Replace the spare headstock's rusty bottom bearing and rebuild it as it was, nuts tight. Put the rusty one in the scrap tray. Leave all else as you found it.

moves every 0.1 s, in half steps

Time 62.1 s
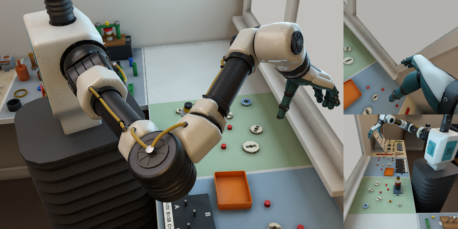C538 R571632422500600500591500541096t515488623i521606624m504606625r487607622l472604602e492614363

R501496504
R501490504
R501478504e491460496
R501464504e487432495
R501460504e489430495
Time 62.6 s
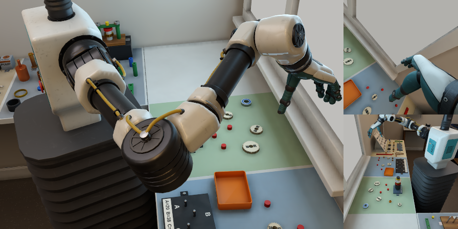C538 R571628421500600500591500541096t515488623i521606624m504606625r487607622l472604602e490606362

R501478506e494462499
hold
hold
hold
hold
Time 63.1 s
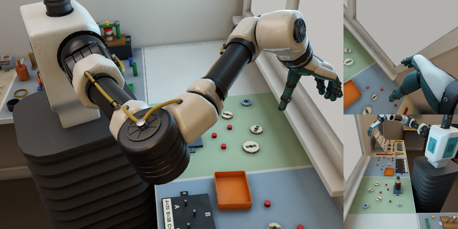C538 R571627422500600500591500541096t515488623i521606624m504606625r487607622l472604602e489601362

hold
B499500501
B493502506
B482505516
B470508527
B459511536
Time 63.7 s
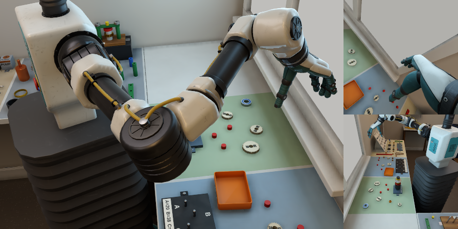C538 R569627426499600500590501543096t515488623i521606624m504606625r487607622l472604602e487601363

B450513543
B441515551
B437515555
B436515557
B436515556
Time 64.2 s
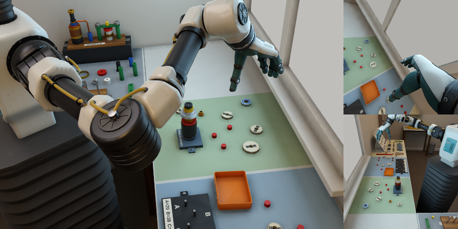C538 R542626446500600500580500560096t515488623i521606624m504606625r487607622l472604602e476601369

B438515554
B444514549
B452512543
B461510535
B472507525
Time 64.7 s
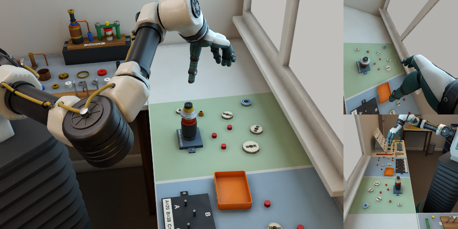C538 R517626458500600500569500573096t515488623i521606624m504606625r487607622l472604602e466601372

B484505514
hold
hold
hold
hold
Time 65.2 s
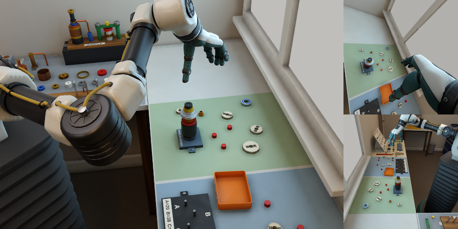C538 R515627461500600500567500574096t515488623i521606624m504606625r487607622l472604602e464601372

hold
hold
hold
hold
hold
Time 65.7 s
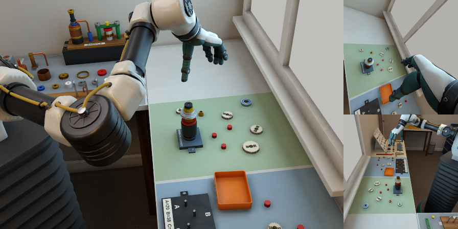C538 R514626460500600500567500574096t515488623i521606624m504606625r487607622l472604602e464601372

hold
Ri499500500m500495500r500499500
Ri497500500m500471496r500482501l500495503
Ri495500500m501446477r501452490l503467506
Ri495500500m502447460r502437461l507440489
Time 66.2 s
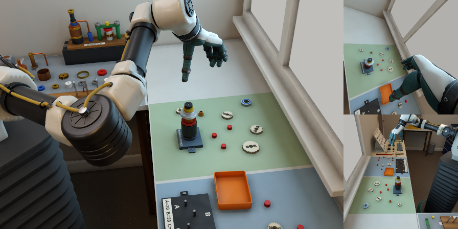C538 R514626461500600500567500574088t515488623i518605624m504576620r488585622l472595607e464601372

Rm502468455r502455449l507442460
Rr501481459l502470454
Rm500499489r501498483l500494469
Rm500499496l501501489
Rr500501495l501500496
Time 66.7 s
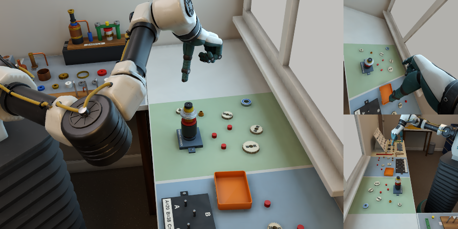C538 R514626461500600500567500574072t515488623i515605624m506544576r490540570l478539562e464601372

hold
Rr500500498
Rr500500499
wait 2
R496510509499496498500t500506502i500488502
R494528517499492498500t500512502i500483502e515568516
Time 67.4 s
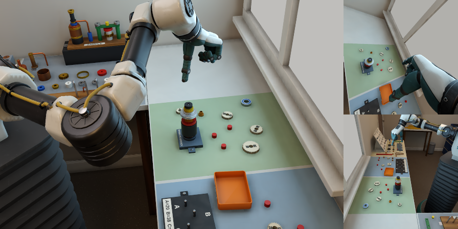C538 R514627461500600500566500575070t515489623i515603624m506543574r490540566l479539560e464603373

R492544525499490496500t500511501i500484501e516576520
R493550529499488494500t500511500i500489500
R492558533500488492500t500509500i500489500e509592533
R492560541502490490500t500510500i500490500e507630551
R494568550504492491500t500511500i500496500
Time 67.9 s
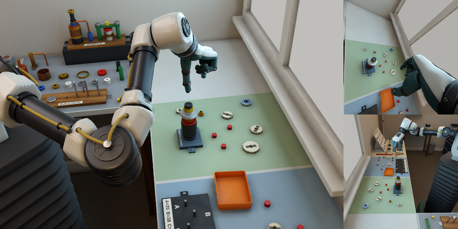C538 R512641468506600500558496581041t515506625i515580626m506543574r490540566l479539560e467627380

R498566553504496491500t500509500i500497500
R499568555506500491500t500504500i501491499
R501564558505506495500t500499500i500499500
R500560560504510499500t500500499i500499500
R494558568503514503500t500503499i499504500
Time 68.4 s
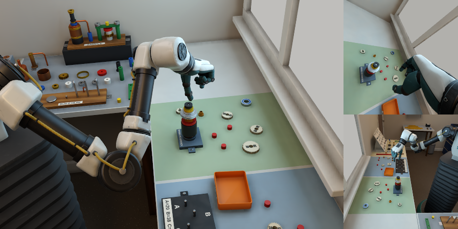C538 R513658482511599505560490580032t515513625i515575625m506543574r490540566l479539560e460662407

R487558575500514508500
R476552577495512511500t500502500
R471538571493508511500
R472524557494504509500
R478512540496502507500
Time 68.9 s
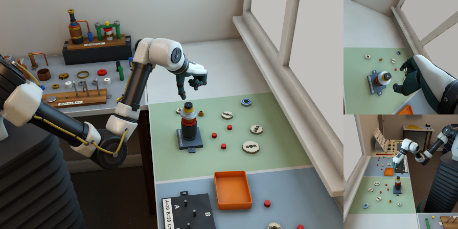C538 R509670498503600502567496574029t515516624i515577625m506543574r490540566l479539560e446674441

R484506525497500505500
R491502514
R495498505
hold
R496496501
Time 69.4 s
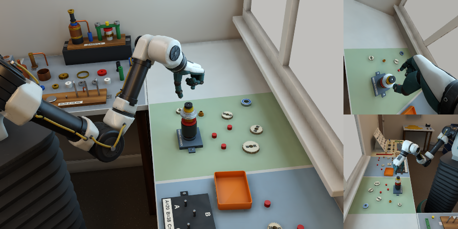C538 R506672503500600500567500574029t515516624i515577625m506543574r490540566l479539560e444674446

hold
hold
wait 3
R494494499
hold
hold
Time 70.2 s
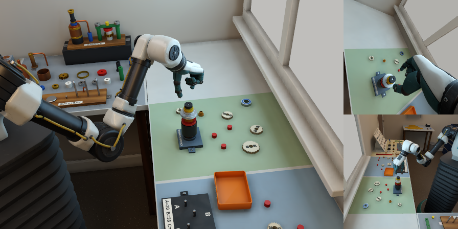C538 R506672503500600500567500574029t515516624i515577625m506543574r490540566l479539560e443674447

hold
R496500499510512502500t500501500i501499500
R497504497519526505500t501515498i502486498m500500499r500500499l500500499
R497508495523532505500t500504500i500496500m500501500r501500500l501500500
R499508496524532504500t501518497i502483497m500500499r500500499l500500499
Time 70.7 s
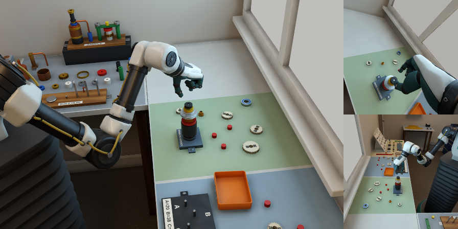C538 R506673503498599511577495564017t516525623i516569624m506543573r490540566l479539559e441677442

R499508496522530503500t499496501i499504501m500500501r500500501l500500501
R497508495521530505500i499505501
R497508495523532505500
R497510495523532505500
R497510495523532505500r500500499
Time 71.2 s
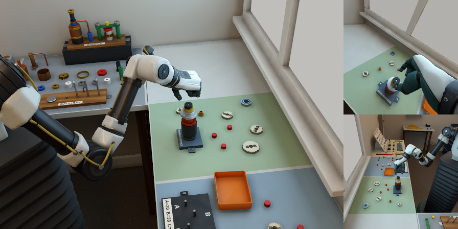C538 R506676502500595531592488538022t515521624i515573626m506543574r490540567l478539560e435682436

R497508495523530505500
R497510495524530504500
R497510495524532504500
R497510497523532505500
R497508497523532505500
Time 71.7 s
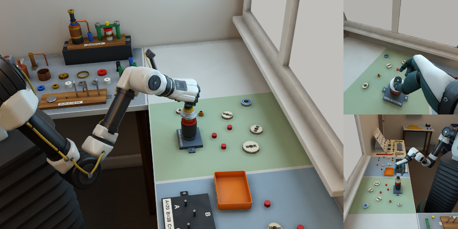C538 R506679502508585551599488506023t515521624i515573626m506543574r490540566l478539560e427686433

R497510497521530505500
R497512497521530505500
R496510499523532505500
R496510499524532504500
R496510499524532504500
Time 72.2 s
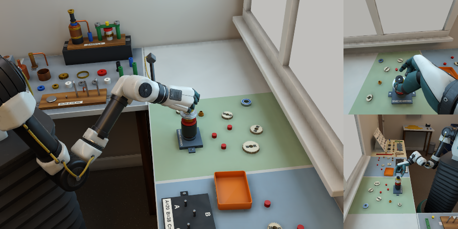C538 R506682501521574564597494476023t515521624i515573626m506543574r490540566l478539560e418688434

R494512499521530505500
R496514499518524504500
R496518501512516503500
R498518501506508501500
R498512500
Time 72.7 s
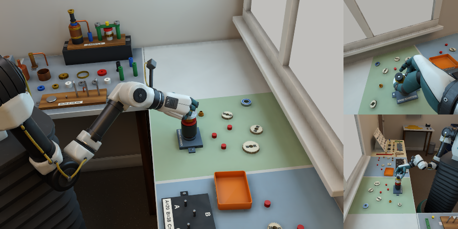C538 R506686501529567568592500461023t515521624i515573626m506543574r490540566l478539560e411689435

R498506500
hold
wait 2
R500498502
Rt500505500i500495500
R500498502
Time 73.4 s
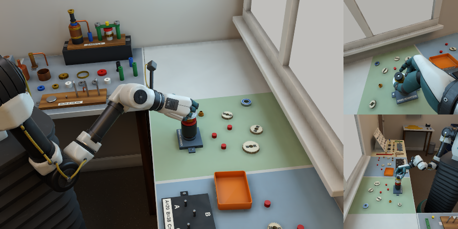C538 R506687501529567568592500461020t515523624i515571626m506543574r490540566l478539560e411690435

Rt500505500i500494500
Rt500504500i500494500
Rt500504500i500494500
Rt500504500i500499500
Rt501507498i501490497l501500499
Rt502525491i504473489m500500497r500500498l501500498
Rt505540481i508459478r500500497l501500497
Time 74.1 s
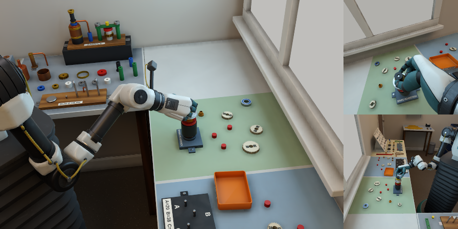C538 R507687502529567568592500461011t515529624i515566625m506543573r490540565l479539559e411690435

Rt506544477i510455474m500500497r500500497
Rm500500497r500500497l501500497
Rm500500497r500500497
Rm500500497r500500497l501500498
Rm500500497r500500497l500500498
hold
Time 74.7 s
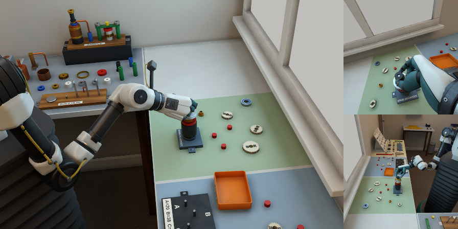C538 R506687502529567569592500461009t514531623i515566625m506543567r490540560l479539554e411690435

Ri510454473m500500497r500501497l500500498
R500498498500494500500
R500498498500482500500m500500497l500501498
R502498499500470500500
R504496499500466498500i510455474m500501498r499501499l500501499
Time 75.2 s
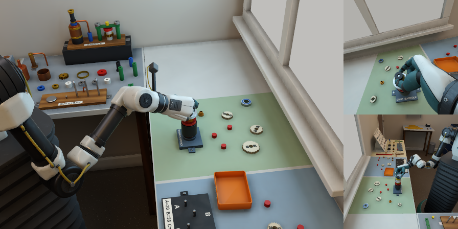C538 R507687501519567572597500475009t516530624i515565625m506544564r491541557l479540552e415689429

R502496499500466498500
R502496500500466500500
R502494500500464500500i509457475m500501500r500502499l500501499
R502494500500464500500
R502494500500464500500
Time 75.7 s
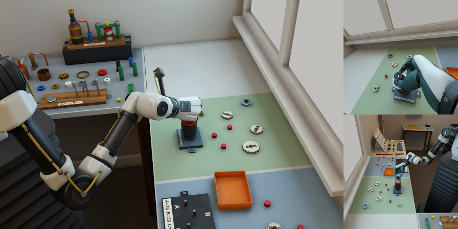C538 R507687501497567574600500504010t519529624i515564624m506545563r490543556l478541551e427686414

R501494502500464500500
R501494502500464500500
R501494502502464500500
R501494502501464502500t501543476l500501500
R501494502500464502500
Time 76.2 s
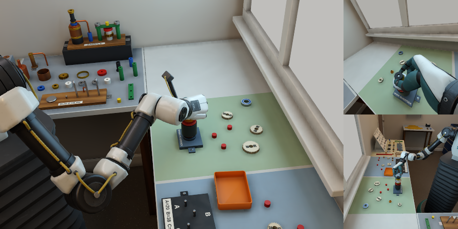C538 R507687501477567571595500531010t517530624i515565624m506545563r490543556l478541551e439678404

R501494502500472500500
hold
R498496500500496500500
hold
hold
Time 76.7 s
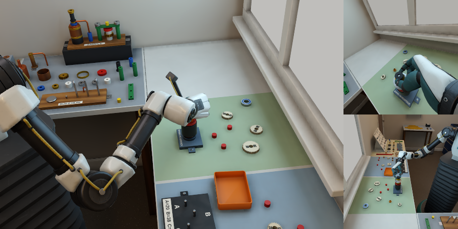C538 R507687502468567567590500543010t515531623i515566625m506545563r490543556l478542551e444675403

Rt503532485i507464483
Rt501512497i502487497
Rt500499500i500501500
Rt500497500i500504500
Rt500496499i500505500
Rt500481500i500518500m500499505r500498504l501498503
R498498501t500470500i500528501m500500506l500499503
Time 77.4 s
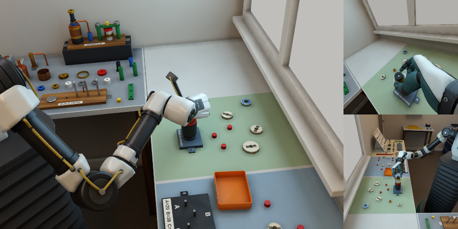C538 R507687501468567567590500543021t515523624i515574625m506545564r490543556l478542551e444674403

Rt500475500i500521500m500500506r500498507l501498506
Rt500487500m500500506r500500504l500499503
Rm500499505r500500502l501498503
Rm500499504r500500502l501499503
hold
R498496501498500500500r500500502
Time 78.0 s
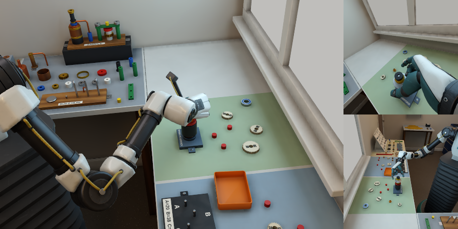C538 R507687501468567567590500543055t515499624i515595625m506544574r490541564l479539558e444675403

R497494503489506495500r500500502l500500501
R495492505478510489500
R492492506470514487500r500499501
R494492507468514486500
R495492505468514488500
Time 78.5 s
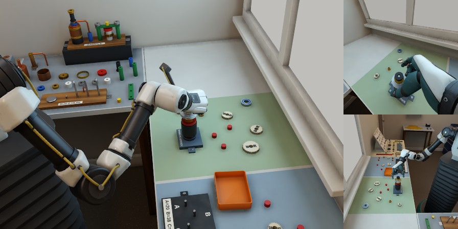C538 R507687502478579557593500536055t515499624i515595625m506544574r490540566l479539559e440680414

R495492505468514488500
R495494505467514490500
R496494507467514490500
R496494507465514492500
R494494507465514492500
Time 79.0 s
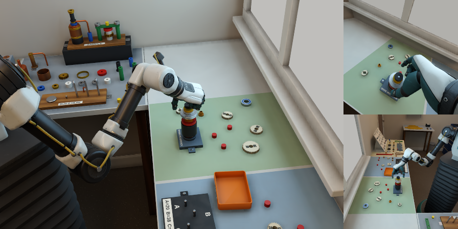C538 R507686502493594532597500523055t515499624i515595625m506544574r490540566l479539559e433682437

R494494507465514492500
R497494505467514492500
R497494505466514494500
R497496505468512497500
R495496505480508497500
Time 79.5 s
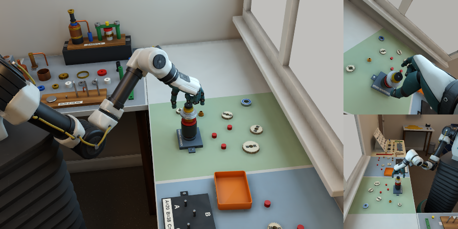C538 R507686502499600504599500511055t515499624i515595625m506544574r490540566l479539559e428678457

R498496501492502498500
hold
hold
hold
Rm500500501
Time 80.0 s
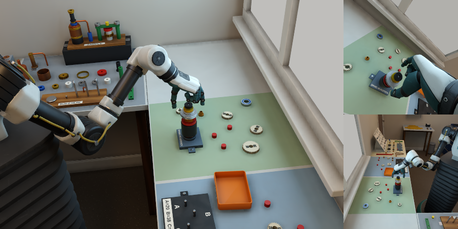C538 R507686502500600500599500510055t515499624i515595625m506544574r490540566l479539559e428678458

R496496501t500497500i502503500m499501512
Rt500493500i506507500m498514534
Rt500490499i507510499m499544547
Rt500492498i507508499m501557537
Rm502548517
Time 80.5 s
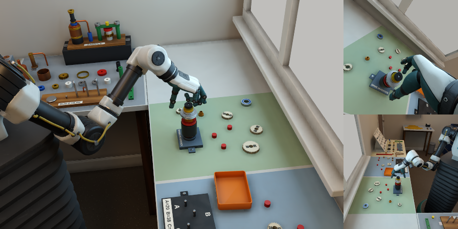C538 R507686502500600500599500510088t515490624i522605624m505580623r490540566l479539559e428678458

Rm501526502
Rt500499500
hold
Rm500501500
Rt500516501i500491501m500490500
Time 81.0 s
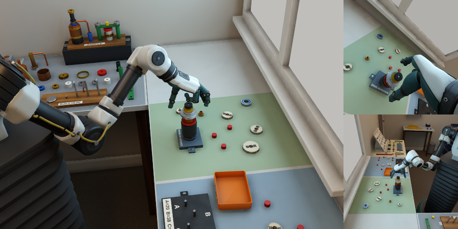C538 R507686502500600500599500510096t515488623i524606624m506606625r490540566l479539559e428678458

Rt500517501i500488501m500488500
Rt500514501i500487501m500488500
Rt500512500i500489500m500488500
Rt500514500i500488500m500488500
Rt500513500i500490500m500488500
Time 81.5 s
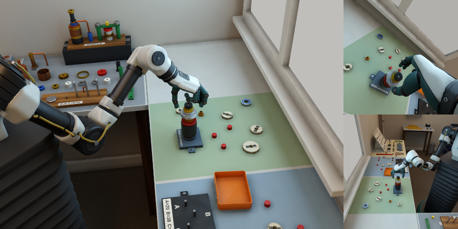C538 R507686502500600500599500510067t515508625i524589626m506590625r490540566l479539559e428678458

Rt500511500i500489500m500488500
Rt500502500i500489500m500489500
Rt500502500i500495500m500495500
Rt500498500
Rt500504499i500498499m500499499l500501500
Rt500501500i500497500m501498500
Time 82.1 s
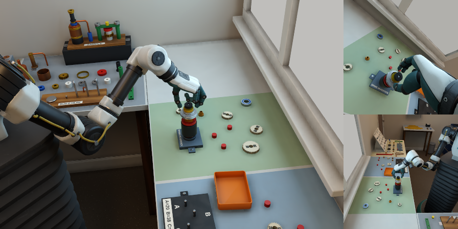C538 R507686502500600500599500510041t515519624i524575625m506575625r490540566l479539559e428678458

Rt500504500i500497500m500498500
Rt500501500i500499500
R498496500500504500500t500506499i500497499m500498499
R498496500500510500500t500499500i500501500m500499500
R496496501500518500500t500499500i500501500
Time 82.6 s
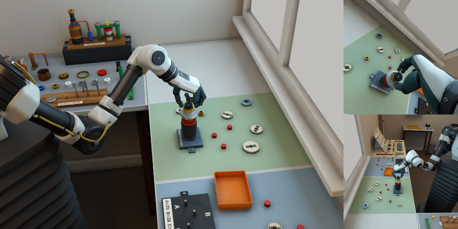C538 R507686502500600500600500508033t515524624i524571625m506572625r490540566l479539559e428677459

R496498501500528500500
R496498501500536500500
R498498500498540500500
R498496500498540500500
R496496501500538500500
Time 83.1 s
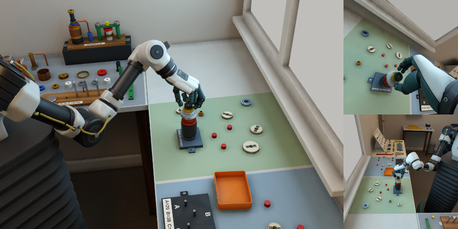C538 R507686503500600500597500477036t515522624i524572625m506572625r490540566l479539559e427675465

R496496501500538498500
R498498500500540500500
R498498500500540500500
R498496501500538500500
R496496501500538500500
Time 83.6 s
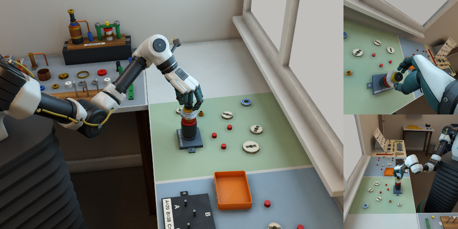C538 R507686503500600500585500448036t515522624i524572625m506572625r490540566l479539559e429670470

R496496501500540500500
R496496499500536500500
R498496500500528500500
R498496500500518500500
hold
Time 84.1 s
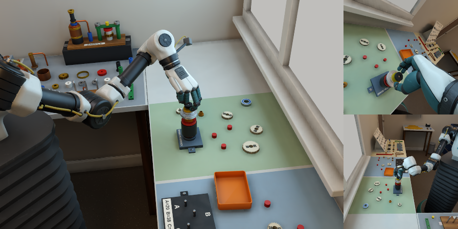C538 R507686503500600500565500424036t515522624i524572625m506572625r490540566l479539559e433665473

hold
hold
R496500499
R496502499t500504500i500496500m500496500
hold
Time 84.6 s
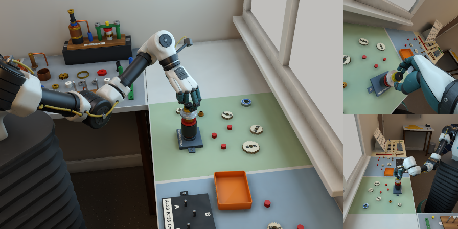C538 R507687503500600500565500424032t515523624i524570625m506570625r490540566l479539559e433665473

R496498499t500504500i500496500m500495500
Rt500503500i500496500m500496500
Rt500503500i500496500m500496500
Rt500503500i500496500m500495500
Rt500504500i500501500m501500500
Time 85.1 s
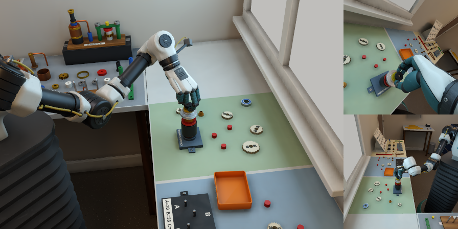C538 R507687502500600500565500424024t515527624i524566625m506565626r490540566l479539559e433665473

Rt500503499i499499499m500498499
Rt501509498i499495499m500496498r500501498l500500498
Rt501515496i499491498m499492497r500500497
R498496500500498500500t501515496m500491497l501500497
R498496500500488500500t501516496i499491498m500490497r500500497
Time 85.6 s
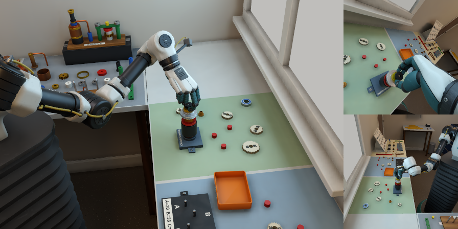C538 R507687502500600500566500424021t515529624i524565625m506565625r490540563l479539557e433665473

R496496499500470500500r500500497l501501498
R496496501500434500500l501501498
R498498501500402500500t501516495r500500497l500500498
R498496500500386498500l500500498
R496496499502384499500
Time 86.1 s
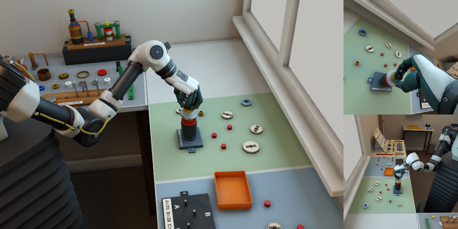C538 R507687502500600500597500476020t515529624i524565626m506563625r490540559l479540554e427675464

R496496501500384500500t502515495r500501498l500501498
R498496501500384500500
R496496501500386500500
R496496501500390500500t502513496i499492497m500494497r499501498l500501499
R493496503502392500500t501514496
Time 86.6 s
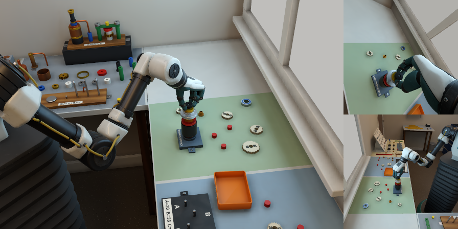C538 R507687502501600499572500570020t515529624i524565625m506563625r490541557l479541552e437679443

R494496501501390502500t502516496i498491498m500493497
R494496501501388502500r500502499
R494496501500386502500m500492497
R494496501500384502500i499491497
R494496501500384502500t503514496i499492497
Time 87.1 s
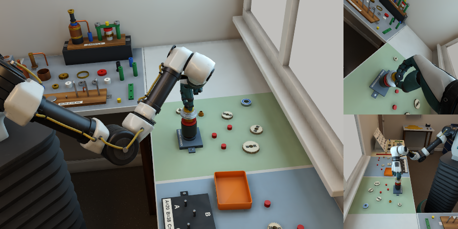C538 R507686502501600499480501598021t514529624i523565626m506564625r490543556l478542551e455668436

R494496499501406502500t501507498i500497499m500497499
R494496499501438502500t500500499i500501500m500501500
R494496499500466502500t500498500i500503501m500503500
Rt500496500i500505500m500505500
Rm500504500
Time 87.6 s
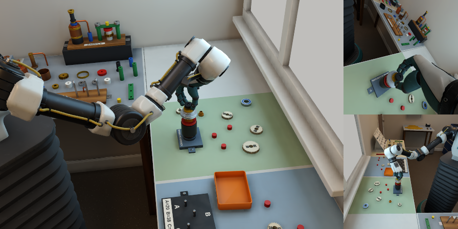C538 R507686502500600500435499576028t514525624i524568626m506568625r490543556l478542551e461659446

R496498499i500503500
Rr500498503l500500502
Rr500496504l501498505
Rr500499505l500499503
Rt501500500r500499503l501498505
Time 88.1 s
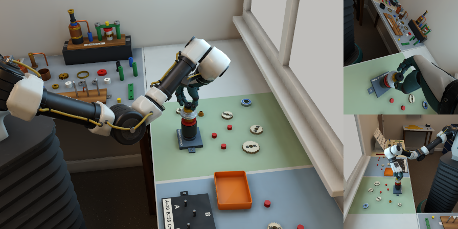C538 R507686502499600500435500576031t514524624i524570626m506569625r490541560l478540555e461659446

Rr500500502l500499504
R496496499500504498500r500500502
R496496499500516498500r500500502
R498496500500538498500r500500502l501500501
R499496498500572500500r500500502
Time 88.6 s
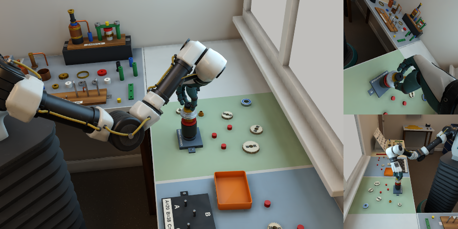C538 R507686502501600500451500587031t515524624i524570626m506569625r490540563l479539559e460661443

R497498497500600500500r500500502
R494496499500614500500r500500502
R495494503500616500500
R497496505500616500500r500500501
R497498503500612500500
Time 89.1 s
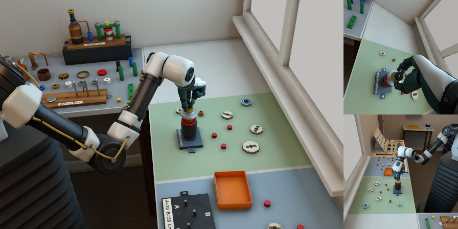C538 R507686502500600500537500593031t515524624i524570626m506569625r490540566l479539559e446675435

R498498501500610500500
R498498501498606500500
R496498501498610500500
R496496501498614500500
R495496503498616501500
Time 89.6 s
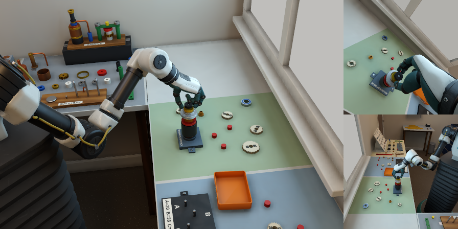C538 R507686502500600501599500511031t515524624i524570626m506569625r490540566l479539559e429679455

R497496503498618501500t500504500i500494500m500495500
R497498503496618501500
R498498501496614501500t500504500i500493500m500495500
R498496501498588500500t500504500i500493500m500495500
R496494501498554500500t500500499i500498499m500499500
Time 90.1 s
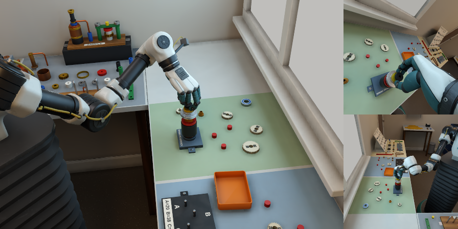C538 R507686503500600500573500431023t515526624i524564626m506565626r490540566l479539559e432667472

R494494499500514500500t501507498i499496498m500497498r500500499
R494496501500482500500t502514497i499494498m500494497r500500497l500500497
R494496501500440500500t502518495i498491497m500492496
R496496501500406502500t502516496r500500497
R496496499500386500500t501513496r500500497l501501498
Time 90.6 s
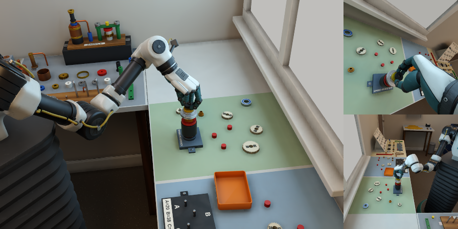C538 R507686503499600500593501464020t516529624i524564626m506564625r490540562l479539556e428672468

R496496499500382500500t500515496i498489497m499491497l501501498
R496496499500382498500m499492497r500500497l501501498
R498496500500384500500r500500497l500500498
R498496500500384500500l500500498
R496496499502388500500
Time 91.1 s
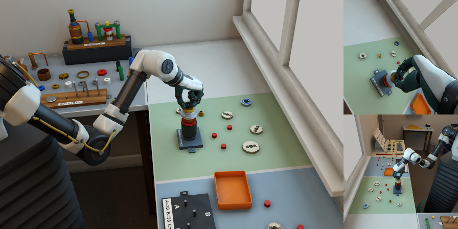C538 R507686502500600499579501561020t516529624i524564626m505563625r490540558l479540553e433679449

R496496499502390500500i499490497r500501498l500501498
R496496499502390500500
R496496499500388502500
R496496499500384502500t499515495r499501499l500501499
R498496500501382502500
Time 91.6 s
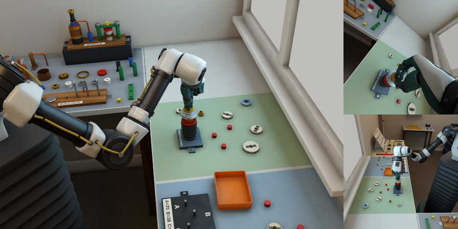C538 R507686502501600499493501600020t516529624i524563626m505563625r490541556l478542551e452671435

R498496500501384502500
R498494500502402500500t500507499i499496499m500497499
R496494499502434500500t501500500i500501500m500501500r501500500l500499500
R496494499502474500500t500498500i500503500m500503500
R497496497500508500500t500496500i500505500m500505500
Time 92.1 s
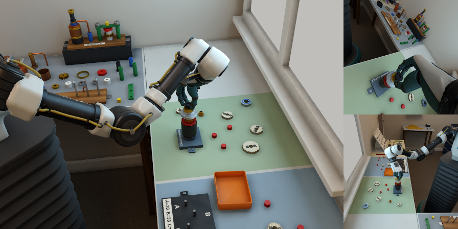C538 R507686503500600501439500579024t516526624i524565626m505565625r491542556l478541551e460659445

R497496497498548500500
R498496500498586500500i500504500r500499501l501500501
R496496499500610500500t499499500m500502500r499499502l500500501
R496496501502616499500m501501500r499499506l501498505
R496498501502616499500l500499504
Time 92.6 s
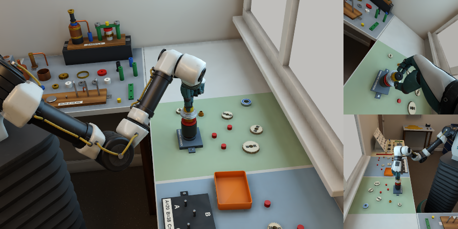C538 R507686502501600500516500599031t515524624i524570626m506569625r490540560l479540554e452671434

R495498503500614500500l501499506
R497498503500610500500r500500502
R497496503498608500500r500500502l501499503
R498498501498608500500r500500502l500500502
R496498501498612500500r500500502l500500501
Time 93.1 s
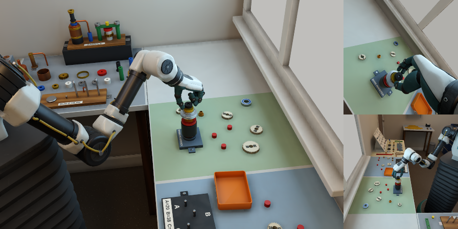C538 R507686502500600501591500542031t515524624i524570626m506569625r490540564l479539559e433680449

R496498501498614501500r500500502
R495496503498616501500
R497496503498618500500t500505500i500494500m500496500
R497498503498618500500
R498496501498606501500i499494499m500496500
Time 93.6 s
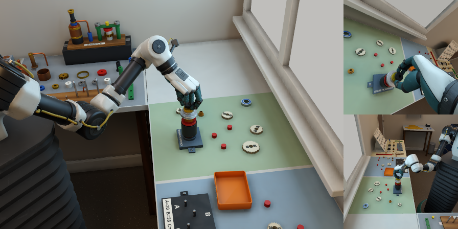C538 R507686503500600501583500444024t515527624i524566626m506566625r490540566l479539559e429671468

R496496499498576501500t500501500i499494499m500496500
R496496499498538500500t500502500i499497500m500499500
R494496499498500500500t501509498i499496499m500497499r500500498l500500499
R494496501500464500500t502516495i499494498m500495497r500500497l500500497
R496496501500426500500t502518495i499492497m499493497l501500497
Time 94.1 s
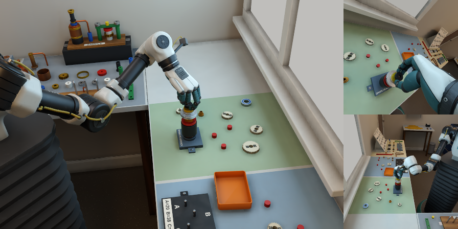C538 R507686503500600500578500437021t516529624i524565626m506565625r490540564l479539558e431667472

R496496499500398500500t501517495i499490497m499492497r500500497
R497496497500384500500r500500497l501501498
R499496498500382500500t500516495l500500498
R498496500500382500500r500500497l500500498
R498496500500384500500l500500498
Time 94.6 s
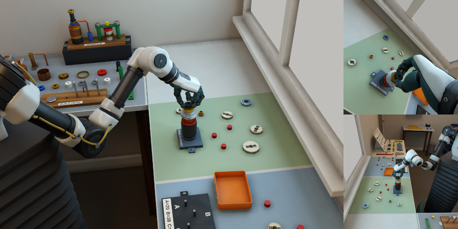C538 R507686502500600499594500533020t516529624i524564625m505564625r490540560l479540554e429678456

R498496500502388500500r500501497l500501498
R498496500502390500500
R498496500502390500500r500501498l500501498
R496496499500390500500
R498496500500386502500
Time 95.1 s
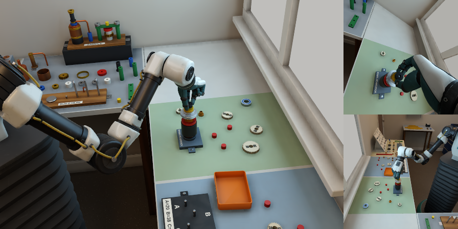C538 R507686502501600499535500594020t515529624i524564625m505564625r490541557l478541552e446675436

R498496500501384502500t500516495r500501499l500501499
R498496500501384502500
R498494500501388502500t500512497i499493498m501495498
R498494500500416502500t500504499i500498499m500498499
R496494499500446500500t500499500i500501500m500501500r500499501l500499501
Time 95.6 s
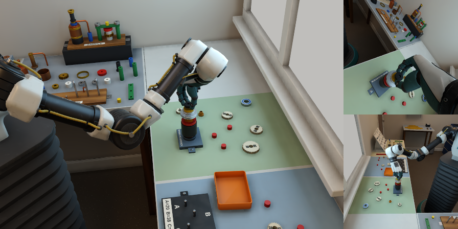C538 R507686503500600500441500581021t515528624i525564625m506564625r490542556l478542551e460661444

R496494499500476500500t500497500i500503500m499503500
Rt500497500i500504500m500504500
R496496499
Ri500503500r500500501l501500501
Rt500499500i499502500m500501500r500500504l500500503
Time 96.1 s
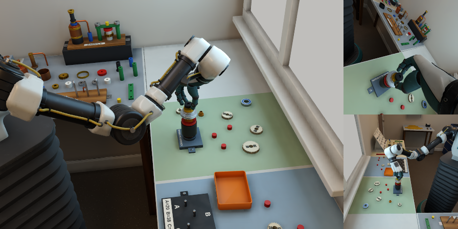C538 R507686502500600500436500577029t515525624i525569625m505568625r491541558l478541552e461659446

Rt500499500r500499503l500499503
R498496500500502500500m501501500r500500506
R498496500500512500500l500500502
R496496499500530498500l501498503
R496498499500566498500r499500502l501499503
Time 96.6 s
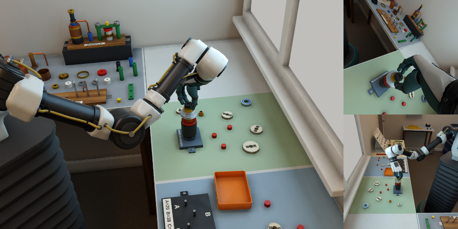C538 R507686503501600500448500585030t515524624i524570625m506569625r491541564l478539557e460660444

R497498497500598500500r499500502l501499503
R494498499500614500500
R496496501500616500500r500500501
R495496503500614500500
R497498503500612500500
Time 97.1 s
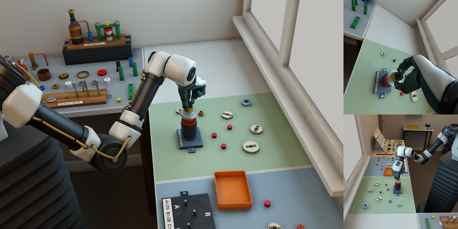C538 R507686502500600500543500590030t515524624i524570625m506569625r490540566l479539559e447675435

R497498503500610500500
R498498501498608500500
R496498501498610500500
R496498501498614500500
R495498503498616500500
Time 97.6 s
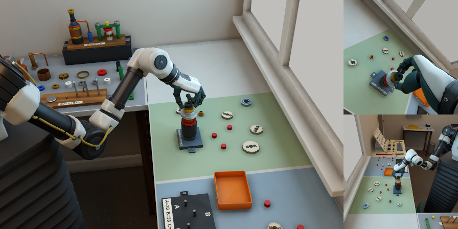C538 R507686502500600501599500514030t515524624i524570625m506569625r490540566l479539559e429679455

R495498503496618501500t500502500i500498500m500499500
R497498503496616501500t500504500i500495500m500496500
R497498503498616501500
R498496501498594500500t500504500i500495500m500496500
R496494499498562500500t500499500m500496500
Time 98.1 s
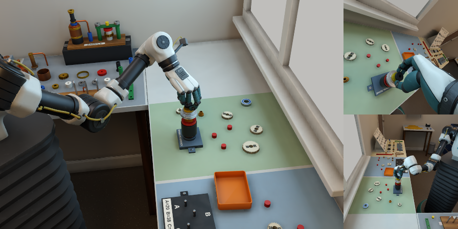C538 R507686503500600500571500429024t514527624i524565626m506566625r490540566l479539559e431668472

R496496499500522500500t501501500i500499500m499500500
R496496499500488500500t502509498i499497499m500498499r500500498l500500499
R496496501500448500500t502516496i499494498m500495498r500500497l501500497
R496496501500410500500t502518495i499493498m500493498
R496496499500388500500t501517495i499491497m500492497r500500497l501501497
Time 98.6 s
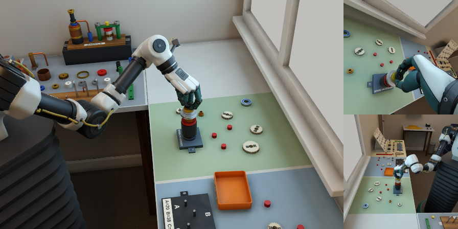C538 R507686503499600500592501461021t516529624i524565625m506565625r490540564l479539557e429671469

R497496497500382500500i499490497r500500497l501501497
R498496500500384500500
R498496500500382498500t500516495r500500497l500500498
R498496500502386499500
R496496499502390500500r500501497l500500498
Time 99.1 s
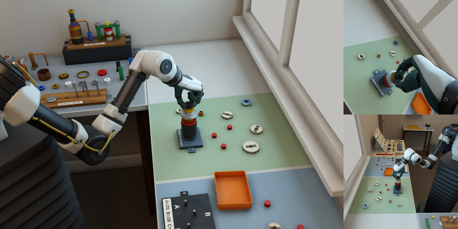C538 R507686502500600500582500557021t516529624i524564625m507564625r490540560l479540553e433680449

R498496500500390500500
R498496500500390500500
R496496499500388502500r500501498l500501499
R498496500500386502500
R498496500501384502500
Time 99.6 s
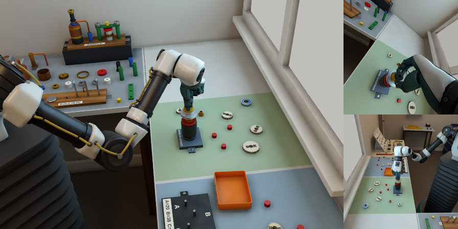C538 R507686502501600499497501600020t516529624i524564625m506564624r490542557l479541551e451672434

R498496500501384502500
R496494499500398502500t500509498i499495499m500496499
R496494501500428502500t500501500i500499500m500499500
R496494501500466500500t500498500i500502500m500502500
R496496499500502500500t500497500i500504500m500504500
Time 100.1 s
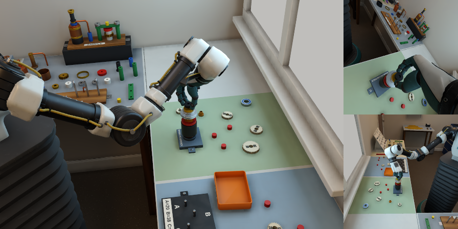C538 R507686503500600500439500579024t516526624i525565625m506565625r490542557l479541551e460659445

R497496497500540500500m500504500
R497498497500580500500m500502500
R497498497500606498500i500502500r500500501
R496496499500614498500t500499500m500501500r500499502l501498502
R495496503500614500500i499501500r500499506l500499505
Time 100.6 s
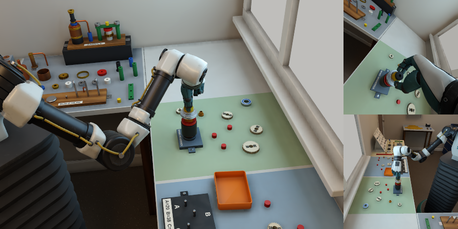C538 R507686502501600500512500599029t516525624i525569625m506569625r490541558l479540552e453671434

R495496505500614500500
R497498503500612500500l500500503
R498498501500610500500r500500502l500500502
R498498500498610500500t499499500r500500502
R496498501498612500500l500500502
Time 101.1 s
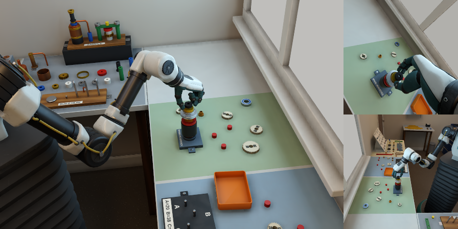C538 R507686502500600501585500553030t515524624i524569625m506569625r490541563l478539557e434680448

R496498501498614500500r500500502
R495498503498616501500l501500502
R497496503496616501500t500505500i500495500m500496500r500500502
R497496503496618501500
R498496501498610500500t500505500i500495500m500496501
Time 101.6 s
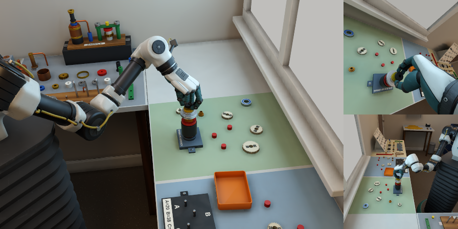C538 R507686503499600500585501447024t515527624i524566626m506566625r490541566l479539559e429672468

R498496500498582500500t500501500i500500499m500496501
R496496499498546500500t501503499i500498499m500499499
R496496499500508500500t501510498i499496499m500497498r500500498l500500499
R496496501500472500500t502516496i499492499m500495497r500500497l500500497
R496496499500432500500
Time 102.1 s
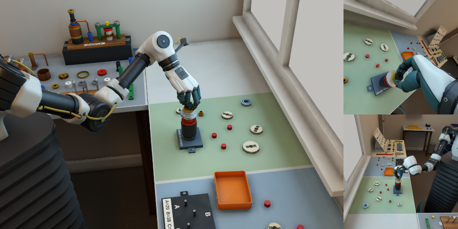C538 R507686503500600500576500435021t515529624i524565625m506565625r490541564l479539558e432667472

R496496499500402500500t501515496i499492498m500494498r500500497l501500497
R496496499500386500500i499491498m499493498r500500497l501501498
R498496500500382500500t501516495i499490497l501501498
R498496500500382500500r499500497l500500498
R498496500500382500500l500500498
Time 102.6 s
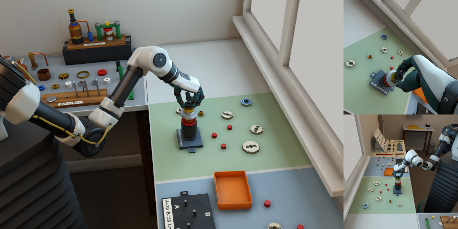C538 R507686502500600499598501520020t515529624i524564625m506564625r490541561l479540554e429678457

R498496500502388500500r500500497l500500498
R498496500502392500500
R496496499502390500500r500501498l500501498
R496496499500390500500
R498496500500386502500
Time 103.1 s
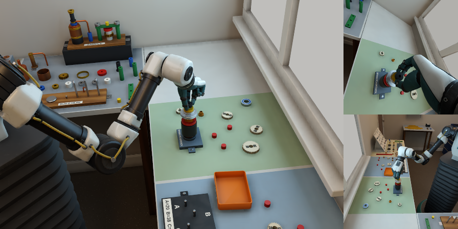C538 R507686502501600499529500596020t515530624i524564625m505564625r490541557l478541551e446676436

R498496500500386502500t500516495i498491497r500501499l500501499
R498496500501384502500
R498496500501384502500t500514496i498492498
R496494499501408502500t500506498i500497499m500498499
R496494499500442500500t501499500i500501500m500501500r500499501l500499501
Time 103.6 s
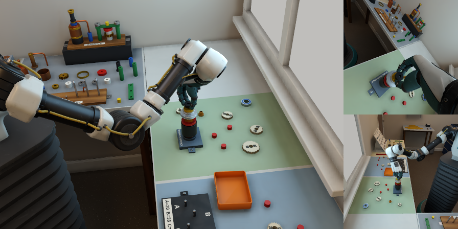C538 R507686502500600500446500584020t515529624i524564625m505564625r490542556l478542551e460661443

R496496499500472500500t501497500i501503500m500503500
Rt500496500i500505500m500505500
R496496499500498500500
Ri500503500r500500501l501500501
Ri500501500r500500503
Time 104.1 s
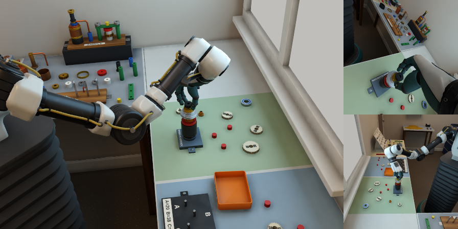C538 R507686502500600500436500576030t515524624i524569625m505569625r490541558l478541552e461659446

Rm501501500r500499503l501499505
Ri499500500
R496496499500512498500r499501504l500499503
R496496499500526498500r499501504l500500502
R497496497498558500500r500500504l500500502
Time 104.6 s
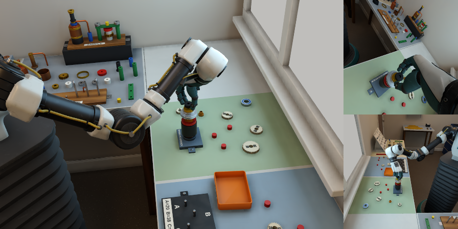C538 R507686503500600500446500584031t515524624i523570625m506570625r490541564l479540557e460660444

R498496500500592500500r500499503
R496498499500612500500l500500502
R494496499500616500500
R495496503500614500500
R495496505500612500500l501499500
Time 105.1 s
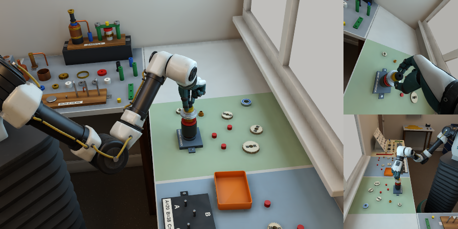C538 R507686502500600500539500592031t515524624i523570625m506570625r490540566l478540559e448674435

R497498503500610500500
R498498501500608500500
R498498501498610500500
R496498501496612499500
R496498501496614499500
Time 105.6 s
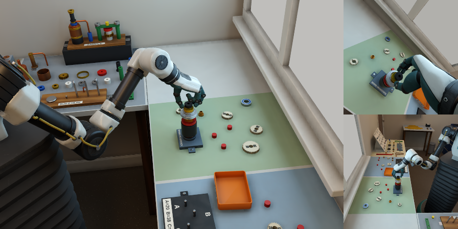C538 R507686502500600501596500528031t515524624i523570625m506570625r490540566l479539559e430679454

R495498503498616500500
R497498503498616501500t500504500i500495500m500496500
R497498503498618501500
R498496501498600500500t500504500i500495500m500496500
R496494501498568500500t500504500i500495500m500496500
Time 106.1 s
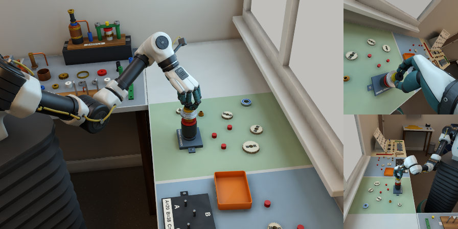C538 R507686503500600500572500431024t515527624i524565626m506566625r490540566l479539559e431668471

Rt500499500i500500499m500496500
R496496499500494500500t500502499i500498499m500499499
R496496499500456500500t501509497i499495498m500496498r500501498l500501499
R494496501500418500500t501513497i499494499r500500497l500500497
R496496499500394500500m500496499l501500497
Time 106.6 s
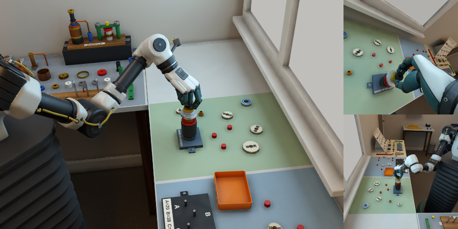C538 R507686503500600500590500456022t516529624i524565625m507565625r490540564l479539557e429670469

R496496499500384500500t500512497i499493498m499495498r500500497l501500497
R498496500500380500500t500513497i499492498m499494498r500500497
R498496500500380500500t500514496i499491497m500493497l500500498
R499496498500386500500t500515496r500500497l500500498
R496496499502388499500l500500498
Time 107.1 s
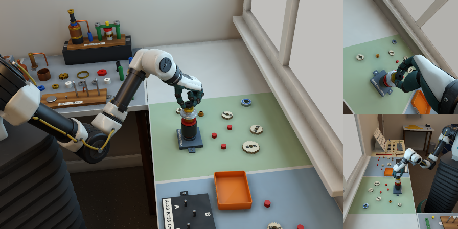C538 R507686502500600499589501545021t516529624i524564625m506565624r490540560l479539554e432679451

R496496499502390500500r500501497l500501498
R496496499502388500500
R498496500500386502500
R498496500500386502500r500501499l500501499
R498496500501384502500
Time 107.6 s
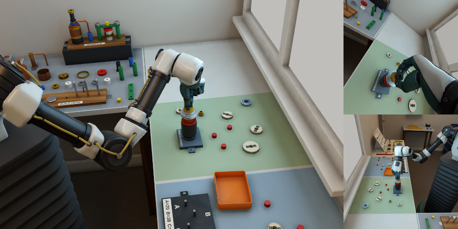C538 R507686502501600498511501599021t515529624i524564625m507565624r490541558l478541552e451672435

R498496500501382502500
R498494500502392500500t500510498i499495499m500495499
R496494499502422500500t500502500i500499500m500499500
R496494499502458500500t500499500i500501500m500502500
R496496499500494500500t500497500i500504500m500504500
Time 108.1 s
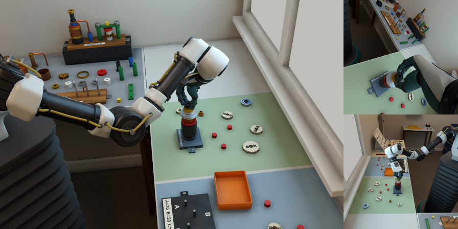C538 R507686503501600500438500579024t515527625i524565625m507566625r490541557l478541552e460660445

R496496499500530500500
R499498498500572500500m500501500
R499498498500602500500t500499500r500500501l500499501
R496496499500616500500i500501500m500501500r500500503l500500503
R494494501500616500500t500499500r500499503l500499503
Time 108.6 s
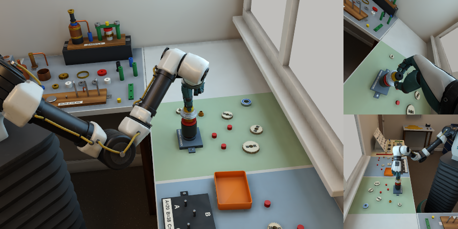C538 R507686502501600499498501600029t515525624i524568625m507568625r490541558l478541553e453670434

R495496503500614500500
R495498503500612500500r500500502l500500502
R497498503500608500500i500501500r500500502l500500502
R498498501498608500500
R498498501498610500500r500500502l500500502
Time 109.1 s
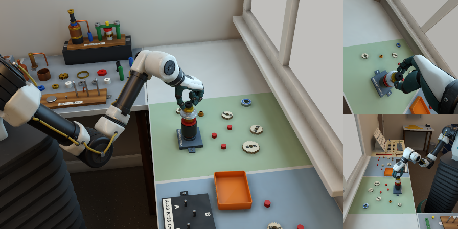C538 R507685502500600500587500549031t515524624i524570625m507570625r490540562l478540556e435679447

R496498501498614500500r500500502
R496498501498616500500r500500502l501500502
R495496503498618501500t500505500i500496500m500496500r500500503l501499502
R497496503498618501500
R497496503496614501500t500505500i500496500m500496500
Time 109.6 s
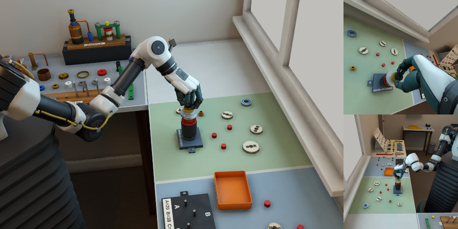C538 R507686502500600501587501450024t515527625i524566625m507566625r490540566l479539559e428672467

R498496501496588499500t500500499i500496500m500496500
R496496499498552500500i500496500m500496500
R496496499500514500500t501504499i499500500m499499500
R496496499500482500500t502512498i499498499m499497498r500500498l500500499
R496496501500440500500t502518496i499495498m499495497r500500497l500500497
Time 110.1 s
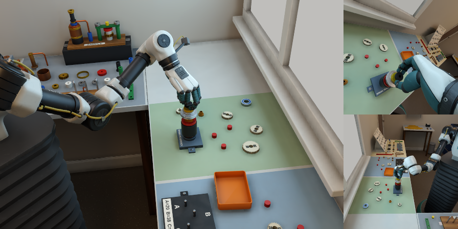C538 R507686503500600500571500429023t515528624i524565625m506565625r490540566l479539559e432667472

R496496499500406500500t502519495i499493498m500493497l501500497
R497496497500386500500t501517495i499492498r500500497
R499496498500382500500t500516495r500500497l501501498
R498496500500384500500l500500498
R498496500500384500500r500500497l500500498
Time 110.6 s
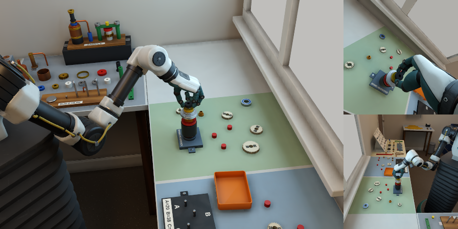C538 R507686502500600499597501524020t516530624i524565625m506565625r491540561l479540555e428678458

R498496500500386498500t499516495l500500498
R498496500502388500500r500500497l500501498
R498496500502390500500
R498496501501390502500
R498496501500388502500t499515495r499501499l500501498
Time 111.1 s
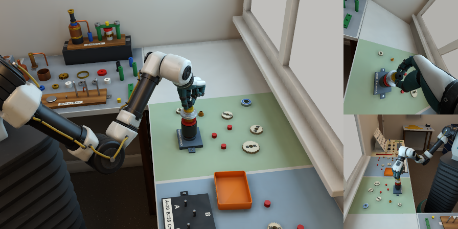C538 R507686502501600499533501594020t515530624i524565625m506565625r491540558l479541553e445676437

R498496501500384502500
R498496501501382502500
R498496500501384502500t499515496r500501499
R498494500502404500500t500507498i499497499m500497499
R496494501502434500500t501500500i500501500m500501500r500499500
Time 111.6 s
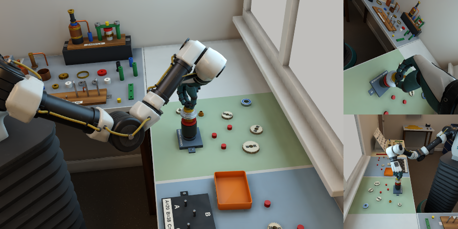C538 R507685502500600500444500583021t515529624i524565625m506565625r490542556l478541551e460661442

R496494501500466500500t500498500i500503500m500503500r500499501
R496496499500486500500t500497500i500504500m500505500
hold
Rm500501500
Rt500499500i500501500r500500502l500499501
Rt500499500m500500501r500500504l500498505
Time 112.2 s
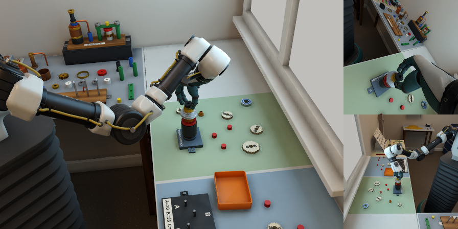C538 R507685502500600500435500576029t515525624i524569625m506569625r490541558l478541551e461658446

Rm500501500r500499504l500499504
R498496500500510500500t500499500m500501500r500500506
R496496499500522500500l500500502
R496496499500552500500
R496496499499586498500r500500502
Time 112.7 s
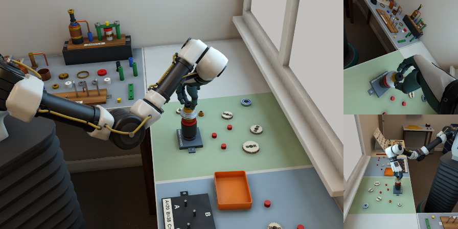C538 R507685503500600500450500587030t515524624i524569625m506570625r490540565l478540556e460662442

R496498499500608498500l501500502
R496496499500614500500
R496496501502614500500
R495496503500614500500l500500502
R495498503500612500500
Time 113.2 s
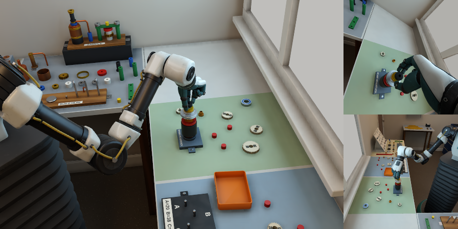C538 R507685502500600500544500590030t515524624i524569625m506570625r490540566l479540558e445676436

R497498503498610500500
R498498501498608500500
R498498501498612500500
R496498501498616500500
R495498503498618501500
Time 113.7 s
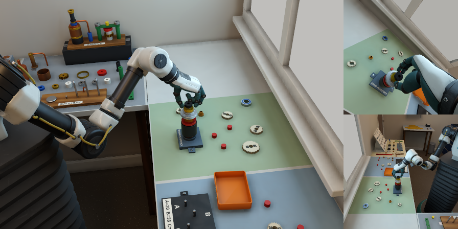C538 R507685502500600501599500512030t515524624i524569625m506570625r490540566l478540560e428678458

R495498503498616501500t500505500i500496500m500496500
R497498503498616501500
R498496501498604501500i500496500m500496500
R498494501498576500500t500499500i500495500m500496500
R496494499498538500500m500495500
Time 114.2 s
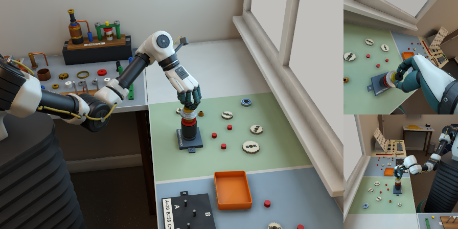C538 R507685503500600500570500429024t515527625i524565625m506566625r490540566l478540560e432666472

R496496499498500500500t500501500i499500500m501500500
R494496501500466500500t501508498i499499499m500499499r500500499l500500499
R494496501500426500500t501515496i499496498m500496498r500500497l500500498
R496496499500396500500t501519495i499492498m499492497l501500497
R496496499500382500500t500516496i499491498r500500497
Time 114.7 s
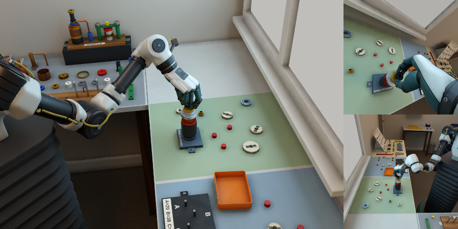C538 R507685503500600500593500462021t516529624i524565625m506565625r490540564l479540558e428673467

R498496500500382500500r500500497l501501498
R499496498500384500500i498490497m500492497r500500497l500500498
R498496500500384500500r500500497l500500498
R498496500500388500500r500500497l500500498
R498496500502390500500
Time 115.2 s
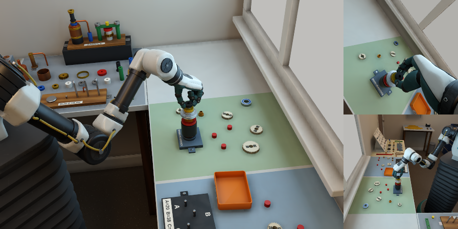C538 R507685502500600499581501559020t515529624i523564625m506564625r490540560l479540554e435679447

R498496500502390500500t500516495i499492497r500501498l500501498
R496496499502390500500
R498496500501386502500
R498496500500384502500i499492498r499501499l500501498
R498496500500384502500
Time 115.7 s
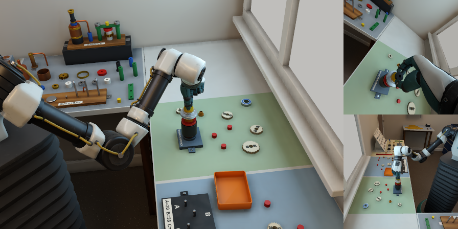C538 R507685502501600499495501600020t515529624i524564625m506564625r490541557l478541552e454670435

R498494500501388502500t500512497i499494499m500494498r500501499
R498494500501416502500t500504499i500498499m500498499r501500500l500500501
R496494499502450500500t500499500i500501500m500501500r501499501
R496496499500490500500t500497500i500503500m500503500r500499501
R496496499500522500500t500497500i500504500m500504500l500499501
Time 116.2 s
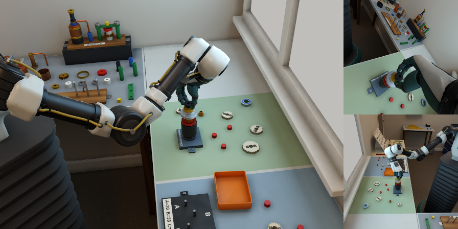C538 R507685503500600500439500579024t515527624i524566625m506566625r491541558l478542552e461659445

R497496497498564500500
R496496499500596500500t500498500i500501500m500502500r500500501
R496498499500614500500i500501500m500501500r500499503l501498503
R496498501500616498500r500500506
R495496503500614498500r500500505l501498503
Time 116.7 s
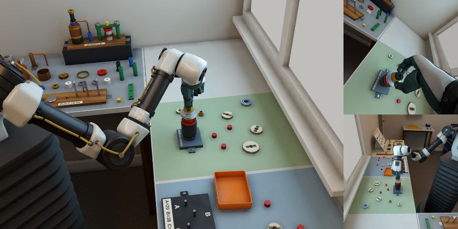C538 R507685502500600499504501600030t515524624i524569625m506569625r491540560l478540554e451672434

R495496503500612500500r500500502l500500502
R497496503500610500500r500500502l500500502
R498498501500610500500r500500502
R498498501498610500500l501500502
R498498501498614500500r500500502
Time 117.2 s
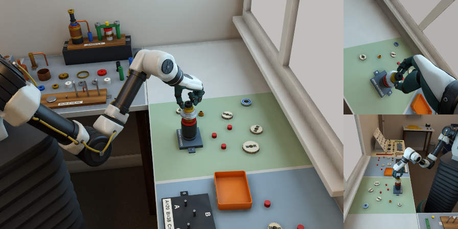C538 R507685502500600501590500543030t515524624i524569625m506569625r491540565l479539558e432679450

R496498501496614501500l500500502
R495498503496618501500t500503500i500499500m500498500
R497496503498618501500t500505500i500496500m500495500
R497496503498616500500t500505500
R498496500498594500500t500505500i500496500m500495500
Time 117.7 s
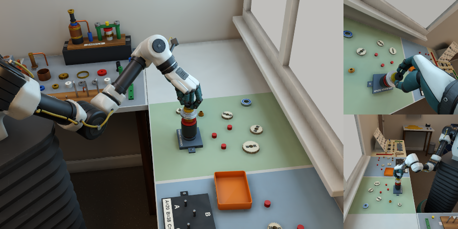C538 R507685503499600501584501446024t515527625i524566625m506566625r491540566l478539560e430670470

R496496499498562500500t500499500i500496500m500498500
R496496499498522500500t501504499i499499500m500498499
R496496499500488500500t502512497i499497499m500496498r499500498l501501498
R496496501500448500500t503519495i498494498m500493497r500500497
R496494499500414500500t503518495i499493498m500493497l501500497
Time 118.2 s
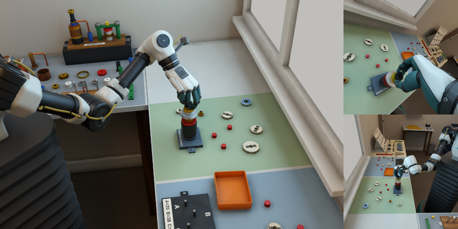C538 R507685503499600500577500437021t515529624i524565625m506564625r490540565l479539558e431668471

R496494499500396500500t501517495i499492498m500492497r500500497l501500497
R498494500500390500500r500500497
R498492500500388498500r500500497l500500498
R498492500500388498500r500500497l500500498
R498492500500390498500
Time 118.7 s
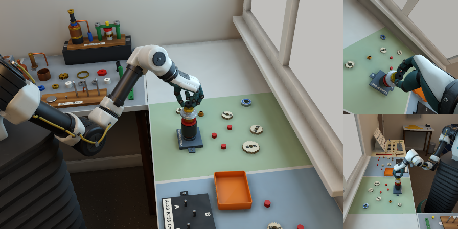C538 R507685502500600499596500526020t516530624i524565625m506564625r491540561l479539555e429678455

R498492500500392500500t499517495r500500497l500501498
R496494499500392500500
R496496499500394502500
R496494499501410502500t500516495r499501499l500501498
R498494500501438502500
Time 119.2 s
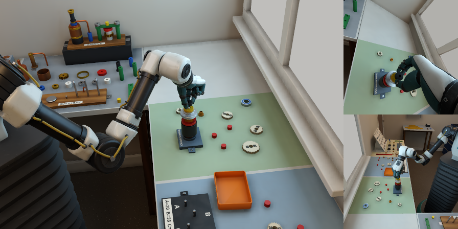C538 R507684502501600499538500592020t515530624i524565625m506564625r490540558l479541552e446675436

R498496500501464502500
Rr500501499l500501499
R496498499500498500500
hold
R498496500500500500500r500502499
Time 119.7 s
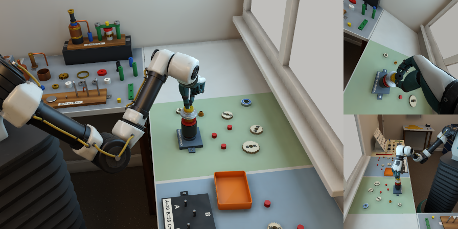C538 R507684502500600500523500597020t515530624i524565625m506564625r490541556l478542551e449673434

R498496500
hold
hold
R496490499
R496484499
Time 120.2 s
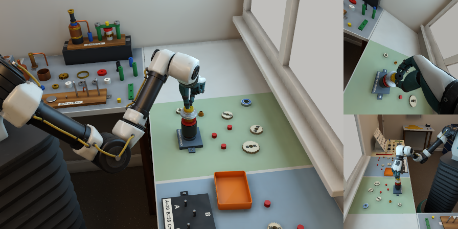C538 R507684502500600500523500597020t515530624i524565625m506564625r490543556l478542550e450673434

R498468501
R500456498500502500500
R519448488500514500500
R539452474500530500500
R556466462500538500500
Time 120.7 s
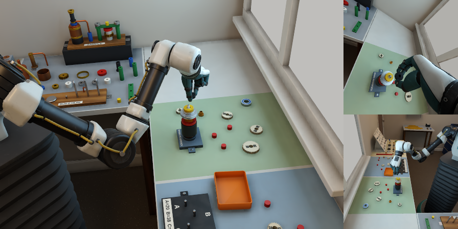C538 R511674500500600500533500595020t515530624i524565625m506564625r490543556l478542550e454669434

R564482455500538500500
R569494452500540500500
R568502454499540498500
R566512456499540498500
R563518457500538498500
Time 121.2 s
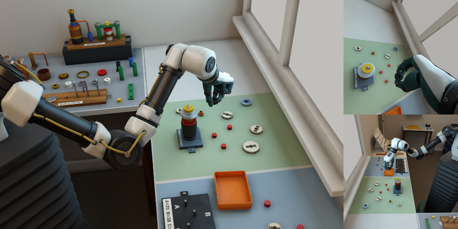C538 R529674488500600500563500578020t515530624i524565625m506564625r490543556l478542550e459665428

R563526457500538500500
R561532457500540500500
R559540460499540498500
R554546463499540498500
R549554468500538498500
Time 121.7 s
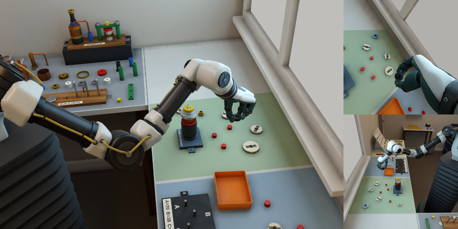C538 R545684477500600500586500551020t515530624i524565625m506564625r490543556l478542550e460664427

R544558471500538498500
R537566476498540500500
R530572478498540500500
R522576485500540498500
R515578489500540498500
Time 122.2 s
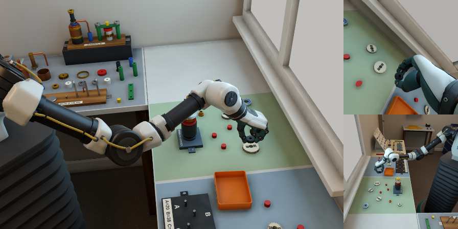C538 R555702471499600500598501518020t515530624i524565625m506564625r490543556l478542550e459665433

R508580494500540498500
R503578497498536500500
R500564500498524500500
R498546501
R496528501
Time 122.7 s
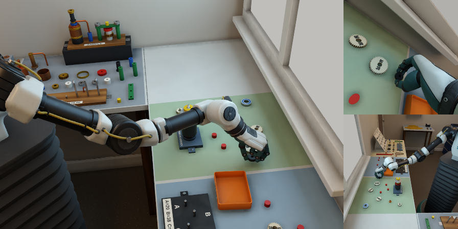C538 R557720470499600499600501494020t515530624i524565625m506564625r490543556l478542550e458663442

R494516499t499512496i499494498m500494498
Rt500504499i500498499m500498499
Rt500499500i500501500m500501500
Rt501497500i500504500m500503500
Rt500495500i500505500m500505500
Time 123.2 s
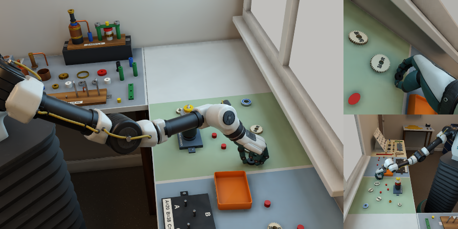C538 R557723470500600499600500494023t514528624i524566625m506566625r490543556l478542550e458663443

Rt500491500i500508500m500509500r500498504l500498504
Rt500494500i500505500m500506500r500499504l500499503
Rr500498507l501498506
Ri499500500l500499503
Rr500500504l500500502
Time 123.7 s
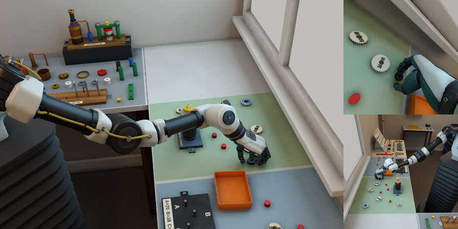C538 R557723470500600499600500494038t515520624i524573625m506574625r490541562l478540556e458663443

Rr500500502l500500502
Rr500500502
hold
Rr500500502l500500502
R498484500
R498464500
R496436499500496500500t500488500i500512500m500512500l501499501
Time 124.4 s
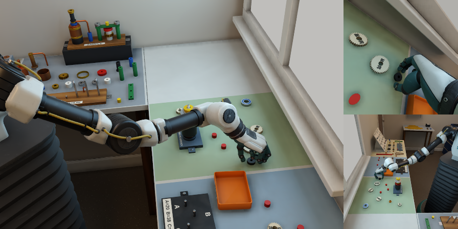C538 R557720470500600499600500494038t515520624i523573625m506574625r490541566l478540559e458664442

R492410500500492500500t500484500i500516500m500516500
R486396505500486500500
R476394513500480500500
R464398522500478500500
R451404532500478500500
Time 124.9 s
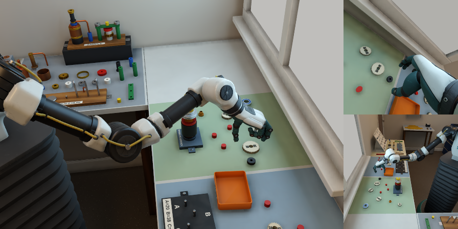C538 R553696472500600499600500507070t514505624i523589625m506589625r490541566l479539560e458665435

R440416537500478500500
R430426543501476502500
R421438549501476502500
R415450554500478502500
R413462558500478500500
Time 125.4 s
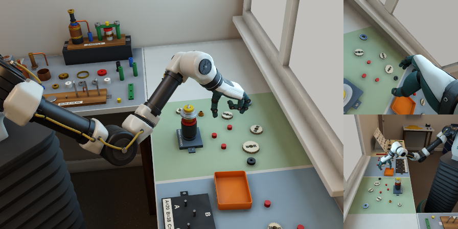C538 R538680482500600500597500525070t515504624i523589625m506589625r490541566l479539560e454669437

R410472559500478500500
R408484559500478502500
R408496559500478502500
R413510554500478502500
R426528544500480500500
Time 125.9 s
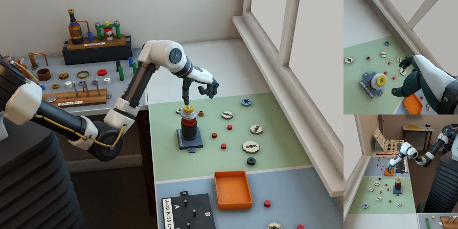C538 R513677499500600499589500545070t515504624i523589625m506589625r490541566l479539560e441675449

R450546531500484500500
R476562515
R493562503
R498550500
R498534500
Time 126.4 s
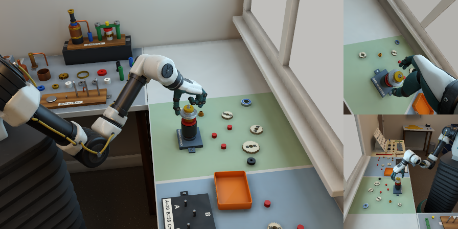C538 R507691503500600499586500551070t515504624i523589625m506589625r490541566l479539560e431681448

R498520500
R496510501
hold
hold
R498496500t500506500i500494500m500495500
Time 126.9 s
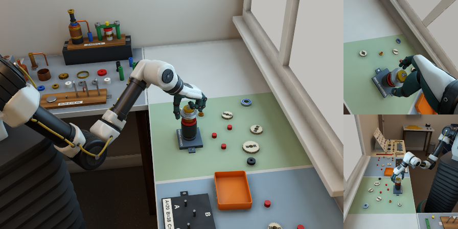C538 R507694503500600499586500551070t515504624i523589625m506589625r490541566l479539560e430681447

hold
Rt500506500m500495500
Rt500505500i500495500m500495500
Rt500504500i500495500m500495500
Rt500504500i500495500m500495500
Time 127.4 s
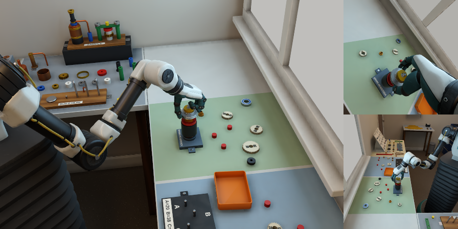C538 R507694503500600499586500551055t515512624i523581625m506582625r490541566l479539560e430681447

Rt500499500i500501500m500495500
Rt501500500i500499500m501500500
Rt501506500i500497500m500498500r500500499l500501499
Rt501513499i500494500m500496499r500500497l500500497
Rt501516498i500493499m500493498l501500497
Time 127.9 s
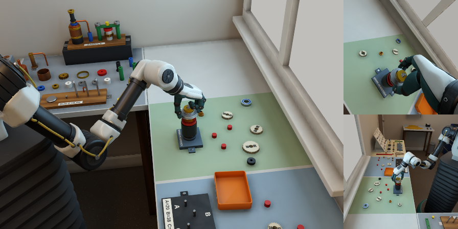C538 R507694503500600499586500551052t515513624i524580625m506580626r490541565l479539559e430681447

Ri499493499r500500497l501500497
Rt501515498i499491499m500492498r500500497l501501497
hold
Rr500500497l500500498
Rr500500497l500500498
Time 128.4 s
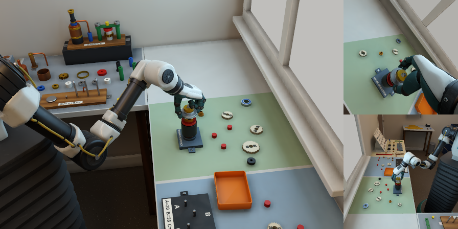C538 R507694503500600499586500551050t515514624i524579625m506579625r490541561l479540555e430681447

R498492500
R498488500m500493499r499501497l500501498
R498474501
R496456501
R496438499r500501498l500501499
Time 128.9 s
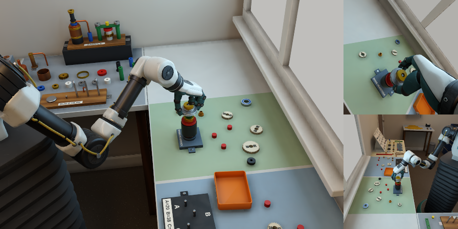C538 R507690503500600500586500551050t515514624i524579625m506579625r490541557l479541552e432680448

R496426499
R499424487
R503430462
R506458430
R509492408
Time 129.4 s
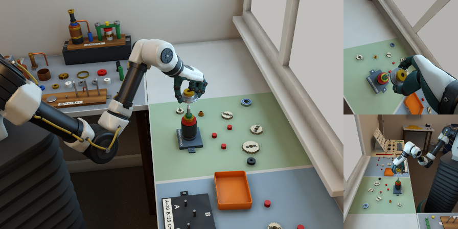C538 R508674496501600500586500551050t515514624i524579625m506579625r490542556l478541551e440677445

R509530401
R507554409
R505574427
R503588443
R502600457
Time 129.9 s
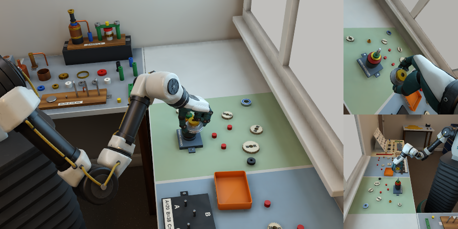C538 R510690474500600499586500551050t515514624i524579625m506579625r490542556l478541551e442677408

R501602469
R501602480
R501602488
R499586494
R498562500
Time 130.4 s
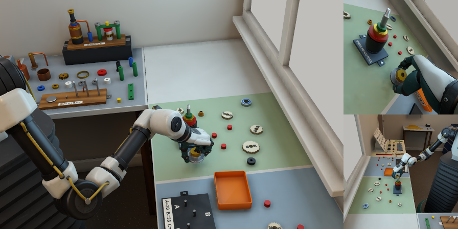C538 R511716469500600499586500551050t515514624i524579625m506579625r490542556l478541551e433681402

R498536501
R498520501
R498508501
hold
R500498500
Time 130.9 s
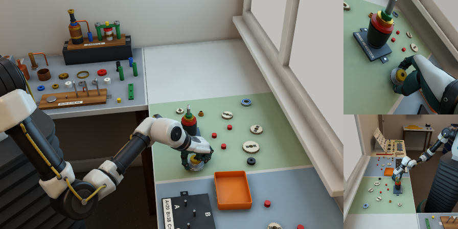C538 R511722469500600500586500551050t515514624i524579625m506579625r490542556l478541551e430682404

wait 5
R499496504
hold
hold
hold
hold
R498498501
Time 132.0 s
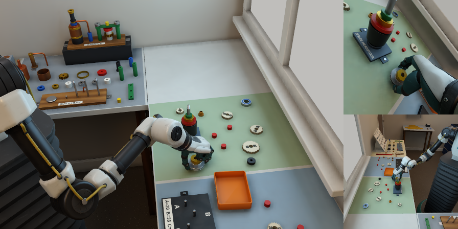C538 R511722469500600500586500551050t515514624i524579625m506579625r490542556l478541551e430683404

R498500501
R498502501
R498502500
hold
R500500500
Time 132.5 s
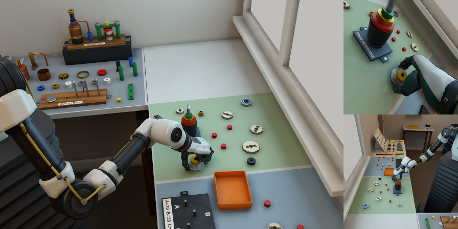C538 R511723469500600500586500551050t515514624i524579625m506579625r490542556l478541551e430683404

R500502502
R498496501
hold
hold
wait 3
Rt500512499i499494500m500495499r500501500
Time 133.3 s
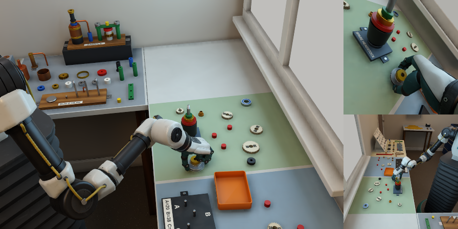C538 R511723469500600499586500551050t515514624i524579625m506578625r490542556l478541551e430683404

Rt500505500i500498500m500498500
Rt500499500i500501500m500501500r500499500
Rt500497500i500503500m500503500r500499500
Rt500496500i500505500m500505500
Rt500492500i500509500m500510500r500499502l500498502
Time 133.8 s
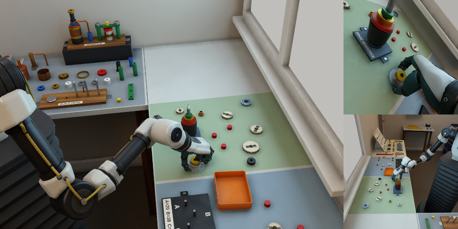C538 R511723469500600500586500551055t515511624i524581626m506581625r490542556l478541551e430683404

Rt500494500i500507500m500508500r500499506l500498505
Rt500497500i500504500m500504500r500500505l501498505
Rr500500503l500500503
Rr500500502l500500502
Rr500500502l500500502
Rl501499503
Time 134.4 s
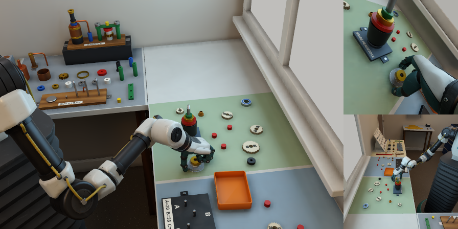C538 R511723469500600500586500551069t515505624i524589626m506589625r490541563l478539557e430683404

Rr500500502l501500502
Rr500500502
R500486502
R500464502r500500501l500500501
R500440502500506500500t500510500i500490500m500490500
R498430501500518500500t501509500i499496500m500495499l500500499
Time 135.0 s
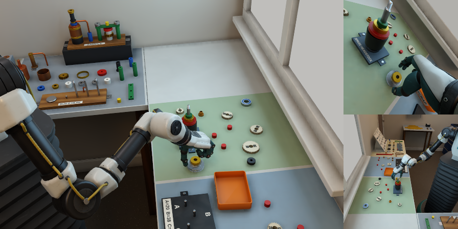C538 R511715469500600500587500549059t515510625i524584626m506584626r490541565l479539560e432682403

R497426503500530500500t500502500i500499500m500497500l501500500
R497430505500536500500t500503500i500496500m500496500l501500500
R498434510500538500500t501512498i500492499m500492499l500500499
R497438514500540500500t500502500i500498500m500497500l499500500
R496438516500540500500t501509499i500495499m500494499
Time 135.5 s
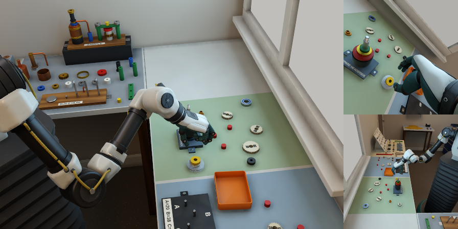C538 R511698471500600500598499518045t515518624i524579625m506577625r490541566l478539559e434683414

R495438519500540502500t500496501i500500501m500502501l500500501
R496440524500540502500i500499500
R495444530498540500500
R494446534498540500500m500501500
R493448539498540500500
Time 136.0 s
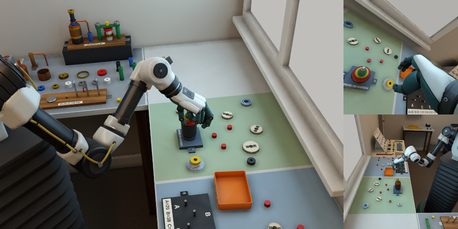C538 R510684478500600500598500482048t515516625i524578625m506579625r490541566l478539560e434682439

R492454543500540500500
R491460549500540500500
R492466553500540500500
R491472557500540500500
R491484557500540500500
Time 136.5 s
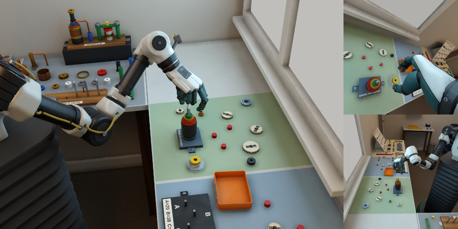C538 R509676491500600500585500448048t515516625i524578625m506579625r490541566l478539560e434673462

R491496557500538500500
R489510555500540500500
R491526545500540500500
R493542531500532500500
R497554514500518498500
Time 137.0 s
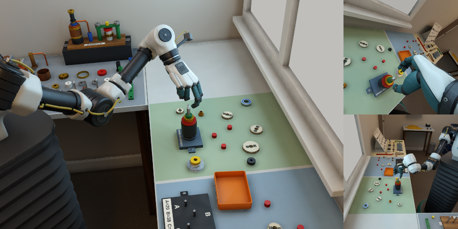C538 R507683503500600500565500424048t515516625i524578625m506579625r490541566l478539560e434664474

R497560503
R496564499
R496556499
R496540499
R496526499
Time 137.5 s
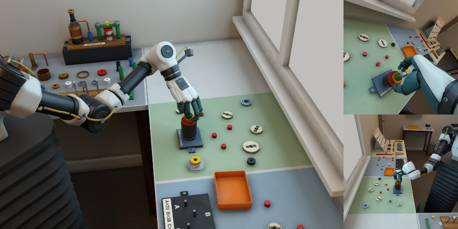C538 R507697502500600500564500423048t515516625i524578625m506579625r490541566l478539560e431668471

R498516501
R498508501
hold
hold
Rt500505500i500495500m500495500
hold
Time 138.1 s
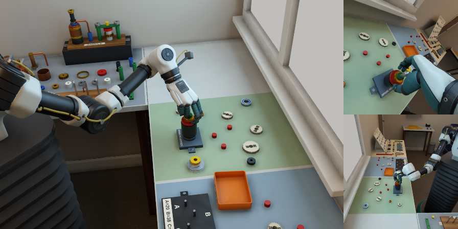C538 R507699503501600500564500423046t515516625i524577625m506578625r490541566l478539560e431668471

Rt500505500i500495500m500495500
Rt500505500i500495500m500495500
Rt500505500i500495500m500495500
Rt500505500i500495500m500495500
Rt499500500i500495500m500495500
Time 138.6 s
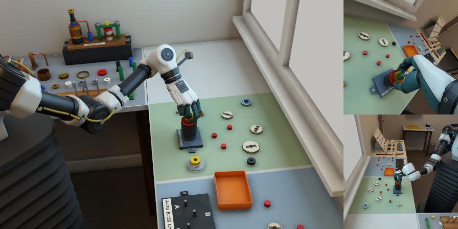C538 R507699503501600500564500423031t515523625i524569626m506570626r490541566l478539560e431668471

Rt500506498i500497499m500497499
Rt502524493i499489497m500489496r500500498l501500498
Rt504540484i498482494m499482492r500500497
Rt505545479i497479492m499479490l501500497
Rr500500497l501500497
R499496498i496477492m500478490r500500497
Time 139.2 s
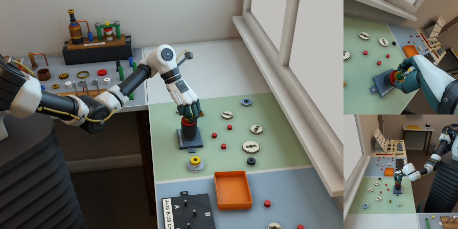C538 R507699503501600500564500423027t515526624i524567625m506568625r490541562l479539557e431668471

Rl500500498
Rt505544479m499478490r500500497l500500498
hold
R498496500500494500500r499501497l500501498
R498496500500484500500
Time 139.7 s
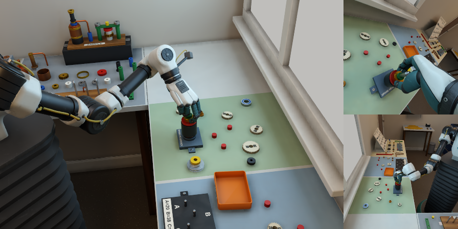C538 R507699503500600500566500425027t515526624i524567625m505568625r490541558l479540553e431668471

R498496500500474500500
R498496500500464500500r500501498l500501499
R498496500500458500500
R498496500500458500500
R500496502500456500500t498544478m501481491r500501499l500501499
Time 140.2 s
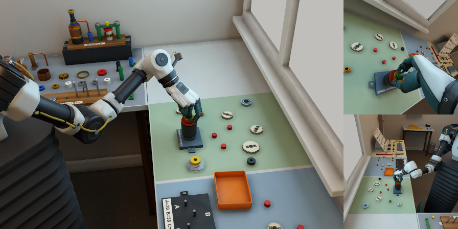C538 R507699502500600500586500449025t523526624i523568625m504565625r490542556l478541552e427674466

R500496502500456498500
R500496502500456498500t494543479
R498496501500456500500
R498496501500458500500t492543479
R498496501500464500500
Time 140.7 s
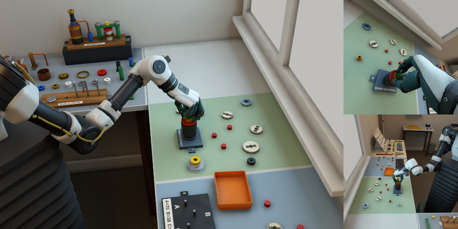C538 R507699503500600500599500484025t523526624i523567625m506566625r490543556l478542551e424678460

R498496501502474499500t491543479
hold
R499496498500496500500
Ri497480492m499477490
hold
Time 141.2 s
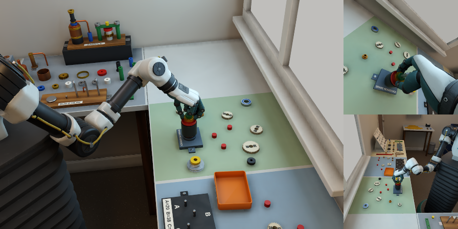C538 R507699504500600501600500493026t511526624i524565625m508570625r490543556l478542551e424679458

R500496492500500500500t504541481i497482493m498478491
R500496492500490500500t504534486i498487495m498482493
R500496492498474500500t503529490i498490497m498485495
R500498492498446500500t503526491i498491497m499486495
R499498494500420500500t502524493i498492498m499487496
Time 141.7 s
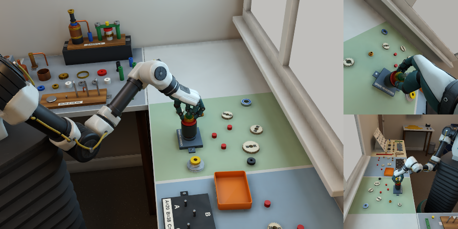C538 R507699504500600500598500521027t513525624i524565625m507569625r490543556l478542551e425681454

R499498494500406500500t501523494i499493498
R501498494500402500500t500521494m499488496
R501498496500400500500t499521494i499493498m499489496
R501498496500402500500t498520494i498494498m499490497
R502498499500402500500
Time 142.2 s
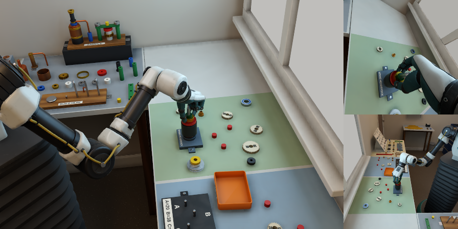C538 R507699503500600500548500588028t515525624i524566625m506569625r490543556l478542551e438680437

R502498499500402500500t497519495
R502498499500400500500
R502498499500402502500m500491497
R504498501500400502500
R504498501500404502500t498515497i499495499m500493498
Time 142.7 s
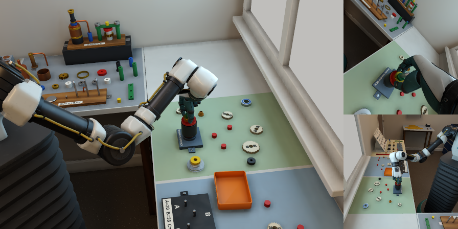C538 R507699502500600499463501593028t516524625i524566625m506568625r490543556l478542551e453669438

R501496502502424500500t499506499i500498500m500497499
R501496502502450500500t499499500i500501500m500501500
R499498504500486500500t498497500i500502500m500503500
R500498502498518501500t498495500i500504500m500505500
R498498500498560501500t498496499i499505500r500498503l500499501
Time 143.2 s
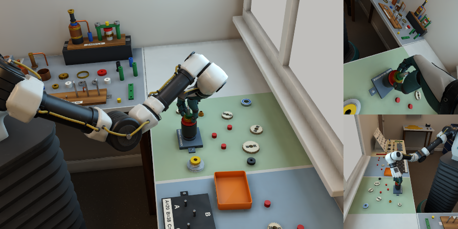C538 R508699503500600500447500585037t516520625i524570625m506572625r490543556l478542551e457663445

R497498497500594500500t499498499r500498506l501498505
R495496497500612500500t499500500r500499505l500499504
R494496499500616500500r500500503l501498504
R495496503500616500500t500501500r500501504l501498503
R497498503500614500500l501499503
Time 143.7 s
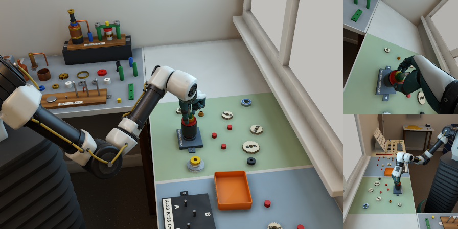C538 R507699503499600500541500591040t515519624i523574625m506574625r490541563l479538557e443678434

R500498502500612500500r500500502
R500500500498610500500r500500502l500500501
R498498501498614500500r500499501l500500501
R496498501498616500500r500499501l500500501
R496498501498616500500r500499501
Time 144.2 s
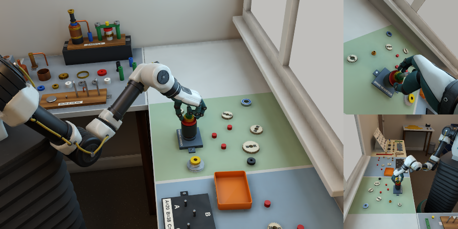C538 R507699503500600502599500514039t515520624i523574625m506574625r490540565l479539559e426682451

R498498501496618501500t500502500i500498500m500497500
R498496501496616501500t500505500i500495500m500495500
R498496501498616501500m500495500
R496496501498594500500t500501500i500495500m500495500
R496496499496564499500t500499500i500495500m500498500
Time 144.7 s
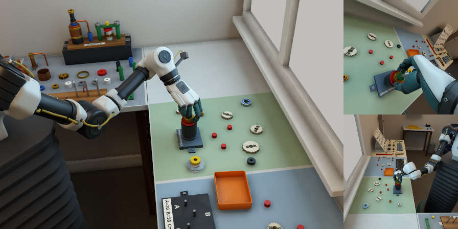C538 R508699503501600501571500430032t515522624i524568626m506569626r490540566l479539559e429671469

R494496499498522501500i500495500m500500499
R496496499500488502500t501505499i500499499m500497499
R496496501500448500500t501511498i499496498m500494498r500501498l500501498
R496496501500412500500t501511498r500500497l501500497
R496496501500390500500t500512498i499494499m500494498l501501497
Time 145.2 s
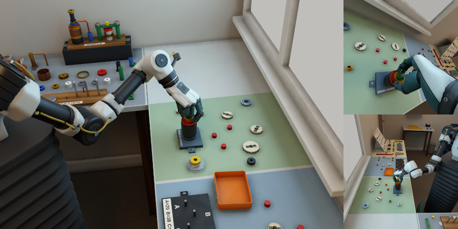C538 R507699503500600500592500460030t516523624i523567625m506568625r490540564l479539557e426674465

R498496500500384500500t500512498i499493499m500493498r500500497l501501497
R498496500500382500500t499514497i499492498r500500497
R498496500500382498500t499516496i499491498m500492497l500500498
R498496500502384499500r500500497l500500498
R498496500502386500500i499492498l500500498
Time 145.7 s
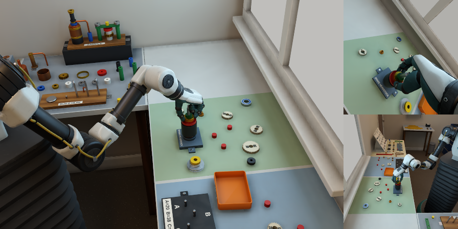C538 R507699503500600500587500549029t516523624i524566625m506567625r491540560l479540554e429682446

R498496500500386500500r500501497l500501498
R498496500500388500500
R498496500502388500500
R498496500501384502500r499501498l500501499
R500496500500382502500
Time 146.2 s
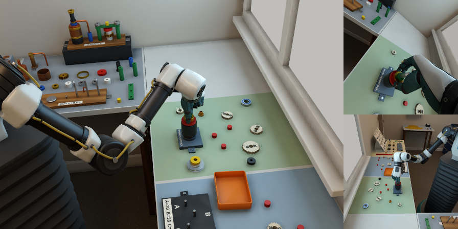C538 R507699503500600499495501600029t516523624i524566625m506567625r490541557l478541551e448674434

R500496500500382502500
R498494500501400502500t499508498i500496499m500496499
R498494500501430502500t499500500i500499500m500500501r501500501l500499501
R498494500502462500500t500498500i500502500m500502500
R498494500500484500500t499496500i499504500m500504500
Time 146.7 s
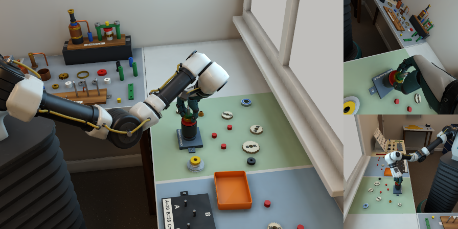C538 R507699503500600501436500577033t517521624i524568626m507569625r491542557l478541552e458662446

hold
Rm500503500
Rt499500500i500503500m500502500r499499502l501499502
Rm500502500r500497503l501498503
Rr499499506l501499505
R496498499t500501500i500501500
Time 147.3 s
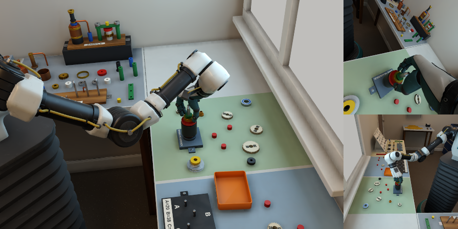C538 R507699503500600500436500577039t515519624i523573625m507573625r490539561l479539555e458661447

Rr500500503l500500503
R497498497r500500502l500500502
Rr500500502l500500502
hold
Rr500500502
R496496501500502500500r500500501
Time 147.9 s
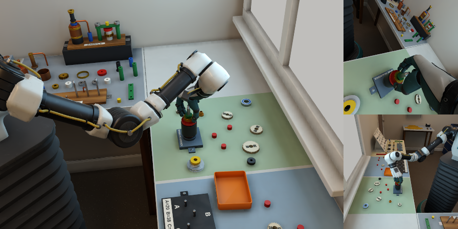C538 R507699503500600500436500577039t515520624i523573625m507573625r490540565l479539559e458661447

R496496501500514500500
R498496500500530500500
R499496498500564500500
R498496500500596500500
R496498499500614500500
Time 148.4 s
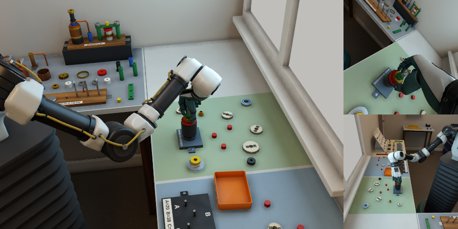C538 R507699503499600499473500596039t515520624i523573625m507573625r490540566l479539559e454669437

R496496501500618498500
R496496501500614498500
R497496503500612500500
R500498502500610500500
R498498501498612500500
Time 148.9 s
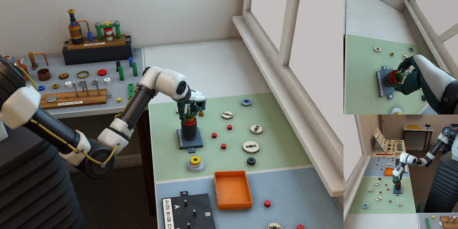C538 R507699503499600501567500574039t515520624i523573625m507573625r490540566l479539559e435681438

R498498501498614500500
R498498501498618500500
R496498501498618500500
R496498501498616500500t500503500i500496500m500497500
R498496501498616501500t500505500i500495500m500495500
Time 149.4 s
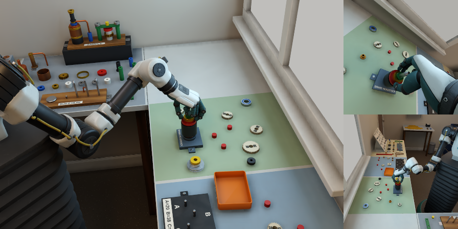C538 R507699502500600502598500481038t515520624i523573625m507573625r490540566l479539559e424679459

R498496501498614501500i500495500
R498494501496592501500t500499500i500495500m500495500
R496496499496558501500t500499500i500495500m500495500
R496496499498518500500t501503500i500499500m500499500
R494496499500486500500t501512498i500498499m499497498r500500498l500500499
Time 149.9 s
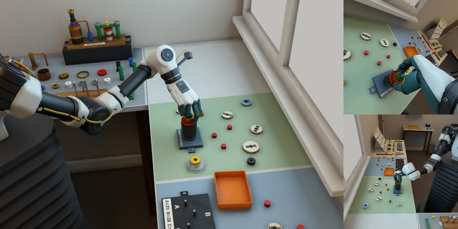C538 R508699502501600500567500426032t515520625i524567626m507568626r490540566l479539559e431669470

R494496501500444500500t502517496i499496498m499495497r500500497l501500497
R496496501500408500500t501515497
R496496499500388500500t500513497i499493498m500494498r500500497
R499496498500384500500t499514497i499492498m500493498r500500497l501500498
R498496500500384500500t498515496i499490498m500492497l500500498
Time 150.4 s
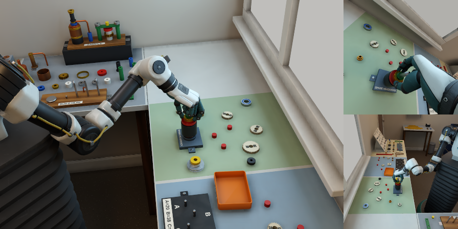C538 R507699503500600500598500482029t517524624i524568625m506568625r490540562l479539556e424679458

R498496500500384500500i499491498r500500497l500500498
R498496500500384500500t498516496l500500498
R498494500502386500500t498516496r500501497l500501498
R498494500502388500500
R498494500502388500500
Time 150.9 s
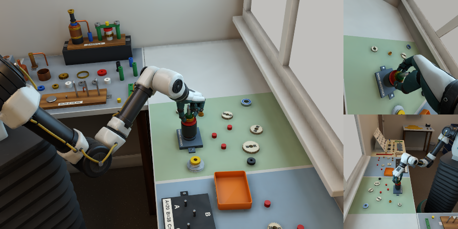C538 R507699503500600500559500580029t516524624i524568625m506568625r490540558l479540553e437681437

R498496500502386500500t498516496r500501499l500501498
R498496500501384502500
R498494500500384502500
R498494500500382502500t499515496m501493498r499501499
R498494501501402502500t499507498i499496499m500496499
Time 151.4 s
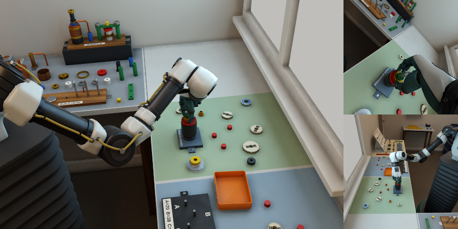C538 R507699503500600499463501593029t515524624i524568625m506568625r490541557l478541551e454668439

R498494501501434502500t500499500i500501500m499500500r500499500
R496494499500474500500t500498500i500503500m499502500r501499501
R496494499500508500500t499497500i500504500m500505500
R497496497500548502500
R499496498500586502500i500502500
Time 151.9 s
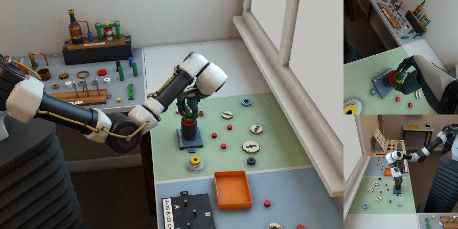C538 R507699503500600500450500587036t515520624i524571625m506572625r491541557l478541551e457665442

R496498499500608500500i500502500r500499502l500499502
R496496501500614500500r500498503l500498505
R495496503500614500500r499500505
R499496504500614500500m501501500r499500504
R500498502500612500500l501500502
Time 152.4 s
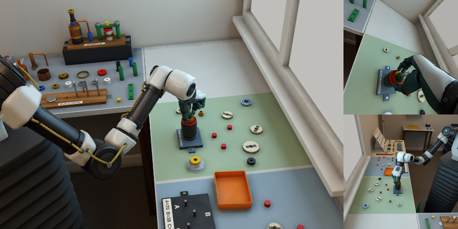C538 R507698503499600500544500590038t515520624i524573625m506573625r490540562l478539556e441679434

R498498500498612500500r500500502
R498498500498614500500r500500502l501500502
R498498501498616500500r500500502l500500502
R498498501498618500500r500500502
R496498501496616501500l500500502
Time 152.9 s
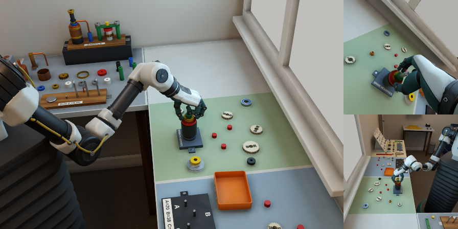C538 R507699502500600502600500510039t515520624i524573625m507574625r490540565l479539558e425681454

R496498501496616501500t500504500i500495500m500496500
R498496501498616501500
R498496501498602500500t500504500i500495500m500496500
R498494500498572500500t500499500i500495500m500496500
R496496499498534500500i499500500m500496500
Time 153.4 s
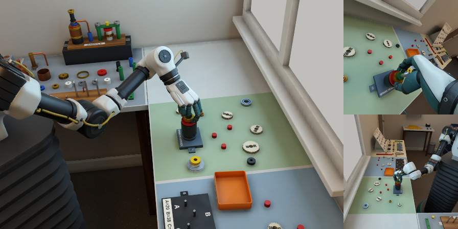C538 R507699503501600501570500428032t514522624i524568625m507570625r490540566l479539560e430670470

R496496499498498501500t501501500i499499500m499500500
R494496501500460502500t501509499i499498499m500499499l500500499
R496496501500422500500t501514497i500494498m500497498r500500497l501500497
R496498499500394500500m500495498
R498496500500384500500t499513497i499492498m500494498r500500497
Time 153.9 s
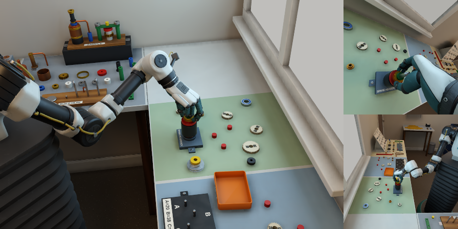C538 R507699503500600500589500455030t516524624i524568625m506569625r490540564l479539558e425676463

R498496500500384498500t499514497i499491498m499493498r500500497l501500497
R498496500500384498500t499515497m500492498
R498496500500384500500m500493498r500500497
R498496500502386500500r500500497l500500498
R496496499502386500500t500516496l500500498
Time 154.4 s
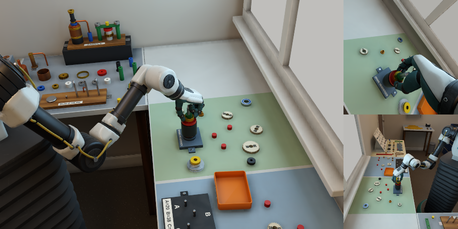C538 R507699503500600500579500561029t515524624i524567625m506568625r490539560l479539554e431682443

R496496499502386500500
R498496501500386502500i498491498r500501498l500501498
R498496500500386502500
R498496500501386502500
R498496500501384502500r499502499l500501499
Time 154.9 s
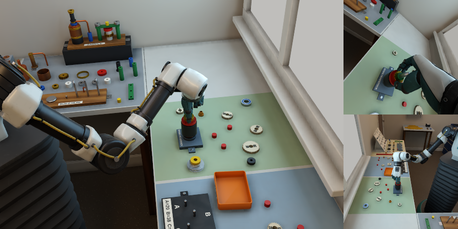C538 R507699503500600499491501600029t515524624i524568625m506568625r491540557l479540552e450672435

R498494500501392502500t500510498i499494499m500495499r500501500l500501500
R496494499501420502500t500502500i500499500m500499500r500500501l500500501
R496494501500452502500t500499500i500501500m500502500r500499501l500499501
R496496499500480500500t499497500i500503500m500504500r500499500
R496496499500494500500t499497500i500504500m500504500
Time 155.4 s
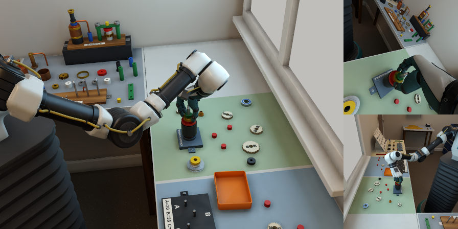C538 R507698503500600500436500577034t516521625i524569626m507570625r490540558l478540552e458661446

hold
Rt500499500i500503500r500500501l501500501
Rm500501500r500499503l500500503
R496496499500510500500r500501505l500499503
R496496499500524500500r500500504
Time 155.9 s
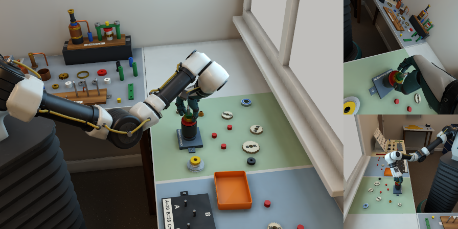C538 R507698503500600500439500580039t515520624i524574626m507573625r491540561l478539555e458662446

R499498498498554500500l501499504
R499498498498588500500r500500502
R496498499500610500500r500500502l501500503
R496496501502616500500
R497496503502616499500r500500502l500500501
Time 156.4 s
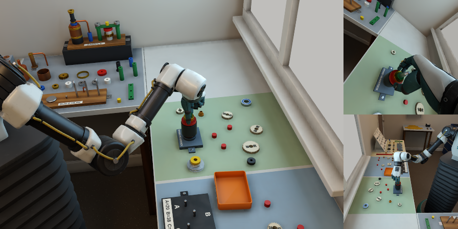C538 R507698502499600500518500598039t515520624i524574626m507574625r491540564l479539559e448674433

R497496503500614498500
R498498501500612500500r499500502
R498498500498612500500
R498498500498612500500
R498498501498616500500
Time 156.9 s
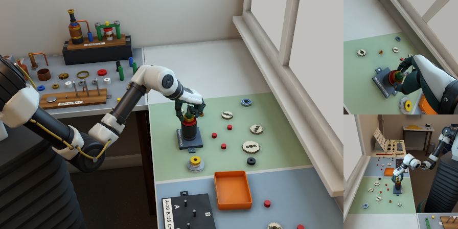C538 R507698502500600501592500538039t515520624i524574626m507574625r490540566l479539559e429682445

R498498501498616500500
R498498501498618501500
R498498501498618501500t500505500i500494500m500495500
R498496501498618501500
R496496501496600499500t500505500i500494500m500495500
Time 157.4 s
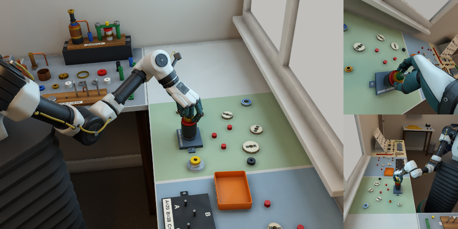C538 R507699502500600502586501449033t515522625i524569626m507570625r490540566l479539559e427674465

R496494499496570499500t500499500i500494500m500495500
Ri500499500m500495500
R496496499500494502500t501507499i499497499m500498499r500500499
R496496501500456502500t502516497i499495498m499496498r500500497l500501498
R496496501500418500500t502521495i499492498m499494497l501500497
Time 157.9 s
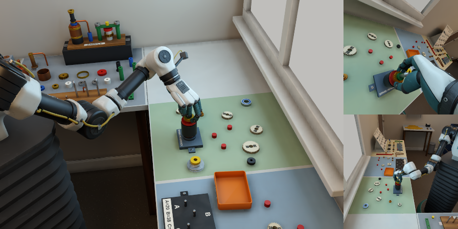C538 R507699502500600500580500440029t515523625i524567626m506568625r490540564l479539558e429671469

R496496501500392500500r500500497l501501497
R498496500500384500500i499490497m500492497r500500497l501501498
R498496500500384500500t500517496i498489497r500500497l501500498
R498496500502382499500r500500497l500500498
R498496501502384500500
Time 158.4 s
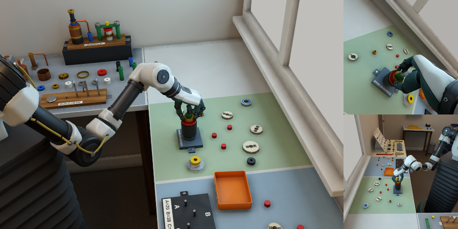C538 R507699503500600500593500537029t516524624i524567625m506567625r490540560l479540554e426682451

R498496501500386500500r500501497l500500498
R496496501500388500500
R496496499502388500500t499518495r500501498l500501498
R496496499501388502500
R498496500501384502500
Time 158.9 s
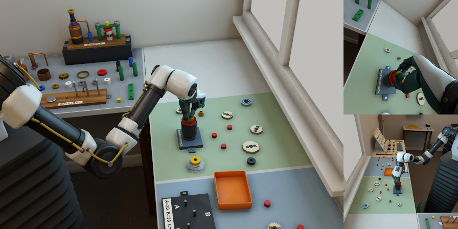C538 R507699503500600499520500598028t515524624i523567625m506568625r490541558l478541552e443678433

R498496500500382502500r500501499l500501499
R498494500500384502500
R498494500501396502500t500511498i499494499m500495499
R496494499501424502500t500502500i500499500m500499500r500499500l500499500
R496494499500460502500t500498500i500502500m500502500r500499501l500499501
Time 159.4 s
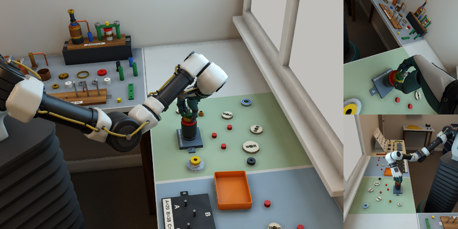C538 R507699503500600500440500580030t515523625i524568626m506568625r490541557l478541551e457663444

R496494499500498502500t499496500i500504500m500504500
R496496499500536500500t499496500i500504500m500505500
R499498498498576500500
R497498497498604500500t500499500i500503500r500500502l501500502
R496496499500614500500t500501500r500500504l501499504
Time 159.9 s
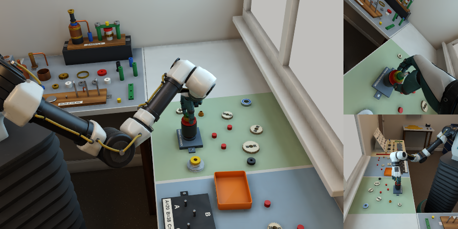C538 R507698502500600499489501599039t515519625i524573626m506573625r490540559l478540553e453670436

R496496501502616500500m500501500r500499504l501499503
R497496503502614500500r500498503
R500498502500612498500r500500502l500500502
R500498502498612500500r500500502
R498498501498612500500r500500502
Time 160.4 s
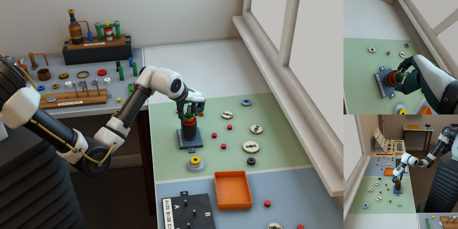C538 R507698503499600501578500563039t515520625i524574626m506574625r490540563l478540557e434682439

R498498501498614500500r500500502l500500502
R498498500498618500500
R498498500498616501500r500501501
R496498501498618501500t500506500i500494500m501495500r500501501l501500501
R496498501496618501500
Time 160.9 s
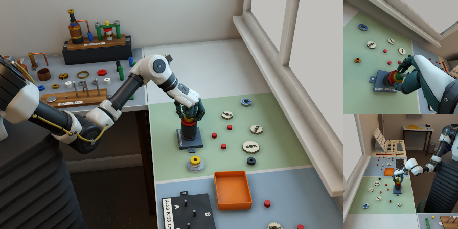C538 R507699502500600502594501466035t514522625i524571626m506572625r490540566l479539559e425678460

R496496501496610501500t500506500i500494500m500495500
R498494501496582499500t501500500i500493500m500495500
R498494501498548500500i500498499m500495500
R496496499500508502500t502508498i499497499m500498499
R496496499500474502500t502516497i499495498m500496498r500500498l500500498
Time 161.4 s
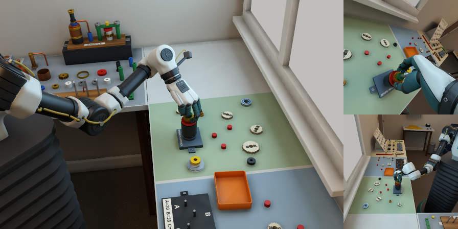C538 R507699502500600501570500428031t515522625i524568626m507568626r490540566l479539559e430669470

R494496501500432500500t502522495i499492498m499493497r500500497
R496496501500402500500i499491498l500500497
R498496500500386500500t500519495m500492497r500500497
R498496500500382500500i499490497r500500497l501500498
R498496500500382498500l501501498
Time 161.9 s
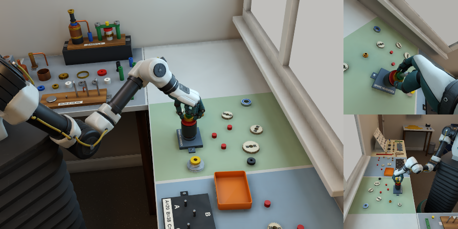C538 R507698503499600500600501509029t516524625i524568626m506568625r491540561l479540556e425680457

R498496500500384498500t499518495r500500497l500501498
R498496500500386500500
R498496501500386500500t499519495r499500497l500500498
R498496501502388500500
R498494500502388500500i498491498r500501498l500501498
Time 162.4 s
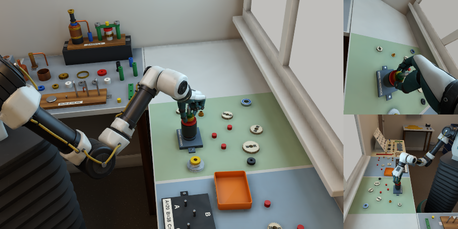C538 R507699503500600500546500589029t515524625i524567625m507568625r490540558l479540553e438680436

R498496500501388502500
R498496500500384502500
R498496500500384502500r499501499l500501499
R498494501500386502500t499515496i499492498m500493498
R496494501501410502500t500506499i500497499m500497499r500501500
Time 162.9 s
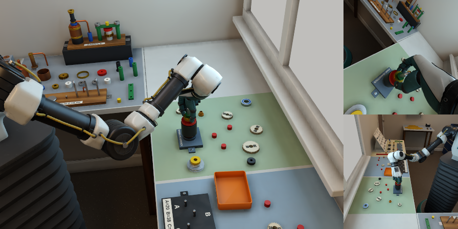C538 R507698503501600500451501587029t515524625i524568625m507568625r490542556l478542551e455667440

R496494501501442502500t500499500i500501500m500501500r501499501l500499501
R496494499500472502500t500498500i500503500m500503500
Rt499496500i500505500m500506500
Ri500505500r500499502l500500501
Rm500503500r499501505l501498505
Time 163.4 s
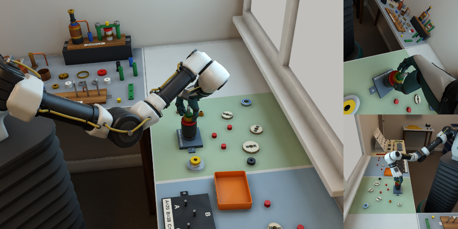C538 R507698503500600500436500576039t515519625i524573625m507574625r491540558l478541553e458661447

Rr499500505
R498498500500506500500t500501500l500499502
R498496500500518500500r500500502l500500502
R498498500500544500500r500500502
R498496500500580500500r500500502
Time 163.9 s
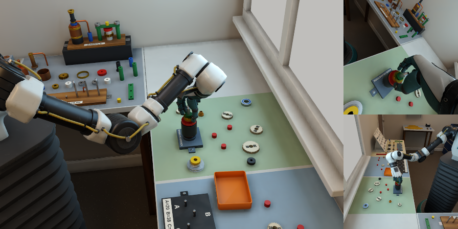C538 R507698503499600500454500589039t515520625i524574625m507574625r490540564l478539558e457664443

R496498499500606500500r500500502l500500502
R496496499500614498500r500500502
R496496501500616500500
R497496503500614500500l501500501
R497498503500614500500
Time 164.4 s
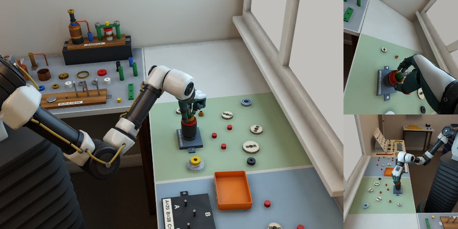C538 R507698503499600501550500587039t515520625i524574625m507574625r490540566l479539560e442679434

R498498501499612498500
R498498500498612500500
R498498500498614500500
R498498500498616500500
R498498501498618500500
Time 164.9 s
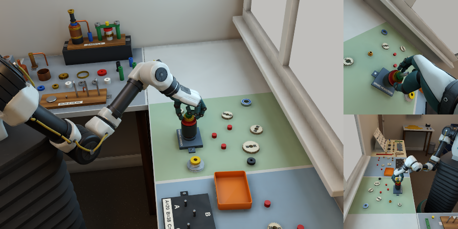C538 R507698502500600502600500504039t515520625i524574625m507574625r490540566l479539560e425681453

R498498501498618501500t500507500i500495500m500495500
R497498503498618501500
R496496501496608501500t500503500i500495500m500495500
R496494499496578499500t501500499i500494500m500495500
R496494499498542500500m499500500
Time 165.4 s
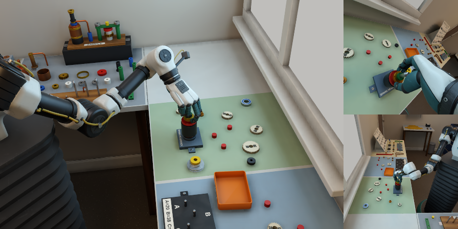C538 R507699502501600501571500430032t514522625i524568626m507569626r490540566l479539560e430670469

R496496499498504501500t501505499i499499500m500499500
R496496501500470502500t501513498i499498499m500497499r500500499l500500499
R496496501500428500500t501517497i499495498m500494498r500500497l500500497
R496496499500398500500
R498496500500384500500i499493498m500493497r500500497l501500497
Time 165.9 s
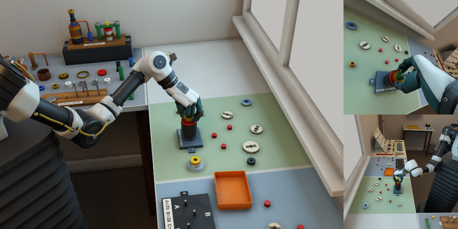C538 R507698503500600500595501470029t515524625i524568625m506569625r490540563l479539557e426676464

R498496500500382500500t500516496i499492498r500500497l501501498
R498496500500384498500t500517495i499491498m500492497l501501498
R498496500500384498500t500518495r500500497l500500498
R498496501500386500500l500500498
R498496501500386500500t499518495r500501497l500500498
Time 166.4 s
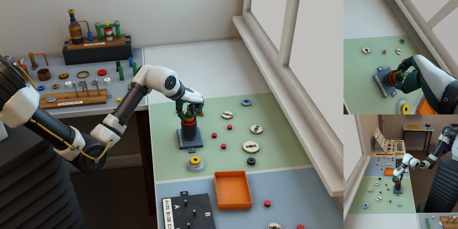C538 R507699503500600499582500558029t515525624i525568625m507568625r490540560l479540554e431682444

R498496501502388500500r500501497l500501498
R498494501501388502500
R498494500501386502500
R498496500501384502500r499501499l500501499
R498496501501382502500
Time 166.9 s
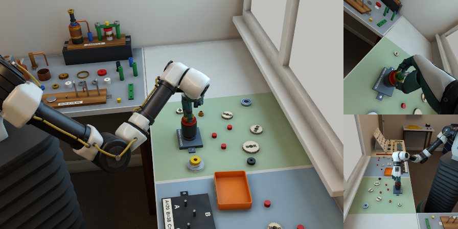C538 R507699503500600499485501599029t514525624i525568625m507569625r490542557l478541552e450673434

R498494501500388502500t501513497i499493498m499493498r500501499
R496494501501414502500t500505499i500498499m500498499r501500500
R496494501501448502500t500499500i500501500m500501500r501499501l500499501
R496494499500488500500t499497500i500504500m500504500
R496494499500522500500t499496500i500505500m500505500
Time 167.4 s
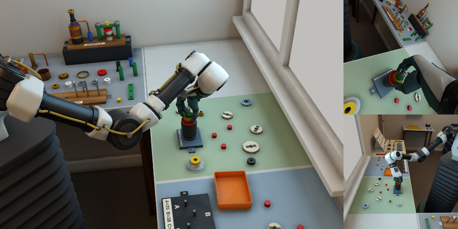C538 R507698503500600500441500581034t514521625i525570625m506571625r491541557l478541552e458662445

R499496498500564500500
R498498500500596502500i500503500
R496498499500612502500t501500500r499499502l500500502
R496496501500616500500i499501500r499501504
R496496501500616498500r499500505l501498505
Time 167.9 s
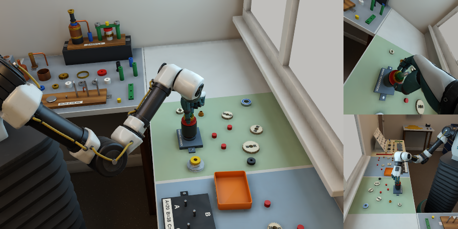C538 R507698502499600500524500597039t514520624i524574625m506574625r490541560l478541554e447675433

R498496501500614500500r500500503
R498498501500612500500r500500502l501499504
R498498501498612500500r500500502
R498500501498614500500r500500502l500500502
R498498501498616500500r500500502
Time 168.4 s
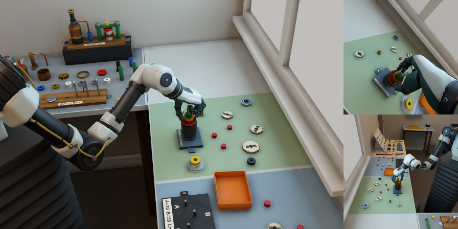C538 R507698502500600501591500542039t515520624i524574625m506574625r490541564l479539559e428682447

R498498500498616501500r500500502
R498498501498616501500t500504500i500497500m500497500
R498498501496618501500t500505500i500496500m500496500
R496496501496616501500t500505500i500496500m500496500
R496494501496592499500t501500500i500496500m500496500
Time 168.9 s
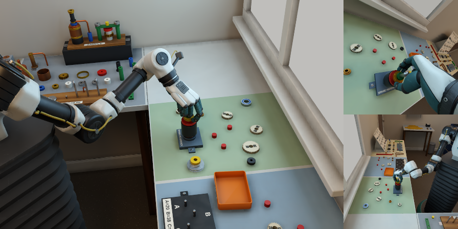C538 R507698502500600501578500437033t514522625i524570625m506570625r490541566l478539560e427673466

R496496499498558500500i500496500m500496500
R496496499498518501500i500496500m500495500
R496496499500484502500t501504499i499500500m500499500
R496496501500444502500t501512498i499498499m500497499r500500498l500500498
R496496501500408500500t500518496i499495499m500495498r500500497l501500497
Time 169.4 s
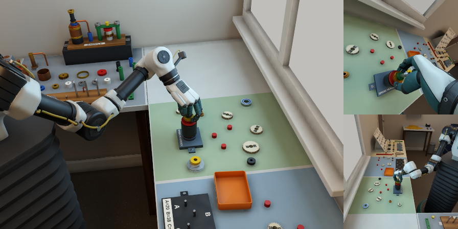C538 R507698503500600500584501445030t516523624i523569625m506568625r490541565l478539559e428672468

R496496499500390500500t500518496i499492498m499493497
R498496500500384500500t499517496i499491498m499491497r500500497l501501497
R500496500500384498500r500500497
R498496500500382498500m500491497l501500498
R498496500500384500500t498517496r500500497l500500498
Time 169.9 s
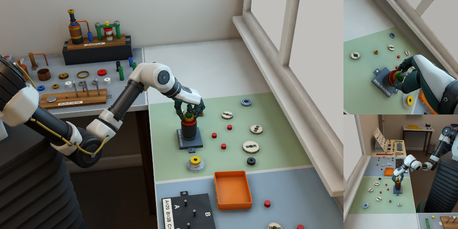C538 R507698503500600500590500543029t516524624i523568625m506568625r490541561l479540555e427682450

R498496500500386500500
R498496500502388500500r500501497l500500498
R498496500501388502500
R498496500500388502500r500501498l500501498
R498496500500384502500
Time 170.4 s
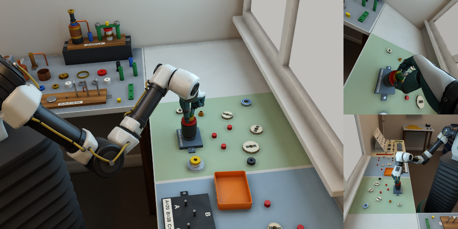C538 R507698503500600499514501599029t515524624i523568625m506568625r490541557l479540552e445677433

R498496500501384502500
R498496500501382502500t498516496m500492497r500501499
R498496500501402502500t499508498i500496499m500496499
R496494501500434502500t500499500i500501500m500501500r500500501
R496494501500466502500t500498500i500503500m500503500r500499501
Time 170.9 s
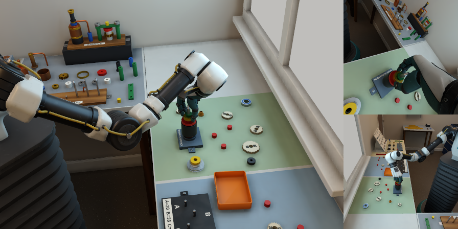C538 R507698503500600500438500579032t516522625i524568625m506568625r490542557l478541551e458663445

R496496499500486502500t500496500i500505500m500505500
hold
hold
Rm500502500r500500502l500500502
R498496500500504500500i500501500r500500504l500499503
R498496500500514500500r500499503l501498504
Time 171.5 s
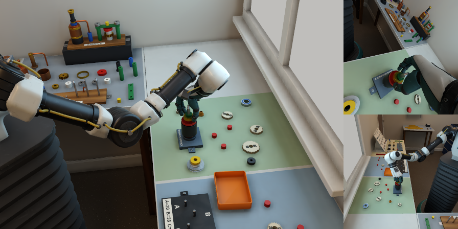C538 R507698503499600500436500577040t515519624i524573625m506574625r490541559l478540553e458661446

R498496500500534500500t500501500r500498504l501499505
R498496500498570500500r500498503
R496498499498600500500r500500502l500500503
R496498499500612498500r500500502l500500502
R496496499502616499500
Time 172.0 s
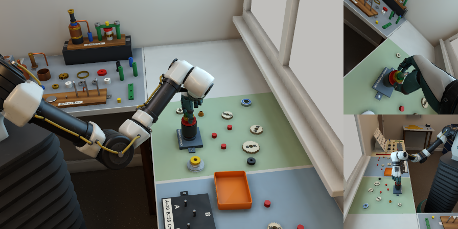C538 R507698502500600499495501600039t515520624i524574625m506574625r491540564l479539559e450673434

R498496501502614500500r500500502
R497496503500612500500
R498496501498612500500
R498498501498612500500r499501501
R498498500498614500500
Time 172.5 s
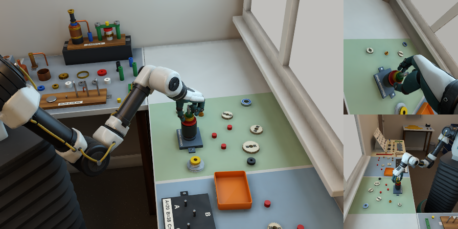C538 R507698502499600501582500558039t515520624i524574625m506574625r490540566l479539559e431682443

R498498501498616500500
R498498501498616500500
R496498501498618501500t500505500i500496500m501495500
R496496501496616501500i500495500
R498496501496614501500t500505500m500495500
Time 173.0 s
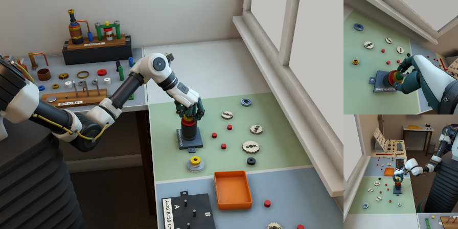C538 R507698502500600502592501460034t515522625i524571625m507571625r490540566l479539559e426676463

R498496501496588499500t500499500i500495500m500495500
R496494499498556500500i500495500m500495500
R496494499500516502500i500498500m500499500
R496496501500482502500t501509498m500498498r500500499
R496496501500444500500t501517497i499497499m500495498r500500497l500500498
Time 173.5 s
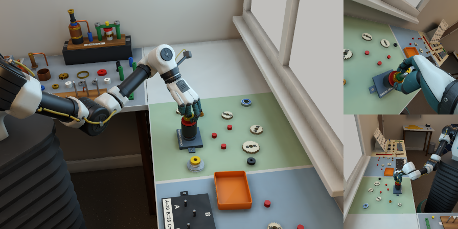C538 R508698502500600500571500429032t515521625i524567626m506568626r490540566l479539559e430670470

R496494501500414500500t501521495i499493498m500492497l501500497
R496494499500398500500t500518496r500500497
R498494500500396500500i499490498m499490497r500500497l501501497
R498494500500396498500
R498494500500396498500r500500497l500500498
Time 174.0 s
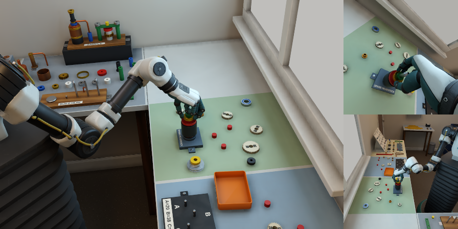C538 R507698503500600500600500505029t516524624i524568626m506568625r490540561l479540555e425680455

R498494500500394500500t500518495r500501497l500500498
R498494500500396500500
R498492500502396500500t499518495r500501497l500501498
R498492500502396500500
R498492501500396500500
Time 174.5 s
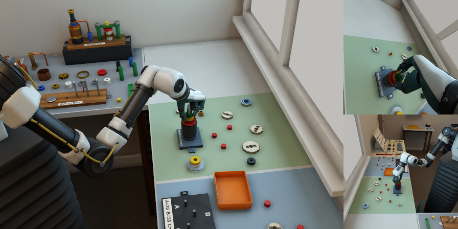C538 R507698503500600500556500583029t515524624i524568626m506568626r490541558l478541552e438680437

R498492501500394500500r500501499l500501499
R498492500501394502500
R498492500501398502500
R498492500501422502500r500501499
R498492500500448502500
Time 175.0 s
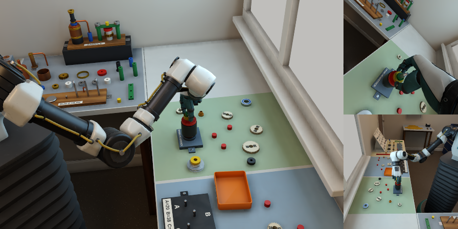C538 R507697503500600500473500596029t514524624i524567626m506568626r490542557l478542551e454669437

R498494500500474502500
hold
hold
R498490500500500500500
R498484500
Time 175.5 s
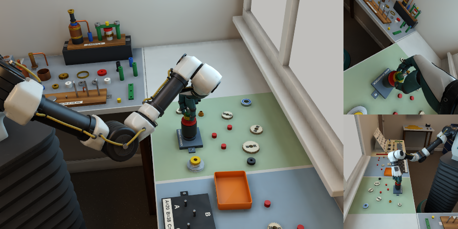C538 R507697503499600500462500593029t514524624i524567626m506568626r490542556l478542551e455667439

R498474500
R498462500
R496446499
R496434499
R496428501
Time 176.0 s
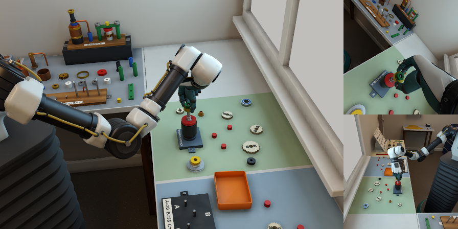C538 R507687503500600500462500592029t513524624i524567626m506568626r490542556l478542551e458664439

R495430497500502500500t503518496i498491497
R486434482500516500500
R476446463500530500500
R463470446500538500500
R457494439500540500500
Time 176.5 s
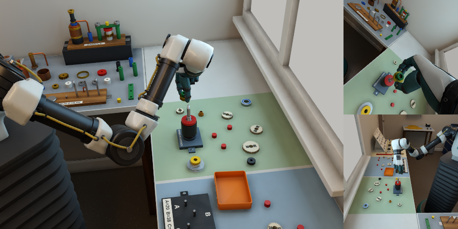C538 R504673498500600500475500597029t514524624i523567625m506568626r490542556l478542551e460664428

R457518439500540502500
R458536443500538502500
R464550453500538502500
R468558460500538500500
R473564467500538500500
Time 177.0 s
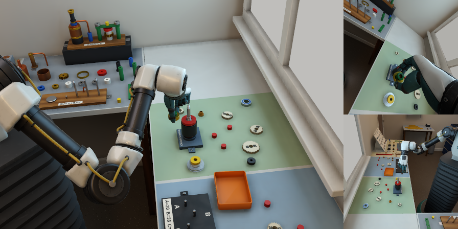C538 R494681483499600500510500600029t514524624i523567625m506568626r490542556l478542551e452666398

R476568470500540500500
R481572477500540500500
R486576482498540500500
R490576489498538500500
R492578492500538500500
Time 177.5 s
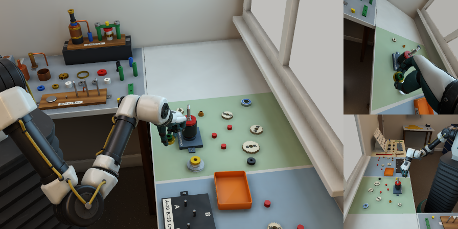C538 R490702476499600500547500588029t514524624i523567625m506568626r490542556l478542551e435677393

R495578495500538500500
R497576497498536500500
R496564501498524500500
R498546501
R500528502500502498500
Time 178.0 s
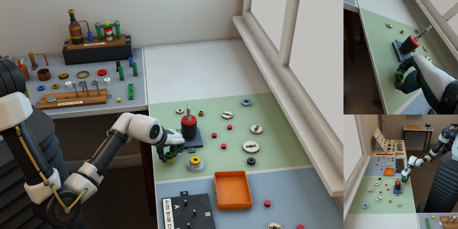C538 R489720475499600500567500575029t514524624i523567625m506568626r490542556l478542551e419686401

R500518502t501514497i499494498m501493497
Rt500505499i500498499m500498499
Rt500499500i500501500m500501500
Rt500497500i500503500m499503500
Rt500495500i500505500m500505500
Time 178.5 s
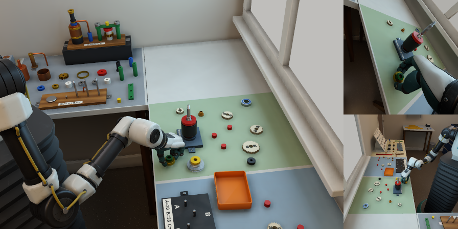C538 R489723475500600501567500574032t514522625i524568625m506569626r490542556l478542551e417686402

Rt501492500i500510500m500509500r500500503l500499501
Rt501495500i500507500m500507500r500499504l501497503
Rr500498507l501498505
Rt501500500m501501500r500499504l500499503
Rr500500504l500500502
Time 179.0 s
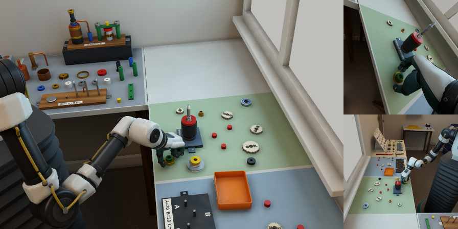C538 R489723476500600501567500574047t515516625i524577625m506578626r490541562l479539556e417686402

Rr500500502l500500502
Rt500501500r500500502
Rr500500502
Rl500500502
Rr500499501
hold
Rl501500501
hold
R500498502
hold
hold
R500498502
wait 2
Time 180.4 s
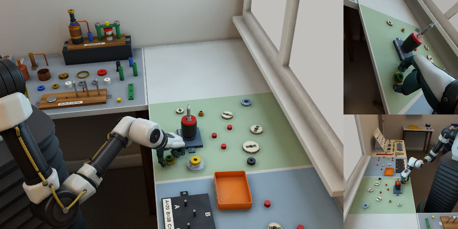C538 R489723476500600501567500574046t515516625i524577625m507578626r490540566l479539560e417686402

R498476501
R500450502t500494500i500506500m500505500
R499422504500504500500t500489500i500511500m500510500
R501404506500510500500
R504392511498512500500
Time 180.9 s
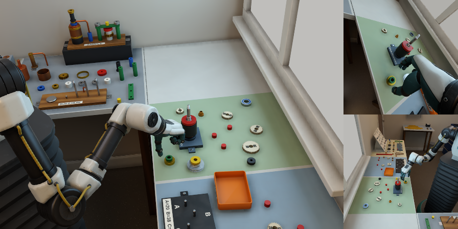C538 R489706476500600501570499571066t515507625i524587625m507587626r490540566l479539560e422685401

R510390519498514500500
R516394528500514500500
R522400538500516502500
R531410552500516502500
R540422565500516500500
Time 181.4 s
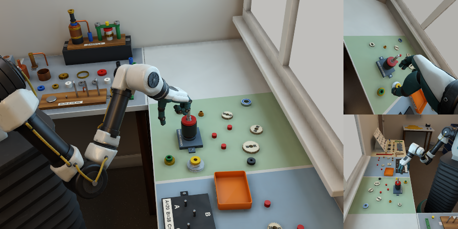C538 R496681485499600501579500561068t515505625i524588625m507588626r490540566l479539560e433684422

R548446577498514500500
R551468582498514500500
R545504572498514500500
R534538555500512498500
R518564529500508498500
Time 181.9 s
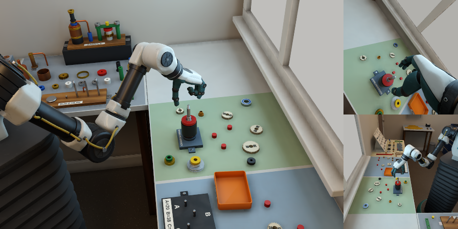C538 R507681503499600500586501552068t515505625i524588625m507588626r490540566l479539560e436678450

R504578509
R499588498
R497588497
R496576499
R496560501
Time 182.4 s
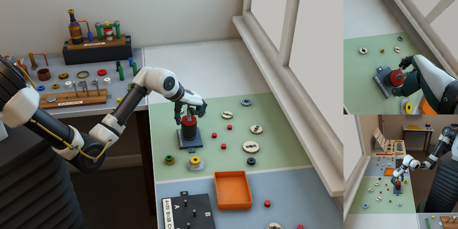C538 R507701503499600500586501551068t515505625i524588625m507588626r490540566l479539560e429682445

R498538501
R498522500
R498508500
hold
hold
Rt500504500i500494500m500495500
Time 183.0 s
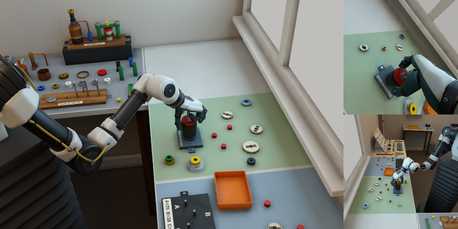C538 R507707503500600500586500551068t515505625i524588625m507588626r490540566l479539560e427684444

hold
Rt500504500m500495500
Rt500504500i500495500m500495500
Rt500504500i500495500m500495500
Rt500504500i500495500m500494500
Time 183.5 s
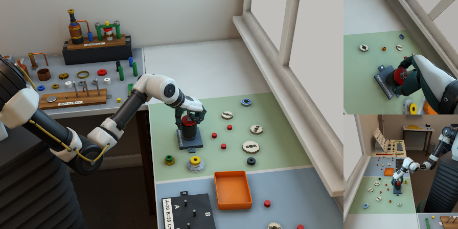C538 R507707503500600500586500551053t515511625i524579625m507579626r490540566l479539560e427684444

Rt500499500i500495500m500494500
Rt500499500i500500501m500499499
Rt501521497i499491499m499491497r500500499l500500499
Rt503542489i498481496m499482494r500500497l500500497
Rt506554479i498473492m499474490
Rr500500497l501500497
Rt506554478i497471491m499472489r500500497l501501498
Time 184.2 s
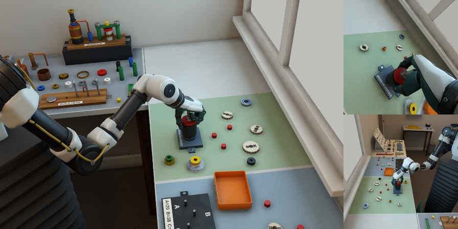C538 R507707503500600500586500551047t515514624i525576626m506576625r490540563l479539557e427684444

Rl501501498
Rr500500497l500500498
hold
Rt507554477r500500497l500500498
hold
R498494500
Ri497471491m500472490r499501499l500501499
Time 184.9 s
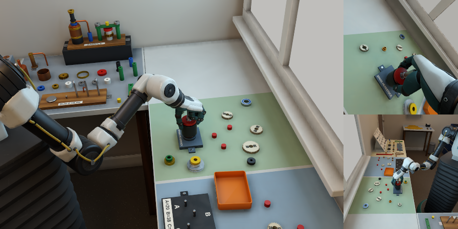C538 R507707503499600500586501551047t514514624i523576625m505576625r491540558l479540553e427684444

hold
hold
R498486500r500501499l500501499
R496478499
R498468500
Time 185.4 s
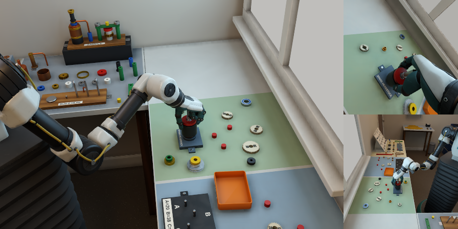C538 R507707503499600500586501551047t514514625i523577626m505576626r490541557l478541551e427684444

R498460500i498470491r500502499
R498452500
R496448499
R494450499
R496450499
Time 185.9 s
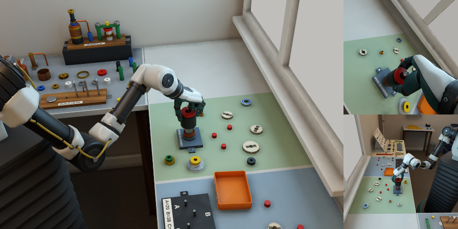C538 R507696503500600500586500551047t515514625i524576626m505576626r490543556l478542551e429682445

R500434502
R500424502
R498420500
R496420499
R494432499
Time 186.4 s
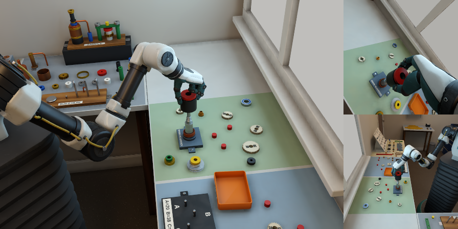C538 R507678503500600500586500551047t515514625i524576626m505576626r490543556l478542551e436677451

R496450499
R498472500
R498486500
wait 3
R496496501
R494496501
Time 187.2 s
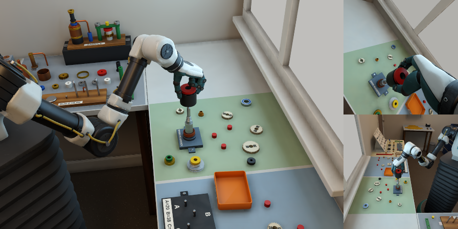C538 R507674503500600500586500551047t515514625i524576626m505576626r490543556l478542551e438675453

hold
hold
hold
R498490500
R500484498
R509474490
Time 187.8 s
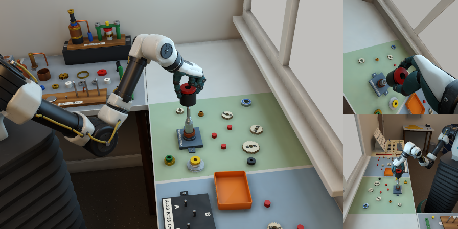C538 R507673503500600500586500551047t515514625i524576626m505576626r490543556l478542551e438675453

R520468478
R541472456
R560486438
R568508428
R568528430
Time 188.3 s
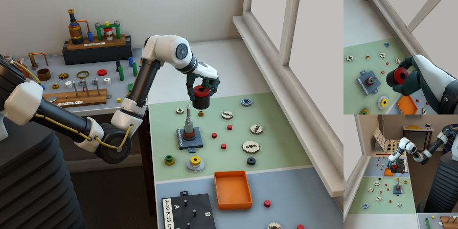C538 R519670491500600500586500551047t515514625i524576626m505576626r490543556l478542551e451671439

R560550436
R552564446
R541578456500500498500
R532586467
R522594474
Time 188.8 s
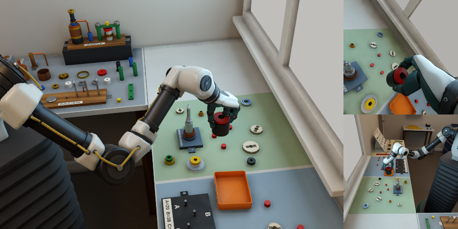C538 R532686478499600500586500551047t515514625i524576626m505576626r490543556l478542551e454671420

R517596479
R509594488
R503586495
R498564500
R496542501
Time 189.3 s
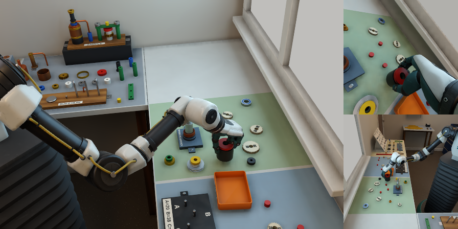C538 R536712474500600500586500551047t515514625i524576626m505576626r490543556l478542551e448675419

R496522499
R496512499t504543486i498478494m501478492
R498502500t501516498i499492499m500492498
Rt500499500i500501500m500501500
Rt500497500i500503500m499503500
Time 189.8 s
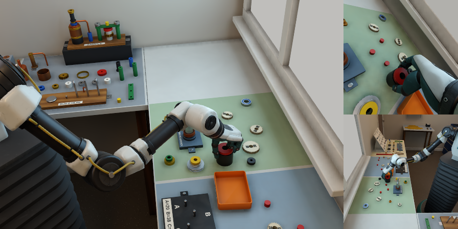C538 R536716474500600500586500551049t516513625i524577626m506576626r490543556l478542551e447675420

Rt500496499i500505500m499505500
Rt500488498i500515499m500514499r500498504l500499501
Rt500491499i500511499m501510499r500499504l501498505
Rt499497500i500504500m501505499r500498507l500499504
Rt499503501l500499503
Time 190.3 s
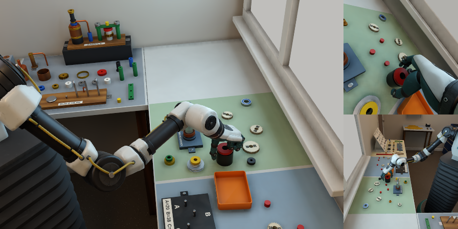C538 R536716474500600500586500551073t515502624i524590625m506589625r490541560l479540555e447675420

Rm501499500r500500503l500500502
Rt500503500r500500502
Rr500500502l500500502
hold
Rr500500502l500500502
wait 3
Rl501499501
hold
hold
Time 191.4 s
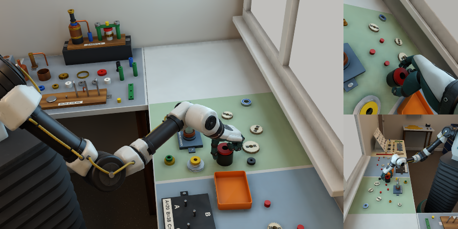C538 R536716474500600500586500551066t515506624i524587626m507588625r490541566l479539560e447675420

R498474500
R498448501t500507500i500495500m500494500
R497418503500508500500t500513500i500489500m500488500
R492402506500516500500i500489500m500488500
R485392513500524500500t500504500i500495500m500495500
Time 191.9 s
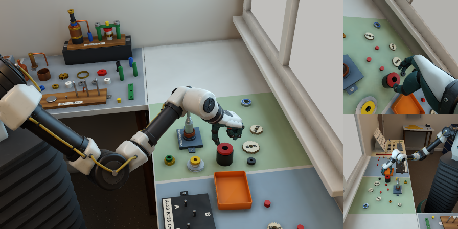C538 R535699475500600500590500545044t515518624i524577626m507576625r490540566l479539560e450673419

R474392525500528500500t500502500i500496500m500497500
R458404537500530500500r500500499
R447414549500530500500t501507499i500495499m500496499r500500498l500501498
R437430559498530500500t500502500i500498500m500498500r499500500l500500499
R429446568498530501500t500500501i500501500m500500501r500500501l500500501
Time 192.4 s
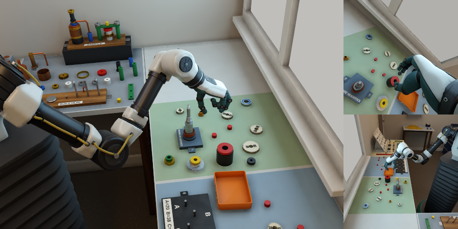C538 R524678486501600500598499519037t515521624i524573625m506573625r490540565l479539559e448674438

R423470574500530502500m500501501r500500501l500500501
R421490574500530500500t500499500i500501500m500501500
R432518564498528500500
R445540551498524500500
R469564528500516502500
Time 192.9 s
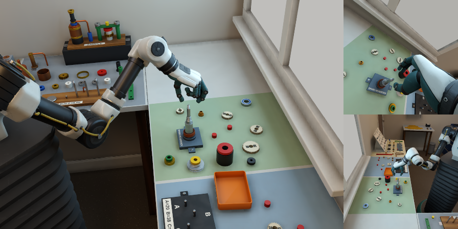C538 R508681502501600500600499495040t515520624i524575625m507574625r490540566l479539559e430675462

R488578509
R498586500
R499586498
R496574499
R496558501
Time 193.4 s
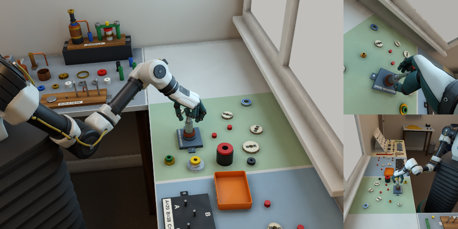C538 R507701502500600500600500494040t515520624i524575625m507574625r490540566l479539559e424680457

R496536501
R498520500
R498506500
hold
hold
Rt500505500i500495500m500495500
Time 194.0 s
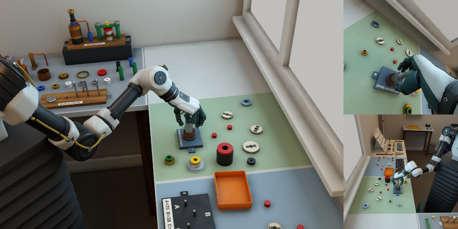C538 R507707503500600500600500494040t515520624i524574625m507574625r490540566l479539559e423681456

hold
Ri500495500m500495500
Rt500503500i500495500m500495500
Rt500503500i500495500m500495500
Rt500503500i500494500m500495500
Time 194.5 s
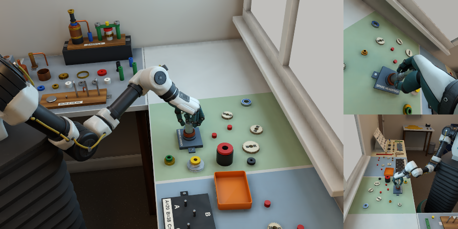C538 R507707503500600500600500494026t515525624i524567626m506567625r490540566l479539559e423681456

Rt500503500i500494500m500495500
Rt500499500i500494500m500498500
Rt500503499i500498499m500498499
Rt501510498i499496498m500496498r500500498l500500498
Rt501517496i498494497m499493497r500500497
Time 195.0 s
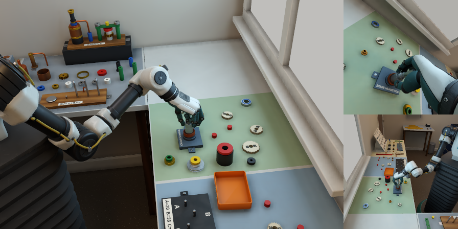C538 R507707503500600500600500494022t515527624i524563625m507564625r490540565l478539558e423681456

Rt501517496i498493498m499493497l501500497
Rt501517496i499491498m499492497r500500497
Rr500500497l501501498
Rl501501498
Rt502516495i498491497r500500497l500500498
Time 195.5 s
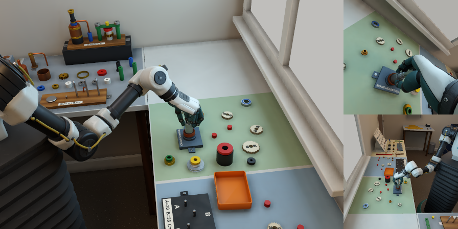C538 R507707503500600500600500494020t515528624i524562626m506563625r490540561l479540555e423681456

Rl500500498
hold
R498492500r500501497l500501498
R498484500
R498470500
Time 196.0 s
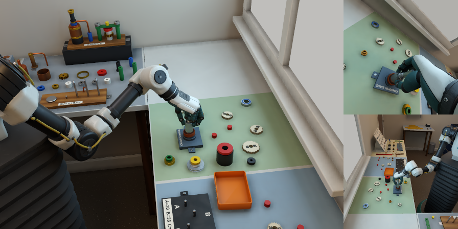C538 R507705503500600500600500494020t515528624i524562626m505563625r490541557l479541552e423681456

R498458500r499501499l500501499
R498442501
R498430501
R496424499t501516495r500501499l500500499
R496424499
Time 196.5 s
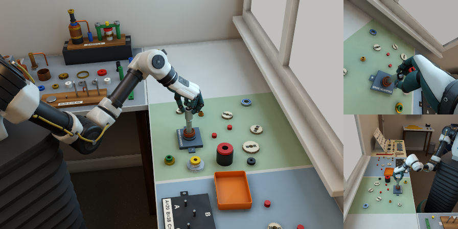C538 R507690503500600500600500494020t515528624i524562626m505563625r490542556l478542551e426678460

R496426499
R498424501
R498424501
R499428504
R512434517
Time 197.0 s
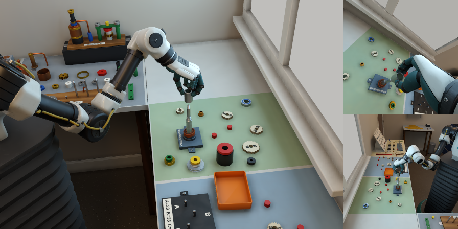C538 R508672503500600500600500494020t515528624i524562626m505563625r490543556l478542551e431672466

R528446537
R544480556
R552520568
R549558563
R541578553
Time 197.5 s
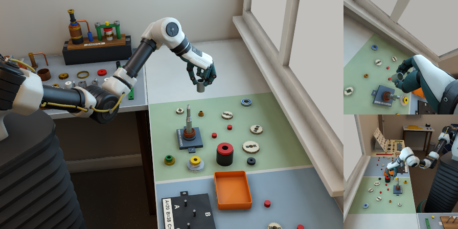C538 R520675518499600499600501494020t515528624i524562626m505563625r490543556l478542551e439661474

R530594538
R520600529
R512604519
R507604514
R504602507
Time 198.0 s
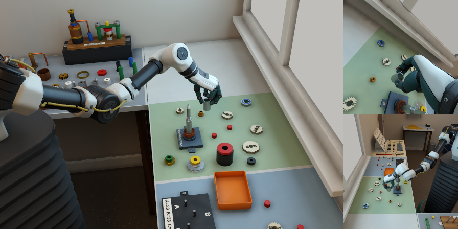C538 R525701524499600500600500494020t515528624i524562626m505563625r490543556l478542551e439661473

R501594504
R498572501
R496546499
R496524499
R496514499t501512497i499493498m501495498
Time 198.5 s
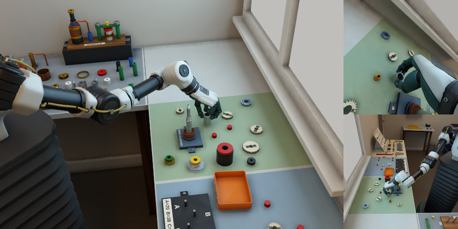C538 R525716524500600500600500494020t515528624i524562626m505563625r490543556l478542551e439661473

Rt500504499i500498499m500498499
Rt500499500i500501500m500501500
Rt500497500i500503500m499503500
R496496499t500495500i500505500m500505500
Rt500492500i500510500m500509500r500500503l500499504
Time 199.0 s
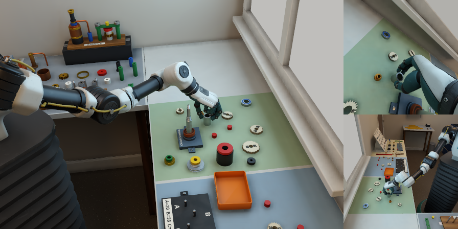C538 R525717524500600500600500494029t515524624i524567626m505567625r490543556l478542551e439661473

Rt500495500r500499504l500499503
Rt500498500i500505500m501504500r500498507l501498506
Rr500499504l500500503
Rr500500504l500501503
Rr500500502l500500502
Rr500500502
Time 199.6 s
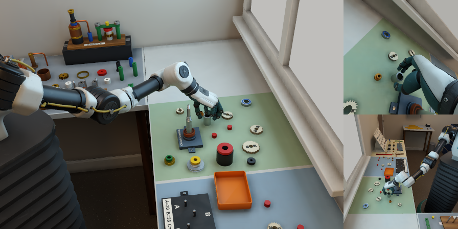C538 R525717524500600500600500494038t515520624i524573626m506573625r490541564l478540558e439661473

Rr500500502
Rr500500502l501500501
Rr500499501l501500501
Rr500499501
R498484500l500499501
R498462500
R496432499502496499500t500492500i500508500m500508500
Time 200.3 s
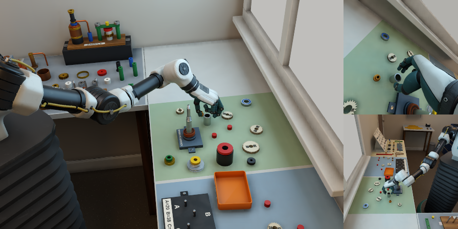C538 R525712524500600500600500494038t515520624i524574626m506573625r490540566l478539560e439661473

R495404497508488500500
R490388489514482501500m500507500
R487384478518478502500
R475392467518476504500
R465398455518476504500
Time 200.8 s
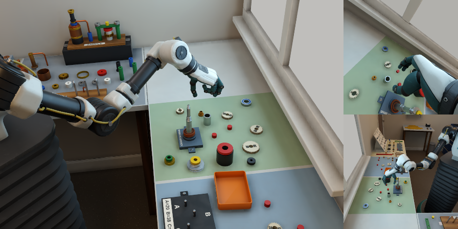C538 R522686520497599513599501511054t515512624i524581626m506581625r490540566l478539560e439667466

R454416442520476503500
R444440425520476503500
R440478422518476504500
R448518434516478504500
R463552456514482503500
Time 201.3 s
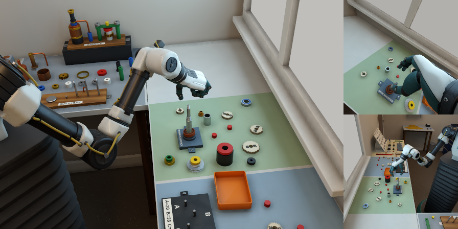C538 R509680503492596528595499531054t515512624i524581626m506581625r490540566l478539560e439678444

R480572479
R493582496
R497588503
R500592502
R498590500
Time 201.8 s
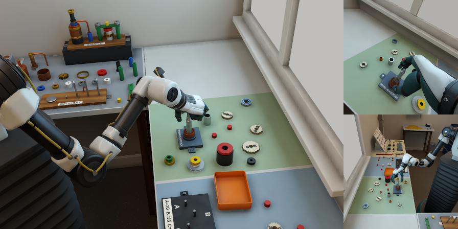C538 R507702502490595529594500533054t515512624i524581626m506581625r490540566l478539560e431684433

R496582499
R496566499
R498546500
R498528500
R498514501
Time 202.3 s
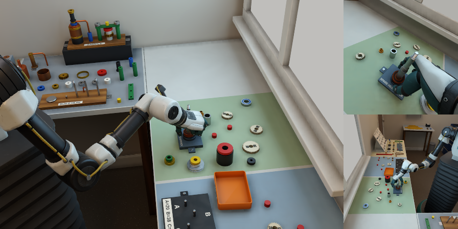C538 R507716502490595530594499533054t515512624i524581626m506581625r490540566l478539560e427686431

hold
hold
hold
Rt500506500i500495500m500495500
hold
Ri500495500m500495500
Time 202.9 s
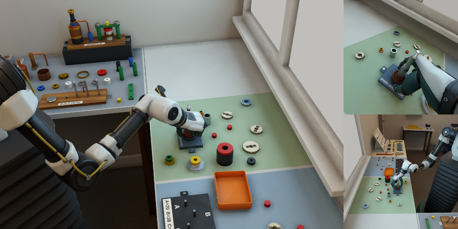C538 R507716502490595529594499533045t515517624i524577626m506577625r490540566l478539560e426686431

Rt500504500i500494500m500495500
Rt500503500i500494500m500495500
Rt500503500i500494500m500495500
Rt500504500i500494500m499500500
Rt501507499i499495499m500496499r500500499
Rt502524494i498488497m500488496r500500497l501501498
Rt504539485i497480493m500481492
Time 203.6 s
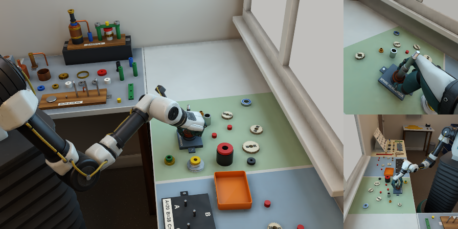C538 R507716502490595529594499533036t515521624i524571626m506572625r490540565l479539559e426686431

Rt505542483i497478493m499480492r500500497l501500497
Rt505543482i497476492m499478492r500500497l501500498
Rr500500497l500500498
Rr500500497l500500498
Rr500500497l500500498
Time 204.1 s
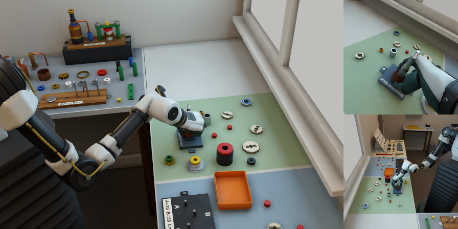C538 R507716502490595529594499533033t515522624i524570625m506571625r490540561l479540555e426686431

R498494500
R498488500r500501497l500501498
R498480500
R498472500
R498464500r500501499l500501498
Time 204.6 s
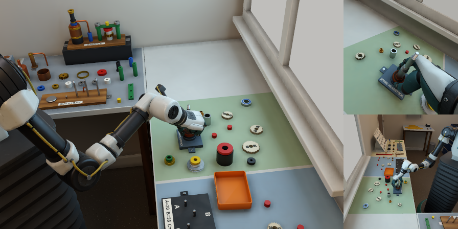C538 R507716502490595529594500533033t514522624i524570626m506571625r490540557l478540553e427686431

R498452500
R498438500
R498434500r499501499
R498440500
R498444500
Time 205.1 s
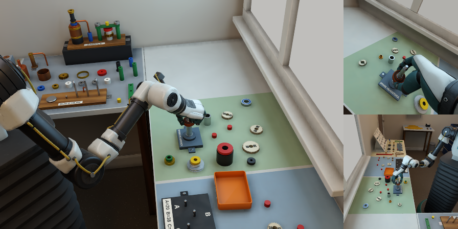C538 R507704502490595530594499533033t514522624i524570625m506571625r490542556l478541551e430685432

R498444500
R498444500
R498442500
R496444499
R496450501
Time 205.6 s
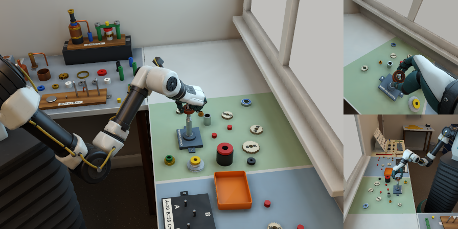C538 R507689502490595530594499533033t514522624i524570625m506571625r490542556l478541551e435682434

R498456501
R498462501
R498474500
hold
hold
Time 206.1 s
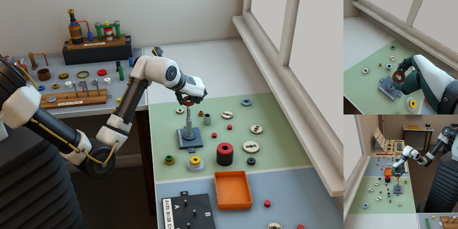C538 R508681502490595529594499533033t514522624i524570625m506571625r490542556l478541551e438680436

hold
hold
R503482486498508500500t506541483m500480492r500501500
R510468467498518500500t506539484i497478493m500481492
R523464438498528501500t505538486i497479494m500482493
R532474415496534501500t505536486i497480494
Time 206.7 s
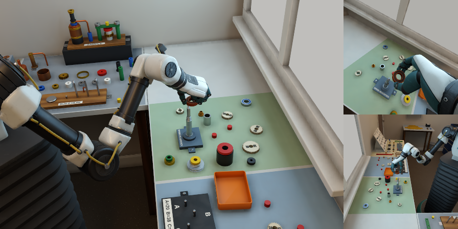C538 R511677493494595529598501519033t515522624i525570626m507571625r490543556l478541551e441679433

R539484402496538501500t505536487m499483493
R540494398496538501500t505535488i496481494
R540504400496538501500m499484494
R539510404496538501500t504534488
R538520406496540501500
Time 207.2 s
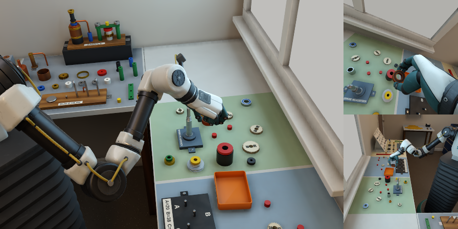C538 R522678468502596527599502485034t515522624i524570626m506571625r490543556l478541551e449672408

R538526406496540501500
R536536410496538499500
R535546414496538499500
R533558421496538501500
R529568431496538501500
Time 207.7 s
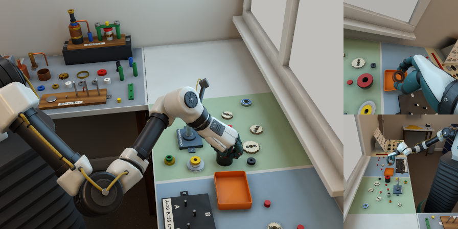C538 R532690445510597521588501453034t515522624i524570626m506571625r490543556l478541551e451664390

R521580447496538501500
R515586462496536501500
R509570479496528499500t502533488
R502550492496520499500
R498530500498512500500
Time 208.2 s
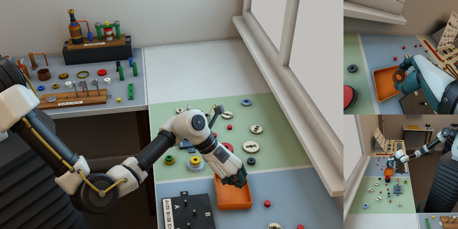C538 R536708437514598515574500432034t514522624i524570626m506571625r490543556l478541551e445672398

R498516501498508500500
R498504501
hold
hold
hold
R503506507497500503500
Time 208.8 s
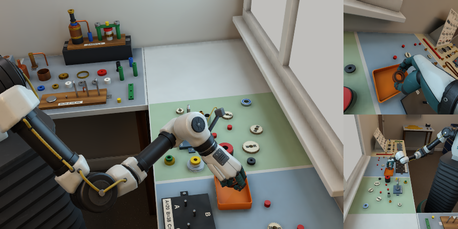C538 R536710437514598515572500431034t514522624i524570626m506571625r490543556l478541551e444674401

R507516514494500507500
R507530516494500507500
R504536511495500505500
R501532504
R500522502
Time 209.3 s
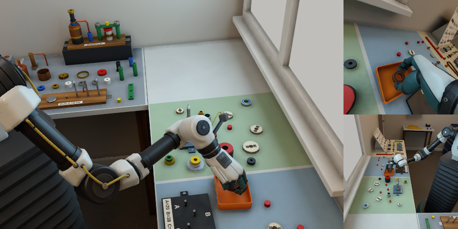C538 R537718440509599511572501431034t514522624i524570626m506571625r490543556l478541551e444676410

R498514500
R496508499
hold
hold
hold
R498498501
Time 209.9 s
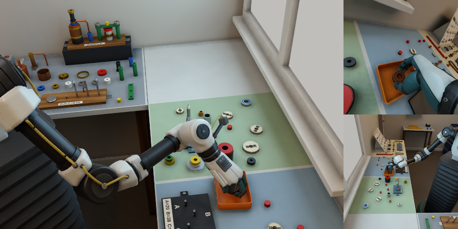C538 R537721440510599511572500431034t514522624i524570626m506571625r490543556l478541551e444677411

R498500500
R498500500
R498500500
R498502501
R498502501
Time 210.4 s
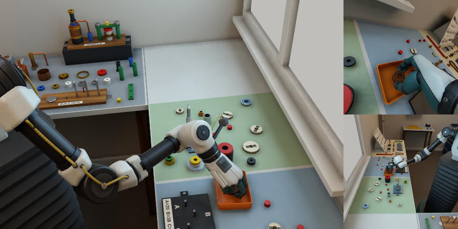C538 R537722440510599510572500431034t514522624i524570626m506571625r490543556l478541551e443677411

R498496501
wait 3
R498496500
hold
Rt503528492i498485496m500488496
Rt501511498i499494499m500495499
Rt500499500i500501500m500501500
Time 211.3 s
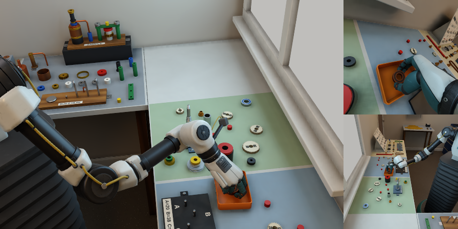C538 R537722440510599511572500431035t514521624i524570626m506571625r490543556l478541551e443677411

Rt500497500i500503500m500503500
Rt500496500i500505500m500505500
Rt501494500i500507500m500508500r500499504l501498502
Rt501496500i500505500m500508500l501498505
Rt501499500m501506500r500497504l501498505
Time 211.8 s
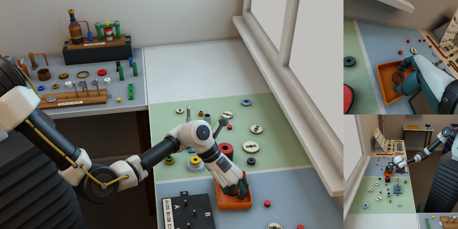C538 R537722439510599511572500431050t515514624i524578626m506580625r490542560l479539554e443677411

Rm501504500r500499505
Rt500502500i500499500m501500500r500499505
Rm500498500l500500502
hold
Rr500500501l500500502
Rr500500501l500500502
R498492501m500499500
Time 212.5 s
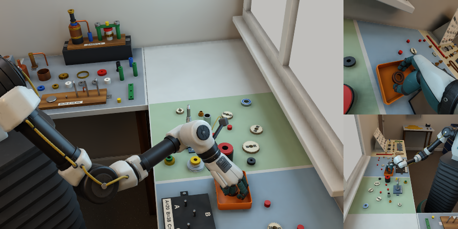C538 R537722439510599511572500431047t515516624i524577626m507580625r490540566l478539559e443677411

R498484501
R498468501m500498500
R500444502498500501500
R502424500495500505500
R510408500492500508500
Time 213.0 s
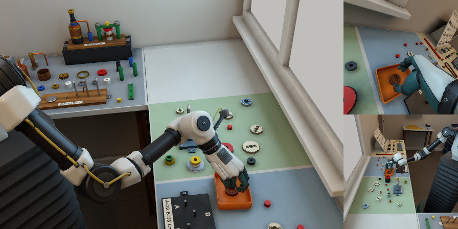C538 R537712439508599509572500431046t515516624i524577626m506578625r490540566l478539559e446675410

R522404501489500510500
R539410501489500510500
R547434501490500508500
R545462500492500506500
R533484500495500505500
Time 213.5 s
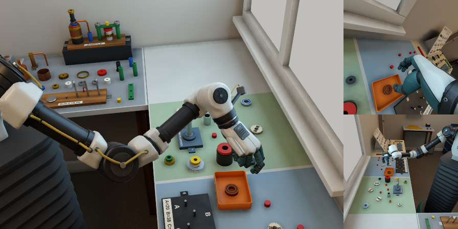C538 R547694439501600501572500431046t515516624i524577626m506578625r490540566l478539559e458666420

hold
hold
hold
hold
hold
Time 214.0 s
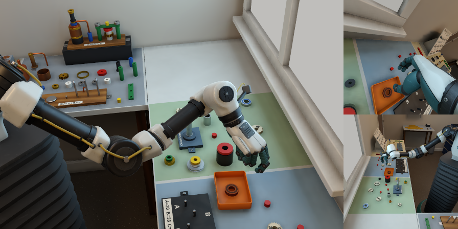C538 R549693439500600500572500430046t515516624i524577626m506578625r490540566l478539559e459665422

B503498507
B508495520
B515491535
B521487549
B526484560
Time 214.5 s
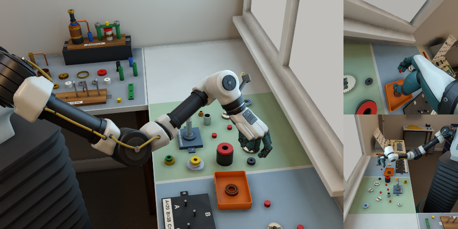C538 R554693457500600500578500437046t515516624i524577626m506578625r490540566l478539559e468665433

B529483568
B531482573
B532481576
B531482573
B529484567
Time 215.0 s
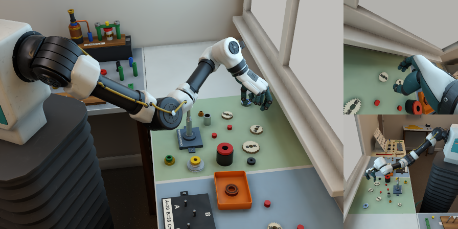C538 R565694514500600500592500460046t515516624i524577626m506578625r490540566l478539559e486665468

B524486557
B519489545
B513492532
B506496516
hold
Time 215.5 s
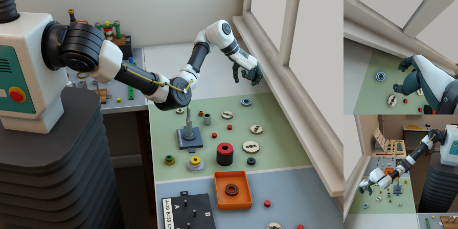C538 R563694547500600499596500474046t515516624i524577626m506578625r490540566l478539559e492665488

R497494495
hold
hold
hold
hold
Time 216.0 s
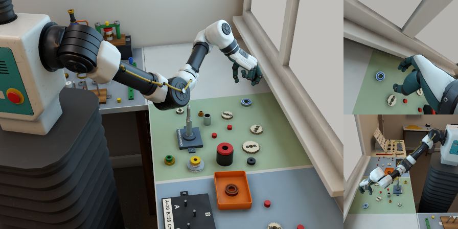C538 R563693546500600500596500474046t515516624i524577626m506578625r490540566l478539559e492665489

hold
hold
R497514497t500498500i500503500m500502500
R498536500t500496500i500504500m500504500
R496564507
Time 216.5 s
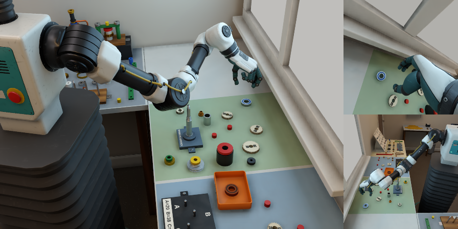C538 R563697546500600500596500473050t515515624i524579626m507579625r490540566l478539559e491666489

R498578516
R502578525
R509562531
R512540527
R514522518
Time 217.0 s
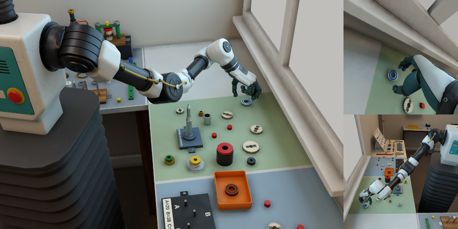C538 R565715552499600499596501474054t515513624i524581626m507581625r490540566l478539559e486665498

R513508507
R508502502
hold
hold
hold
R497496497
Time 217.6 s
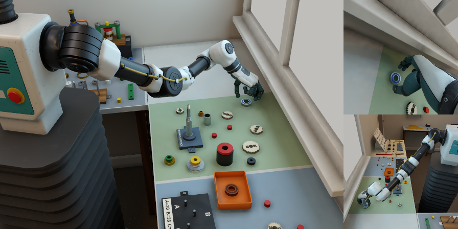C538 R567717554500600500596500473054t515513624i524581626m507581625r490540566l478539559e487662501

R497498497
R497508495500500498500
R497518495
R497522495
R499518498
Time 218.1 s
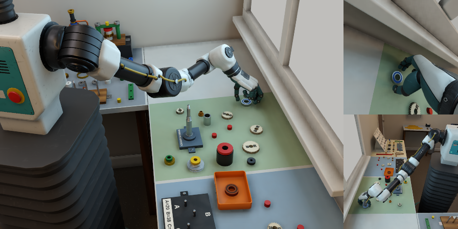C538 R567721553500600500596500473054t515513624i524581626m507581625r490540566l478539559e486663502

R496512499
R496506499
hold
hold
Rt500506500i500495500m500495500
hold
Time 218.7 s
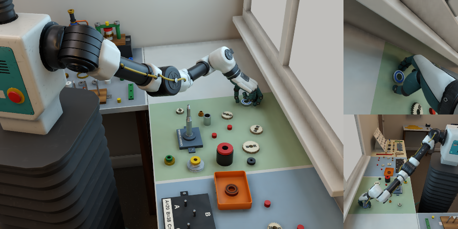C538 R567723553500600500596500473054t515513624i524581626m507581625r490540566l478539559e486662503

Ri500494500m500495500
Rt500504500i500494500m500495500
Rt500504500i500494499m500495500
Ri500493499m500495500
Rt500499500i500498500m500495500
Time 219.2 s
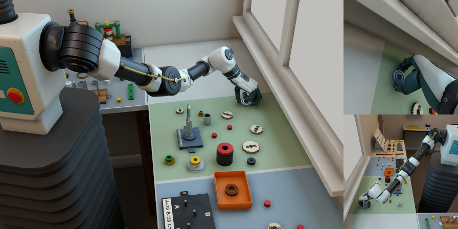C538 R567723553500600500596500473038t515519624i524572625m506573625r490540566l478539559e486662503

Rt500501500m500499500
Rt501508499i499497499m500498499r500500499l501500499
Rt501516497i499494498m500496498r500500497l501500497
Rt502519496i499492498m500493498
Rr500500497
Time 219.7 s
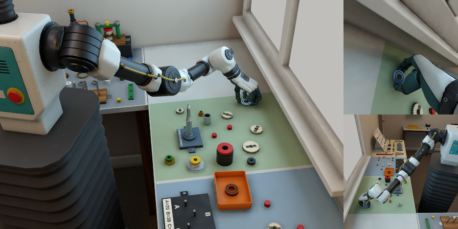C538 R567723553500600500596500473036t515521624i524571625m507571625r490540563l479539557e486662503

Ri499490498m499492497r500500497l501501497
hold
Rr500500497
Rt501517496m500492498r500500497l500500498
R499490498
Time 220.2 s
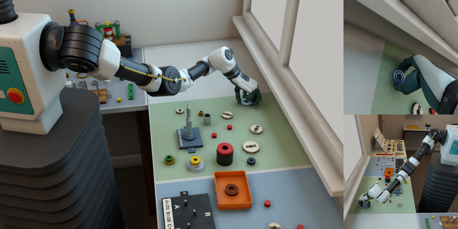C538 R567723553500600500596500473035t515521624i524571625m506571625r490540559l479540553e486662503

R499478498
R492458498500496500500r500501498l500501498
R480434497500486500500
R463418500502476500500
R446410504500468500500r499501499l500501499
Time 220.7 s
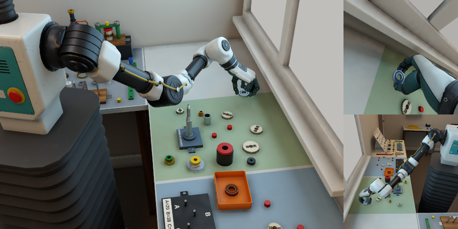C538 R563710553500600501599500485035t515521624i524571625m506571625r490541557l479541551e487667495

R434410511500464500500
R424414519500462500500
R416424524500460502500t500517496r500502499
R413432529500460502500
R408440534500460502500
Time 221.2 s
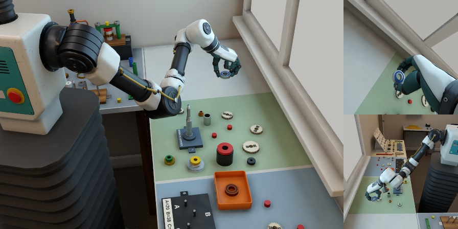C538 R543690559501600500598499519035t514521624i524571625m506571625r490543556l478542551e485672487

R405448537500462500500
R403454539500462500500
R402460543500462500500
R401466545500462502500
R403472547500462502500
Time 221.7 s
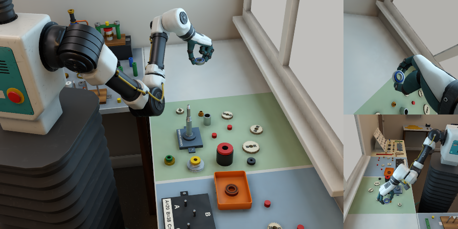C538 R518681570500600500586500550035t514521624i524571625m506571625r490543556l478542551e472676495

R403478547500462500500
R402482549502462500500
R410488543502466500500
R431494533500472500500
R456498521500482500500
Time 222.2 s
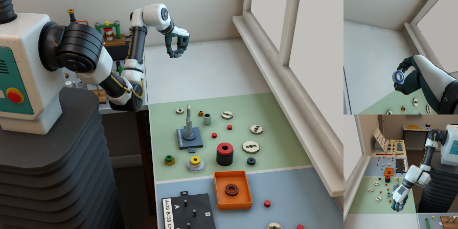C538 R497678581501600500568499573035t514521624i524571625m506571625r490543556l478542551e455677504

R479498510
hold
hold
hold
hold
B499501497
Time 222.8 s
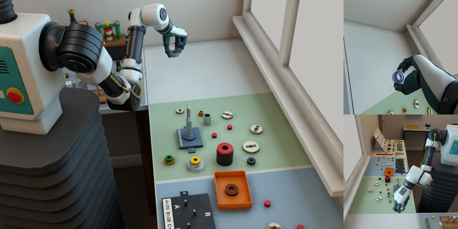C538 R496679582500600501567499574035t514521624i524571625m506571625r490543556l478542551e453677505

B495503488
B490508473
B484512458
B479516445
B475519436
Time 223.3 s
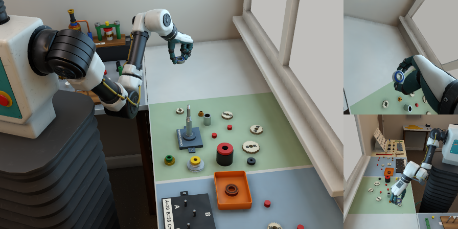C538 R502679565500600500575500566035t514521624i524571625m506571625r490543556l478542551e450677493

B473522429
B473523425
B473522425
B475521430
B477519437
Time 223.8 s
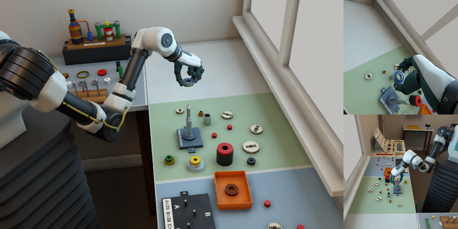C538 R508678523500600501590499545035t514521624i524571625m506571625r490543556l478542551e440677468

B480516446
B485511459
B490507473
hold
hold
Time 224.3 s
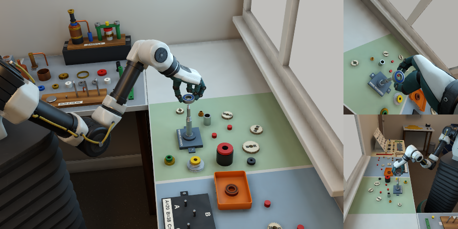C538 R507678502501600501595499532035t514521624i524571625m506571625r490543556l478542551e433677456

hold
R500502508 B500500499
R494502509
R492506508
R495510505t502517497i498490498
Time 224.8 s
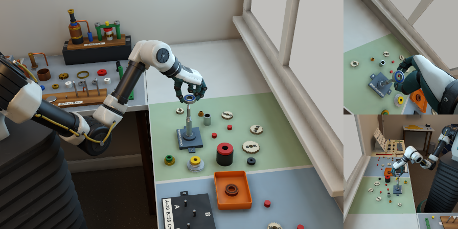C538 R508680503500600500595500532035t514521624i524571625m506571625r490543556l478542551e432677457

R497512503
R500508502
hold
hold
R496494499
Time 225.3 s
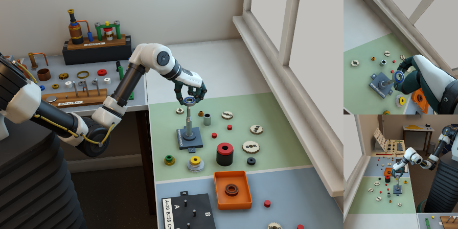C538 R508682504500600500595500532035t515521624i524571625m506571625r490543556l478542551e431678456

hold
R496496499
hold
hold
R495498497
R492500492
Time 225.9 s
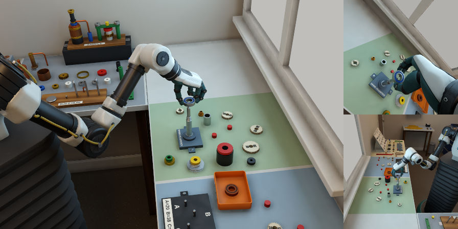C538 R508683503500600500595500532035t515521624i524571625m506571625r490543556l478542551e431678456

R491504494
R493510496
R496524499
R498536500
R498544500
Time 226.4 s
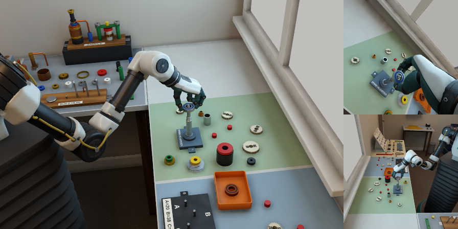C538 R507689503500600500595500532035t515521624i524571625m506571625r490543556l478542551e429680453

R496546499
R496540501
R496534501
R498522501t500518496i499491498m501493498
R498514500t500513498i499493499m501495499
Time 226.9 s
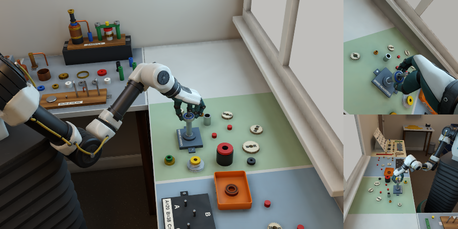C538 R507699503500600501595500532035t514521624i524571625m506571625r490543556l478542551e426682450

R498504500t500504500i500498500m500498500
Rt501499500i500501500m499501500
R496496499t501497500i500503500m499503500
Rt500495500i500505500m500505500
Rt500493500i500508500m500508500r500498504l500499503
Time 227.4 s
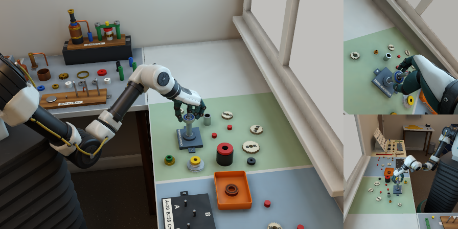C538 R507699503500600501595499532042t515517625i524574626m506574625r490543556l478542551e426683450

Rt500496500i500506500m500506500r500499504
Rr500498507l501498506
Rl500499503
Rr500500504
Rr500500502l500500502
Rr500500502
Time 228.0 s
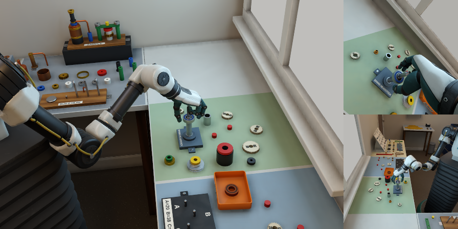C538 R507699503500600500595499532052t515513625i524580626m506580626r490541564l478540556e426683450

hold
Rr500500502l501500502
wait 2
R498488501
R496480501
R495474503
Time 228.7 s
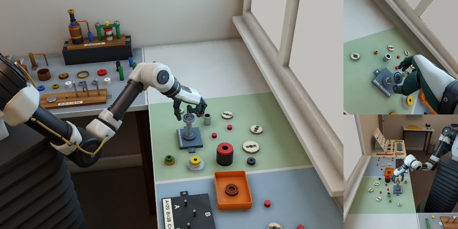C538 R507697503500600501595499532052t515513625i524580626m506580626r490541566l479539559e426682450

R493478503
R496484501
hold
R498494500
Rt500506500i500494500m500494500
Rt500512500i500488500m500488500
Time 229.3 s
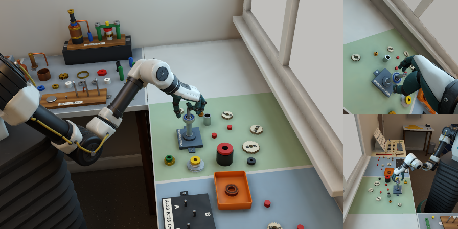C538 R507695503500600500595500532050t515514625i524579626m506579626r490541566l479539559e426682451

Rt500512500i500488500m500488500
Ri500496500m500496500
Rt501514497i499493499m500493498r500500498l500500499
Rt500504500i500496500m500496500r500499500l500500501
Rt501514496i499491498m500491498r500500499l500500499
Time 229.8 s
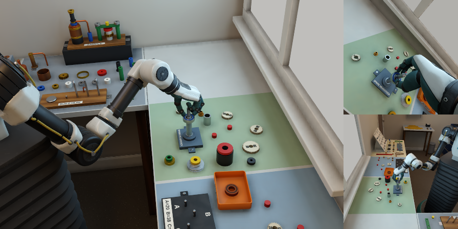C538 R507695503500600500595500532018t515532623i523565625m506565625r490540566l479539559e426682451

Rt503529487i498483494m500484493r500500497l500500498
Rt500496501i500501501m500501501r500500501l500500501
R498500501500500500500t499490503i501506502r500500501l500500501
R500506502t499487504i501510503m500507503
R498512500t499494502i501504501
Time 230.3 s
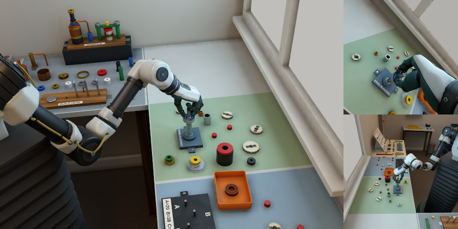C538 R507696503500600500595500532020t515529625i523564625m506564626r490540566l478539559e426682451

R498514500t500499500i500501500m500501500
R496514499
R496520499t500502499
R496526499
R496532499
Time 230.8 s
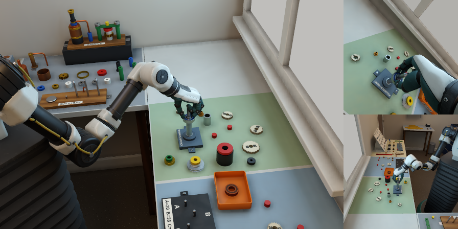C538 R507697503502600502595498532022t515527624i523564625m506564625r490540566l478539559e426682451

R494540499
R494546499t501503500m501501501
R496550499
R496544499t501505499i500498500m500498500
R496542499t501511497i499495499m500496499r500500497l501500498
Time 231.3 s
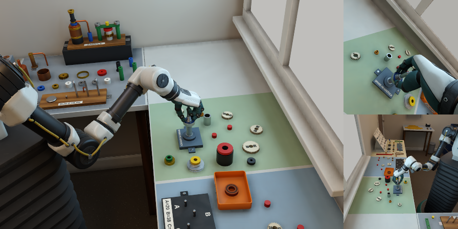C538 R507701503502600501595498532022t515528624i524565625m507564625r490540566l478539559e425683449

R494540499t501514496i499493498m499494498
R494534499t501512497i499494499m500496499r500500497l501500497
Rt501510497i500497499r500500497
Rt501509498i500499500m500499500r500500497l500500498
Rt500508498r500500497l500500498
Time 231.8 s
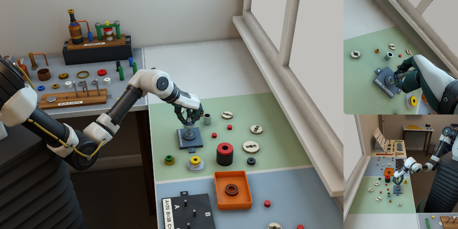C538 R507703503502600502595498532017t515529624i523561624m506562624r490540561l479539555e424683449

Ri500500501r500500497l500500498
R496518501t500507498l500501498
R496502499t500507499r500501498l500501498
R498496500505500503500t500505499i500501500m500500501
R499494498518500502500t500503500i500501500r499502500
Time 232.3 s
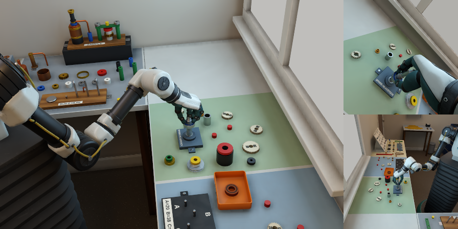C538 R507703503500600504595499532018t515529624i523562625m506562624r490541558l479540553e425683448

R497494495531498501500t500502500i500502500m500501500l500500501
R497494495536498502500r500500502l500500502
R497496495536498502500t501502499m500501500r500499503l500499503
R499496496536498502500t501500500i500502500m500501501r501497504l501498504
R499500498529498501500t501500500r500498504
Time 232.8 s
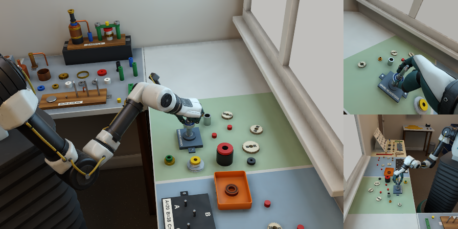C538 R507702503498594534594491532021t515528624i523564625m506564625r490540562l479539556e426686433

R498504500l501499503
Rr500500502
R498502501500500500500m500501500
Rr500501502l500501501
R498502501
R500498502500500500500
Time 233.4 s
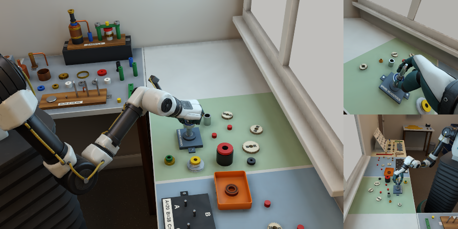C538 R507702503498593538594489532022t515528624i523565625m506565625r490540566l479539559e425687429

hold
Rt501502500
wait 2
R498504501
R498512501
R498518501t501503499
R498526501
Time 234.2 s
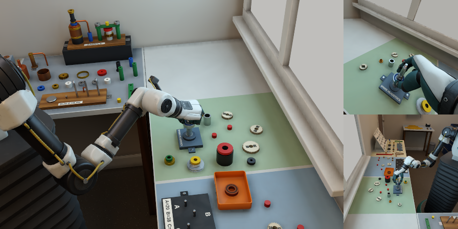C538 R507703503499592538594488532022t515528625i523565625m506565625r490540566l479539559e425687429

R500532502498500501500
R499536504m500499501
R499540504t499504500
R497542503t498504500m500500502
Rt498503500
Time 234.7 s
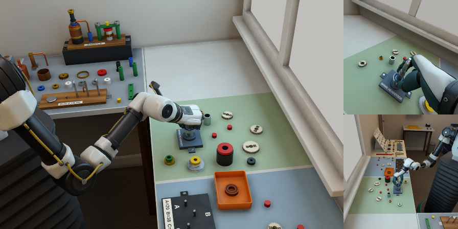C538 R507709503498593537594489532022t516528625i523565625m506564625r490540566l479539559e424687428

Rt498504499m500501501
R498502501
Rt498504499
Rt498504499
R500506502
R500512502
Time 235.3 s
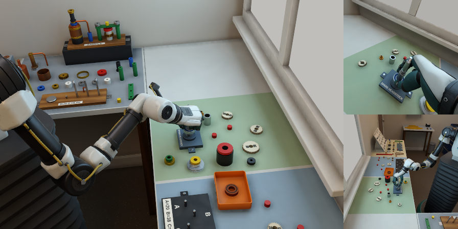C538 R507709503498593538594489532022t516528625i523565625m506564625r490540566l479539559e424687428

R498520501498500501500m500501501
R498528501t498505499m500502501
R500534502
R500540502t497505499
R500544502
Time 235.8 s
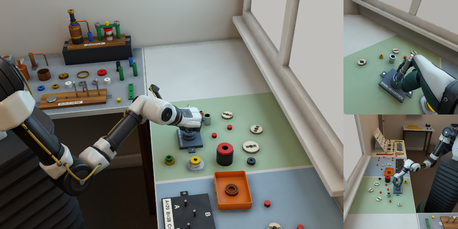C538 R507711503499593538594488532021t516528625i523565625m506564625r490540566l479539559e423687429

R498544501
R498542501500500500500
R498536501501500494500
R498534501498500501500t496506498
R501536502492500519500m499503502
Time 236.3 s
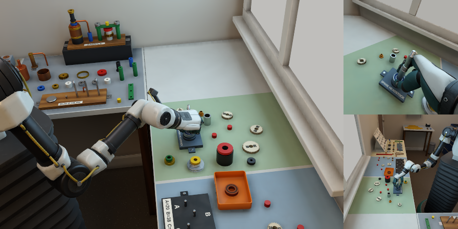C538 R507713503500592538594487532022t516528624i523565625m507565624r490540566l479539559e422688428

R503536505491500521500
R498534501495500505500t495506498
R492534498499500494500t496509498
Rm500505505
Rt496509499m500505505
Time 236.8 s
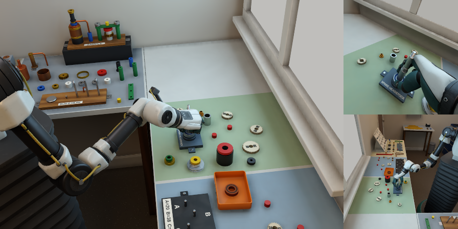C538 R507713503500593538594487532022t516527624i523565625m506564624r490540566l479539559e423688429

Rt495509499m500505505
hold
R498532500t495502498i500506500m500513504
R498512500t494498499i500509501m500518504
R498486500t494496498i500508500m500520503
R500446502t496494499m500521503
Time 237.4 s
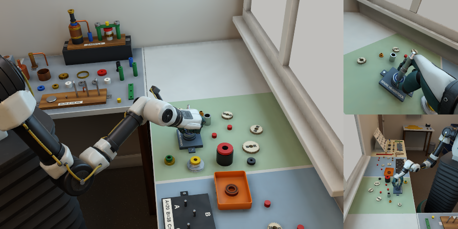C538 R507712503498593536594490532036t510525623i523573625m506580628r490540566l479539559e423688428

R499406504t501494500m500504499
R496390501t504495501m500494498
R494390501m500491498
R496394501500500500500t503498501m500494499
R501404504500502500500
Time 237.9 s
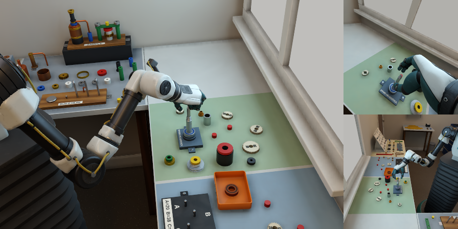C538 R507685503498593537594489532040t514519624i523574625m506575626r490540566l479539559e430685432

R514420518494508501500
R527438535487514503500
R542472559481518504500
R553506574479520503500
R549542571479522503500
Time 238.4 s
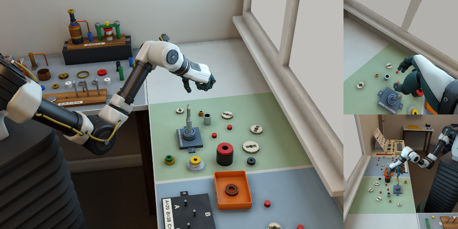C538 R517678515499597524598496520040t515519624i523574625m506575626r490540566l479539559e437675455

R544564560479522501500
R533584543479522501500
R525592533480522499500
R513592522480520499500
R507586516482518500500
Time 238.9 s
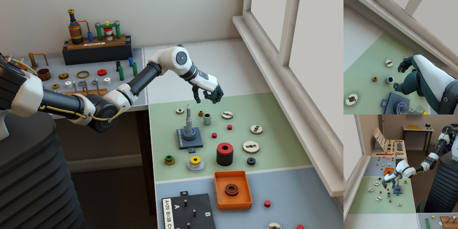C538 R524697523500600508600499503040t515519624i523574625m506575626r490540566l479539559e438666470

R503568507487516501500
R500544502492510500500
R498524500494506499500
R496514499
R498506500500502500500
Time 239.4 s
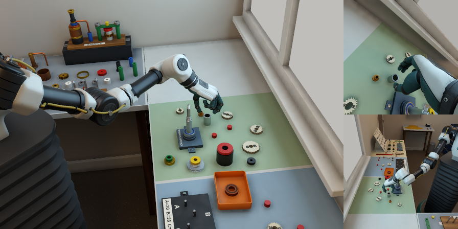C538 R525709524500600500600500495040t515519624i523574625m506575626r490540566l479539559e438663473

R498500500
hold
hold
hold
R498510500
R500522500
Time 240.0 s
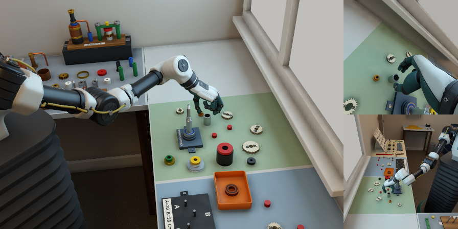C538 R525711524500600500600500494040t515519624i523574625m506575626r490540566l479539559e439662473

R500528498
R500522500
R498516500
R496508499
R496502499
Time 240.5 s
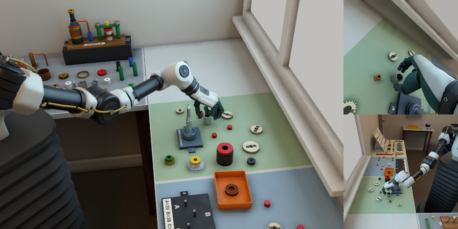C538 R525717524500600500600500494040t515519624i523574625m506575626r490540566l479539559e439662473

hold
hold
Rt500505500i500496500m500495500
hold
Rt500505500m500494500
Rt500505500i500496501m500494500
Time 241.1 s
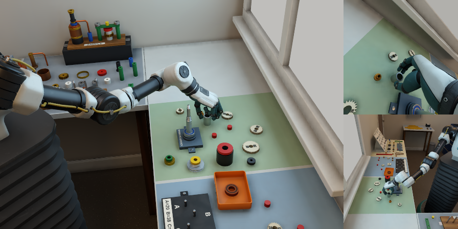C538 R525717524500600500600500494031t515524625i523570625m506569626r490540566l479539559e439662473

Rt500504500m500494500
Rt500505500i500495500m500494500
Rt500505500i500493500m500494500
Rt500500499i500493500m500499500
Rt500502499i500499499m500498499
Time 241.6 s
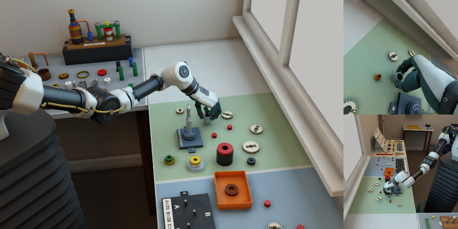C538 R525717524500600500600500494023t515526625i524563626m506564626r490540566l479539559e439662473

Rt501509498i500498499m500495498r500500499
Rt502517496i499496498m500493497r500500497l500500497
Rt501515496l501500497
Ri499494498r500500497
Rt501513497m500493497r500500497l501501498
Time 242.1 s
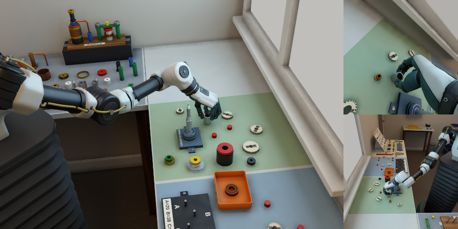C538 R525717524500600500600500494020t515529624i524564625m506563626r490540563l479539557e439662473

Rl500500498
Rr500500497l500500498
Rr500500497l500500498
hold
R498490500r500501497l500501498
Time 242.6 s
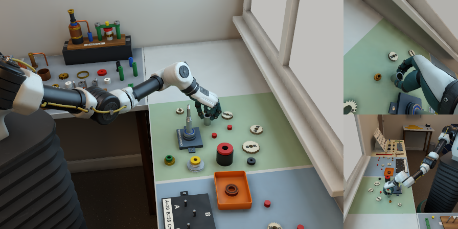C538 R525717524500600500600500494020t515528625i524564625m507563626r490540559l479540553e439662473

R498480500
R498458500
R496432499r499501499l500501499
R494408499t501514496
R491392494t501516495i499493498m499492497r499501499l500501499
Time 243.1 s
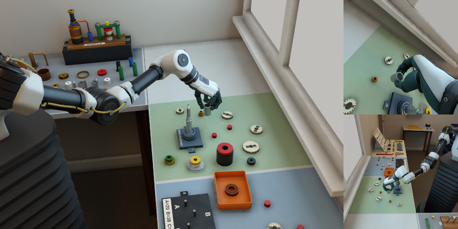C538 R525702524500600500600500494020t515528624i524564625m507563626r490542557l478541551e439662473

R485384486t501518495i499492498m499491497r500502499
R477386476
R467394464
R456404451m500490496
R445426438
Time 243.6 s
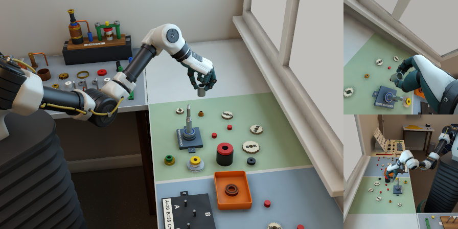C538 R518676515500600500600500494020t515529624i524564625m506563626r490543556l478542551e437664473

R437452428
R441482435
R458504453
R475516474
R488516489
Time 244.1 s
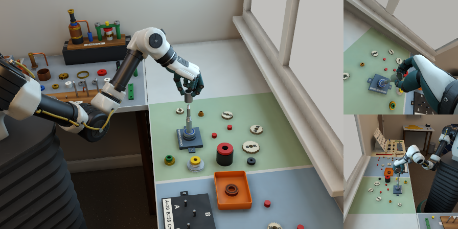C538 R507674503500600500600500494020t515529624i524564625m506563626r490543556l478542551e431672467

R495510497
hold
R496498501
hold
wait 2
R498498500
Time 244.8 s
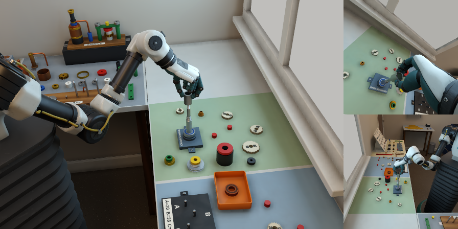C538 R507676503500600500600500494020t515529624i524564625m506563626r490543556l478542551e430673466

R497500497
R497506497
R496512499
R496524499
R496534499
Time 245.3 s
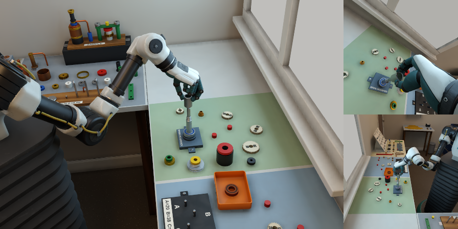C538 R507679502500600500600500494020t515529624i524564625m506563626r490543556l478542551e429674464

R498542500
R498542500
R498544500
R496544501
R496544501
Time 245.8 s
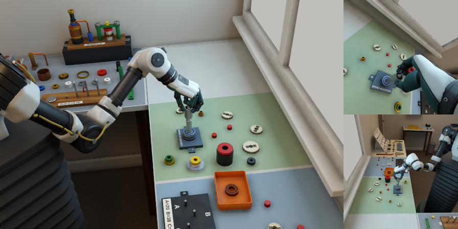C538 R507690502500600500600500494020t515529624i524564625m506563626r490543556l478542551e425678460

R496542501
R498544500
R498542500
R496538499t502517495i498491497
R496530499
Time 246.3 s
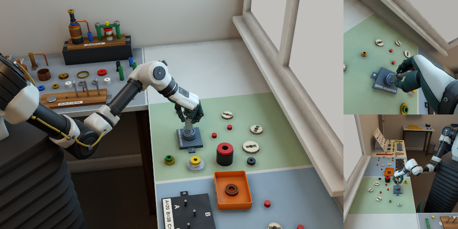C538 R507702502500600500600500494020t515529624i524564625m506563626r490543556l478542551e423681457

R496522499
R496514499t501513496i499493498m500493497
Rt500504499i500498499m500498499
Rt500499500i500501500m500501500
Rt500497500i500503500m500503500
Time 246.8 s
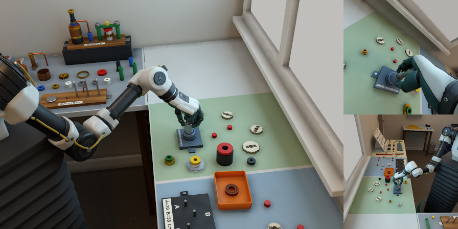C538 R507707502500600500600500494021t516528624i524565625m506564626r490543556l478542551e422681456

Rt500495500i500505500m500505500
Rt499491500i500509500m500510500r500498504l500498504
Rt499494500i500506500m500508500l500499503
Rt500497500m500504499r500498507l501498506
Rr500500504l500500503
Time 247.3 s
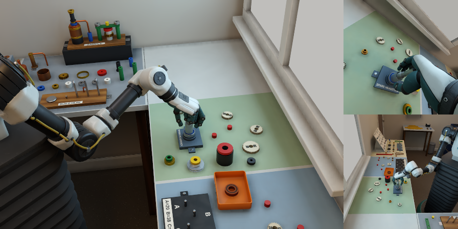C538 R507707502500600500600500494039t515520624i524573625m506574626r490541560l478540555e422681456

Rt500501500r500500504l500500503
Rr500500502l500500502
Rr500500502
Rr500500502
Rl501500501
Rr500499501
hold
R498484501t500488500i500512500m500512500l500499501
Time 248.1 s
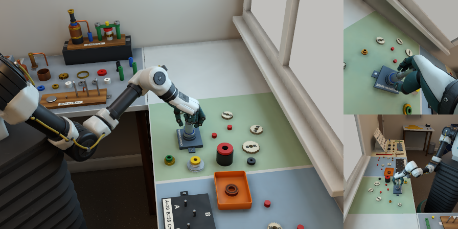C538 R507707502500600500600500494038t515521624i524573625m506573625r490540566l479540559e422681456

R498462501t500484500i500515500m500515500
R498434501t500486500
R498410500
R498398500
R496400499
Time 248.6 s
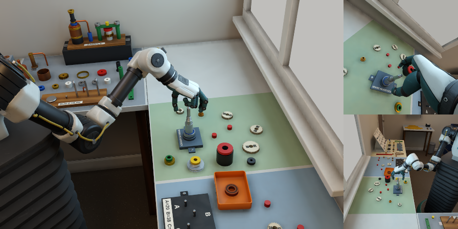C538 R507690502500600500600500494068t515505625i524588625m506588625r490540566l479539560e426678461

R507412489500494500500
R525426473500484500500
R548450452500476500500
R567476434500472500500
R574504423500468500500
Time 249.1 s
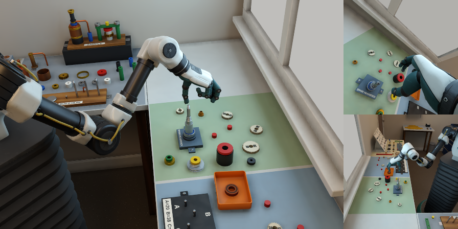C538 R518675492500600500599500512068t515505625i524588625m506588625r490540566l479539560e440674453

R573526425500468498500
R565546433500468498500
R557566441500468498500
R543580455500468500500
R530590468502470500500
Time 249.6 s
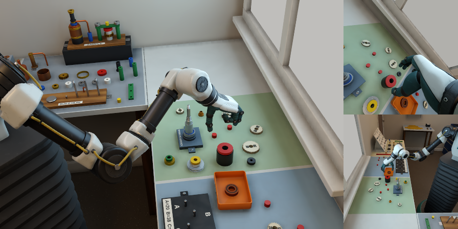C538 R534691476500600499592500540068t515505625i524588625m506588625r490540566l479539560e451673424

R517582481502476499500
R507564489502482499500
R501542496500488498500
R498524500500492498500
R498512501
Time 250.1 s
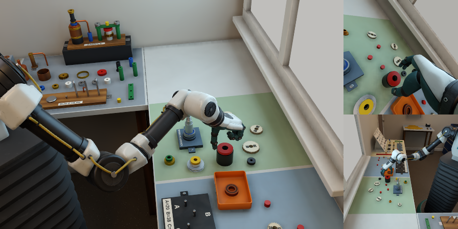C538 R536704474501600500586499551068t515505625i524588625m506588625r490540566l479539560e450673417

hold
hold
hold
R496510501500500502500
R495524503
R497536503
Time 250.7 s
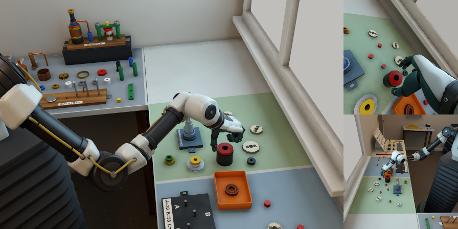C538 R536706474500600500586500551068t515505625i524588625m506588625r490540566l479539560e449674418

R498540501
R498534500
R498524500
R498512500
R496506499
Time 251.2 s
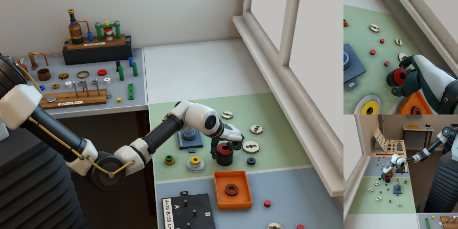C538 R536716475500600500586500551068t515505625i524588625m506588625r490540566l479539560e447676420

R496502499
R498498501
hold
Rt500505500i500495500m500495500
hold
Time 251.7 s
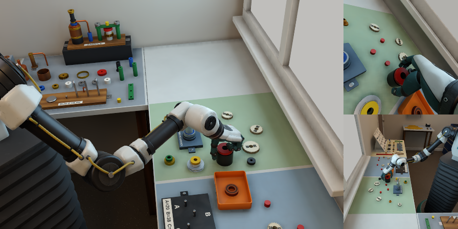C538 R536716475500600500586500551067t515506625i524587625m506587625r490540566l479539560e447676420

Ri500495500m500495500
Rt500504500i500495500m500495500
Rt500504500i500495500m500495500
Rt500504500i500495500m500495500
Rt500504500i500495500m500495500
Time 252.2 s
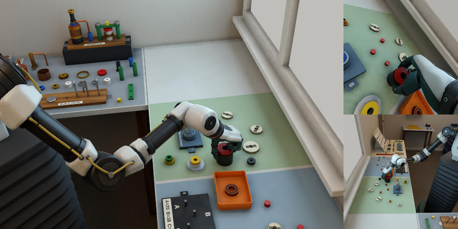C538 R536716475500600500586500551053t515511625i524580625m506580625r490540566l479539560e447676420

Rt500499500i500499500m500500501
Rt501510499i499495499m500496499r500500499l500501499
Rt501522497i499490499m500491498r500500497l501500497
Rt502530494i498486498m500486496
Rr500500497l501501497
Rt502530493i498484497m500485496r500500497l501501497
R498496500
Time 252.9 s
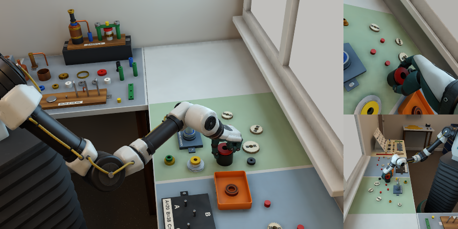C538 R536716475500600500586500551049t515514624i524577625m506578625r490540562l479540556e447676420

Rr500500497l500500498
Rr500500497l500500498
R498492500
R498482500r500501498l500501498
R498460501
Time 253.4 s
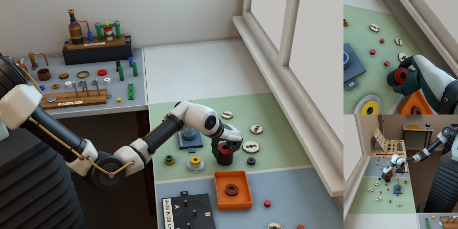C538 R536715474500600500586500551048t515514624i524577625m506578625r490540558l479540552e447676419

R498432501
R495406505r499501499l500501499
R488392507
R480388516
R471388526r500501499
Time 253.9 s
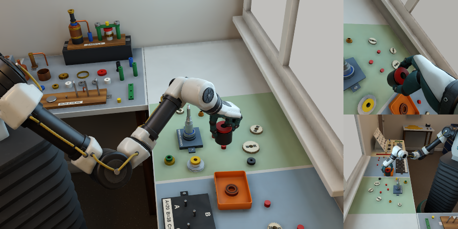C538 R534694476500600500586500551048t515514624i524577625m506578625r490541557l478542551e452672418

R460398538
R447408549
R436424561
R428440569
R425460573
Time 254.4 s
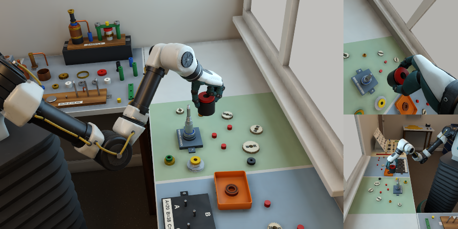C538 R519672491500600500586500551048t515514624i524577625m506578625r490542556l478542551e451672436

R423480572
R434498561
R453510542
R474514523
R488514507
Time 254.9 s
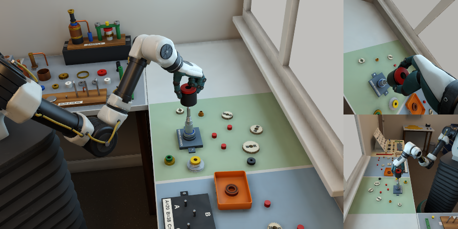C538 R507674503500600500586500551048t515514624i524577625m506578625r490542556l478542551e438676453

R495506503
R496500501
hold
hold
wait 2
R498496500
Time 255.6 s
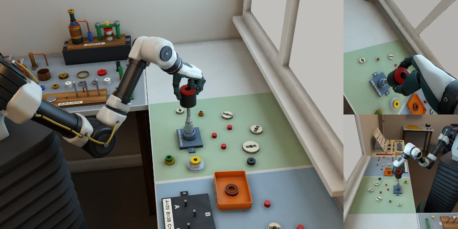C538 R507675503500600500586500551048t515514624i524577625m506578625r490542556l478542551e437676453

R498500500
R498506500
R496512499
R496526499
R496536501
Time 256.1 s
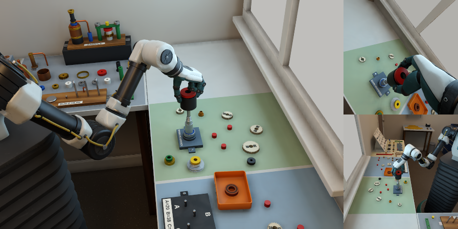C538 R507679503500600500586500551048t515514624i524577625m506578625r490542556l478542551e435677452

R496544501
R498544500
R498546500
R496544499
R496546501
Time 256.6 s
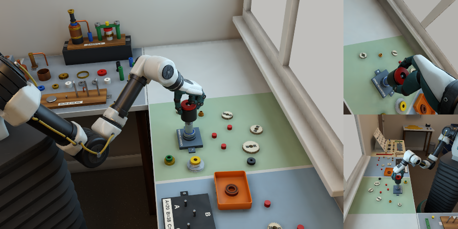C538 R507690503500600500586500551048t515514624i524577625m506578625r490542556l478542551e431681448

R496544499
R498540500
R498534500
R498524501
R496516501t502522496i499488498m500488497r500501500
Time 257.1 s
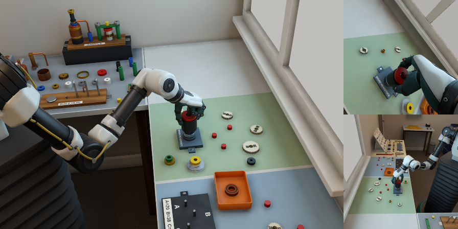C538 R507703503500600500586500551048t515514624i524577625m506578625r490542556l478542551e428683445

Rt500508499i500496499m500496499
Rt500499500i500501500m500501500r500499500
Rt500497500i500503500m500503500r500499500
Rt500495500i499505500m500505500
Rt500492500i499509500m500510500r500500503l500499501
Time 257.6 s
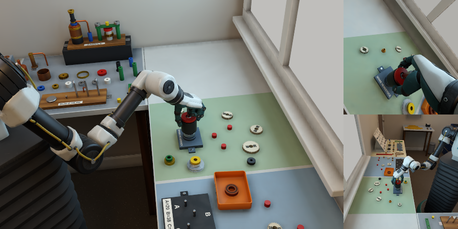C538 R507704503500600500586500551055t515511624i524581625m506581625r490542556l478542551e427683445

Rt500494500i500507500m500506500r500499504l501498505
Rt500498500r500499507l500499504
Rl500499503
Ri500499500r500500504l500500502
hold
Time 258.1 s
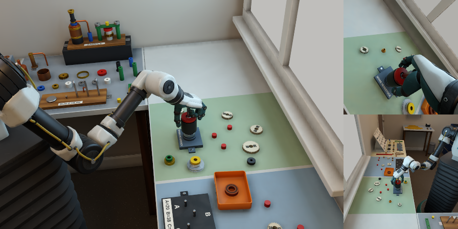C538 R507704503500600500586500551066t515506624i524587625m506587625r490541564l478540556e427683445

Rr500500502l500500502
hold
Rl500500502
R496484499
R497462497498500500500
R497442497l501499501
R495438497
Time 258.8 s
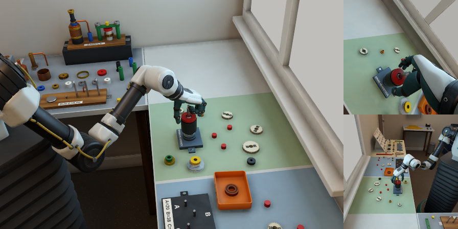C538 R507699503500600500586500551066t515506624i524586625m506587625r490540566l478540559e429682446

R495450497
R496472499
hold
hold
Rt500512500i500488500m500488500
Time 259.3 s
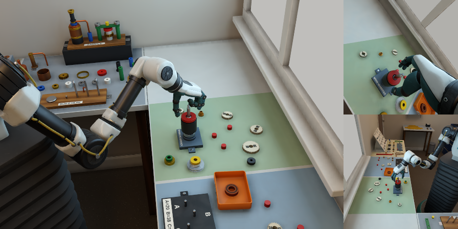C538 R507691502500600500586500551066t515506624i524586625m506587625r490540566l479539560e431681448

hold
Rt500511500i500488500m500488500
Rt500510500i500489500m500488500
Rt500509500i500494500m500495500
Rt500504500i500495500m500495500
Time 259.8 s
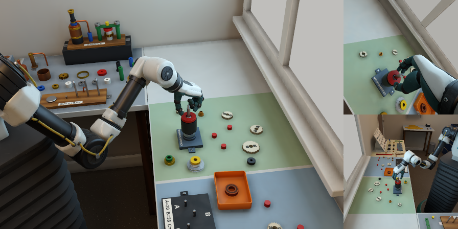C538 R507691502500600499586500551032t515523625i524569626m506569626r490540566l479539560e431681448

Rt500504500m500498500
Rt500503499i499496499m500497499
Rt501513497i499493498m500493498r500500498l500501498
Rt500501500i499500500m500499500r500500501l500501500
R498502500i500502501r500500501l500500501
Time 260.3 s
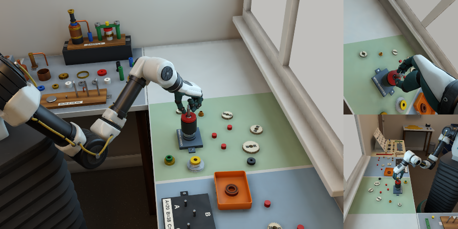C538 R506691502500600499586500551016t516532623i523563624m506564624r490540565l479540559e431681448

R498510500500500502500m500503501
R498518500
R498520500
R498518501498500501500
R496516501
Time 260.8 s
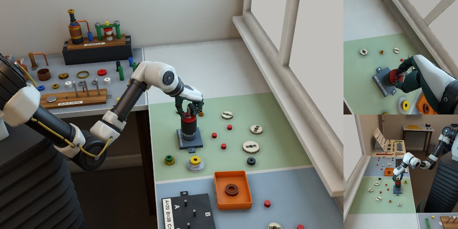C538 R507696502499600499586502551025t515527624i523566626m506567625r490540566l479539560e430682447

R496516501
R496522499500500500500i501501500
R496528499i501502500
R496534499
R498538501493500511500t500502500
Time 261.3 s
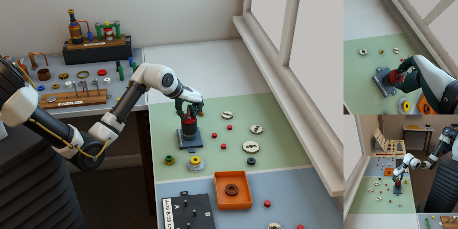C538 R507698502500600499586501551025t515526624i523565625m506566624r490540566l479539560e429682446

R501534504486500523500i501503501
R499528504m500501502
R492530498500500498500i501504502
R485530494511500480500i501506503m500505503
R481532492517498473500t501500500i501508503
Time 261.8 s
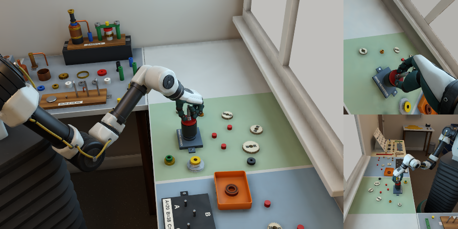C538 R507699502503600501586497551021t515529624i524565626m506566625r490540566l479539560e429682446

Rt500498500i501507502m500505502
R498528501494500509500i500503500
R504528507487500520500t500493502i500498499
R503526505490500516500t500492502m501501500
Rt501494502i500499500m501503501
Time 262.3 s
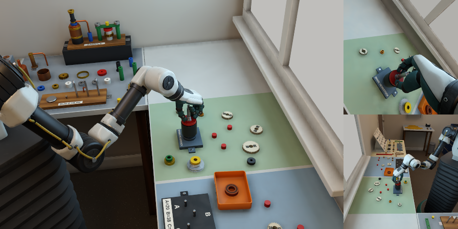C538 R507699503500600500586500551023t514528624i524567625m506566625r490540566l479539560e429683445

R492526498
Rt501495501
R492528498t501494501
R492534498
R492540498
Rt502493502i499500500
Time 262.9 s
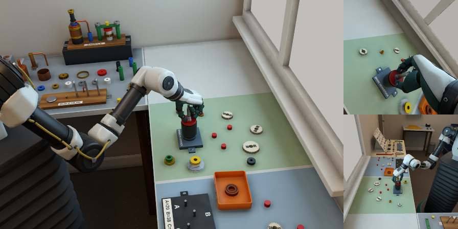C538 R507699503501600501586499551023t514528624i524567625m507566625r490540566l479539560e429683445

R492540498495500505500m500504502
hold
Rt502492502
hold
R492530498t503479501i500513500m500517501
R492508498t503476501i500516500m500520501
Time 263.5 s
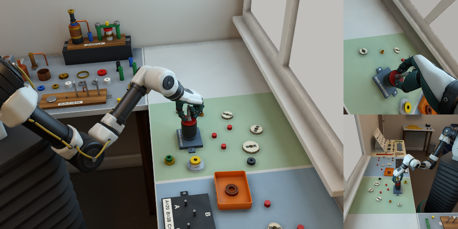C538 R507699503500600500586500551023t514528624i523567625m506566625r490540566l479539560e429682446

R494478499t503474500i500517500m500521500
R498438501t500492499i500512500m500514500
R498406501t498506499i501500500m500498499
R494402501t498510500i500496500m500492500
R486414489500498500500i500494500m500491500
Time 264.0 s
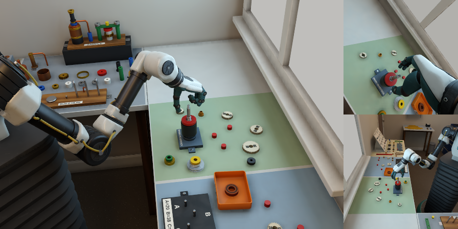C538 R507685502498600499586502551057t516511624i524582625m506583625r490540566l479539560e433679450

R475428467500492500500t499504500
R460458441500488500500
R449494420500484500500
R445530417500484500500
R448558424500484500500
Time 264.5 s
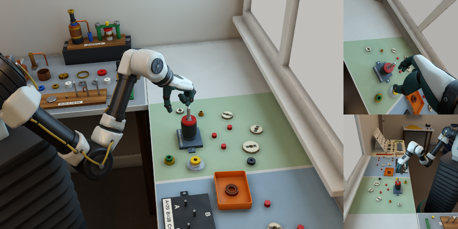C538 R497679487499600499580501560049t515515624i523578625m506579625r490540566l479539560e435682433

R454578440500484500500
R463592454500484500500
R474600469502484500500
R484604480502484500500
R490590489500486500500
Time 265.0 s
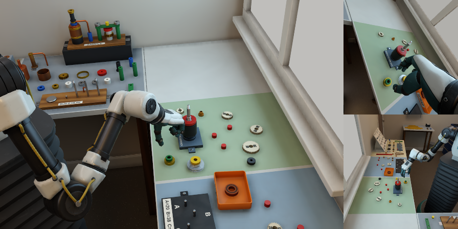C538 R489702476500600499571501571048t515515624i523578625m506579625r490540566l479539560e425684403

R495568495500490500500
R496544499
R498526501500498498500
R498512501500498498500
hold
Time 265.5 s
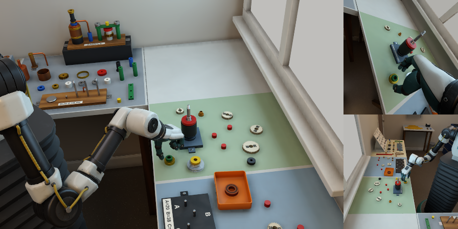C538 R489714475500600500567500574048t515515624i523578625m506579625r490540566l479539560e420685401

R500498502
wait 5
R500498502
hold
hold
R499498504
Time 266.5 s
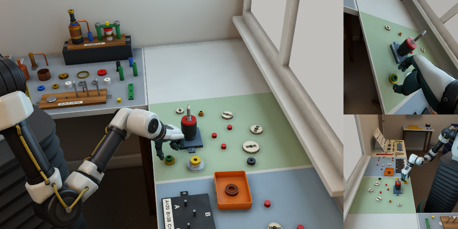C538 R489714475500600500567500575048t515515624i523578625m506579625r490540566l479539560e420685401

hold
hold
R500514502
R501530502500500502500
R500536502
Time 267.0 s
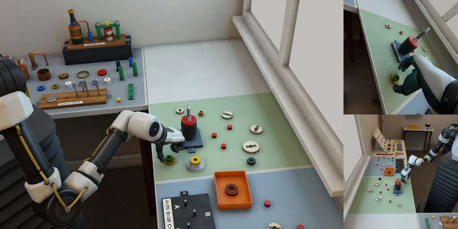C538 R489718476499600499567501574048t515515624i523578625m506579625r490540566l479539560e419686402

R500532502
R500524500
R500514500
hold
R498500501
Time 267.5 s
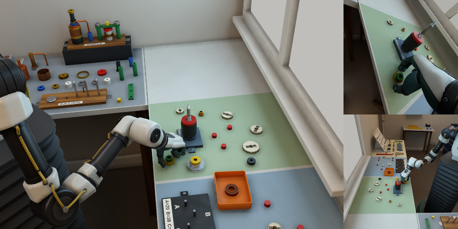C538 R489723475499600500567501575048t515515624i523578625m506579625r490540566l479539560e417686403

hold
Rt500504500i500496500m500495500
hold
Rt500504500i500496500m500495500
Rt500504500i500496500m500495500
Rt500504500i500496500m500495500
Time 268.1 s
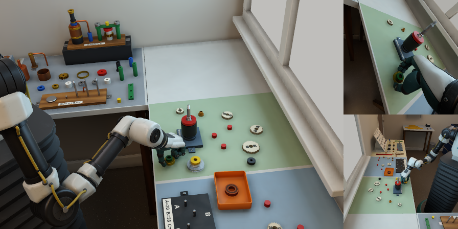C538 R489723475499600500567501575037t515520624i523573625m506572625r490540566l479539560e417686403

Rt500504500i500496500m500495500
Rt500504500i500496500m500495500
Rt500500499i500496500m500495500
Rt500499500i500496500m500501500
Ri500496500m500501500
Ri500496500
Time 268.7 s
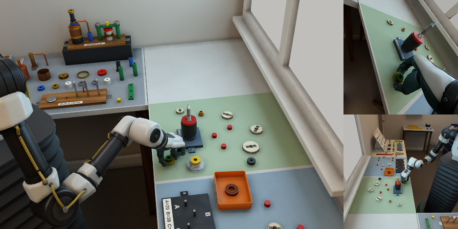C538 R489723475499600500567501575033t515520624i523567625m506568625r490540566l479539560e417686403

Rt500506499i500499500m500497499r500500499l500500499
Rt501512498i500498499m500494498r500500497l500500497
Rt501515497i499496499m500493498l501500497
Rt501513497r500500497
Rt501512498i499494499m500493499r500500497l501501497
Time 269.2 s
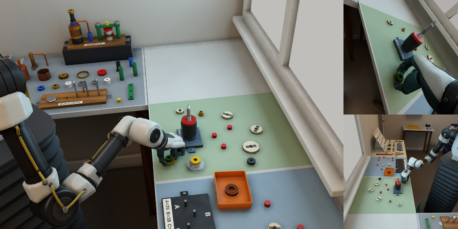C538 R489723475499600500567501575029t515523624i523567625m506567625r490540563l479539557e417686403

Rm500493498
Rr500500497
Rr500500497l500500498
R500496502
R500488502r500501497l500500498
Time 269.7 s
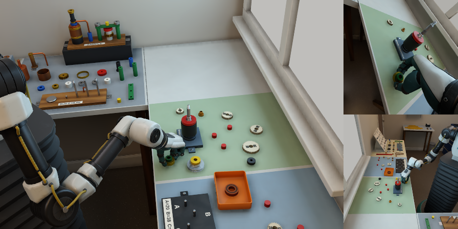C538 R489723475499600500567501575029t515522624i523566625m507566625r491540559l479540554e417686403

R500478502
R498456501
R499432504500498500500r499501499l500501499
R501410506500490500500t501514497i499494498r499501499
R504398509500484500500t502515497i499493498m499493498l500501499
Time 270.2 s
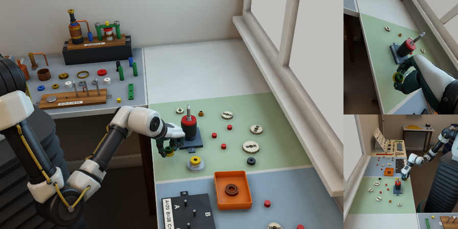C538 R489710476500600500565500576029t515522624i523566625m507566625r490542557l479541552e423684400

R510396517500480500500t502517496m499492497r500501499l500501499
R516396528500478500500t502518496i499492498
R523402542500478500500r500501499
R531412552500480500500
R538428566500480500500
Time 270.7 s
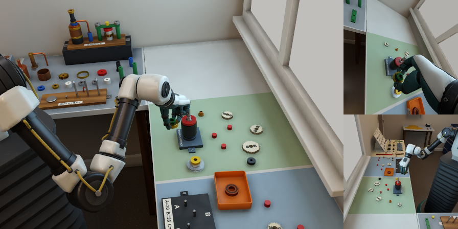C538 R495686483500600500550500587029t515522624i524566625m506566625r490543556l478542551e442677407

R544442576500480500500
R547466579500480500500
R545488572500482500500
R531506552500488500500
R517512533500492498500
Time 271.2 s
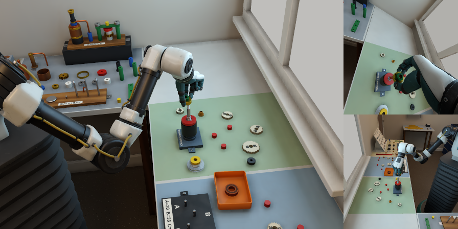C538 R506679501499600499535501594029t515522624i524566625m506566625r490543556l478542551e449673435

R505514514
R501508504502498499500
R498504501
hold
hold
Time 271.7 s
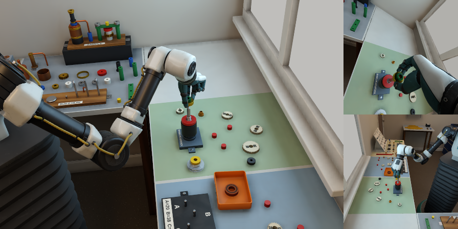C538 R507682503500600500533500594029t515522624i524566625m506566625r490543556l478542551e448674437

R496496499
Rt500517496
hold
hold
hold
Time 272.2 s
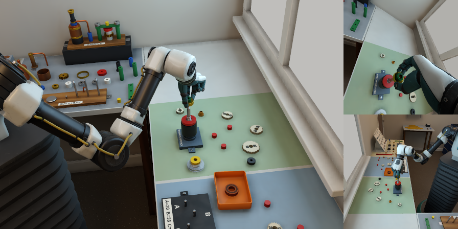C538 R507682503500600500533500594029t514523624i524566625m506566625r490543556l478542551e448674437

hold
R496496499
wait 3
R496498501
R497500503
R497504503
R498510501
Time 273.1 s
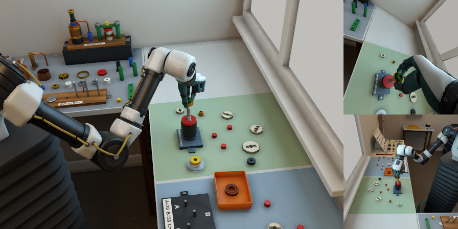C538 R507683503500600500533500594029t514523624i524566625m506566625r490543556l478542551e448674437

R496524499
R496534499
R496540499
R496540499
R498538501
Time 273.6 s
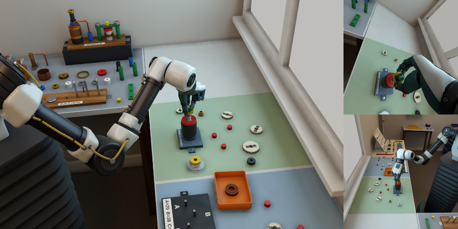C538 R507691503500600500533500594029t514523624i524566625m506566625r490543556l478542551e445677435

R498530501
R496522499
R496510499
R498504501
R498498501t503517496
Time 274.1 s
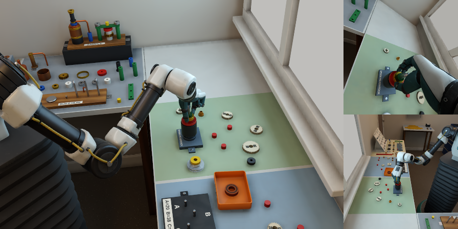C538 R507698503500600500533500594029t514523624i524566625m506566625r490543556l478542551e443678434

R496496501
hold
hold
R496496501500512500500
R496496501498530500500
R496496499498562500500
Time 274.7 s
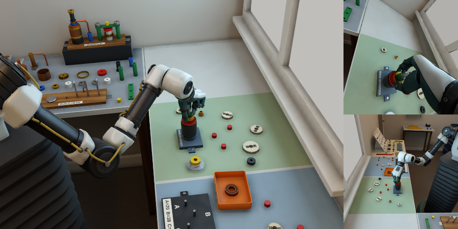C538 R507698503500600500542500591029t514523624i524566625m506566625r490543556l478542551e441679436

R496498499500588500500
R496498499500604498500
R496496499498606500500
R496496499498606500500
R497498497498608500500
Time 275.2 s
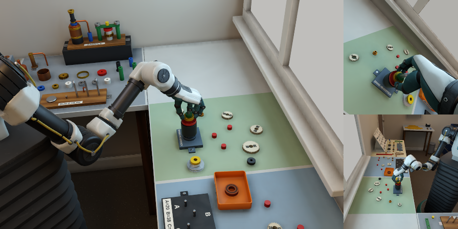C538 R507698503499600500598500520029t513523624i524566625m506567625r490543556l478542551e426682452

R495496497498608500500
R494496499498608500500t504516496i498490497
R494498499498606500500
R494498499500602500500t502512498i499492498m500493498
R494496499500578500500t500504499i500497499m500498499
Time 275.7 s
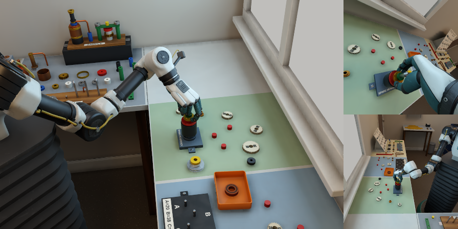C538 R507698503500600501576501435029t515523624i524567626m506567625r490543556l478542551e428673468

R494496499498548501500t499499500i500501500m500501500
R494496499498512501500t499497500i500503500m500503500
R496496499500478500500t500495500i500504500m500505500
R496498499502436500500t500496500i500503500
R498498500500404500500t500499500i500502500
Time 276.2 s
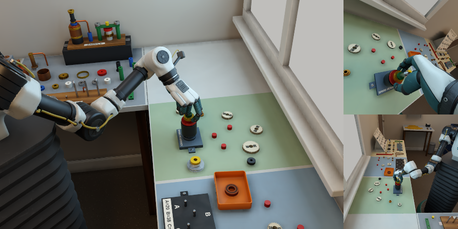C538 R507698503499600500586501448039t515519624i524572626m506573625r490543556l478542551e428673468

R498496500500386500500i500503500r500499501l500499501
R498496500500384498500i500502500r500498504l500498504
R498496500500384498500r500499504l500499503
R498496500500384498500r500499507l501499505
R498494501500386500500l501499504
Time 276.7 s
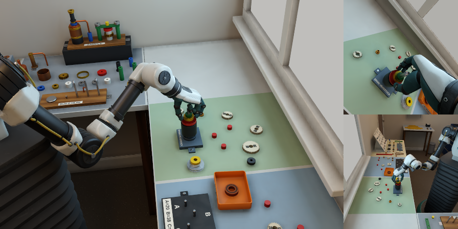C538 R507698503500600499589500546039t515520624i524574626m506573625r490541562l478540556e427682450

R498496501500388500500r500499505l501499504
R498496501502388500500r500500502
R496496499501388502500r500500502l500500502
R496496499500386502500
R498496500500384502500t500503500i500495500m501496500
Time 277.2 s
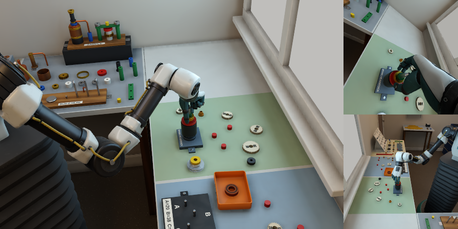C538 R507698503501600499509501600039t515520624i524574626m506573625r490540566l479539560e445676434

R498496500501384502500t500505500i500494500m501495500
R498494500501384502500i500494500m500495500
R498494500501408502500t500499500i500494500m500495500
R496494501502442500500t500499500i500494500m500499500
R496494499500482500500t500503499i500498499m500499499
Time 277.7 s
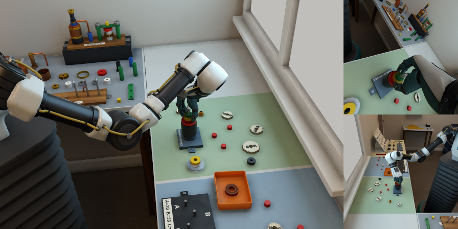C538 R507698503500600500438500578032t515520625i524566626m506568626r490540566l478539560e458663445

R497496497500516500500t500512498i499497498m500497498r500500499l500500499
R499496498498558500500t501519496i499495498m500493497r500500497l501500497
R499496498498592500500t502520496i499492498m500492498
R498496500500612500500t502513497i499494498m500494498r500500497
R496496501500616500500t502513497i498493498m499493498r500500497l501500498
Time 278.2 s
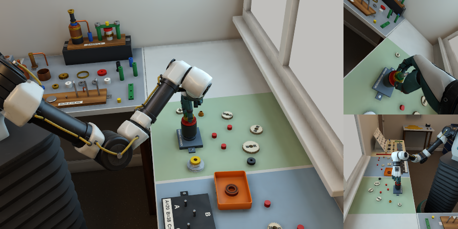C538 R507698503500600499499501600029t514524624i524567625m507568625r490540563l479539557e451672435

R496496501500616500500t503515497i498492498m499491497l501500498
R498496501500614498500t503516496i498491498r500500497l500500498
R498496500500612498500r500500497l500500498
R498496500498612500500l500500498
R498498500498614500500r500501497l500501498
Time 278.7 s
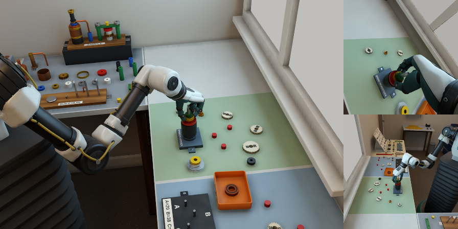C538 R507698503499600501584501555029t515524624i524567625m506568625r490540559l479539553e432682443

R496498499498616500500
R496496499498618500500
R496496499496618501500r499501499l500501499
R496496499496618501500
R496496499496618501500
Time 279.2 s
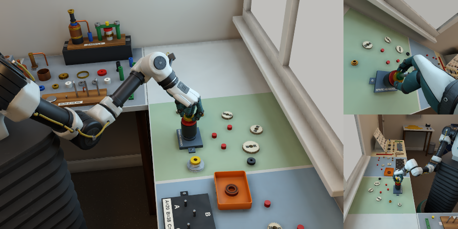C538 R507698503499600501590501456029t516524624i524567625m506568625r490542557l478541552e425677463

R494496499498598500500t500507499i500496499m500496499
R494496499498566500500t499500500i500501500m500501500r501500500l500499501
R494496499500534500500t500498500i500503500m500503500
Rt500496500i499504500m500504500
R496496499500502500500m500504500
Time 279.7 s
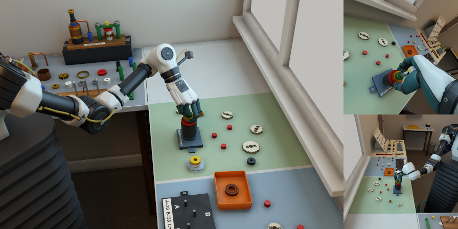C538 R507698502500600500564501423036t516521624i524571626m506571625r491542557l478540552e431669471

Rt500498500i500502500
Ri500502500r500498502l501500502
Rr499499506l500500503
Rl500499503
R498496501500492500500r500500503l500500502
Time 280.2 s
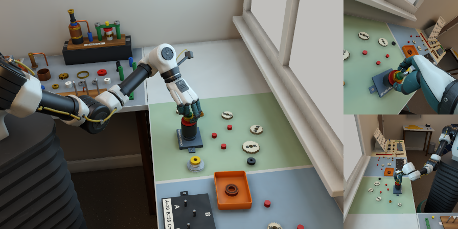C538 R507698502499600500565500424039t516520624i523574626m506573625r490540562l478540555e431669471

R498496501500478500500r500500502l500500502
R496498501500448500500r500500502l501500502
R496496499500414500500
R496498499500392500500r500500502l500500502
R499496498502384499500r500500502l500500502
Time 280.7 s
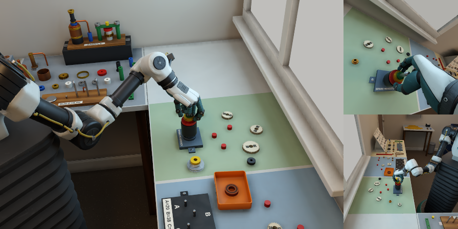C538 R507698503499600500598501478039t516519624i523574626m506573625r490540565l478540558e425677463

R498496500502382499500
R498496500500384498500
R498496501500384500500
R498496501500386500500
R498496501500388500500
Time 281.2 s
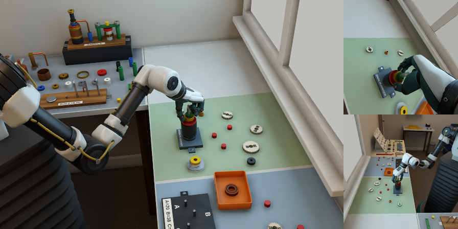C538 R507698503500600499569501572039t516519624i523574626m506573625r490540566l478539559e432682443

R496498501502388500500
R496498499501388502500
R498496500500386502500
R498496500500384502500t499505500i500494500m500495500
R498496500501384502500
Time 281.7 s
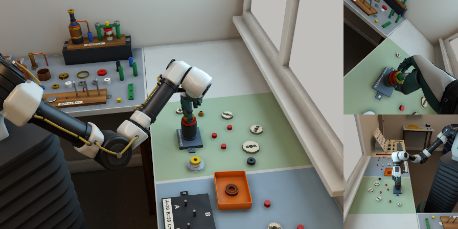C538 R507699503501600499487501599037t515520624i523573626m506573625r490540566l478539559e451672436

R498494500501398502500t500505500i500494500m500495500
R496492501501428502500t500499500i500494500m500495500
R496494501500466500500t500503499i500497499m500499499
R496496499500502500500t499512498i500496499m500497499r500500498l501500499
R499496498500538500500t500520496i499494498m500495498r500500497l501500497
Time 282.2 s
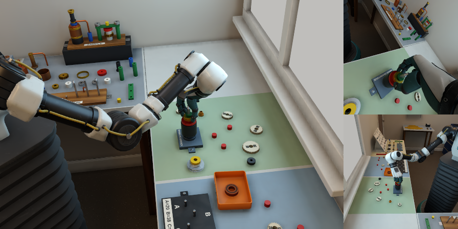C538 R507698503500600500440500580031t516521625i524567625m506568625r490540566l478539559e457663445

R499496498500578500500t500520495i499493498m500494498
R498496500498606500500t502519495i499491497m500492497r500500497
R496496501500616500500i499490497m500491497r500500497l501500498
R498496501500616498500l501500498
R498496501500614498500r500500497l500500498
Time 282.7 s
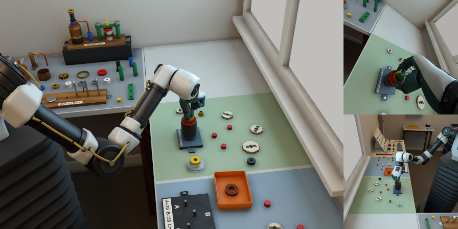C538 R507698503500600500532500595028t514524624i525567625m506568625r490540561l479540555e445677434

R498496501500612500500l500500498
R498496501500612500500
R498496500498612500500t504518496r500501498l500501498
R498496500498614500500
R496496499498616501500
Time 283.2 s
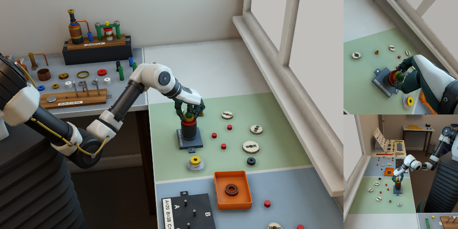C538 R507698503499600501597500525028t515524624i525567625m506568625r490541558l479541552e427682449

R496496499498618501500t503518495i498490498r499501498l500501499
R496496499496618501500
R496496501496616499500
R496496499498606500500t501512497i498493498m500494498
R496496499500578500500t500503500i500498500m500499500r500500501
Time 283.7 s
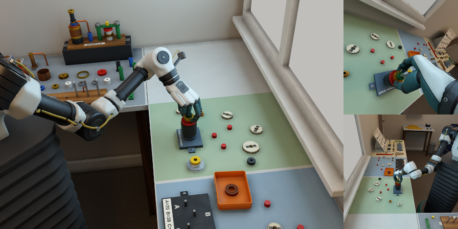C538 R507699503500600500574500433029t516524624i524568626m506568625r490542556l478541551e428672468

R496496499500542500500t500498500i500502500m500502500
R496496499500506500500t500497500i500504500m500504500
R496496499500470500500t500495500i500507500m500505500r500500501l500499501
R496496501500428500500m500504500r500500503
R496498501500398502500t500499500i500503500r500499504l501498505
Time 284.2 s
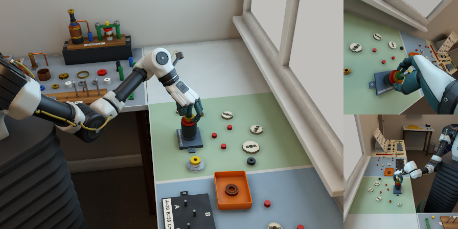C538 R507699503499600500588501452041t515519625i525574626m506574625r490541559l478540552e427673467

R498498500500386500500l500500504
R498496500500384498500i499499500r500498504l500499503
R498496500500382498500l500500502
R498496501500384500500r500499503
R498496501500386500500l501500502
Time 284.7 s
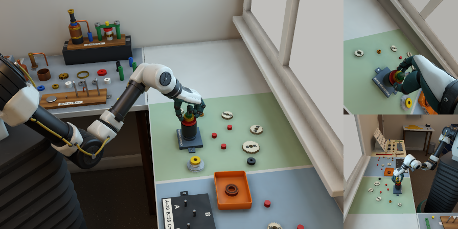C538 R507699503500600499587501550039t515520625i524574626m506574625r490539564l478540557e427682449

R498496501502388500500
R496496499502388500500r500501501l500500502
R496496499501388502500r500501501l500500501
R498496500501386502500r500501501
R498496501501386502500t500506500i500493500m500495500
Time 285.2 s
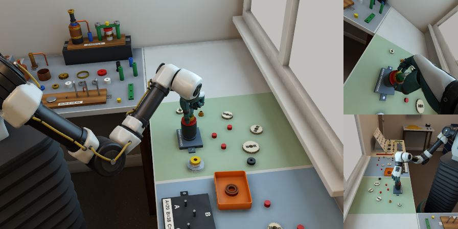C538 R507699503501600499505501600039t515520625i524574626m506574625r490540566l478539559e446676434

R498496500500384502500
R498494500500388500500i500493500m500495500
R496492501502416500500t499500500i500497500m500495500
R496494501501448502500t499505499i500495499m500498499
R496494499500488502500t500513497i499493498m500497498r500500498l501500499
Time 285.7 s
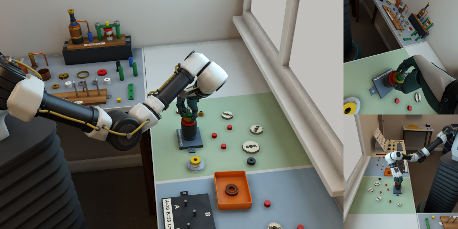C538 R507699503500600500438500578031t516522625i524567626m506568625r490540566l478539559e457663445

R496496499500522500500t500520495i499491497m500495498r500500497l501500497
R498496500500564500500t500521495m500494498
R498496500500598500500t502520495i499491497m500493498r500500497
R498496501500614500500r500500497l501500498
R498496501500618498500i498490497l501500498
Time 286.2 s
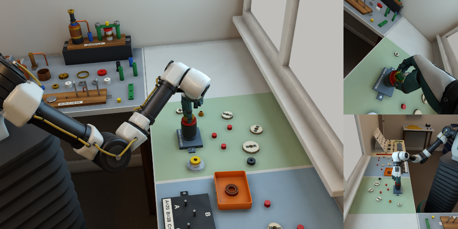C538 R507699503500600499503501600028t514524624i525567625m507569625r490540561l479540555e450673435

R498496501500614500500r500500497l500500498
R498496501500614500500
R498496500500612500500t504519495r500501497l500500498
R498496500498612500500
R498496500498614500500
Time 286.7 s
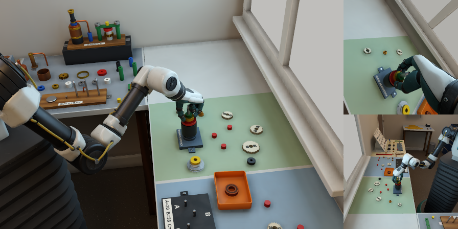C538 R507699503499600501586500551029t515524624i524567625m507569625r490540558l479540553e431683443

R498496500498616500500r500501499l500501499
R496496499498618500500
R496496499498618501500
R496496499498618501500t503518495i498489497r499501499l500501499
R496496499498616501500t503515496i498490498m499493498
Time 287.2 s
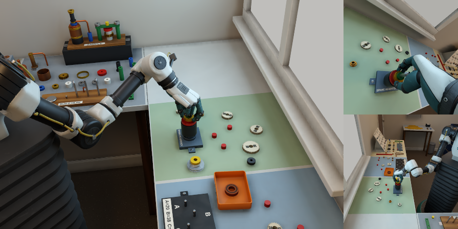C538 R507699503499600501588501452029t516525624i525567626m507569625r490542557l478541552e425676464

R496496499498592500500t501506499i499496499m500497499r500501500
R496494499498558500500t499499500i500501500m500501500r501499501l500499501
R494494499500528500500t499497500i500503500m500503500
Rt500496500i500505500m500505500
R496496499t500496500
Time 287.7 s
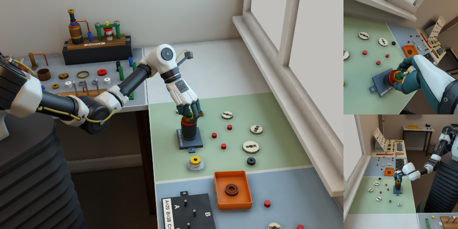C538 R507698502500600500564500423036t515521625i525572626m506573625r491541557l478540552e431669471

Ri500504500m500502500r500500501
Rt500499500i500502500r500499502l500500503
Ri499501500r499501505
Rr499500504
R498496500500490500500r500499504l501498503
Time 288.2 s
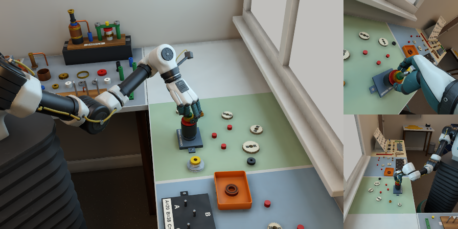C538 R507699503500600500565501424040t515519625i524574626m506574625r490541562l478540555e431669471

R498496500500474500500t500501500r500499503l501498503
R496498499500442500500l501499503
R496498501500408500500r500500502
R496498499500390500500
R498496500500382498500r500500501l500500501
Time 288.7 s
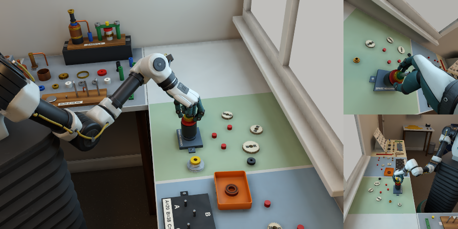C538 R507699503499600500598501482039t515520625i524574626m506574625r490540565l479539559e425677462

R498496500500382498500
R498496501500384498500
R498496501500384500500
R498496501500386500500
R498496500502386500500
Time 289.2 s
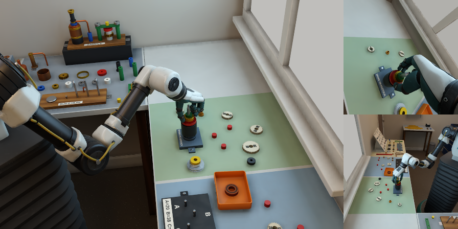C538 R507699503500600499574501568039t515520625i524574626m506574625r490540566l479539559e432682442

R496496499501388502500
R496496499500388502500
R498496501500386502500t500502500i500497500m500499500
R498496501501384502500t500505500i500494500m500495500
R498496500501384502500t500505500i500494500
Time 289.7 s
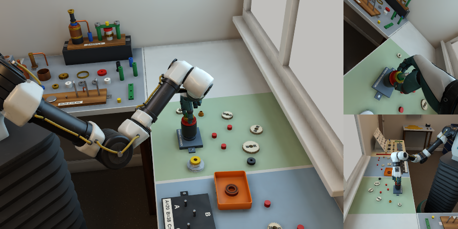C538 R507699503501600499482501598036t515521625i524572626m506572625r490540566l479539559e451671436

R496494499501404502500t499500500i500493500m500495500
R496494501501434502500t499499500i500493500m500495500
R496494501500474502500t499506499i500497499m500498499
R497494497498508500500t500515497i499497498m500497498r500501498l500501498
R497496497498548500500t501522495i499495498m500496498r500500497l501500497
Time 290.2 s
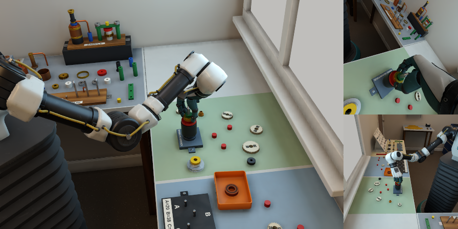C538 R507699503500600499444501583030t514523625i524567625m506568625r490540565l478539558e457664445

R499496498500586500500i499493498m500494498l501501497
R496496499500608500500t503513497i499494499m500495499r500500497l501501497
R496496501500616500500r500500497
R497496503500616500500t503513497i499492498m499493498l500500498
R498496501500614500500t504515496m499492497r500500497l500500498
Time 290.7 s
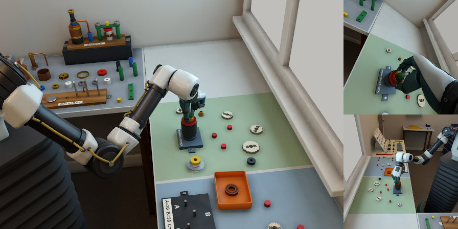C538 R507699503499600500535500594029t514524624i524567626m506568625r490540560l479540554e444677434

R498496501500612498500t504517495i499491497l500500498
R498496501498612500500r500501497l500501498
R496496499498612500500l500501498
R496496499498616500500t503517496
R496496499496618499500r499501499l500501499
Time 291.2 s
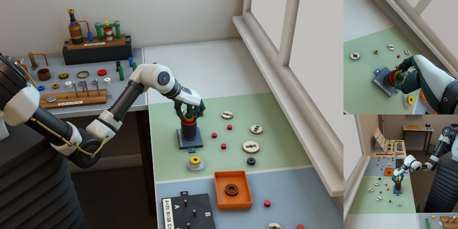C538 R507699503499600501598500521029t516525624i524568625m506568625r490541557l478541551e426682450

R496496501496618501500
R496496501498618501500
R496496501498618501500i498490498r500502499
R496494499498604500500t501509498i499495499m500496499r500501500
R496494499496572499500t500501500i500499500m500499500r500499500
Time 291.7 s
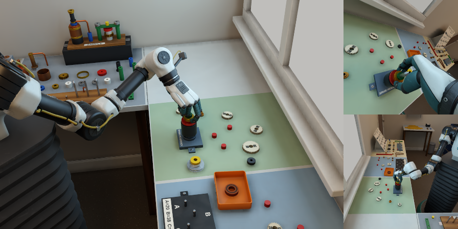C538 R507699502500600501573500432029t516524624i524568625m506568625r490542556l478542551e428672468

R496494499498534500500t500498500i500502500m500502500
R496494499500498502500t500497500i500504500m500504500r500499500
R496496499500462502500t500497500i500504500m500504500
R496498501500422500500
R496498501500394500500i500502500r500500502l500499503
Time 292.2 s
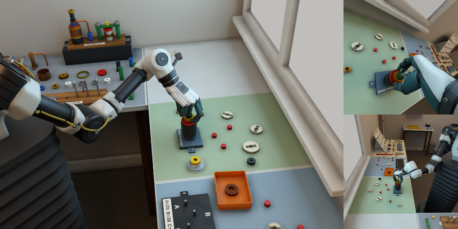C538 R507699503499600500589501455038t516520624i524573626m506573625r490541557l478542551e427674467

R498496500500384500500m500501500r500499506
R500496500500384498500r500500505l501498506
R498498500500384498500t499500500r500500503l500500503
R498496501502384500500r500500502l500500503
R498496501502384500500r500500502l500500502
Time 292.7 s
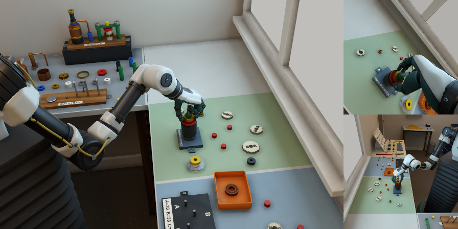C538 R507699503500600499585501553039t515520624i524573626m506573625r490540563l478540557e428682448

R496496501500388500500r500500502
R496496501500390500500r500500502
R496496501501388502500r500500502l500500501
R498496500501386502500
R499496498500384502500t500506500i499494500m500496500l501499501
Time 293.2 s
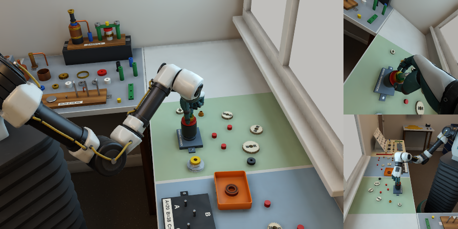C538 R507699503501600499501501600039t515520625i524573626m506573625r490541565l478540559e446676434

R498496500500384502500
R498494500501392502500i500494500m500496500
R496494501501420502500t500499500m500496500
R494494501501456502500i500500499m500496500
R496496499500496500500t499507498i499497499m500499499
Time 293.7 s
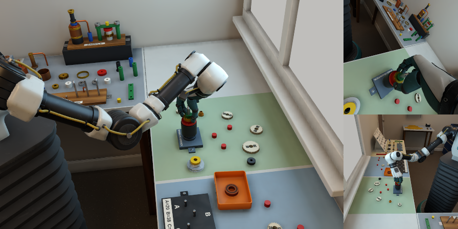C538 R507699503500600500438500578032t516520625i524568625m506567625r490540566l479539559e458663446

R499496498500532500500t500516497i499494499m500498499r500500498l500501498
R499496498498572500500t500522495i499491498m500495498r500500497l500500497
R498496500498600500500l501500497
R496496501500614500500t502518495i499490497m500492497r500500497l501500498
R498496501500616498500t503518495r500500497l501501498
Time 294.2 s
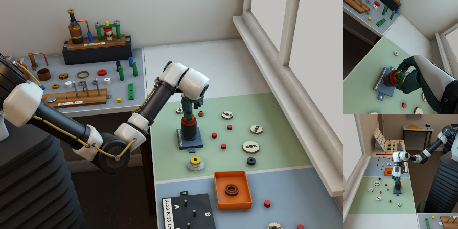C538 R507699502500600499497501600029t514525624i524567625m506569625r490540563l479539556e449673434

R498498501500616498500l500500498
R498496501500614500500t504518496r500500497l500500498
R498496501500612500500
R498496500498612500500t505518496r500501497l500501498
R498498500498614500500
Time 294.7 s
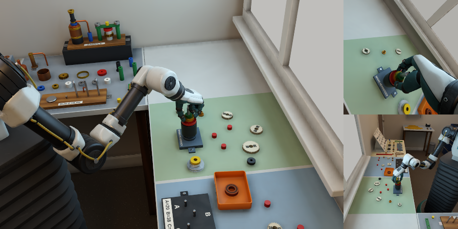C538 R507699503499600501588500548028t515525625i525567625m506568625r490541558l479540553e430683444

R498498500498616500500
R496496499498618501500t503518495i498490497m500493498r500501498l500501499
R496496499498618501500
R496498501496618501500
R496496501496612499500t502513497i498492498m500495498r499501500
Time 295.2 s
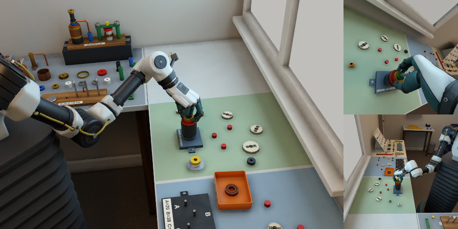C538 R507699503499600500586501449028t516525625i524568625m506568625r490542556l478541552e426676465

R496496499498584500500t501505499i499497499m500498499r500500501
R496496499500552500500t500499500i500501500m500501500
R496496499500524500500t500497500i500503500m500503500r500499500
R496496499500508500500t500496500i500505500m500505500
R496496499
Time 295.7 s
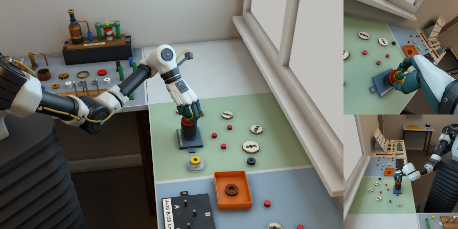C538 R507699502500600500564500423037t516521625i524572625m506573625r490541557l478541552e431669471

Rt500497500m500501500r500500501l500499501
Rt500499500m500500501r500500502l500500503
R498496501500492500500r500499506l500499504
R498496501500480500500r500499504l500499502
R496498499500452500500i499500500l501498503
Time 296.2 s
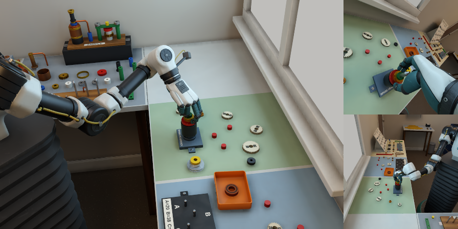C538 R507699503500600500571500430039t515519625i524573625m506573626r490540562l478540555e430670471

R498498500500418500500r500500502l501499504
R496496499500394500500
R498496500500386500500r500500502l500500502
R498496500500382500500r500500502l500500501
R498496500500382498500r500500502
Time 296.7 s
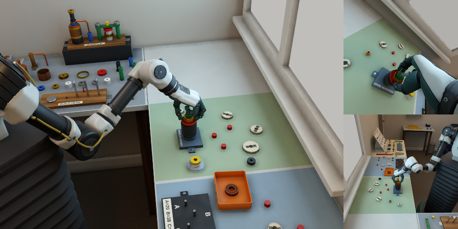C538 R507699503499600499599501517039t515519625i523574625m506573626r490540564l479539559e424681456

R498496501502384499500r500500502
R498496501502386500500
R496496501500386502500
R496496499500388500500
R496496499502388500500
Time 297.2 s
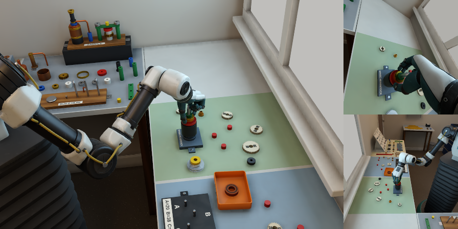C538 R507699503501600499539501592039t515519625i523574625m506573626r490540566l479539559e439680436

R498496500501386502500
R498494500500384502500t500506500i500496501m500494500
R498494500500384502500
R498494501500396502500i500495500m500494500
R496494501501424502500t499500499i500493499m500499499
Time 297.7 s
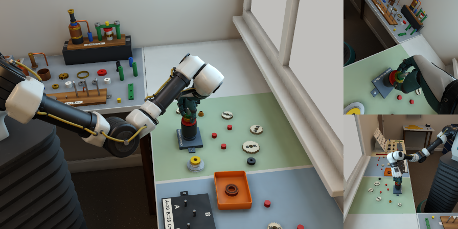C538 R507699503500600499446501584032t517522625i523569626m506568626r490540566l479539559e456666442

R496494501502462500500i500493499
R496494499500498500500
R499496498498534500500t500508499i500499499m500496499
R499498498498576500500t501516497i499497498m500493498r500500497l500500498
R499498498500604500500t503521496i499493498m500491498l501500497
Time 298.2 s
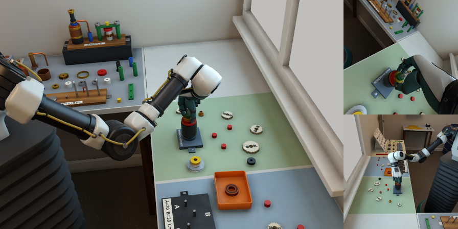C538 R507699503500600499469501595030t515523624i524567625m506568625r490540564l479539558e455667440

R496496499500616500500t503518496i499491498r500500497
R498496501500616500500m499490497r500500497l501501497
R498498501500616498500r500500497
R498498501500614498500r500500497l500500498
R496498499500614500500i498491498r500500497l500500498
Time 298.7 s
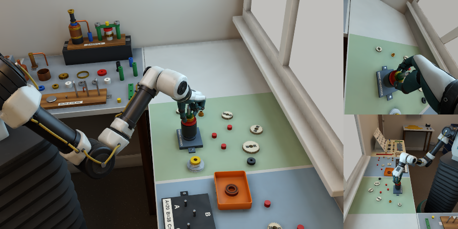C538 R507699503500600500564500577029t516524624i524567625m506568625r490540560l479540554e437681437

R496498499498612500500
R496498499498614500500r500501498l500501498
R496498499496616499500
R496498499498618501500
R496498499498618501500i498490497r499501498l500501499
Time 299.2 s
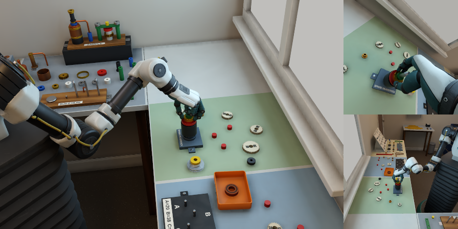C538 R507699503499600501599501486029t516524624i524567626m506567625r491541558l479541552e424680457

R496498501498618501500
R494496501496612501500t501512497i499493498m500493497r500501499
R494496501498582500500t500504500i500498500m500498500r500500501l500499500
R494496501498546500500t500499500i500501500m500502500r501499501l500499501
R494496499500508500500t500497500i500504500m500504500
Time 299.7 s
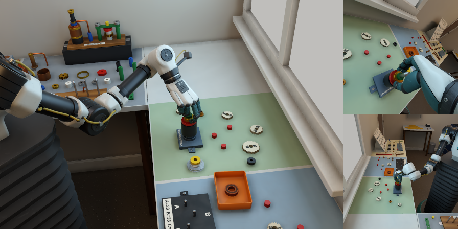C538 R507699503500600500566500425032t516522625i524569626m506569626r491541557l478541552e430670471

R496496499500474502500t500496500i500505500m500505500
R496498499500432502500t500496500m500503500
R498498501500400500500t500499500i500503500m500503500r500500501l501500501
R498498500500384498500t499500500r499500503l500500503
R498494500500384498500r499499504
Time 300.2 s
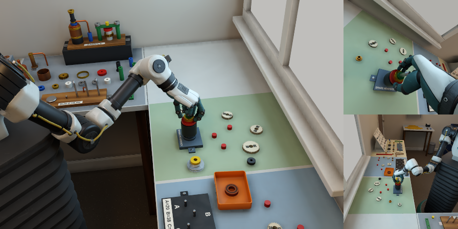C538 R507699503499600500599501489040t516519625i524574626m506574625r490540559l478540554e424678461

R498496500500384498500m501500500r500498503l500499503
R500496502500384500500r500500505l500500503
R498496501500384500500l500500502
R498496501502386500500l500500502
R496496499502388500500r500500502
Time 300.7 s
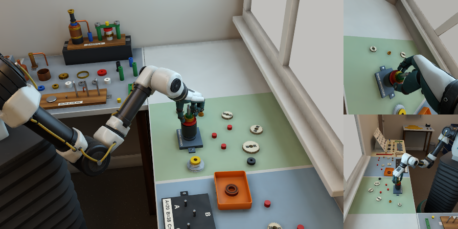C538 R507699503500600499562501578040t516519625i524574626m507574625r490540565l478540558e433682441

R496496499502388500500r500500501
R498496500500388502500l501500501
R498496501500384502500t499505500i500494500m500495500l501499501
R498494501501382502500t499506500
R498494500501386502500i500494500m500495500
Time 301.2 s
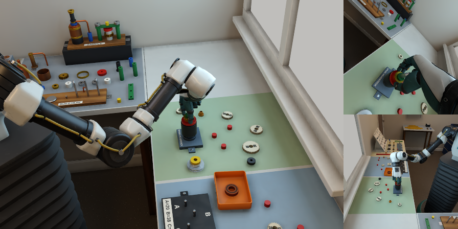C538 R507699503501600499476501597033t515522625i524570626m507570625r490540566l479539559e452671437

R498494500501412502500t500500499i500494500m500495500
R496494501501446502500t500502500i500498500m500499500
R494494499500486500500t500509498i499497499m500498499r500500499
R497494497498520500500t500517497i499495498m500496498r500500497l500500498
R499496498498560500500t500521494i499492497m499493497l501500497
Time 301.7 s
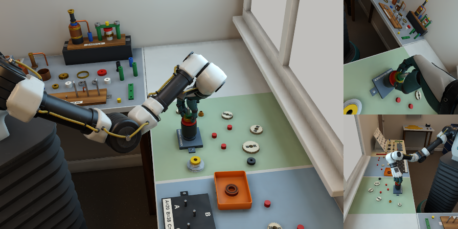C538 R507699503500600499447501585030t514523624i524567625m507568625r490540564l479539558e457664444

R498496500500594500500t502520495i499492498r500500497
R496496501500612498500i499491498m499491497r500500497l501501497
R498496501500618498500m500491497r500500497
R498496501500616500500r500500497l500500498
R498496501500614500500r500500497l500500498
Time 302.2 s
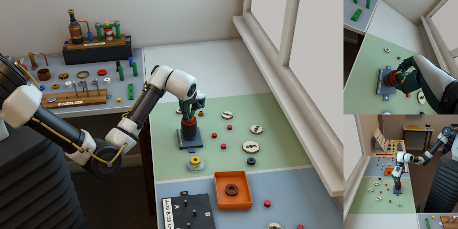C538 R507699503500600500541500591028t514524624i525567626m506568625r491540560l479540554e443678434

R498496501500612500500
R498496500498612500500
R498496500498614500500t504518496r499501498l500501498
R498496500498616500500
R496496499498618500500
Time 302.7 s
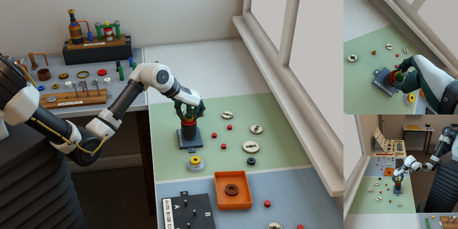C538 R507699503499600501599500514029t515524624i525567626m506568625r490540557l479541551e425682451

R496496499496616501500i498490497r500502499l500501499
R496498499496616501500
R496496499498618501500t502516496i498491498m500492498
R496496499498596500500t500507498i499496499m500497499r500499500
R496496499498562500500t499500500i500501500m500501500l500499500
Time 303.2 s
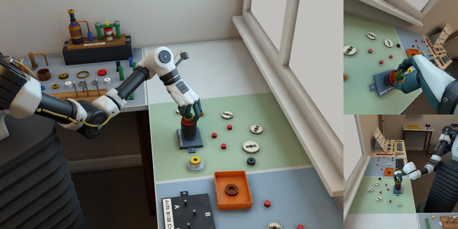C538 R507699503500600500571500429030t515524625i524568626m506568625r490541556l478541551e429671469

R494496499498532500500t500498500i500503500m500503500
Rt500496500i500505500m500505500
Rt501496500i500506500m500505500r500500503l500500503
Rt500497500m500503500r500499504l501499503
Rt500499500i499502500r500499507l501499506
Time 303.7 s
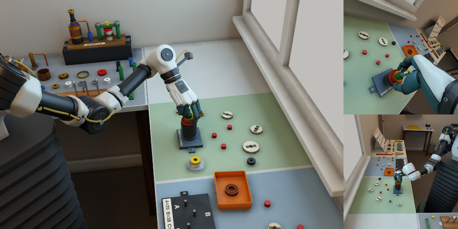C538 R507699502500600500564500423040t516519625i524574626m506574625r490540559l478540553e431669471

Ri499500500
hold
R498496500500490500500i500499500r500500502l500500502
R498496500500476500500t500501500r500500502l500500502
R498496500502446500500
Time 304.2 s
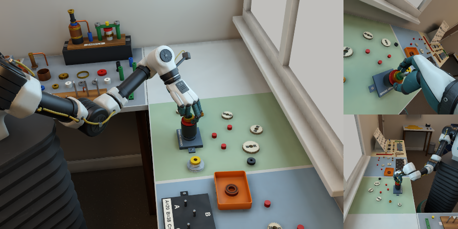C538 R507699503499600500573500432040t515519625i524574626m506574625r490540565l478539559e430670470

R498496501502412500500
R496496499500390500500
R496496499500384498500
R498496500500384498500
R498498501500384498500
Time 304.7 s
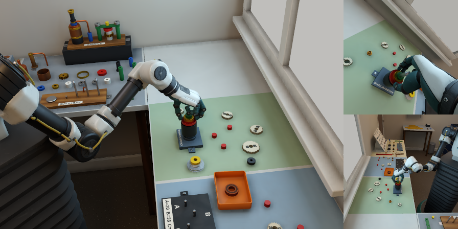C538 R507699503500600500598501521039t516520625i524574626m506574625r490540566l478539559e424681455

R498496501500384500500
R498496501500386500500
R498496501502388500500
R496496501501390502500
R496496499500388502500
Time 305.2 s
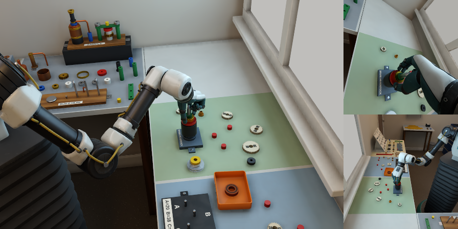C538 R507699503500600499535501594039t516520625i524574626m506574625r490540566l478539559e440680436

R498496500500386502500
R498496500501382502500t499505500i500494500m500495500
R498494500501382502500
R496494499501400502500t500505500i500494500m500495500
R496494501501430502500t500499500i500499500m500495500
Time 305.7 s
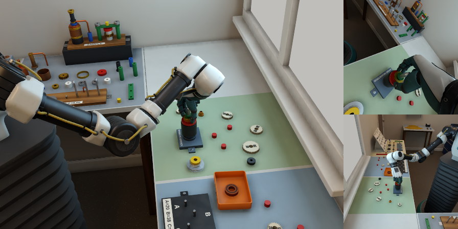C538 R507699503500600500444500583032t516522625i524568626m506569625r490540566l478539559e456666442

Rm500495500
R496494499500506500500t499503499i500498499m500499499
R497496497498544500500t500511498i499495499m500498499r500501500
R497498497498582500500t501518496i499492498m500496498r500501498l500500498
R498498500500606500500t503521495i499491498m499492497r500500497l501500497
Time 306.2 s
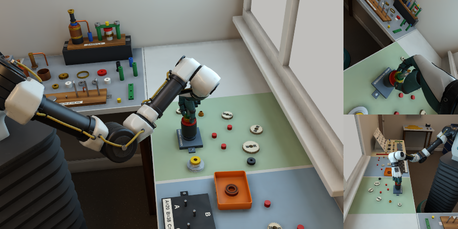C538 R507699503500600499473501596030t514523624i524567625m506568625r490540564l478539558e454668439

R496496499500612500500i499490498r500500497
R498496501500616500500t504518496r500500497l501501498
R498496501500616500500m500491497r500500497l500500498
R498496501500616500500i498490497l500500498
R496498499498616500500r500500497l500500498
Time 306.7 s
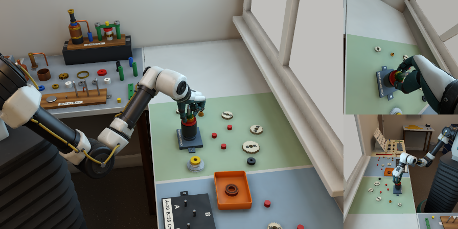C538 R507699503499600500567500574029t515524624i524567626m506568625r490540560l479540554e437681437

R496498499498616500500
R496496499498616500500r500501497l500501498
R496496499496616499500
R496498499496616499500
R496496501496614499500r499501499l500501499
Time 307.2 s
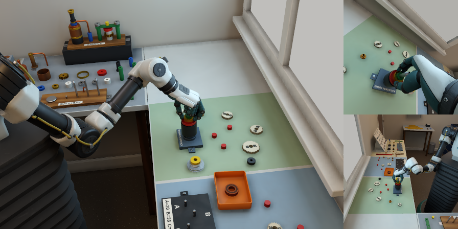C538 R507699503500600501598501482029t515524625i524568625m506568625r490541557l479541552e424680458

R496496501498616501500
R496496499498600501500t502509499i499495499m500495499
R494496499498568500500t502500500i499500500m500499500r501499500l500499501
Rt504497500i500503500m500502500
R494496499500496500500t504496500i500505500m500504500
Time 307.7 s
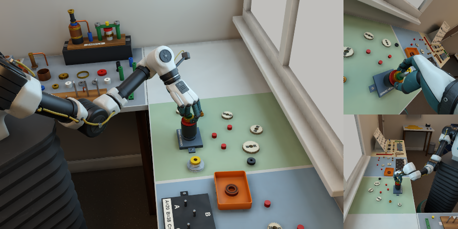C538 R507699502500600500571500430033t514522625i524570626m506570626r491541557l478541552e429671470

R496496499500458500500t502496500i500504500m500504500
R498498501500422500500m500503500
R498498500500400500500t500499500i500502500r500499502l500500502
R498496500500394500500
R498496500500392500500
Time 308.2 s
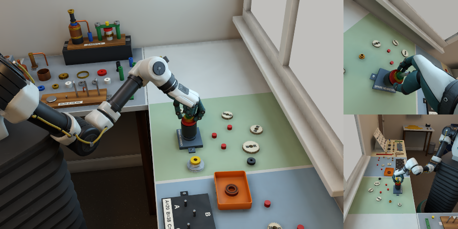C538 R507699503499600500600501497040t515519625i524574626m506573626r491540559l478540554e424679459

R498496501500392500500r500500502l500500502
R498496501500406498500r499501505
R498496501500436498500
R496496501500464500500t500501500l500500502
R496496501r500500502
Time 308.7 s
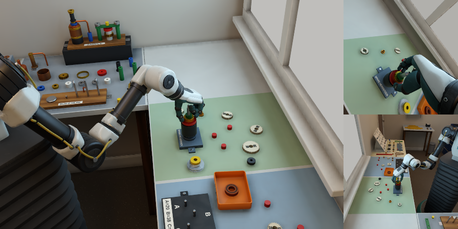C538 R507699503500600499584500555039t515519625i524574626m506573626r490540564l478540557e429683446

Rr500500502
R498498500502500500500r500500502l501500501
hold
hold
Rl500499501
hold
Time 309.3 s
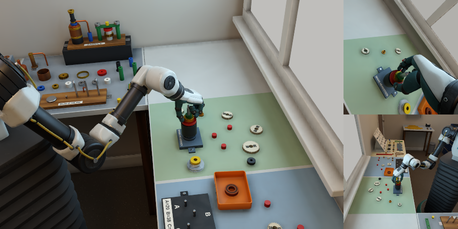C538 R507699503500600500584500555039t515520625i524574626m506573626r490540566l478540559e429683445

hold
R498496500498502500500t500505500i500494500m500494500l501499501
hold
R498496501t500505500i500494500m500494500
R498496501t499500500m500499500
Rt501516496i499492498m500492497r500500499l500501499
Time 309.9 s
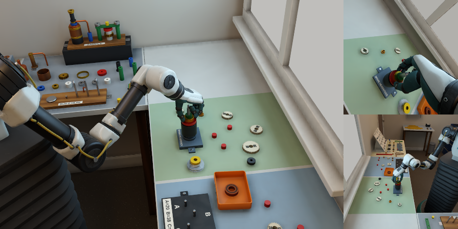C538 R507699503500600499584501554031t515522625i524569626m506569626r490540566l479539559e429682445

Rt503533488i498484495m499484493r500500497l500500498
R496496499500502498500t505544480i497478492m499478490l501500497
R496496499500512498500r500500497l501500497
R498496501500524500500t506543480i496478492m499478490r500500497
R498494501500538500500r500500497l500500498
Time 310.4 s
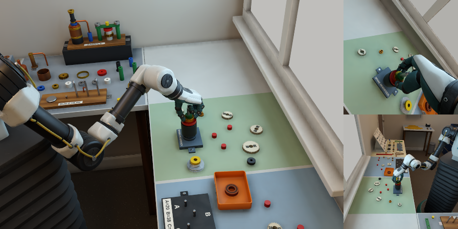C538 R507699503500600500590500544027t512526624i524567625m505568625r490540562l479539556e428683447

R498496500500548500500r500500497l500500498
R499496498500554500500
R499496498500556500500t512542480r500501497l500501498
R499496498498556500500
R499494498498556500500
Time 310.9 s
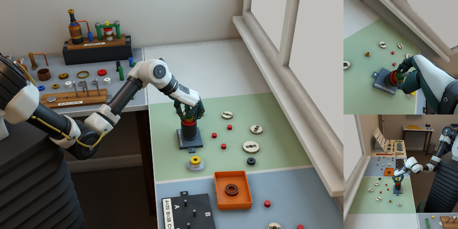C538 R507699503500600500600500499026t507527623i525567625m504568625r490541558l479540553e424681456

R499494496498556500500t515542480i496478492m502477490r500501498l500501498
R499494498500556500500
R498494501500556500500t518542480i496477491m501480491
R497494505500554500500r499501499l500501499
R496494507500544500500t520542480l500501500
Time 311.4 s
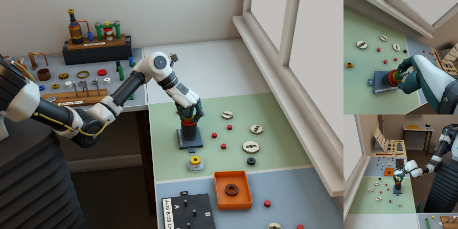C538 R507699502500600499589500454023t506527623i525566625m508565625r490542556l478542551e425676465

R496494507500534500500
R498494508502520500500t522542479i496476491r500501500
hold
R502494511502500500500
Rt523541479i495475490
hold
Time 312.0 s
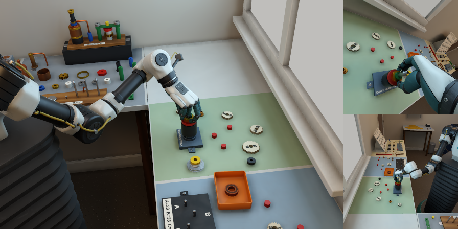C538 R507699501500600499582499443021t507529623i524567625m507563624r490543556l478542551e427674467

R500498502500500500500
hold
Rt511539481i499478492
Rm499494497
Ri498476491m500500501
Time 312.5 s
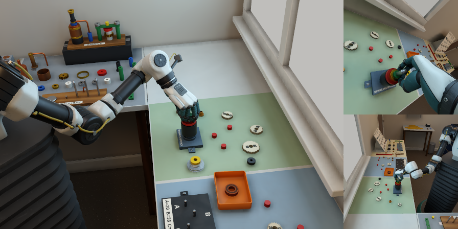C538 R506699499500600497582498442002t507541619i524565625m506551618r490543556l478542551e426674466

Rt512534483i496473491m500495500
Rt511527486m499490497
Rt511524488i498479493m499491497
Rt505510495i499491497m499497498
R498504516t500498499i500501499m501502500
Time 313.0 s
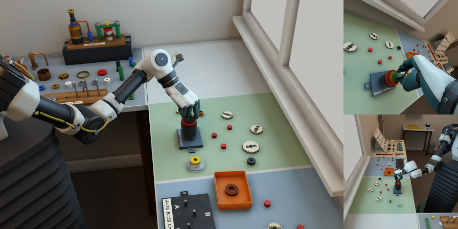C538 R507698499500600498581498442000t507543619i522562626m506553620r490543556l478542551e427674467

Rt501495499i500503499m501505500
Rt501493500i500504499m501506501
Rt505478504i500513500m501517503r500499502l500499501
Rt509469506i501518499m500524504r500499504l501498505
Rt512466507i501514500m500522504r500497505l500499503
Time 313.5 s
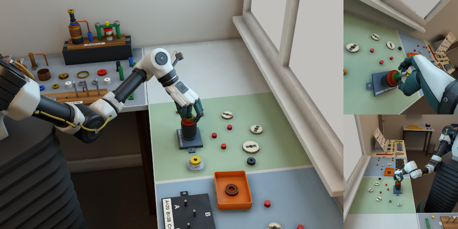C538 R507698501500600498582499443041t509522621i522579625m507575624r490542559l478540554e427673467

Rt515471504i501503500m499509502r500499506l501498505
Rt506493502i501497501m500500501l501499504
Rt500505500r500501503l501499504
Rt496510500r500500502
Rt497508500m500499500r500500502
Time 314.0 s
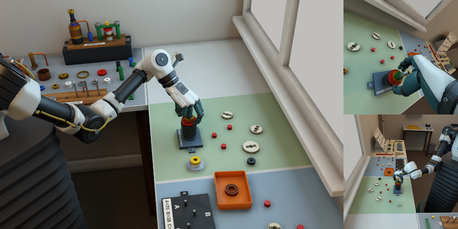C538 R507699501500600499582499443052t516512624i524579626m507579625r490541565l479539559e427674467

Rl500500501
Rr500499501
hold
hold
R497480503502500500500t500492500i500508500m500508500
R498462508t500489500i500511500m500511500
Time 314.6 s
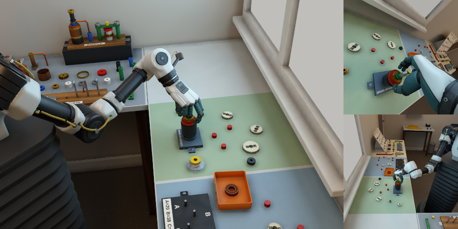C538 R507699502500600499582500443051t515514624i524580626m506580625r490540566l479539560e427673467

R498440508
R499430504
R498426501
R499428496500496500500
R499436479500484500500
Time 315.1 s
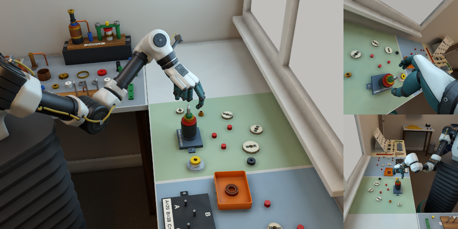C538 R507681502500600500584500445070t515504624i524589626m507589625r490540566l479539560e430669471

R501444459500470500500
R503466441500462500500
R506486430500460500500
R507508428500458500500
R506520432500458500500
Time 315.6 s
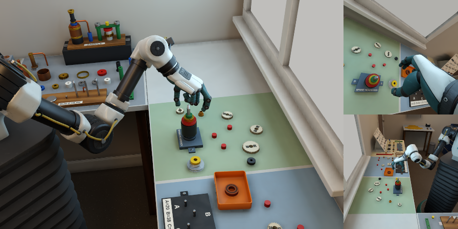C538 R509677486499600500597500477070t515504624i524589626m507589625r490540566l479539560e434676458

R505534435500460500500
R503544441500460498500
R501552451500460498500
R499558459500460500500
R500564467500460500500
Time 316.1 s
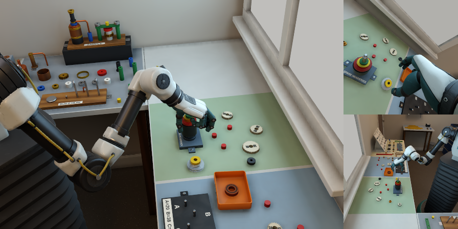C538 R510690473500600499599500512070t515504624i524589626m507589625r490540566l479539560e435683427

R500568473500460500500
R500570482502460500500
R499570485502462500500
R500562492500466500500
R499550496500472498500
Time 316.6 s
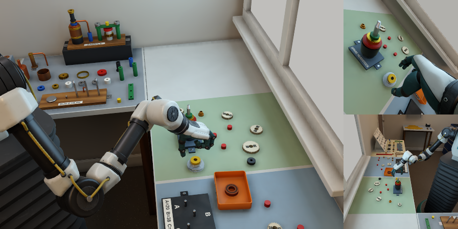C538 R511708469500600499590501545070t515504624i524589626m507589625r490540566l479539560e434681404

R498534500500482498500
R498520501500488500500
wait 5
R500498502
hold
hold
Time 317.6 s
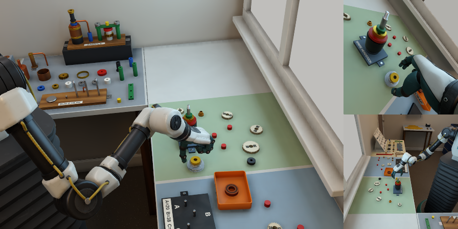C538 R511712469500600500586500551070t515504624i524589626m507589625r490540566l479539560e434680402

hold
R499516504
R501536506
R499546506
R499542504
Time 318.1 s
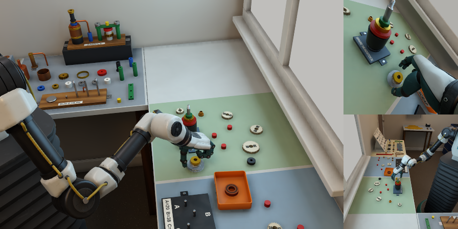C538 R511719470500600500586500551070t515504624i524589626m507589625r490540566l479539560e431682404

R498532501
R498518500
hold
R498500501
hold
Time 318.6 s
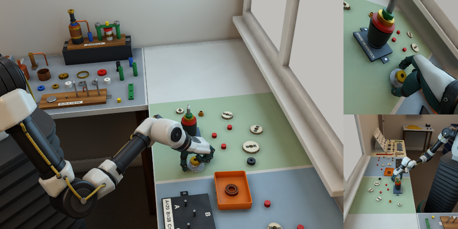C538 R511723469500600500586500551070t515504624i524589626m506589625r490540566l479539560e429683405

R498500501502500500500t500506500i500496500m500495500
hold
Rt500506500i500496500m500495500
Rt500505500i500496500m500495500
Rt500505500i500496500m500495500
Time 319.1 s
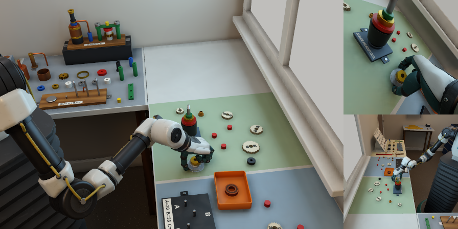C538 R511723470500600501586500551059t515510624i524584626m506584625r490540566l479539560e429683405

Rt500505500i500496500m500495500
Ri500495500m500495500
Rt500499500m500495500
Rt500499500i500495500m500501500
Rt500503500i500499500m500499500
Rt500511500i500498500m500498500r500501498l500500498
Rt501516499i499495499m500494499r500500497l501500497
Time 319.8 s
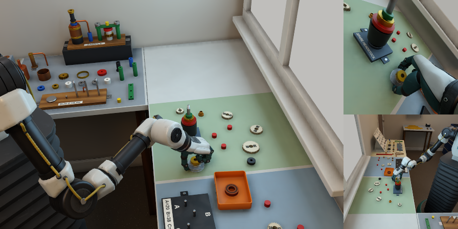C538 R511723470500600501586499551054t515512625i524580626m506580625r490540565l478539559e429683405

Rt501516498i499494499m500493499r500500497
Rt501516498i499492499m500492499r500500497l501501497
Rr500500497
Rr500500497l500500498
Rr500500497l500500498
R500498500
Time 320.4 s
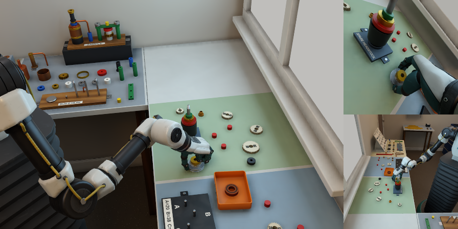C538 R511723470500600501586500551052t515513624i524579625m506580625r490540560l479540554e429683405

R500490500r500501497l500501498
R500478502
R500454502
R499430504r499501499l500501499
R499408506
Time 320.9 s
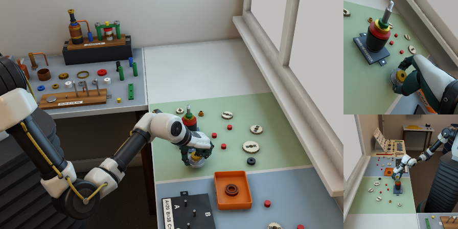C538 R511715470500600501586500551052t515513624i524579625m507580626r490541557l478541552e432681403

R497396512
R495392521r500501499l500501499
R494394534
R492402550
R491412564
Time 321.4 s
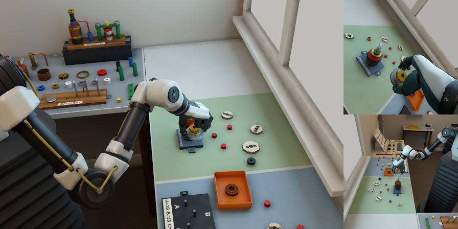C538 R510690476500600501586499551052t515513624i524579625m507580626r490542556l478542551e441678411

R490426580
R487444589
R486468593
R486488587
R489506563
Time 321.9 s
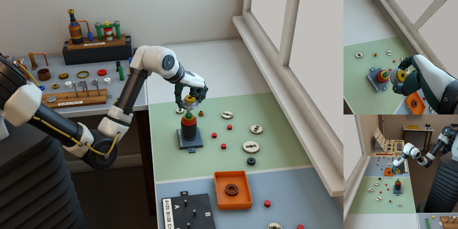C538 R508678496500600501586500551052t515513624i524580625m507580626r490542556l478542551e438678446

R493512539
R496514516
R497510505
hold
hold
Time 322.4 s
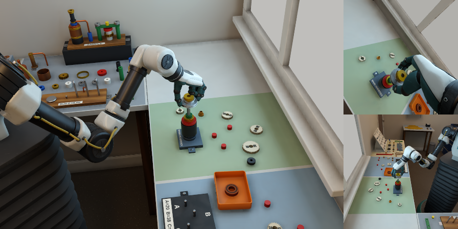C538 R507682503500600500586500551052t515513624i524580625m507580626r490542556l478542551e435678451

hold
hold
R496496499
hold
R495496497
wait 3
R498498501
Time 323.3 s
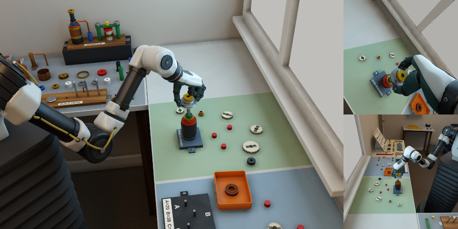C538 R507682503500600500586500551052t515513624i524579625m507580626r490542556l478542551e434679451

R498500501
R496506501
R496510499
R496516499
R498522500
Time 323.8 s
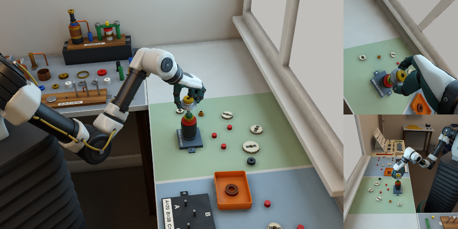C538 R507684503500600501586500551052t515513624i524580625m507580626r490542556l478542551e433679450

R496526501m499492498r500501500
R496526501
R496524499
R498522500
R498516500
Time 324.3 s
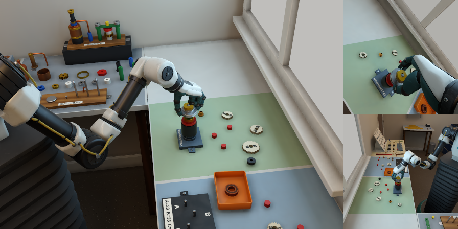C538 R507692503500600500586500551052t515513624i524579625m505579625r490543556l478542551e431681447

R498510501t500511499i500494500m500494499
Rt500504500i500498500m500498500
R496498499t500499500i500501500m500501500
Rt500497500i500503500m500503500
Rt500495500i500505500m500505500
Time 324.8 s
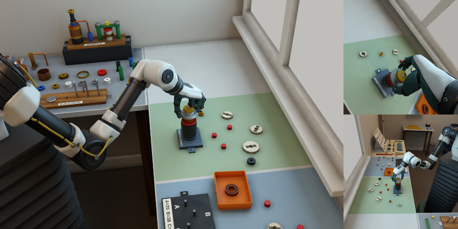C538 R507694503500600500586500551055t515511625i524581626m505581625r490543556l478542551e430682447

Rt500493500i500508500m500508500r500498503l501498503
Rt500495500i500506500m501506500r500497504l501497504
Rt500498500i500503500m501503500r500498506l500499504
Rl500499502
Rl500500502
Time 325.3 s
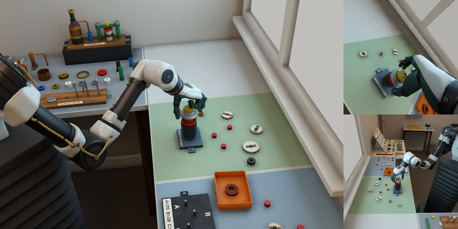C538 R507694503500600500586500551068t515505625i524588626m506588625r490540562l478540555e430682447

Rr500500502
Rr500500502l500500502
Rr500500502
Rr500500502l500500502
R498486501t500498500i500502500m500502500r500500502
R498468501l501500501
R498444501l501500501
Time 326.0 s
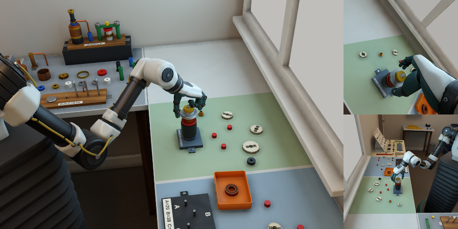C538 R507692503500600501586500551070t515504625i524590626m506589626r490540566l478540559e431681448

R498428500
R511426490498504500500l500499501
R532434477498512500500
R559452458500518500500t500511500i500489500m500488500
R580474447500520500500
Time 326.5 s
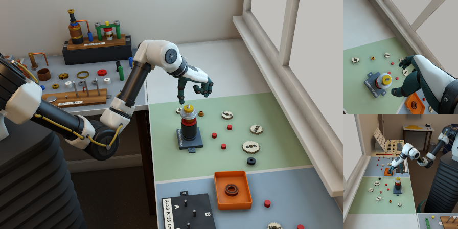C538 R513676499500600500589500545068t515505625i524588626m506588626r490540566l478539560e441675449

R590494439500522500500t500511500i500490500m500488500
R591508437500524500500t500508500i500495500
R586520440500524500500t500502500i500495500m500496500
R583530443500522498500t500502500
R580544447500522498500m500498499
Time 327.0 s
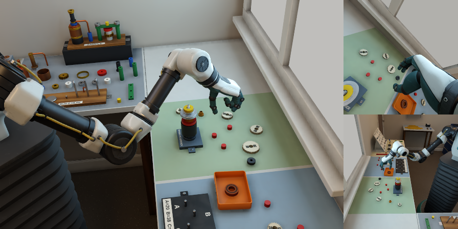C538 R537680483499600500596501526043t515517625i524575626m506575626r490540566l478539560e455668437

R575558450499524498500t501507499i499496499m500496499r500500498l501501499
R566572456499524498500t500502500i500499500m499500500r499500500l501500500
R554584461499522498500m500501501r500500501
R542592471500522498500r500500501
R530598478500522498500m500501500
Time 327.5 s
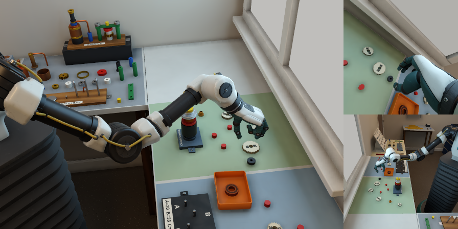C538 R554699472499600500600501506040t515520625i524574626m506574626r490540566l479539560e458665436

R517588488499520498500
R505566495499514498500
R498540501500508498500
R496526501500504500500
R496512501500502500500
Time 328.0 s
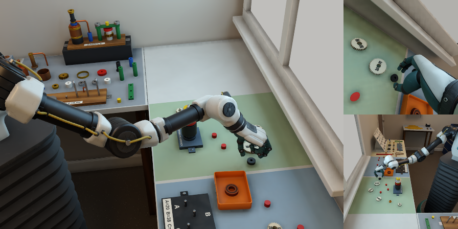C538 R557715470499600500600501495040t515519625i524574626m506574625r490540566l479539560e458665440

hold
hold
hold
R498508500
R498520500500500498500
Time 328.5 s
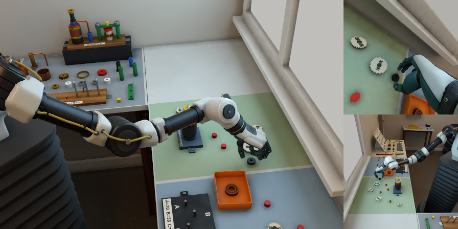C538 R557718470499600500600501494040t515519625i524574626m506574625r490540566l479539560e458665441

R498524500
R496520499
R498514500
R498508500
hold
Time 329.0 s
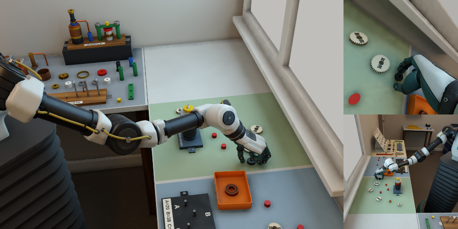C538 R557723470500600500600500494040t515519625i524574626m506574625r490540566l479539560e457664442

hold
Rt500506500i500494500m500495500
hold
Rt500506500i500493500m500495500
Rt500505500i500493500m500495500
Rt500505500i500493500m500495500
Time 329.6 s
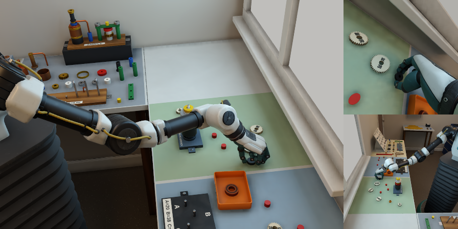C538 R557723470500600500600500494026t515526625i524566626m506569625r490540566l479539560e457664442

Rt500505500i500493500m500495500
Rt500500499i500499499m500495500
Rt500503499i499496499m500499500
Rt501510497i499494498m500497498r500500499l500500499
Rt501517496i498491498m500496498r500500497l500500497
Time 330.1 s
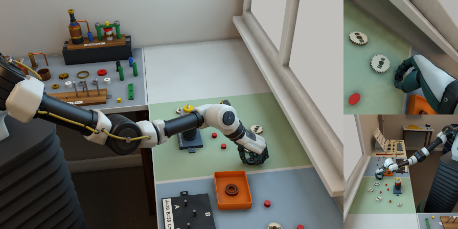C538 R557723470500600500600500494022t515527624i524563626m506564625r490540566l479539560e457664442

Rt501515496i499492498l501500497
R496496501m500495498r500500497
Rr500500497l501501497
Rt502513497i498491497
R496496499r500500497
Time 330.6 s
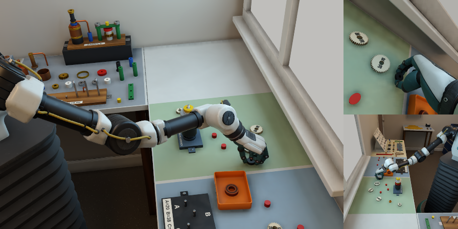C538 R557723470500600500600500494020t515529624i525562626m506565625r490540561l479540555e457664442

Rr500500497l500500498
R496490499
R496480499t502515496r500501497l500500498
R498462500l500501498
R498442500500496500500
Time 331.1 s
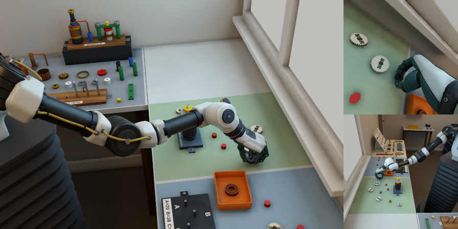C538 R557721470500600500600500494020t514528624i524562626m506564625r490540558l479540553e457665441

R498432500500486500500m500494498r499501499
R494436501500474500500t503516496l500501499
R491442502500466500500t503517495i498491497r500501499
R488444506500462500500t503519495i498490497m500493498r500502499
R486446507500460500500
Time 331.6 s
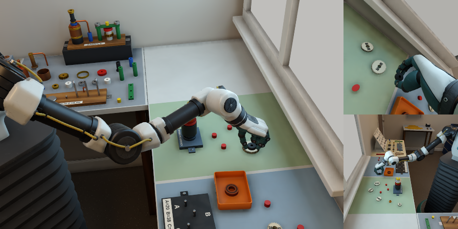C538 R556705471500600500599500517020t515528624i524562626m506564625r490542556l478541551e458665434

R481448510500460500500m500493497
R479448511500462500500t502518495
R474452514500462500500
R472454516500462500500
R469456517500462500500
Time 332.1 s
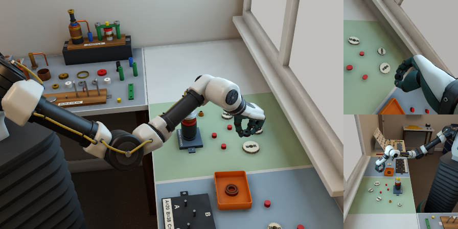C538 R551693474501600500587499550020t515529625i524563626m506564625r490543556l478541551e460664426

R467458519502462500500
R464462520502462500500
R464466522500462500500
R462468524500460502500
R459470525500462502500
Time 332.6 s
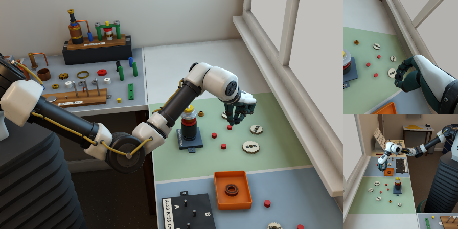C538 R543685479501600500565500576020t515529625i524563626m506564625r490543556l478541551e462662423

R459472525500462500500
R457476525500462500500
R457478525502462500500
R457480527502462500500
R455482526500462500500
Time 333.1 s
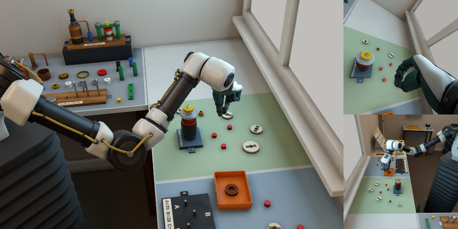C538 R532680486501600501536499593020t515529625i524563626m506564625r490543556l478541551e463661423

R454484528500462500500
R454486528500462502500
R454490528500462502500
R454492528500462500500
R455494526500460500500t501518494
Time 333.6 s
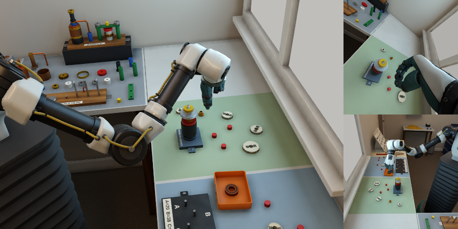C538 R522678493500600500506500600020t515529625i524563626m506564625r490543556l478541551e463661429

R452494528500460500500
R452498528500462500500
R452502528500462500500
R459506525500464502500
R464510522500468502500
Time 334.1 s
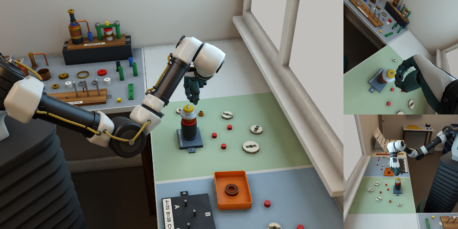C538 R510678500500600500468500595020t515529624i524563626m506564625r490543556l478541551e461662438

R472512516500474500500
R482510508500482500500
R491506502500490500500
hold
hold
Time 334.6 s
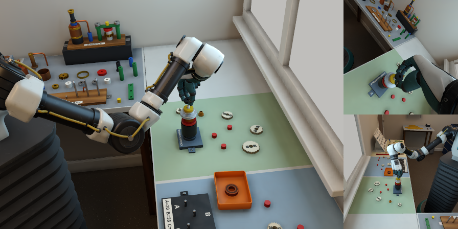C538 R507681503500600500455500589020t515529624i524563626m506564625r490543556l478541551e460662441

hold
R498498500
R498502500
R496506499
R496512499
R496512499
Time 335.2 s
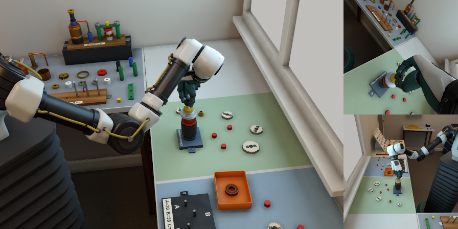C538 R507683502500600500455500589020t515529624i524563626m506564625r490543556l478541551e459663441

R498510500
hold
hold
hold
hold
hold
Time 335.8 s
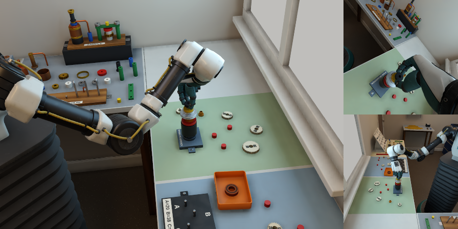C538 R507685502500600500455500589020t515529624i524563626m506564625r490543556l478541551e459663441

R496498499500514500500
R496498499500532500500
R496498499500562498500
R498498500500590498500
R496498499500606500500
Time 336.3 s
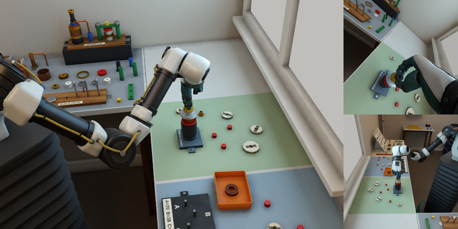C538 R507685502500600500503500600020t514529624i524563626m506565625r490543556l478541551e454669434

R498498501500608500500
R498498501500608500500
R498498501498608500500t503517495i498489496
R498498500498610500500
R498498500498608500500
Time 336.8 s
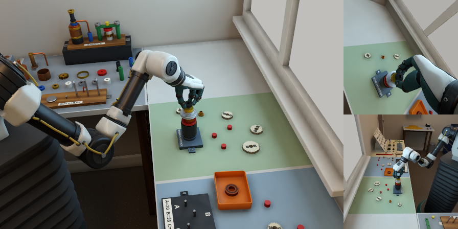C538 R507685503499600501584500555020t514529624i525563626m506565625r490543556l478541551e436679446

R498498500498608500500
R496498499496608499500
R496498499496610499500
R496498499498608500500
R496498499498608500500
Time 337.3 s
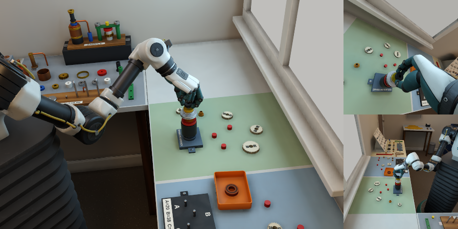C538 R507685503500600501596500472020t514529624i525563626m506565625r490543556l478541551e427674466

R496498499498602500500t502513497i498491498m500494498
R496498499498580500500t501504499i499497499m500498499
R496498499500548500500t500499500i500501500m500501500
R496498499500510502500t500497500i500503500m500503500
R496496499500476502500t500495500i500505500m500505500
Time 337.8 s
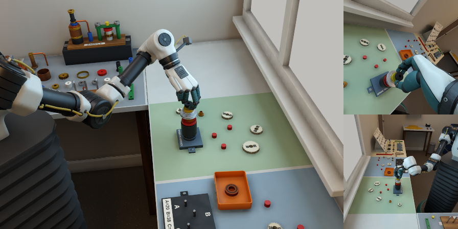C538 R507685503500600499568500427025t515527624i525566626m506567625r490543556l478541551e432666474

R496496499500436500500
R496498499502404500500t500498500m500501500
R497498497500386500500i499503500r500498503l500499504
R499496498500382498500r500497504l500499503
R498496500500382498500i499501499m500501500r500499505l501498506
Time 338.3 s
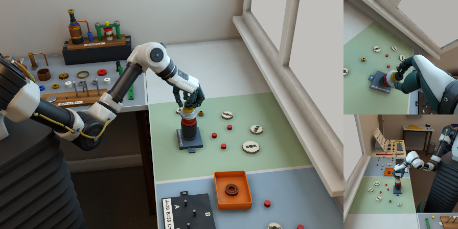C538 R507686503500600500600500507031t515524624i524570626m506569625r490541559l478540554e427677462

R498496500500384498500m500501500r500499503l500500503
R498494500500388500500l500500503
R498496500502392500500r500500502l500500502
R498496501502394500500r500500502
R498496501502392500500r500500502
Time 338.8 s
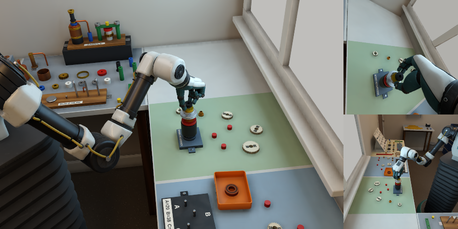C538 R507686503501600500550500586031t515524624i524570625m506570625r490541563l478540558e441678440

R498494500500390502500r500500502l501500501
R499496498500388502500t500501500m500499500r500500503l501499502
R498496500501384502500t500505500i500496500m500496500
R500496500501384502500
R500494502501404502500t500505500m500496500
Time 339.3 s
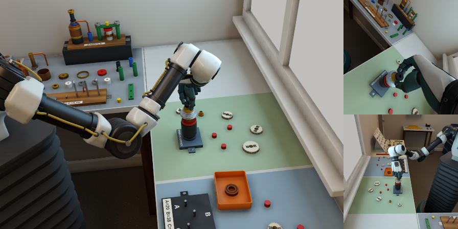C538 R507686502500600500455500589024t515527624i524567625m506567625r490540566l479539560e458665439

R498494501502436500500t500502500i500496500m500496500
R496494501500474500500t500500499m500495500
R494494499500508500500t500500499i500496500m500495500
R497496497498548500500t501507498i500500499m500499499r500500499l500500499
R497498495498586500500t502515497i499498499m500498498r500500497l500500498
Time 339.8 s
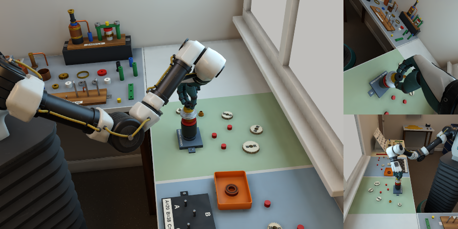C538 R507685503500600500458500591023t515527624i524564625m507564626r490540566l479539560e459662442

R497498497500608500500t502521495i499495499m499494497l501500497
R496496501500616498500t502517495i499493498m499492496r500500497
R495496503500616498500t503515496i499492498m499490496r500500497l501501497
R495496503500612498500m500490496r500500497
R497496503500608500500r500500497l500500498
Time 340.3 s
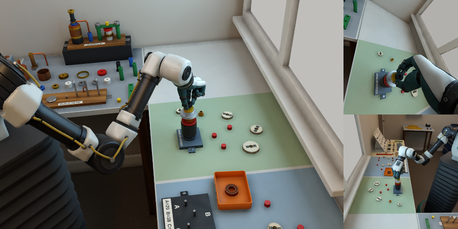C538 R507685502500600500552500585020t514530624i524565625m506565625r490540561l479540555e445676437

R497498503500608500500m500491497r500500497l500500498
R498496501498608500500
R496496501498612500500t503516495m500492497r500501497l500501498
R498498501498616500500
R497498503496618499500
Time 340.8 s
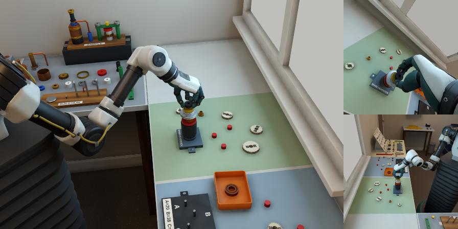C538 R507686502499600501599500514020t515530624i524564625m506564625r490541557l479540553e428678458

R497496503496618499500r499501499l500501499
R498496501498618500500
R498496501498608500500t502510497i499495498m500495498
R498496501498578500500t500503500i500499500m500499500r501500500l500499500
R496496501498548500500t500499500i500502500m500502500l500499501
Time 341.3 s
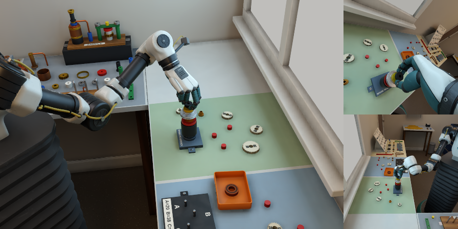C538 R507686503500600500571500429021t514529624i524564625m506565625r490542557l478541552e432667473

R496496499498522501500t501497500i500504500m500503500
Rt501497500i500504500m500504500
Rt501497500i500503500
Ri500501500r500499501
Ri500501500r500498503l501499503
R496496501500490500500r499499506l501499504
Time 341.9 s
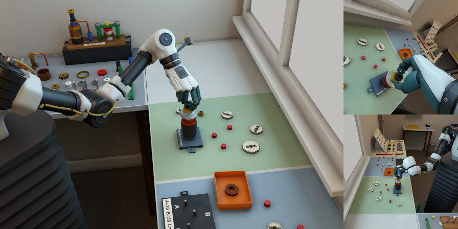C538 R507686503500600499564500423030t515525624i524569625m506569625r491540558l478540553e433665474

R496496501500476500500t500499500r499500504l500500503
R496498501500446500500r500499503l500500502
R496496499500412500500r500500502l500500502
R497496497500390500500r500500502l501499502
R499496498500384498500r500500502l500500502
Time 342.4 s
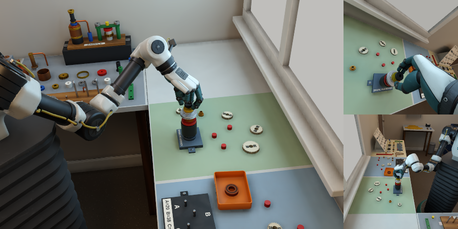C538 R507686503499600499595500469031t515524624i524570625m506569625r490540564l478539558e427674467

R498496500502382499500r500500502
R498496500500384500500l500500501
R498496500500386500500r500501501
R498496500500390500500
R496496499502392500500
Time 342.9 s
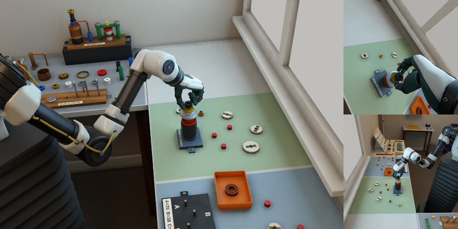C538 R507685503501600499576500565031t515524624i524570625m506569625r490540566l478539559e436679446

R496496499502394500500
R498496500501392502500
R498496500500388502500
R498496500500386502500t500505500i500496500m500495500
R500496500500384502500
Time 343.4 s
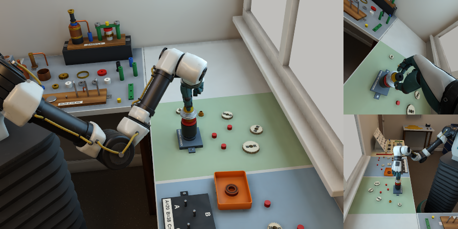C538 R507686502501600499490501599029t515525624i524569625m506569625r490540566l478539559e454669436

R500494500501394502500m500495500
R498494501501424502500t500501500i500496500m500499500
R496496501502462500500t500499500
R494496499500500500500i500496500
R497496497500536500500t501508499i499499500m500497499
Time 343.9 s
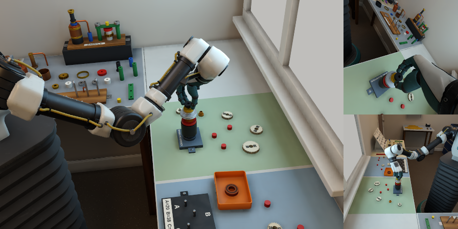C538 R507685503500600501441499580024t515525625i524564625m506565626r490540566l478539559e460660445

R497496497498576500500t501515497i499497499m500494498r500500497l501501498
R497498497498602500500t502513497i499498499
R496498499500614500500i499496498m500494498l501501497
R496498501500616498500t502512496i499494498m500493497r500500497
R495498503500612498500t502513496i499493498m500491497l500500498
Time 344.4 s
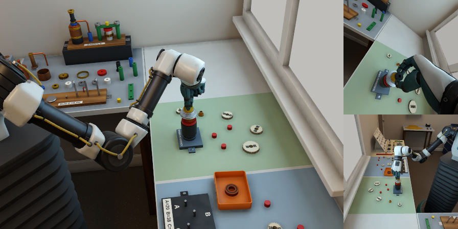C538 R507685502500600500520500598021t515529624i524565625m506565625r491540562l479540556e450673434

R496496501500610498500t502515496i499492498r500500497l500500498
R496496501500608500500t503516495r499500497l500500498
R496496501498608500500l500501498
R496496501498610500500m499491496r500501497l500501498
R496496501498616500500
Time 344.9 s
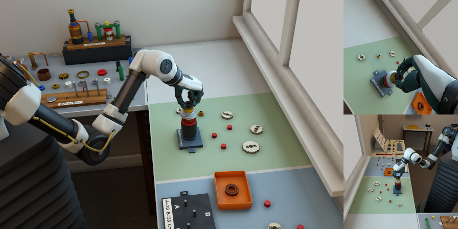C538 R507685502500600501592500540021t515529624i524565625m507564625r490541558l478541553e431680452

R496496501498618500500r500501498l500501498
R495496503496618501500
R497496503498616501500
R498496501498614500500t501512497i499494499m500493498r500501499
R496496501498588500500t500505499i499498499m500497499r500501500
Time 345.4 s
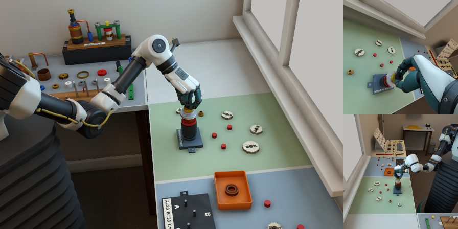C538 R507686503500600501582500442021t515529624i524564625m506564625r490542556l478542551e430670471

R496496501498556500500t500499500i500501500m500501500r500500501
R496496501498516501500t500497500i500503500m500503500r500499501
R496496501498482501500t501497500i500504500m500503500
R496496501500440500500
R496496499502406500500
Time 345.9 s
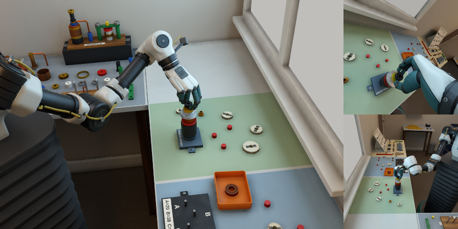C538 R507686503500600500578500438028t515525624i524569625m506568625r490541557l478542551e430669472

R497496497500386500500m500502500r500500502l500499501
R499496498500384498500
R498498500500382498500t500499500l500500503
R498496500500384500500r500500502l500499503
R498496500500386500500
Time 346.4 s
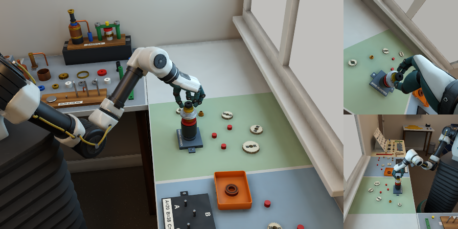C538 R507686503500600500594500534030t516524624i524569625m506570625r490541559l478541554e430679454

R498496500500390500500r500498504l500499502
R496498499500394500500l501498503
R496496499502394500500r500499503l501499503
R498496500501392502500r500500502l501499503
R498496500500388502500
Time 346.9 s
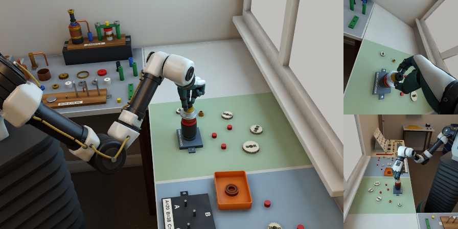C538 R507686502501600500526500597030t515524624i524569625m506570625r490539564l479539558e448674435

R498496500500384502500t500504500i500496500m500495500r500501502
R500496500501384502500
R500494502501400502500i500496500m500495500
R498494501502432500500t499504500i500496500m500495500
Rt499499500i500496500m500501500
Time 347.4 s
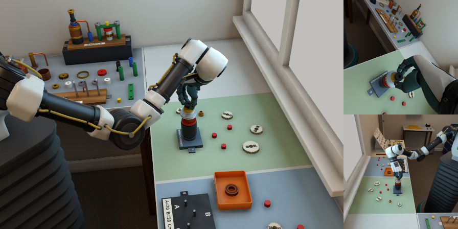C538 R507686503500600501441499581023t516526624i524565625m506564626r490540566l479538559e460660445

R495496497500506500500i500498500m500501500
R497496497498544500500t500507498i499498499m500497498l500501500
R499498498498584500500t501514497i499496499m500493498r500500497l500501498
R498498500500608500500t501510498m500494498l501500497
R496496499500616500500t501510498i499494498m500494498l501500497
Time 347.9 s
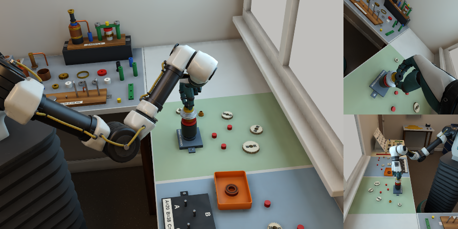C538 R507686502500600500484500599021t515529624i524564625m506564625r491540564l479539557e455668436

R496496501500614500500t501511498i498493498m500493498r500500497l501501498
R496498501500612498500t502512497m500491497l500500498
R496498501500610498500t502515495i498492497r500500497l500500498
R496498501500606500500r500500497l500500498
R496498501498606500500l500501498
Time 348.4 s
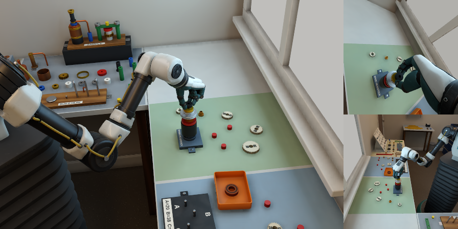C538 R507686503500600501573499568020t514529624i524563625m506564625r491540560l479539554e437679444

R496496501498610500500i499492498m499491496r499501497l500501498
R496496501498616500500
R496498501498618501500
R496496501496618501500t502515496r500501499l500501499
R496496501496618501500
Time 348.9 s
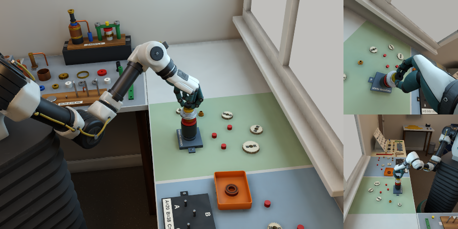C538 R507686503500600501597500475020t515529624i524564625m506563625r490541557l479541552e427675465

R496496501498610500500t501510497i499494498m500494498
R496496501500582500500t500503499i500498499m500498499l500499500
R496496499500550500500t500499500i500501500m500501500r500499500l500499501
R496496499500522500500t500497500i500504500m500503500
Rt500497500i500504500m500504500
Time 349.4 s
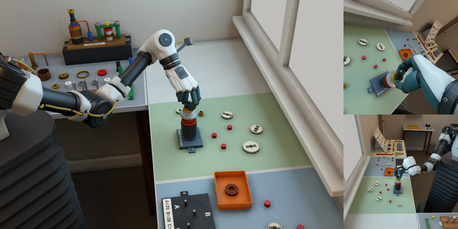C538 R507686503500600500564500423024t514527624i524565625m506565625r490541557l478540552e433665474

Rm500503500
Ri500502500m500503500r500500502l501500501
R498496501t501499500l501499504
Ri499501500r500500505l500499503
Rm501501500
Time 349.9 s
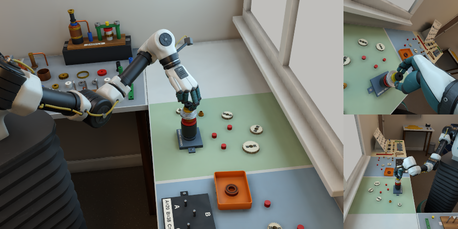C538 R507686503500600500564500423030t515525624i524569625m506569625r490540560l478540555e433665474

R498496501i500501500l500500502
Rr500500502
Rr500500502
Rt500499501r500500502l501500502
Rr500500502
Rr500500502l500500502
R498496500500492500500r500500502
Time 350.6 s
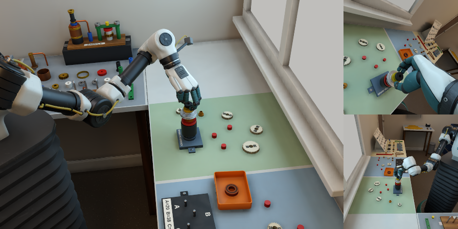C538 R507686503500600500564500423032t515523625i524570625m507570625r490540565l479539558e433665474

R498496500500480500500l500500501
R496498499500450500500
R496498499500414500500
R496498499500390500500
R497494497500384498500
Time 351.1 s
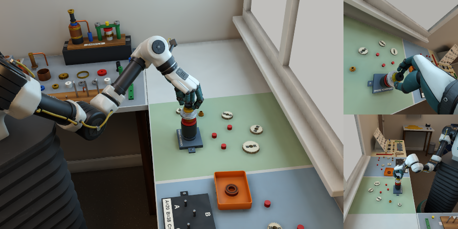C538 R507686503499600500595501468032t515523625i524570625m507570625r490540566l478539559e428673467

R496496499500384498500
R498496500500382498500
R498496500500386500500
R498496500500390500500
R498498500500392500500
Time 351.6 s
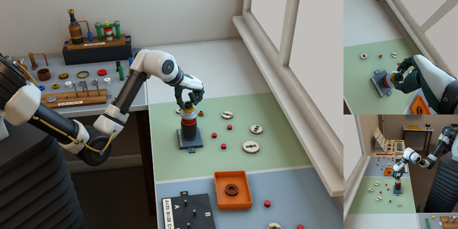C538 R507686503501600500578500563032t515523625i524570625m507570625r490540566l478539559e435679446

R496498499500394500500
R496496499500392502500
R498496500500388502500
R500496500501386502500t500506500i500496500m500495500
R500496500501384502500
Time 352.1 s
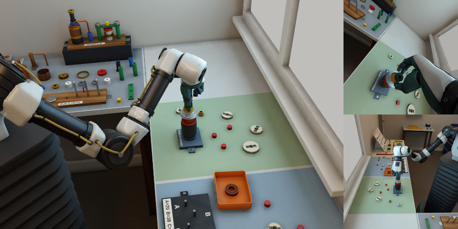C538 R507686503501600500491500600030t515524625i524569625m507569625r490540566l478539559e454669436

R498494500501394502500t500506500i500496500m500495500
R498494501501422502500t500500499i500496500m500495500
R496494501500456502500i500496500m500498500
R496496499498494500500t500503499i499500500
R497496497498530500500t501511498i499499499m500498499r500500499l500500499
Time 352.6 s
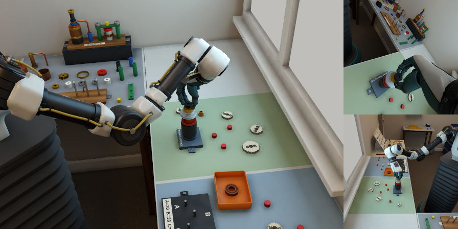C538 R507686503500600501439499579024t515525624i524564625m507563625r490540566l478539559e460660446

R497498495500572500500t501517497i499496499m499495498r500500497l501500497
R497498497500602500500
R494496501500616500500t503515496i499493498m499493497r500500497
R493498503500618500500t504515496i499492498m500492497r500500497l501500498
R493498504500614500500t505516495i499491497m500492496l500500498
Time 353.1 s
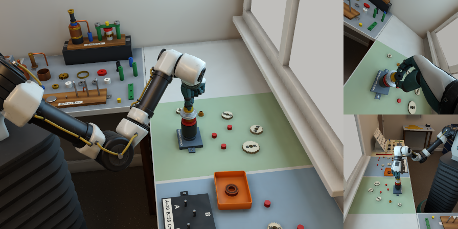C538 R507686502500600500518500598020t513529624i524565625m506563625r490540562l479539556e450673435

R495496505500610500500r500500497l500500498
R495496505500610500500r500500497l500500498
R495496503500608498500i498493498m500493497l500501498
R495496503500610498500r500501497l500501498
R495496505498614500500
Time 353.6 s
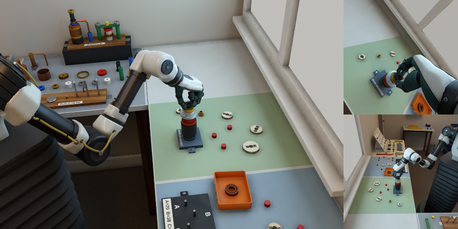C538 R507686502500600501591500542020t513529624i524564625m506562624r490540558l479540553e431680452

R495496505498618500500
R497496505498620500500t506517495i499492498r499501499l500501499
R497496505498618500500
R499496506498616500500t505514496i499493498m500494498
R499496506499592498500t502506499i499497499m500497499
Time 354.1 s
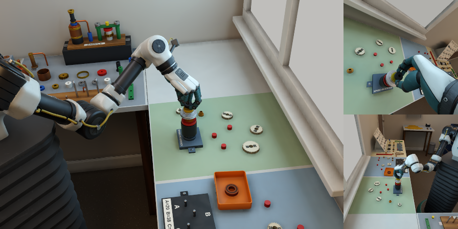C538 R507686502499600500583500444020t514529624i524565625m506563625r490542557l478541551e430670470

R499496506499560498500t500499500i500501500m500501500r501499500l500499501
R499496504500520500500t500497500i500503500m500503500
R500496502500486500500t501496500i500504500m500504500
R498496501500444500500
R496496501500410500500t500498500i500501500
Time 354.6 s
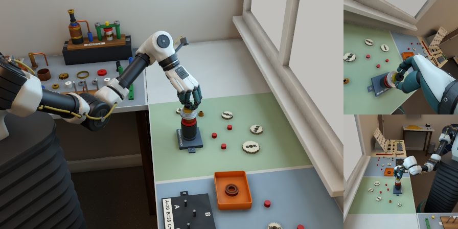C538 R507686503500600500578500437028t513525624i524569625m506568625r491541557l478540552e430668472

R494496499500388500500t501498500m500501500r500499502l501500502
R497496497500382500500
R497496497500384500500t501499500r499501504
R499496498500384498500t501500500i500501500m501501500r499500504l500500502
R498496500500386498500
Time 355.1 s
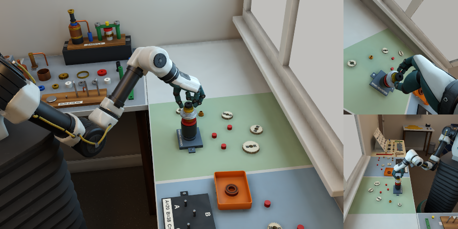C538 R507686503500600500595500532030t514524624i524569625m506569625r490541561l479540555e430679455

R498496500500390500500r500499503
R498498501500394502500r500500502l500500502
R496498499500394502500r500500502
R496496499501392502500r500500502
R498496500501388502500r500500502l500500502
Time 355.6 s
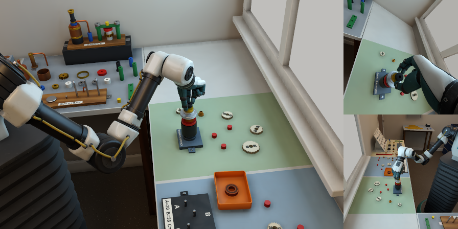C538 R507686503501600499527500596031t515524624i524570625m507569625r490540564l478540557e448674436

R500496500501386502500t500505500i500496500m500495500l501499502
R500496500500382500500
R498494500502398500500i500496500m500495500
R498494501501428502500t500499500i500496500m500495500
R496496499500466502500i500496500m500495500
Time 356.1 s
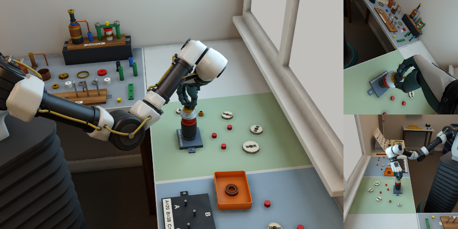C538 R507686503500600501442499582024t515526625i524565625m507564625r490540566l479539559e460660445

R496496499500502500500i500496500m500495500
R497496497498540500500t500502500i499500500m500499500
R499498496498580500500t501510498i500498499m500498498
R499498498500606500500t502516496i499495498m499495497r500500497l500500497
R496498499500616498500t502518495i499491498m499490496
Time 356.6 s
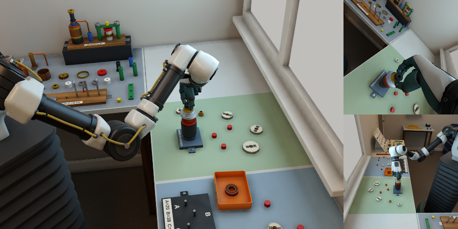C538 R507686503500600500482500598021t515527624i524564625m507563625r490540565l479539559e456668436

R496496501500616498500i499491498m499490496r500500497
R496496501500612500500m500489496r500500497l501501498
R496496501500608500500r500500497l501501498
R496496501500608500500i498492497l501501498
R495496503498608500500r500500497l500500498
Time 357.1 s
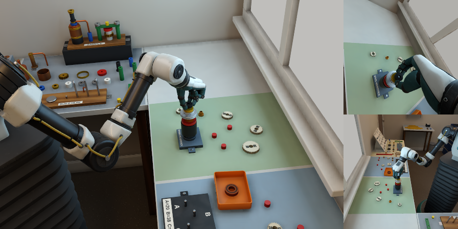C538 R507686503500600501571500570020t514528624i524563625m507562626r490540561l479540554e438679443

R495496503498612500500
R495496503498616500500m499490496r500501497l500500498
R493496503498618500500
R495496503498618500500
R495496503498618500500t503516496r500501499l500501499
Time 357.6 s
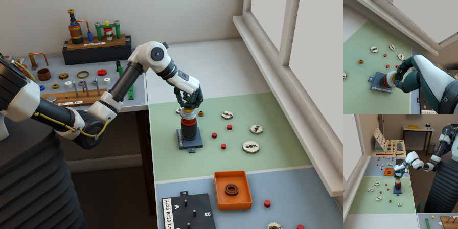C538 R507686503500600501597501477020t514528624i524563625m506562626r490540557l479540552e427675465

R495496503498612500500t503512497i499494498m500492497
R495496503498586500500t501504499i500498499m500497499
R495496503498552500500t500499500i500501500m500501500r500499501l500499501
R495496503498526500500t500497500i500503500m500503500
R495496503t500495500i500505500m500504500
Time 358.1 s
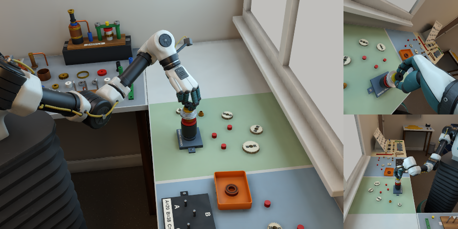C538 R507686503501600500564499423024t514526624i524565625m506565626r491540557l478541552e433665474

hold
Rt500499500m500502500
hold
R498496500500492500500
R498496500500480500500t501500500m500502499r500500502l500500502
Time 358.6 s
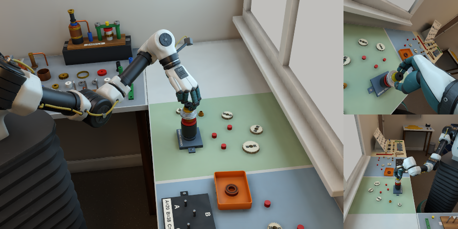C538 R507686503500600499565499424030t514524624i524569625m506568626r491540558l478540552e433665474

R496496499500452500500t501500500r499501504
R496496499500418500500r500501505l501499505
R496498499500392500500r500499503
R497496497500386500500i500501500r500499503l501499504
R496496499500384500500r500500502l500500502
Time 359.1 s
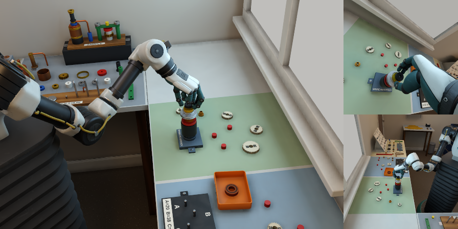C538 R507686503500600500599500485031t515524624i524569625m506570625r490540563l479539558e427676464

R498496500500382500500r500500502l500500502
R498496500500384500500r500500502
R498496500500388500500
R498496500502392500500
R498496500502394500500
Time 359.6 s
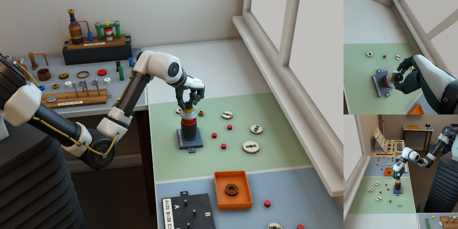C538 R507686503501600499565500576032t515524624i524570625m506570625r490540566l479539560e439679443

R496496499502394500500
R498496500500390502500
R498496500500386502500t500504500i500496500m500496500
R500496500500384502500
R500496500501390502500t500504500i500496500m500496500
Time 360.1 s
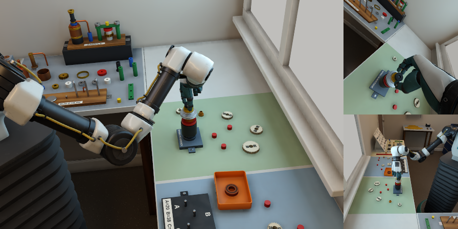C538 R507686503501600500473501596026t515526624i524567625m506567625r490540566l479539560e456667438

R498494501501418502500t500504500i500496500m500496500
R496494501502454500500t500499500i500496500m500496500
R496496499500494500500i500496500m500496500
R497496497500528500500i500501500m500496500
R497496497498568500500m500495500
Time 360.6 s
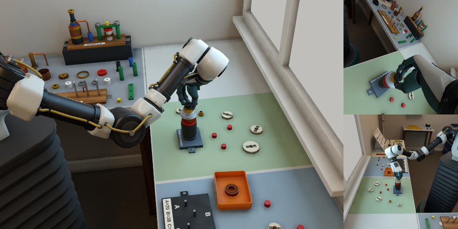C538 R507686503500600501442499581024t515525625i524564625m506563625r490540566l479539560e460661444

R497498497498598500500t501506499i499498499m500499499
R496498499500614500500t501512498i499493499m500496498r500501498l500500498
R496498499500618500500t502518496i499491498m500492496r500500497
R496498501500614500500i499491498l501500497
R496498501500610498500t502517495i498490497m500489495r500500497
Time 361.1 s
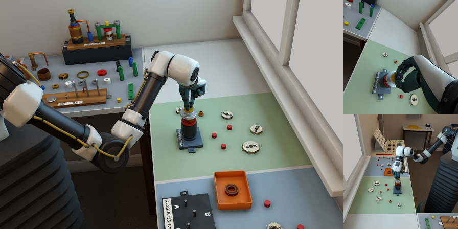C538 R507686503500600500535500594020t514528624i524563625m506563626r490540563l479539558e447675436

R496496501500608498500r500500497l501501497
R496496501498608500500t503517495m499490496r500500497
R496498501498610500500r500500497l500500498
R496498501498616500500r500500497l500500498
R496498501498618500500
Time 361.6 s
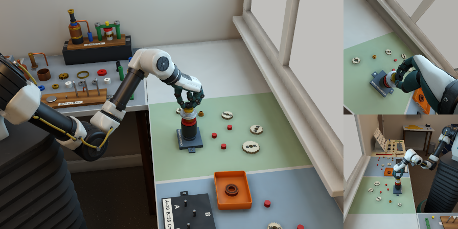C538 R507686503500600501597500524020t514528624i524563625m505562625r491540559l479540554e429679456

R495496503498618500500r500501498l500501498
R495496503498618500500
R495496503498618500500t502515496i499491498m500491497
R495496503498596500500t501507499i499496499m500496499
R495496503498562500500t500499500i500501500m500501500r500499501l500499501
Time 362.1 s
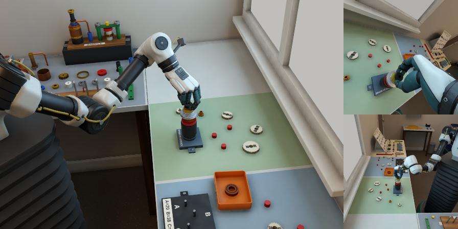C538 R507686503500600500574500433020t514528624i524563626m505563626r491541557l479541552e431668472

R495496503498522500500t501497500i500503500m500502500
R496496501500490502500t501495500i500504500m500504500
R496498501500448502500i500504500
R496498499500412500500t500498500m500502499
R496498499500390500500
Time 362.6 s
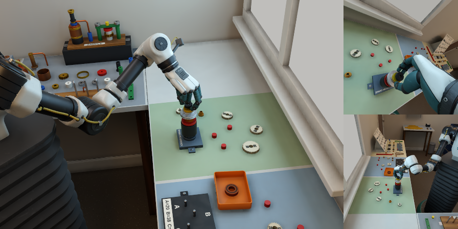C538 R507686503499600500587500450030t514523624i524568626m505568626r491540558l478540553e429671470

R497494497500384498500
R498496500500384498500i500501500m500502500r500500502l500500502
R498496500500382500500m501502500r500500503l500500504
R498496500500386500500r500499503
R498496500500390500500t501501500r500500502l501499504
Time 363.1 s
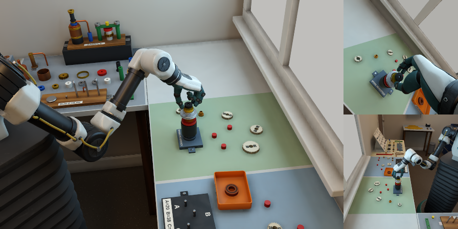C538 R507686503500600499587500549032t514523624i524569626m506570625r491539561l478540556e432680451

R496498499502392500500r499501504
R496496499502394500500l500500502
R496496499500392502500r499501503l500500501
R498496500500388502500r500500502
R500498500500386502500t500505500i500494500m500495500
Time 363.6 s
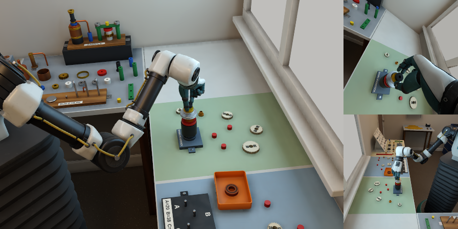C538 R507686503501600499510500600031t515524624i524570626m506570625r490540565l479539559e451672435

R500496500501384502500
R500494500501396502500i500494500m500495500
R498494501502426500500t500499500i500493500m500495500
R496496501500462500500i500498499m500495500
R497496497500498500500m500495500
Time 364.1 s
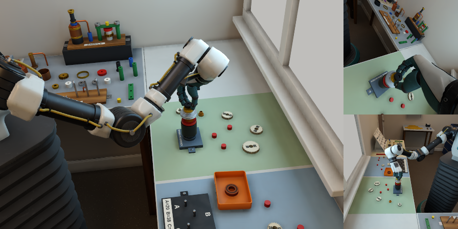C538 R507686503500600501440499580024t515525625i524563626m506563625r490540566l479539559e460660446

R497496495498536500500i499500499m500497500
R497498495498576500500t500508499i499493499m500498499r500500499
R497498497500604500500t501514497i498490498m500495497r500500497l500501498
R496498499500616500500t501519495i498488497m500491495l501500497
R498498500500616500500t503517495r500500497l501501497
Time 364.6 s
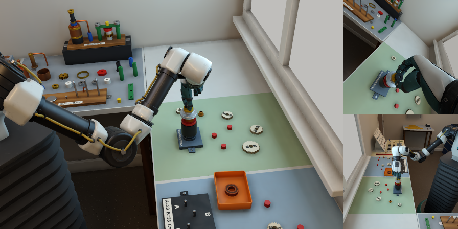C538 R507686503500600500500500600020t514527624i524562626m506563626r490540564l479539558e453670435

R498498501500614500500m499490496r500500497l501501498
R496496499500610498500m499490496r500500497l501500498
R496496499500610498500r500500497l500500498
R496496499498608500500r500500497l500500498
R496498501498612500500
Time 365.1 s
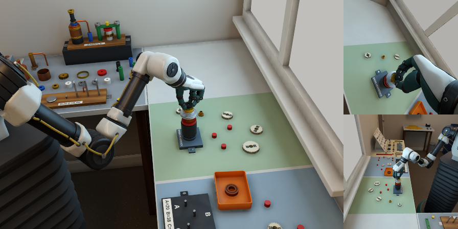C538 R507686503500600501577499564020t514527624i524562626m506562625r490540560l479540554e434680447

R496498501498616500500r500501498l500501498
R494496501498618500500
R494496501498618500500
R493498503498618500500t504516496r500501499l500501498
R495496503498614500500t503513497i499491498m500492497l500501499
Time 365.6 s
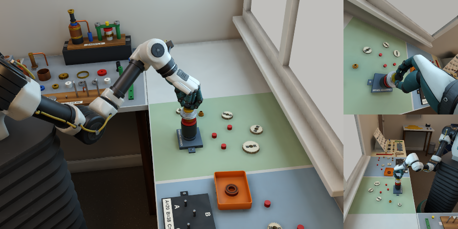C538 R507686503500600500591500459020t514527624i524562626m506562625r490541557l478541552e428673468

R495496503498588500500t501505499i499497499m500497499l501500500
R495496503498558500500t500499500i500501500m500501500r500499501l500499501
R495496503500528500500t500497500i499503500m500503500
Rt501495500i500505500m500504500
R496496501500502500500t501495500i499508499m500506499r500500503l500500502
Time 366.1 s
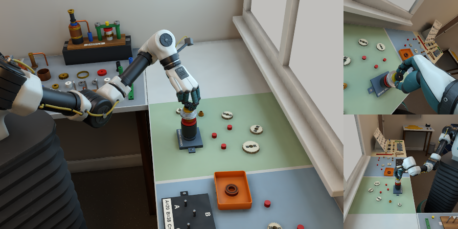C538 R507686503500600500564500423026t514525624i524565626m506566626r491540558l478541552e433665474

Rt501499500i500508499m500505499r500500504l501498503
Ri500504499r500499504l501499505
R496496499500494500500i500499500m500501500r500500502l500500503
R496498499500482500500i500498500m500499500r500500502l500500503
R496498499500456500500r500500502
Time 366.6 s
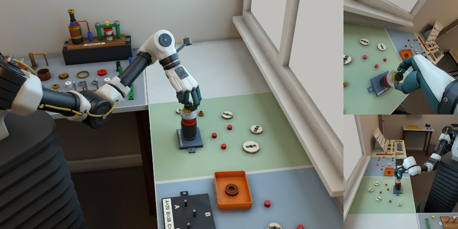C538 R507686503500600500568500426032t515523624i524570625m506571625r491540563l478540557e432666474

R496496499500422500500l500500502
R496496499500396500500r500500502
R497496497500384500500l500500501
R498496500500384498500r499501502
R498496500500382498500
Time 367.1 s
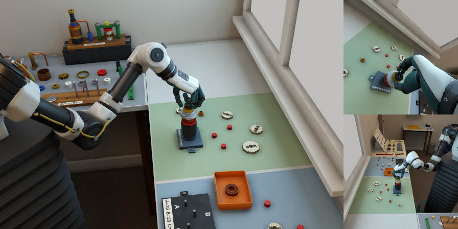C538 R507686503500600500600500504032t515523624i524570625m506570625r490540565l478539559e427677460

R498498500500384500500
R498498500500388500500
R498496500502392500500
R496496499502392500500
R496496499500392502500
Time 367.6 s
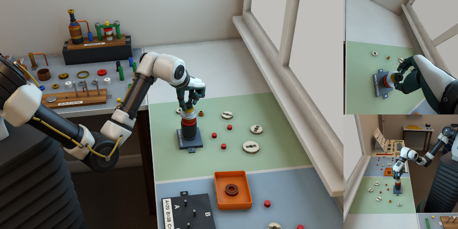C538 R507686503501600500552500586032t515523624i524570625m506570625r490540566l478539559e442678439

R498496500500390502500
R500496500500386502500t500504500i500495500m500496500
R500496500501386502500
R500496500501388502500t500504500m500495500
R498494500501414502500t500499500i500495500m500495500
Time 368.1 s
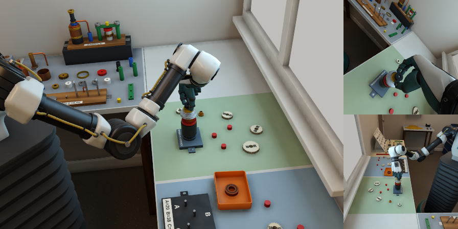C538 R507686503500600500457500590025t515526624i524566625m506566625r490540566l478539559e458664441

R496494501502448500500i500495500
R496496499500490500500i500499500m500495500
R497496497498524500500i500501500m500495500
R497496495498564500500m500498500
R497498495500596500500t501507499i499495499m500498499r500500499
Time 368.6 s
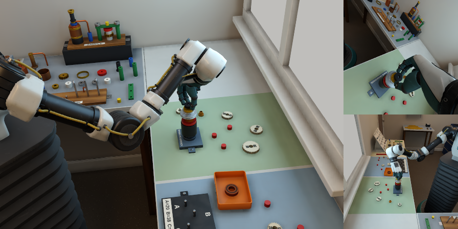C538 R507686503500600500455500590024t515524624i524565626m506562626r490540566l478539559e459663441

R497498497500612500500t501514497i499491498m500494497r500500497l501500498
R496498499500616498500t501518495i498489497m500491495
R496498501500614498500t502515496r500500497l501501497
R496496501500612500500m499490496r500500497
R498496501500610500500l501500498
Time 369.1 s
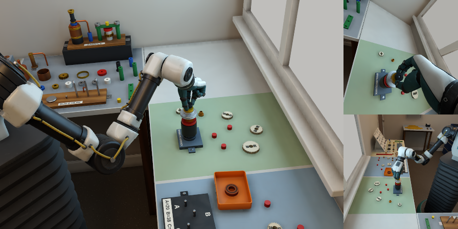C538 R507686503500600500549500587020t514528624i524562626m506563625r490540563l479540556e443677438

R496496501498612500500r500500497l500500498
R496496501498612500500m500491496l500500498
R496498501498614500500
R496496501499616498500r500501497l500501498
R494496501498616500500
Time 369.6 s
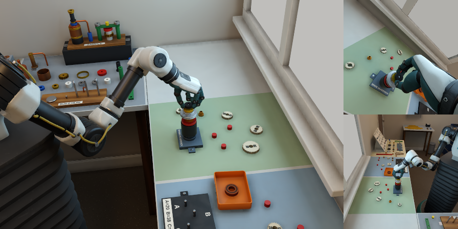C538 R507686503500600501600500506020t514527624i524562625m506562625r490540559l478540553e428678460

R495496503498616500500
R495496503498614500500t502513497i499492498m500492497r500501499l500500499
R495496503498590500500t501505499i500497499m500497499r500501500
R495496503498558500500t500499500i500501500m500501500r500500501l500500501
R495496503498530500500t501497500i500503500m500502500r500499501l500500501
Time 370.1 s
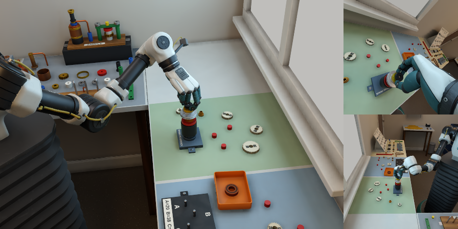C538 R507686503500600500574500433021t514527624i524563626m506564626r490542557l478541552e432667473

Rt501495500i499505500m500504500
hold
Rt500499500m500502499
hold
Ri500501500
Rt500494502i499509502m499494496
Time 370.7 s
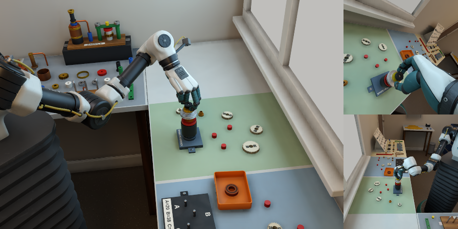C538 R507686503500600499568500427030t514524624i523568626m506568625r490541558l478541553e432666474

Rt500482502i497522502m499479481r500500502l501500501
Rt500471500i494531499m499477465r500498503l501499502
Rt501471497i494528496m500480458r500499506l500499503
Ri495517496m500483461l501497504
Rm501496485l501498503
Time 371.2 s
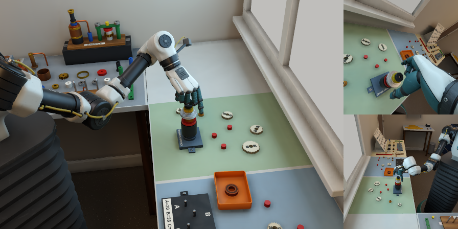C538 R507686503500600499568500427069t515491624i517604624m505545582r490539564l478539556e432666474

Rm501499493r500500502l501499503
Rr500501501
Rt500504501i500497501r500501501l500501502
Rt500518502i500488502
R496496499
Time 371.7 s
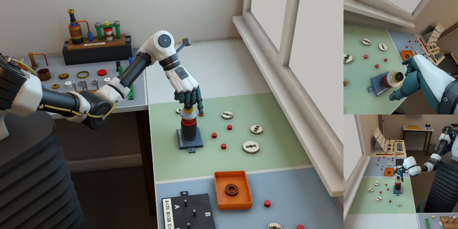C538 R507686503500600499568500427064t515493624i516602625m506544575r490540566l479539560e432666474

Rt500513500i500486500
Rt500510500i500489500
Rt500513500i500489500
Rt500515500i500488500
Ri500488500
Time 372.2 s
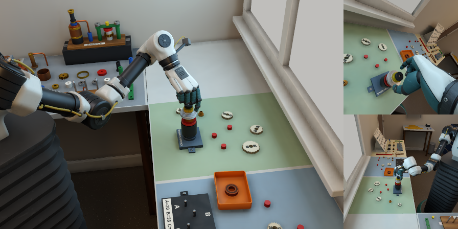C538 R507686503500600499568500427032t515516625i516582626m506544575r490540566l479539560e432666474

Rt500502500i499490500
Rt500501500i500495500
Ri500497500m500500499
Rt500500499i500499500
Rt500504499i500495499
R496496499503496497500t500501500i499500500
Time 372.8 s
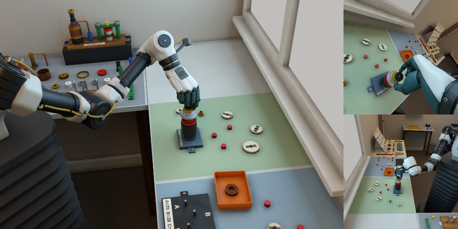C538 R507686503500600499568500427020t515522624i515570625m506543574r490540566l479539560e432666474

R496496499505492495500
R496498499511484490500i500502500
R495498497515476487500
R493498494518472486500
R495498495520470486500
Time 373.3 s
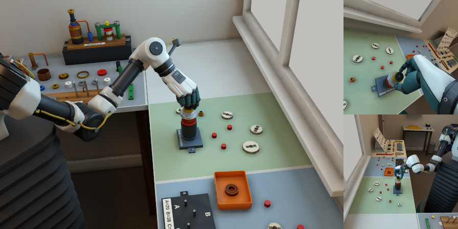C538 R507686503508599510579500439021t515521624i515572625m506543574r490540566l479539560e426673468

R497498495520470486500
R497498495520470486500
R497498495521472489500
R497498495523472491500
R497498495523472491500
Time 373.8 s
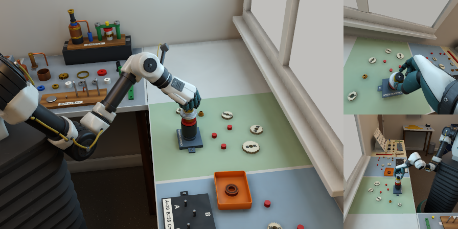C538 R507687502513594531592500461021t515521624i515572625m506543574r490540566l479539560e421681457

R497500495523470491500
R499500496522470493500
R499500496524470495500
R499498496523470497500
R499500496523470497500
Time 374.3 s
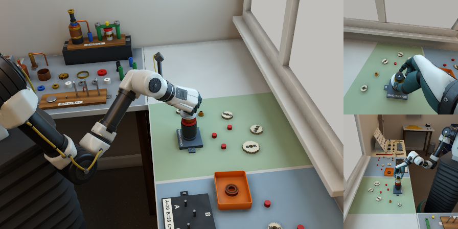C538 R507687502505584554599500490021t515521624i515572625m506543574r490540566l479539560e424686438

R501500496523472497500
R501500496525472500500
R501498496524470502500
R501500496524470504500
R502500499520476503500
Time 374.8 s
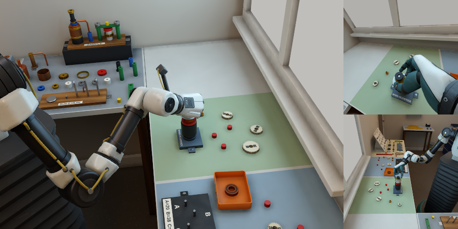C538 R507687502489571569599500516021t515521624i515572625m506543574r490540566l479539560e432684414

R502500500516482504500
R500500500510490502500
hold
hold
R498496500500498500500
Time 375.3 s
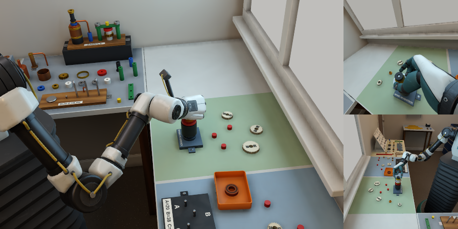C538 R507687502483567572598500522021t515521624i515572625m506543574r490540566l479539560e436681408

R498496500500498498500t500506500i500496500
hold
R498498500i500496500
Rt500505500i500496500
Rt500499500i500496500
Rt500501500i499500500
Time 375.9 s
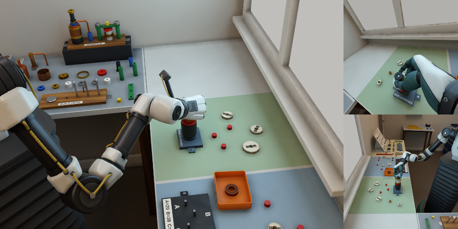C538 R507687501483567573597500523014t515527625i515568625m506543574r490540566l479539560e436680407

Rt501519494i502482495m500500499r500500499l500500499
Rt504538484i506465484m500500497r500500497l500500497
R498496501498502500500t507548472i510455472l501500497
R496496501498512500500t507547473i509456473m500500497r500500497
R494496501500522500500t508547473i510455472m500500497r500500497l501501497
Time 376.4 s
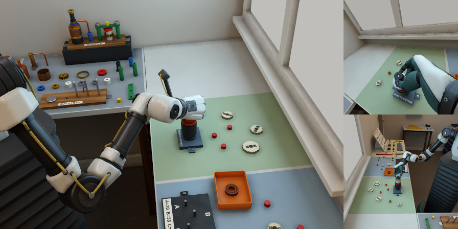C538 R507687501485568572598500520009t514530624i515565625m506543571r490540563l479539557e435681408

R493496503502530500500m500500497
R495496505500530500500t508545474m500500497r500500497
R497496505500532500500m500500497r500500497l500500498
R496498507500532500500
R496498507500532498500m500500497r500501497l500500498
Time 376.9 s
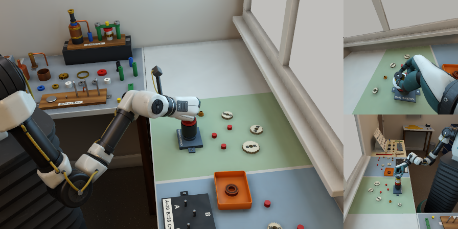C538 R506687501506567574600500491008t512532623i515567625m507544566r490540559l479540553e424687418

R496498507500528498500
R499498506500518500500
R501498506500508500500t511543475i510453472m500501498r499501499l500501499
hold
hold
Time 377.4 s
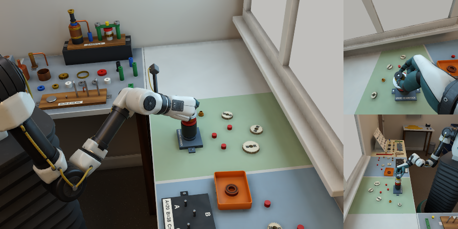C538 R506687501514567573598500481008t511533623i515567625m507545563r490542557l479541551e418689425

R501498506500512498500t512542476m500501500r500502499l500501499
R501498506500520498500
R500498508500516500500
hold
hold
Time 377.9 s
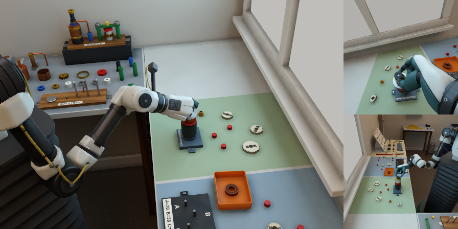C538 R506687501520567571596501472008t511533622i515567625m507545563r490543556l478542551e415690430

R500498502500500500500t513542476i510452472
hold
hold
R501498504
R500498502500500500500
Rt513542476
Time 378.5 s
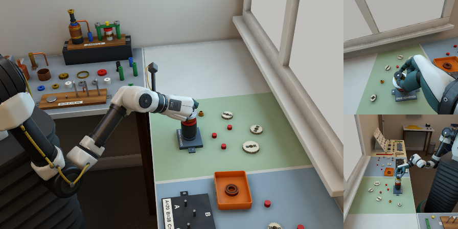C538 R506687501519567571596501473008t512534623i515568625m507545563r490543556l478542551e415690429

hold
hold
Rt513540478i510454474
Rt507521492i504475491
Rt499500500i500501500
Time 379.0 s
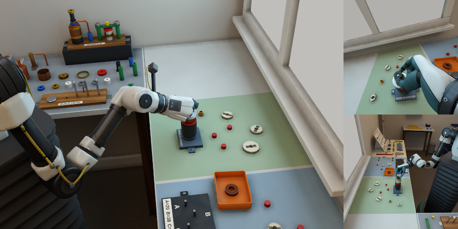C538 R506687501519567571596501473008t513533623i515567625m507545563r490543556l478542551e415690429

Rt499498500i500503500
Rt499497499i499505500
Rt501491500i499506500m500499503r500498502l500499502
Rt503489501i500506501m500498507r500499504l500499503
Rt503492501i500501500m500498507r500498507l501498506
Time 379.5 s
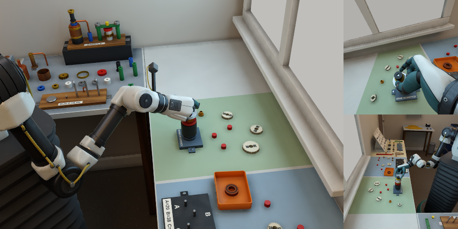C538 R506687501520567571596501473020t513524623i515575625m507544566r490542558l478541552e415690429

Rt502497501i500497500m500499507l500499504
R500496502500498498500t501501501m500500505r500500504
R503498505500494498500r500500502l500500502
R505498503499484498500t500501500r500500502
R506498501500470498500
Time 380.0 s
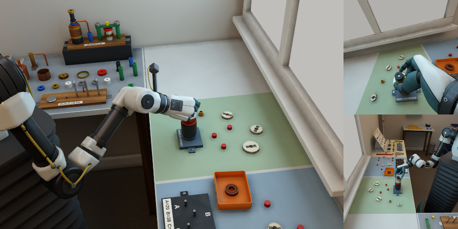C538 R507687502517567572597500477021t515522625i515572625m507543573r490541564l478540557e417689427

R504498499500462500500r500500502l501500502
R502496499500460500500r500499501
R502496500500460500500r500499501
R501496502500460500500l500499501
R501496502500462500500
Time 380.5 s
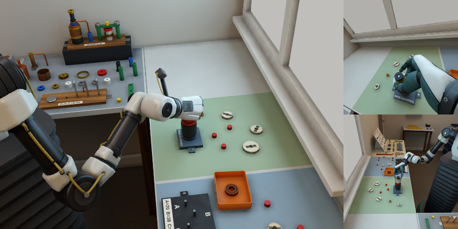C538 R507687502494567574600500508021t515522624i515572625m507543574r490540566l479540559e431684411

R504496501500462500500
R504498501500460500500
R503496503500460500500
R501496502500468500500
R500496502500478500500
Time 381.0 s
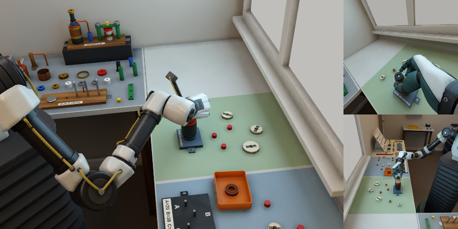C538 R508687502468567567590500544021t515522624i515572625m507543574r490540566l479539560e444675404

R498496501500488500500
R498496501
hold
hold
hold
R498498500500500502500t500504500i500496500
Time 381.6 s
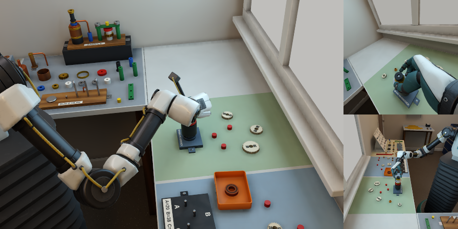C538 R508687502464567565587500548021t515522624i515572625m507543574r490540566l479539560e446673403

hold
Rt500504500i500495500
Rt500504500i500495500
Rt500504500i500495500
Rt500504500i500501500
Rt501509498i502490497l500500499
Rt503528489i505471488m500500498r500500497l501501498
Rt506543478i509456476m500500497l501500497
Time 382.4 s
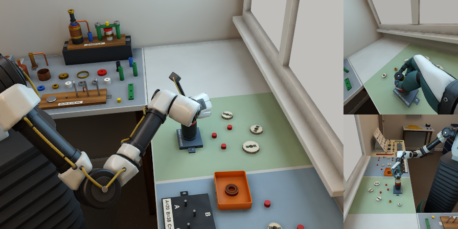C538 R508687501464567565587501548011t515529624i516566625m507543573r490540565l479539559e446673403

Rt506546474i509454472m500500497r500500497l501501497
Rt507546474i509454472m500500497r500500497
R495496503500510500500i510454472m500500497r500500497l501500498
R495496503500522500500m500500497r500500497l500500498
R493496503502528499500m500500497r500500497l500500498
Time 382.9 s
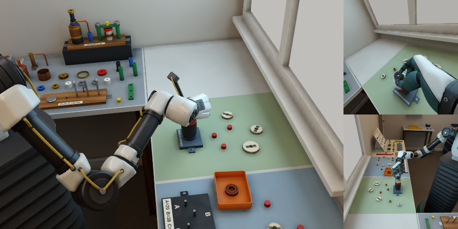C538 R507687501468567567591501542008t514532623i515566625m507543568r490540561l479539555e444675403

R495496503502528499500
R495498505500528500500t509543475i510453471m500500497r500501497l500501498
R495496505500528500500
R497498505500518500500
R499498506500508498500m500501498r499501499l500501498
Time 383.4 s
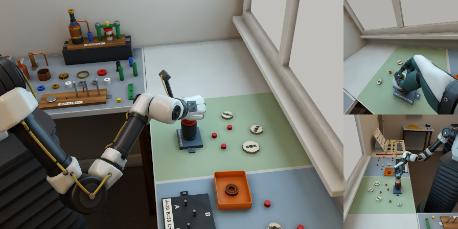C538 R507687501483567573598501522007t511534622i515568625m507543565r490541557l479541552e436681406

hold
Rt512540477r499501499
hold
R501498506500506500500
R499498506500516500500t513541477m500501500r500502499
R498498508500518500500
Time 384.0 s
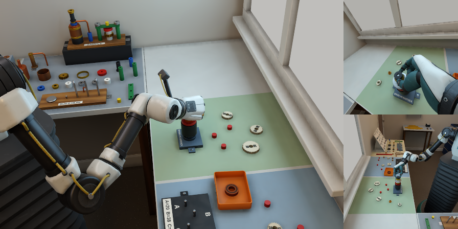C538 R507687501487567573599501517007t511534622i516567625m507545563r490542556l478541551e434682408

R498498508500512498500
hold
hold
R500498508502512500500
R498498508500520500500t514541476i511451470
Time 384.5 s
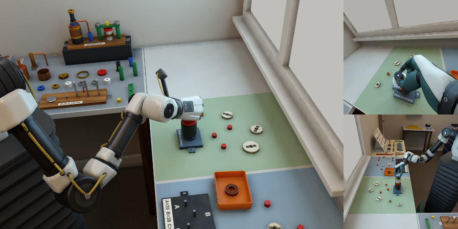C538 R507687501492567574599501510008t511534622i516567625m507545563r490543556l478541551e431684411

R498498508500516498500
R500498508500508498500
hold
hold
R499498504500500500500
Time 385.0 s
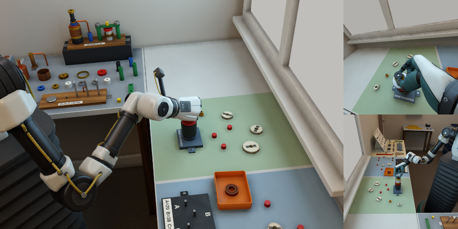C538 R506687501497567574600500504008t511534622i515568625m507545563r490543556l478541551e428685413

R499498504t515541476i512452471
Rt509540476i510454473
Rt508533480i509459477
Rt506528484i507464481
Rt506524488i507467484r500499501l500500501
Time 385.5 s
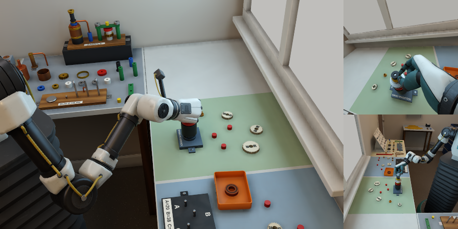C538 R507687498498568573600500503000t512542620i516561623m507545563r490543556l478541551e428685412

Rt506519491i506472487m500499501r500499502
Rt504503499i502488496m500499505r500500503l501498503
Rt503486503i500506501r500498507l501498504
Rt503481504i499512502m499499509r500499504l501498507
R495498521t504478504i499513502r500499503
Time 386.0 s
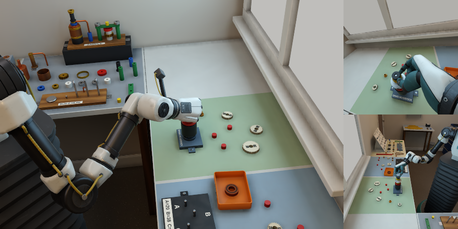C538 R507687500497567574600500503010t513531623i515567625m507544569r490541562l479539556e428685413

Rt504484502i500509501r500500502
Rt501495500i500503500m500500502l500500502
Rt500502500i500499500r500500502
R501498496500496500500t499504500r500500502
R501496502500492500500t499503500
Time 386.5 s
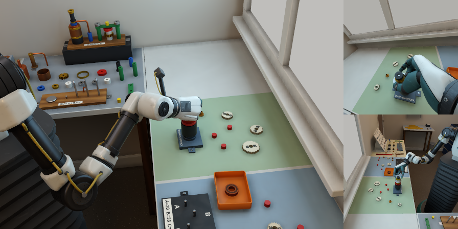C538 R507687501496567574600501505023t516520625i515573626m506543574r490541564l478539560e428685413

R503496507500486500500r500499501
R503496507500480500500i500499500r500499501
R501496502500474498500
R502496500500472500500
R502498500500472500500
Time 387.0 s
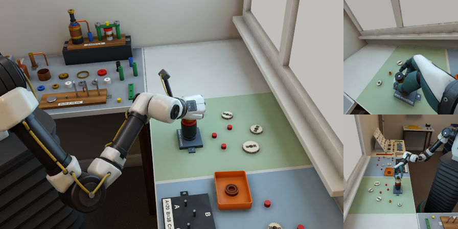C538 R507687502483567572597500523021t515522624i515572626m506543574r490540566l478539560e436681407

R502496500500472500500
R501498502500476500500
R500496502500482500500
R500496502500488500500
hold
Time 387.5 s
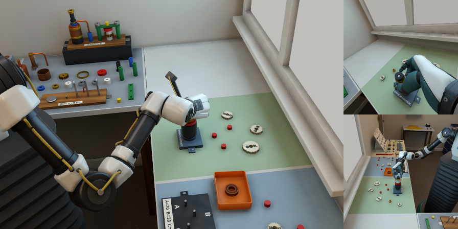C538 R507687502470567568591500540021t515522624i515572626m506543574r490540566l478539560e443675404

hold
hold
R496498499
Rt500505500i500493500
hold
Rt500505500i500493500
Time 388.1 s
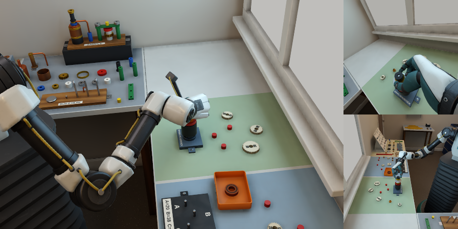C538 R507687501469567568591500541016t515525624i515568626m506543574r490540566l478539560e443675403

Rt500505500i500498499
Rt500504500
Rt500501500i500496499
Rt501518494i503477493m500500499r500500499l501500499
Rt504536484i507460482m500500497r500500497l501500497
R498498500500502498500t507547473i511451470
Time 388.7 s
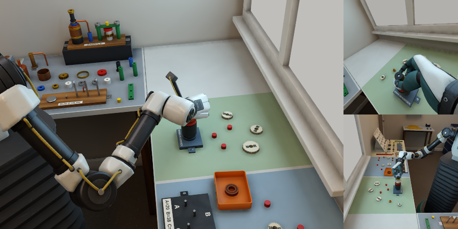C538 R507687502469567568591500541010t515529624i515565625m506543573r490540565l479539559e443675403

R496496499500512498500m500500497r500500497l501500497
R494496499500522500500m500500497r500500497l501500497
R496498501500528500500i511451469m500500497
R498498501500530500500t509543475i511449468m500500497r500500497l500500498
R498498500500530500500t510542476m500500497r500501497l500500498
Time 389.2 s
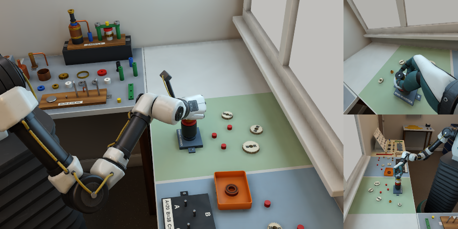C538 R506687502481567572597500525008t512533623i515569626m506543568r490540560l479539555e437680406

R500498500500528500500
R499498504500518498500m500500497r500501498l500501498
hold
R501498506500504500500
R501498506500502500500t511541476m500501498r499501499l500501499
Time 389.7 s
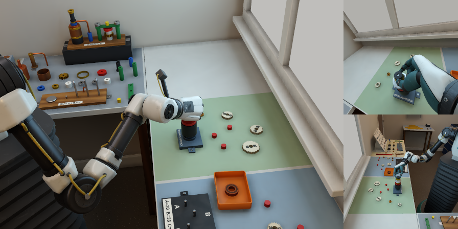C538 R507687501491567574599500512007t512533623i515567625m507543564r490541557l479540552e431683409

hold
R501498506500506500500
R498498508500516500500m500501500r500501499l500501499
R498498508500518500500
hold
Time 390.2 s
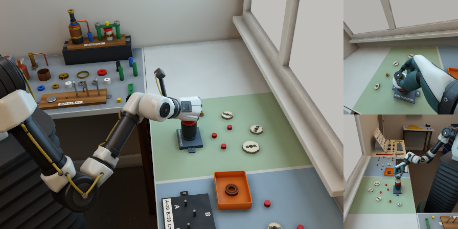C538 R506687501496567574600500505007t511534622i515568625m506545563r490542556l478541551e428685413

hold
R503498507500502498500t514540477i512448468r500501500
hold
hold
R500498508500512500500
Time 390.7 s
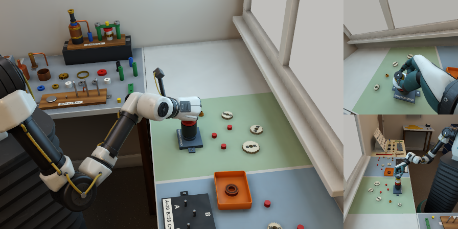C538 R506687501497567574600500504007t511534622i515568625m506545563r490543556l478542551e428685413

R498498508500520500500
R497498512500516500500t509541475i511450470
R500496518t509538477i511453472
R501498521502502500500t509531482i509457476
Rt507511495i508464481
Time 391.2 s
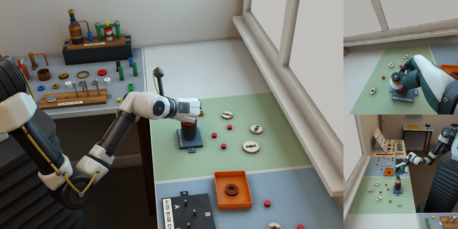C538 R508687499505568573600500493000t512555614i516558623m507545563r490543556l478542551e424687418

Rt507510495i507466482m500500501l501500501
R486496515t508511494i507465481r500500501
R488492509t508514492i508463479
R486486505i508462478
R486482499t509516490i509461476
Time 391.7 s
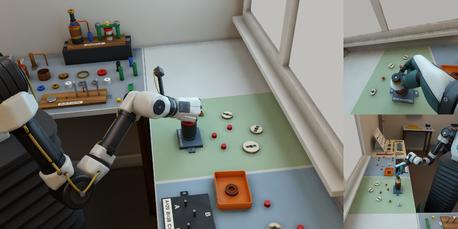C538 R508687499505568573600500493000t511555615i516558624m507545563r490543557l479542552e424687417

R486478497t508516491i509460476
R486482497502498499500t506506497i506470485m500499503r500499501l500499501
Rt504485506i501494497m500499504r500498504l500499502
Rt504470508i499513501m500499506r500498507l500499504
Rt503470508i499515501r500499504l500499504
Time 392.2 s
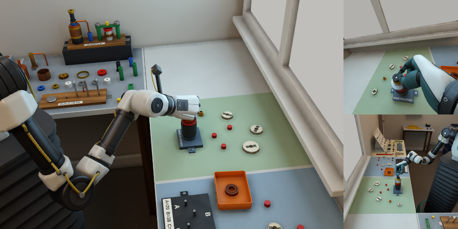C538 R507684499505567574600499494000t514544620i516559624m507544567r490541561l478540554e425686415

Rt501476505i499517501r500500502l500499502
Ri499507500m500500502r500500502l500500502
Rt500497500m500500505r500499503
Ri500498500r500500502
Rr500500502l500500502
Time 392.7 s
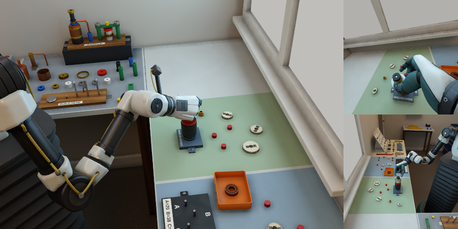C538 R506684498505567574600500494023t515521624i515573625m507544574r490540565l478540557e425686414

hold
hold
Rl501499501
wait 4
R500498502
hold
hold
hold
R500498502500494500500
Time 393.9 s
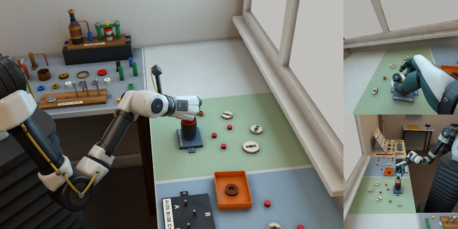C538 R507684499504567574600500494022t515521624i515572625m507544574r490540566l479539559e425686414

R501500502500488500500
R503502503500478500500
R505502505500470500500
R504502507500466500500
R504502507500466500500
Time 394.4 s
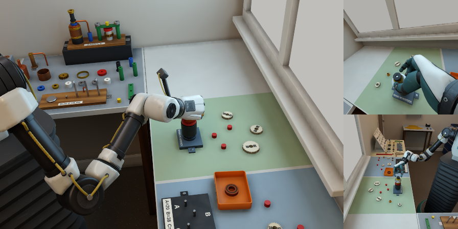C538 R507686500487567573598500517022t515521624i515572625m507544574r490540566l479539559e434681406

R504502509500464500500
R504502509500464500500
R504502509500466500500
R504502507500468500500
R503500507500474500500
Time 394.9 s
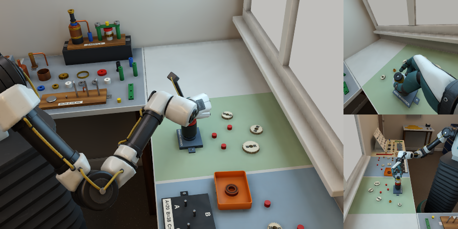C538 R508687501466567566589500546022t515521624i515572625m507544574r490540566l479539559e445674403

R501498504500482500500
R497498503500490500500
R498496501
hold
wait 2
Rt500505500i500496500
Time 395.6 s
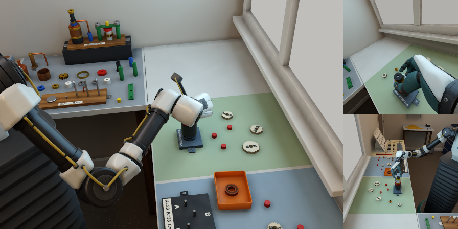C538 R508687502462567564586500551022t515521624i515572625m507544574r490540566l479539559e447672404

hold
Rt500505500i500496500
Rt500504500i500496500
Rt500499500i500496500
Rt500499500i500496500
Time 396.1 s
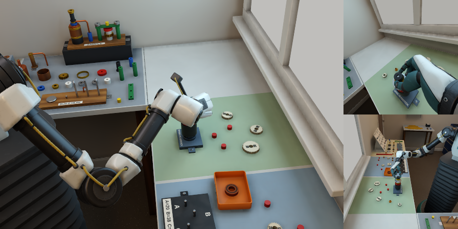C538 R508687501462567564586500551015t515525625i515566625m507544574r490540566l479539559e447672403

Ri500496500
Rt501511498i501491498m500500499r500500499
Rt503531490i505473489m500500497r500500497l500500498
Rt505546477i508459476
R496496501500502500500t506548473i506456471m500500497r500500497l501500497
R496496501498514500500m500500497r500500497
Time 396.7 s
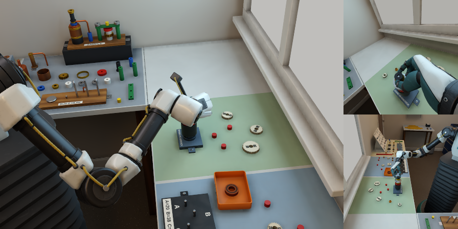C538 R508687502462567564586500550010t513529624i518564625m507544571r490540563l479539557e447672404

R496498499498526500500t509546474m500500497r500500497l501501497
R497500497500534500500i508455471m500500497r500500497
R499500498500534500500m500500497r500500497l500500498
R500500500500522500500t512543476m500500497l500500498
Rt513542476i509452470m500500497r500501497l500500498
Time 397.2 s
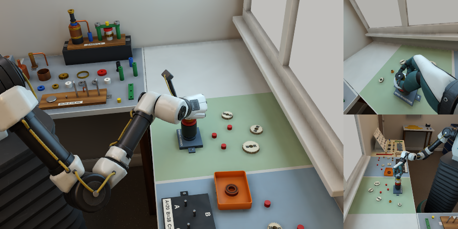C538 R507687502477567571595501530008t510532623i517567625m507544566r491540559l479540553e439678405

R504502501500504498500
Rt514542476m500500497l500501499
Rt514542476m500501498r499501499l500501499
hold
R504500501498508500500
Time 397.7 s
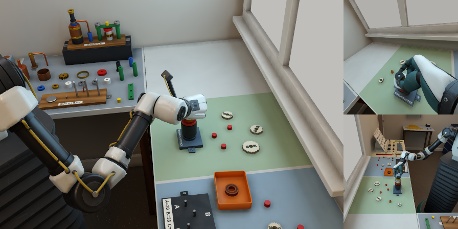C538 R507687502478567571596500530009t511532623i516567625m507545563r490542557l479541552e439678405

R502500500498518500500t515542476r500501499l500501499
R500500500500520500500
R502500500
R504500501500506500500
hold
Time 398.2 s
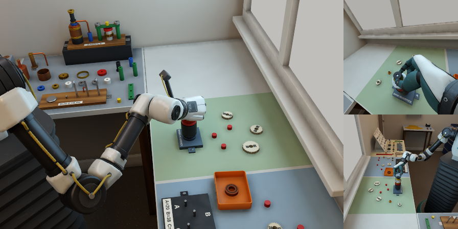C538 R507687500484567572598501520009t516531623i515564624m507545563r490543556l478542551e436680406

Rt511543475i511455473
hold
R499498506500500500500
hold
hold
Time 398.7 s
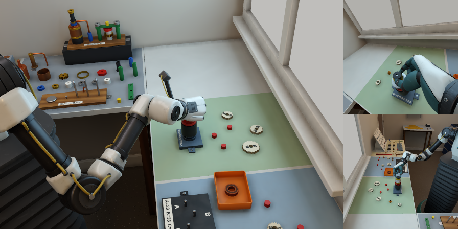C538 R507687500485567572598500521009t517531623i515564624m507545563r490543556l478542551e435681406

hold
Rt509542477i510457476
Rt504522492i504477492
Rt500499500i500501500
Rt500498500i500502500
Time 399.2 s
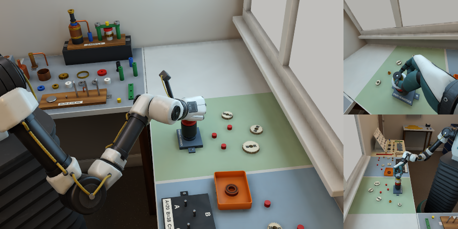C538 R508687500485567572598500521012t516529624i515565624m507545563r490543556l478542551e435681406

Rt501497500i500504500
Rt501487500i500512501m500499503r500499502l500499502
Rt500486500i500514501m500499506r500499504l500499503
Rt499489500i500509500r500497505l501497504
Rt499498500i500499500m500500506r500499506l501499505
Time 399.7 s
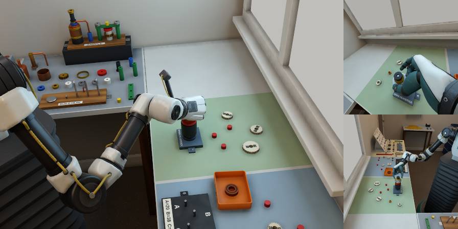C538 R507688501484567572598501520032t516515624i515579625m507544569r490540561l478539554e435681407

R498484501t499490500i500508500m499500506
R497464505496502499500t499489500i500511500r500501503l500500503
R498450508486500497500r500500502
R498450510475500494500t500496500m500500501r500500502l500500502
R498454510465500492500
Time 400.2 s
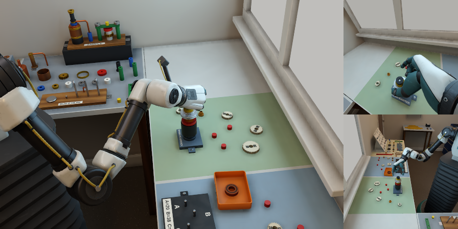C538 R508679502487576564598500520047t515504624i515589625m506544574r490540565l478539559e438680413

R496460509461500491500r500500501
R496458509461500491500
R496458509461500493500
R496458507461500493500
R496462507461500493500
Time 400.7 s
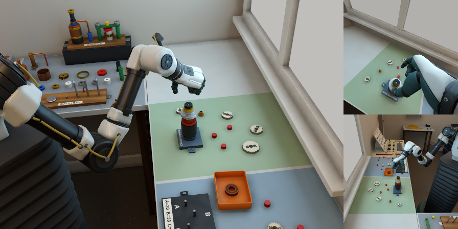C538 R508670502493593535598500519047t515504624i515589625m506544574r490540566l478540559e440679440

R495470505471500493500
R495484503484500496500
hold
hold
R498496500
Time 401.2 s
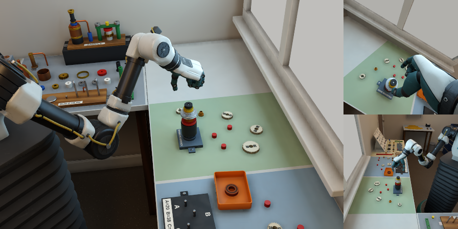C538 R507667502495597525598500519047t515504624i515589625m506544574r490540566l478540559e439676451

hold
hold
R496496501
hold
hold
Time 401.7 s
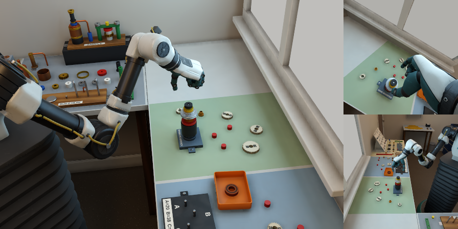C538 R507667503495597525598500519047t515504624i515589625m506544574r490540566l478540559e439676451

R496496499
hold
hold
hold
hold
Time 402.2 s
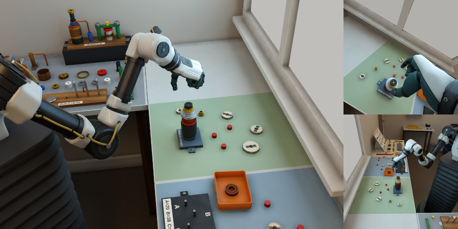C538 R507667503495597525598500519047t515504624i515589625m506544574r490540566l478540559e439676451

done
